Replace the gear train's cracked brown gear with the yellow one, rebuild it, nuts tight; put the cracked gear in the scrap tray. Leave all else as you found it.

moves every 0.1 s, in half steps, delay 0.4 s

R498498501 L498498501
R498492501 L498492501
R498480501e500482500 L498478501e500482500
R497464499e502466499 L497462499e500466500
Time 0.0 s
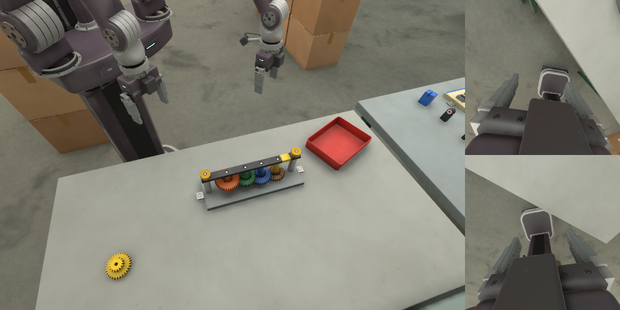C553 R443620380499600500443500418094e411501391 L532631425501600500442501419094e488525449

R497458499e503458498 L497456499e502458499
R496466501e506464498 L498464501e503466498
R498480501e506478498 L498478501e502480499
hold
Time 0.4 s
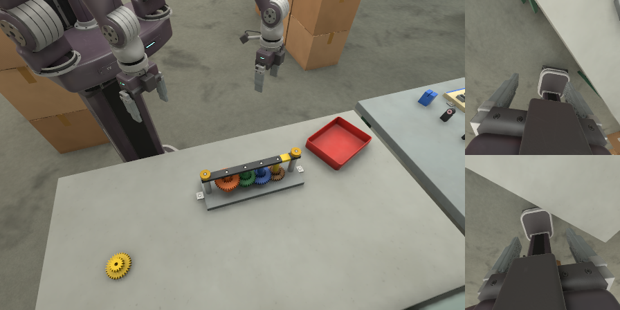C553 R443616380499600500443500418094e410497391 L532627425501600500442501419094e488521449

hold
hold
hold
B501501499
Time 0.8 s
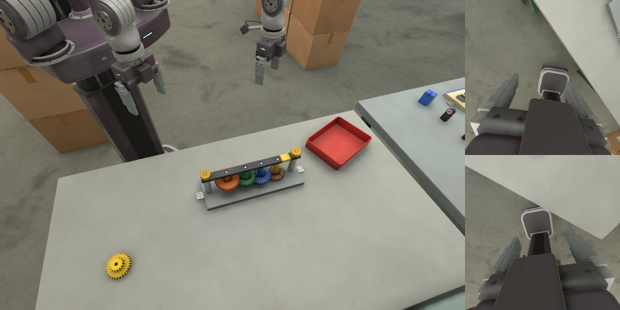C553 R443611380499600500443500418094e412492390 L532623425501600500442501419094e488516449

B505505493
B511512484
B519520473
B526528463
L507504502 B533535453
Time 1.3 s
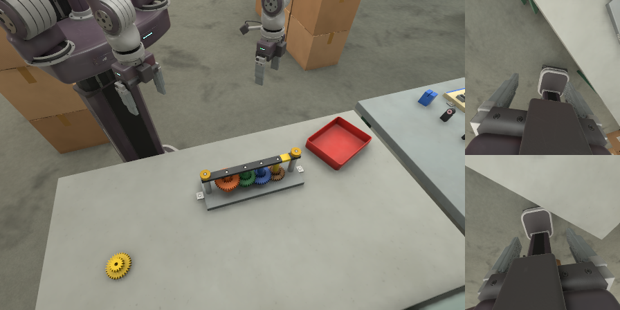C553 R443611380499600500442500418094e412492390 L532622425501600500442501419094e489516448

B539540446
B543543440
B546546435
B549548432
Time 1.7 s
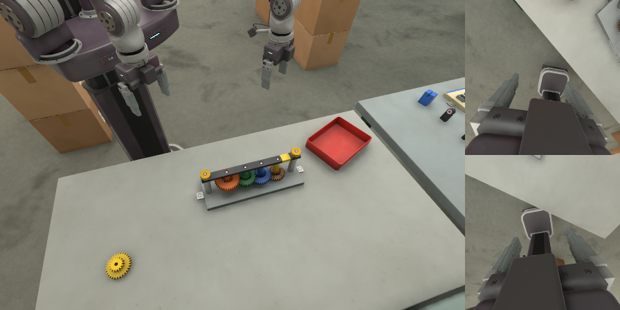C553 R449611378500600500436500424094e420492391 L542622415501600500435501424094e503517441

B550549431
B549549432
B547547434
B544544438
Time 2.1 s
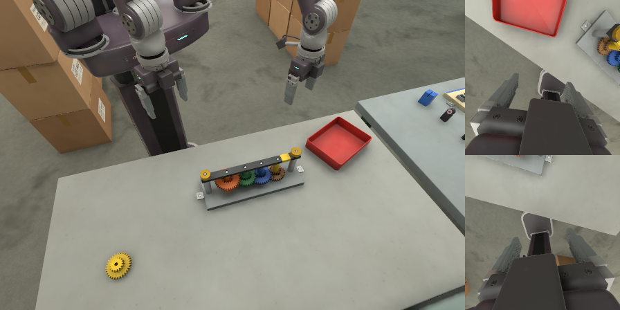C553 R460611374499600500425500434094e432492391 L557623396501600500424500435094e520517429

B540540444
B535536451
B528529460
B521522470
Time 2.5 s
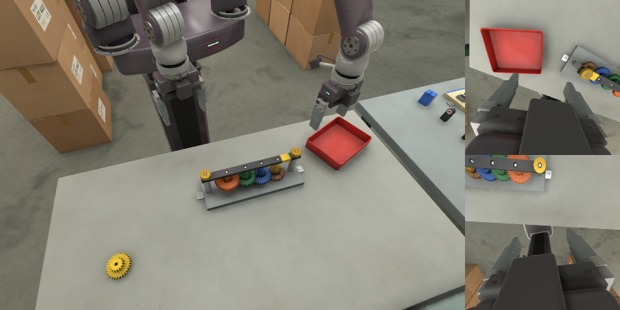C553 R474611364499600500412499453094e451492387 L574623364500600500412500453094e546517403

B514515480
B507508490
hold
hold
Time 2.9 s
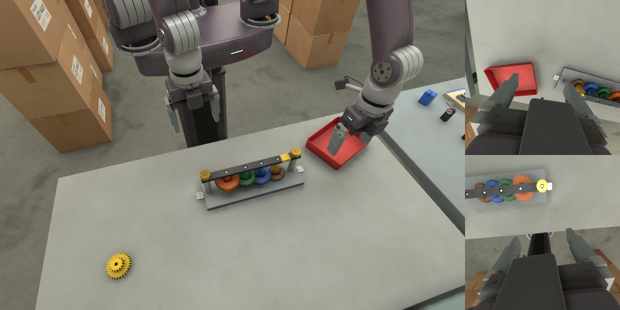C553 R480611357499600501407500464094e459492384 L580623345500600500406500465094e555516390

hold
hold
hold
E500505
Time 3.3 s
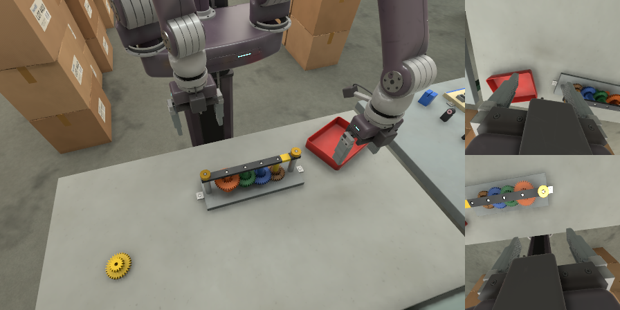C553 R482611355499600501405500467094e462492383 L581623339501600500405500468094e558516385

E500525
E499551
E499570
E499569
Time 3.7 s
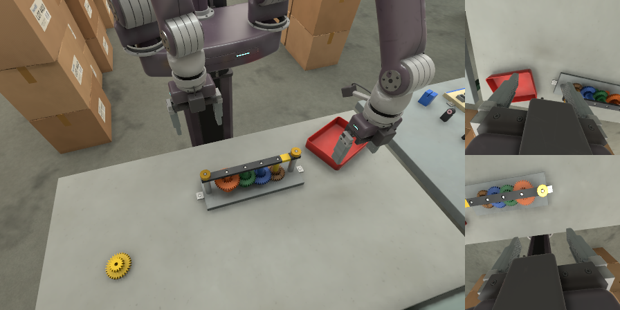C553 R482611355499600501405500467094e462492382 L581623339501600500405500468094e559517385

E499547
hold
hold
hold
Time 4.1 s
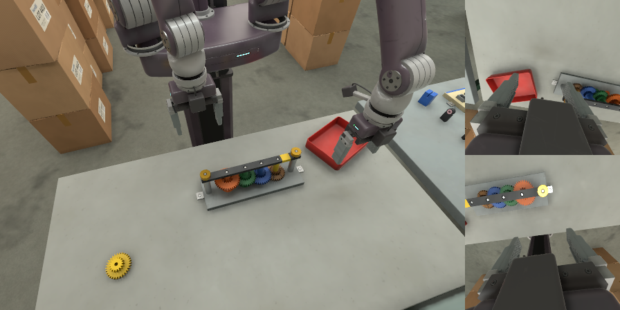C553 R481611355499600500405500467094e462492383 L580623340501600500405501468094e559517385

hold
hold
hold
R501500492500526500460 L487492508500528500460
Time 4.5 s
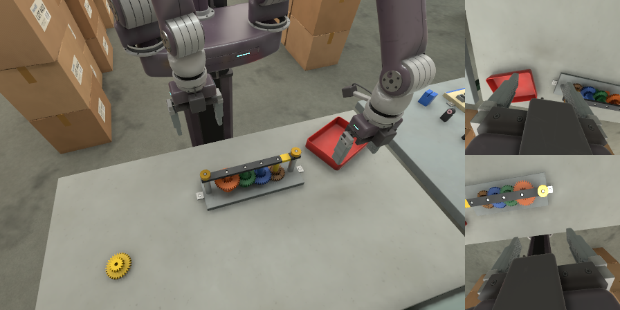C553 R482611355499600501405500467094e462492382 L581623339501600500405500468094e559517385

R502500482500554500460 L474484514500556500460
R504500478500574500467 L466482518500578500470
R504502478500582500500 L464484519500590500500
R504502478500584500500 L465484520499598502500
R503502480498586499500 L469486516499598502500
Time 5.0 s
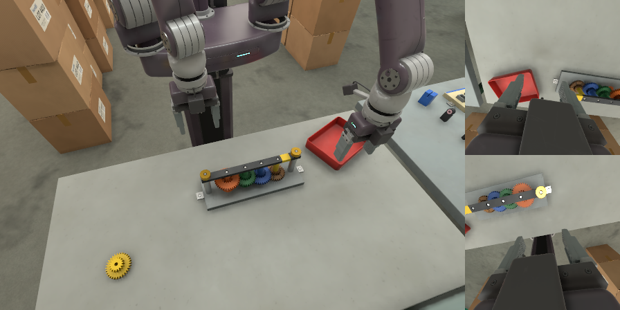C553 R482611354499600501402499479061e462492382 L579622340501600500402501481059e558516385

R505502480498586499500 L469490516500598500500
R505504480499586497500 L469490516500598500500
R504506482501586498500 L469492516499598502500
R502506484500586500500 L469492515499598502500
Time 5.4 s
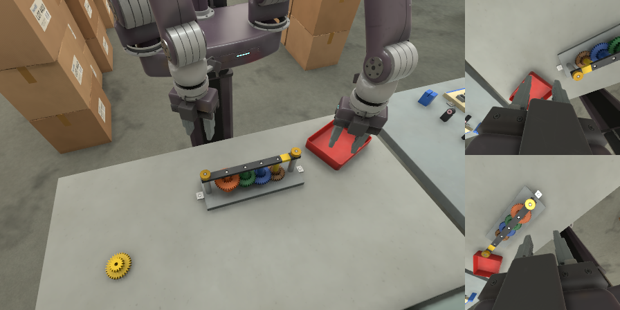C553 R483612349499600501410499545044e463494378 L571618344500600499415501553044e553510388

R504504482500584500500 L471494517500598500500
R504506482500584500500 L470496519500598500500
R504506482498586499500 L469496516500598500500
R502508484498586499500 L466498518499598502500
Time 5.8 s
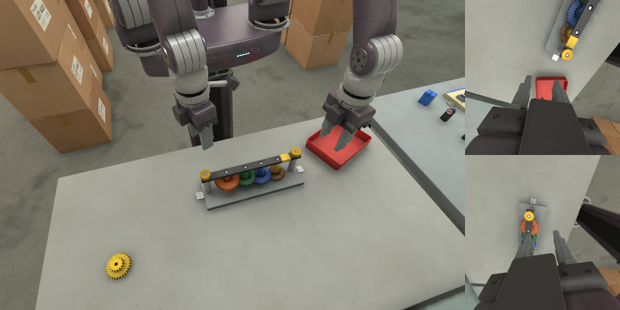C553 R484613344500600501454499589044e464496375 L565617347499600499470501595044e550507390

R502510482500586500500 L464500519499598502500
R503510480500584500500 L463502521500596500500
R505510480498574499500 L466502518500582500500
R503510484498560499500 L471504517499562502500
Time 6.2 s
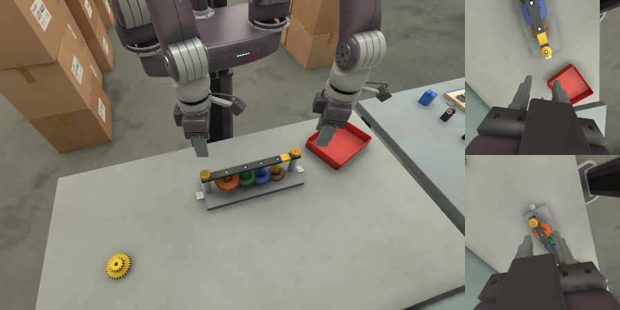C553 R485615340501600500514500599044e465498372 L558617350499600500540501592044e546505392

R501506490500536500500 L481502510499534502500
R501500498500514500500 L494500504500512500500
L499498502500502500500
hold
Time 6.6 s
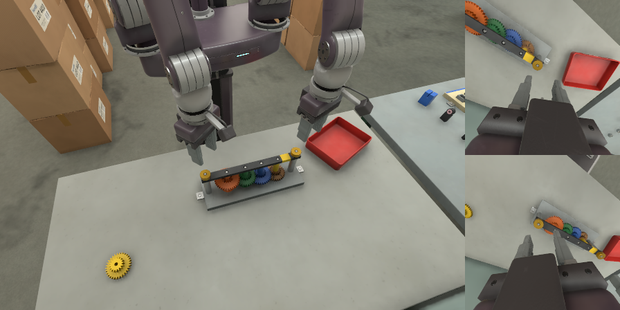C553 R486617336501600500559500581044e466501370 L552617353500600500582500557044e543504393

hold
hold
hold
hold
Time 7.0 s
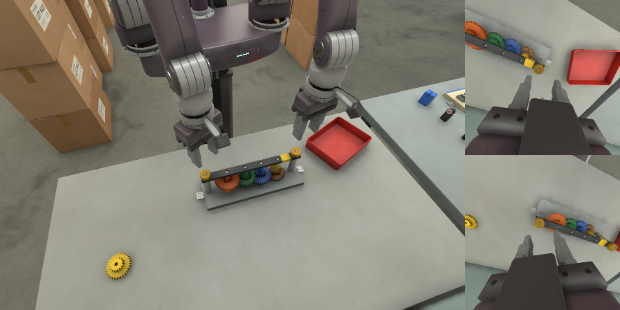C553 R486618335501600500568500573044e466502369 L550618354499600500587500548044e542503393

hold
R499498504 L499498504
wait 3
R496512501 L497512501
R494530500 L494528498
R491554501500502500500 L489552496500502500500
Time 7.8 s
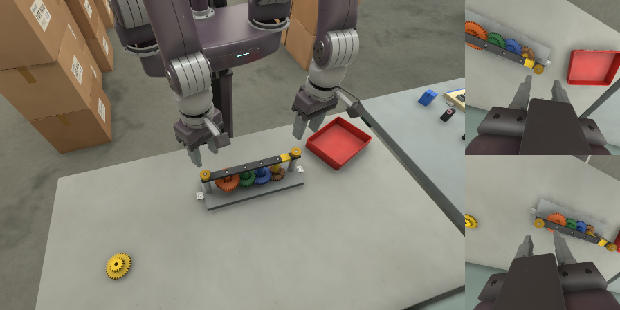C553 R486618336501600500568500574044e466501369 L550618354499600500587501549044e542503393

R490568499 L487570495500504500500
R490570499499502502500 L489572496499504497500
R494560500 L494560498
R497542503500502500500 L497542501498502499500
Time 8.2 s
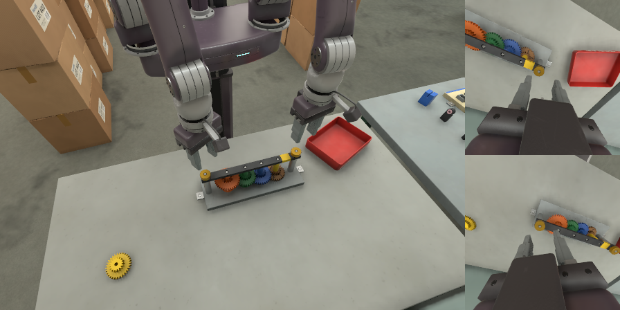C553 R485624336500600500568500573044e467506365 L549624354499600500588500548044e542507390

R499524504 L499524504
L499510504
R499502502
hold
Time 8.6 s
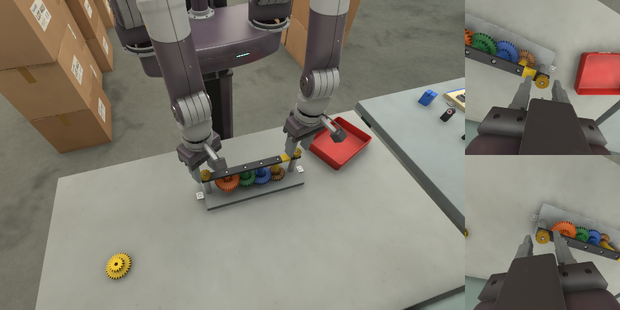C553 R484637335500600501569500573044e470515359 L548637352500600500589500546044e542517383

hold
hold
R499498502498486499460 L499498502500484500460
R499498502498464499460 L499498502500464500460
R499498502500432500468 L499498502500434500460
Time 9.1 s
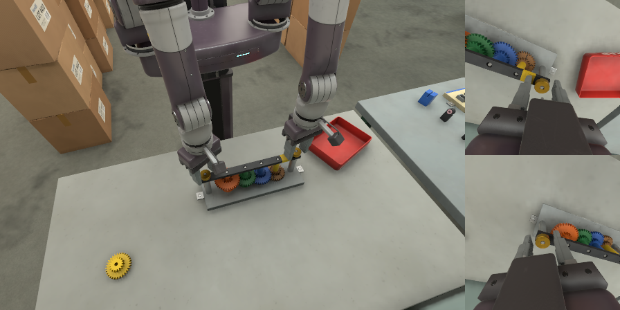C553 R484639335500600501569500572044e470516358 L548638353500600500589500546044e542518382

R501498503499406502500 L499498502500408500490
R501498503499394502500 L499498502501392498490
R501498504500390500500 L501498503501390498490
R501498504500390500500 L501498503501390498500
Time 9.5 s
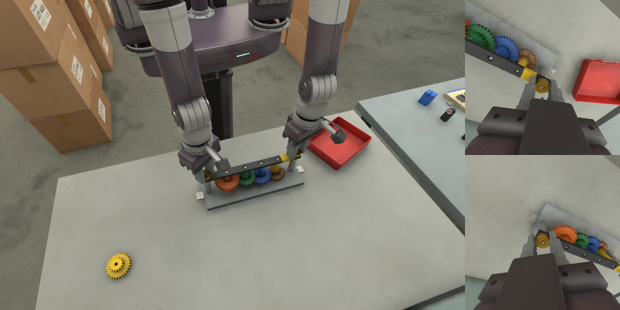C553 R484639335500600500548500588028e470516358 L548638353500600500574500567027e542518382

R501498504500390500500 L501498503501390498500
R500498506500390500500 L501498504503390499500
R500498506500390500500 L501498504503390499500
R500498506500390500500 L501498504503390499500
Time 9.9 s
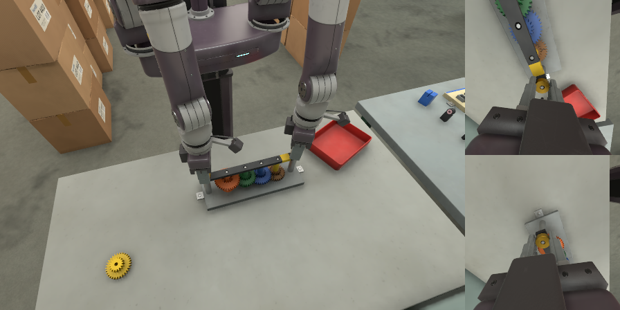C553 R484639335500600500472500596028e470516358 L548638352500600500505500600027e542518382

R500498506500390500500 L501498504503390499500
R499498508500390500500 L500498506503390499500
R499498508499390502500 L500498506503390499500
R499498508499390502500 L500498506502390501500
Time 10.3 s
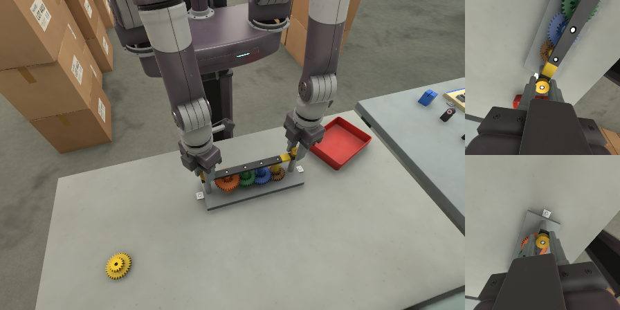C553 R484638334500600500412500547028e470516358 L548638352500600499431501573027e542518383

R497498508501390503500 L500498506502388501500
R497498508501390503500 L498498506502388501500
R497498508501390503500 L498498506502390501500
R497498508500390500500 L498498506502390501500
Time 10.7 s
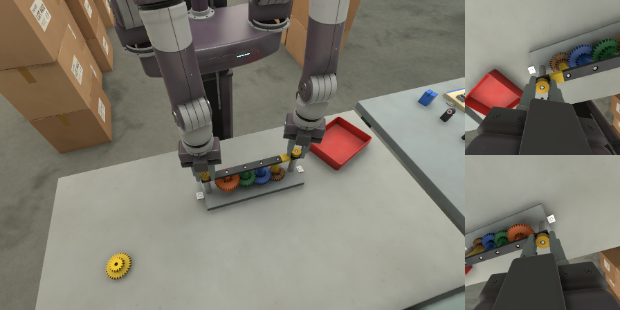C553 R484638334500600499402500479028e470516359 L548638352500600499401500512027e542517383

R495498507500390500500 L498498506502390501500
R496498505499390502500 L496498505502390501500
R496498505499390502500 L496498505502390501500
R498498506499390502500 L496498505502388501500
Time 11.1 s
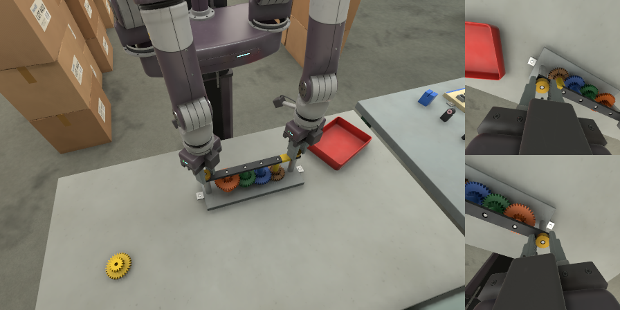C553 R485638335500600500447500415028e470516359 L548638352500600499422500437027e542517383

R498498506499390502500 L496498505502388501500
R499498504499390502500 L497498503502390501500
R499498504499390502500 L497498503502390501500
R499498504499390502500 L497498503502390501500
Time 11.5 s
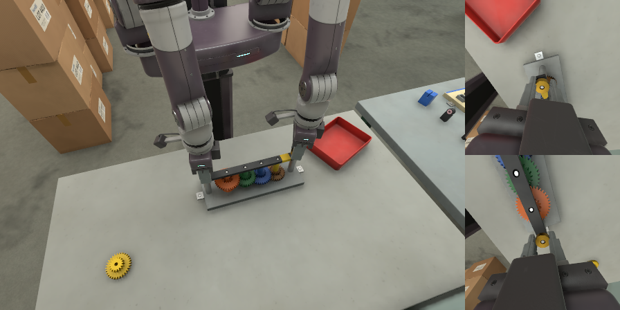C553 R484638335500600500533500406027e470516359 L548638352501600499502499400027e542517383

R499500504499390502500 L497498503502390501500
R499500504499390502500 L497498501502390501500
R499500504499396502500 L497498501502396501500
R499500504499434502500 L497498501502434501500
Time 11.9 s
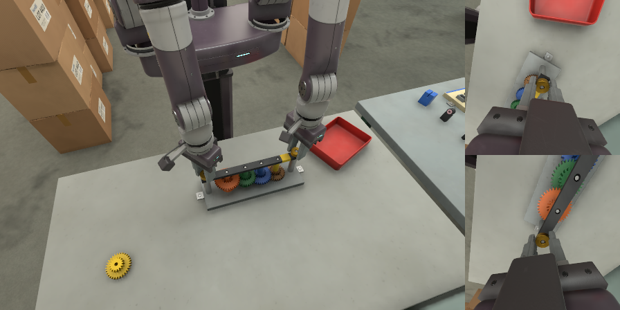C553 R484638335500600500586500449027e470516359 L548638353501600499566499425027e542518383

L497498501502474501500
R499500504500496500500
hold
hold
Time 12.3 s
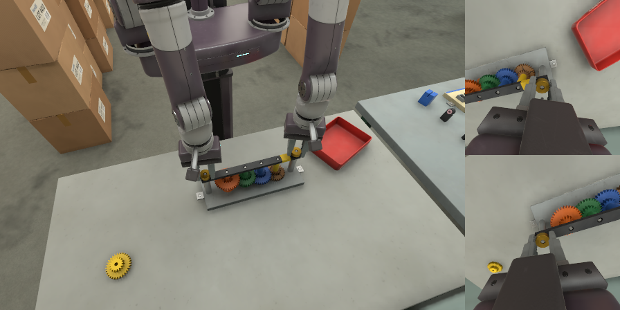C553 R484638335500600500597500523027e470516359 L548638353500600500600500492027e542518383

R499498502
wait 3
R499498502500516500510 L497498501500516500510
R499500504500538500500 L497498501499538502500
R499500504500570500500 L497498501499570502500
R499498502500596500500 L499498502500596500500
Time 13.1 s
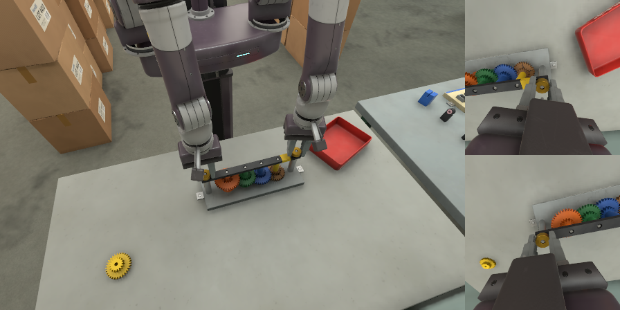C553 R484638335500600500597500525027e470516359 L548638353500600500600500494027e542518383

R499498502500610500500 L499498502500610500500
R499498502500614500500 L499498502500614500500
R499498502500614500500 L500498500499614502500
R500498500500612500500 L500498500499612502500
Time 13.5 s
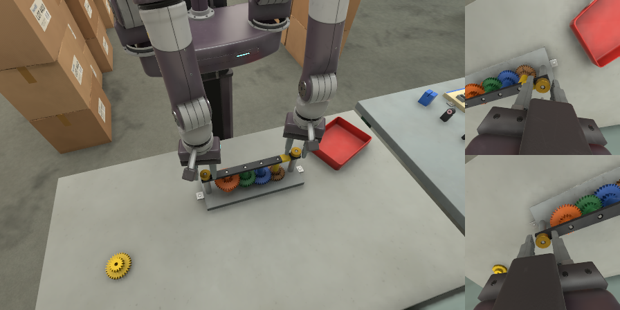C553 R484638335500600500599500489037e470516359 L548638353500600500591500459037e542518383

R499498502501612498500 L499500502500612500500
R499498502501614498500 L499500502500614500500
R499498502500614500500 L499498502499614502500
R499498502500612500500 L499498502499614502500
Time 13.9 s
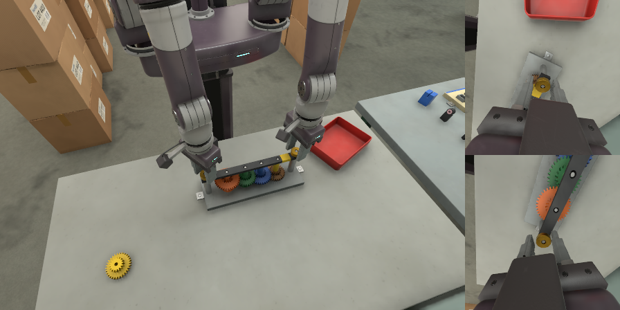C553 R484638335500600500560500420037e470516359 L548638352500600500532500405037e542518383

R499498502500614500500 L499498502500612500500
R499498502501614498500 L499498502500612500500
R499500502501614498500 L499498502500614500500
R499500502501612498500 L499498502499614502500
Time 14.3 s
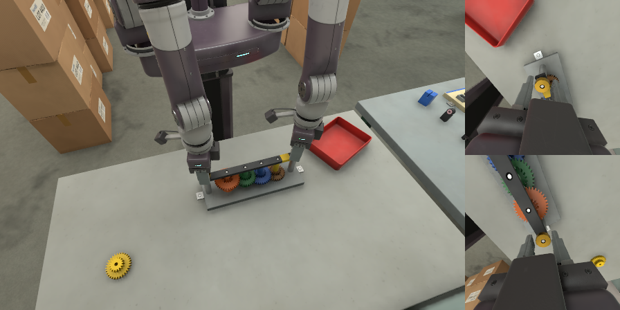C553 R484638335500600500483500402037e470516359 L548638352500600500453500412037e542518383

R499498502500612500500 L499498502499614502500
R499498502500614500500 L499498502500612500500
R499498502501614498500 L499498502500612500500
R499498502501614498500 L499498502500614500500
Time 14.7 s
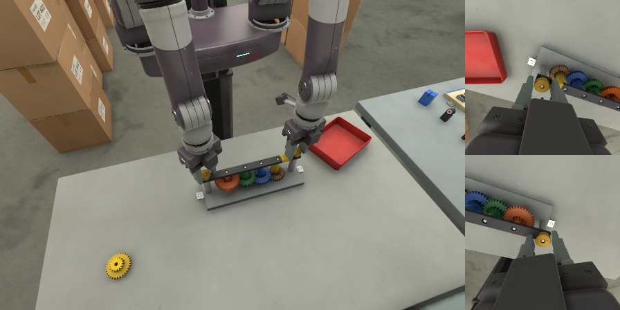C553 R484638335500600500416500446037e470516359 L548638352500600500403500475037e542518383

R499498502500614500500 L499500502499614502500
R499498502500612500500 L499500502499614502500
R499498502501612498500 L501498504499612502500
R499498502501614498500 L499498504498612499500
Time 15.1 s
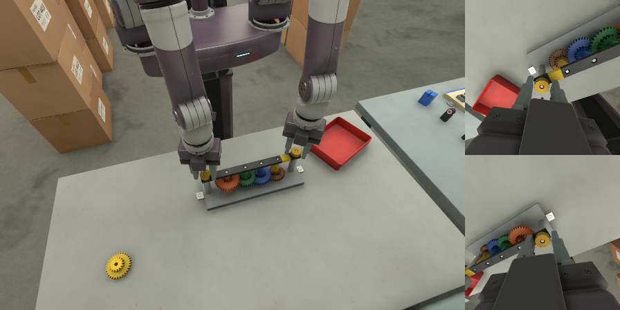C553 R484638335500600500403500525037e470516359 L548638352500600500415500553037e542518383

R499498502500614500500 L499498502498614499500
R499500502500612500500 L499498502500614500500
R499500502500612500500 L499498502499612502500
R499498502500606500500 L499498502499606502500
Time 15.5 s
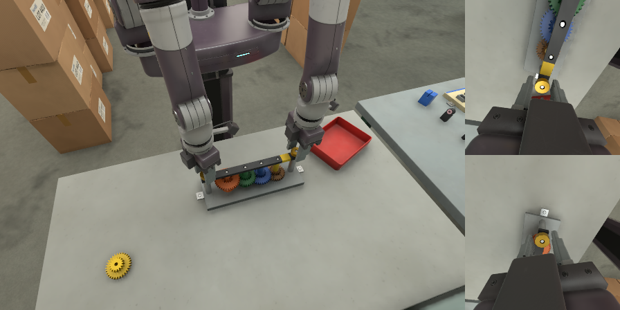C553 R484638335500600500444500583037e470516359 L548638352499600500472499596037e542518383

R499498504500568500500 L499498502500568500500
R499498504500526500500 L499498502500526500500
hold
hold
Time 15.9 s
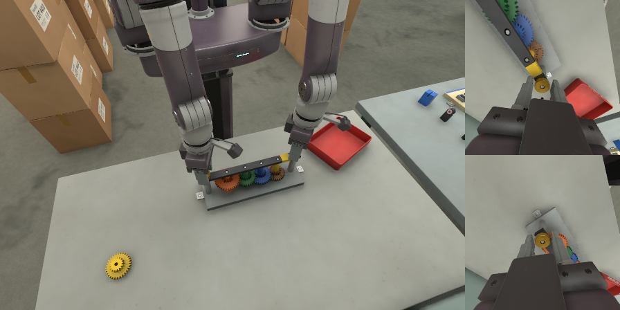C553 R484638335500600500532500595037e470516359 L548638352500600500559500581037e542518383

R499498502500484500463 L499498502498484499463
R499498502500462500500 L499498502500462500500
R499498504500430500500 L499498502500430500500
R501498504500402500500 L499498502500404500500
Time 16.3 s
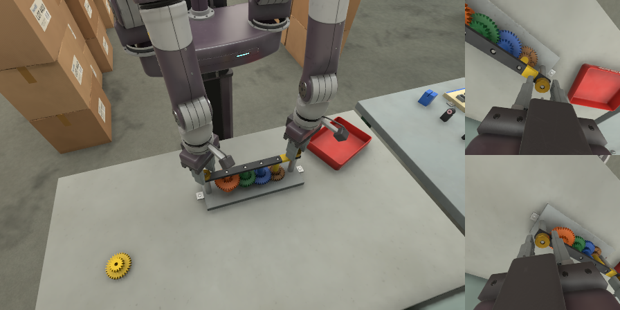C553 R484638335500600500551500586037e470516359 L548638352500600501575500567037e542518383

R501498504500390500500 L499498502501390498500
R501498504500386500500 L499498502501386498500
R501498504500386500500 L499498502501386498500
R501498504500386500500 L499498502501386498500
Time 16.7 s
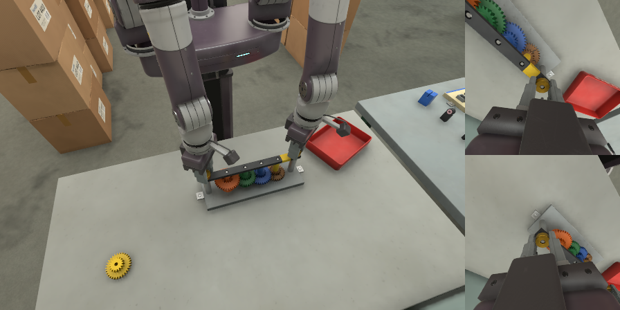C553 R484638335500600500517500599027e470516359 L548638352500600500546500589027e542518383

R501498504500386500500 L499498502501388498500
R501498504498384499500 L499498502501388498500
R501498504498384499500 L499498502501386498500
R501498504500386500500 L499498504500386500500
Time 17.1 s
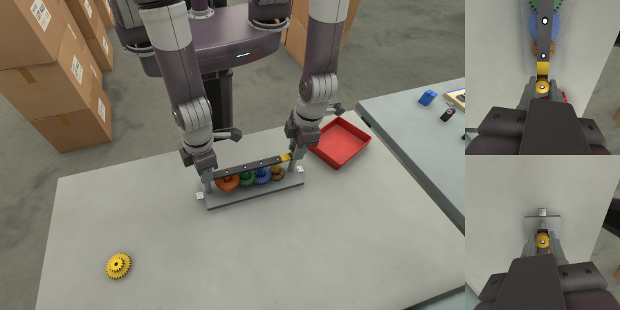C553 R484638335500600500448500585027e470516359 L548638352500600500476500597027e542518383

R499498504500386500500 L499498504500386500500
R499498504500386500500 L499498504503386499500
R499498504499386502500 L499498504503386499500
R499498504499386502500 L499498504501388498500
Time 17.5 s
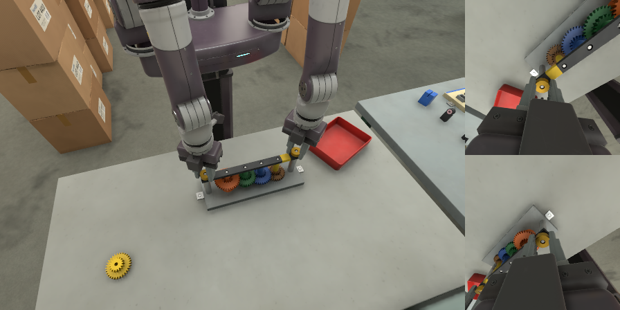C553 R484638335500600500400500509027e470516359 L548638352500600500408500540027e542518383

R499498504499386502500 L499498504501388498500
R499498504497386501500 L499498504501386498500
R499498504497384501500 L497498503503386499500
R499498504497384501500 L497498503503386499500
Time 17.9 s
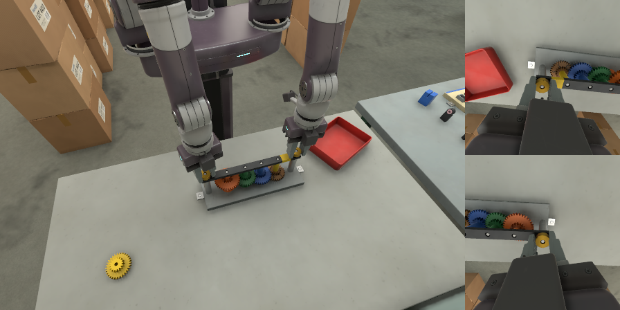C553 R484638335500600500426501433027e470516359 L548638352500600500409500459027e542518383

R499498504498386499500 L497498503503386499500
R499498504498386499500 L497498503502388501500
R499498504498386499500 L497498503502388501500
R499498504498386499500 L497498503503386499500
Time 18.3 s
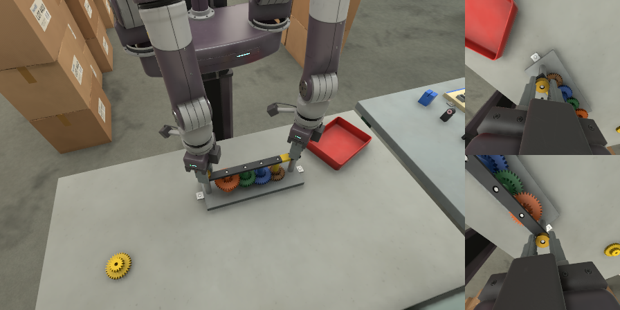C553 R484638335500600501499501400027e470516359 L548638352500600500467500405027e542518383

R499498504498386499500 L497498501503386499500
R499500504498386499500 L497500501500386500500
R499500502498386499500 L497500501500386500500
R499500502500392500500 L497500501500394500500
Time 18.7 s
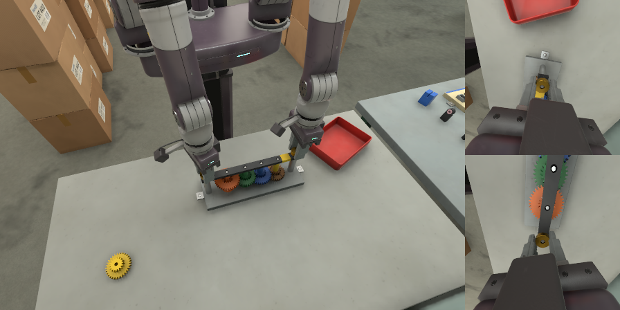C553 R484638335500600501573501431027e470516359 L548638352500600500547500412027e542518383

R499500502500432500500 L497500501500432500500
R499500502500474500500 L497500501500474500500
hold
hold
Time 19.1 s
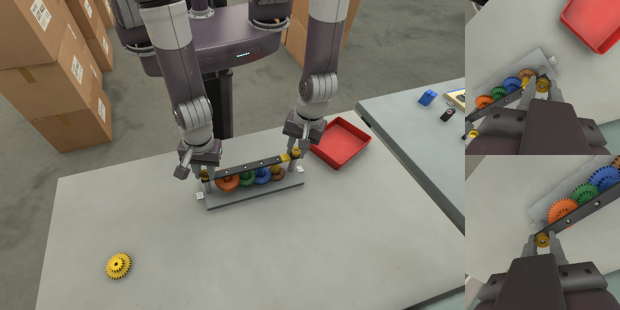C553 R484638335500600500600500507027e470516359 L548638353500600500597500474027e542518383

L499498502500500500500
hold
hold
hold
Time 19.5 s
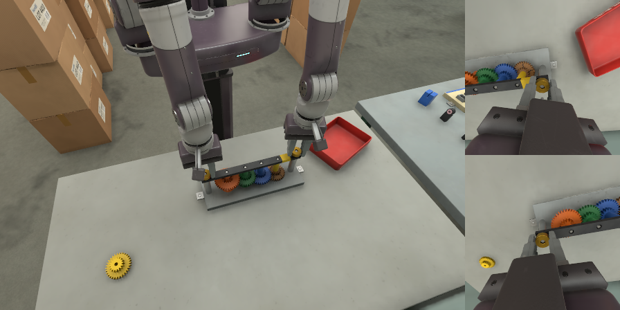C553 R484638335500600500596500527027e470516360 L548638353500600500600500495027e542518383

R499500502500516500510 L499498502500518500510
R499500502500538500500 L497500501500538500500
R499500502500570500500 L497500501500570500500
R499498502500596500500 L499498502500596500500
R499498502500610500500 L499498502500610500500
R499498502498614499500 L499498502499612502500
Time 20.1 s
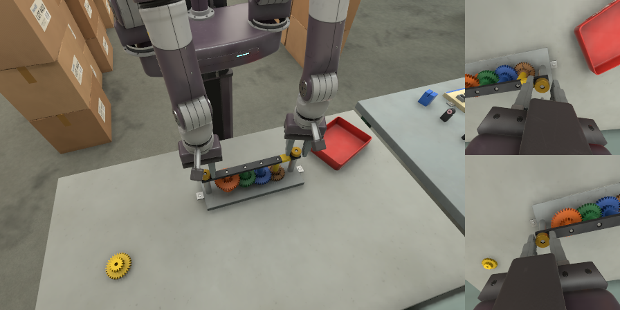C553 R484638335500600500599500515037e470517359 L548638352500600500598500482037e542518383

R499498502498614499500 L499498502499614502500
R499498502501614498500 L499498502499614502500
R499498502501614498500 L499498502500614500500
R499498502500612500500 L499498502500612500500
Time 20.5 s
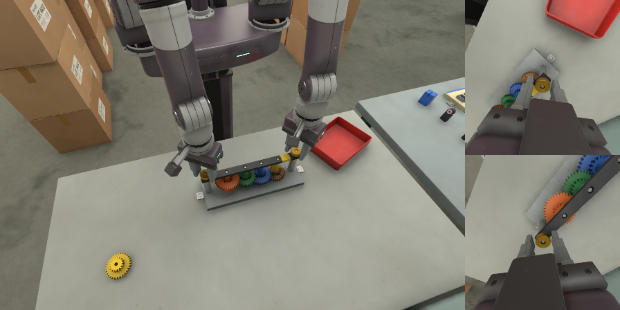C553 R484638335500600500588501453037e470517360 L548638352500600500568500427037e542518383

R499498502500612500500 L499498502499612502500
R501498503500614500500 L499498502499614502500
R499498502501614498500 L499498502499614502500
R499498502501612498500 L499500502500614500500
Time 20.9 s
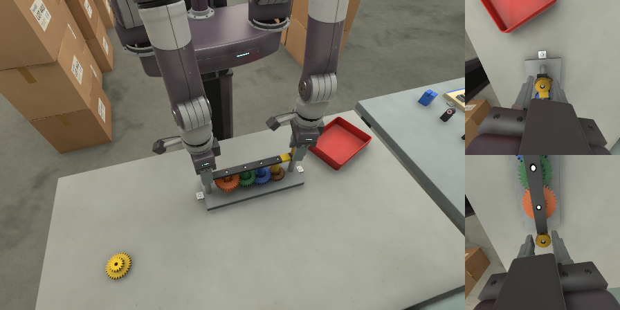C553 R484638335500600500515500401037e470516360 L548638352500600500482500402037e542518383

R499498502501614498500 L499500502500612500500
R499498502502614501500 L499498502499612502500
R499498502502612501500 L499498502499614502500
R499500502500612500500 L499498502498614499500
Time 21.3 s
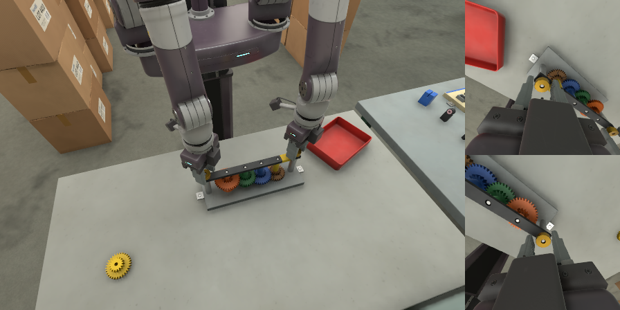C553 R484638335500600500438500422037e470516360 L548638352500600500416500446037e542518383

R499500502498614499500 L499498502498614499500
R499498502501614498500 L499498502500612500500
R499498502501614498500 L499498502500612500500
R499498502500614500500 L499498502499614502500
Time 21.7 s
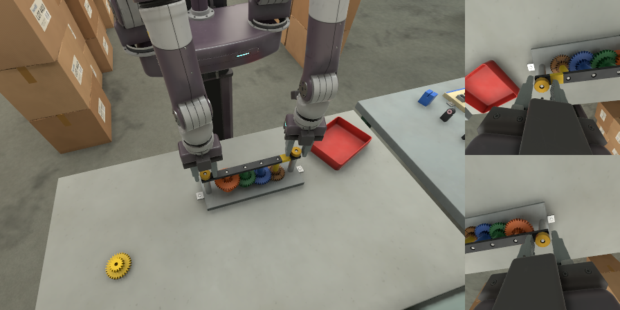C553 R484638335500600500400500492037e470516360 L548638352500600500403500525037e542518383

R499498502500612500500 L499498502499614502500
R499498502500612500500 L501500503500614500500
R499498502500614500500 L499500502500612500500
R499498502500614500500 L499498502499612502500
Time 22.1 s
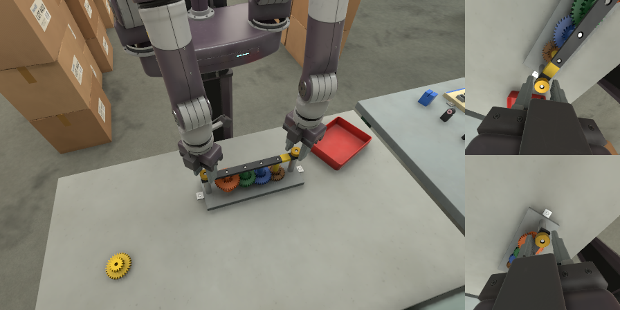C553 R484638335500600500427500568037e470516360 L548638352500600500453500588037e542518383

R499498502498614499500 L499498502497614501500
R499498502498606499500 L499498502498606499500
R499498502500566500500 L499498502500568500500
R499500502500526500500 L499498502500526500500
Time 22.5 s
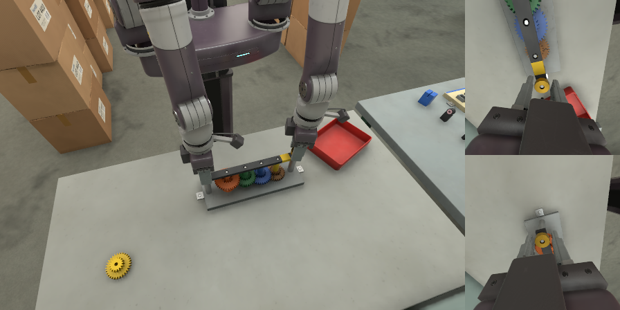C553 R484638335500600500500500600037e470516360 L548638352500600501532500595037e542518383

R499500502
hold
R499498502500496500463 L499498502500496500463
R499498502500482500500 L499498502500484500500
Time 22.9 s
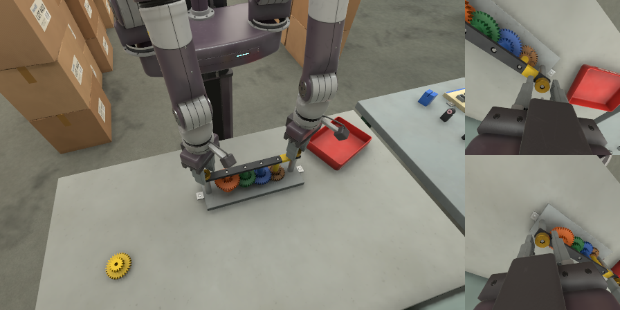C553 R484638335500600500549500587037e470516360 L548638352500600500575500567037e542518383

R499498502500464500500 L499498502500464500500
R499498504500432500500 L499498502500432500500
R499498504500404500500 L499498502500404500500
R499498504500390500500 L499498502501390498500
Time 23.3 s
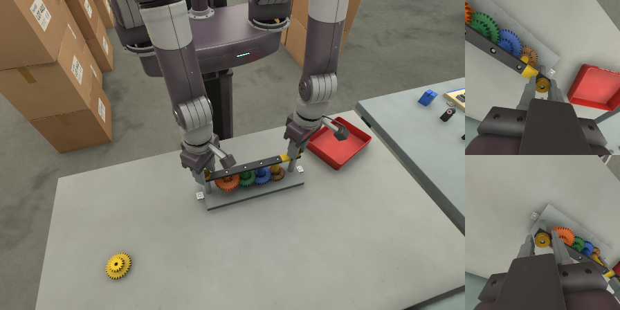C553 R484638335500600500547500588027e470517360 L548638352500600500573500568027e542518383

R499498504500386500500 L499498502501388498500
R499498504500386500500 L499498502501386498500
R499498504500386500500 L499498502501386498500
R499498504499386502500 L499498502501386498500
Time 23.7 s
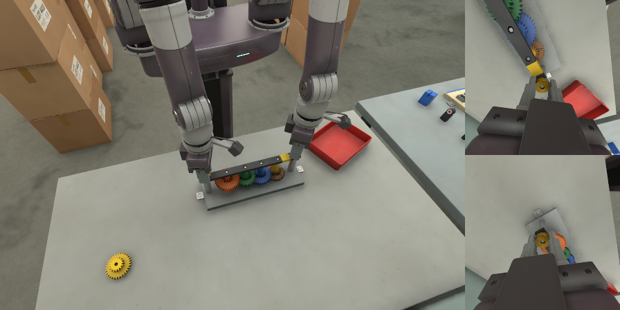C553 R484638335500600500485500599027e470516360 L548638352500600500518500598027e542518383

R499498504499386502500 L499498502501388498500
R499498504500388500500 L499498502501388498500
R499498504500388500500 L499498502501386498500
R499498504499386502500 L499498504500386500500
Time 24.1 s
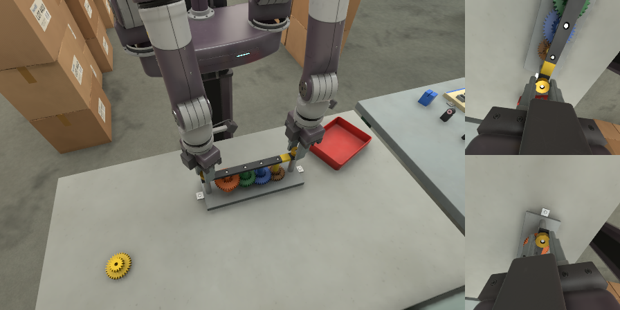C553 R484638335500600500417500556027e470516360 L548638352500600500439500580027e542518384

R499498504499386502500 L499498504502388501500
R499498504500386500500 L499498504503388499500
R499498502498386499500 L499498504501386498500
R499498502497386501500 L499498504501386498500
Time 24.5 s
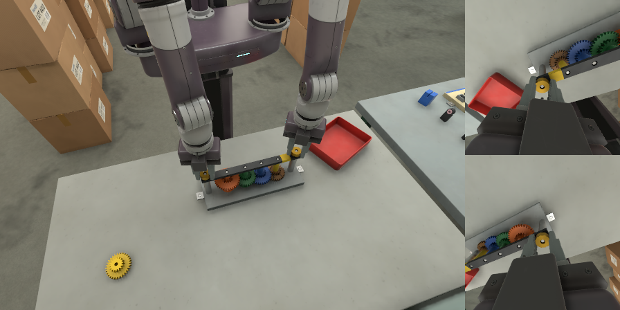C553 R484638335500600500403500477027e469516360 L548638352500600499400500510027e542518384

R499498504497386501500 L499498504503386499500
R499498504498386499500 L499498504503386499500
R501498504498386499500 L499498504503388499500
R501498504497386501500 L497498503503388499500
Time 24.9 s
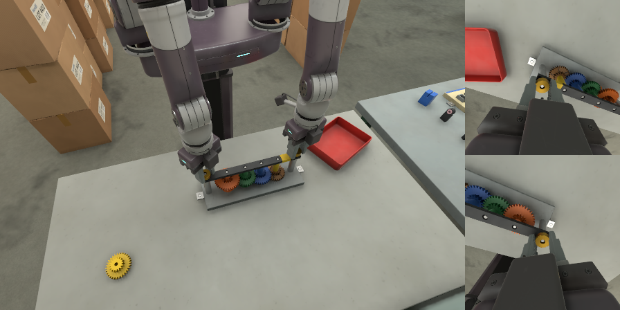C553 R484638335500600501451501413027e469516360 L548638352500600499425500434027e542518384

R501498504498386499500 L497498503503386499500
R501498504498388499500 L497498503502386501500
R501498504500388500500 L497498501500386500500
R501498504500386500500 L497498501502386501500
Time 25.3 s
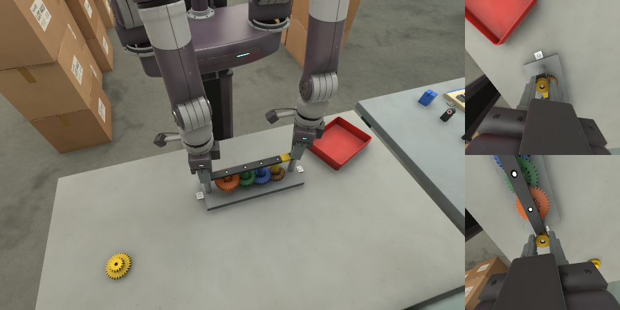C553 R484638335500600500531501405027e470516360 L548638352500600500497500400027e542518384

R499498504500386500500 L497498501502388501500
R499498504500386500500 L497498501501388498500
R499498504500394500500 L497498501500394500500
R499498504500432500500 L497498501500432500500
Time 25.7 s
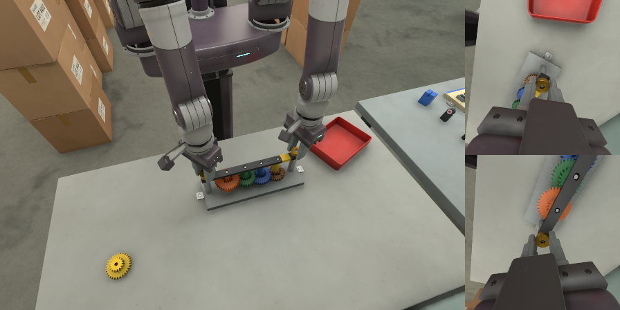C553 R484638335500600500590500457027e470516360 L548638352500600500571500430027e542518384

R499498504500474500500 L499498502500474500500
hold
hold
R499498504500516500510 L499498502500516500510
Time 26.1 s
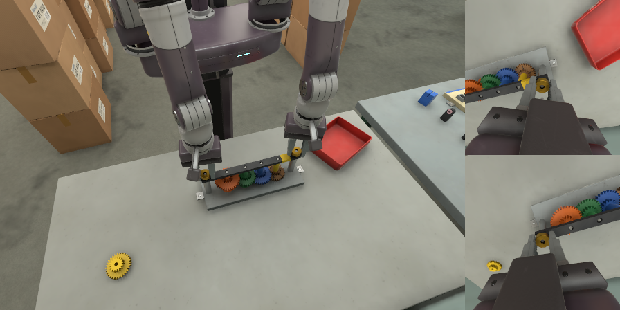C553 R484638335500600500597500525027e469516360 L548638352500600500600500491027e542518384

R499498504500538500500 L499498502500536500500
R499498502498570499500 L499498502500568500500
R500498500500596500500 L499498502500596500500
R500498500500610500500 L499498502500610500500
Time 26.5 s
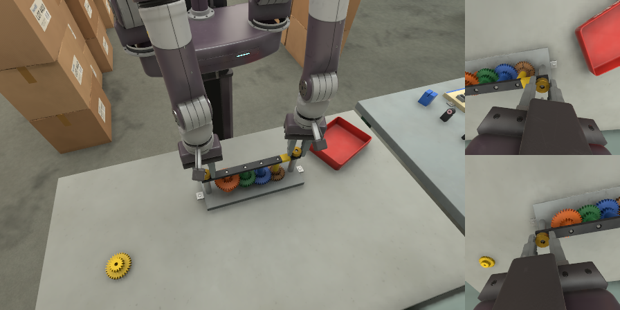C553 R484638335500600501597500524037e469516360 L548637352500600500599500489037e542518384

R500498500500614500500 L499500502500614500500
R501498503500614500500 L499498502499614502500
R499498502501614498500 L499498502499614502500
R499498502500614500500 L499498502500614500500
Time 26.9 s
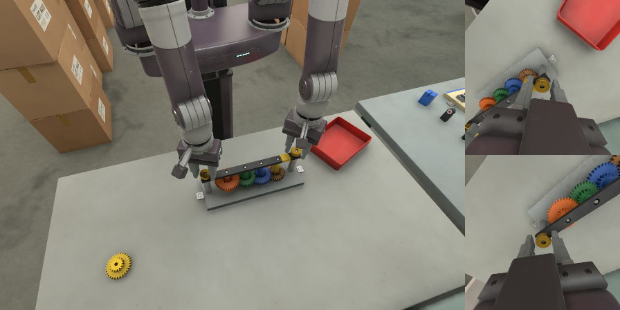C553 R484638335500600500593500462037e469516360 L548637352500600500575500433037e542518384

R499498502500612500500 L499498502500614500500
R499498502500612500500 L497498501500612500500
R499498502500614500500 L499498502499612502500
R499498502500614500500 L499498502499614502500
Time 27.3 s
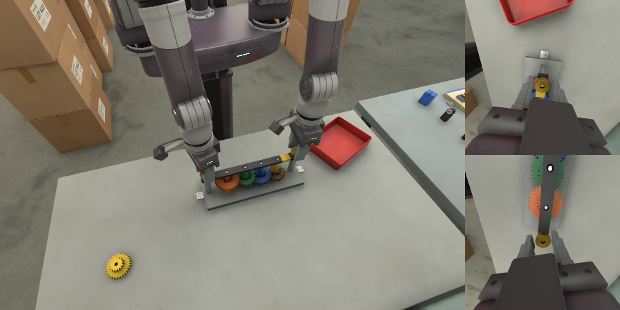C553 R484638335500600500535500406037e469516360 L548637352500600500501500400037e542518384

R499498502501614498500 L499498502500614500500
R499498502501614498500 L499498502500614500500
R499500502500612500500 L499498502500612500500
R499500502500612500500 L499500502499612502500
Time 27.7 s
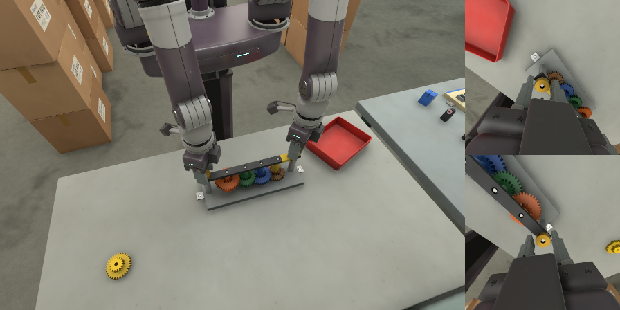C553 R484638335500600500455500411037e470516360 L548637352500600500428500431037e542518384

R499498502500614500500 L499500502499614502500
R499498502500614500500 L499498502500614500500
R499498502501614498500 L499498502498614499500
R499498502501612498500 L499498502500614500500
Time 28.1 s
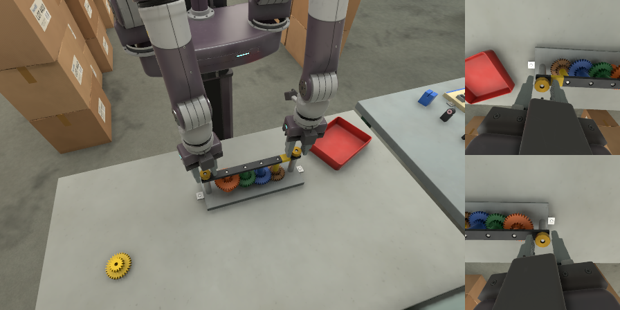C553 R484638335500600500404500472037e469517360 L548637352500600500400500506037e542518384

R499498502500612500500 L499498502500612500500
R499498502500614500500 L499498502499612502500
R499498502500614500500 L499498502499614502500
R499498502500614500500 L499498502499614502500
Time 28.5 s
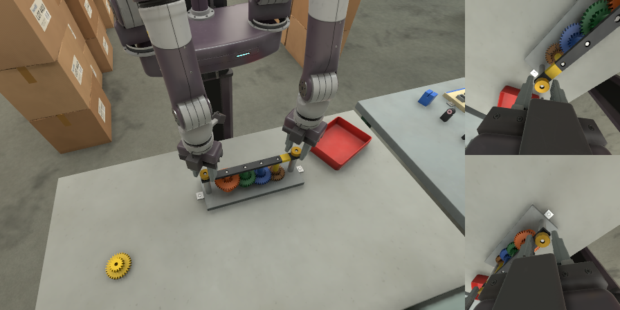C553 R484638335500600500414500551037e469516360 L548637352500600500437500577037e542518384

R501498503500612500500 L499498502498614499500
R499498502500612500500 L499498502498612499500
R499498502498606499500 L499498502499606502500
R499500502498568499500 L499498502499568502500
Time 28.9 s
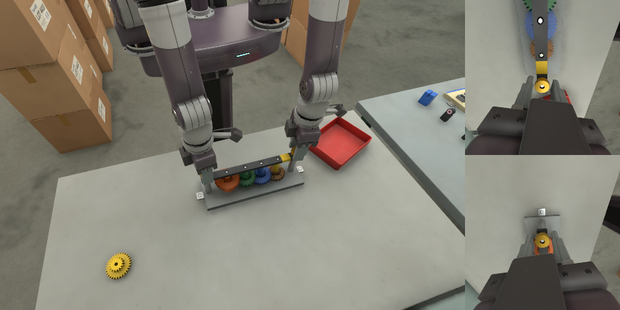C553 R484638335500600500480500598037e469516360 L548637352500600500514500599037e542518384

R499500502500526500500 L499500502500526500500
R499498502
L499498502
R499498502500496500463 L499498502500496500463
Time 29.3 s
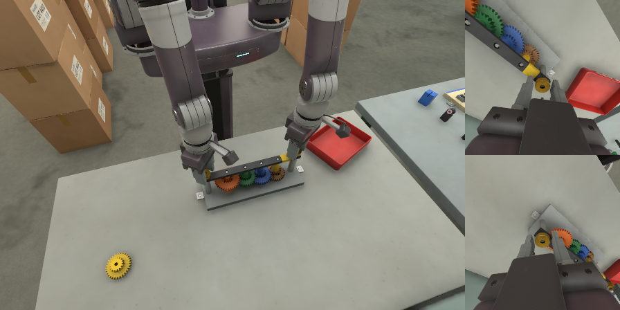C553 R484638335500600500544500590037e469516360 L548637352500600500572500569037e542518384

R499498502500484500500 L499498502500484500500
R499498504500464500500 L499498502498464499500
R499498504500432500500 L499498502498432499500
R499498504500404500500 L499498502500404500500
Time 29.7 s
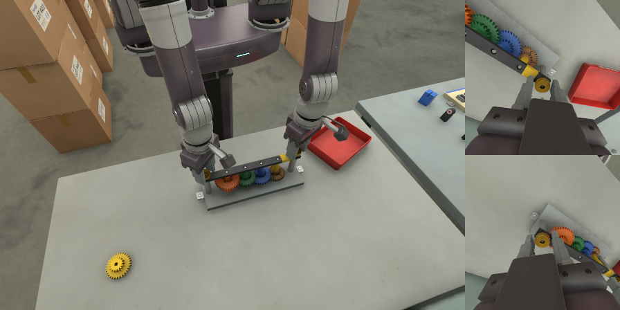C553 R484638335500600500548500588027e470516360 L548637352500600501575500566027e542518384

R499498504500390500500 L499498502501390498500
R499498504500388500500 L499498502501386498500
R499498504500386500500 L499498502501386498500
R499498504500386500500 L499498502501386498500
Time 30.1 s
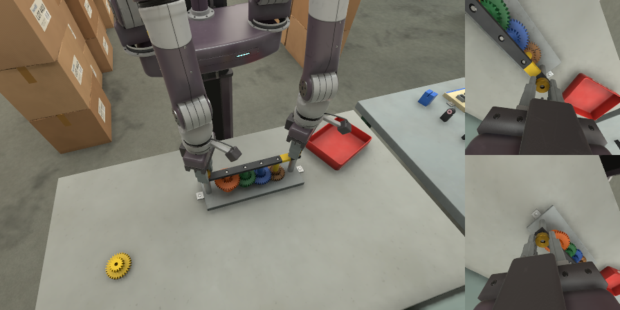C553 R484638335500600500515500599027e469516360 L548637352500600500547500588027e542518384

R499498504498386499500 L499498502501386498500
R499498504498386499500 L499498502503386499500
R499498504498388499500 L499498504503388499500
R499498504500388500500 L499498504501388498500
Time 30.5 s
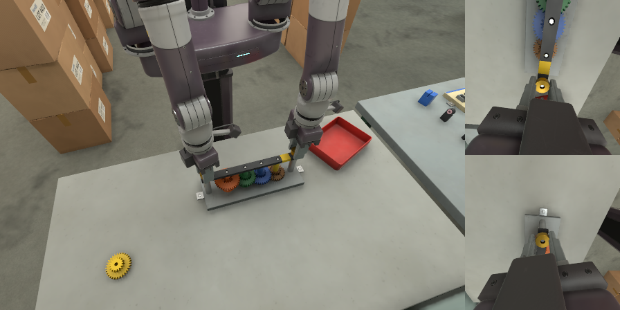C553 R484638335500600500438500578027e469516360 L548637352500600500468500595027e542518384

R499498504500386500500 L499498504501386498500
R499498504498386499500 L499498504503386499500
R499498504498386499500 L499498504503386499500
R499498504499386502500e505498493 L499498504501386498500e498502499
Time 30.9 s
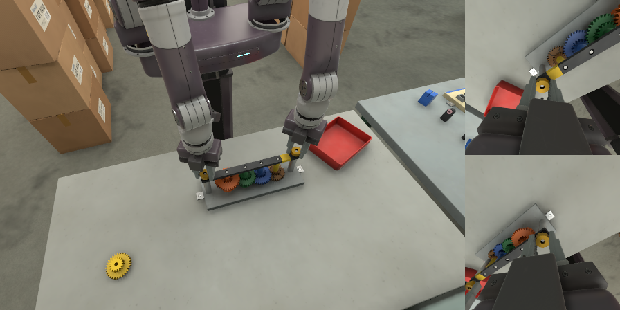C553 R484638335500600500400500498027e469516360 L548637352500600499405500531027e542518384

R499498504499386502500 L499498504501386498500
R499498504498388499500 L499498504503386499500
R499498504498388499500 L499498504503386499500
R499498504497386501500 L497498503503386499500
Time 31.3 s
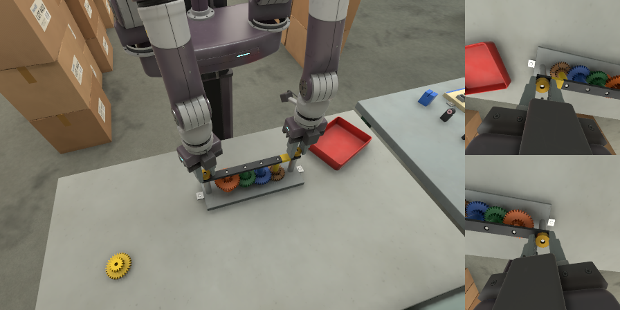C553 R484638335500600500434500425027e469516360 L548637352500600500413500451027e542518384

R499498504497386501500 L497498503503386499500
R499498504498386499500 L497498503503386499500
R501498504498386499500 L497498503503386499500
R501498504498386499500 L497498503502386501500
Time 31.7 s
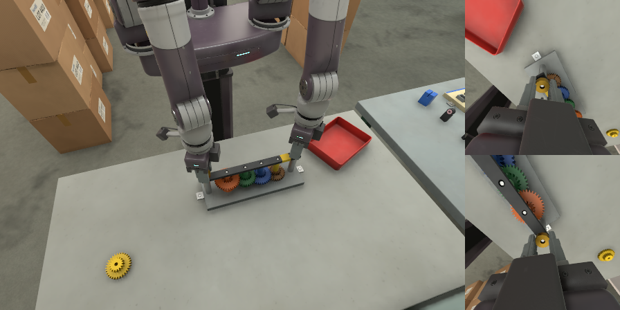C553 R484638335500600501510501400027e469516360 L548637352500600500477500403027e542518384

R501498504498386499500 L497498503500386500500
R499498504498386499500 L497498503500386500500
R499498504498388499500 L497498501502386501500
R499498504498396499500 L497498501502394501500
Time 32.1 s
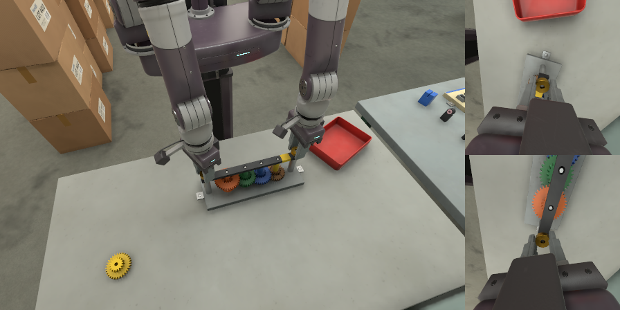C553 R484638335500600501580501440027e470516360 L548637352500600500556500417027e542517384

R499498504500432500500 L499498502500432500500
R499498504500472500500
hold
hold
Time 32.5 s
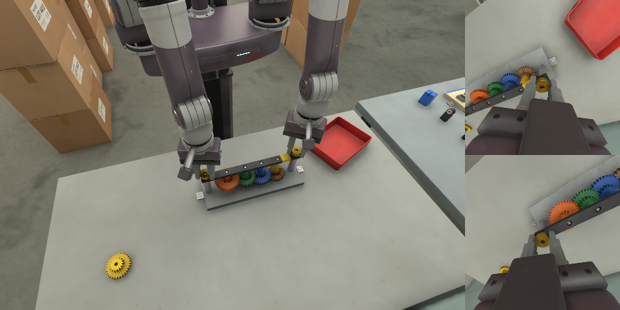C553 R484637335500600500600500506027e470516360 L548637352500600500597500474027e542517384

R499498504500518500510 L499498502500516500510
R499498504500538500500 L499498502500536500500
R499498504500570500500 L499498502500568500500
R499498502500598500500 L499498502500596500500
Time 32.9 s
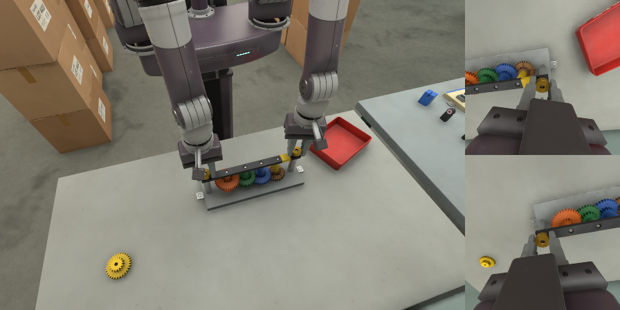C553 R484637335500600500596500527027e470516360 L548637352500600500600500494027e542517384

R500498500500612500500 L499498502500610500500
R500498500500612500500 L497498501499614502500
R500498500500612500500 L497498501499614502500
R499500502500614500500 L499498502500614500500
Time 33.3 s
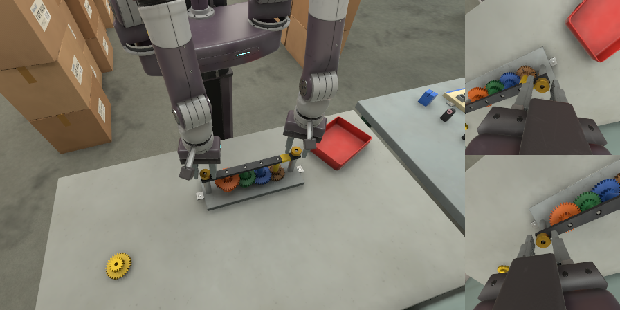C553 R484637335500600500600500491037e470516360 L548637353500600500591500459037e542517384

R499500502500614500500 L499498502500614500500
R499498502500614500500 L499500502499614502500
R499498502500612500500 L499500502499612502500
R501498503500612500500 L499498502499612502500
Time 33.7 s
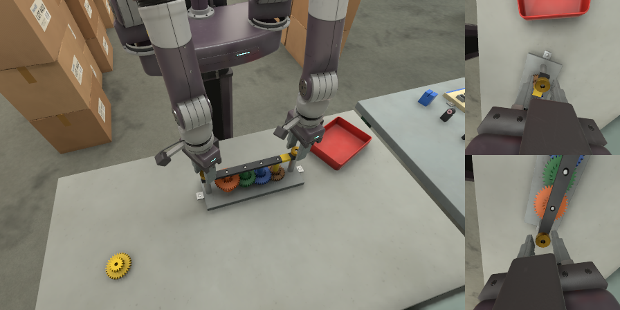C553 R484637335500600500553501415037e470516360 L548637352500600500523500403037e542517384

R501498503500614500500 L499498502500614500500
R499498502500614500500 L499498502500614500500
R497498501499612497500 L499498502499614502500
R499498502499612497500 L499498502499612502500
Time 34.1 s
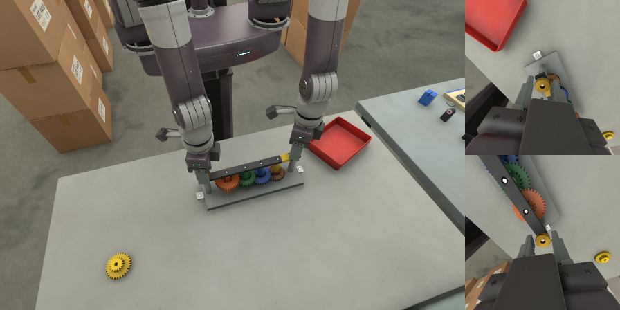C553 R484638335500600500484500401037e470516360 L548637352500600500453500412037e542518384

R499498502500614500500 L499498502498612499500
R499498502502614501500 L499498502498614499500
R499498502501614498500 L499498502500614500500
R499498502501612498500 L499500502500614500500
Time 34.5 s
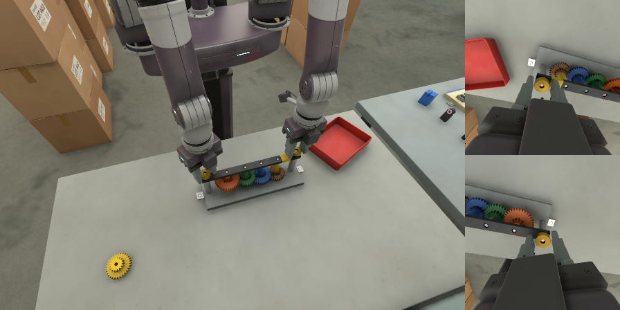C553 R484637335500600500412500453037e469516360 L548637352500600500401500485037e542518384

R499498502500612500500 L499500502499614502500
R499498502500614500500 L499498502499612502500
R499500502500614500500 L499498502500612500500
R499500502500612500500 L499498502500614500500
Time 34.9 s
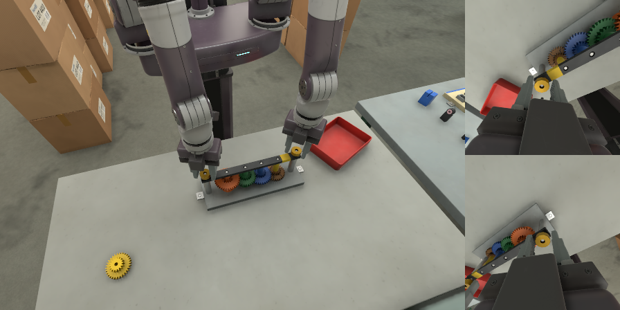C553 R484637335500600500406500533037e469516360 L548637352500600500422500562037e542518384

R499498502500612500500 L499498502500614500500
R499498502500614500500 L499498502499612502500
R499498502500614500500 L499498504499612502500
R499498502498606499500 L499498504497606501500
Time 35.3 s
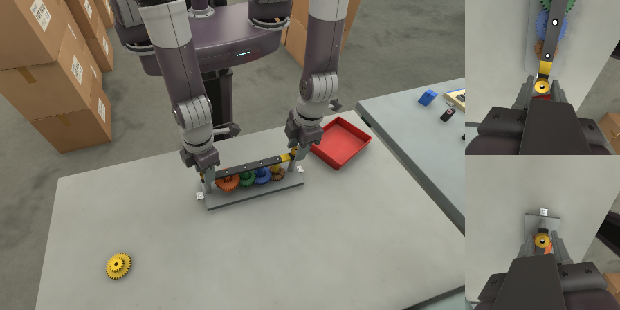C553 R484638335500600500460500592037e470516360 L548637352500600500493500600037e542518384

R499498502498568499500 L499498502498568499500
L499498502500526500500
R499498502 L499498502500504500500
hold
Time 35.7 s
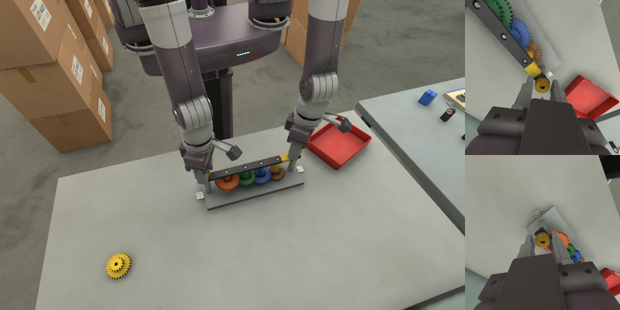C553 R484637335500600500539500592037e470516360 L548637352500600500566500575037e542518384

R499498502500496500463 L499500502500498500463
R499498502500484500500 L499500502500484500500
R499498504500466500500 L499498502500466500500
R499498504500436500500 L499498502500436500500
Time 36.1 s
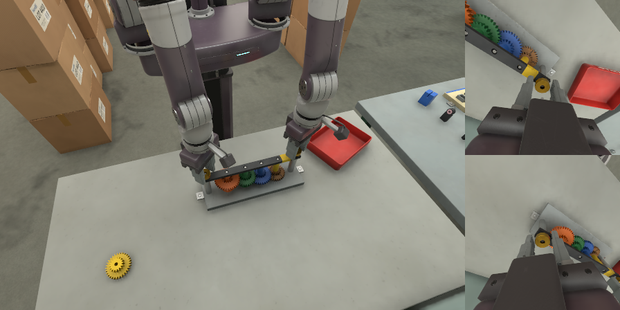C553 R484637335500600500549500587037e470516360 L548637352500600500575500566037e542518384

R499498504500410500500 L499498502501408498500
R499498504500396500500 L499498502501394498500
R499498504500392500500 L501498503501392498500
R499498504499392502500 L501498503501394498500
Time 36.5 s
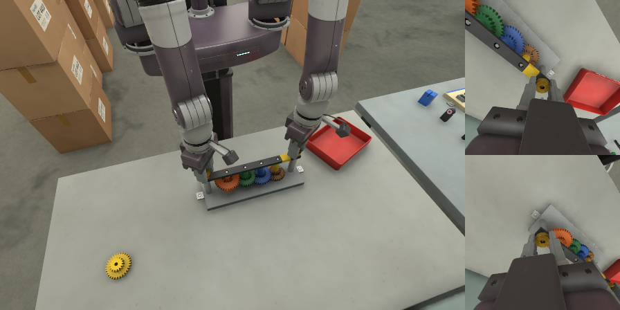C553 R484637335500600500525500597027e470516360 L548637353500600500556500583027e542518384

R499498504499392502500 L501498503501394498500
R499498504500392500500 L501498503501392498500
R499498504500392500500 L501498504503392499500
R499498504499392502500 L501498504503392499500
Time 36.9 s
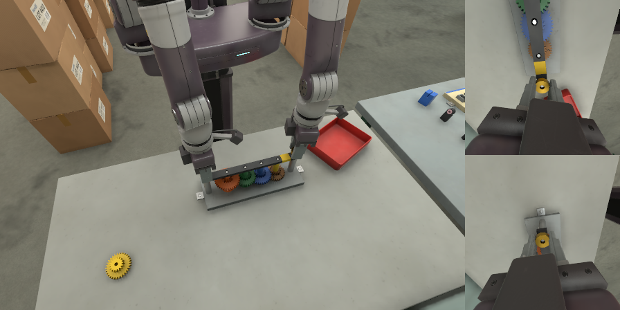C553 R484637335500600500460500591027e469516360 L548637352500600500492500600027e542518384

R499498504499394502500 L501498504503394499500
R499498504500394500500 L501498504503394499500
R499500504500392500500 L501498504503392499500
R499500504497392501500 L498498506503392499500
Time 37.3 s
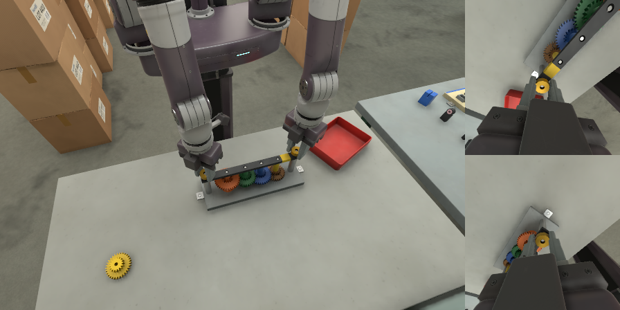C553 R484637335500600500407500536027e469516360 L548637352499600499424500565027e542517384

R499498504497392501500 L498498506503392499500
R499500504499392502500 L498498506503392499500
R499500504499392502500 L498498506502392501500
R499500502500392500500 L498498506502392501500
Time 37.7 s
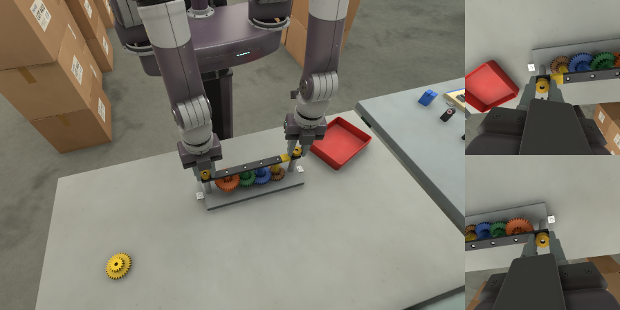C553 R484637335500600500412500452027e469516360 L548637352500600499401500483027e542517384

R499500502500392500500 L499498504503392499500
R499500504500392500500 L497500503503394499500
R499500504498394499500 L497498503500394500500
R499500504500394500500 L497500503500392500500
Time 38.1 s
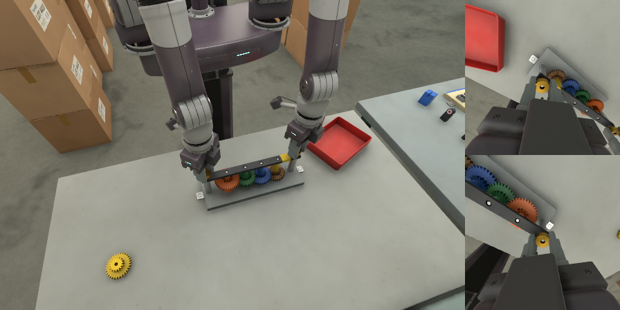C553 R484637335500600500472500404027e469516360 L548637352500600499442499419027e542517384

R499500504499392502500 L497500503500392500500
R499500502500392500500 L497500503500392500500
R499498504500400500500 L497498501500400500500
R499498504500436500500 L497498501500436500500
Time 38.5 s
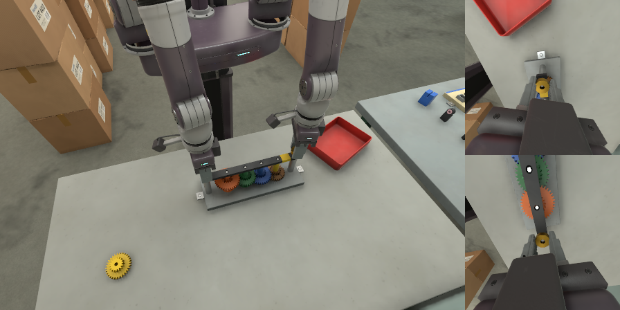C553 R484637335500600500547500412027e469516360 L548637352500600500516500401027e542517384

L497496501500476500500
R499496504 L497496501500496500500
R499494504500500500500 L497494501
hold
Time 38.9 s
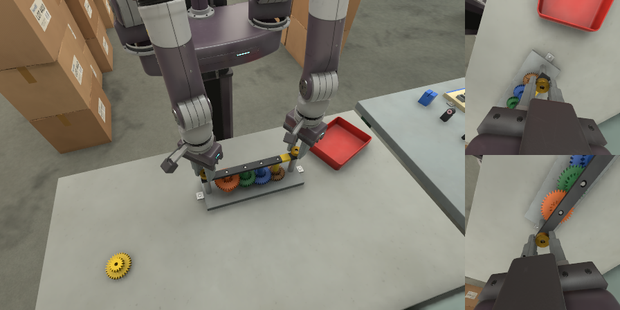C553 R484637335500600500591500460027e469516360 L548637353500600500573500432027e542517384

hold
R499498502
hold
R499496502 L497496501
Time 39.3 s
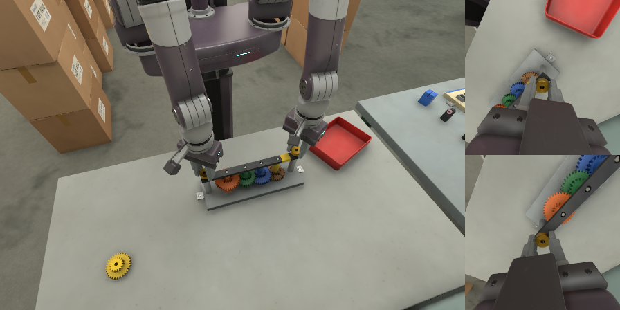C553 R484637335500600500592500461027e469516361 L548637353500600500574500433027e542517384

R499482502 L497484501
R497468501 L497472501
R485462499498504499500 L494462506500512500500
R469464493500508500500 L486460516499526502500
R440474483500516500500 L471470532500550500500
R413484475500524500500 L460482547500570500500
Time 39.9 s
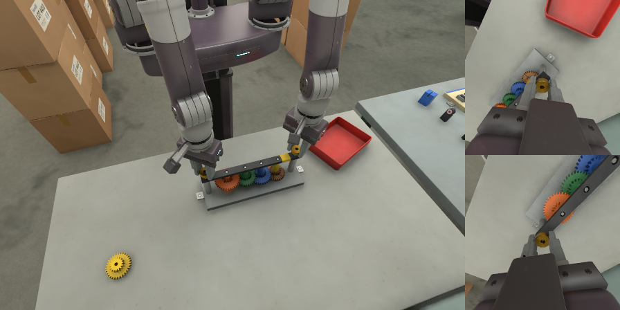C553 R484634335500600500592500461027e469513362 L548634352500600500574500433027e541515385

R397492472500528500500 L456494552500582500500
R392496470499532502500 L457504550500586500500
R393502468499536502500 L460514547502588501500
R394506469499538502500 L463522544501588503500
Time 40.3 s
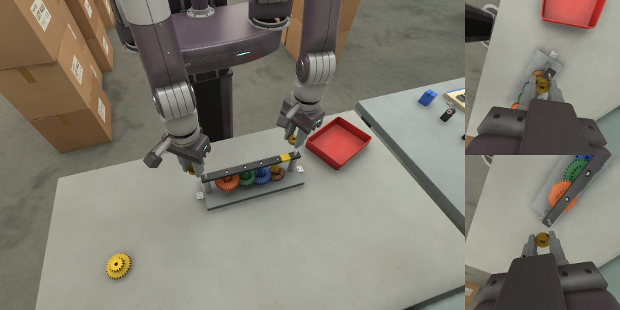C553 R473628331500600500587500451027e460509362 L543628358501600500548500412027e538509391

R396514471499538502500 L469530540501588503500
R396520471499538502500 L473538535500590500500
R399530473499538502500 L477544528500590500500
R404542472499538502500 L481550523499588502500
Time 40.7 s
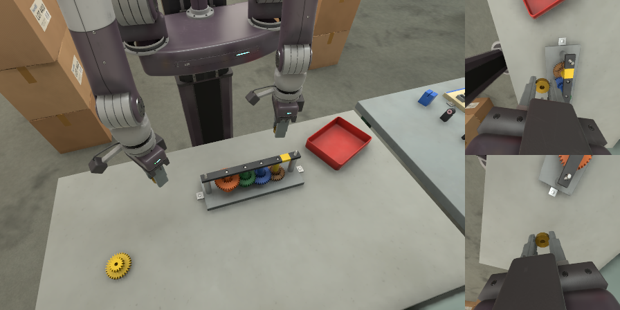C553 R451629324501600501573500431027e446510358 L534631368500600500487500401027e533508393

R413558475499536502500 L486558521499588502500
R425572478499534502500 L492564516500586500500
R446588485499530504500 L494572511500580500500
R465594492499526504500 L497574508499570502500
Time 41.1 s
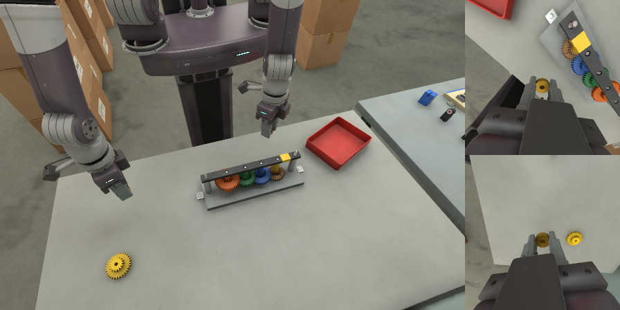C553 R432634319501600501554500416027e436514354 L529639373501600500435500424027e530512390

R484584498497516501500 L500562506499542502500
R496564501497508501500 L501544504
R501542503 L501526503498502499500
R501522503 L501516503
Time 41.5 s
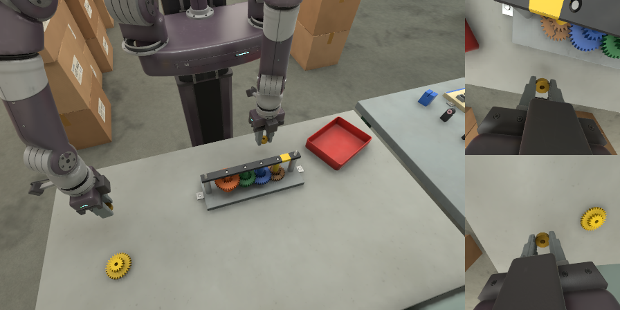C553 R418650314500600501533501406027e425528347 L527654376500600500403500474027e528525385

R501508503
hold
hold
hold
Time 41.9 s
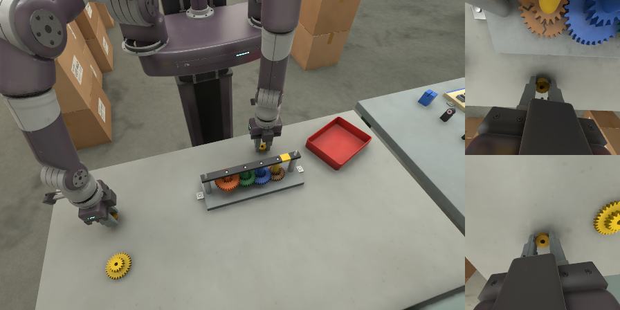C553 R417663314500600500528500404027e423542343 L527663376500600500401500487027e528536385

hold
L501500503
L501504503
R501498503 L501498503
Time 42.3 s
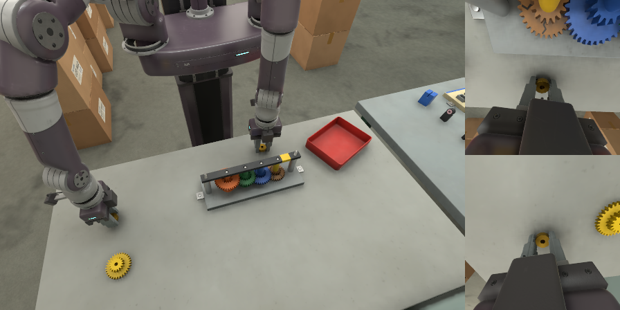C553 R417663314500600500528500404027e423542343 L527663376500600500401500487027e528536385

hold
hold
hold
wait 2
R501498503500500500514 L501500503500500500514
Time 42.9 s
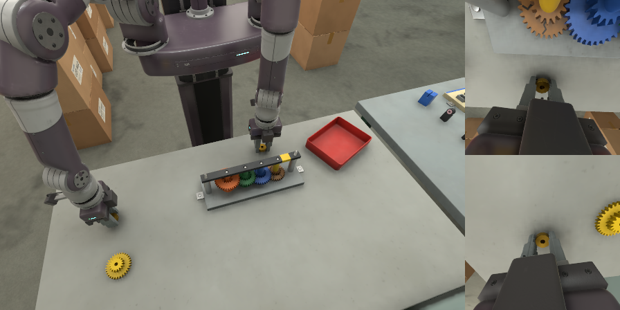C553 R417663314500600500528500404027e423542343 L527663376500600500401500487027e528536385

hold
hold
hold
R501494503 L501496503
R501478503 L501490503
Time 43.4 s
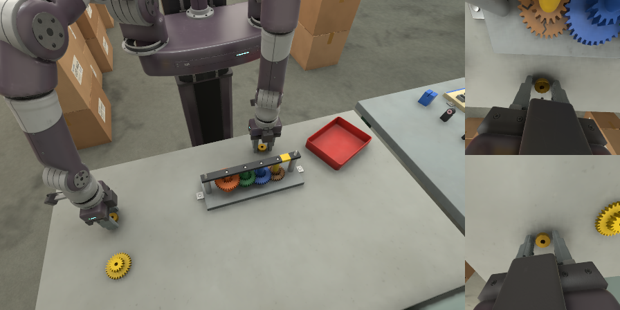C553 R417663314500600500528500404041e423542343 L527663376500600500401500487041e527536385

R503458503 L501480503
R513434505 L503470503
R528420510 L506462502
R553420517 L513458505
R574430524 L525460507
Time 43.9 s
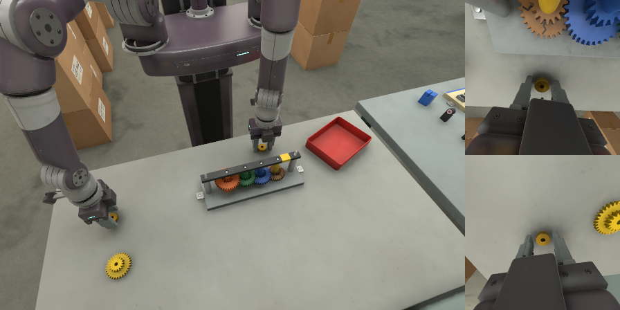C553 R417661314500600500528500404041e423541343 L527662376500600500401500487041e527536385

R590444528 L542468508
R599458531 L554478509
R603468533 L559488508
R603474533 L557496508
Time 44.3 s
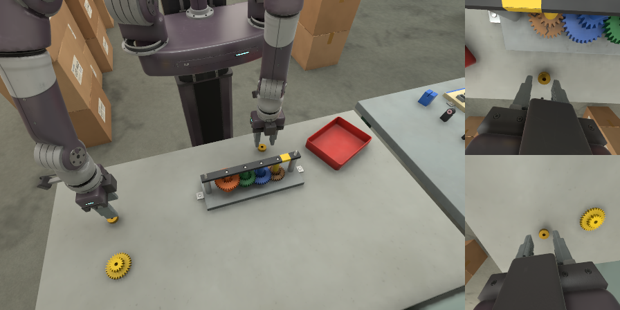C553 R427644317500600500528500404041e431524349 L530653376500600500401500487041e530526386

R605480533 L547506506
R605484533 L533514503
R605488533 L518516502
R605492533 L508514503
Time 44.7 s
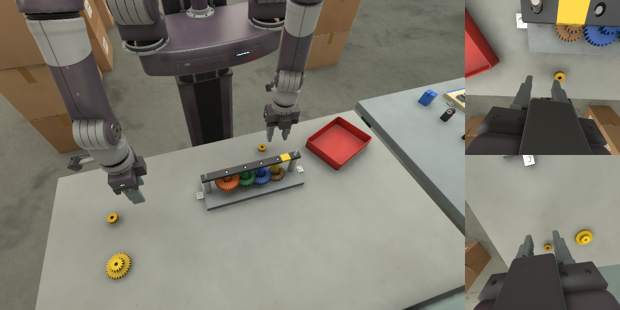C553 R447637323499600500528500404041e445516354 L541650378500600500401500487041e540523386

R607494534
R607494534
R607496534
R605500533
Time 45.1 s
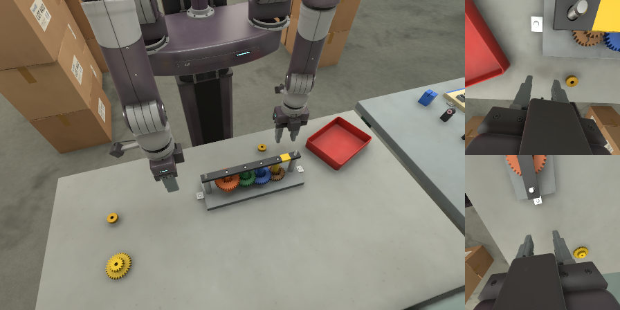C553 R466634329499600500528500404041e455513357 L546653378500600500401500487041e544526387

R605502533
R606504531
R601508532
R592512529
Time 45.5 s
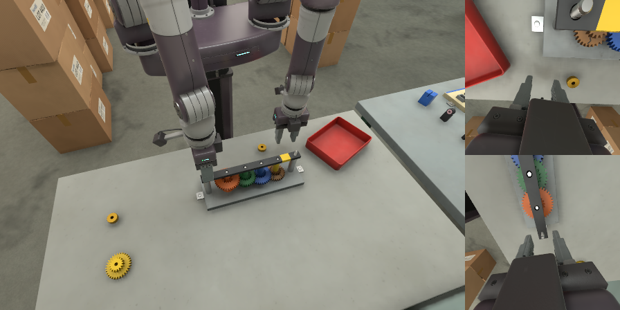C553 R491634337498600500528500404041e473514364 L546654379500600500401500487041e544527388

R567518522
R540526514
R517528506
R505526504
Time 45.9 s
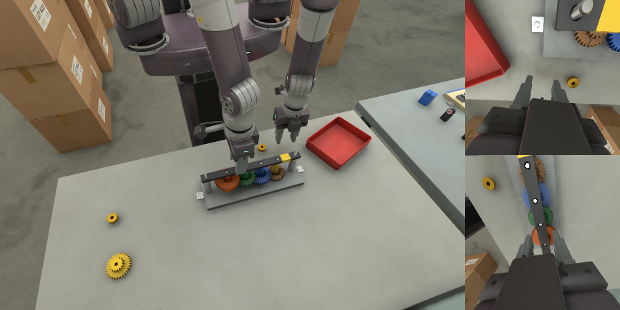C553 R511635343498600500528500404041e485518369 L546654378500600500401500487041e544527388

R499514502
hold
hold
hold
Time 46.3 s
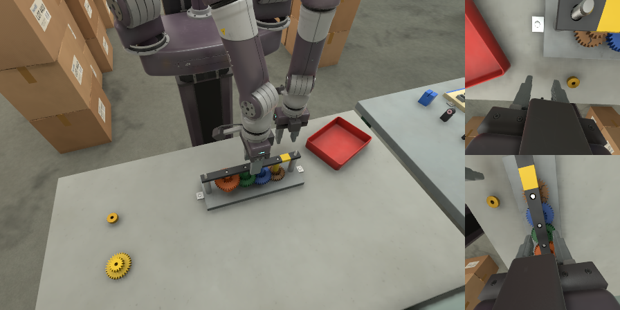C553 R516641345499600500528500404041e489523368 L546654378500600500401500487041e544527388

hold
R499498502501500498460 L499500502500500500492
hold
L497498501
R497500501
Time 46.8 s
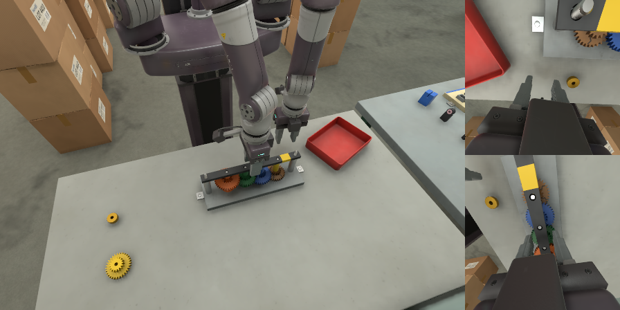C553 R517642345499600500528500404041e489524368 L546654379500600500401500487041e544527388

R497496501 L497496501
R497482501 L499486502500504500500
R499466502 L498474499500512500500
R499456502 L494456494500526500500
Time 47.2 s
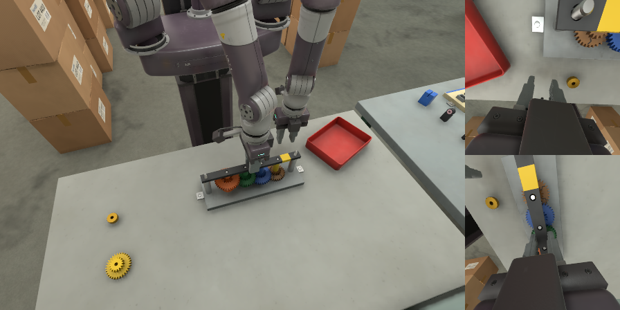C553 R517641345500600500528500404021e489524368 L546654378500600500401500487033e544527387

R496454501 L487444489500538500500
R491460490 L481448481500544500500
R485470482 L478456473500546500500
R483478477 L478464471500544500500
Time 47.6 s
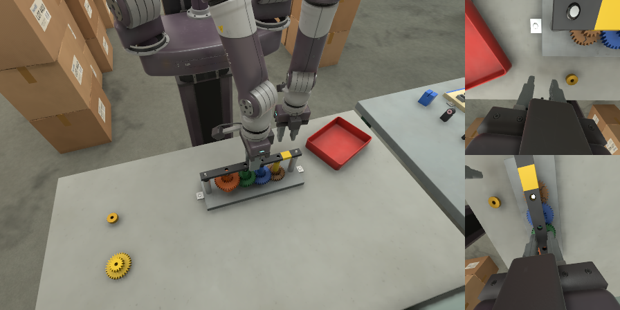C553 R517636345500600500528500404021e488520370 L546649378500600500400500496033e543522387

R483486475 L482476474500536500500
R483492475 L483486481500528500500
R483496477 L485490484500524500500
R481496476 L483490483499524502500
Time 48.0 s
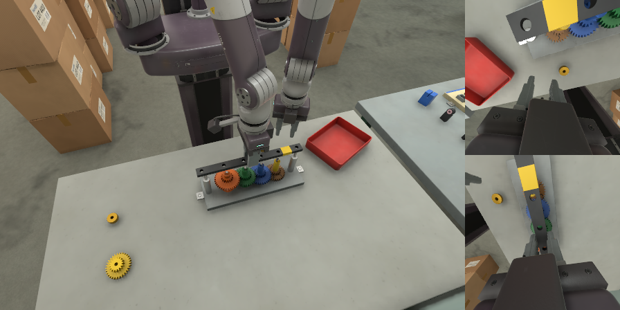C553 R514630341500600500528500404021e484515370 L542639372500600500404500527033e540512382

R482496474 L483490483501524503500
R482496472 L485490484501524503500
R472502458 L475490468501538503500
R457512436 L462490450501558503500
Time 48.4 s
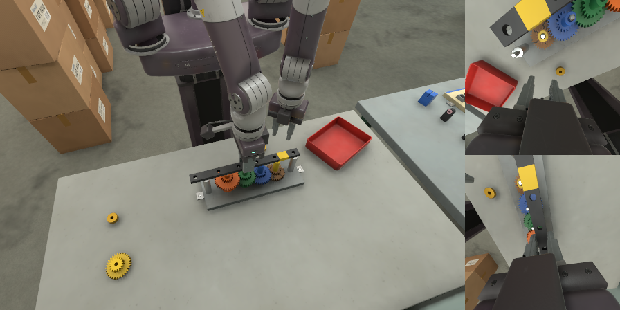C553 R511629336500600501528501404021e482516367 L539636368501600499411501545033e537510380

R451528423 L453492436500570500500
R451546423 L450496431500570500500
R459564436497500501500 L456504438500560500500
R468580453 L463512449499546502500
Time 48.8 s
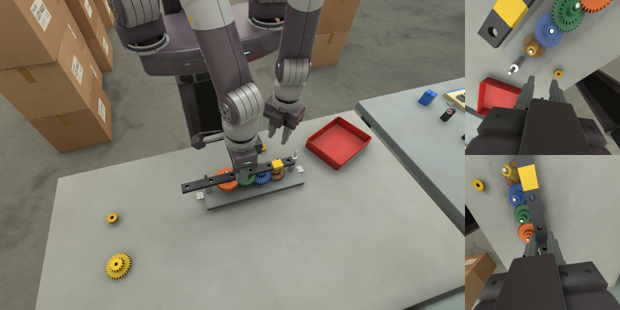C553 R505630326500600501528501404021e478518361 L534634361500600500427500569033e533510380

R481590470 L473522467499532502500
R489594483 L486530485497518501500
R496582494 L498538495497508501500
R500564500 L500542500
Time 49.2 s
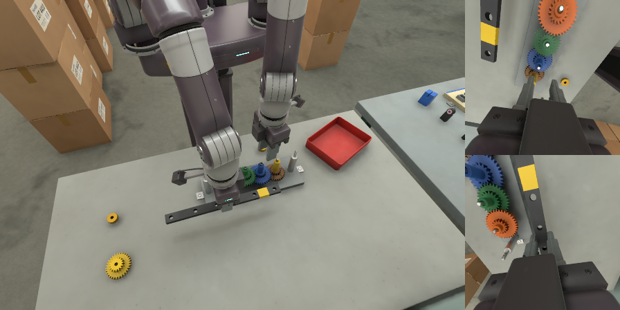C553 R497643312500600501528501404021e475531351 L524635347501600501463500593033e526514376

R501540503 L501536503
R501524504 L501524504
L501512503
R501502503
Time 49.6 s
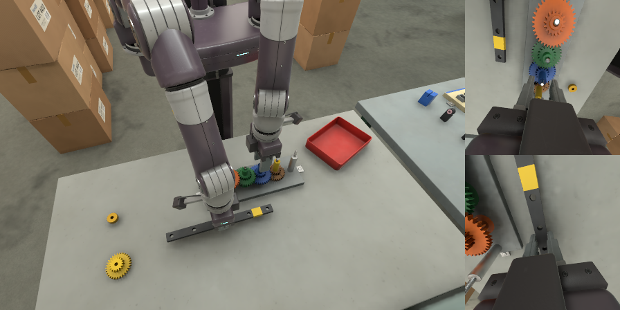C553 R495661309500600501528501404021e475547346 L523643345500600500472500596033e525521372

hold
hold
hold
hold
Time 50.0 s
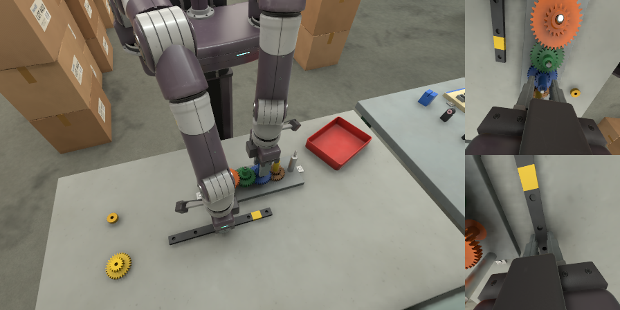C553 R495664310500600500528500404021e475549346 L523647345500600500471500596033e525524371

R499498502 L499498502
hold
hold
hold
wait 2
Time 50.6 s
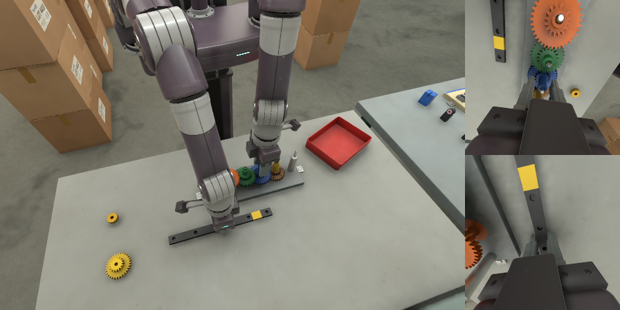C553 R495664310500600500528500404021e475549346 L523647345500600500471500596033e525524371

hold
hold
hold
R499498502500500500513 L499498502500500500479
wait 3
R501494503 L501492503
R501482503 L501474503
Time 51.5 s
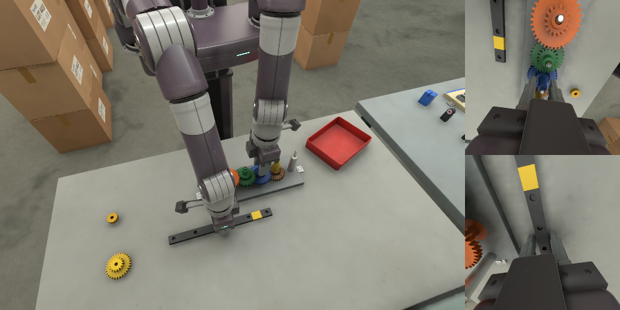C553 R495664310500600500528500404034e475549346 L523647345500600500471500596017e525524371

R501466504 L500456500
R500448506 L499442502
R501432509 L500438500
R501422515 L503442499
R501420526 L513452488
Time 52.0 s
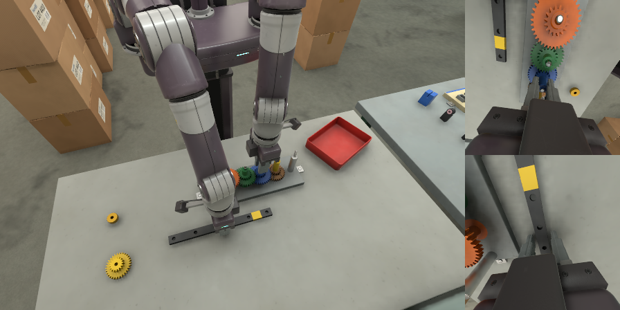C553 R495662310500600500528500404034e475546346 L523643345500600500471500596017e525520373

R504424542 L532466465
R507434558 L549484441
R509450571 L562508427
R510470580 L563532425
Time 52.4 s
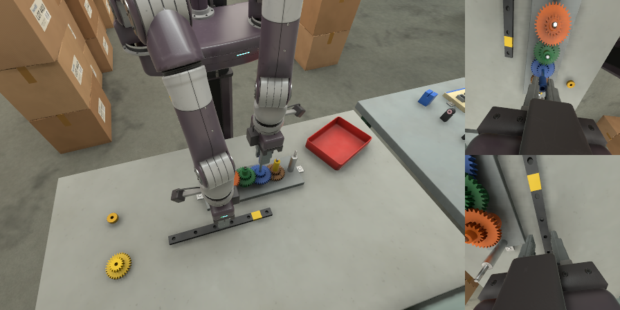C553 R495647312500600500528500404034e474532350 L523632344500600500471500596017e526512378

R510486584 L555560435
R508500579 L541584451
R505516563 L525600471
R502528541 L514602486
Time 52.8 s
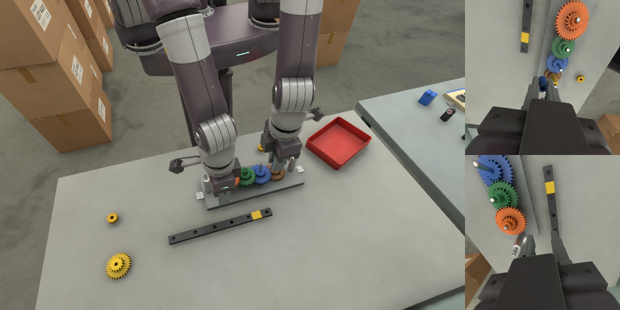C553 R497635324500600499528499404034e475519359 L534630331500600501471499596017e534520373

R501538522 L504586495
R500540506 L500564500
R499532502 L499540502
R499518502 L499520504
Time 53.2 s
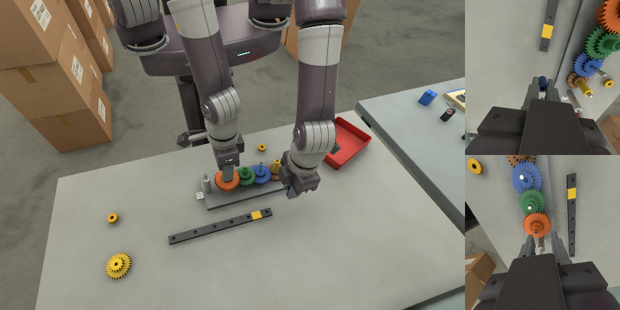C553 R498637338500600500528500404034e478518364 L542648322500600501471499596017e538539366

hold
L499502504
hold
hold
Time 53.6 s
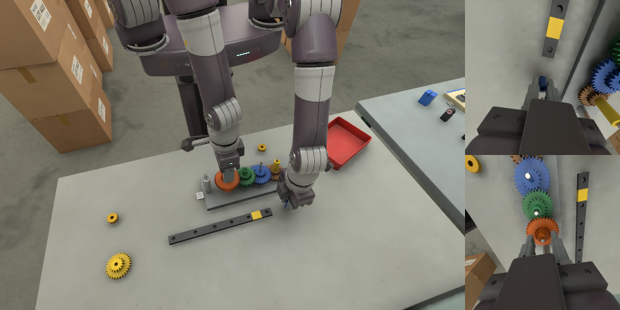C553 R498644339499600500528501404034e480522362 L542660322500600500471500596017e538547364

hold
L499498502
hold
hold
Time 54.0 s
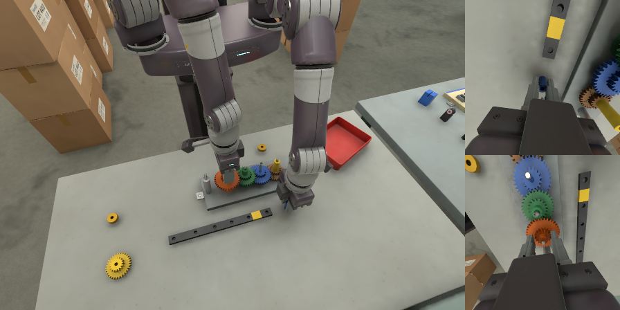C553 R498644339500600500528500404034e480523362 L542660322500600500471500596017e538547364

hold
R499500502500500500478 L499498502500500500516
hold
R499498502
hold
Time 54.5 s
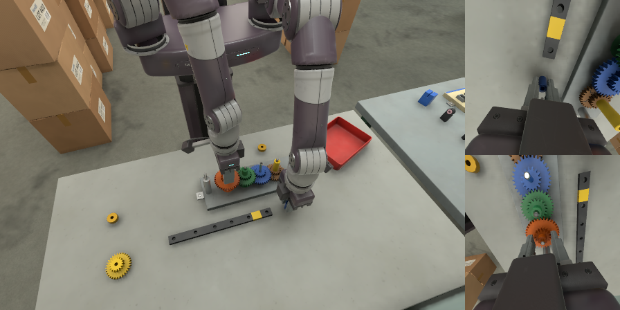C553 R498644339500600500528500404034e480523362 L542660322500600500471500596017e538547364

R499494502 L499496502
R499482502500500500495 L499486502
R500468500 L499472504
R500458500 L499458504
R498454495 L497446503
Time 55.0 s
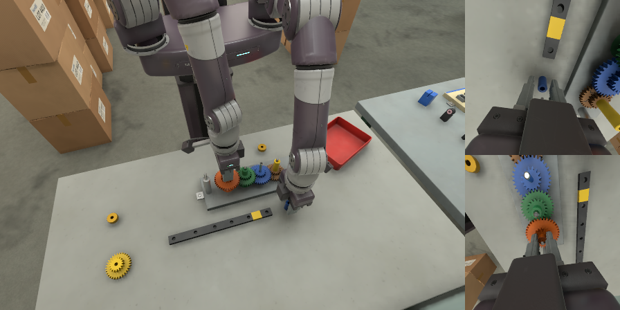C553 R498645339500600500528501404017e480523362 L542660322500600500471500596033e538547364

R491460471 L489434507
R483470445 L478426513
R476484419 L464428523
R471494403 L450438533
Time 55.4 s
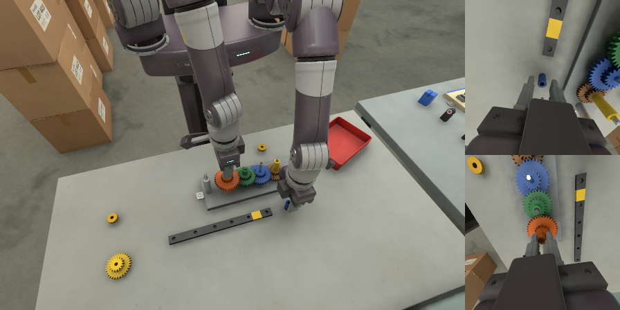C553 R499638339500600500528501404017e478517364 L542654322500600500471500596033e538540365

R471504398 L438454542
R471510398 L430470547
R472522401 L427482550
R472534405 L427492548
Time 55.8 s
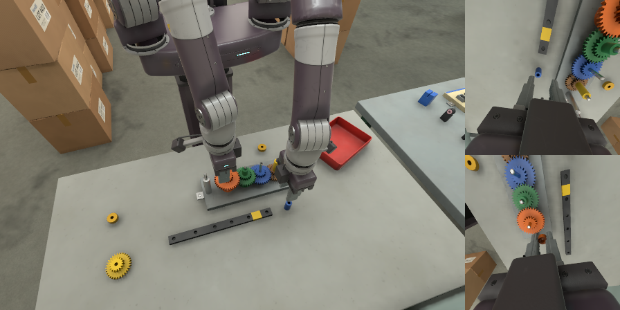C553 R495633326500600501528501404017e473519358 L537639325500600499471501596033e533526370

R475554415 L431504545
R481572427 L439512540
R487588448 L460524530
R492592469 L479534518
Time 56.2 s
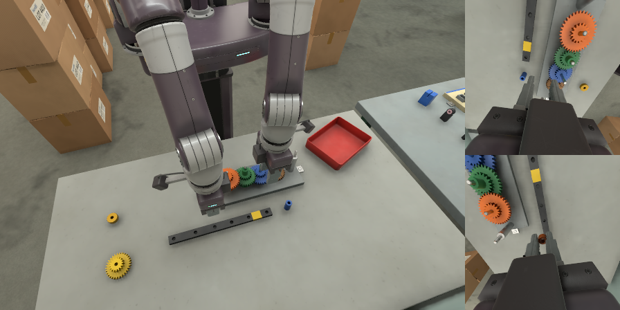C553 R490635307500600502528502404017e469527350 L524634333500600499471501596033e526519373

R498580489 L493542508
R501562498 L499544504
R503538503 L501536504
R501520504498500499500 L501522504
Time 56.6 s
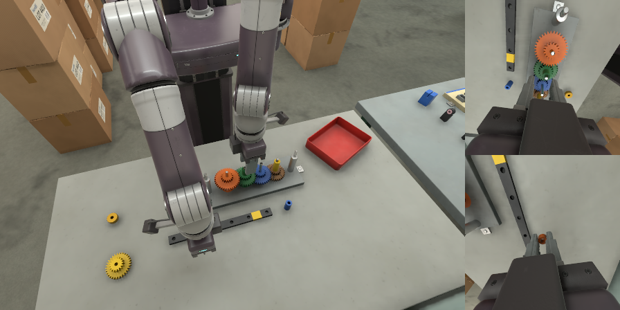C553 R486652291499600502528502404017e467552340 L511638341500600500471500596033e517520374

R501506503 L501508503
hold
hold
hold
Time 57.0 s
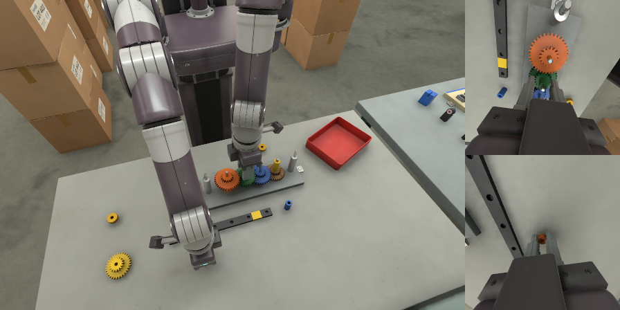C553 R485663289500600501528501404017e467561339 L511646341500600500471500596033e516526371

hold
R501502504500500500533 L501498503500500500479
hold
hold
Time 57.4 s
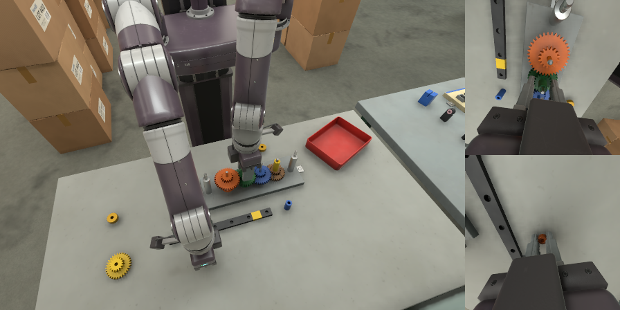C553 R485664289500600500528500404017e467561339 L511647341500600500471500596033e516526371

L500498500
hold
R499486502 L500488500
R499470502 L499470502
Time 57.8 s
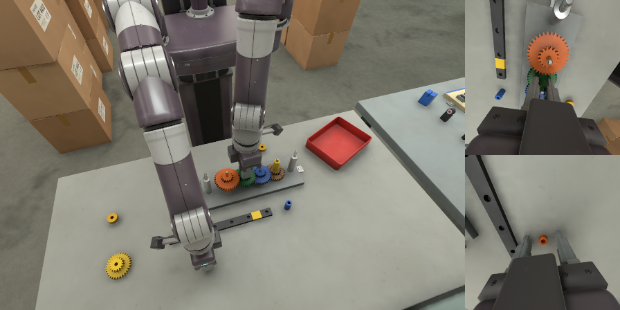C553 R485664290500600501528501404050e467562339 L511647341500600501471499596017e516526371

R502448507500502500500 L499452502
R504426512500504500500 L499446502
R508414526500506500500 L506448500
R510412544500506500500 L514452497
R516422563500508500500 L538462488
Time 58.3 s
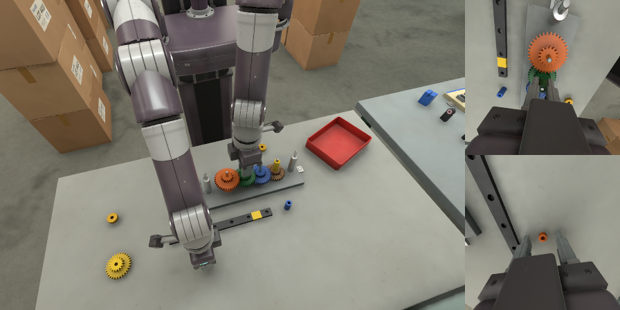C553 R485660289500600500528500404050e466559339 L511643341500600501471499596017e517524372

R521436578502510501500 L569474478
R525454590502510501500 L592490469
R530468596502510501500 L602502464
R528480599502510501500 L602514464
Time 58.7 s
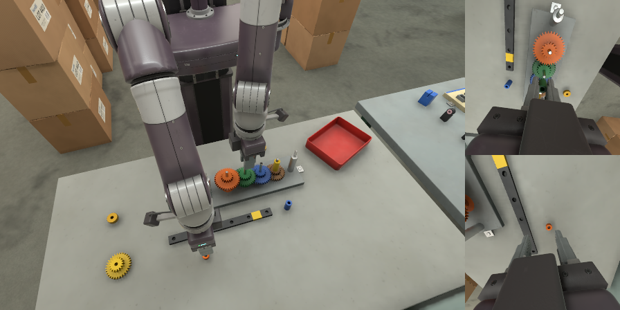C553 R487644296500600499524499403050e467541343 L513633340500600500471500596017e518516376

R528490601502510501500 L599526465
R525498602502508501500 L590546468
R524504600502508501500 L580566473
R520514581503506499500 L561586479
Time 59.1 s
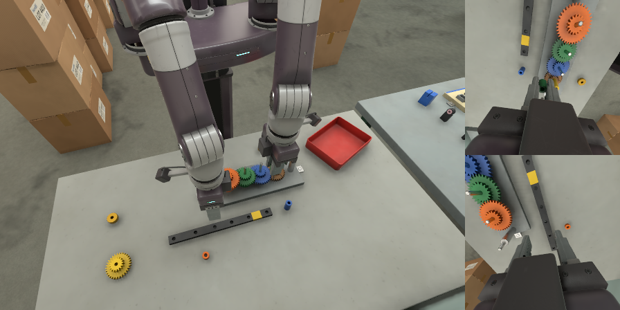C553 R493635316500600499516499401050e471522355 L534632332499600501471499596017e533518374

R514524556503504499500 L539598486
R508538531 L519594494
R502552513 L505576498
R498550506 L500554500
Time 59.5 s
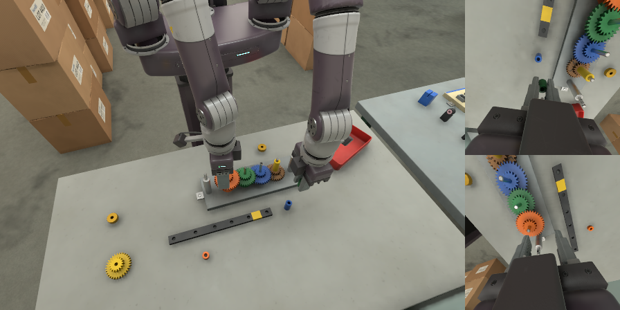C553 R497636335500600499510499401050e476517364 L551645326500600501471499596017e544533368

R499536504 L497532503
R499518502 L499514504
R499506502 L499504504
hold
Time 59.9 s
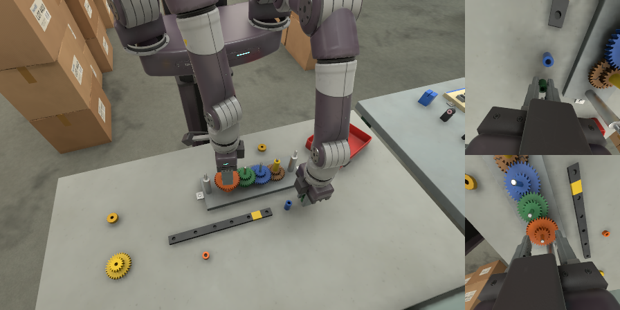C553 R499645339500600500509500400050e480524362 L554661325500600501471499596016e546547365

hold
hold
hold
L499500502
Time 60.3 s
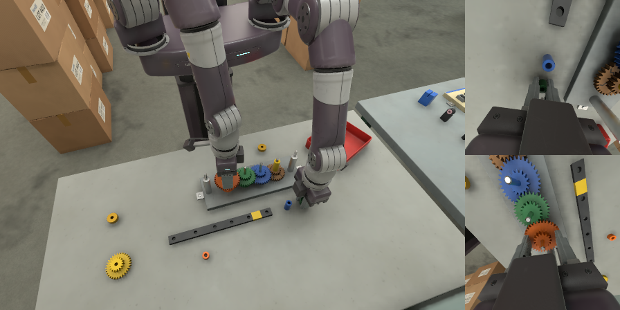C553 R499648339500600500509500400050e480526361 L554663325500600500471500596016e546549365

L499504502
L499504502
L499498502
hold
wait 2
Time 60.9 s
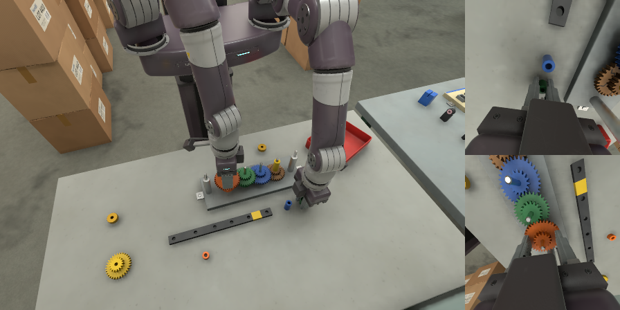C553 R499648339500600500509500400050e480526361 L554664325500600500471500596016e546549365

hold
hold
R499498502500500500479 L499498502500500500517
hold
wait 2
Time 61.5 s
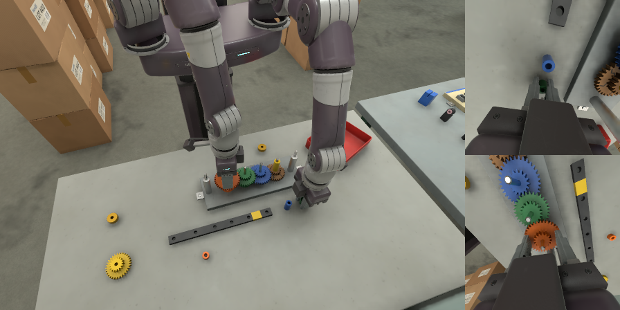C553 R499648339500600500509500400050e480526361 L554664325500600500471500596016e546549365

hold
R499486502 L497490501
R499470502 L499478502
R499454502 L499464502
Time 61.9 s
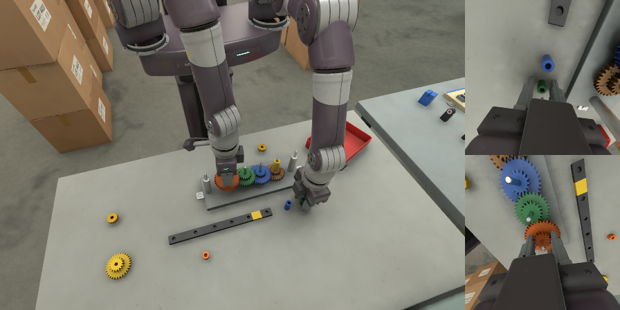C553 R499648339500600500509500400034e480526361 L554664325500600501471500596033e546549365

R499444504 L499454504
R495442502 L496442505
R491442501 L493430508500502500500
R471450492 L486422516
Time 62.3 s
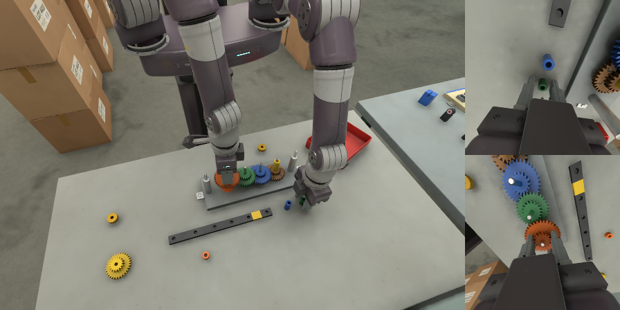C553 R499643339500600500509500400034e479522363 L554660325500600500471500596033e546546366

R441460485 L478422526
R416478479 L469432538500500500500
R401496473 L459446549
R399518473 L451464559
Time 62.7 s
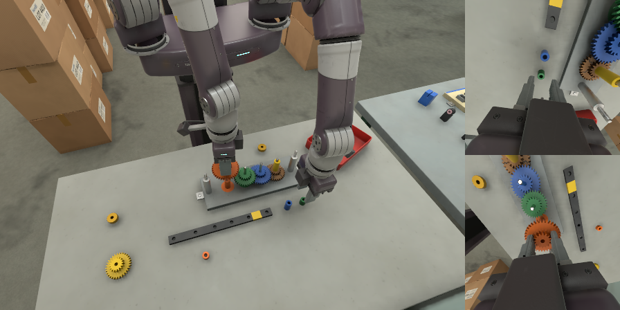C553 R496631339500600500510500400034e474513366 L553646327500600500472500596033e544533368

R403536474 L447478564
R416558479 L450494563
R432576482 L454506558
R453590488 L466520543
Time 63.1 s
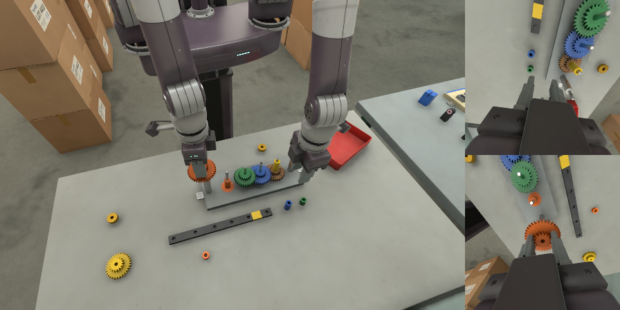C553 R477630333501600501509501400034e463510363 L545635336500600499472501596033e540519374

R471600492 L481532523
R486590497 L493542513
R496570501 L501546504
R501546504 L501538503
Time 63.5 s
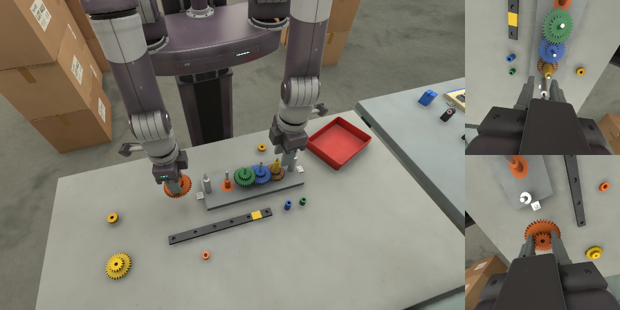C553 R463645329501600501509501400034e456522353 L535636347500600499472501596033e534515377

R501528504 L501526504
R501512503 L501512504
hold
hold
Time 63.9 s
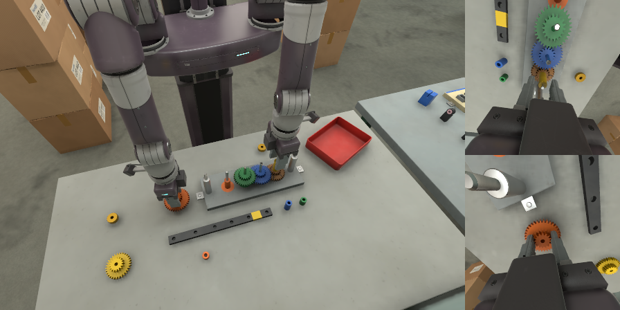C553 R461660328500600501509501400034e456535347 L534645348500600500472500596033e533522373

L500498500
hold
hold
R499498502
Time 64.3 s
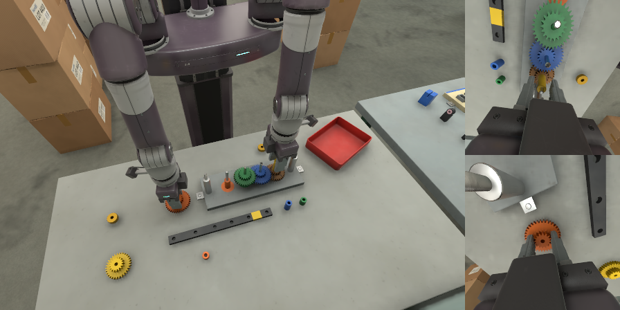C553 R461662328500600500509500400034e456537347 L534647348500600500472500596033e533523372

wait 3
R501498503
R501498503500500500520 L499498502500500500479
hold
hold
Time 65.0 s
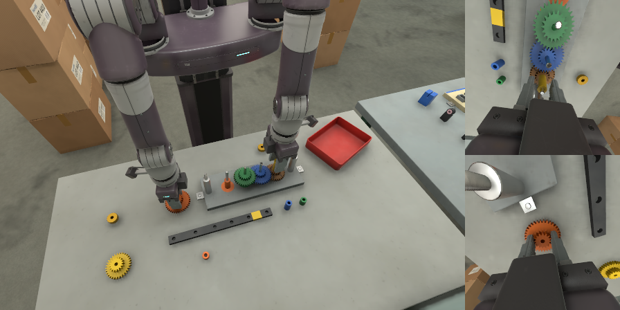C553 R461662328500600500509500400034e456537347 L534647348500600500472500596033e533523372

hold
R499492502 L501490503
R499480502 L502472501
R501464503 L502450501
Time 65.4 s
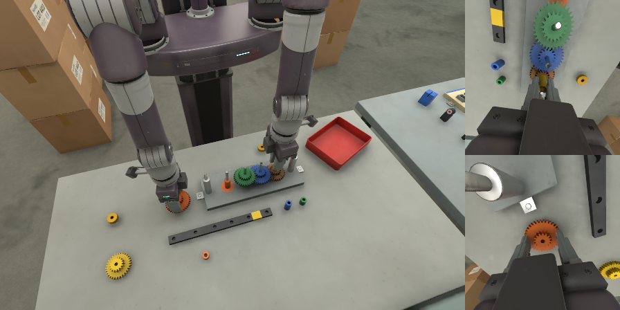C553 R461662328500600501509500400054e456537347 L534647348500600500472500596017e533523372

R505446504500498500500 L500434500
R513434507500496500500 L502430501
R526426511500494500500 L502438501
R543430515500494500500 L513450500
R557440518500494500500 L533462497
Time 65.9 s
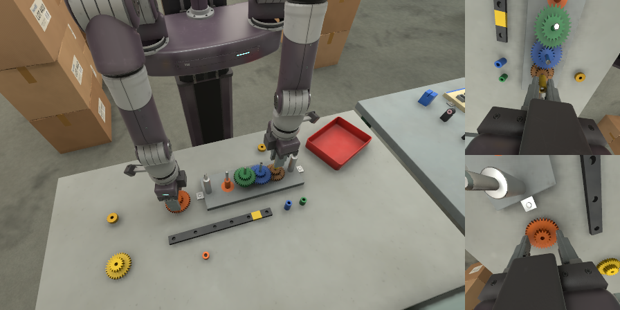C553 R461657328500600500510500400054e455530349 L534640348500600500472500596017e533516376

R569452520500492500500 L561474490
R577464523502492501500 L588484487
R582474525502492501500 L605492485
R584482526501490498500 L610498484498500499500
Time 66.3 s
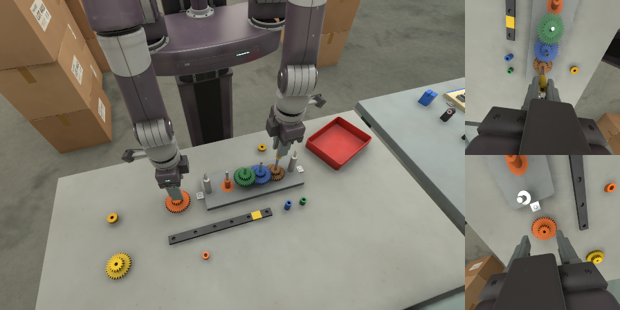C553 R468642330500600500513500401054e460518356 L536628348500600500472500596017e535508381

R586488527501490498500 L608506483
R584494526501492498500 L608512483
R584500528501492498500 L606520483
R582504525501492498500 L603530484
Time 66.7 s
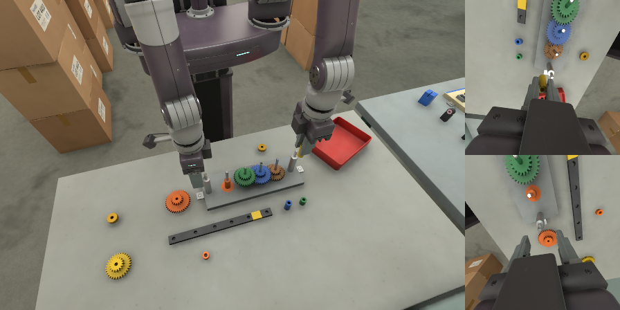C553 R484635335499600500519500402054e469515363 L555625345499600500472500596017e548510382

R573510522 L596546486
R557518518501496498500 L588562487
R536528513 L570578489
R515540505 L547592493
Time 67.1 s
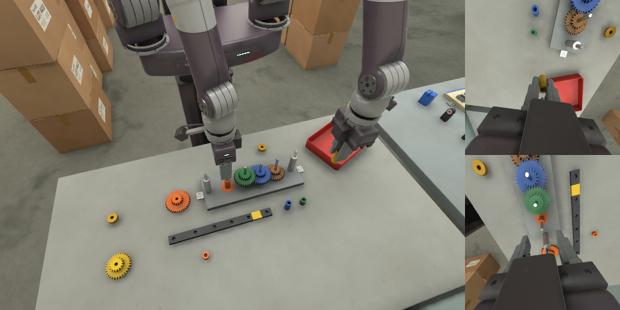C553 R501634340500600500525500403054e480516367 L577628341499600500472500596017e561518381

R501550503 L525592496
R497552501500500500500 L507578498
R497544501 L500554500
R497530503 L497532501
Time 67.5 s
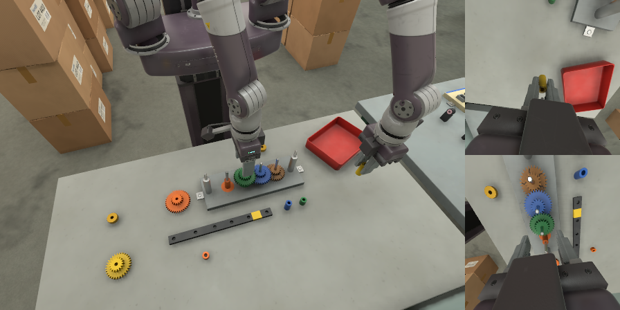C553 R511638343500600500528500404054e485520368 L593640339499600500472499596017e569531379

R497516501 L497514503
L495506502
hold
hold
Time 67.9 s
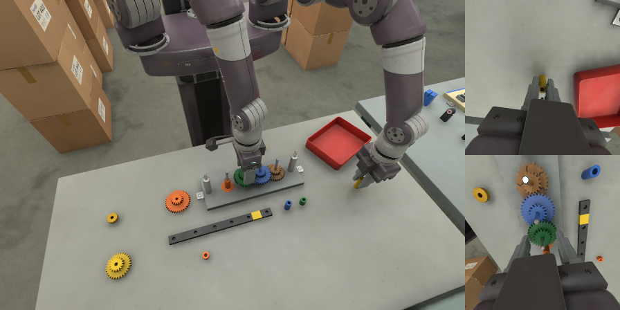C553 R512648343499600500528501404054e488528365 L597656338500600500472500596017e573546376

hold
hold
hold
L497498501500500500500
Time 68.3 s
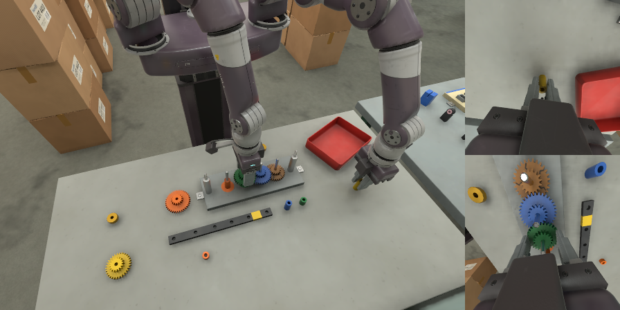C553 R512651343500600500528500404054e489530365 L597657338501600499472501596017e573547376

hold
hold
R497498503 L497498501
R497498503500500500479 L497498501500500500533
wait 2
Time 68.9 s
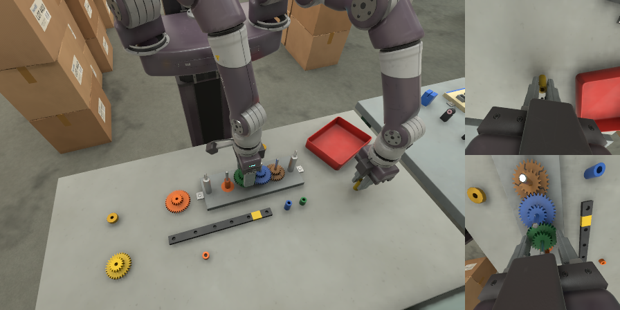C553 R512651343500600500528500404054e489530365 L597657338501600500472501596017e573547376

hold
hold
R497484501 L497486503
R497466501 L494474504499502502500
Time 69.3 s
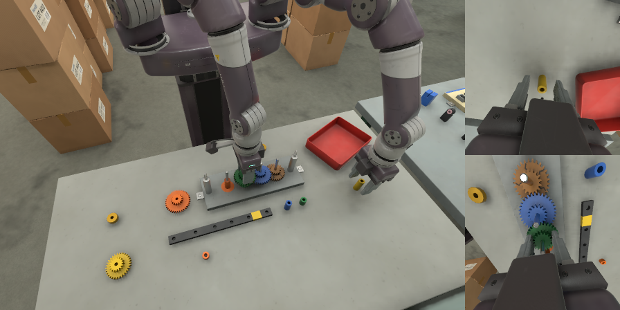C553 R512651343500600500528500404038e489530365 L597657338500600500472500596050e573547376

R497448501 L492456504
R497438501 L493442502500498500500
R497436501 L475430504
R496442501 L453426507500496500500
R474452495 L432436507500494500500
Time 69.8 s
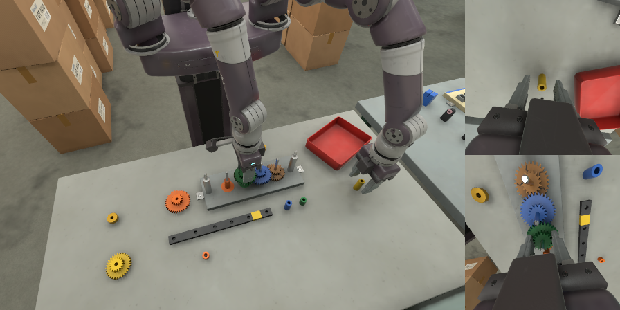C553 R512646343500600500528500404038e487525366 L597654338500600499473500596050e572542377

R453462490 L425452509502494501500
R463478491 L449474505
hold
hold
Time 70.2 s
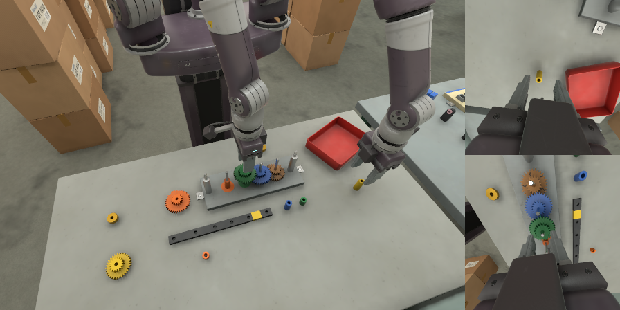C553 R512635343500600500528500404033e484518369 L592642338500600499471501596050e569532378

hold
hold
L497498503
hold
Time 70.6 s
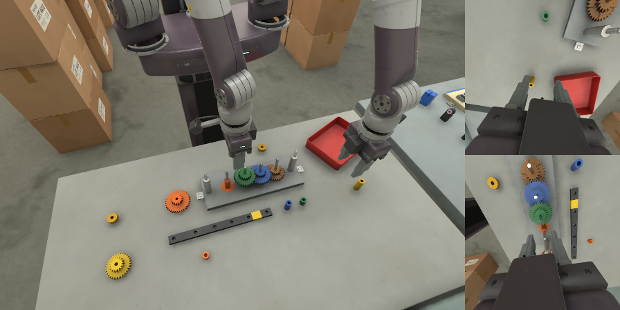C553 R505630341500600500528500404033e480513369 L582636339500600500468501595050e563524379

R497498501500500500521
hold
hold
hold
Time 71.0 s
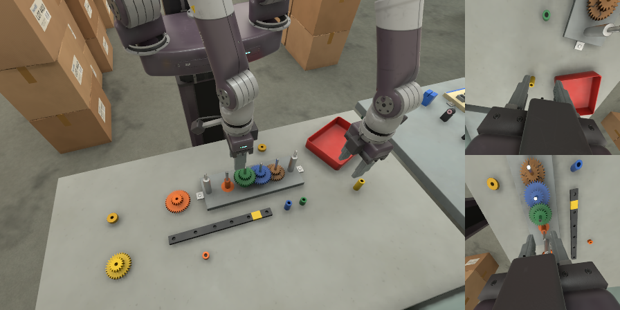C553 R506630341500600500528500404033e480514369 L583636339500600500468500595050e563524379

R501496503
R507488505
R514492507
R524512511500502500500
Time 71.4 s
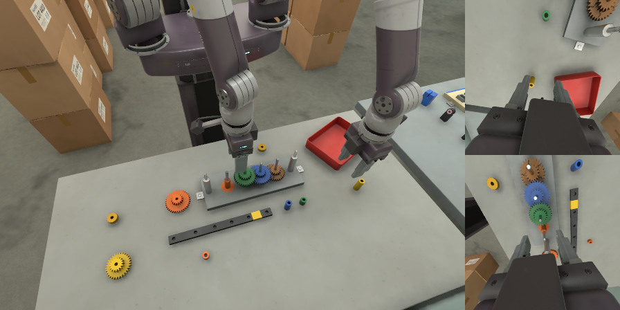C553 R506630341499600500528500404054e480514369 L583636339500600500468500595050e563524379

R524538511
R517564506499502497500
R507578505499502497500
R499576502
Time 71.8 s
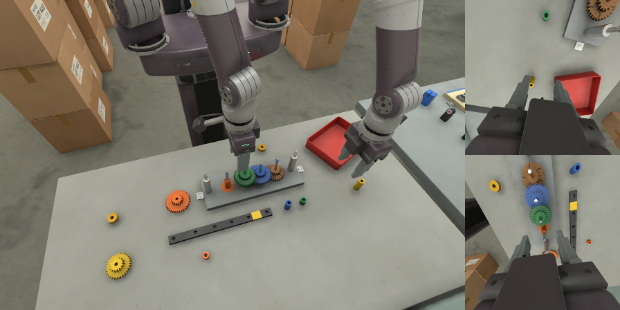C553 R508629342499600500528500404054e482514370 L583636339500600500468500595050e563524379

R497558501
R497538501
R497522501
hold
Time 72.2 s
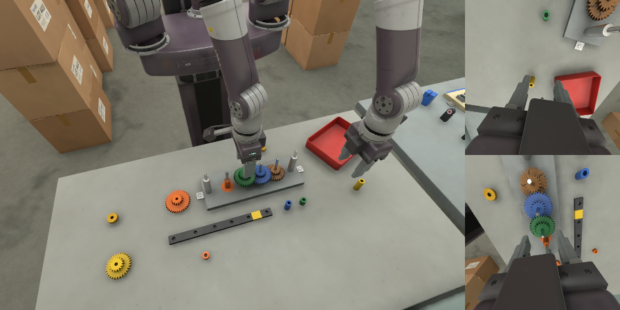C553 R512643343500600500526500403054e487526366 L583636339500600500468500595050e563524379

hold
hold
hold
hold
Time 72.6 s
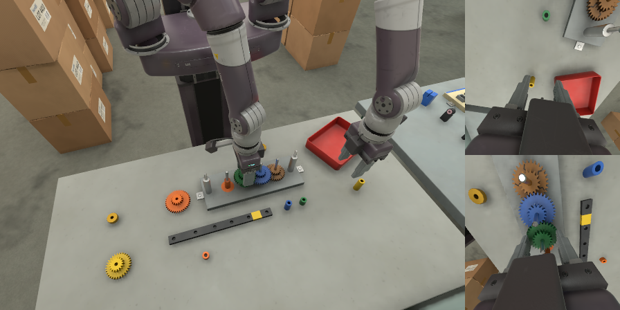C553 R511651343500600500526500403054e488530365 L583636339500600500468500595050e563524379

R497498501500500500479
hold
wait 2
R499490502 L496494501
R499474502 L489488502
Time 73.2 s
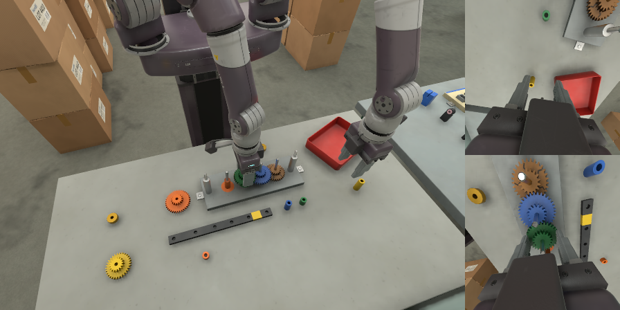C553 R511651343500600500526500403038e488530365 L583636339500600500468500595050e563524379

R497456501 L477482505500498500500
R497440501 L459482507
R497434503 L442486507500496500500
R497440503 L430488507500496500500
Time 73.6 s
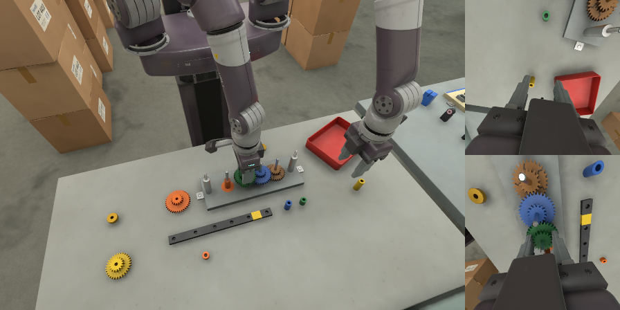C553 R512649343500600500526500403038e488529365 L582635339500600500468500595050e562523379

R484448498 L425492509500494500500
R459454490 L423494508500494500500
R433462480 L422496510500494500500
R411476475 L423496508500494500500
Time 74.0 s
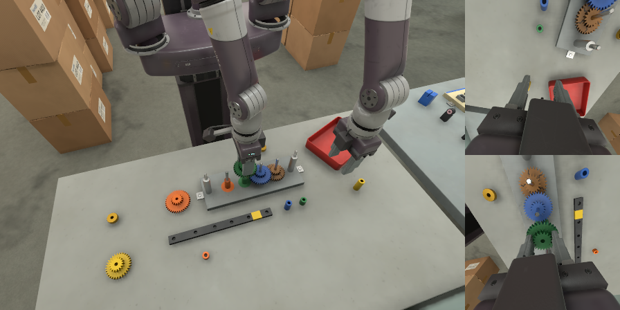C553 R511636343500600500526500403038e485519369 L571632340500600500466500594050e556519379

R397488472 L423498508502494501500
R393496472 L422500510502494501500
R393500472 L423502508500494500500
R393504472 L425504509500494500500
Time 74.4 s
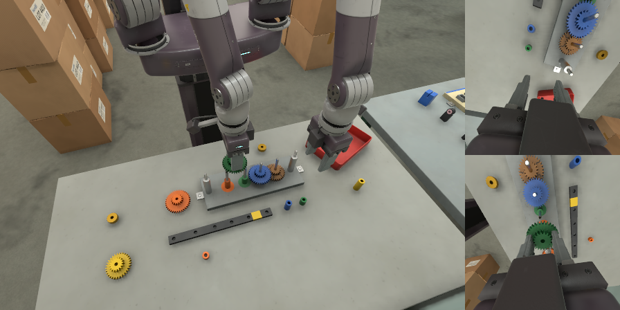C553 R502629340501600500526500403038e478513369 L557632342500600499462501593050e549516379

R393510472 L425504509500494500500
R395518473 L425508509499494502500
R397524472 L431512509499496502500
R399532473 L446518508
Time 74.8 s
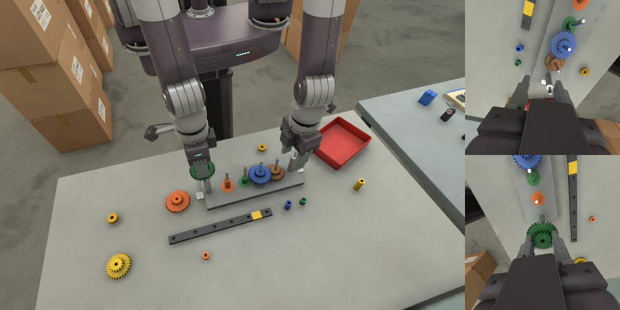C553 R477629333501600500526500403038e462509363 L539633343501600500458500591050e536514378

R405544475 L462522506500498500500
R414560478 L482530504
R430576481 L495538502
R450590486 L501550503
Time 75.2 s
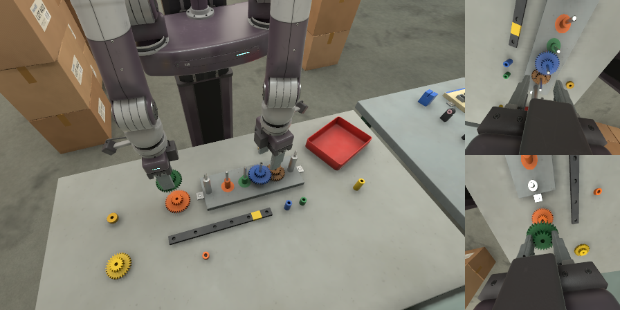C553 R459632327501600501526500403038e453512359 L526635344501600500455501589050e528515377

R470588494497500503500 L501554503
R487576500 L501548503
R497554501 L503536503
R499532502 L502524505
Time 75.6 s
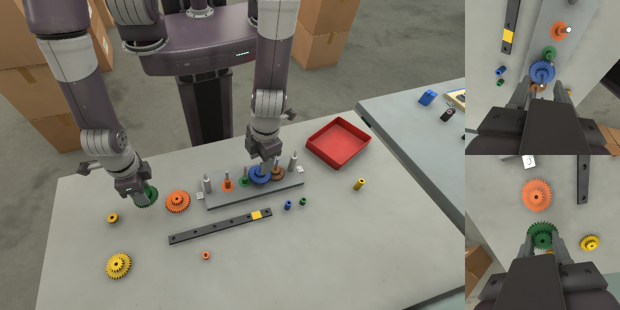C553 R441649322501600501526501403038e440526349 L522644345501600500454500589050e524522373

R501516503 L501514503
R501506503500500500500
hold
hold
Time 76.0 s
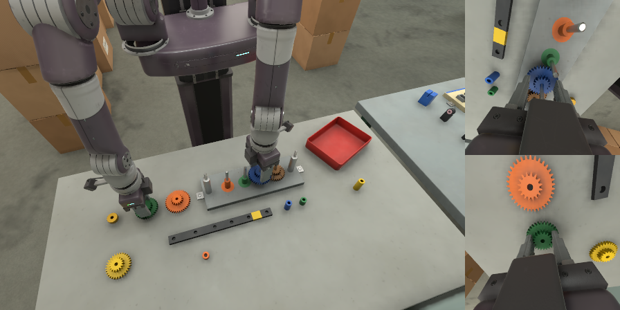C553 R439661321500600500526500403038e439537345 L522652345501600500454500589050e524530370

hold
hold
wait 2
L504498501
hold
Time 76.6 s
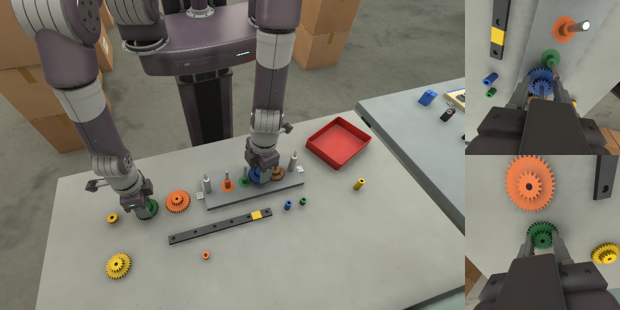C553 R439662321500600500526500403038e439538344 L522653345500600500454500589050e524530370

hold
hold
R501498503
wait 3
R501498503500500500513 L501498504500500500479
hold
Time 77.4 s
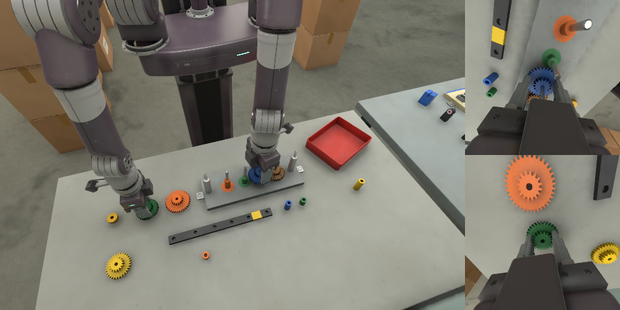C553 R439662321500600500526500403038e439538344 L522653344500600500454500589050e524530370

hold
hold
R501496503 L502492501
R501488503 L502478501
R501476503 L502458501
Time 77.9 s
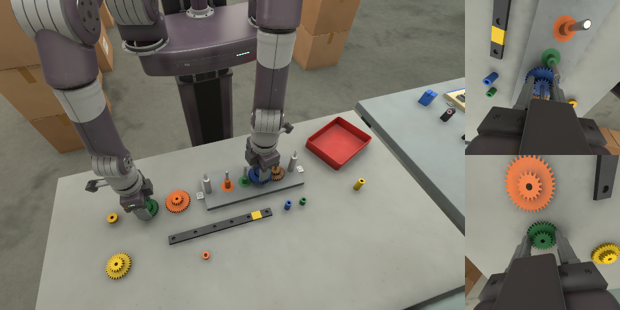C553 R439662321500600500526500403051e439538344 L522653345501600500454500589034e524530370

R501466503 L502438501
R499458496 L502428501
R494458481 L502432501
R489462464 L506444500
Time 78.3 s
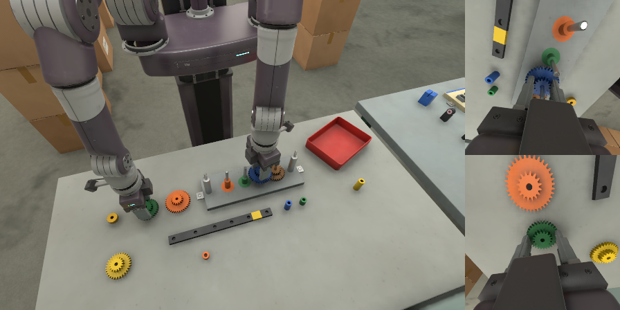C553 R439660321500600500526500403051e439536345 L522649345501600500454500589034e524527371

R487468448 L518456496
R484476437500498500500 L538466490
R483484434 L566478483
R483488434 L591486477
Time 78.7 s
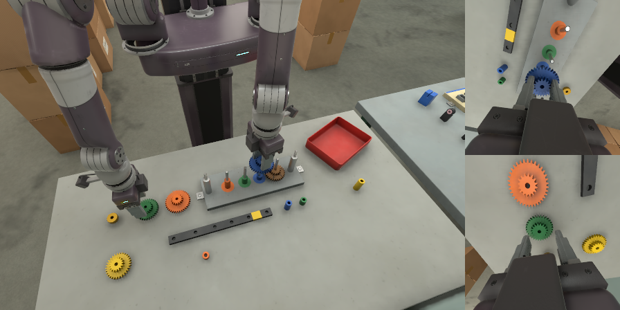C553 R438651317500600500526500403051e438530346 L523635345500600500454500589034e525516377

R483492434 L602494475
R481496434 L605500474500500500500
R481500434498498499500 L603508473
R482504438 L602516475
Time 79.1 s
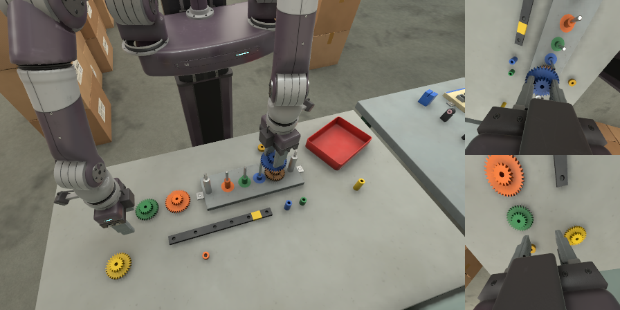C553 R434648303500600500527500404051e436533343 L535630341500600500454500589034e533514378

R486508450 L600526474
R489512464499500502500 L596538475
R494514481 L587554478498500499500
R498512493 L574570482
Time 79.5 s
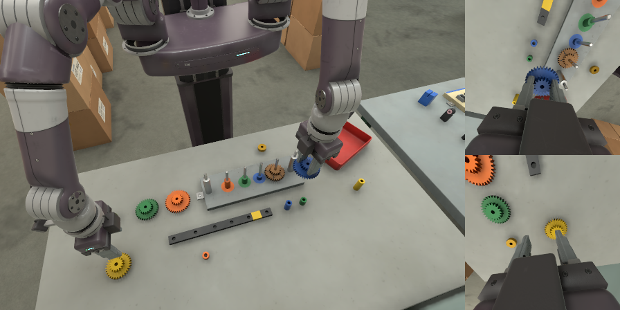C553 R431648289501600500528500404051e434541339 L557632335500600501454499589034e547519376

R501506498 L553584487
L532590494
L515578499
R501498504 L504560501
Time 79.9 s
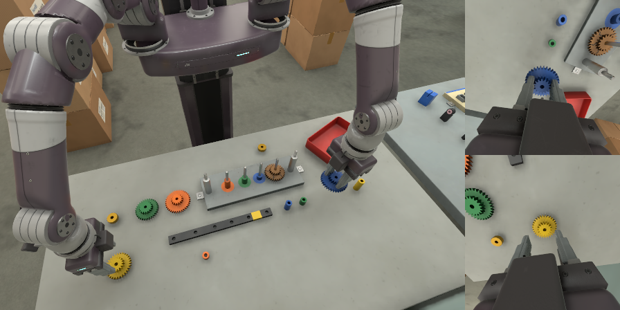C553 R429651284500600501528501404051e433548337 L573641330500600501454499589034e556529374

L499536502
L497520503
hold
L499502504
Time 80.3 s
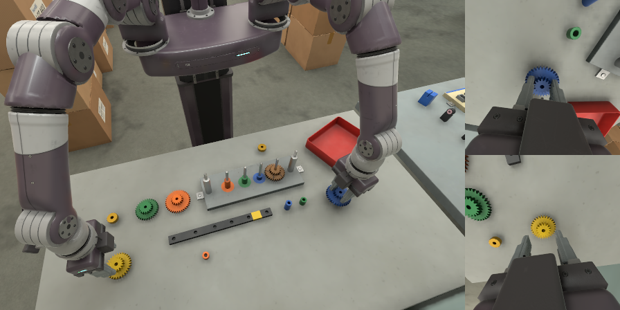C553 R429652283500600500528500404051e433549337 L580659329500600501454500589034e562548371

hold
hold
hold
hold
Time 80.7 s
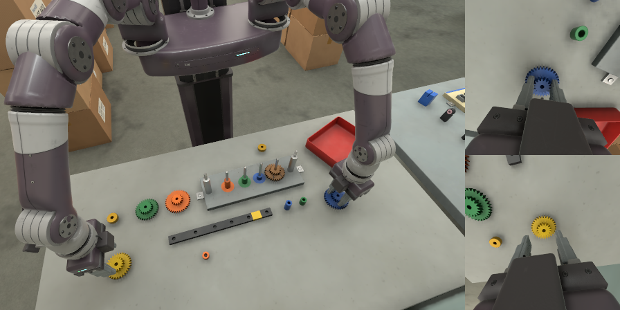C553 R429652284500600500528500404051e433549337 L579661329500600500454500589034e562550370

hold
R501496503
hold
hold
L501498503
R501498503
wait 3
L499498502500500500516
hold
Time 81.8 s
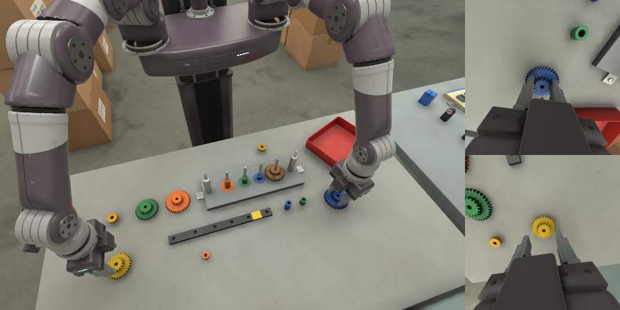C553 R429652284500600500528500404051e433549337 L580661329500600500454500589034e562550370

hold
hold
R502502501500496500500 L499490504
R504510499500490500500 L499474504
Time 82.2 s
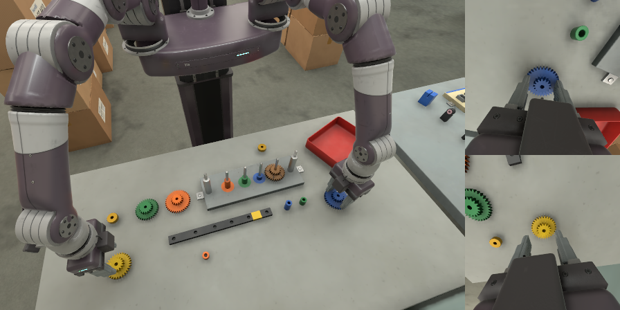C553 R429652284500600500528500404051e433548337 L580661328500600500454500589050e562550370

R504518499498484499500 L499450504
R503522499498480499500 L497426503
R500526500500480500500 L481412510
R501530503500484500500 L458412521
R501526503498490499500 L436426530
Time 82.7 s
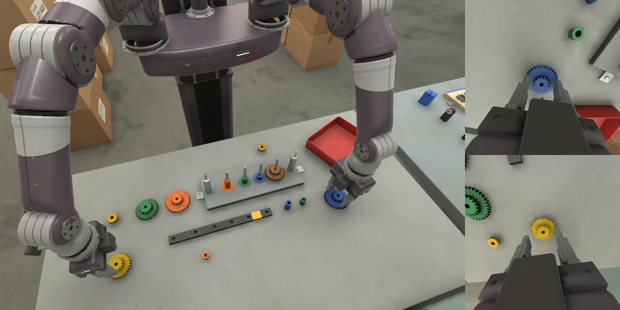C553 R430654283500600500534500406051e433551336 L579656329500600500454500589050e561546371

R499518502 L418444539
R499508502499498502500 L408462544
L403478546
R501500503 L402490548
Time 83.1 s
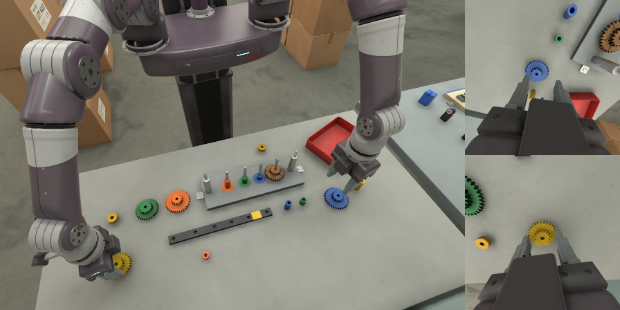C553 R430660283501600500545500410051e433557336 L572639332501600499454501589050e556528375

L402496548
L408506544
L423516538
L448532528
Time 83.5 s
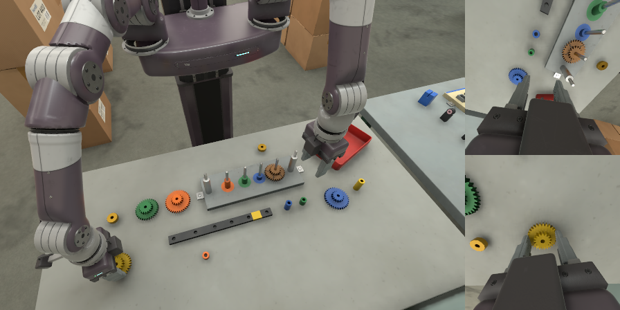C553 R430662283500600500545500411051e434558336 L552634341501600499454501589050e544517378

L476550515
L494566504
L501578503500500500500
L501570503
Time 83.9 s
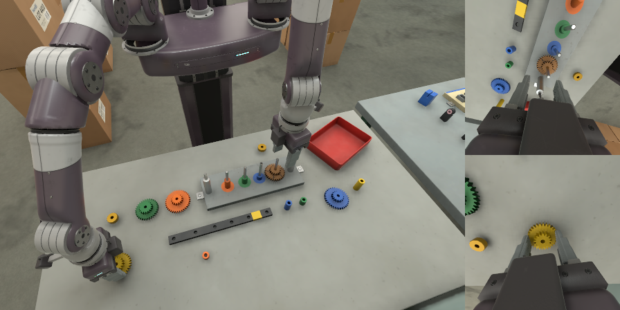C553 R430662283500600500545500411051e434558336 L536637348501600500454500589050e534516377

L501548504
L501526504
hold
R501496503
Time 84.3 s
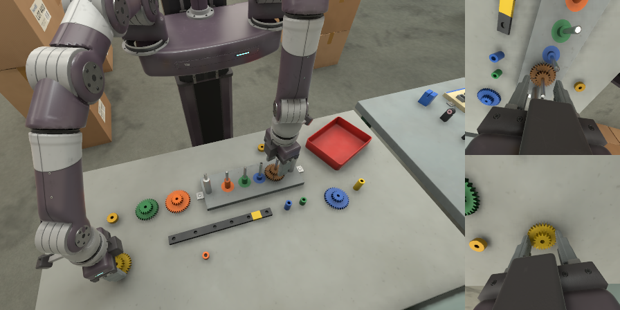C553 R430662283500600500545500411051e434558336 L535652348500600501454500589050e533529371

hold
hold
hold
R501498503500500500478 L501498503500500500479
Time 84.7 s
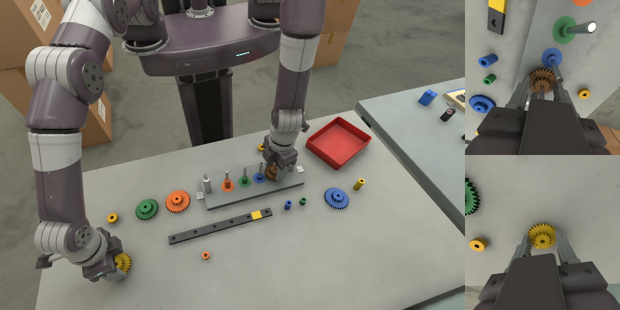C553 R430662283500600500545500411051e434558336 L535656348500600500454500589050e534532370

hold
hold
R501496503
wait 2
R501488503 L502492501
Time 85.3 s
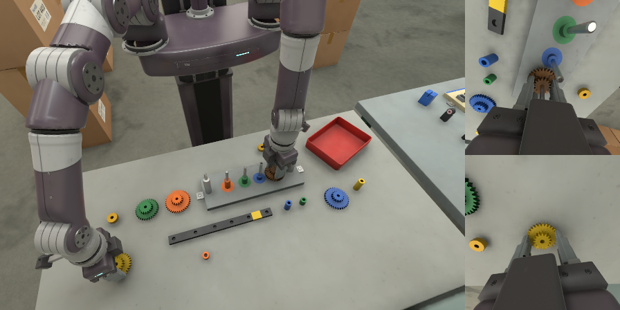C553 R430662283500600500545500411051e434559336 L535656348500600500454500589034e534532370

R501472503 L502482501
R507450509 L502464501
R520428516 L500444500
R539416527 L501434503
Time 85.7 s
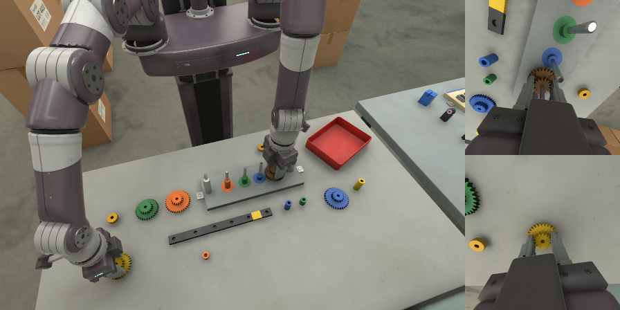C553 R430662283500600500545500411034e434559336 L535656348500600500454500589034e534532370

R559422538 L502436501
R572436549 L501442503
R583448553 L500452500
R588458557 L503456503
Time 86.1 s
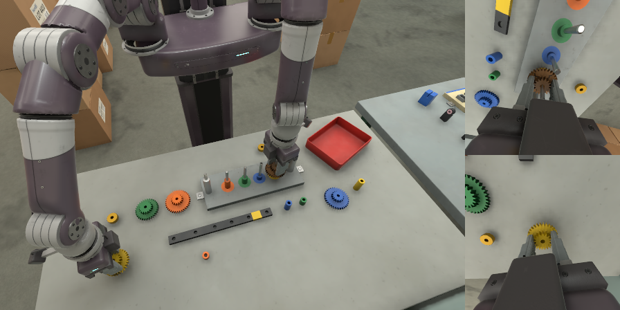C553 R433650284500600499545500411034e436544338 L535647348501600501454500589034e533523374

R589468559 L509458505
R589474559501500498500 L524462515
R592478558 L546468527
R593482561 L562476535
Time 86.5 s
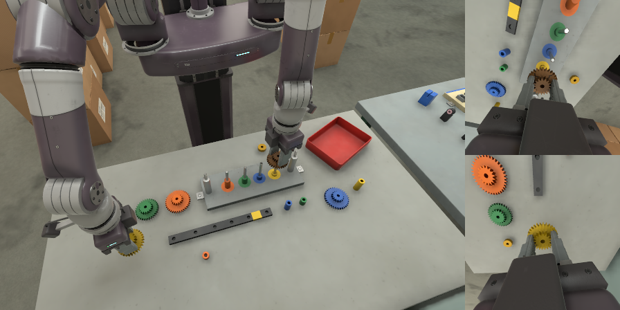C553 R448638294499600499545500411034e446529344 L535636348501600500454500589034e533515379

R595484561 L571486538
R595488561 L574494541
R594490559 L576498542
R592492558 L575502540
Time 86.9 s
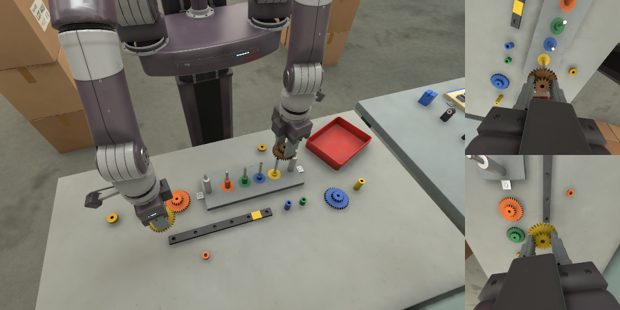C553 R466633306500600499545499411034e456521350 L541629352500600500454500589034e539508384

R592494558 L575504540500500500500
R591496560 L574508541
R593498561 L574514541
R593498561 L573520541
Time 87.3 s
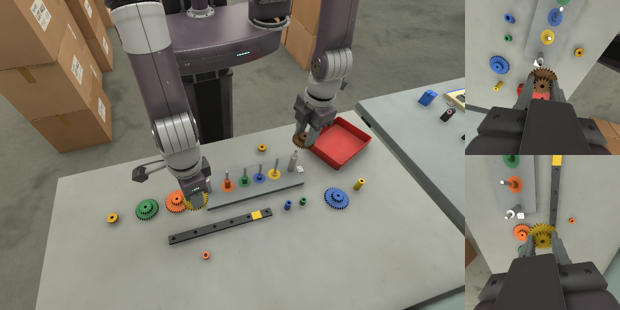C553 R483631316499600499545500411034e465518356 L555628359500600500454500589034e547507387

R592500558 L571526538
R591502560 L566534534
R591502560 L559546532
R588504557 L546554527
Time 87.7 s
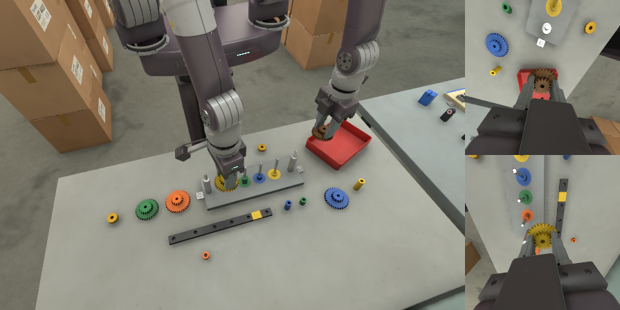C553 R504630330499600499545500411034e479517365 L573630368499600500454500589034e561509392

R583510553 L529558519
R567514545 L516548510
R544514531 L505534504
R522510516 L499518502
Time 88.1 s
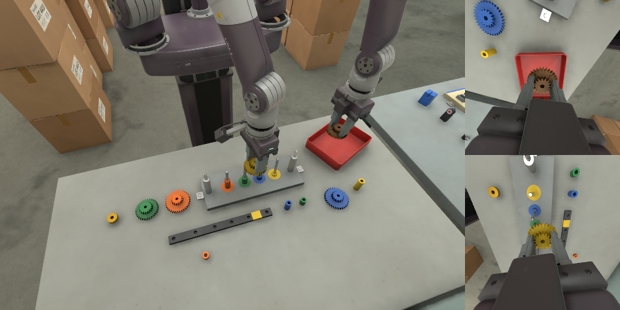C553 R523631342499600499545500411034e490520372 L586639375499600500454499589034e572517393

R506506506
R499500502501500498500 L497500501
L497498501
hold
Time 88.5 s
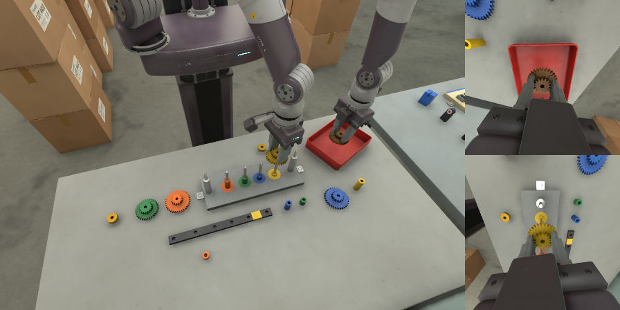C553 R535634350499600499545500411034e496524376 L590648377500600500454500589034e576524392

hold
hold
hold
R494498500 L494496500
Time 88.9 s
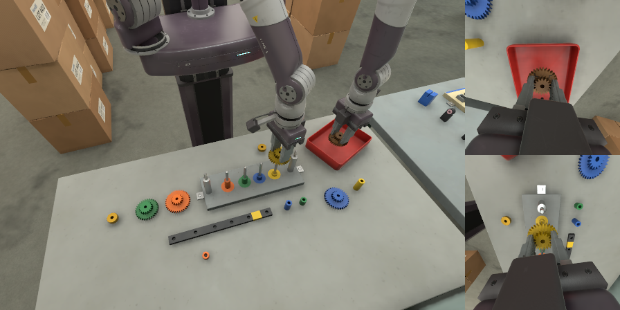C553 R536634350500600500545500411034e497524375 L590649377500600500454500589034e576524392

hold
hold
hold
hold
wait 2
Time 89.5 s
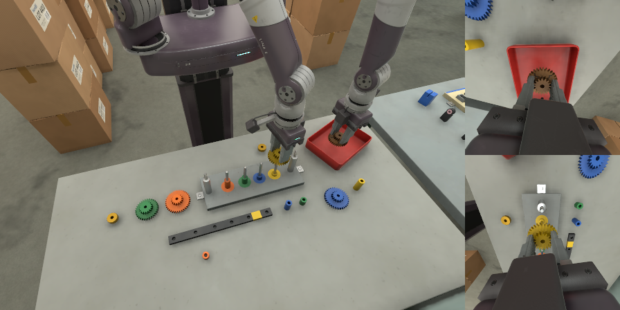C553 R535634350500600500545500411034e496524375 L589648376500600500454500589034e576524391

L497498501
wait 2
R495508502 L499508504
R494516504 L499520508
R495518502 L500536506
R497516501 L499544504
R497528501 L497540501
R497542501 L497528501
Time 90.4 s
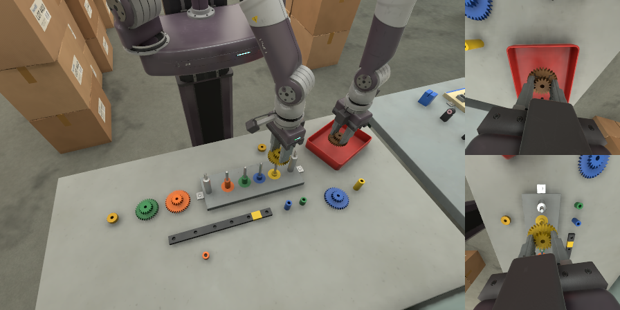C553 R535636350500600500545500411034e497525375 L589650377500600500454500589034e577526391

R497548501 L497516501
R497550501 L497510501
R497550501 L497504501
R497548501
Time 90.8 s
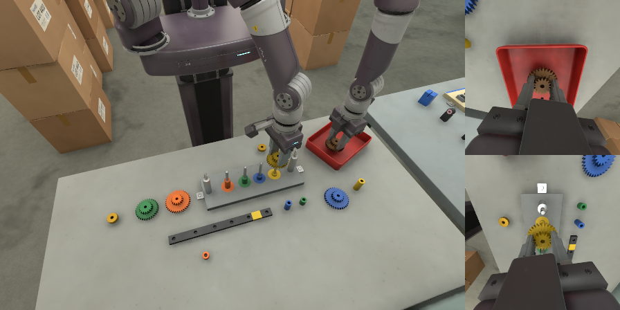C553 R535641351500600500545500411034e498530374 L590659377500600500454500589034e579534389

R497536501
R497522501
R497508501
R497502501
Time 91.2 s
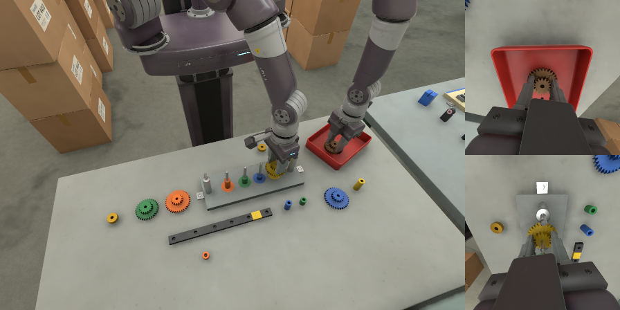C553 R535652351500600500545500411034e501539372 L590660377500600500454500589034e579535389

hold
hold
hold
R498498499 L498498499
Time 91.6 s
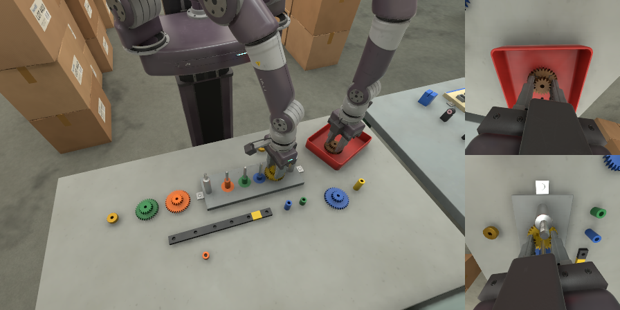C553 R535656351500600500545500411034e501541372 L590660377500600500454500589034e579535389

hold
hold
R497498501
R497498501500500500520 L497498503500500500516
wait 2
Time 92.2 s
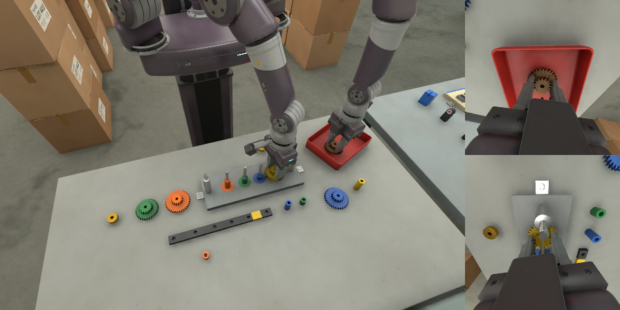C553 R535656350500600500545500411034e501541372 L590660377500600500454500589034e579535389

hold
hold
R497486501 L497492501
R497468501 L497484501
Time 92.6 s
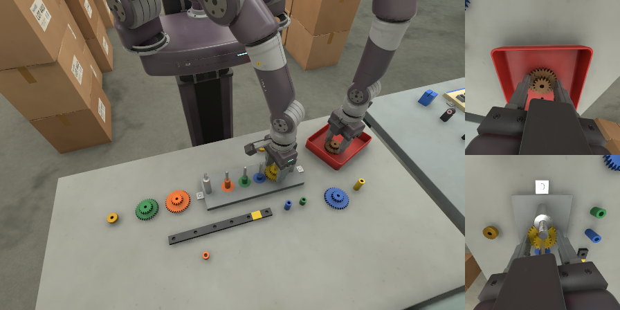C553 R535656350500600500545500411054e501541372 L590660377500600500454500589050e579535389

R497446503 L497472503
R497430503 L497466503
R497430503 L497462501
R496440501 L498464499
R482454496 L495468490500502500500
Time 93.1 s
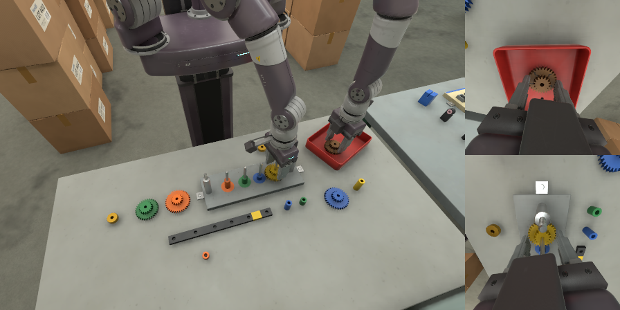C553 R535650350500600500545500411054e500536373 L590658377500600500454500589050e578532390

R464466489500502500500 L493474478500504500500
R436478483 L489482464500508500500
R413484477500504500500 L487486448500510500500
R399490473500506500500 L484490439500512500500
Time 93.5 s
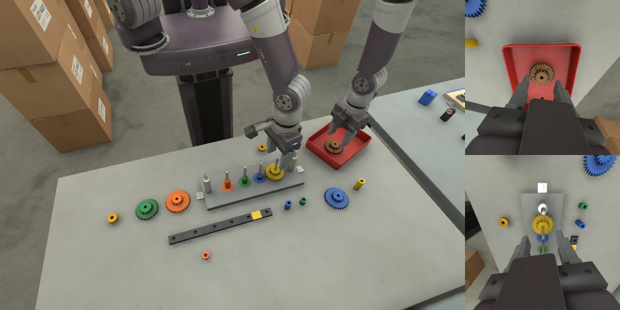C553 R534638350500600500545500411054e497526374 L590650377500600500455500589050e576526391

R393494472499506502500 L484494433500514500500
R393498472499506502500 L486498433500516500500
R396498471499506502500 L486500433500516500500
R394500471499506502500 L484500433498518499500
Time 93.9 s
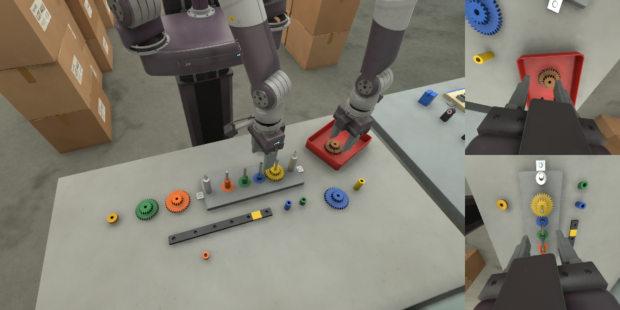C553 R521634346501600500543500410054e490520372 L588648368500600500460500592050e573525389

R393502472499506502500 L484500433498518499500
R393506472499506502500 L483504434497516501500
R396508471499508502500 L485506435497516501500
R395510473499508502500 L485510435498516499500
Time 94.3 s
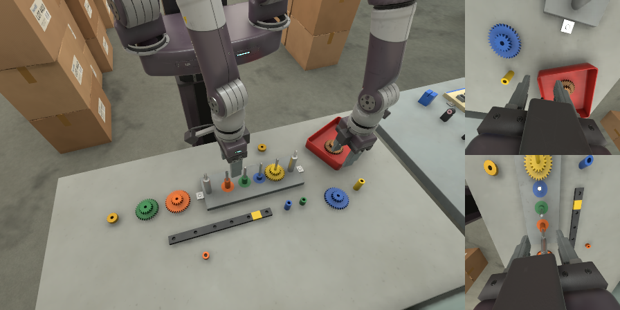C553 R497634339501600500539500408054e475515366 L584648352500600501472499596050e567529381

R396512471499506502500 L486514438498514499500
R396518471499506502500 L488520449500510500500
R397522472499506502500 L490522462498508499500
R399530473499506502500 L495522479
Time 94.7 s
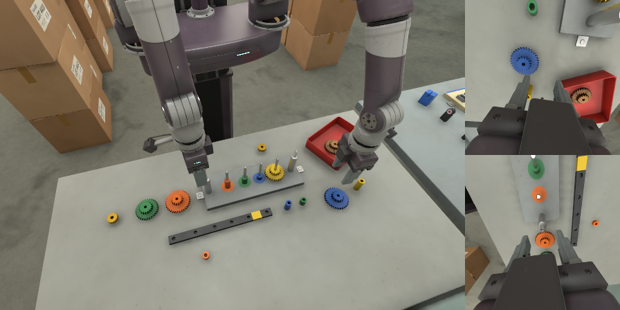C553 R478635333501600500534500406054e466515361 L582649340500600500483500598050e564534377

R403540474499506502500 L497518490497502501500
R417552477499506502500 L499510497
R433562480499504502500
R457558489497504501500
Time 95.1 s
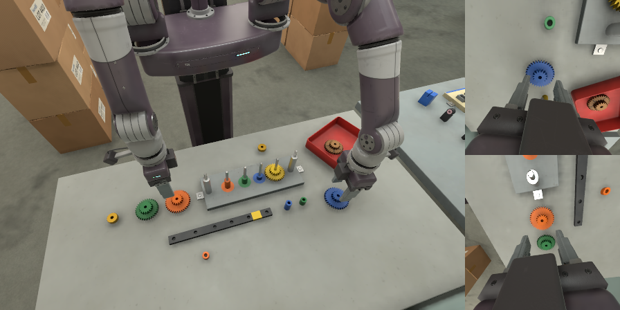C553 R454641326501600500530500405054e449519354 L579654329501600500490500600050e561544372

R479546494
R494526500
R499508502499500502500
hold
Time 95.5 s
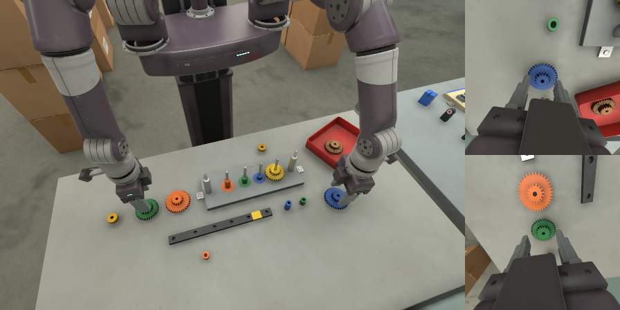C553 R440652322501600501526500404054e439529348 L579655328500600500490500600050e561546372

R499498502
hold
hold
hold
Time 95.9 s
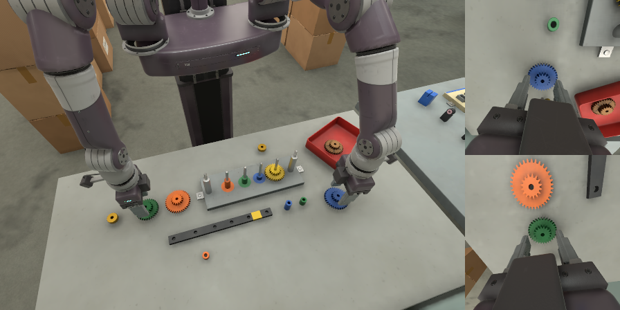C553 R439656321500600500526500403054e439533346 L579655329500600500490500600050e561546372

hold
hold
R503498503 L502498505
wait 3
R501512503 L501512503
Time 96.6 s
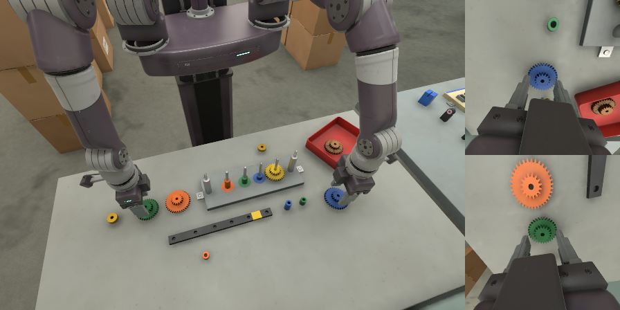C553 R439656321500600500526500403054e439533346 L580655329500600500490500600050e561546372

R501526503 L501526503
R501528503 L503530503
R502520501 L503522503
R501512503
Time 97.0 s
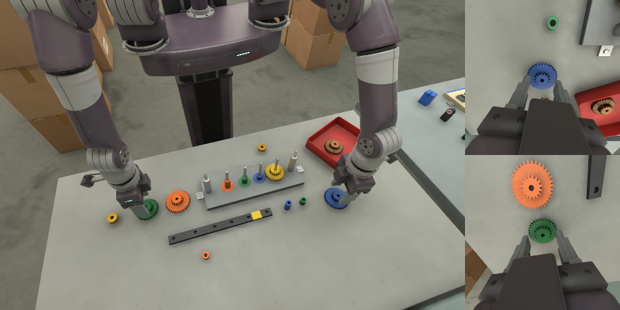C553 R440657321500600500526500403054e439533346 L580656329500600500490500600050e562546372

L499502502
hold
hold
hold
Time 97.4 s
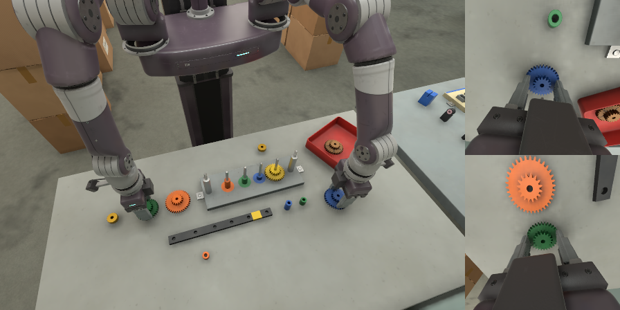C553 R440662322500600500526500403054e439538345 L580661329500600500490500600050e562551371

L501498504500500500480
hold
hold
L499498502
L499488502
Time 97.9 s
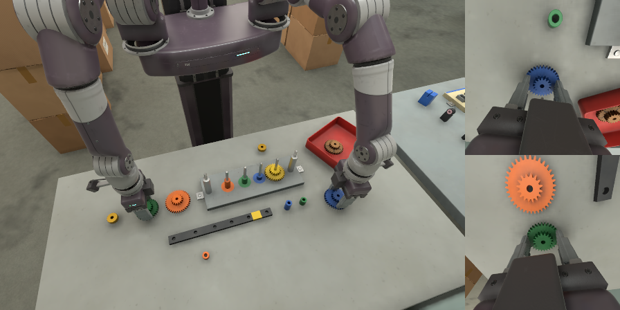C553 R440662322500600500526500403054e439538345 L580661329500600500490500600050e562551371

L499470502500500500495
L495444502
L483416505
L466404511
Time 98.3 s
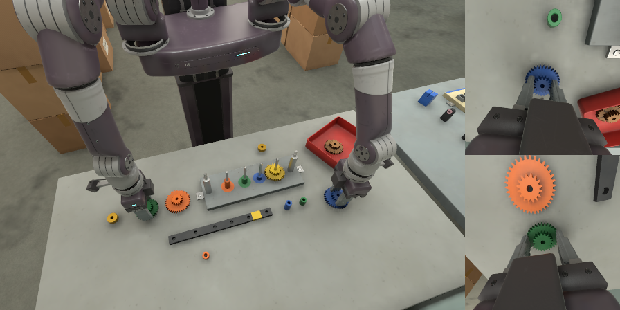C553 R440662322500600500526500403054e439538345 L580661329500600500490500600034e562551371

L445406518
L424420524
L407438528
L397456531
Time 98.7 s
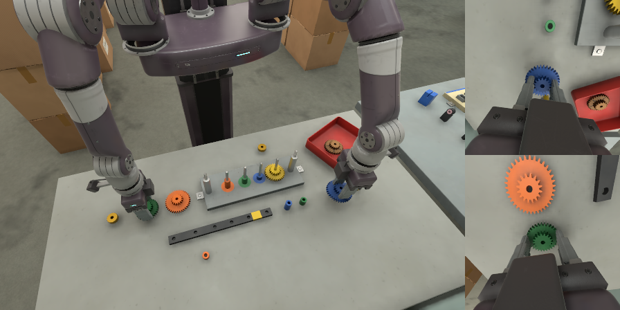C553 R440662322500600500526500403054e439538345 L577646330500600499490501600034e559536373

L393470532502500501500
L390482533
L389492532
L392500534
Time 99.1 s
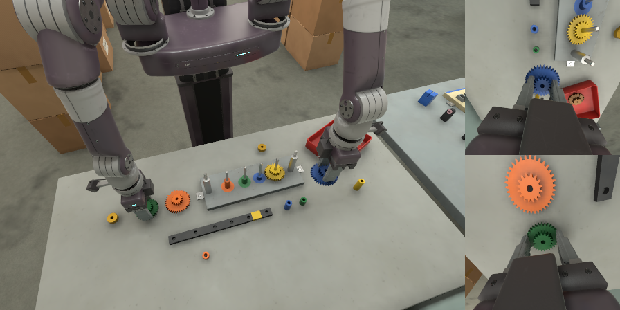C553 R440662322500600500526500403054e439538345 L562634334501600499490501600034e551523376

L397506531
L416512527
L445518518
L471516509
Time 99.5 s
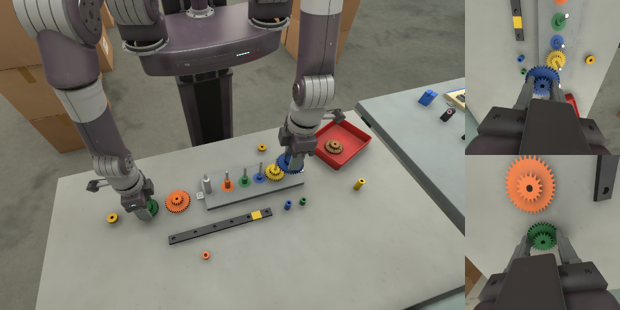C553 R440662322500600500526500403054e439538345 L536631341501600500490500600034e534514379

hold
L499502504
hold
hold
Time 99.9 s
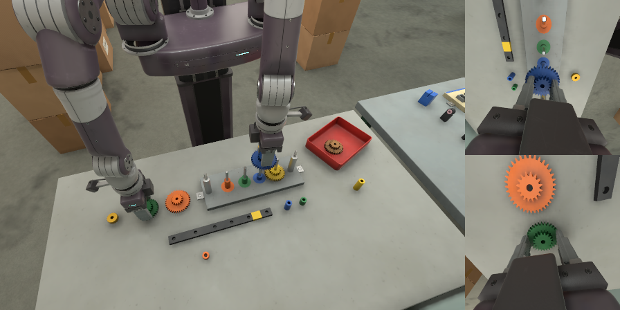C553 R440662322500600500526500403054e439538345 L523634345500600500490500600034e526516379

hold
hold
hold
hold
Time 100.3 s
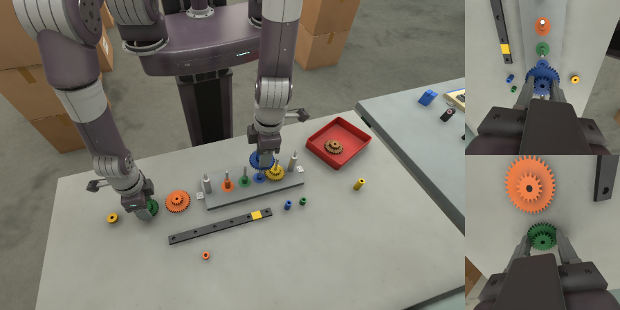C553 R440662322500600500526500403054e439538345 L523634345500600500490500600034e526516379

L502506501
L502514501
L501518503
L501520503
L501530503
L501542503
L501548503
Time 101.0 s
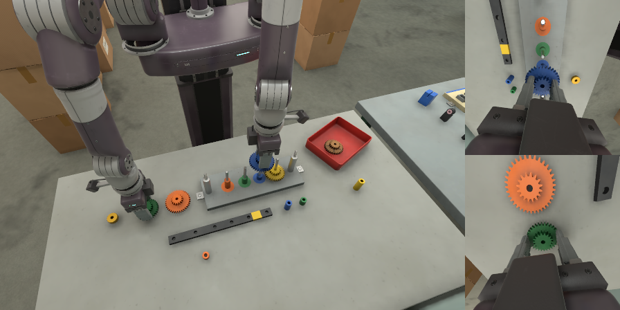C553 R440662322500600500526500403054e439538345 L523637345500600500490500600034e526518378

L501548503
L501538503
L502526501
L502518501
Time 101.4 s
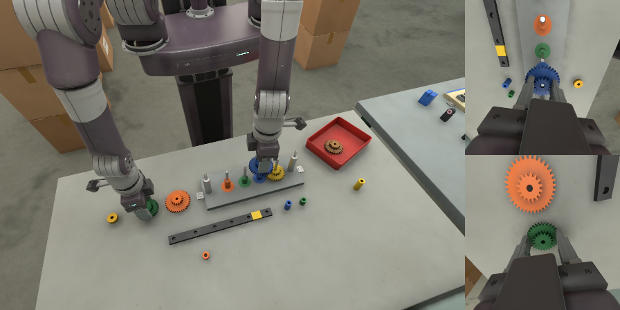C553 R440662322500600500526500403054e439538345 L523644345500600500490500600034e525525374

L502516501
hold
hold
hold
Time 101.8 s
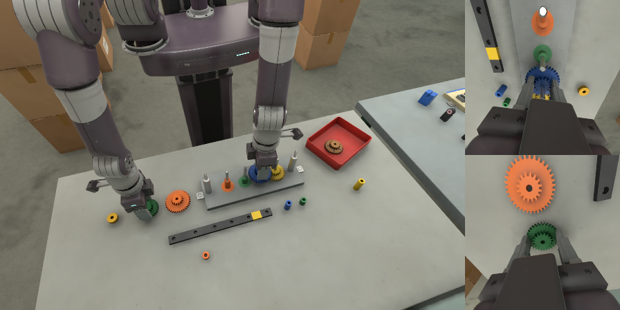C553 R440662322500600500526500403054e439538345 L523652345500600500490500600034e525530372

hold
hold
L501498503
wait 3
R501498503500500500480 L502498501500500500513
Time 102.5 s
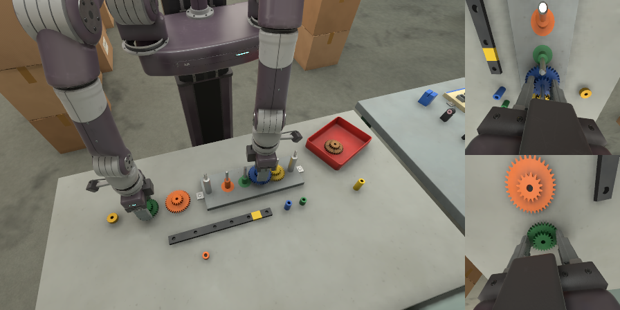C553 R440662322500600500526500403054e439538345 L523653345500600500490500600034e525531372

hold
hold
hold
R501492503500500500495 L501492504
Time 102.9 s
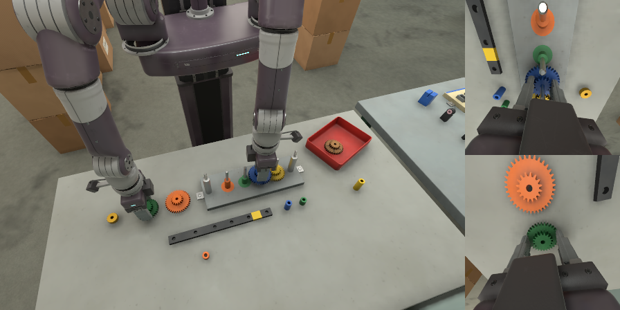C553 R440662322500600500526500403049e439538345 L523653345500600500490500600034e525531372

R501480503 L501476504
R503460503 L501456503
R507436505 L501438503
R516420508 L503434503
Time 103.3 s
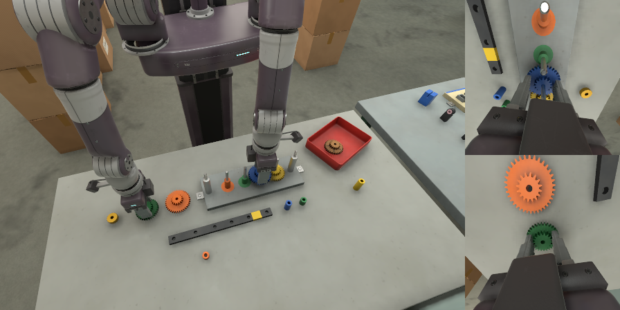C553 R440662321500600500526500403038e439538345 L523653345500600500490500600047e525531372

R532414511 L505440504
R547418517 L521452501
R563428520500498500500 L552466497500498500500
R577442523 L581478493500496500500
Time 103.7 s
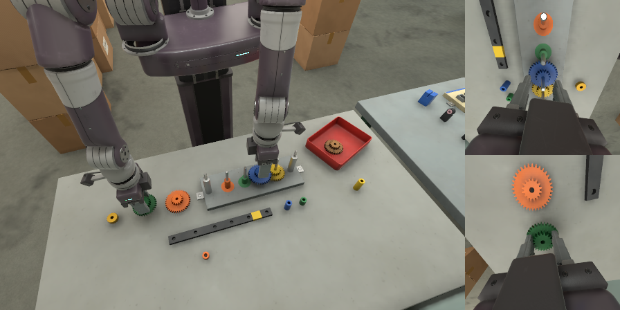C553 R441652322500600500526500403038e439531347 L523643345500600500490500600047e525524374

R587458525 L601490491500494500500
R592470527 L607496492500492500500
R596480530 L609498492501492498500
R596488530501498498500 L609498492501492498500
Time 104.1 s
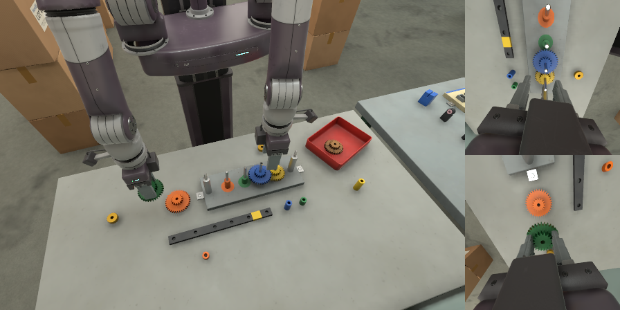C553 R453635326500600499527499404038e448515356 L533634344500600500489500599047e532516379

R596494530 L611500493501492498500
R596498530 L612502491498490499500
R596500530 L610508490498490499500
R596500528 L608514490499492497500
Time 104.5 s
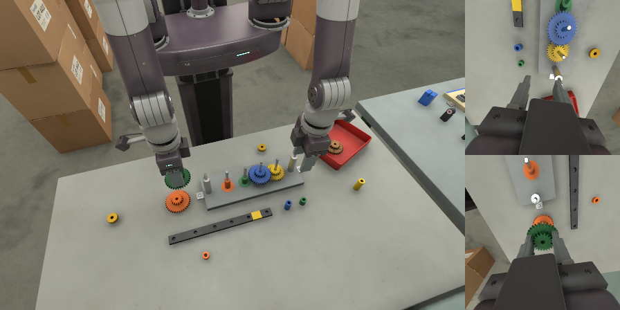C553 R472631331499600499527499404038e460511362 L555634342500600500484500599047e546518379

R596500528 L608522490501492498500
R592502529501498498500 L599534491501492498500
R586508527 L583550494499494497500
R571512521 L561558496499496497500
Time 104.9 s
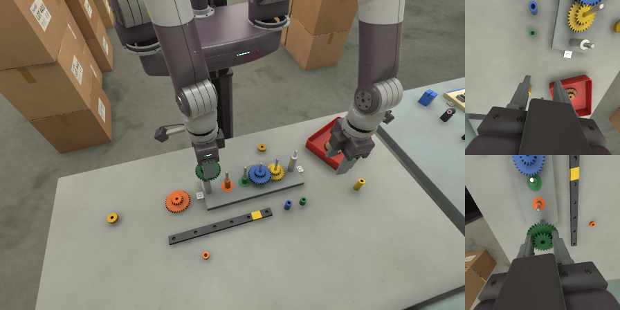C553 R492631337499600499528499404038e472512366 L578635340499600500477500597047e560524380

R543518515 L533552497499496497500
R520516509 L511534500
R505508504501500498500 L500514500
L496502501
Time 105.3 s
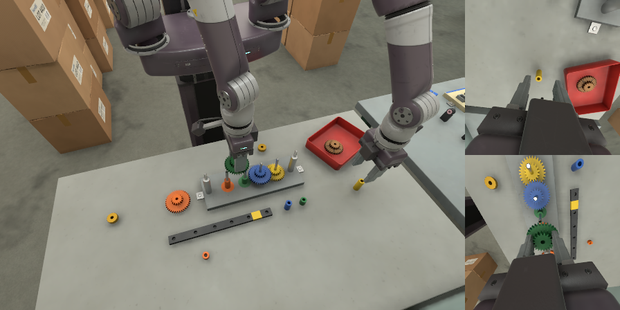C553 R509632342499600499529500404038e482516370 L596645338499600501473499596047e571537379

hold
hold
hold
hold
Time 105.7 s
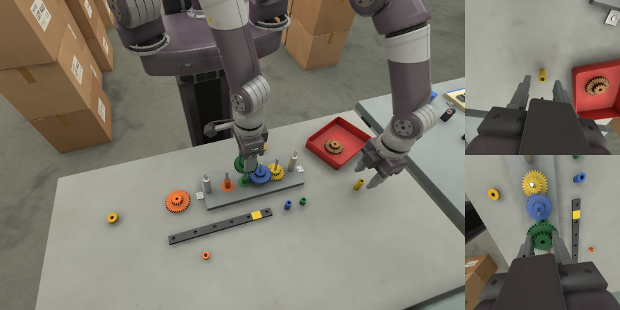C553 R512635343500600500528500404038e485518370 L598649338500600500472500596047e572541378

hold
R496498501
L496498501
R496498501
hold
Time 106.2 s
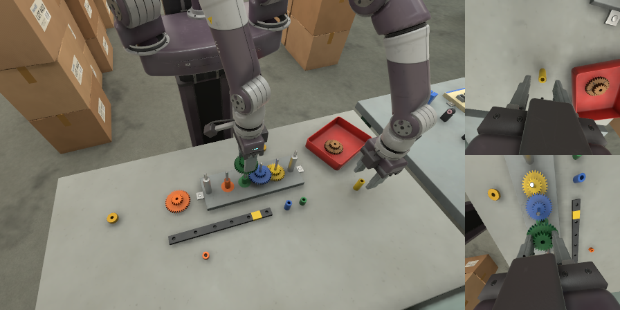C553 R512635343500600500528500404038e485518370 L598649338500600500472500596047e572541378

hold
hold
hold
hold
R497508501 L497506501500500500486
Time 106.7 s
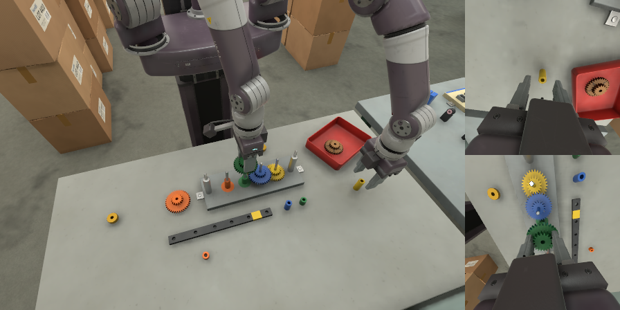C553 R512635343500600500528500404038e484518369 L598650338500600500472500596047e572541378

R497516503 L497516501
R497522503 L497526501
R497526501 L499530502
R497538501 L499526502
R497548501 L497516501
R497544501 L497506501
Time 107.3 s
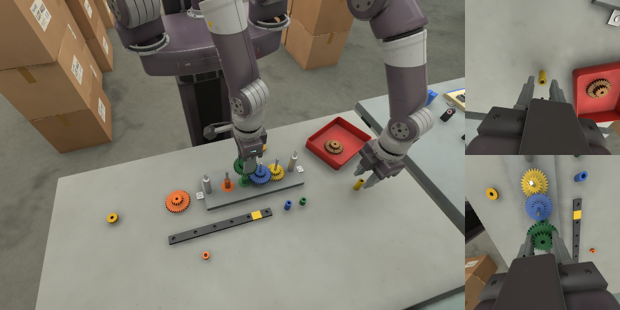C553 R512638343500600500528500404038e485520369 L598653338500600500472500596033e572544378

R497534501 L497500501
R497524501
R497518501
R497508501
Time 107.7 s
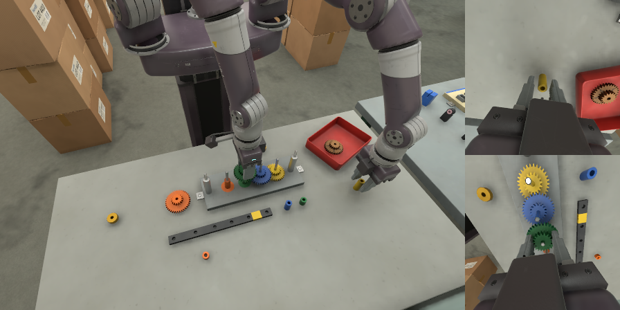C553 R512647343499600500528500404038e488528366 L598657338500600500472500596033e572548377

R497502501
hold
hold
hold
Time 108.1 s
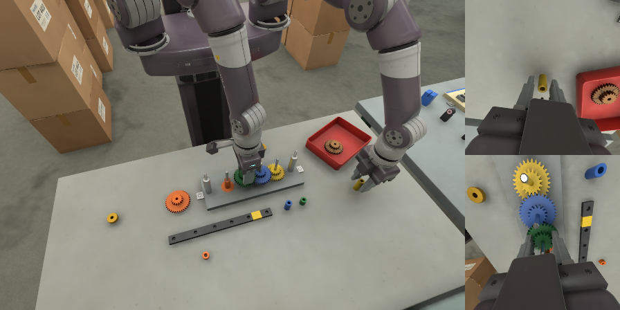C553 R512651343500600500528500404038e489531365 L598657338500600500472500596033e572548377

R497498501
hold
hold
hold
R497498501500500500513 L497498501500500500479
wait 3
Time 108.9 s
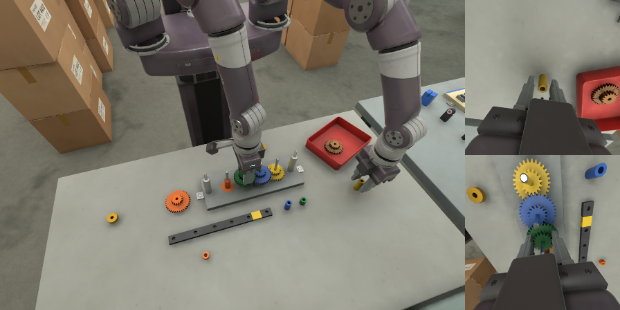C553 R512651343500600500528500404038e489531365 L598657338500600500472500596033e572548377

R497492501 L497490501
R497474501 L497476503
R497456501 L495454502
R497442501 L488428504
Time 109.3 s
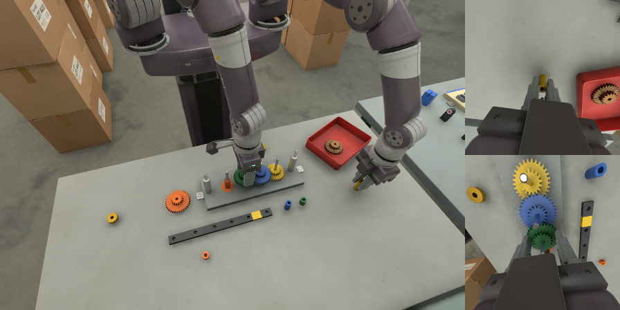C553 R512651343500600500528500404051e489531365 L598657337500600500472500596017e572548377

R493440502 L475412506
R482448498500502500500 L454408509
R459462490500504500500 L436414511
R428476481500506500500 L421428514
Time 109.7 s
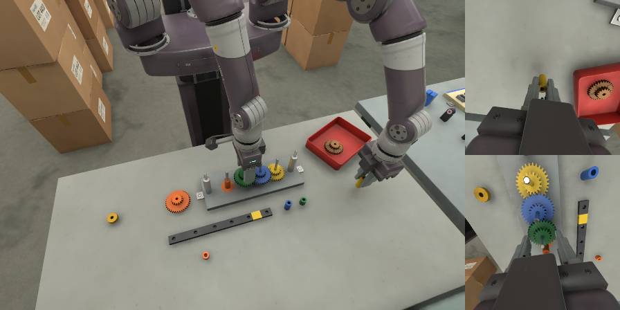C553 R512643343500600500528500404051e487524367 L597649338500600500472500596017e571540378

R405486475500508500500 L407446518
R394496471500510500500 L398460519
R389504471500510500500 L395472520
R391514472499510502500 L393480519
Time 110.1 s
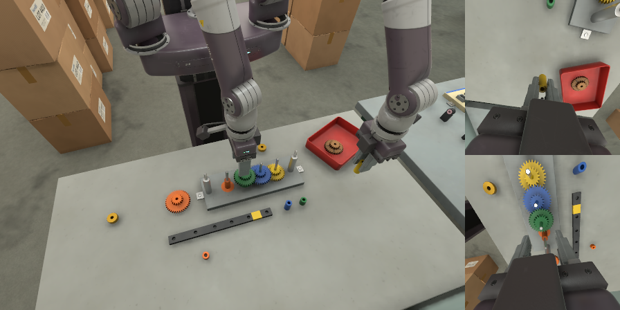C553 R504635341500600500526500403051e480517367 L585632340501600499472501596017e563523382

R396524471499512502500 L393488521
R399540473499512502500 L393496521
R411556477499510502500 L395502522
R432572482499508502500 L400508519
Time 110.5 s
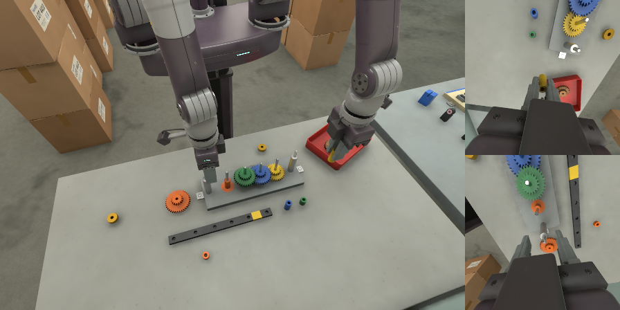C553 R482635334501600500519500402051e467515361 L564625343501600500472501596017e550513384

R455576488499506502500 L416512517
R477560494497504501500 L445518512
R492538499497504501500 L471518509
R499516502 L490510505500500500500
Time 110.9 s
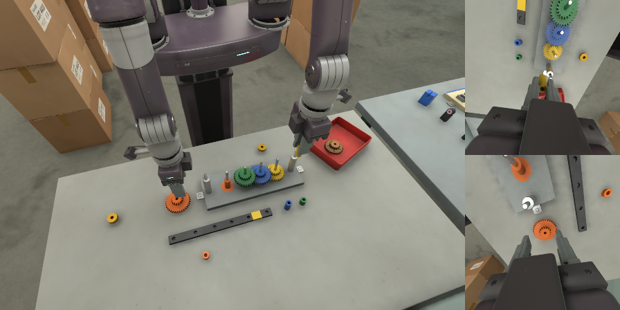C553 R464647329501600501512501401051e456524353 L543625347501600500472501596017e538509385

hold
hold
hold
hold
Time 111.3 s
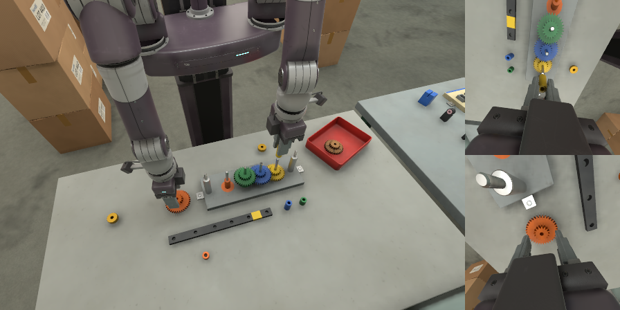C553 R461656328500600500509500400051e455532349 L535629348500600500472500596017e533511383

hold
hold
R503498503 L503500503
hold
hold
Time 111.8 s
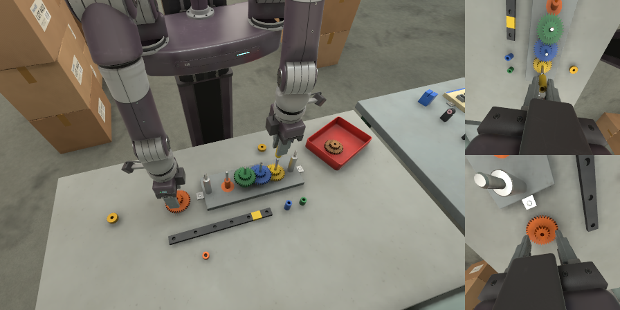C553 R461656328500600500509500400051e455532349 L534629348500600500472500596017e533511383

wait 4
R501506503 L499510502
R501514503 L499522502
R502520501 L499524502
R500522500 L499520502
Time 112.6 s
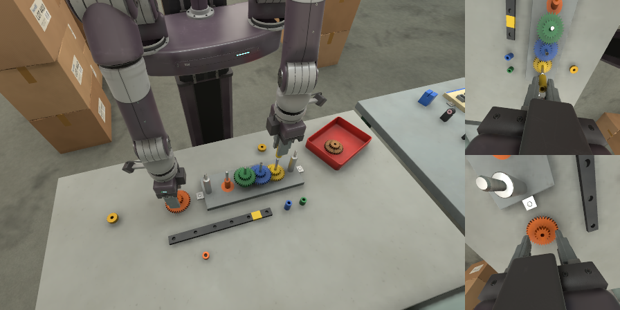C553 R461656328500600500509500400051e455532349 L535629348500600500472500596017e533511383

R499518502 L501528503
R499512502 L501540503
R501506503 L501550503
L499550502
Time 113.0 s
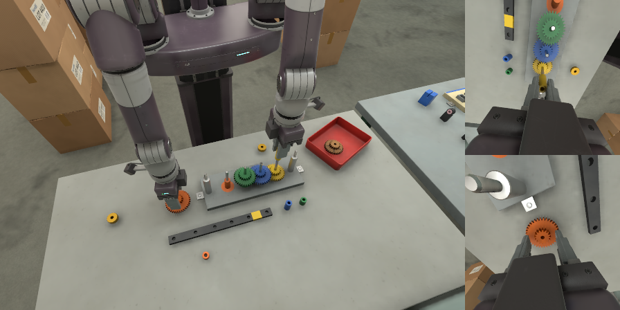C553 R462659328500600500509500400051e456535348 L535633348500600500472500596017e533514381

L499540502
R499498502 L499526502
L499512502
hold
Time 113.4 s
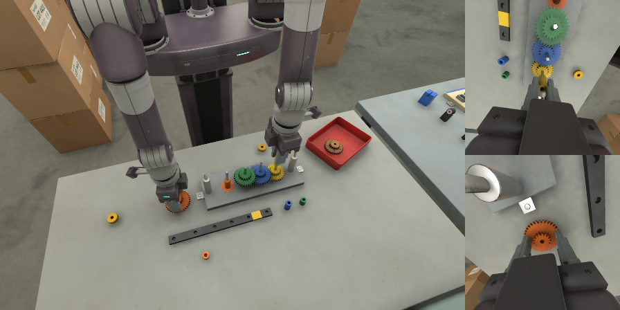C553 R461662328500600500509500400051e456537347 L535642348500600500472500596017e533522377

hold
hold
hold
L499498502
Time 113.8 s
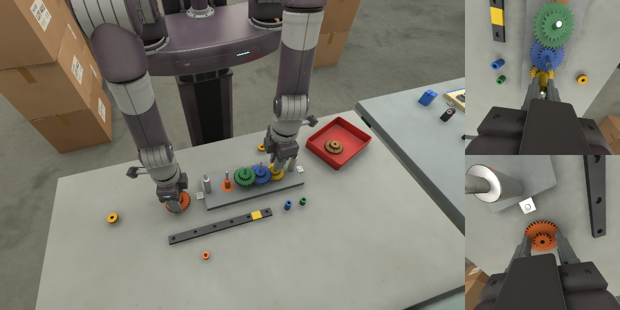C553 R461662328500600500509500400051e456537347 L535647348500600500472500596017e533525375

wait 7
R499498502500500500478 L499498502500500500516
hold
hold
hold
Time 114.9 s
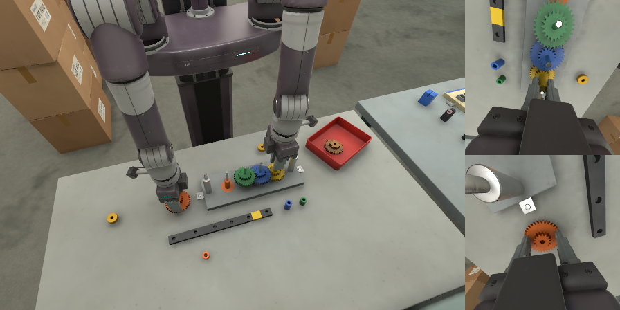C553 R461662328500600500509500400051e456537347 L535647348500600500472500596017e533525375

R501494503 L501496503
R501482503 L501484503
R501464503 L501470503
R499438502 L501456503
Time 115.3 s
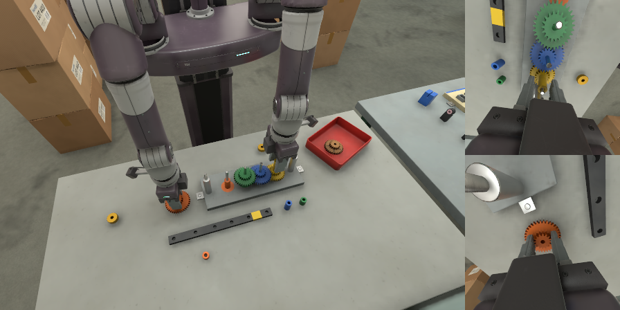C553 R461662328500600500509500400034e456537347 L534647348500600500472500596033e533525375

R501418503 L502452501
R503406503 L510454491
R513406507 L521464476
R534420512 L537480456
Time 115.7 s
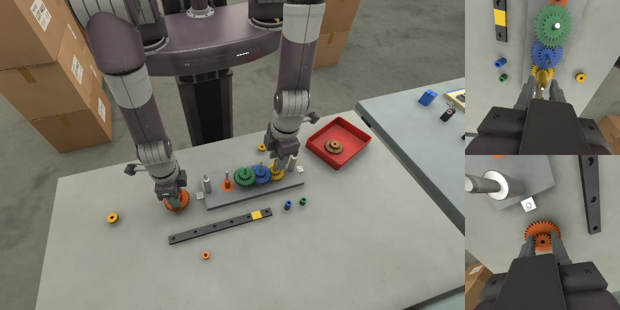C553 R461657328500600500509500400034e456534348 L535643348500600500472500596033e533522377

R560438517 L549496439
R581460523 L557512431
R592476527 L555528435
R597490531 L545548444
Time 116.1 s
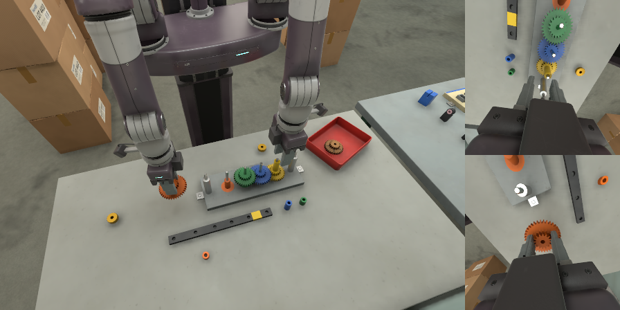C553 R464637329500600499509499400034e456515357 L539634343500600500472500596033e536517379

R597496531 L534564457
R589504530 L522572474
R576510525 L512568485
R551516518 L504552495
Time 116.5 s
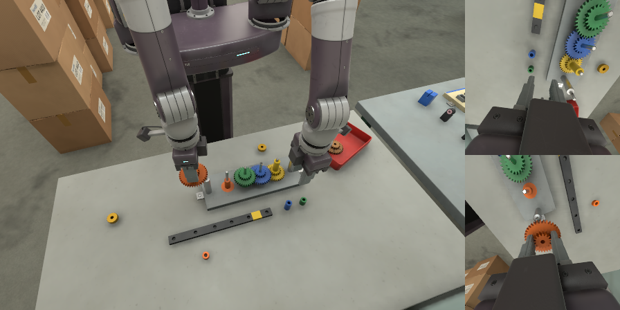C553 R482631334499600500509500400034e466512364 L550640329500600501472499596033e542528373

R526520509 L500534500
R509514505
R501504503
L499498502
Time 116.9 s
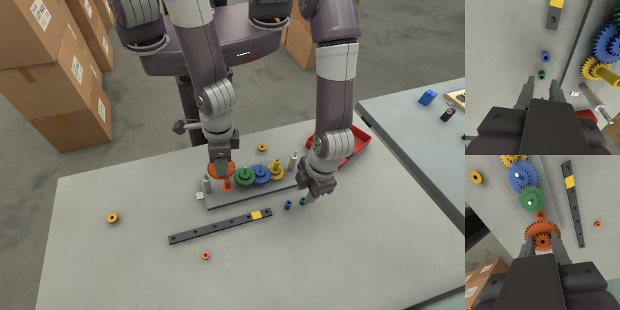C553 R498633339499600500509500400034e476514366 L554653325500600501472499596033e545542368

hold
hold
hold
hold
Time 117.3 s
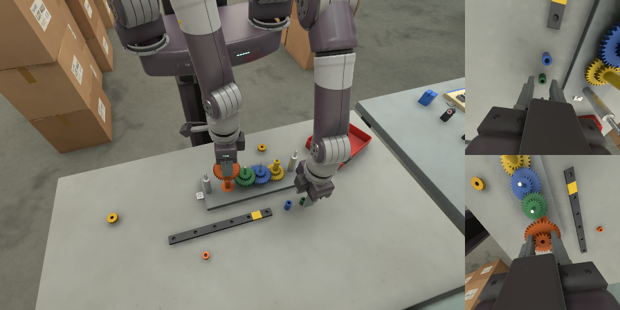C553 R499635339500600500509500400034e477516366 L553656325501600500472500596033e545544368

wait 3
R499506502 L499506502
R497514501 L499516502
R497518501 L499526502
R498520499 L499530502
R500528500 L501524503
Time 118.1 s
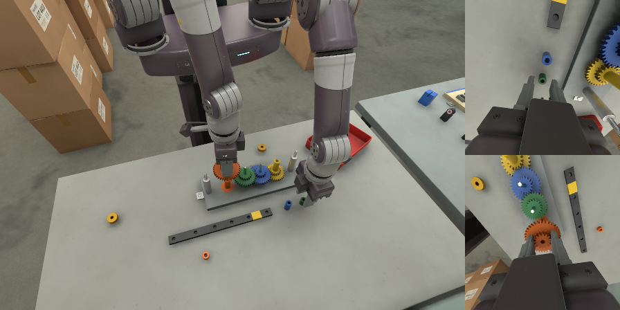C553 R499635339500600500509500400034e477516366 L554656325501600500472500596033e545544368

R499538502 L501516503
R499536502 L499506502
R499528502
R499520502
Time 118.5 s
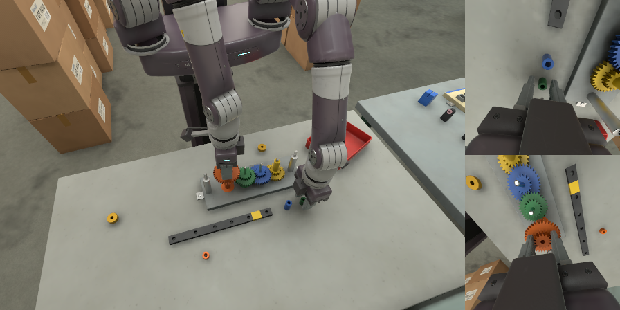C553 R499641339500600500509500400034e479520364 L554662325500600500472500596033e545549367

R499514502
R499508502
hold
hold
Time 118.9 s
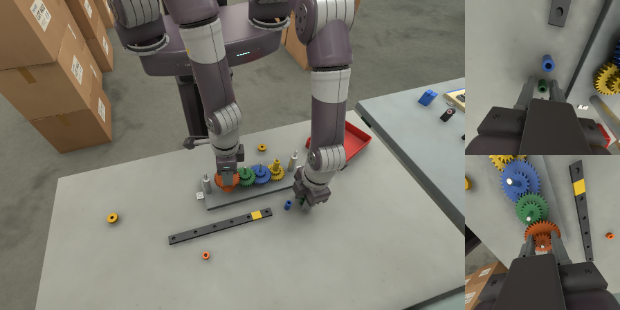C553 R499647339500600500509500400034e480526362 L554663325501600500472500596033e545550367

hold
hold
R499498502
hold
hold
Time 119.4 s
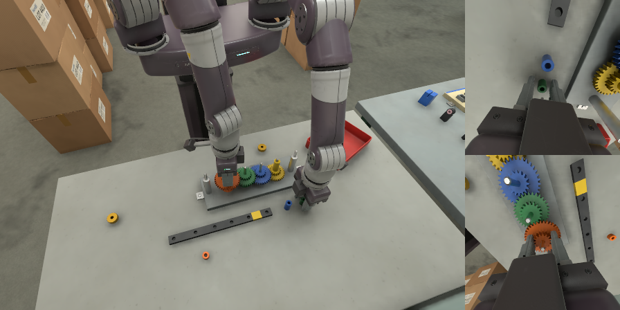C553 R499648339500600500509500400034e480527361 L554663325501600500472500596033e545550367

L499498502
R499498502500500500513 L499498502500500500479
hold
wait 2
R499492502 L499494502
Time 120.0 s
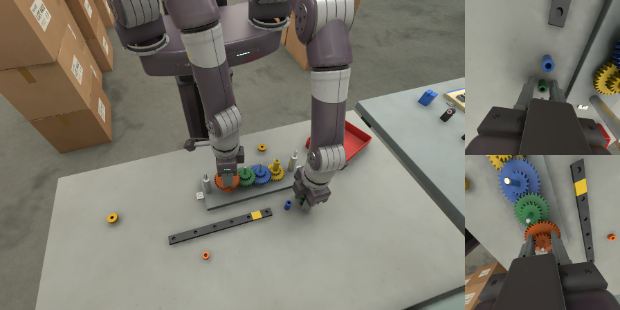C553 R499648339500600500509500400036e480527362 L554663325501600500472500596032e545550367

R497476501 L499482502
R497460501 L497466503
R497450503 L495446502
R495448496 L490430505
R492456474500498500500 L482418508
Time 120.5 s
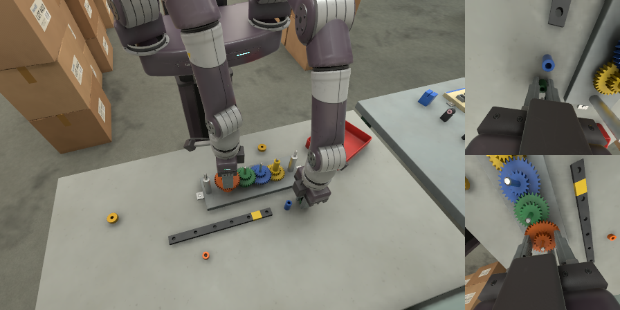C553 R499647339500600500509500400047e480525362 L554662325500600500472500596016e545549367

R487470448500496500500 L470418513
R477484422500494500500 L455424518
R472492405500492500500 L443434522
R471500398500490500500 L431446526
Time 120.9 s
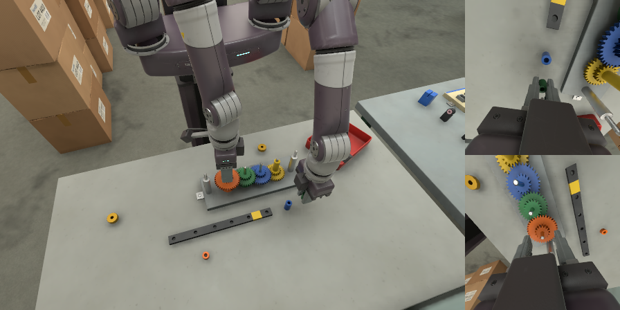C553 R498638339500600500509500400047e478519364 L553653326501600500472500596016e544541369

R471508398498490499500 L423460530
R471520398497488501500 L420472533
R473532403497488501500 L417482536
R474550412497490501500 L415492536
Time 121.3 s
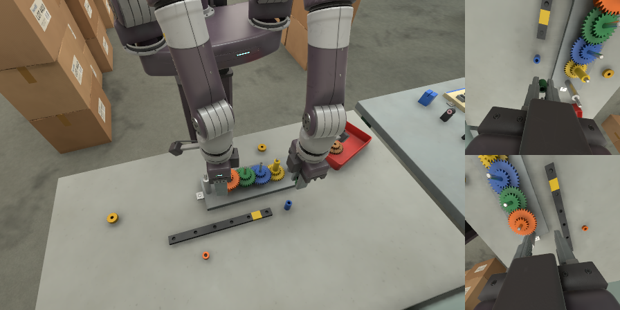C553 R494634321500600501514501401047e472522356 L543636329501600499472501596016e536523375

R478564424498490499500 L418502534
R485578446498492499500 L426508529
R492578468496494501500 L441514523
R497560486496496501500 L464518517
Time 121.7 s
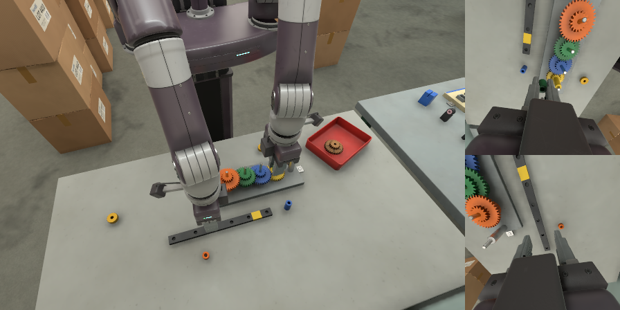C553 R488639300500600501522501402047e468536345 L526631336501600500472501596016e526517379

R499536497 L483516511
R501516503 L495508507
hold
hold
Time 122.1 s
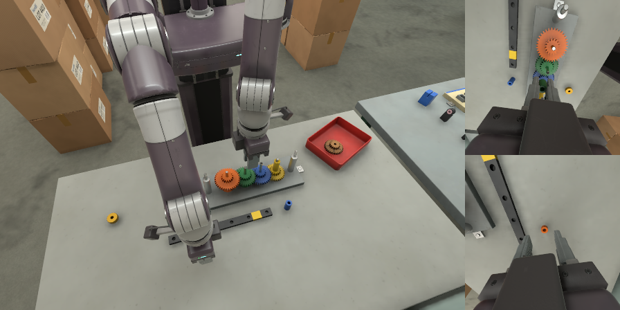C553 R486653290500600501527501404047e466551340 L513632340501600500472500596016e519517380

hold
hold
hold
hold
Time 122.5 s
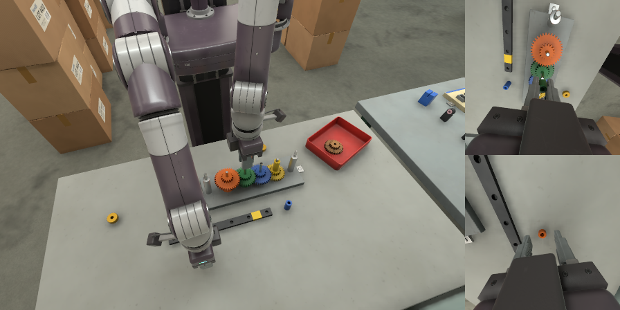C553 R485658289500600500528500404047e466556340 L511635341500600500472500596016e518519379

hold
R501504503500500500486 L499510502
R501512503 L499522502
R501518503 L501524503
R501520503 L501522503
R501516503 L501528503
R501512503 L499542502
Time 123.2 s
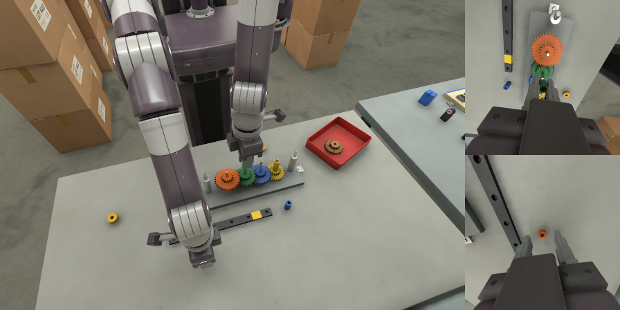C553 R485659289500600500528500404033e466557340 L511636341500600500472500596016e518521378

L500546500
L500528500
L500510500
hold
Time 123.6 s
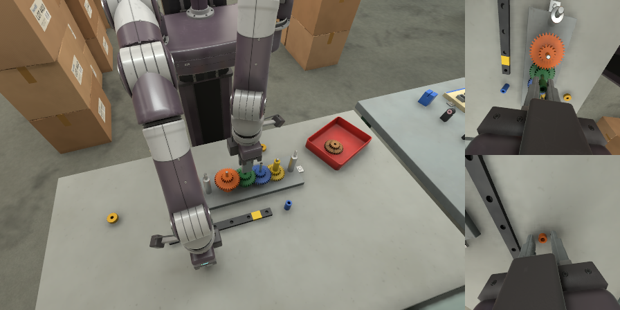C553 R486663290500600500528500404033e467560339 L511640341500600500472500596016e517523377

hold
hold
hold
L499498502
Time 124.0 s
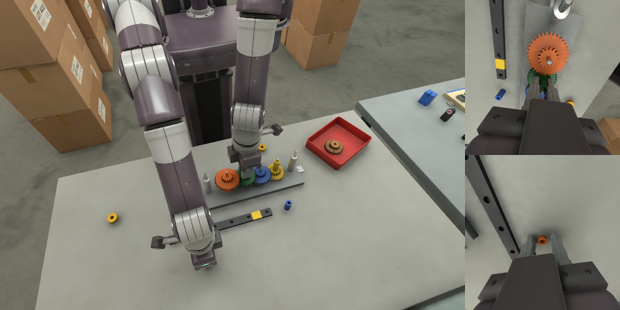C553 R486664289500600500528500404033e467561339 L511647341500600500472500596016e517528375

hold
hold
hold
hold
R499498502
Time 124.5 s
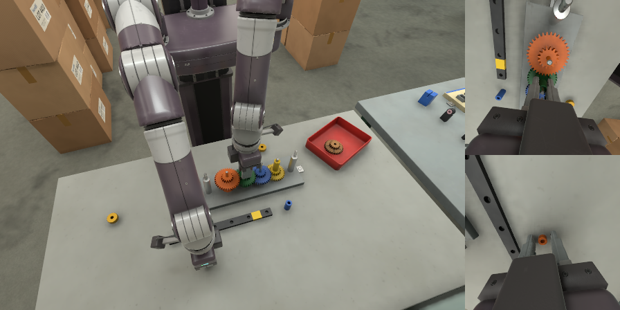C553 R486664289500600500528500404033e467561339 L511647341500600500472500596016e517528375

hold
hold
R499498502500500500479 L501498503500500500517
hold
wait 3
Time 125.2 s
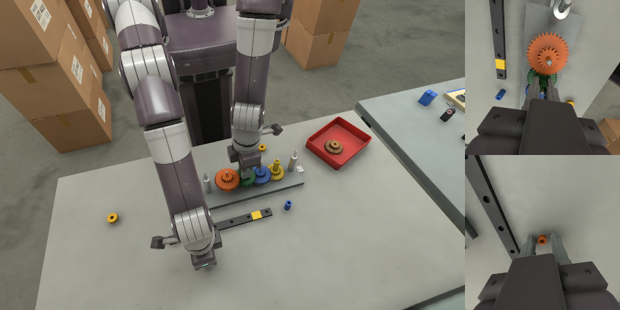C553 R486664289500600500528500404033e466561339 L511647341500600500472500596016e517528375

R501488504 L499490502
R501472504 L500474500
R502446507 L500460500
R503422514 L501452503
R509408529 L511454500
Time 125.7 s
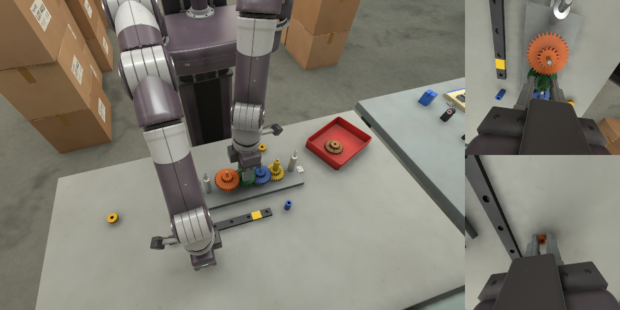C553 R486664289500600500528500404017e466561339 L511647341500600500472500596033e517528375

R513406547 L526460488
R517418566 L546472472
R522434582 L565486460
R526452594 L579500452
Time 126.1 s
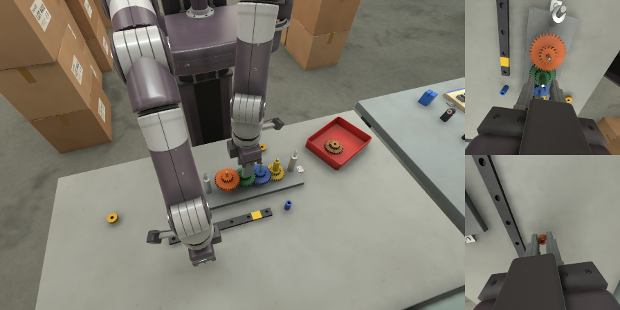C553 R486652291500600499528499404017e467546341 L511639341500600500472500596033e518521378

R529466602 L584510449
R528480606 L579524452498500499500
R527490607 L573540456
R527500603 L559556466
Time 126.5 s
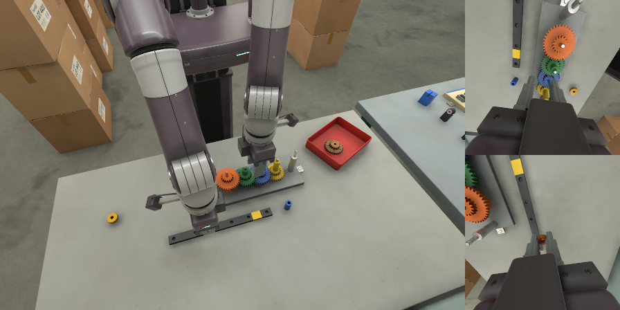C553 R490636305500600499528499404017e469526351 L522634334500600501472499596033e526522376

R525508596 L540566476
R520514575 L522560487
R512518549 L508544494
R504516525 L500524500
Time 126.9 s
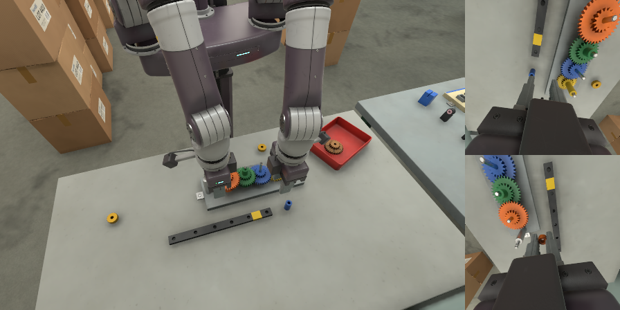C553 R495633323500600499528499404017e472519359 L536639325500600501472499596033e534529371

L497510501
hold
R499498502
hold
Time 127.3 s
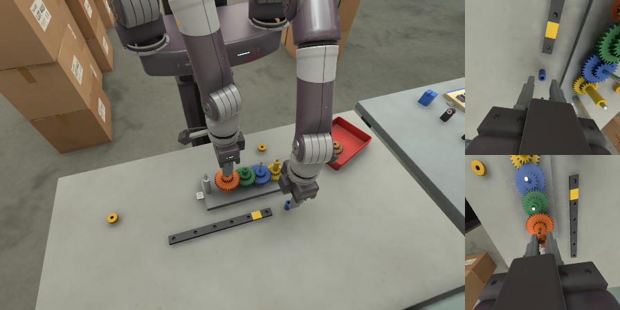C553 R499636339500600500528500404017e477517366 L542652322500600501472499596033e537542368

hold
hold
hold
hold
R499506502 L501508503
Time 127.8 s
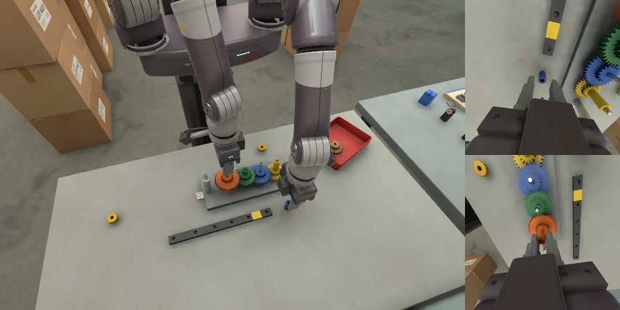C553 R499637339500600500528500404017e477517366 L542652322500600500472500596033e537542368

R497514501 L501518503
R497516501 L501528503
R500514500 L500530500
R499520502 L499526502
R499526502 L499516502
R499532502 L500508500
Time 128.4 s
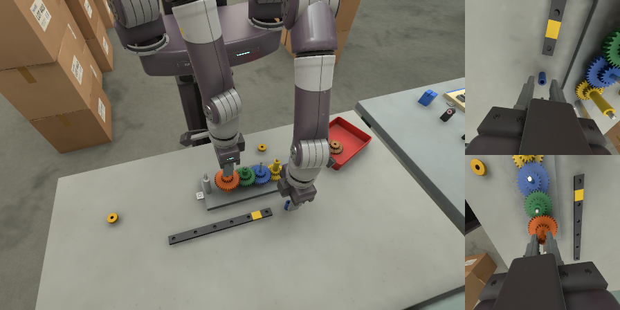C553 R499639339500600500528500404017e478519365 L542656322500600500472500596033e537545367

R499520502
R499508502
hold
hold
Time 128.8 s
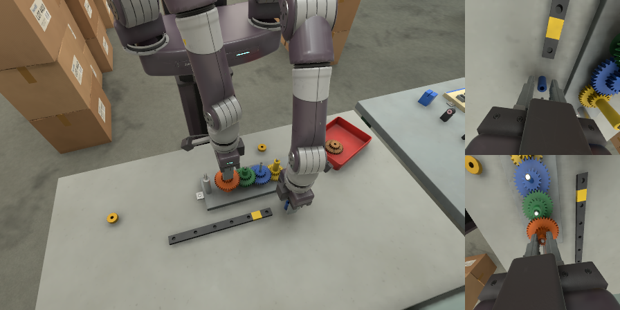C553 R499644339500600500528500404017e479523363 L542660321500600500472500596033e538549366

hold
hold
R499498502
hold
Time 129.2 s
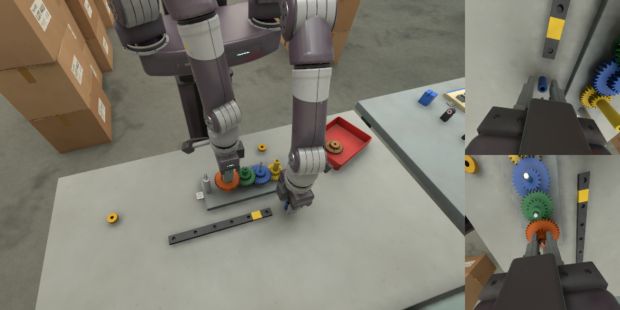C553 R499645339500600500528500404017e479524363 L542660321500600500472500596033e538549366

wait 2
R499498502500500500520 L499498504500500500479
hold
L499498502
hold
R499492502 L499492502
R499478502 L499480502
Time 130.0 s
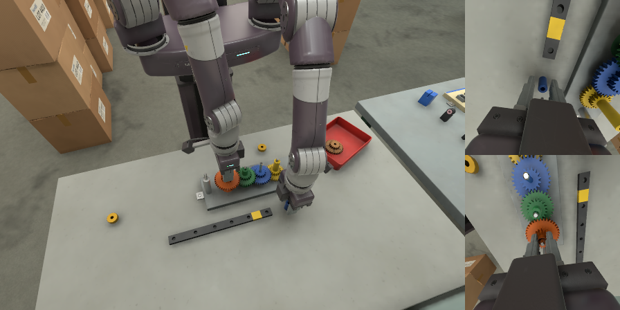C553 R499645339500600500528500404022e479524363 L542660322500600500472500596019e538549366

R498462499 L499460502
R498452495 L496438505
R497456480 L492420510
R492470450 L488410517
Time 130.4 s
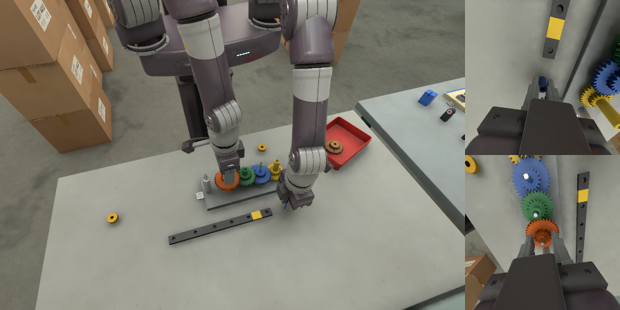C553 R499643339500600500528500404037e479523363 L542659321500600500472500596017e538548367

R489488424 L480408527
R489508407 L469416538
R488530409 L458432551
R488556421498498499500 L447454566
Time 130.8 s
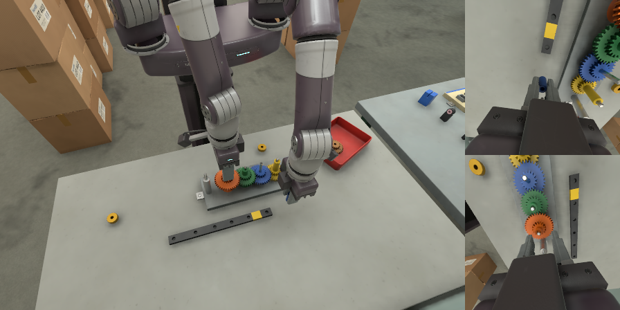C553 R498635336500600500528500404037e477518364 L541646323501600499472501596017e537538369

R489574441 L442474573
R494584462 L443494571
R497578480 L454508558
R498560493 L471518539
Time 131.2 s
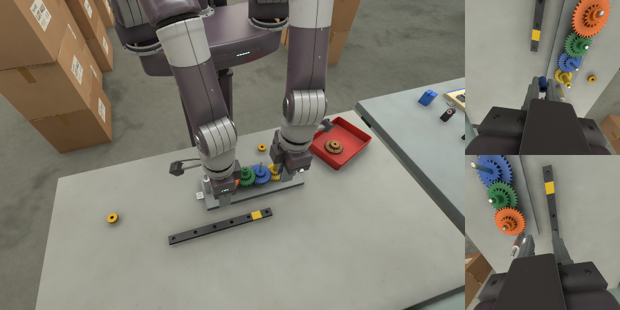C553 R496641315500600501528501404037e474528353 L533629333501600499472501596017e531518378

R501536498 L486520521
R502514501
hold
hold
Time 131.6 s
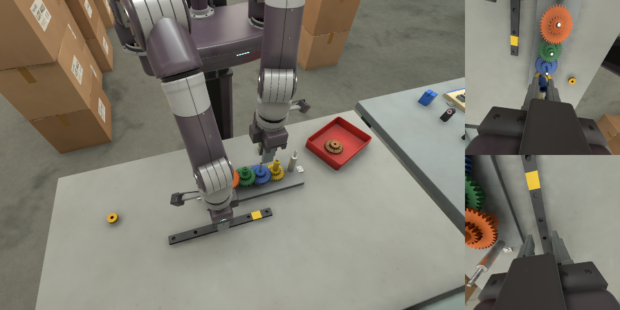C553 R495655310500600501528501404037e474541348 L524630343501600500472500596017e526514382

hold
R499500502
hold
hold
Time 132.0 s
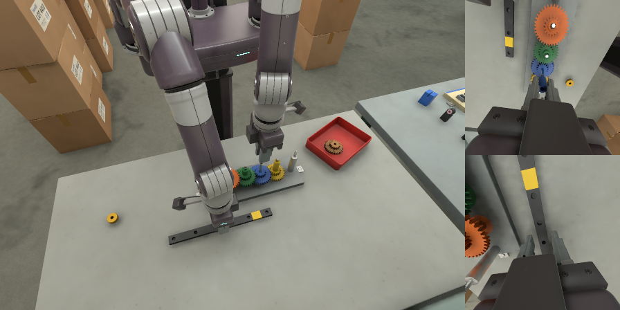C553 R495658309500600500529500404037e474545347 L523632345500600500472500596017e525515381

hold
hold
hold
hold
R499504502 L501510503
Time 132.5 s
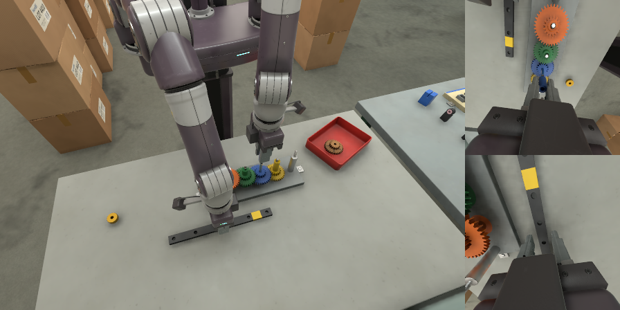C553 R495659309500600500529500404037e474545347 L523632345500600500472500596017e525515381

R501512503 L501522503
R501518503 L499522502
R501518503 L500518500
R499516502 L499522502
R499510502 L501530503
R499504502 L501540503
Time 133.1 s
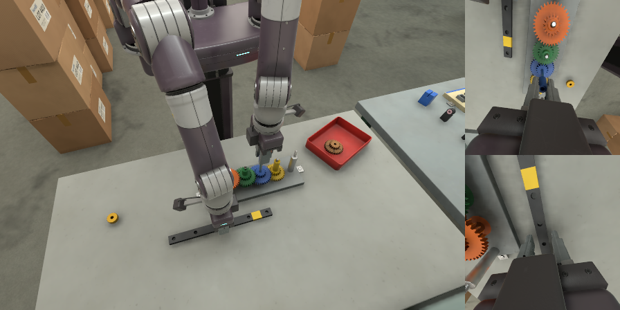C553 R495661310500600500529500404037e475547347 L523635345500600500472500596017e525517380

L499542502
L499534502
L499522502
R499498502
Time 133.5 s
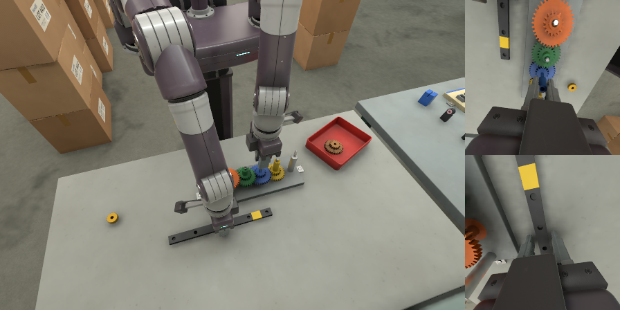C553 R495664310500600500529500404037e475550346 L523642345500600500472500596017e525522377

hold
hold
hold
hold
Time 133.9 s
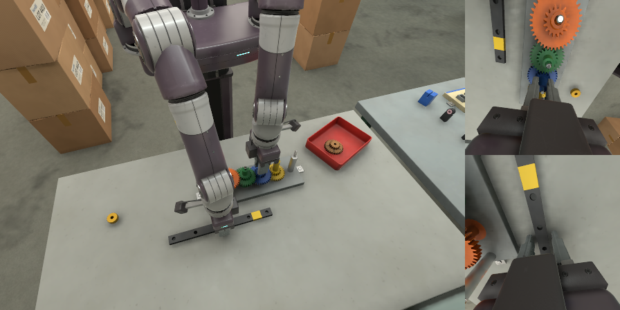C553 R495664310500600500529500404037e475550346 L523647345500600500472500596017e525526375

L499498502
hold
hold
hold
R499498502500500500463 L499498502500500500513
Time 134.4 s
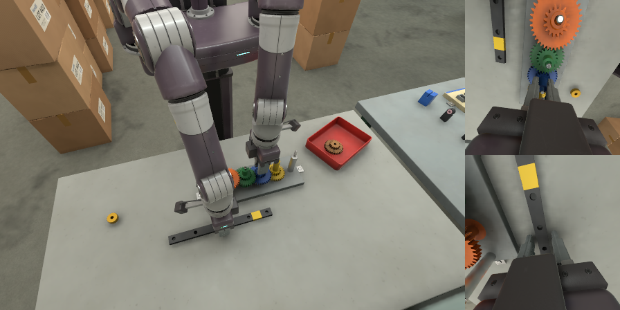C553 R495664310500600500529500404037e475550346 L523647345500600500472500596017e525526375

hold
hold
hold
hold
R501486503 L501484503
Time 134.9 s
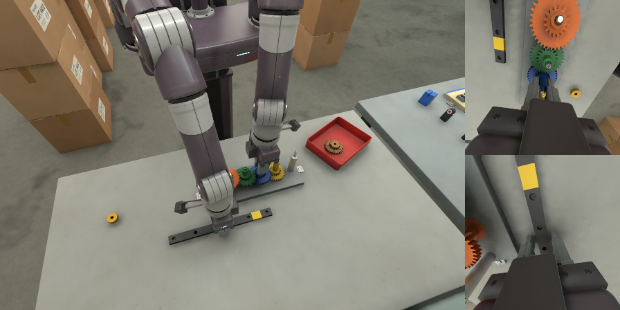C553 R495664310500600500529500404037e475550346 L523647345500600500472500596019e525526375

R501472503 L501468503
R501446504 L501454503
R501424509 L503448503
R507408515 L524454511
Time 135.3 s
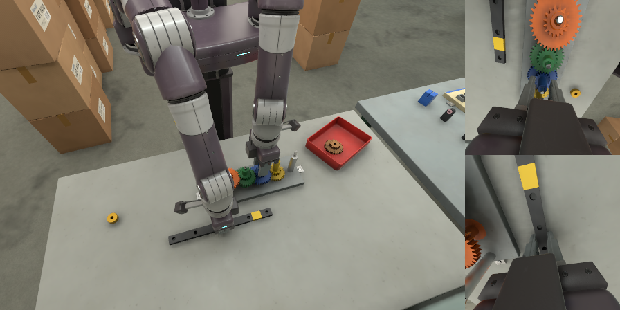C553 R495664310500600500528500404021e475550346 L523647345500600500472500596030e525526375

R514406526 L553466519
R524410538 L580482526
R533418550 L597492531
R540434565 L607500532
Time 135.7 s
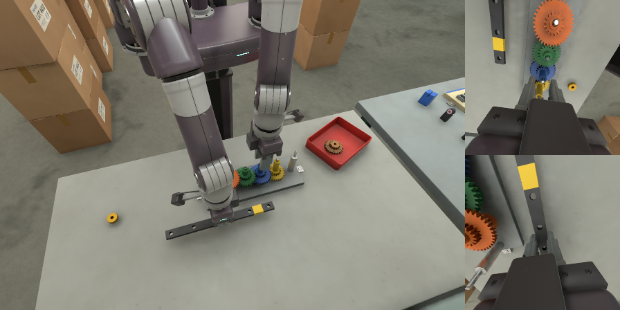C553 R496649311501600499528499404021e474537349 L525636345500600500472500596030e527518380

R545452577 L607504532
R549470583 L605512533
R550482586503500499500 L603520533
R549496583 L594536529
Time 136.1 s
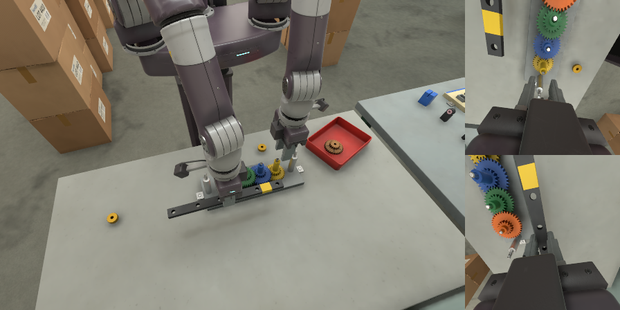C553 R502633320500600499528499404021e476522358 L544634351500600500472500596030e539514383

R543508575 L579548524
R532516554 L552550516
R516518531 L524542509
R505514515 L505524504
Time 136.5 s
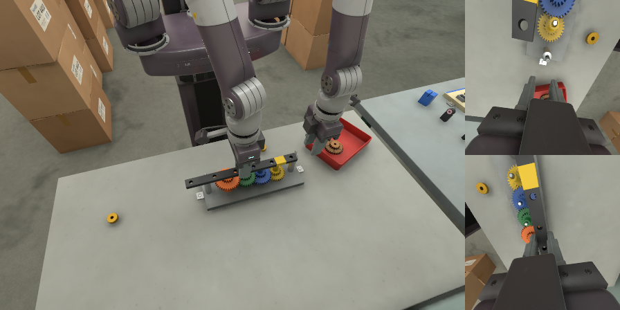C553 R512629337501600499528499404021e482516368 L565639357499600500472500596030e554518385

L497508501
hold
L499498502
hold
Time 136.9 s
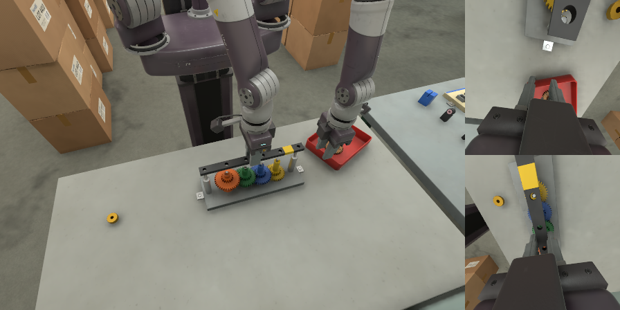C553 R517633345500600500528500404021e486518371 L572647359500600501472499596030e560525383

hold
L497498501
hold
hold
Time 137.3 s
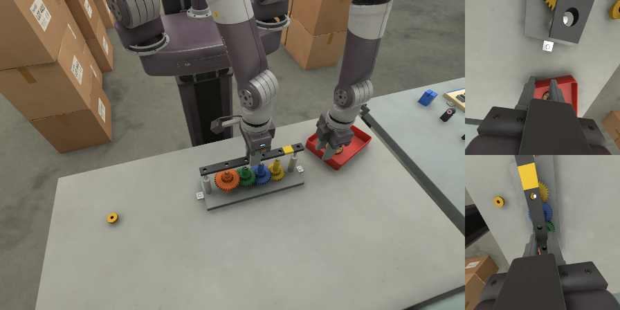C553 R517633345501600500528500404021e486518371 L572647359500600500472500596030e560525383

hold
R497498503
R495498502 L496498501
hold
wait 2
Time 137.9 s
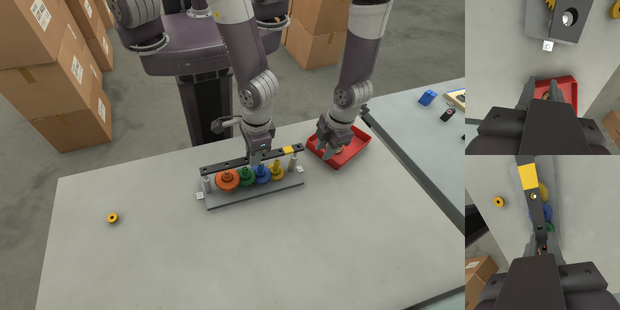C553 R517633345501600500528500404021e486518371 L572647359500600500472500596030e560525383

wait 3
R497504501
R497512501
R497518501
R497520501
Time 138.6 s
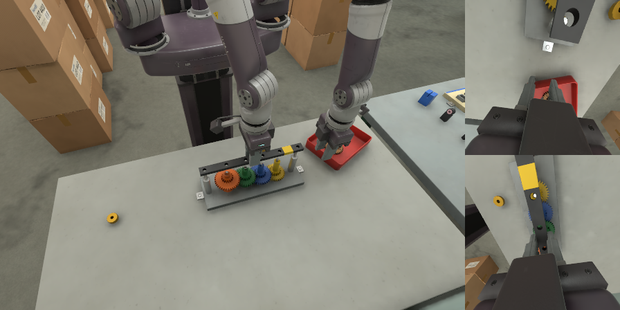C553 R516633345501600500528500404021e486518371 L572647359500600500472500596030e560525383

R497522501
R497524501
R497524501
R497518501
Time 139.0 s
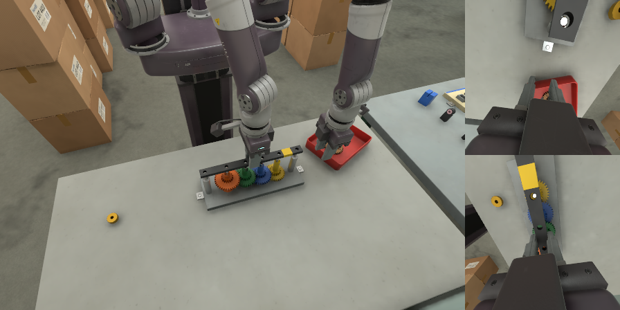C553 R516637345501600500528500404021e487520370 L572647359500600500472500596030e560525383

R497508501
hold
hold
hold
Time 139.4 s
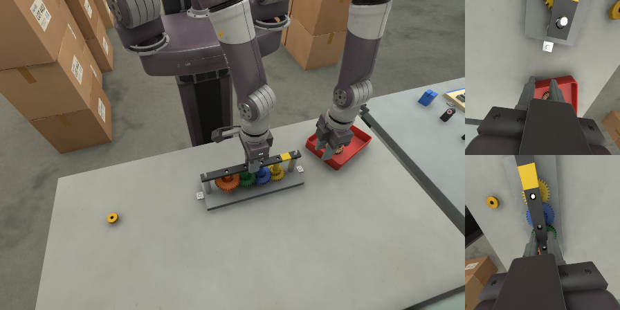C553 R516641345501600500528500404021e488524369 L572647359500600500472500596030e560525383

hold
R497498501
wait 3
R499498502500500500523 L499496504500500500514
hold
L497498501
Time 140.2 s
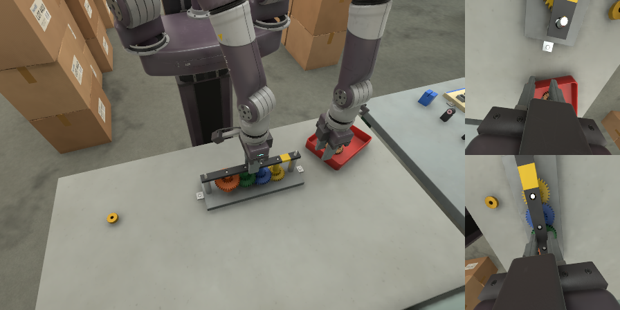C553 R516642345501600500528500404021e488524369 L572647359500600500472500596030e560525383

hold
R497494501 L496496501500496500500
R497480501 L490486505498486499500
R489468500 L480480510498470499500
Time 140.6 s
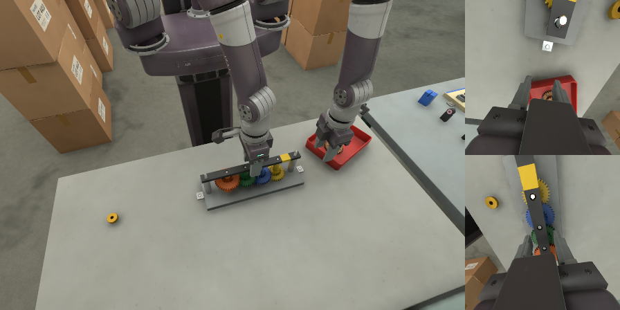C553 R516642345500600500528500404044e488524369 L572647359500600500472500596044e560525383

R472468496 L462480516500448500500
R449474488 L451484519502432501500
R421482478 L448490520500424500500
R400488471 L451496519501422498500
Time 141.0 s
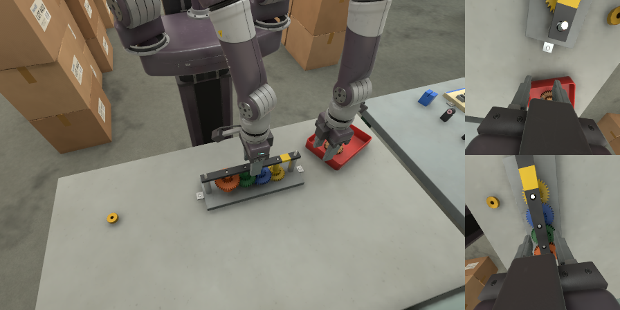C553 R516638344501600500528500404044e487522369 L570645360500600500462501592044e558523384

R392492470 L453498517502420501500
R390496469 L455498518502420501500
R390498469 L457498519500422500500
R389500471 L460500517500422500500
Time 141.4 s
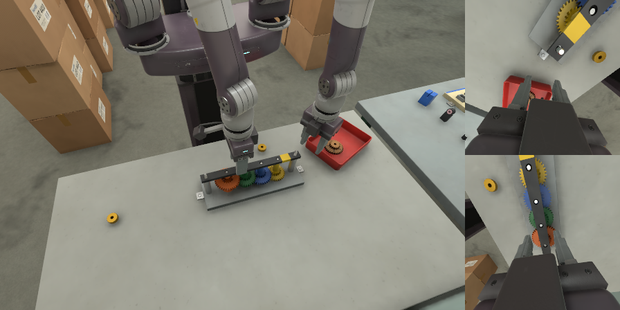C553 R501634340501600500528500404044e478516367 L560643364501600500421501561044e552519384

R392500470 L460502517500420500500
R392502470 L460502516500420500500
R390506469 L460502517500422500500
R390510469499500504500 L460504516500422500500
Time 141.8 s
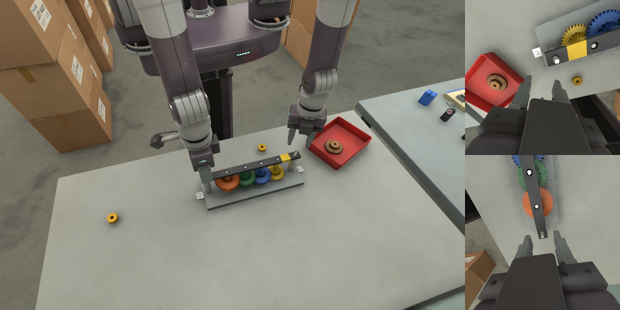C553 R479634333502600501528500404044e464514361 L551643367500600500400500508044e546518384

R393512468e465508485 L462506516500422500500e470506500
R394516469 L460508516500420500500
R394522471 L460510517500420500500
R394528471 L460512517501422498500
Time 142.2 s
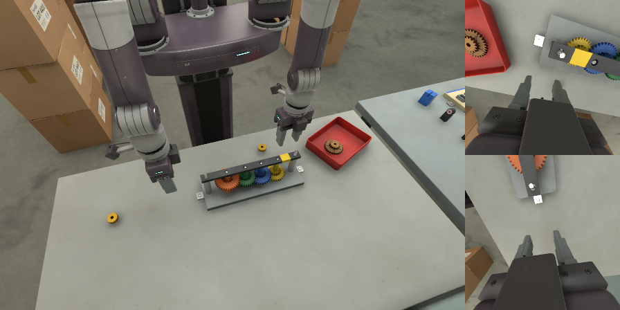C553 R456635326501600501528500404044e450515356 L543644370500600500412500452044e541518383

R398538470 L460518517500422500500
R408548473 L461526514500424500500
R425562479 L467534514500428500500
R446566485 L477536511499438502500
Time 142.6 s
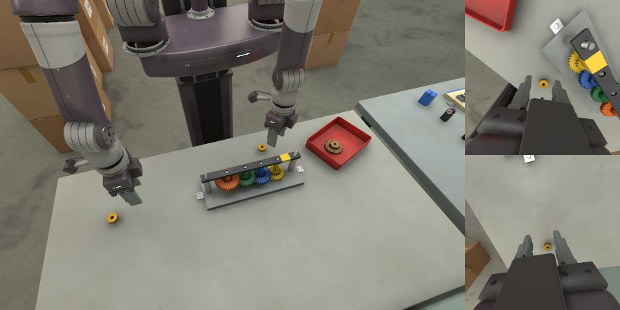C553 R434640319501600501529500404044e435521352 L534647374500600500452500412044e534520382

R471556492 L488530504499458502500
R491536497 L497520503499476502500
hold
R501502503
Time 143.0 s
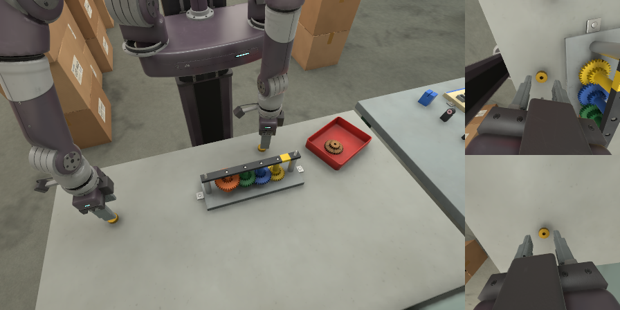C553 R418652314501600501528501404044e425533347 L527654376500600500503500400044e528527385

L501498503
hold
hold
hold
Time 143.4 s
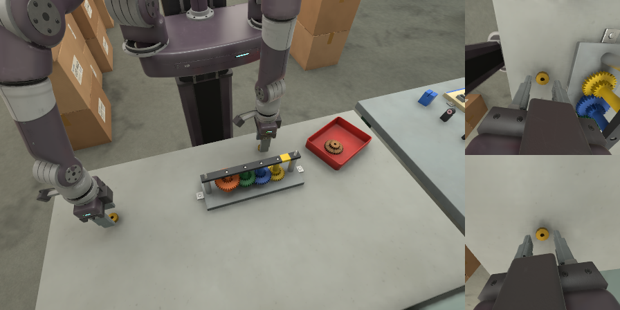C553 R417657314500600501528500404044e424537345 L527657376500600500514500401044e527530386

hold
R504498501 L503500503
hold
L503500503
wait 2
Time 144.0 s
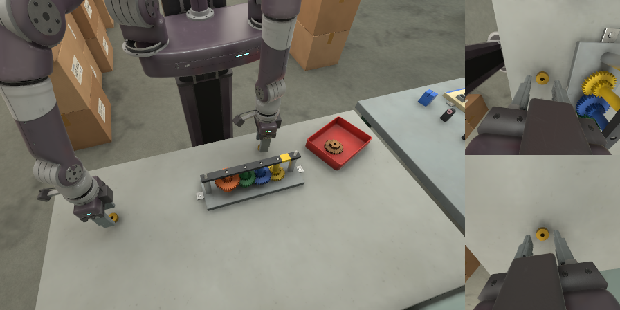C553 R417657314500600500528500404044e424538345 L527657376500600500513500401044e528530386

R501512503 L501514503
R501524503 L503528503
R501528503 L503530503
R501522503 L504522501
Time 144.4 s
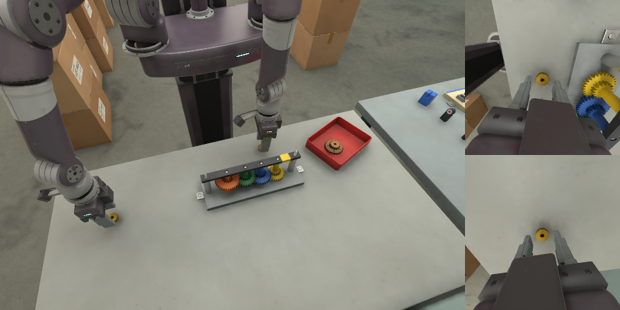C553 R417657314500600500528500404044e424538345 L527657376499600500513500401044e528530386

R502512505 L503512503
hold
R501498503
hold
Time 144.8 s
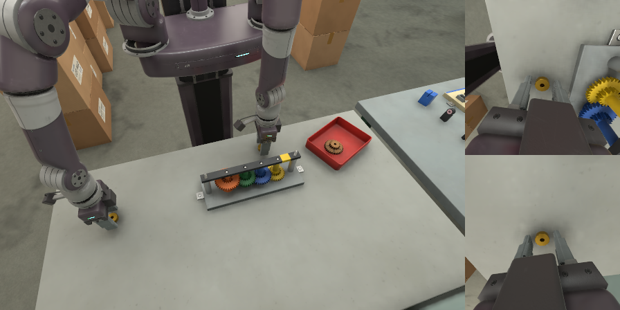C553 R417662313500600501528500404044e423541344 L527662376500600500513500401044e528535386

hold
R501498503499500502478 L499500502500500500478
R501496503
L501498503
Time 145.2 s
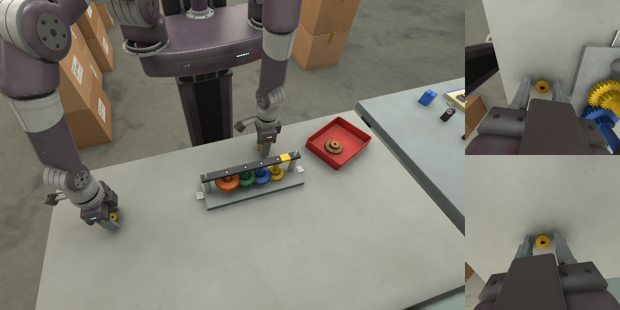C553 R417664314500600500528500404044e423543344 L528663377500600500513500401044e528537386

hold
R501490503 L501494503
R501474503 L501486503
R503450503 L501474503
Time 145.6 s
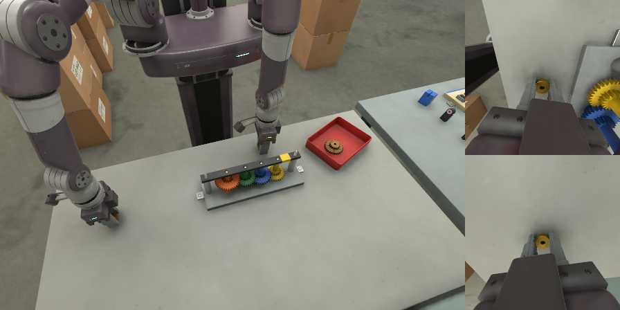C553 R417663314500600500528500404027e424543344 L527663377500600500513500401027e528537386

R511426506 L501462503
R524412509 L504448501
R540408514501500498500 L504438499
R555416518 L508432496
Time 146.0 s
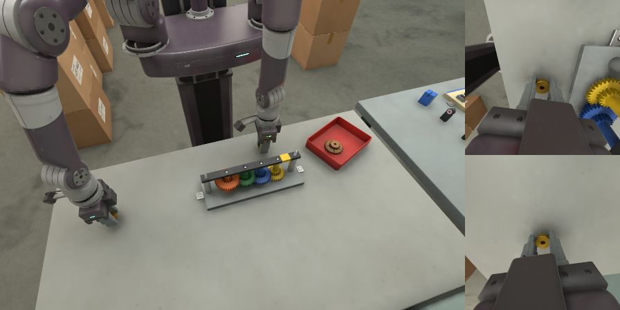C553 R417659314500600500528500404027e424538345 L527661376500600500513500401027e528534386

R570428523 L511430493
R572444524 L512438490
R565462521 L513454488
R555476520 L513466488
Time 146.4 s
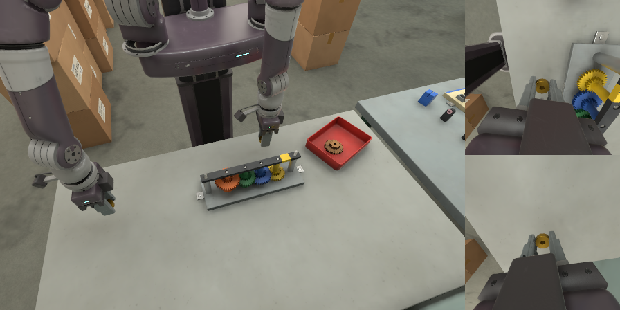C553 R425641316500600499528500404027e430522351 L528648376499600500513500401027e529522386

R551482518 L513468488
R551484518 L513472488e513474492
R551486518 L517476487e513482500
R549488517 L521478482e514486507
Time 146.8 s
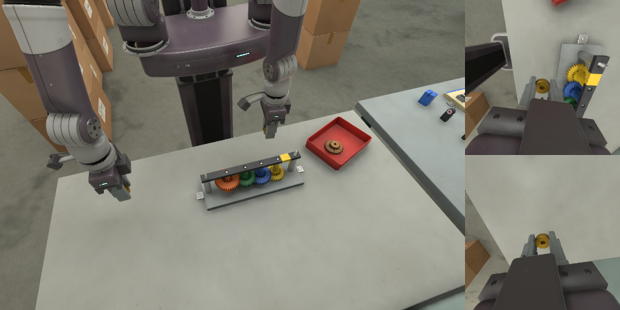C553 R437633320500600500528500404027e437515355 L530638373499600500513500401027e530513383

R549492517 L521478482e513490511
R561490520 L525478473
R582490525 L536480460
R596494530 L543486452
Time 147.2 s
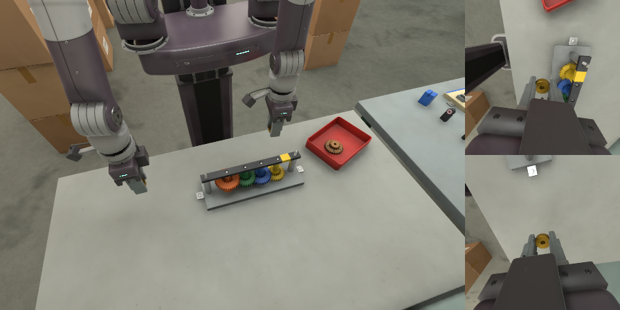C553 R448630324500600500528500404027e445511358 L534632369499600500513500401027e534506382

R601498532 L545494450
R597504532 L541504455
R589508530 L532512465
R568514522 L519516477
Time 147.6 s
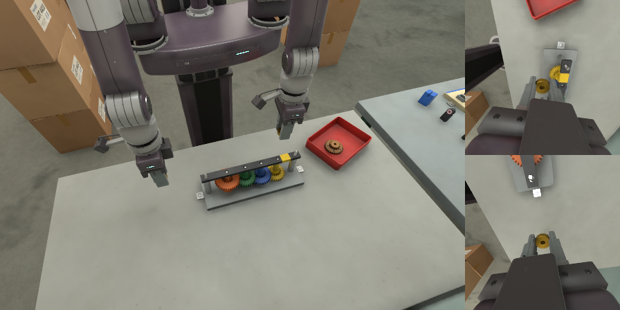C553 R464628328499600500528500404027e455509361 L541628361499600501513501401027e538505384

R543516515 L508514490
R520514509 L503510499
hold
hold
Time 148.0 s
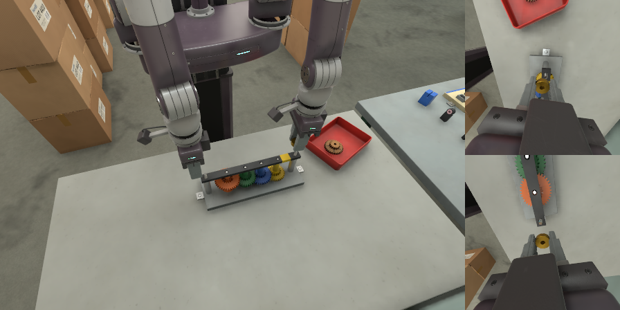C553 R482630334499600500528500404027e466511364 L548631353499600501513501401027e543509381

hold
hold
hold
R497498501 L497496501
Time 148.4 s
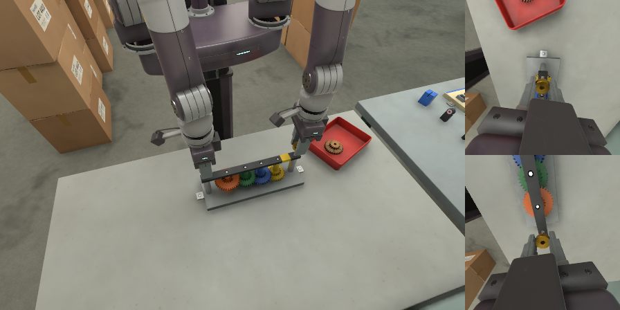C553 R485632335500600500529500404027e468513363 L548632352500600500513500401027e543511380

hold
R497498501
hold
hold
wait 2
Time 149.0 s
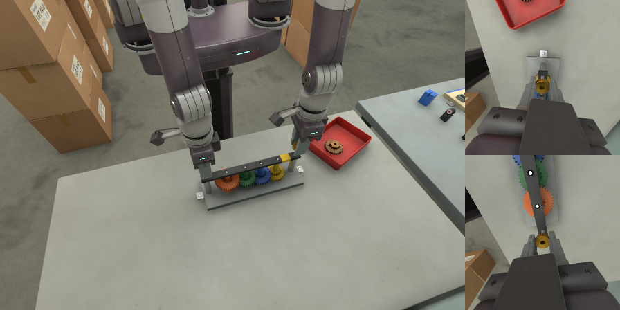C553 R484632335500600500528500404027e468513363 L548632352500600500513500401027e543510380

hold
R501504503 L499504502
R501512503 L500510500
R501512503 L500512500
R499510502 L499510502
R499510502 L499510504
R499512502 L499512504
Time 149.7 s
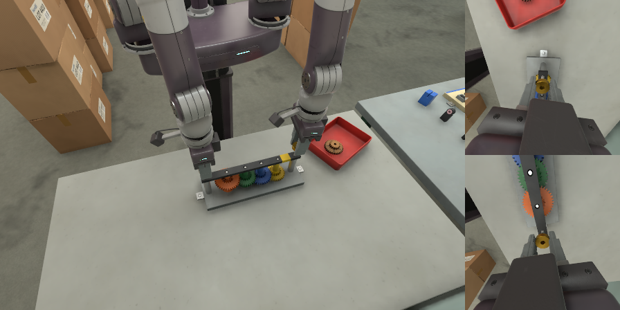C553 R485634335500600500528500404027e468514363 L548633352500600500513500401027e543512379

R499512502 L499512502
R499510502 L500510500
R499506502 L499506502
hold
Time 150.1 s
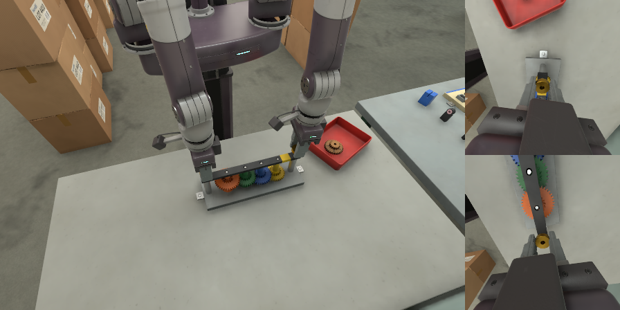C553 R485636335500600500528500404027e469516361 L548636352500600500513500401027e543514378

hold
hold
hold
R499502502500516500490 L499502502500514500490
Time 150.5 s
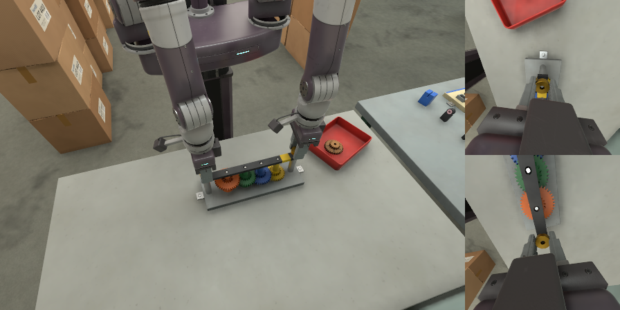C553 R485638335500600500528500404027e469517361 L548637352500600500513500401027e543515377

R499502502500534500500 L499502502500534500500
R499502502500562500500 L499502502500566500500
R499502502501588498500 L499502502499592502500
R499502502501602498500 L499502502499604502500
R499502502500604500500 L499502502499608502500
R499502502500604500500 L499502502499608502500
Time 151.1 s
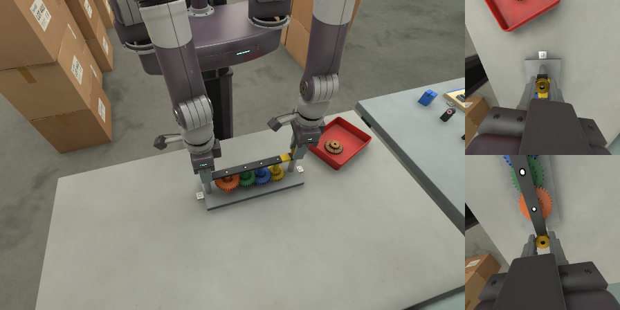C553 R485638335500600500512500401027e469517361 L548637352500600500497500400027e543515377

R499502502501604498500 L499502502499608502500
R499502502501604498500 L499502502499608502500
R499502502500604500500 L499502502499608502500
R499502502500604500500 L499502502499608502500
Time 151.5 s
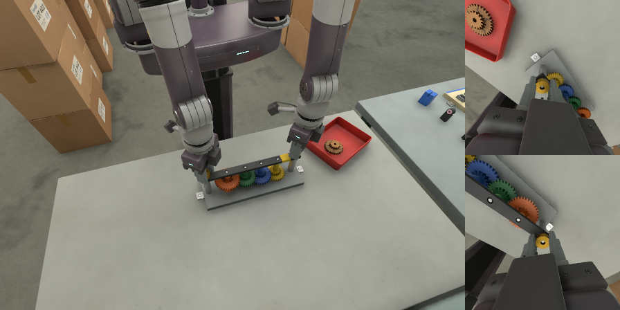C553 R485638335500600500444500417027e469517361 L548638352500600500430501429027e543515377

R499502502501604498500 L501502504499608502500
R499502502501604498500 L501502504499610502500
R499502502501604498500 L501502504501610503500
R499502502501604498500 L501502504501608503500
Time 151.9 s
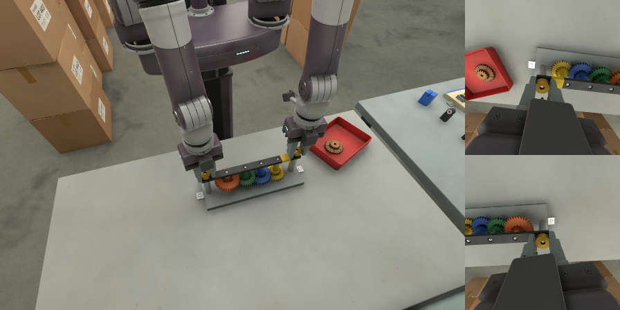C553 R484638334499600500403499477027e469517361 L548638352501600500400501498027e543515377

R499502502501604498500 L501502503501608503500
R499502502499604497500 L501502503502608501500
R499502502499604497500 L501502503502608501500
R499502502501604498500 L503502503501608503500
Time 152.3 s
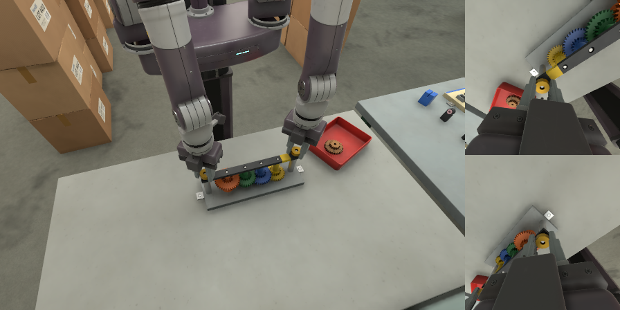C553 R484638334499600500413499550027e469517360 L548638352501600500428501569027e543515377

R501502503500604500500 L503502503500608500500
R501502503500604500500 L503502503500608500500
R499502502498604499500 L503502503500608500500
R499502502498604499500 L502502501500608500500
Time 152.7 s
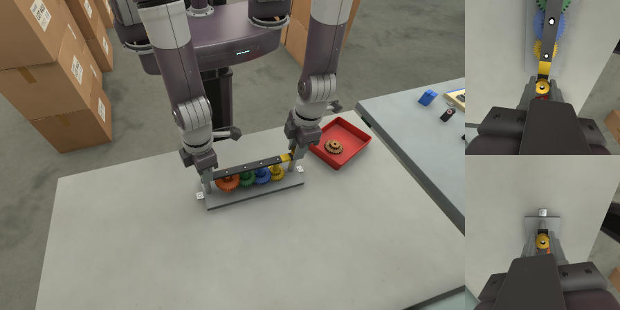C553 R484638335500600500470500595027e469517360 L548638352500600499496501600027e543515377

R499502502500596500500 L502502501500602500500
R499502502500562500500 L502502501500566500500
hold
R500502500500506500500
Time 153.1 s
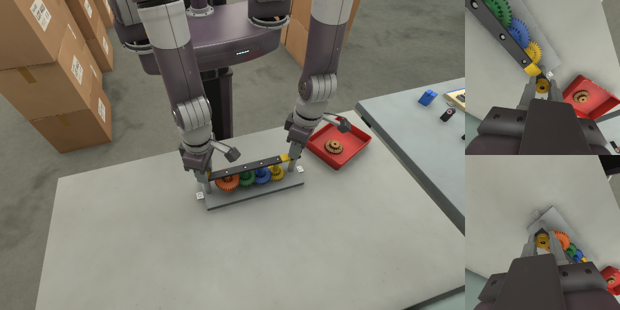C553 R484638335500600500534500594027e469517360 L548638352500600500560500580027e543515377

hold
hold
R500498500 L500498500
hold
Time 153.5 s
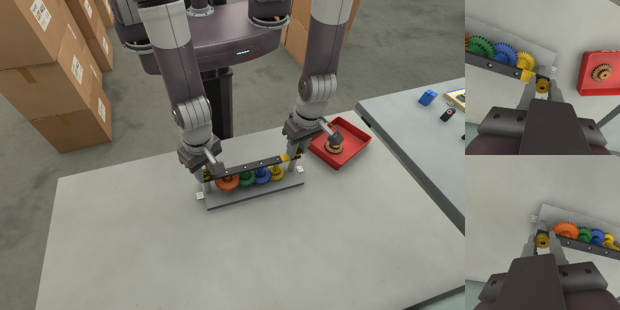C553 R484638335500600500572500569027e469517360 L548638353500600500590500543027e543515377

hold
hold
R499498502 L499498502
hold
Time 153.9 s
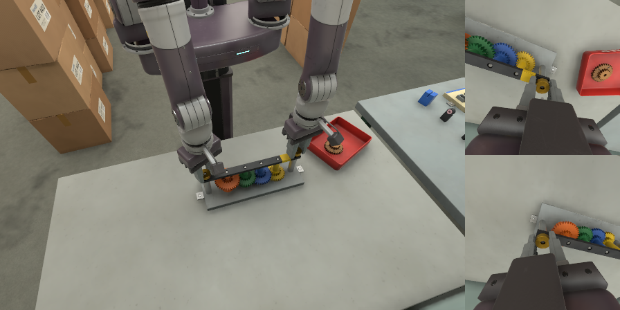C553 R484638335500600500573500569027e469517360 L548638353500600500590500543027e543515378

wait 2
R499498502500498500510 L499498502500498500510
R499500502500484500500 L500500500500484500500
R500502500500464500500 L502502501500464500500
R499502502500432500500 L501500503500432500500
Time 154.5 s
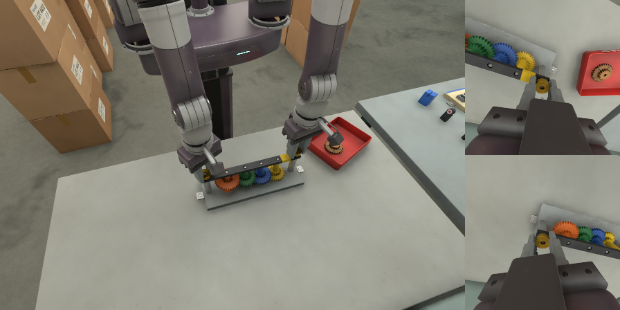C553 R484638335500600500573500569027e469517360 L548638353500600500590500543027e543515378

R499498502498404499500 L499498502500404500500
R499498504498390499500 L499498502500390500500
R499498502500386500500 L499498504500388500500
R499498502500386500500 L499498504501388498500
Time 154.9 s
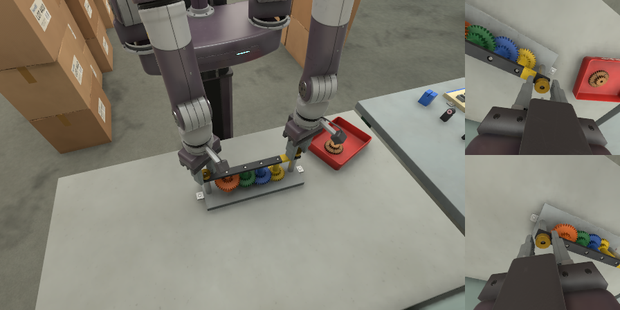C553 R484638335500600501552500585037e469517360 L548638352500600500575500566037e543515378

R499498502500386500500 L499498502503386499500
R499498502499388502500 L499498502500386500500
R499498502499386502500 L499498502500386500500
R499498502500386500500 L499498502501386498500
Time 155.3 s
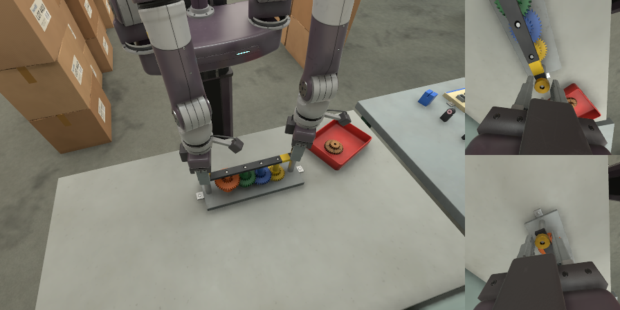C553 R484638335500600500474500596037e469517360 L548638352500600500505500600037e543515378

R499498502500388500500 L499498502501386498500
R499498502500388500500 L499498502500388500500
R499498502500386500500 L499498502500388500500
R499498502500386500500 L499498502500386500500
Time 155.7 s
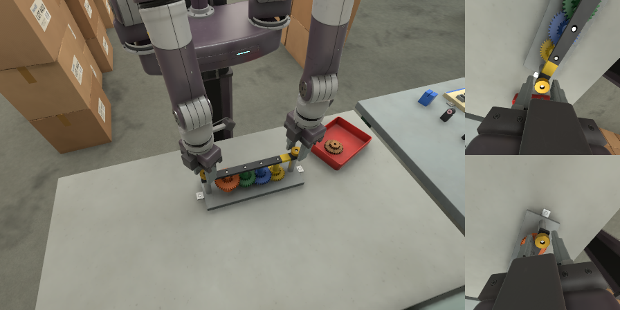C553 R484638335499600500416500555037e469517361 L548638352500600500438500578037e543515378

R499498502500386500500 L499498502501386498500
R499498502499388502500 L499498502501386498500
R499498502497388501500 L497498501500386500500
R499498502498386499500 L497498501500388500500
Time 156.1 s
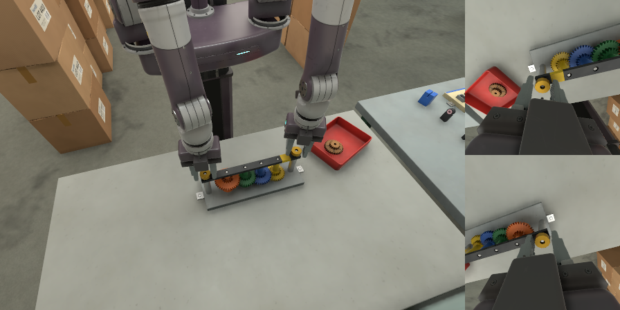C553 R484638335500600500406500466037e469517360 L548638352500600500400500497037e543515378

R499498502500386500500 L499498502500388500500
R499498502500386500500 L499498502500386500500
R499498502499386502500 L499498502501386498500
R499498502499388502500 L499498502501388498500
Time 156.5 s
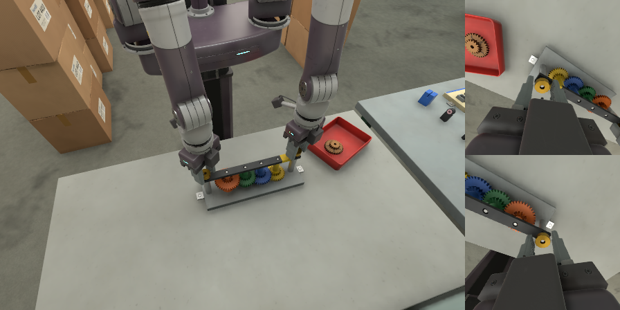C553 R484638335500600500460500408037e469517361 L548638352500600500434500425037e543515378

R501496503500388500500 L499498502501388498500
R499496502500386500500 L499498502498386499500
R499498502498386499500 L499496502498386499500
R499498502498388499500 L499496502500386500500
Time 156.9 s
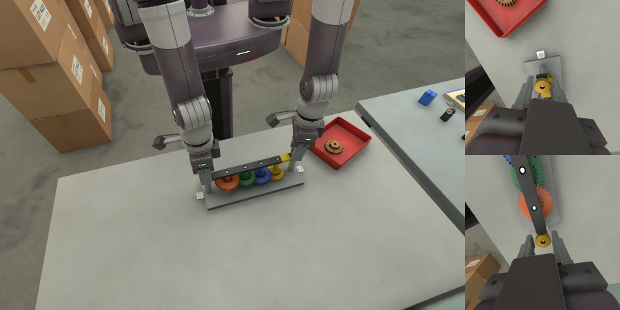C553 R484638335500600500531500405037e469517361 L548638352500600501500501400037e543515378

R499498502500394500500 L499498502501394498500
R499498502500432500500 L499500502501432498500
R499498502500474500500 L499498502500474500500
L499498502
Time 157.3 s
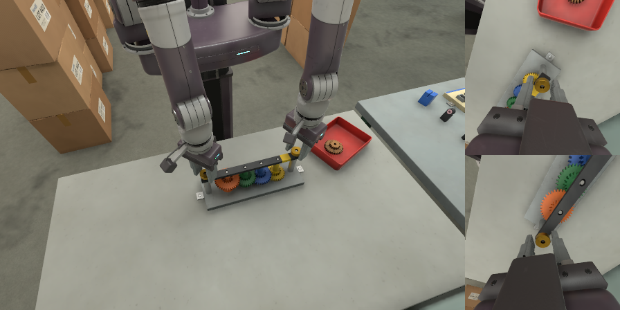C553 R484638335500600500595500467037e469516361 L548637352499600500580500440037e543515379

hold
R499500502500504500463 L499498502500504500463
R499500502500516500500 L499498502500516500500
R499498502500536500500 L499498502500536500500
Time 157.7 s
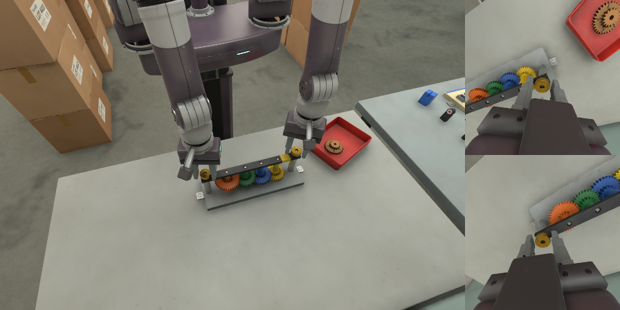C553 R484637335500600500600500497037e469516361 L548637352500600500595500467037e543515379

R499498502500568500500 L499498502500568500500
R499498502500596500500 L499498502500596500500
R499498502500610500500 L499498502499610502500
R499498502500614500500 L499498502499614502500
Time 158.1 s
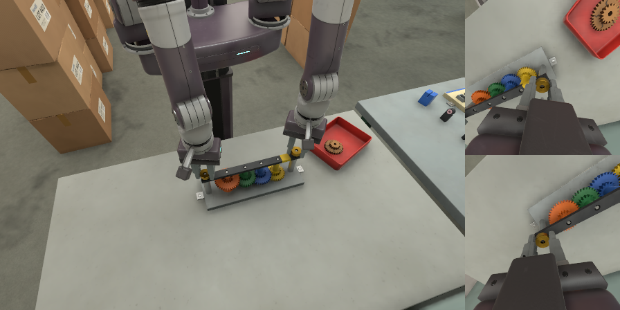C553 R484638335500600500599500485027e469516361 L548637352500600500590500456027e543515379

R499498502500614500500 L499498502499614502500
R499498502500614500500 L499498502499614502500
R497498503500614500500 L499498502499614502500
R497500503501614498500 L499498504499612502500
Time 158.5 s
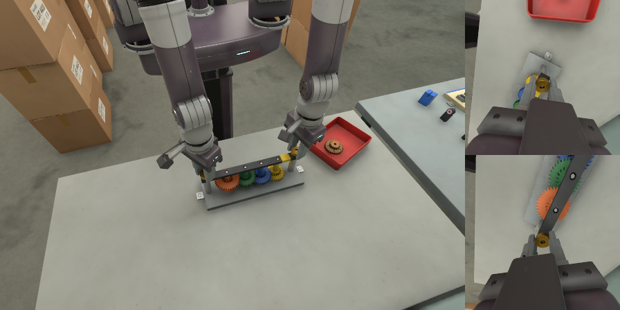C553 R484638335500600500562500422027e469516361 L548637352500600500535500406027e543515379

R497500503501614498500 L499498504499612502500
R499500504500614500500 L499498504499614502500
R499500504500614500500 L499498504501614503500
R499500504501614498500 L499498504501614503500
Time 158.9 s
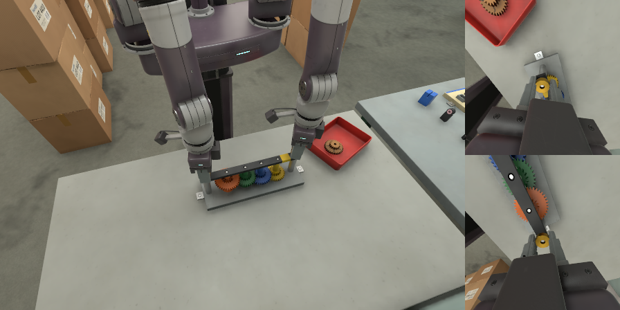C553 R484638335500600500495500400027e469516361 L548637352501600500465500406027e543515379

R499500504501614498500 L499498504501614503500
R499500504501614498500 L499498504499614502500
R499500504501614498500 L499498504501614503500
R499500504501614498500 L499498504501612503500
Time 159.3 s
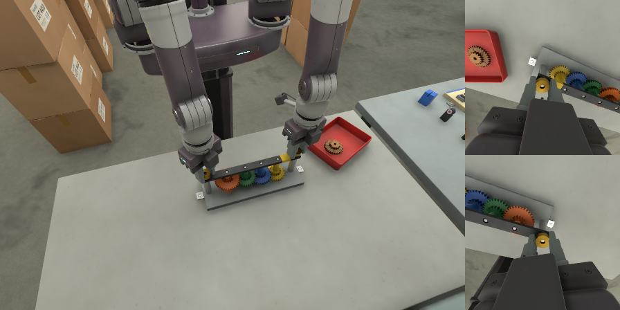C553 R484638335500600500417500444027e469516361 L548637352501600500404501472027e543515379

R499500504501614498500 L499498504501612503500
R501500504501614498500 L499498504501614503500
R501500504501614498500 L499498504501614503500
R501500504499614497500 L499498504501614503500
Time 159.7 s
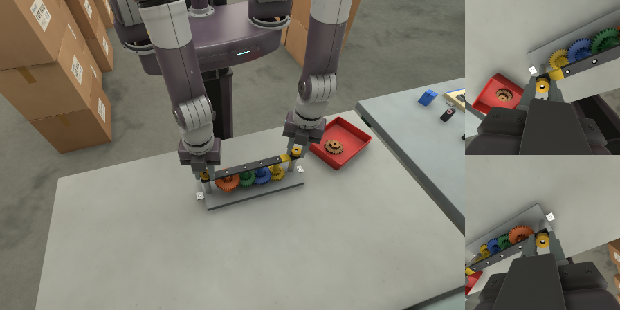C553 R484638335499600500401499513027e469516360 L548637352501600500410501543027e542515379

R501500504499614497500 L499498502501614503500
R501500504499614497500 L499498502501614503500
R501500504499614497500 L499498502502614501500
R501500504499614497500 L499498502500614500500
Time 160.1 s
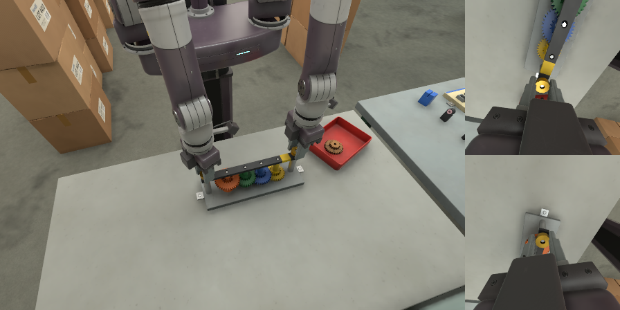C553 R484638335499600500451499587027e469517360 L548637352501600499479501598027e542515379

R501500503500614500500 L499498502499614502500
R501500503500608500500 L499498502499606502500
R501500503498570499500 L499498502500568500500
hold
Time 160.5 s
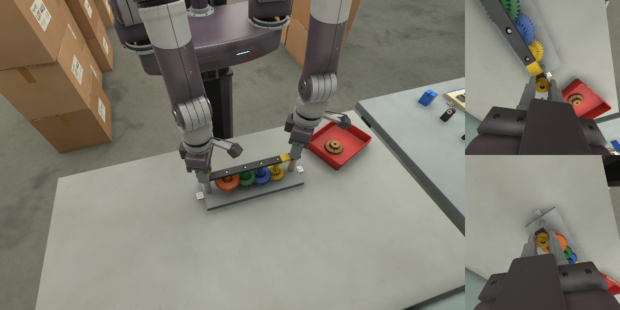C553 R484638335500600500531500595027e469516360 L548638352500600500558500581027e543516379

hold
hold
R499498502500500500500
hold
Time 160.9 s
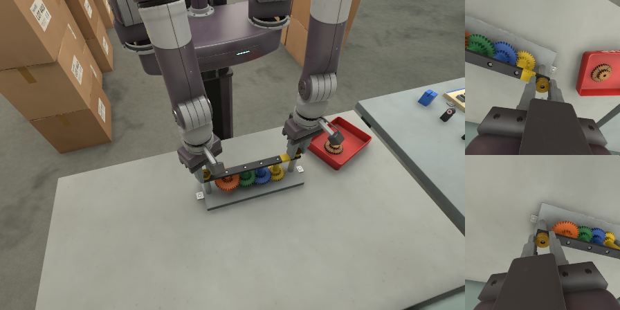C553 R484638335500600500574500567027e469517360 L548638352500600500590500543027e543516379

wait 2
R499498502500484500510 L499498502500484500510
R501500503498462499500 L499498502500464500500
R501500503498430499500 L499498502500432500500
R499498502500404500500 L499500502500404500500
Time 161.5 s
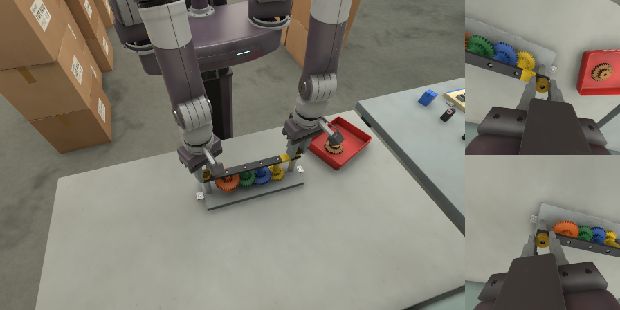C553 R484638335500600500574500567027e469517360 L548638352500600500590500543027e543516379

R499498502500390500500 L499500502500390500500
R499498502500386500500 L499498502500386500500
R499498502500386500500 L499498502500386500500
R499498502500388500500 L499498504501386498500
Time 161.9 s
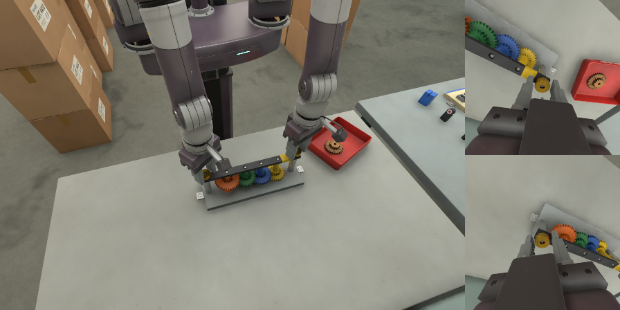C553 R484638335500600500546500589037e470517360 L548637352500600500569500572037e543516379

R499498502500388500500 L499498502503386499500
R499498502500386500500 L499498502500388500500
R499498502500386500500 L499500502500388500500
R499500502499386502500 L499498504500386500500
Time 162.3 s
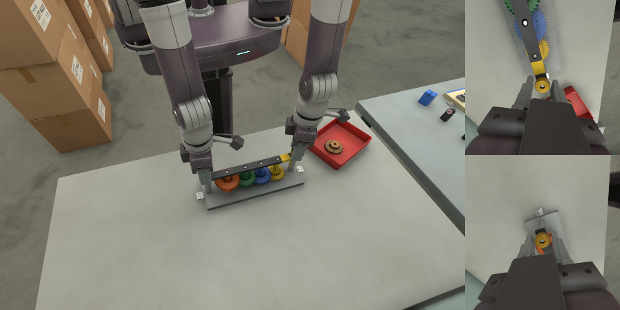C553 R484638335500600500476500597037e469517360 L548638352500600499505501600037e543516380

R499500502497386501500 L499498504501386498500
R499498502500388500500 L499498502501386498500
R499498502500388500500 L499500502500386500500
R499498502500386500500 L499500502500388500500
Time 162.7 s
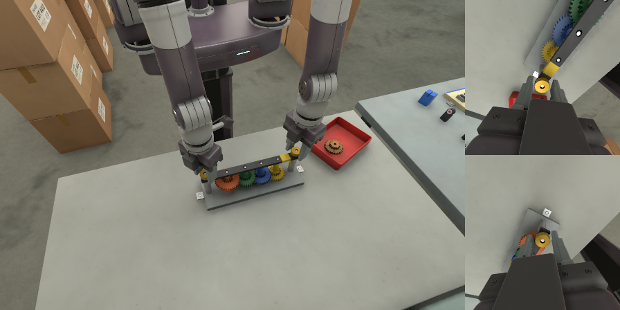C553 R484638335500600501412500548037e469517360 L548638352500600500430500572037e543516380

R499498502500386500500 L499498502500388500500
R499498502500386500500 L499498502500386500500
R499498502497388501500 L499498502500386500500
R499498502497388501500 L499498502500386500500
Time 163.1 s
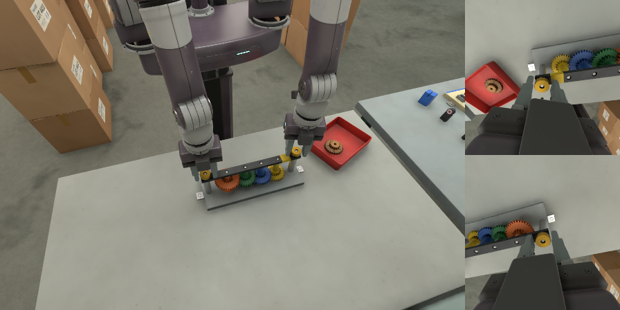C553 R484638335500600500409500459037e470517360 L548638352500600500401500487037e543516380

R499498502500386500500 L499498502501386498500
R499500502500386500500 L500498500501388498500
R497500501500386500500 L500498500500388500500
R499498502499386502500 L499498502500386500500
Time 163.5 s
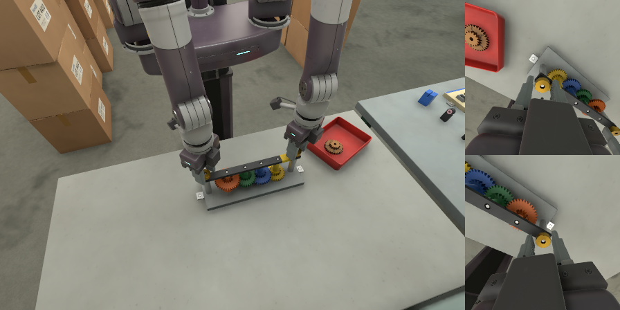C553 R484638335500600500468500405037e470516360 L548638353500600500442500418037e543516380

R499498502497388501500 L499498502501386498500
R499498502498388499500 L499498502501388498500
R499498502500386500500 L499498502499388497500
R499498502500394500500 L499498502498394499500
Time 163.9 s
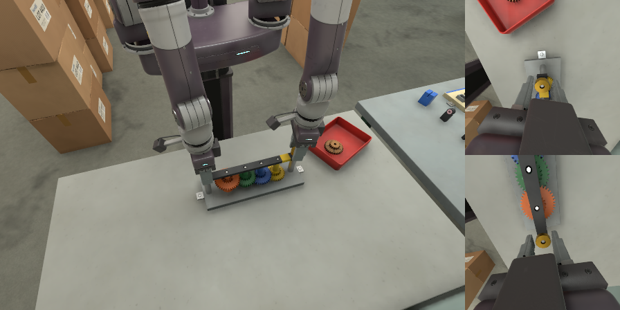C553 R484638335500600500548500412037e469517360 L548638352499600500521500402037e543516380

R499498502500432500500 L499498502500432500500
R499498502500474500500 L499498502500474500500
hold
hold
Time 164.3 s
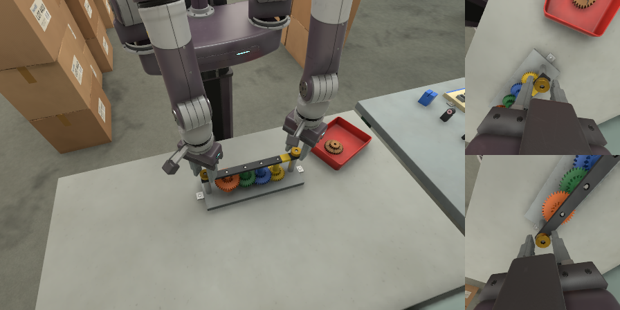C553 R484638335500600500594500465037e469517360 L548638352500600500580500440037e543516380

R499498502500518500463 L499498504500516500463
R499498502500538500500 L499498504500538500500
R499500502500568500500 L499500502500570500500
R499500502498596499500 L499500502500596500500
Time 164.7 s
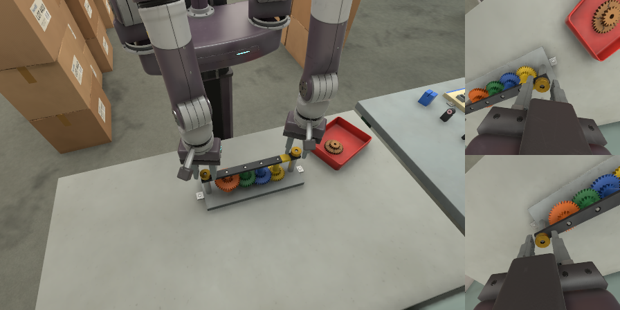C553 R484638335500600500600500495037e469517360 L548638352500600500594500467037e543516380

R499500502500610500500 L499500502499610502500
R499500502500614500500 L499500502499614502500
R499500502500614500500 L499500502500614500500
R499500502501614498500 L499500502500614500500
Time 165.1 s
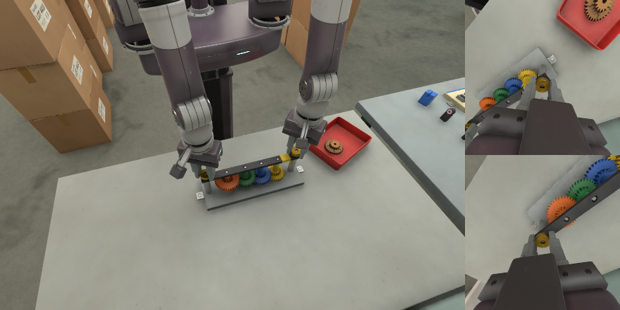C553 R484638335500600500595500469027e469517360 L548637352500600500582500443027e543516380

R499500504501614498500 L499500502499614502500
R499500504501614498500 L499500502499612502500
R499500504501614498500e498502499 L499500502499612502500e503500492
R499500504501612498500 L499500502499614502500
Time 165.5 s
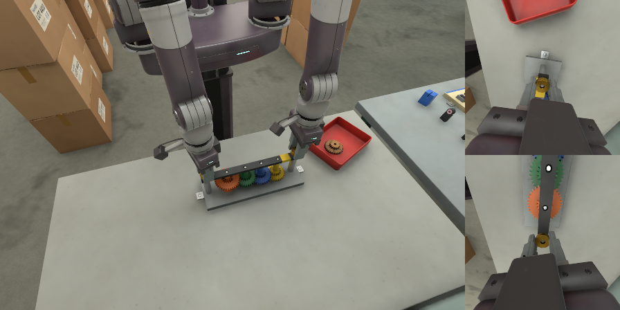C553 R484638335500600500534500406027e470517360 L548638352500600500505500400027e543516380

R499500504501614498500 L499500502499614502500
R499500504501614498500 L499500502499614502500
R499500504501614498500 L499500502499614502500
R499500504501612498500 L499500502499614502500
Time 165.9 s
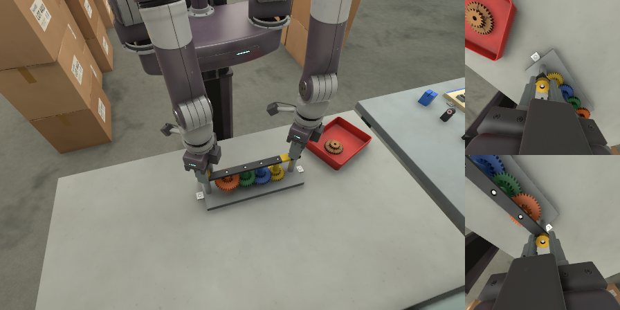C553 R484638335500600500454500411027e470517360 L548638352500600500430500428027e543516379

R499500504501612498500 L499500502501612503500
R499500504501614498500 L499500502501612503500
R501500504501614498500 L499500502501614503500
R501500504501614498500 L499500502499614502500
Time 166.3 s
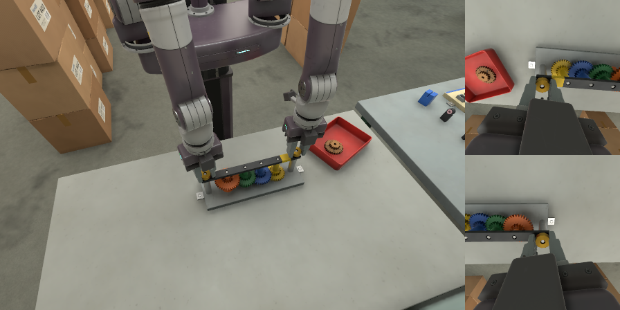C553 R484638335499600500404499474027e470517360 L548638352501600500400501503027e542516380

R501500504499614497500 L499500502499614502500
R501500504499614497500 L499500504501614503500
R501500504499614497500 L499500504501614503500
R501500504499614497500 L499500504499612502500
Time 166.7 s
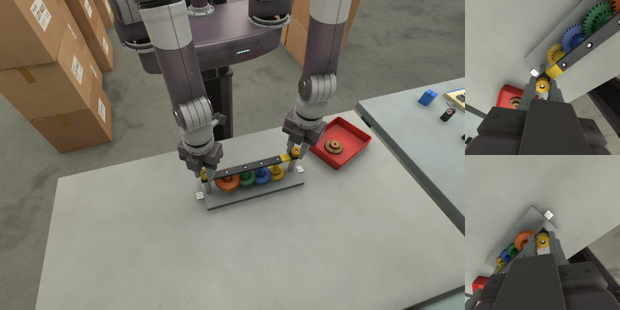C553 R484638335499600500415499553027e470517360 L548638352501600500434501576027e542516380

R501500504499612497500 L499500504500612500500
R501500504498614499500 L499500504500614500500
R501500503500614500500 L499500504499614502500
R501500503500606500500 L499500504499606502500
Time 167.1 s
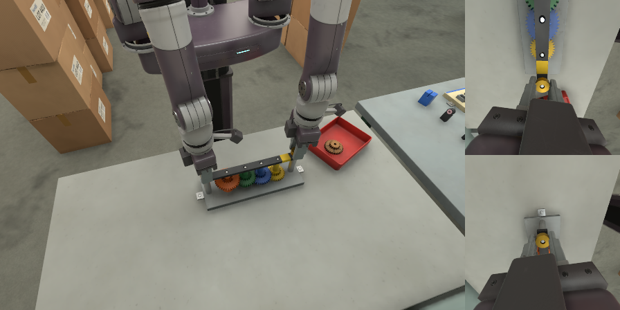C553 R484638335499600501481499598027e470517360 L548638352500600500511500599027e543516380

R501500503498568499500 L499500504501568503500
hold
L499500504500504500500
R501500503500500500500
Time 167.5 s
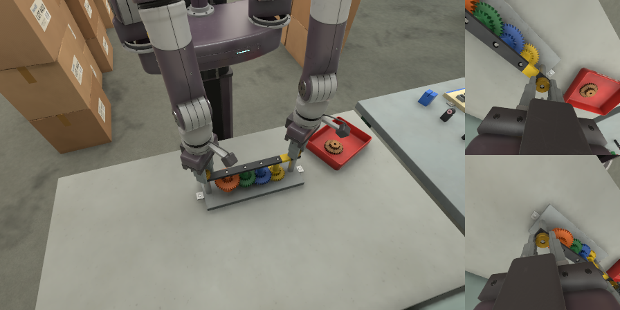C553 R484638335500600501559500581027e470517360 L548638352501600499580500560027e542516380

hold
hold
R499498502500500500500 L499498502500500500500
hold
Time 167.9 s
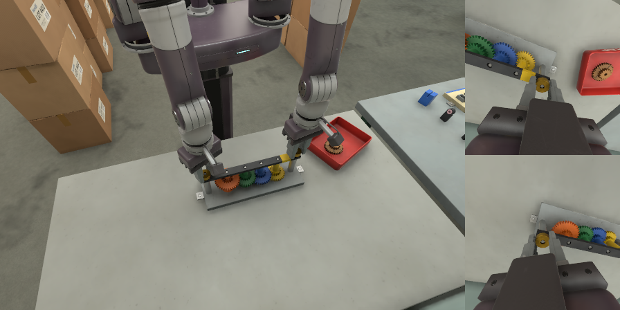C553 R484638335500600500574500567027e470517360 L548638352500600500591500542027e542516380

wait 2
R501498503500482500510 L499498504500484500510
R501498503500462500500 L499500504500462500500
R501500503498430499500 L499500502500430500500
R499500502498404499500 L499498502500404500500
R499498502500390500500 L499498502500390500500
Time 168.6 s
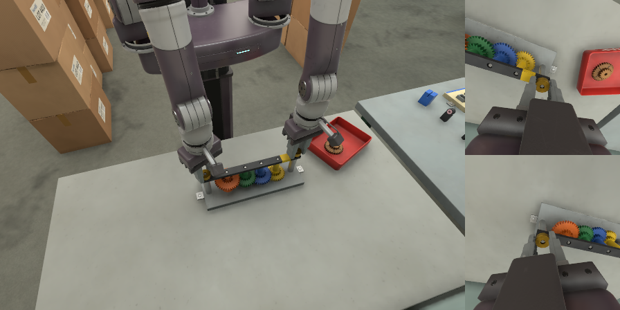C553 R484638335500600500571500570028e470517360 L548638352500600500589500546037e542516380

R499498502500388500500 L499498502500386500500
R499498502500386500500 L499498502501386498500
R499498502500386500500 L499498502501388498500
R499498502500386500500 L499500502500388500500
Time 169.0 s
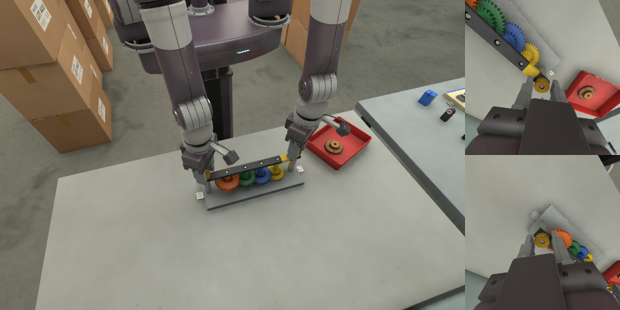C553 R484638335500600500517500599037e470517360 L548638353500600500545500589037e543516380

R499498502499386502500 L499500502500386500500
R499498502499388502500 L499498502500386500500
R499500502500388500500 L499498502501386498500
R497500501500386500500 L499498502503386499500
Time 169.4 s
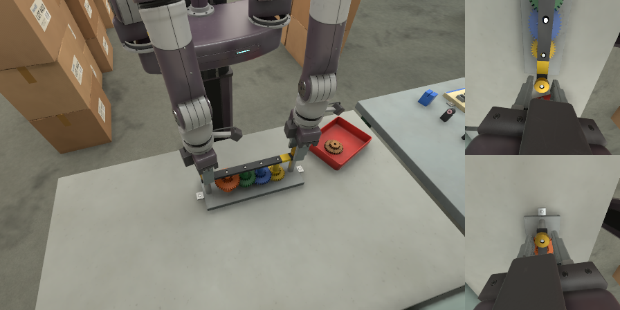C553 R484638335500600500439500579037e470517360 L548638352500600500465500594037e542516380

R497498501500386500500 L499498502500388500500
R499498502500388500500 L499498502500388500500
R499498502500388500500 L499500502500386500500
R499498502498386499500 L499500502500386500500
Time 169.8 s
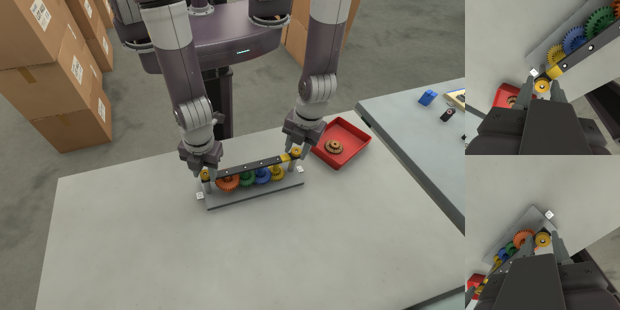C553 R484638335500600500400500509037e470517360 L548638352500600501407500538037e542516380

R499498502498386499500 L499498502501386498500
R499500502499386502500 L499498502501386498500
R499500502499386502500 L499498502500388500500
R499498502500388500500 L499498502500388500500
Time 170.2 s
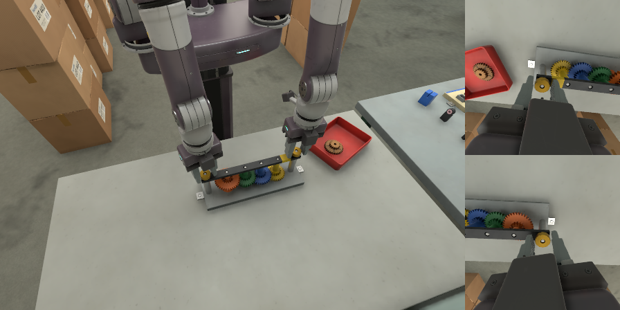C553 R484638335500600500419500441037e470517360 L548638352500600500405500467037e543516380

R499498502500388500500 L499498502501386498500
R499498502497386501500 L499498502501386498500
R499498502497386501500 L499498502498386499500
R499498502500388500500 L499498502498386499500
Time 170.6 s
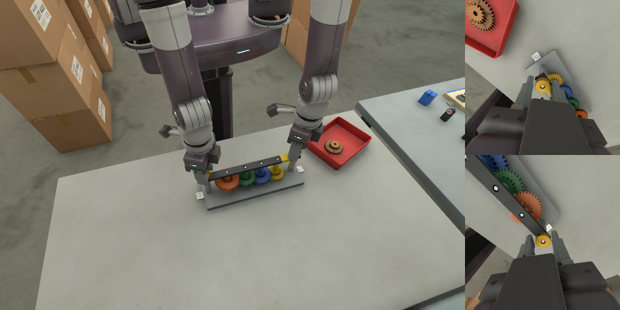C553 R484638335500600500498500400037e469517360 L548638353499600501469500405037e543517380

R499498502500388500500 L499498502501388498500
R499498502500386500500 L500498500501388498500
R499498502500394500500 L500498500500394500500
R499500502500432500500 L499498502500432500500
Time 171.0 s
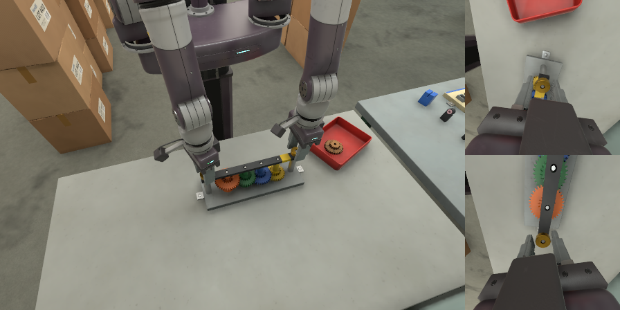C553 R484638335500600500572500431037e470517360 L548638353500600500549500413037e543516380

L499498502500474500500
R499498502498496499500
hold
hold
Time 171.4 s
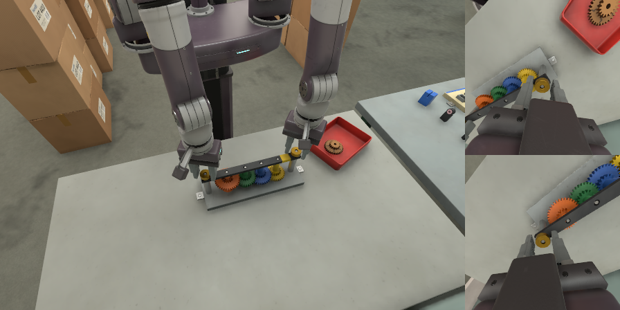C553 R484638335500600501600500493037e469517360 L548638352499600500593500465037e543516380

R499498502500516500463 L499498502500516500463
R499498502500538500500 L499498502500538500500
R499500502500570500500 L499500502500570500500
R499500502500596500500 L499500504500596500500
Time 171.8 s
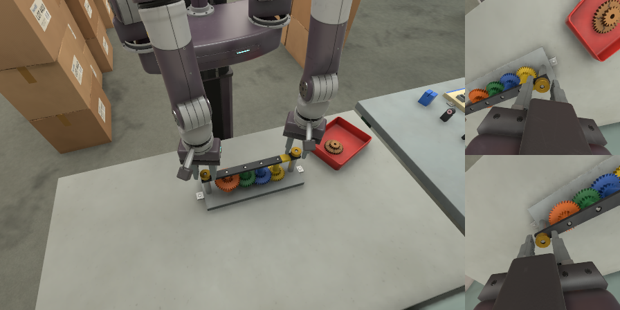C553 R484638335500600500600500495037e469517360 L548638352500600500594500466037e543516380

R499500502500610500500 L499500504499610502500
R499500504501614498500 L499500504499612502500
R499500504501614498500 L499500504499614502500
R499500504501614498500 L499500504499614502500
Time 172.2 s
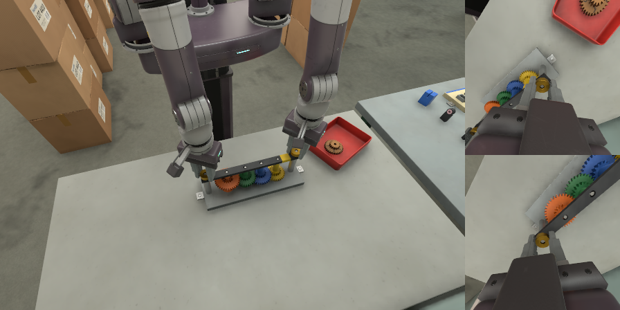C553 R484638335500600500587500451027e470517360 L548638352500600500569500428027e543517380

R499500504501612498500 L499500504499612502500
R499500504501612498500 L499500504499612502500
R499500504501614498500 L499500504499614502500
R499500504501614498500 L499500504499614502500
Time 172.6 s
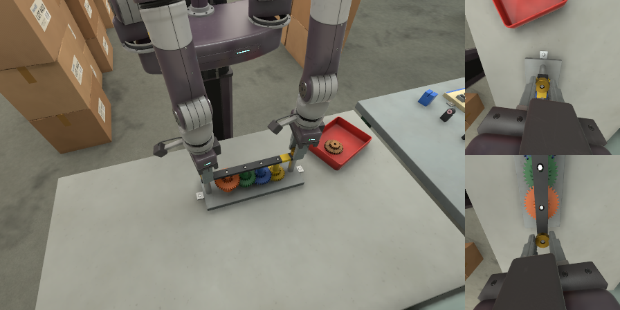C553 R484638335500600500523500403027e470517360 L548638352500600500494500400027e542517380

R499500504501614498500 L499500504499612502500
R499500504501614498500 L499498504501612503500
R499500504501614498500 L499498504501614503500
R499498504501614498500 L499498504501614503500
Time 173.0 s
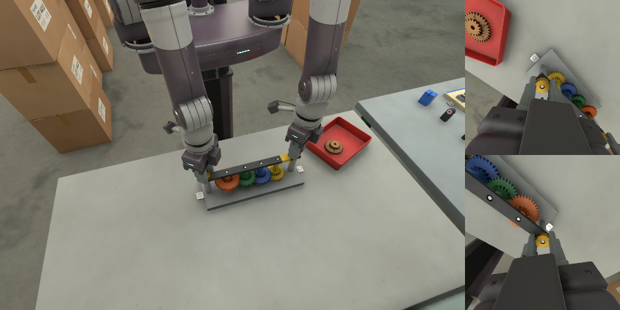C553 R484638335499600500445499416027e470517360 L548638352501600500423501436027e542517381

R499498504501614498500 L499498504501614503500
R501498504499614497500 L499500504501612503500
R501500504499614497500 L499500504501612503500
R501500504499614497500 L499500504501614503500
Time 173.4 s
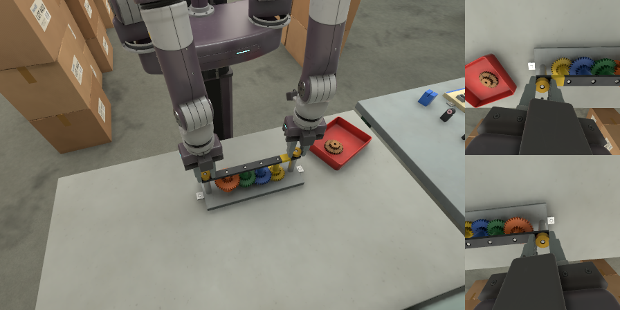C553 R484638335499600500404499474027e470517360 L548638352501600500400501503027e542517381

R501500504499614497500 L499498504501614503500
R501500504499614497500 L499498504501614503500
R501498504499612497500e497502501 L499498504501614503500e503500491
R501498504499612497500 L499498504501614503500
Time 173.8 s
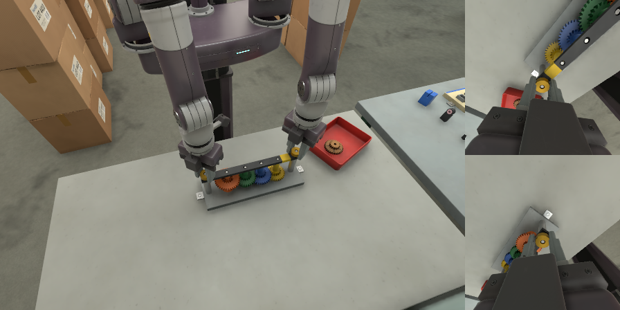C553 R484638335499600500421499561027e470517360 L548638352501600500442501581027e542517381

R501498504499614497500 L499498504502612501500
R501498504499614497500 L499498504502612501500
R501498504498614499500 L499498504502614501500
R501498503498606499500 L499498504502606501500
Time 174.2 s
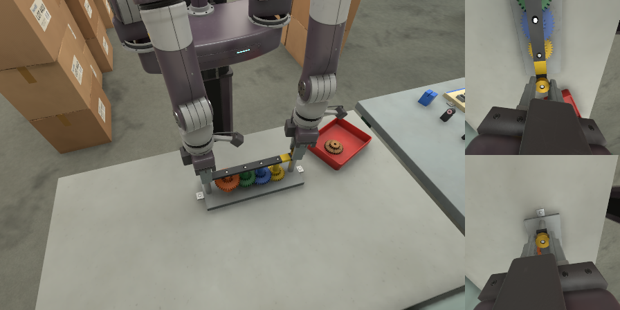C553 R484638335499600501491499600027e470517360 L548638352500600499520501598027e543516380

R501498503498568499500 L499498504500568500500
R501498503498526499500
L499498504502504501500
hold
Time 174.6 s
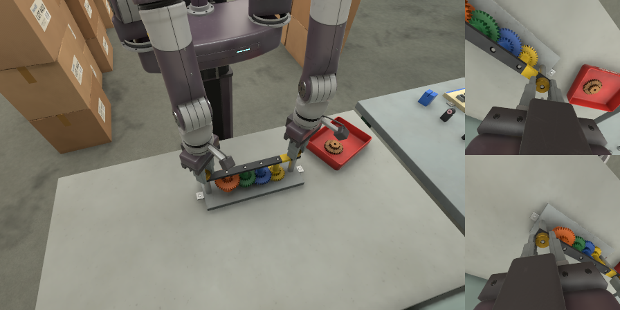C553 R484638335500600501558500581027e470517360 L548638352500600499579500561027e542516380

hold
R501498503498484499510 L499498504500484500510
R501498503498464499500 L499498504500462500500
R501498503498430499500 L499498502500430500500
R499498502500402500500 L500498500500404500500
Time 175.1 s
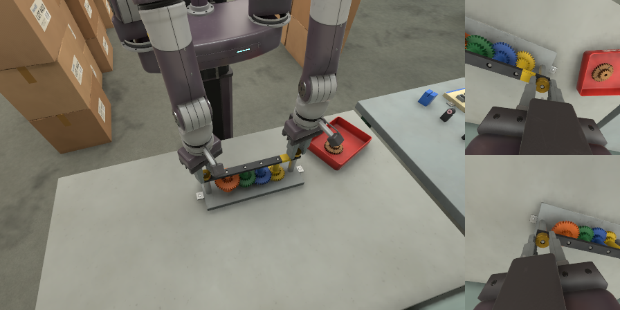C553 R484638335500600501574500567027e470517360 L548638352500600500590500543027e542516380

R499500502500388500500 L500500500500390500500
R500500500500388500500 L499500502500386500500
R499498502500388500500 L499498502502386501500
R499498502500386500500 L499498502502386501500
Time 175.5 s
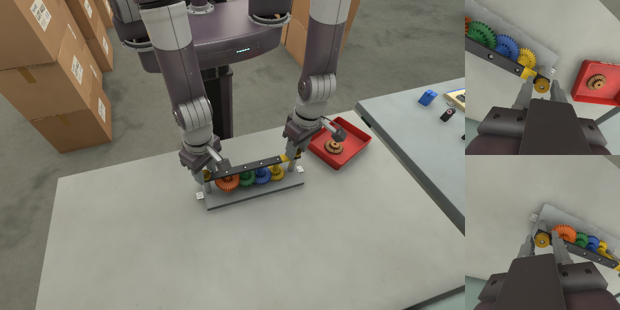C553 R484638335500600500545500589037e470517360 L548638353500600499569500572037e542516380

R499498502498386499500 L499498502501388498500
R499498502498386499500 L499498502501388498500
R497498501500388500500 L499498502501386498500
R497498501499388502500 L499498502500386500500
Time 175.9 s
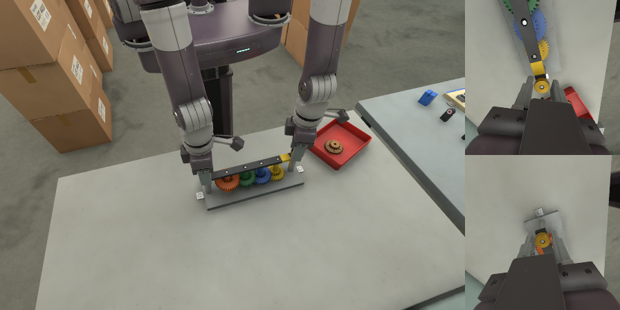C553 R484638335500600501466499594037e470517360 L548638352500600500494500600037e543517380

R499498502499386502500 L499498502500388500500
R501498503500386500500 L499498502501388498500
R499500502500386500500 L499498502501386498500
R499500502500388500500 L499498502500386500500
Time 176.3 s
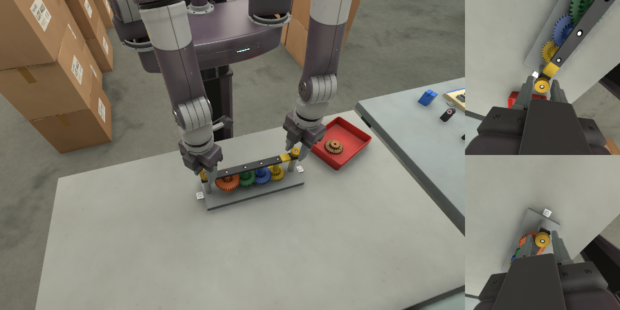C553 R484638335500600500408500539037e469517360 L548638352500600500423500563037e543517380

R499498502499388502500 L499498502500386500500
R499498502497386501500 L499498502500386500500
R499498502500386500500 L499498502501388498500
R499498502500386500500 L499498502501388498500
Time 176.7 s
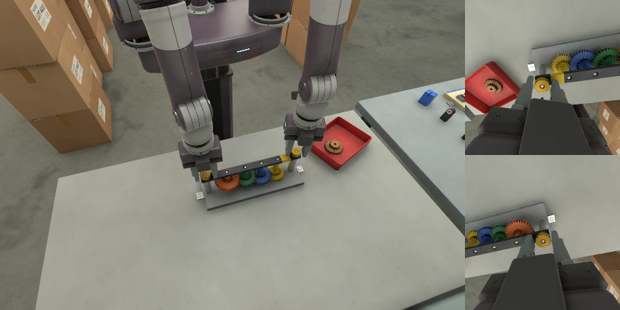C553 R484639335500600500409500458037e470517360 L548638353500600500401500487037e543517380

R499498502500388500500 L499500502500386500500
R499498502500388500500 L499500502500386500500
R499498502500386500500 L499498502501386498500
R499498502498386499500 L499498502501386498500
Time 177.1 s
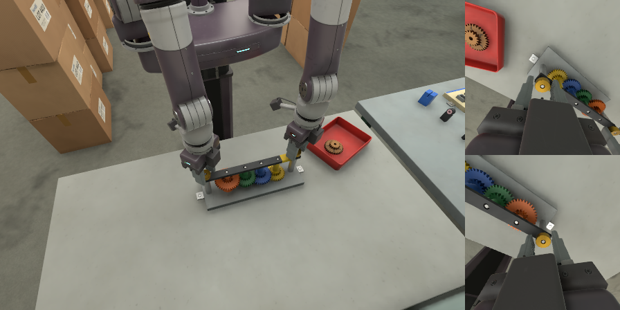C553 R484638335500600500469500405037e470517360 L548638353500600501442501418037e542517380

R499498502498386499500 L499498502499388497500
R499498502497386501500 L499498502499388497500
R499500502499386502500 L499498502500386500500
R499500502500394500500 L499498502500394500500
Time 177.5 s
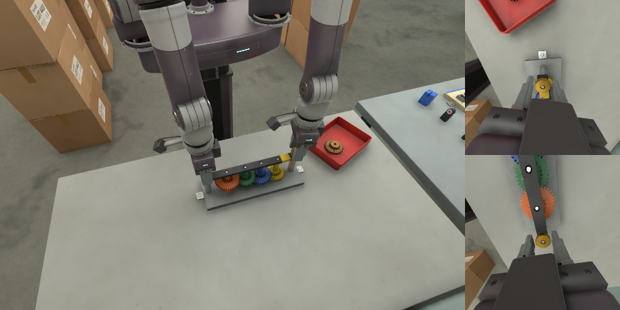C553 R484638335500600501548500412037e469517360 L548638353500600501521501402037e543517380

R499498502500434500500 L499498502500432500500
R499498502498474499500
L499498502
hold
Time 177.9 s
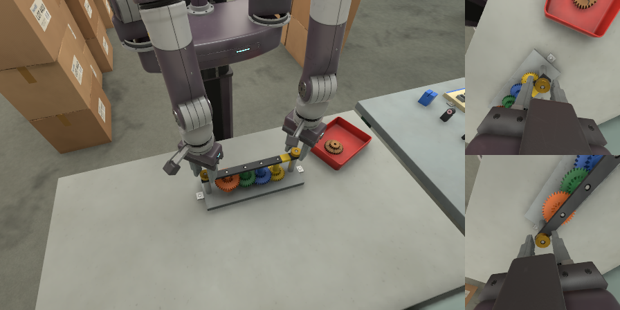C553 R484639335500600500597500476037e470517360 L548638353500600500586500449037e543517380

R499498502500504500463 L499498502500502500463
R499498502500518500500 L499498502500516500500
R499498502500536500500 L499498502500534500500
R500498500500568500500 L499498502500566500500
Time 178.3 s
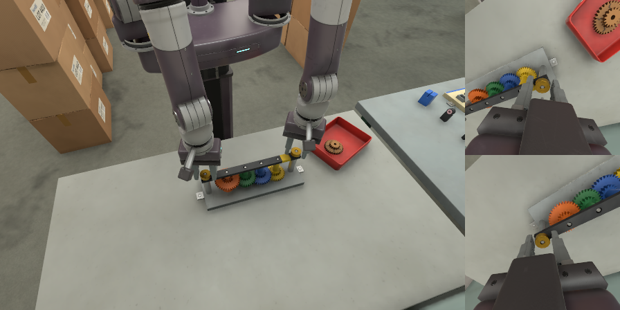C553 R484639335500600500600500496037e470517360 L548638353500600500594500467037e543517380

R500498500500596500500 L499498502500594500500
R499498502501610498500 L499498502500608500500
R499498502501614498500 L497498501499608502500
R497498501501614498500 L497498503499608502500
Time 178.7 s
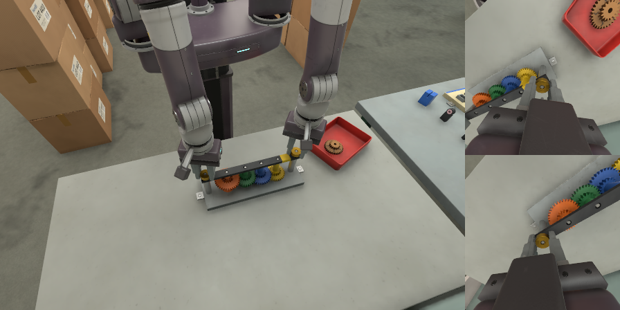C553 R484639335500600500597500478027e470517360 L548638352500600500587500451027e543517380

R497498501501612498500 L497498503499610502500
R497498501501612498500 L497498503499610502500
R497498503501614498500 L497498503499610502500
R497498503501614498500 L499498504499610502500
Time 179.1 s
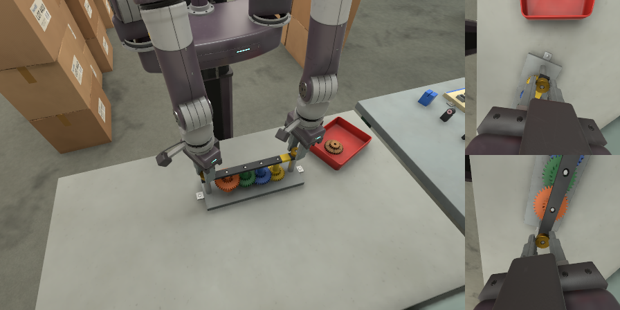C553 R485639335500600500561500421027e470517360 L548638352500600500538500408027e543517380

R497498503501614498500 L499498504501610503500
R497498503501614498500 L499498504501608503500
R498498506501614498500 L499498504501608503500
R498498506501614498500 L499498504499610502500
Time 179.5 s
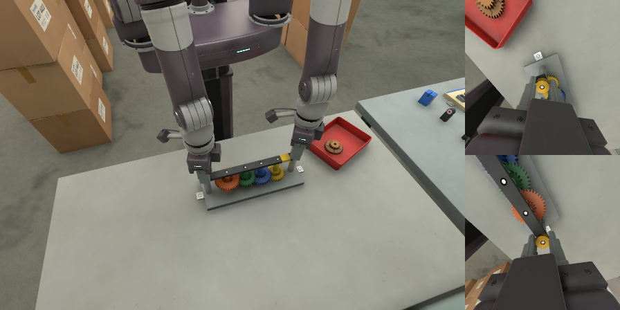C553 R485639335500600500484500401027e470517360 L548638352501600500460500408027e542517380

R498498506501612498500 L499498504499610502500
R498498506501612498500 L499498504501610503500
R498498506501614498500 L499498504501610503500
R500498506501614498500 L499498504501610503500
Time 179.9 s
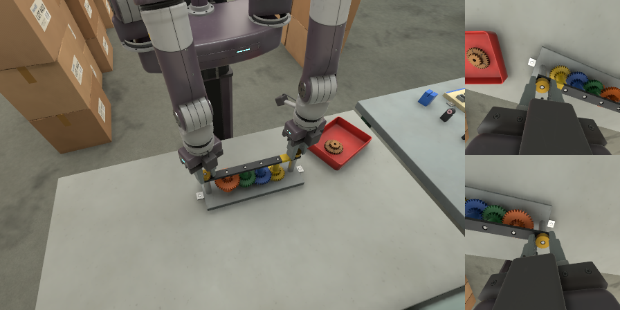C553 R484639334500600500411499454027e470517360 L548638352501600500404501473027e542517380

R500498506501614498500 L499498504501610503500
R500498506501612498500 L501498504501608503500
R501498504499608497500 L501498504501604503500
R502498505499588497500 L501498504501586503500
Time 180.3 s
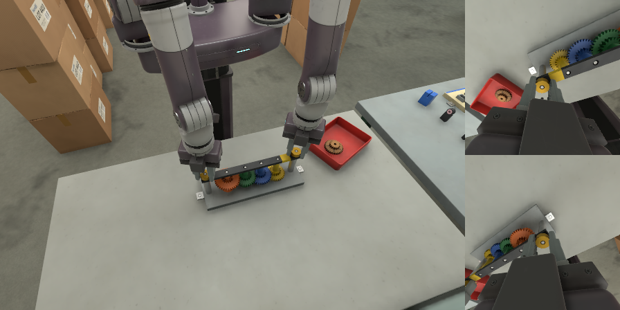C553 R484639334499600500406499533027e470517360 L548638352501600500414501550027e542517380

R502498505499568497500 L501498503501566503500
R502498505499558497500 L501498503502556501500
R502498505499558497500 L501498503500554500500
R503498503499558497500 L501498503500556500500
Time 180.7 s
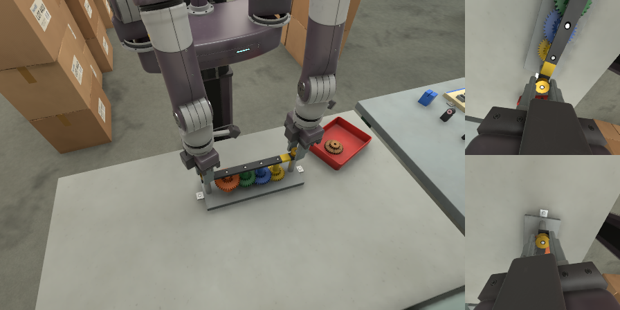C553 R484639335499600500457499590027e470517359 L548638352501600499472501596027e542517381

R503498503498554499500 L501498503500554500500
R503498503500536500500 L501498503500536500500
hold
hold
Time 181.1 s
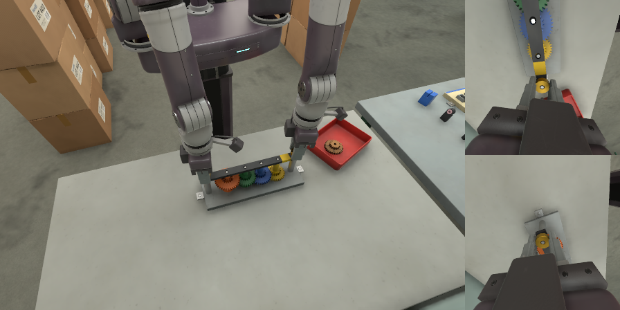C553 R484639335500600500498500600027e470517359 L548638352500600500512500599027e542517381

R499498502500500500500
hold
hold
hold
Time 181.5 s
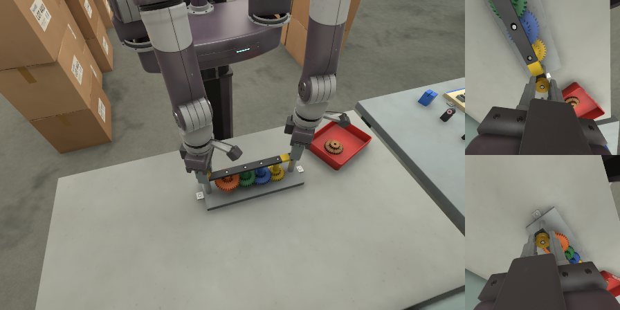C553 R484639335499600500517500599027e470517359 L548638352500600500531500595027e542517381

hold
hold
hold
hold
R499498502500500500533 L499498502500504500533
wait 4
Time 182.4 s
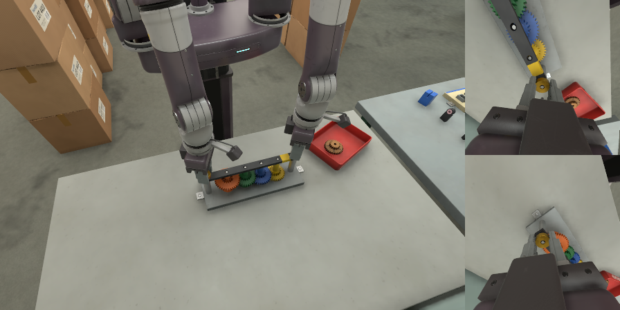C553 R484639335499600500517500599027e470517359 L548638352500600500531500595027e542517381

R499488502500504500500 L499490502
R501472503 L499474502
R495450507 L501450509
R486430514500502500500 L505428517
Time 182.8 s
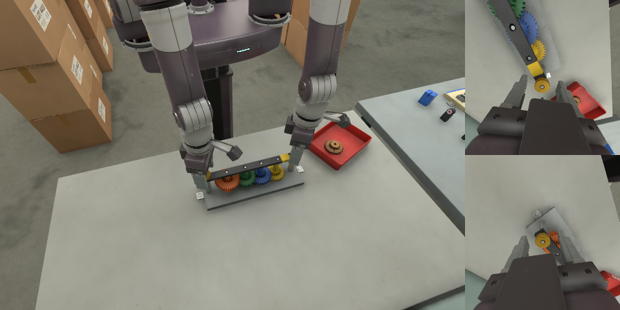C553 R484639335499600500517500599060e470517359 L548638352500600500533500595060e542517381

R472420524 L509418533
R457420536500500500500 L518420551
R457434536 L519436554
R466456528 L514456543
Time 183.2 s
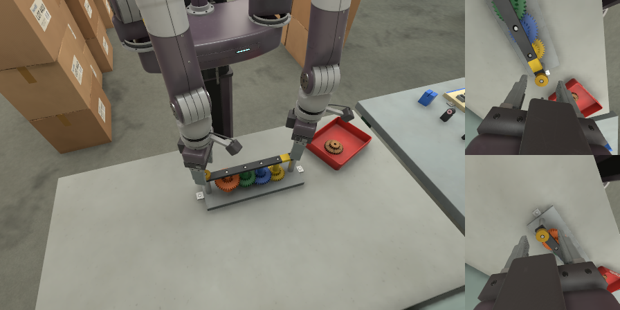C553 R483629336500600500519500598060e467509364 L549629354500600499533500594060e542509386

R479476516 L508476524
hold
hold
L499500502
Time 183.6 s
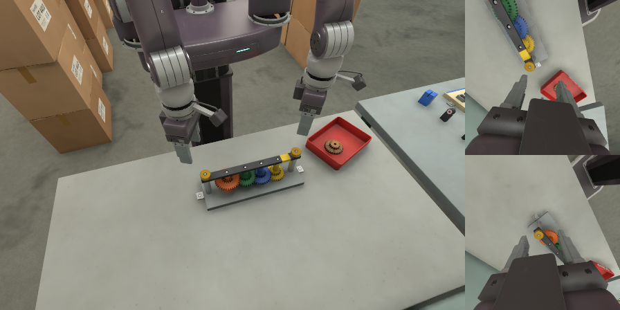C553 R476617342500600500519500598060e461499372 L552616362500600499533501594060e543499395

hold
hold
hold
hold
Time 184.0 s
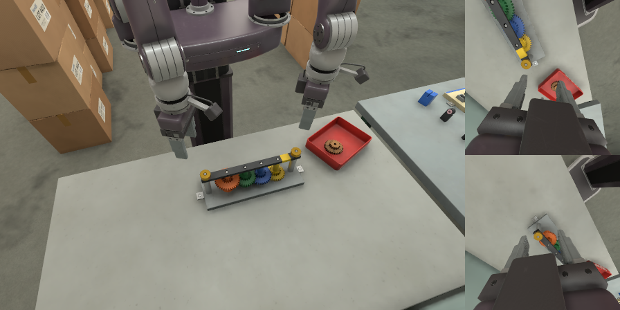C553 R474615342500600500519500598060e459497374 L552615364500600500533500594060e543497398

hold
hold
hold
hold
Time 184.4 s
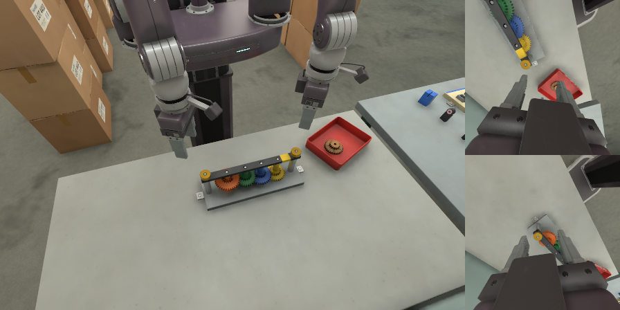C553 R474615343500600500519500598060e459497374 L552615364501600500533500594060e543497398

hold
hold
hold
hold
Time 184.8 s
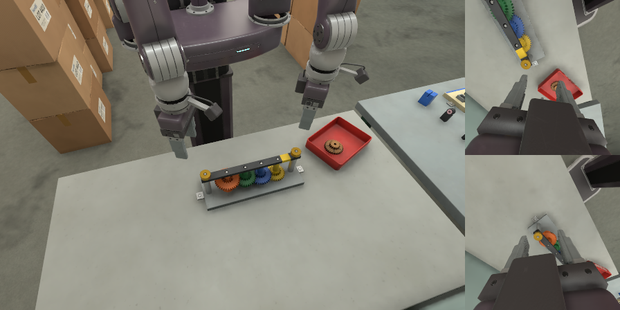C553 R474615342500600500519500598060e459497374 L552615364500600500533500594060e543497398

hold
hold
hold
hold
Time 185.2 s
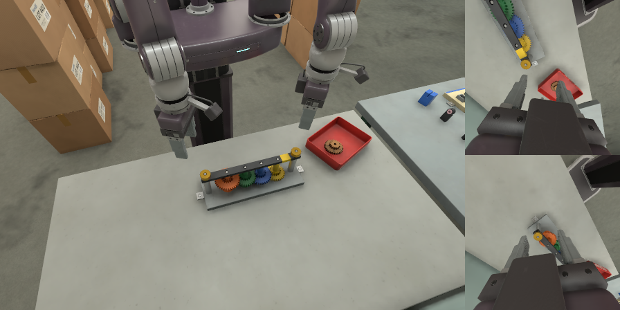C553 R474615342500600500519500598060e459497374 L552615364500600500533500594060e543497398

done
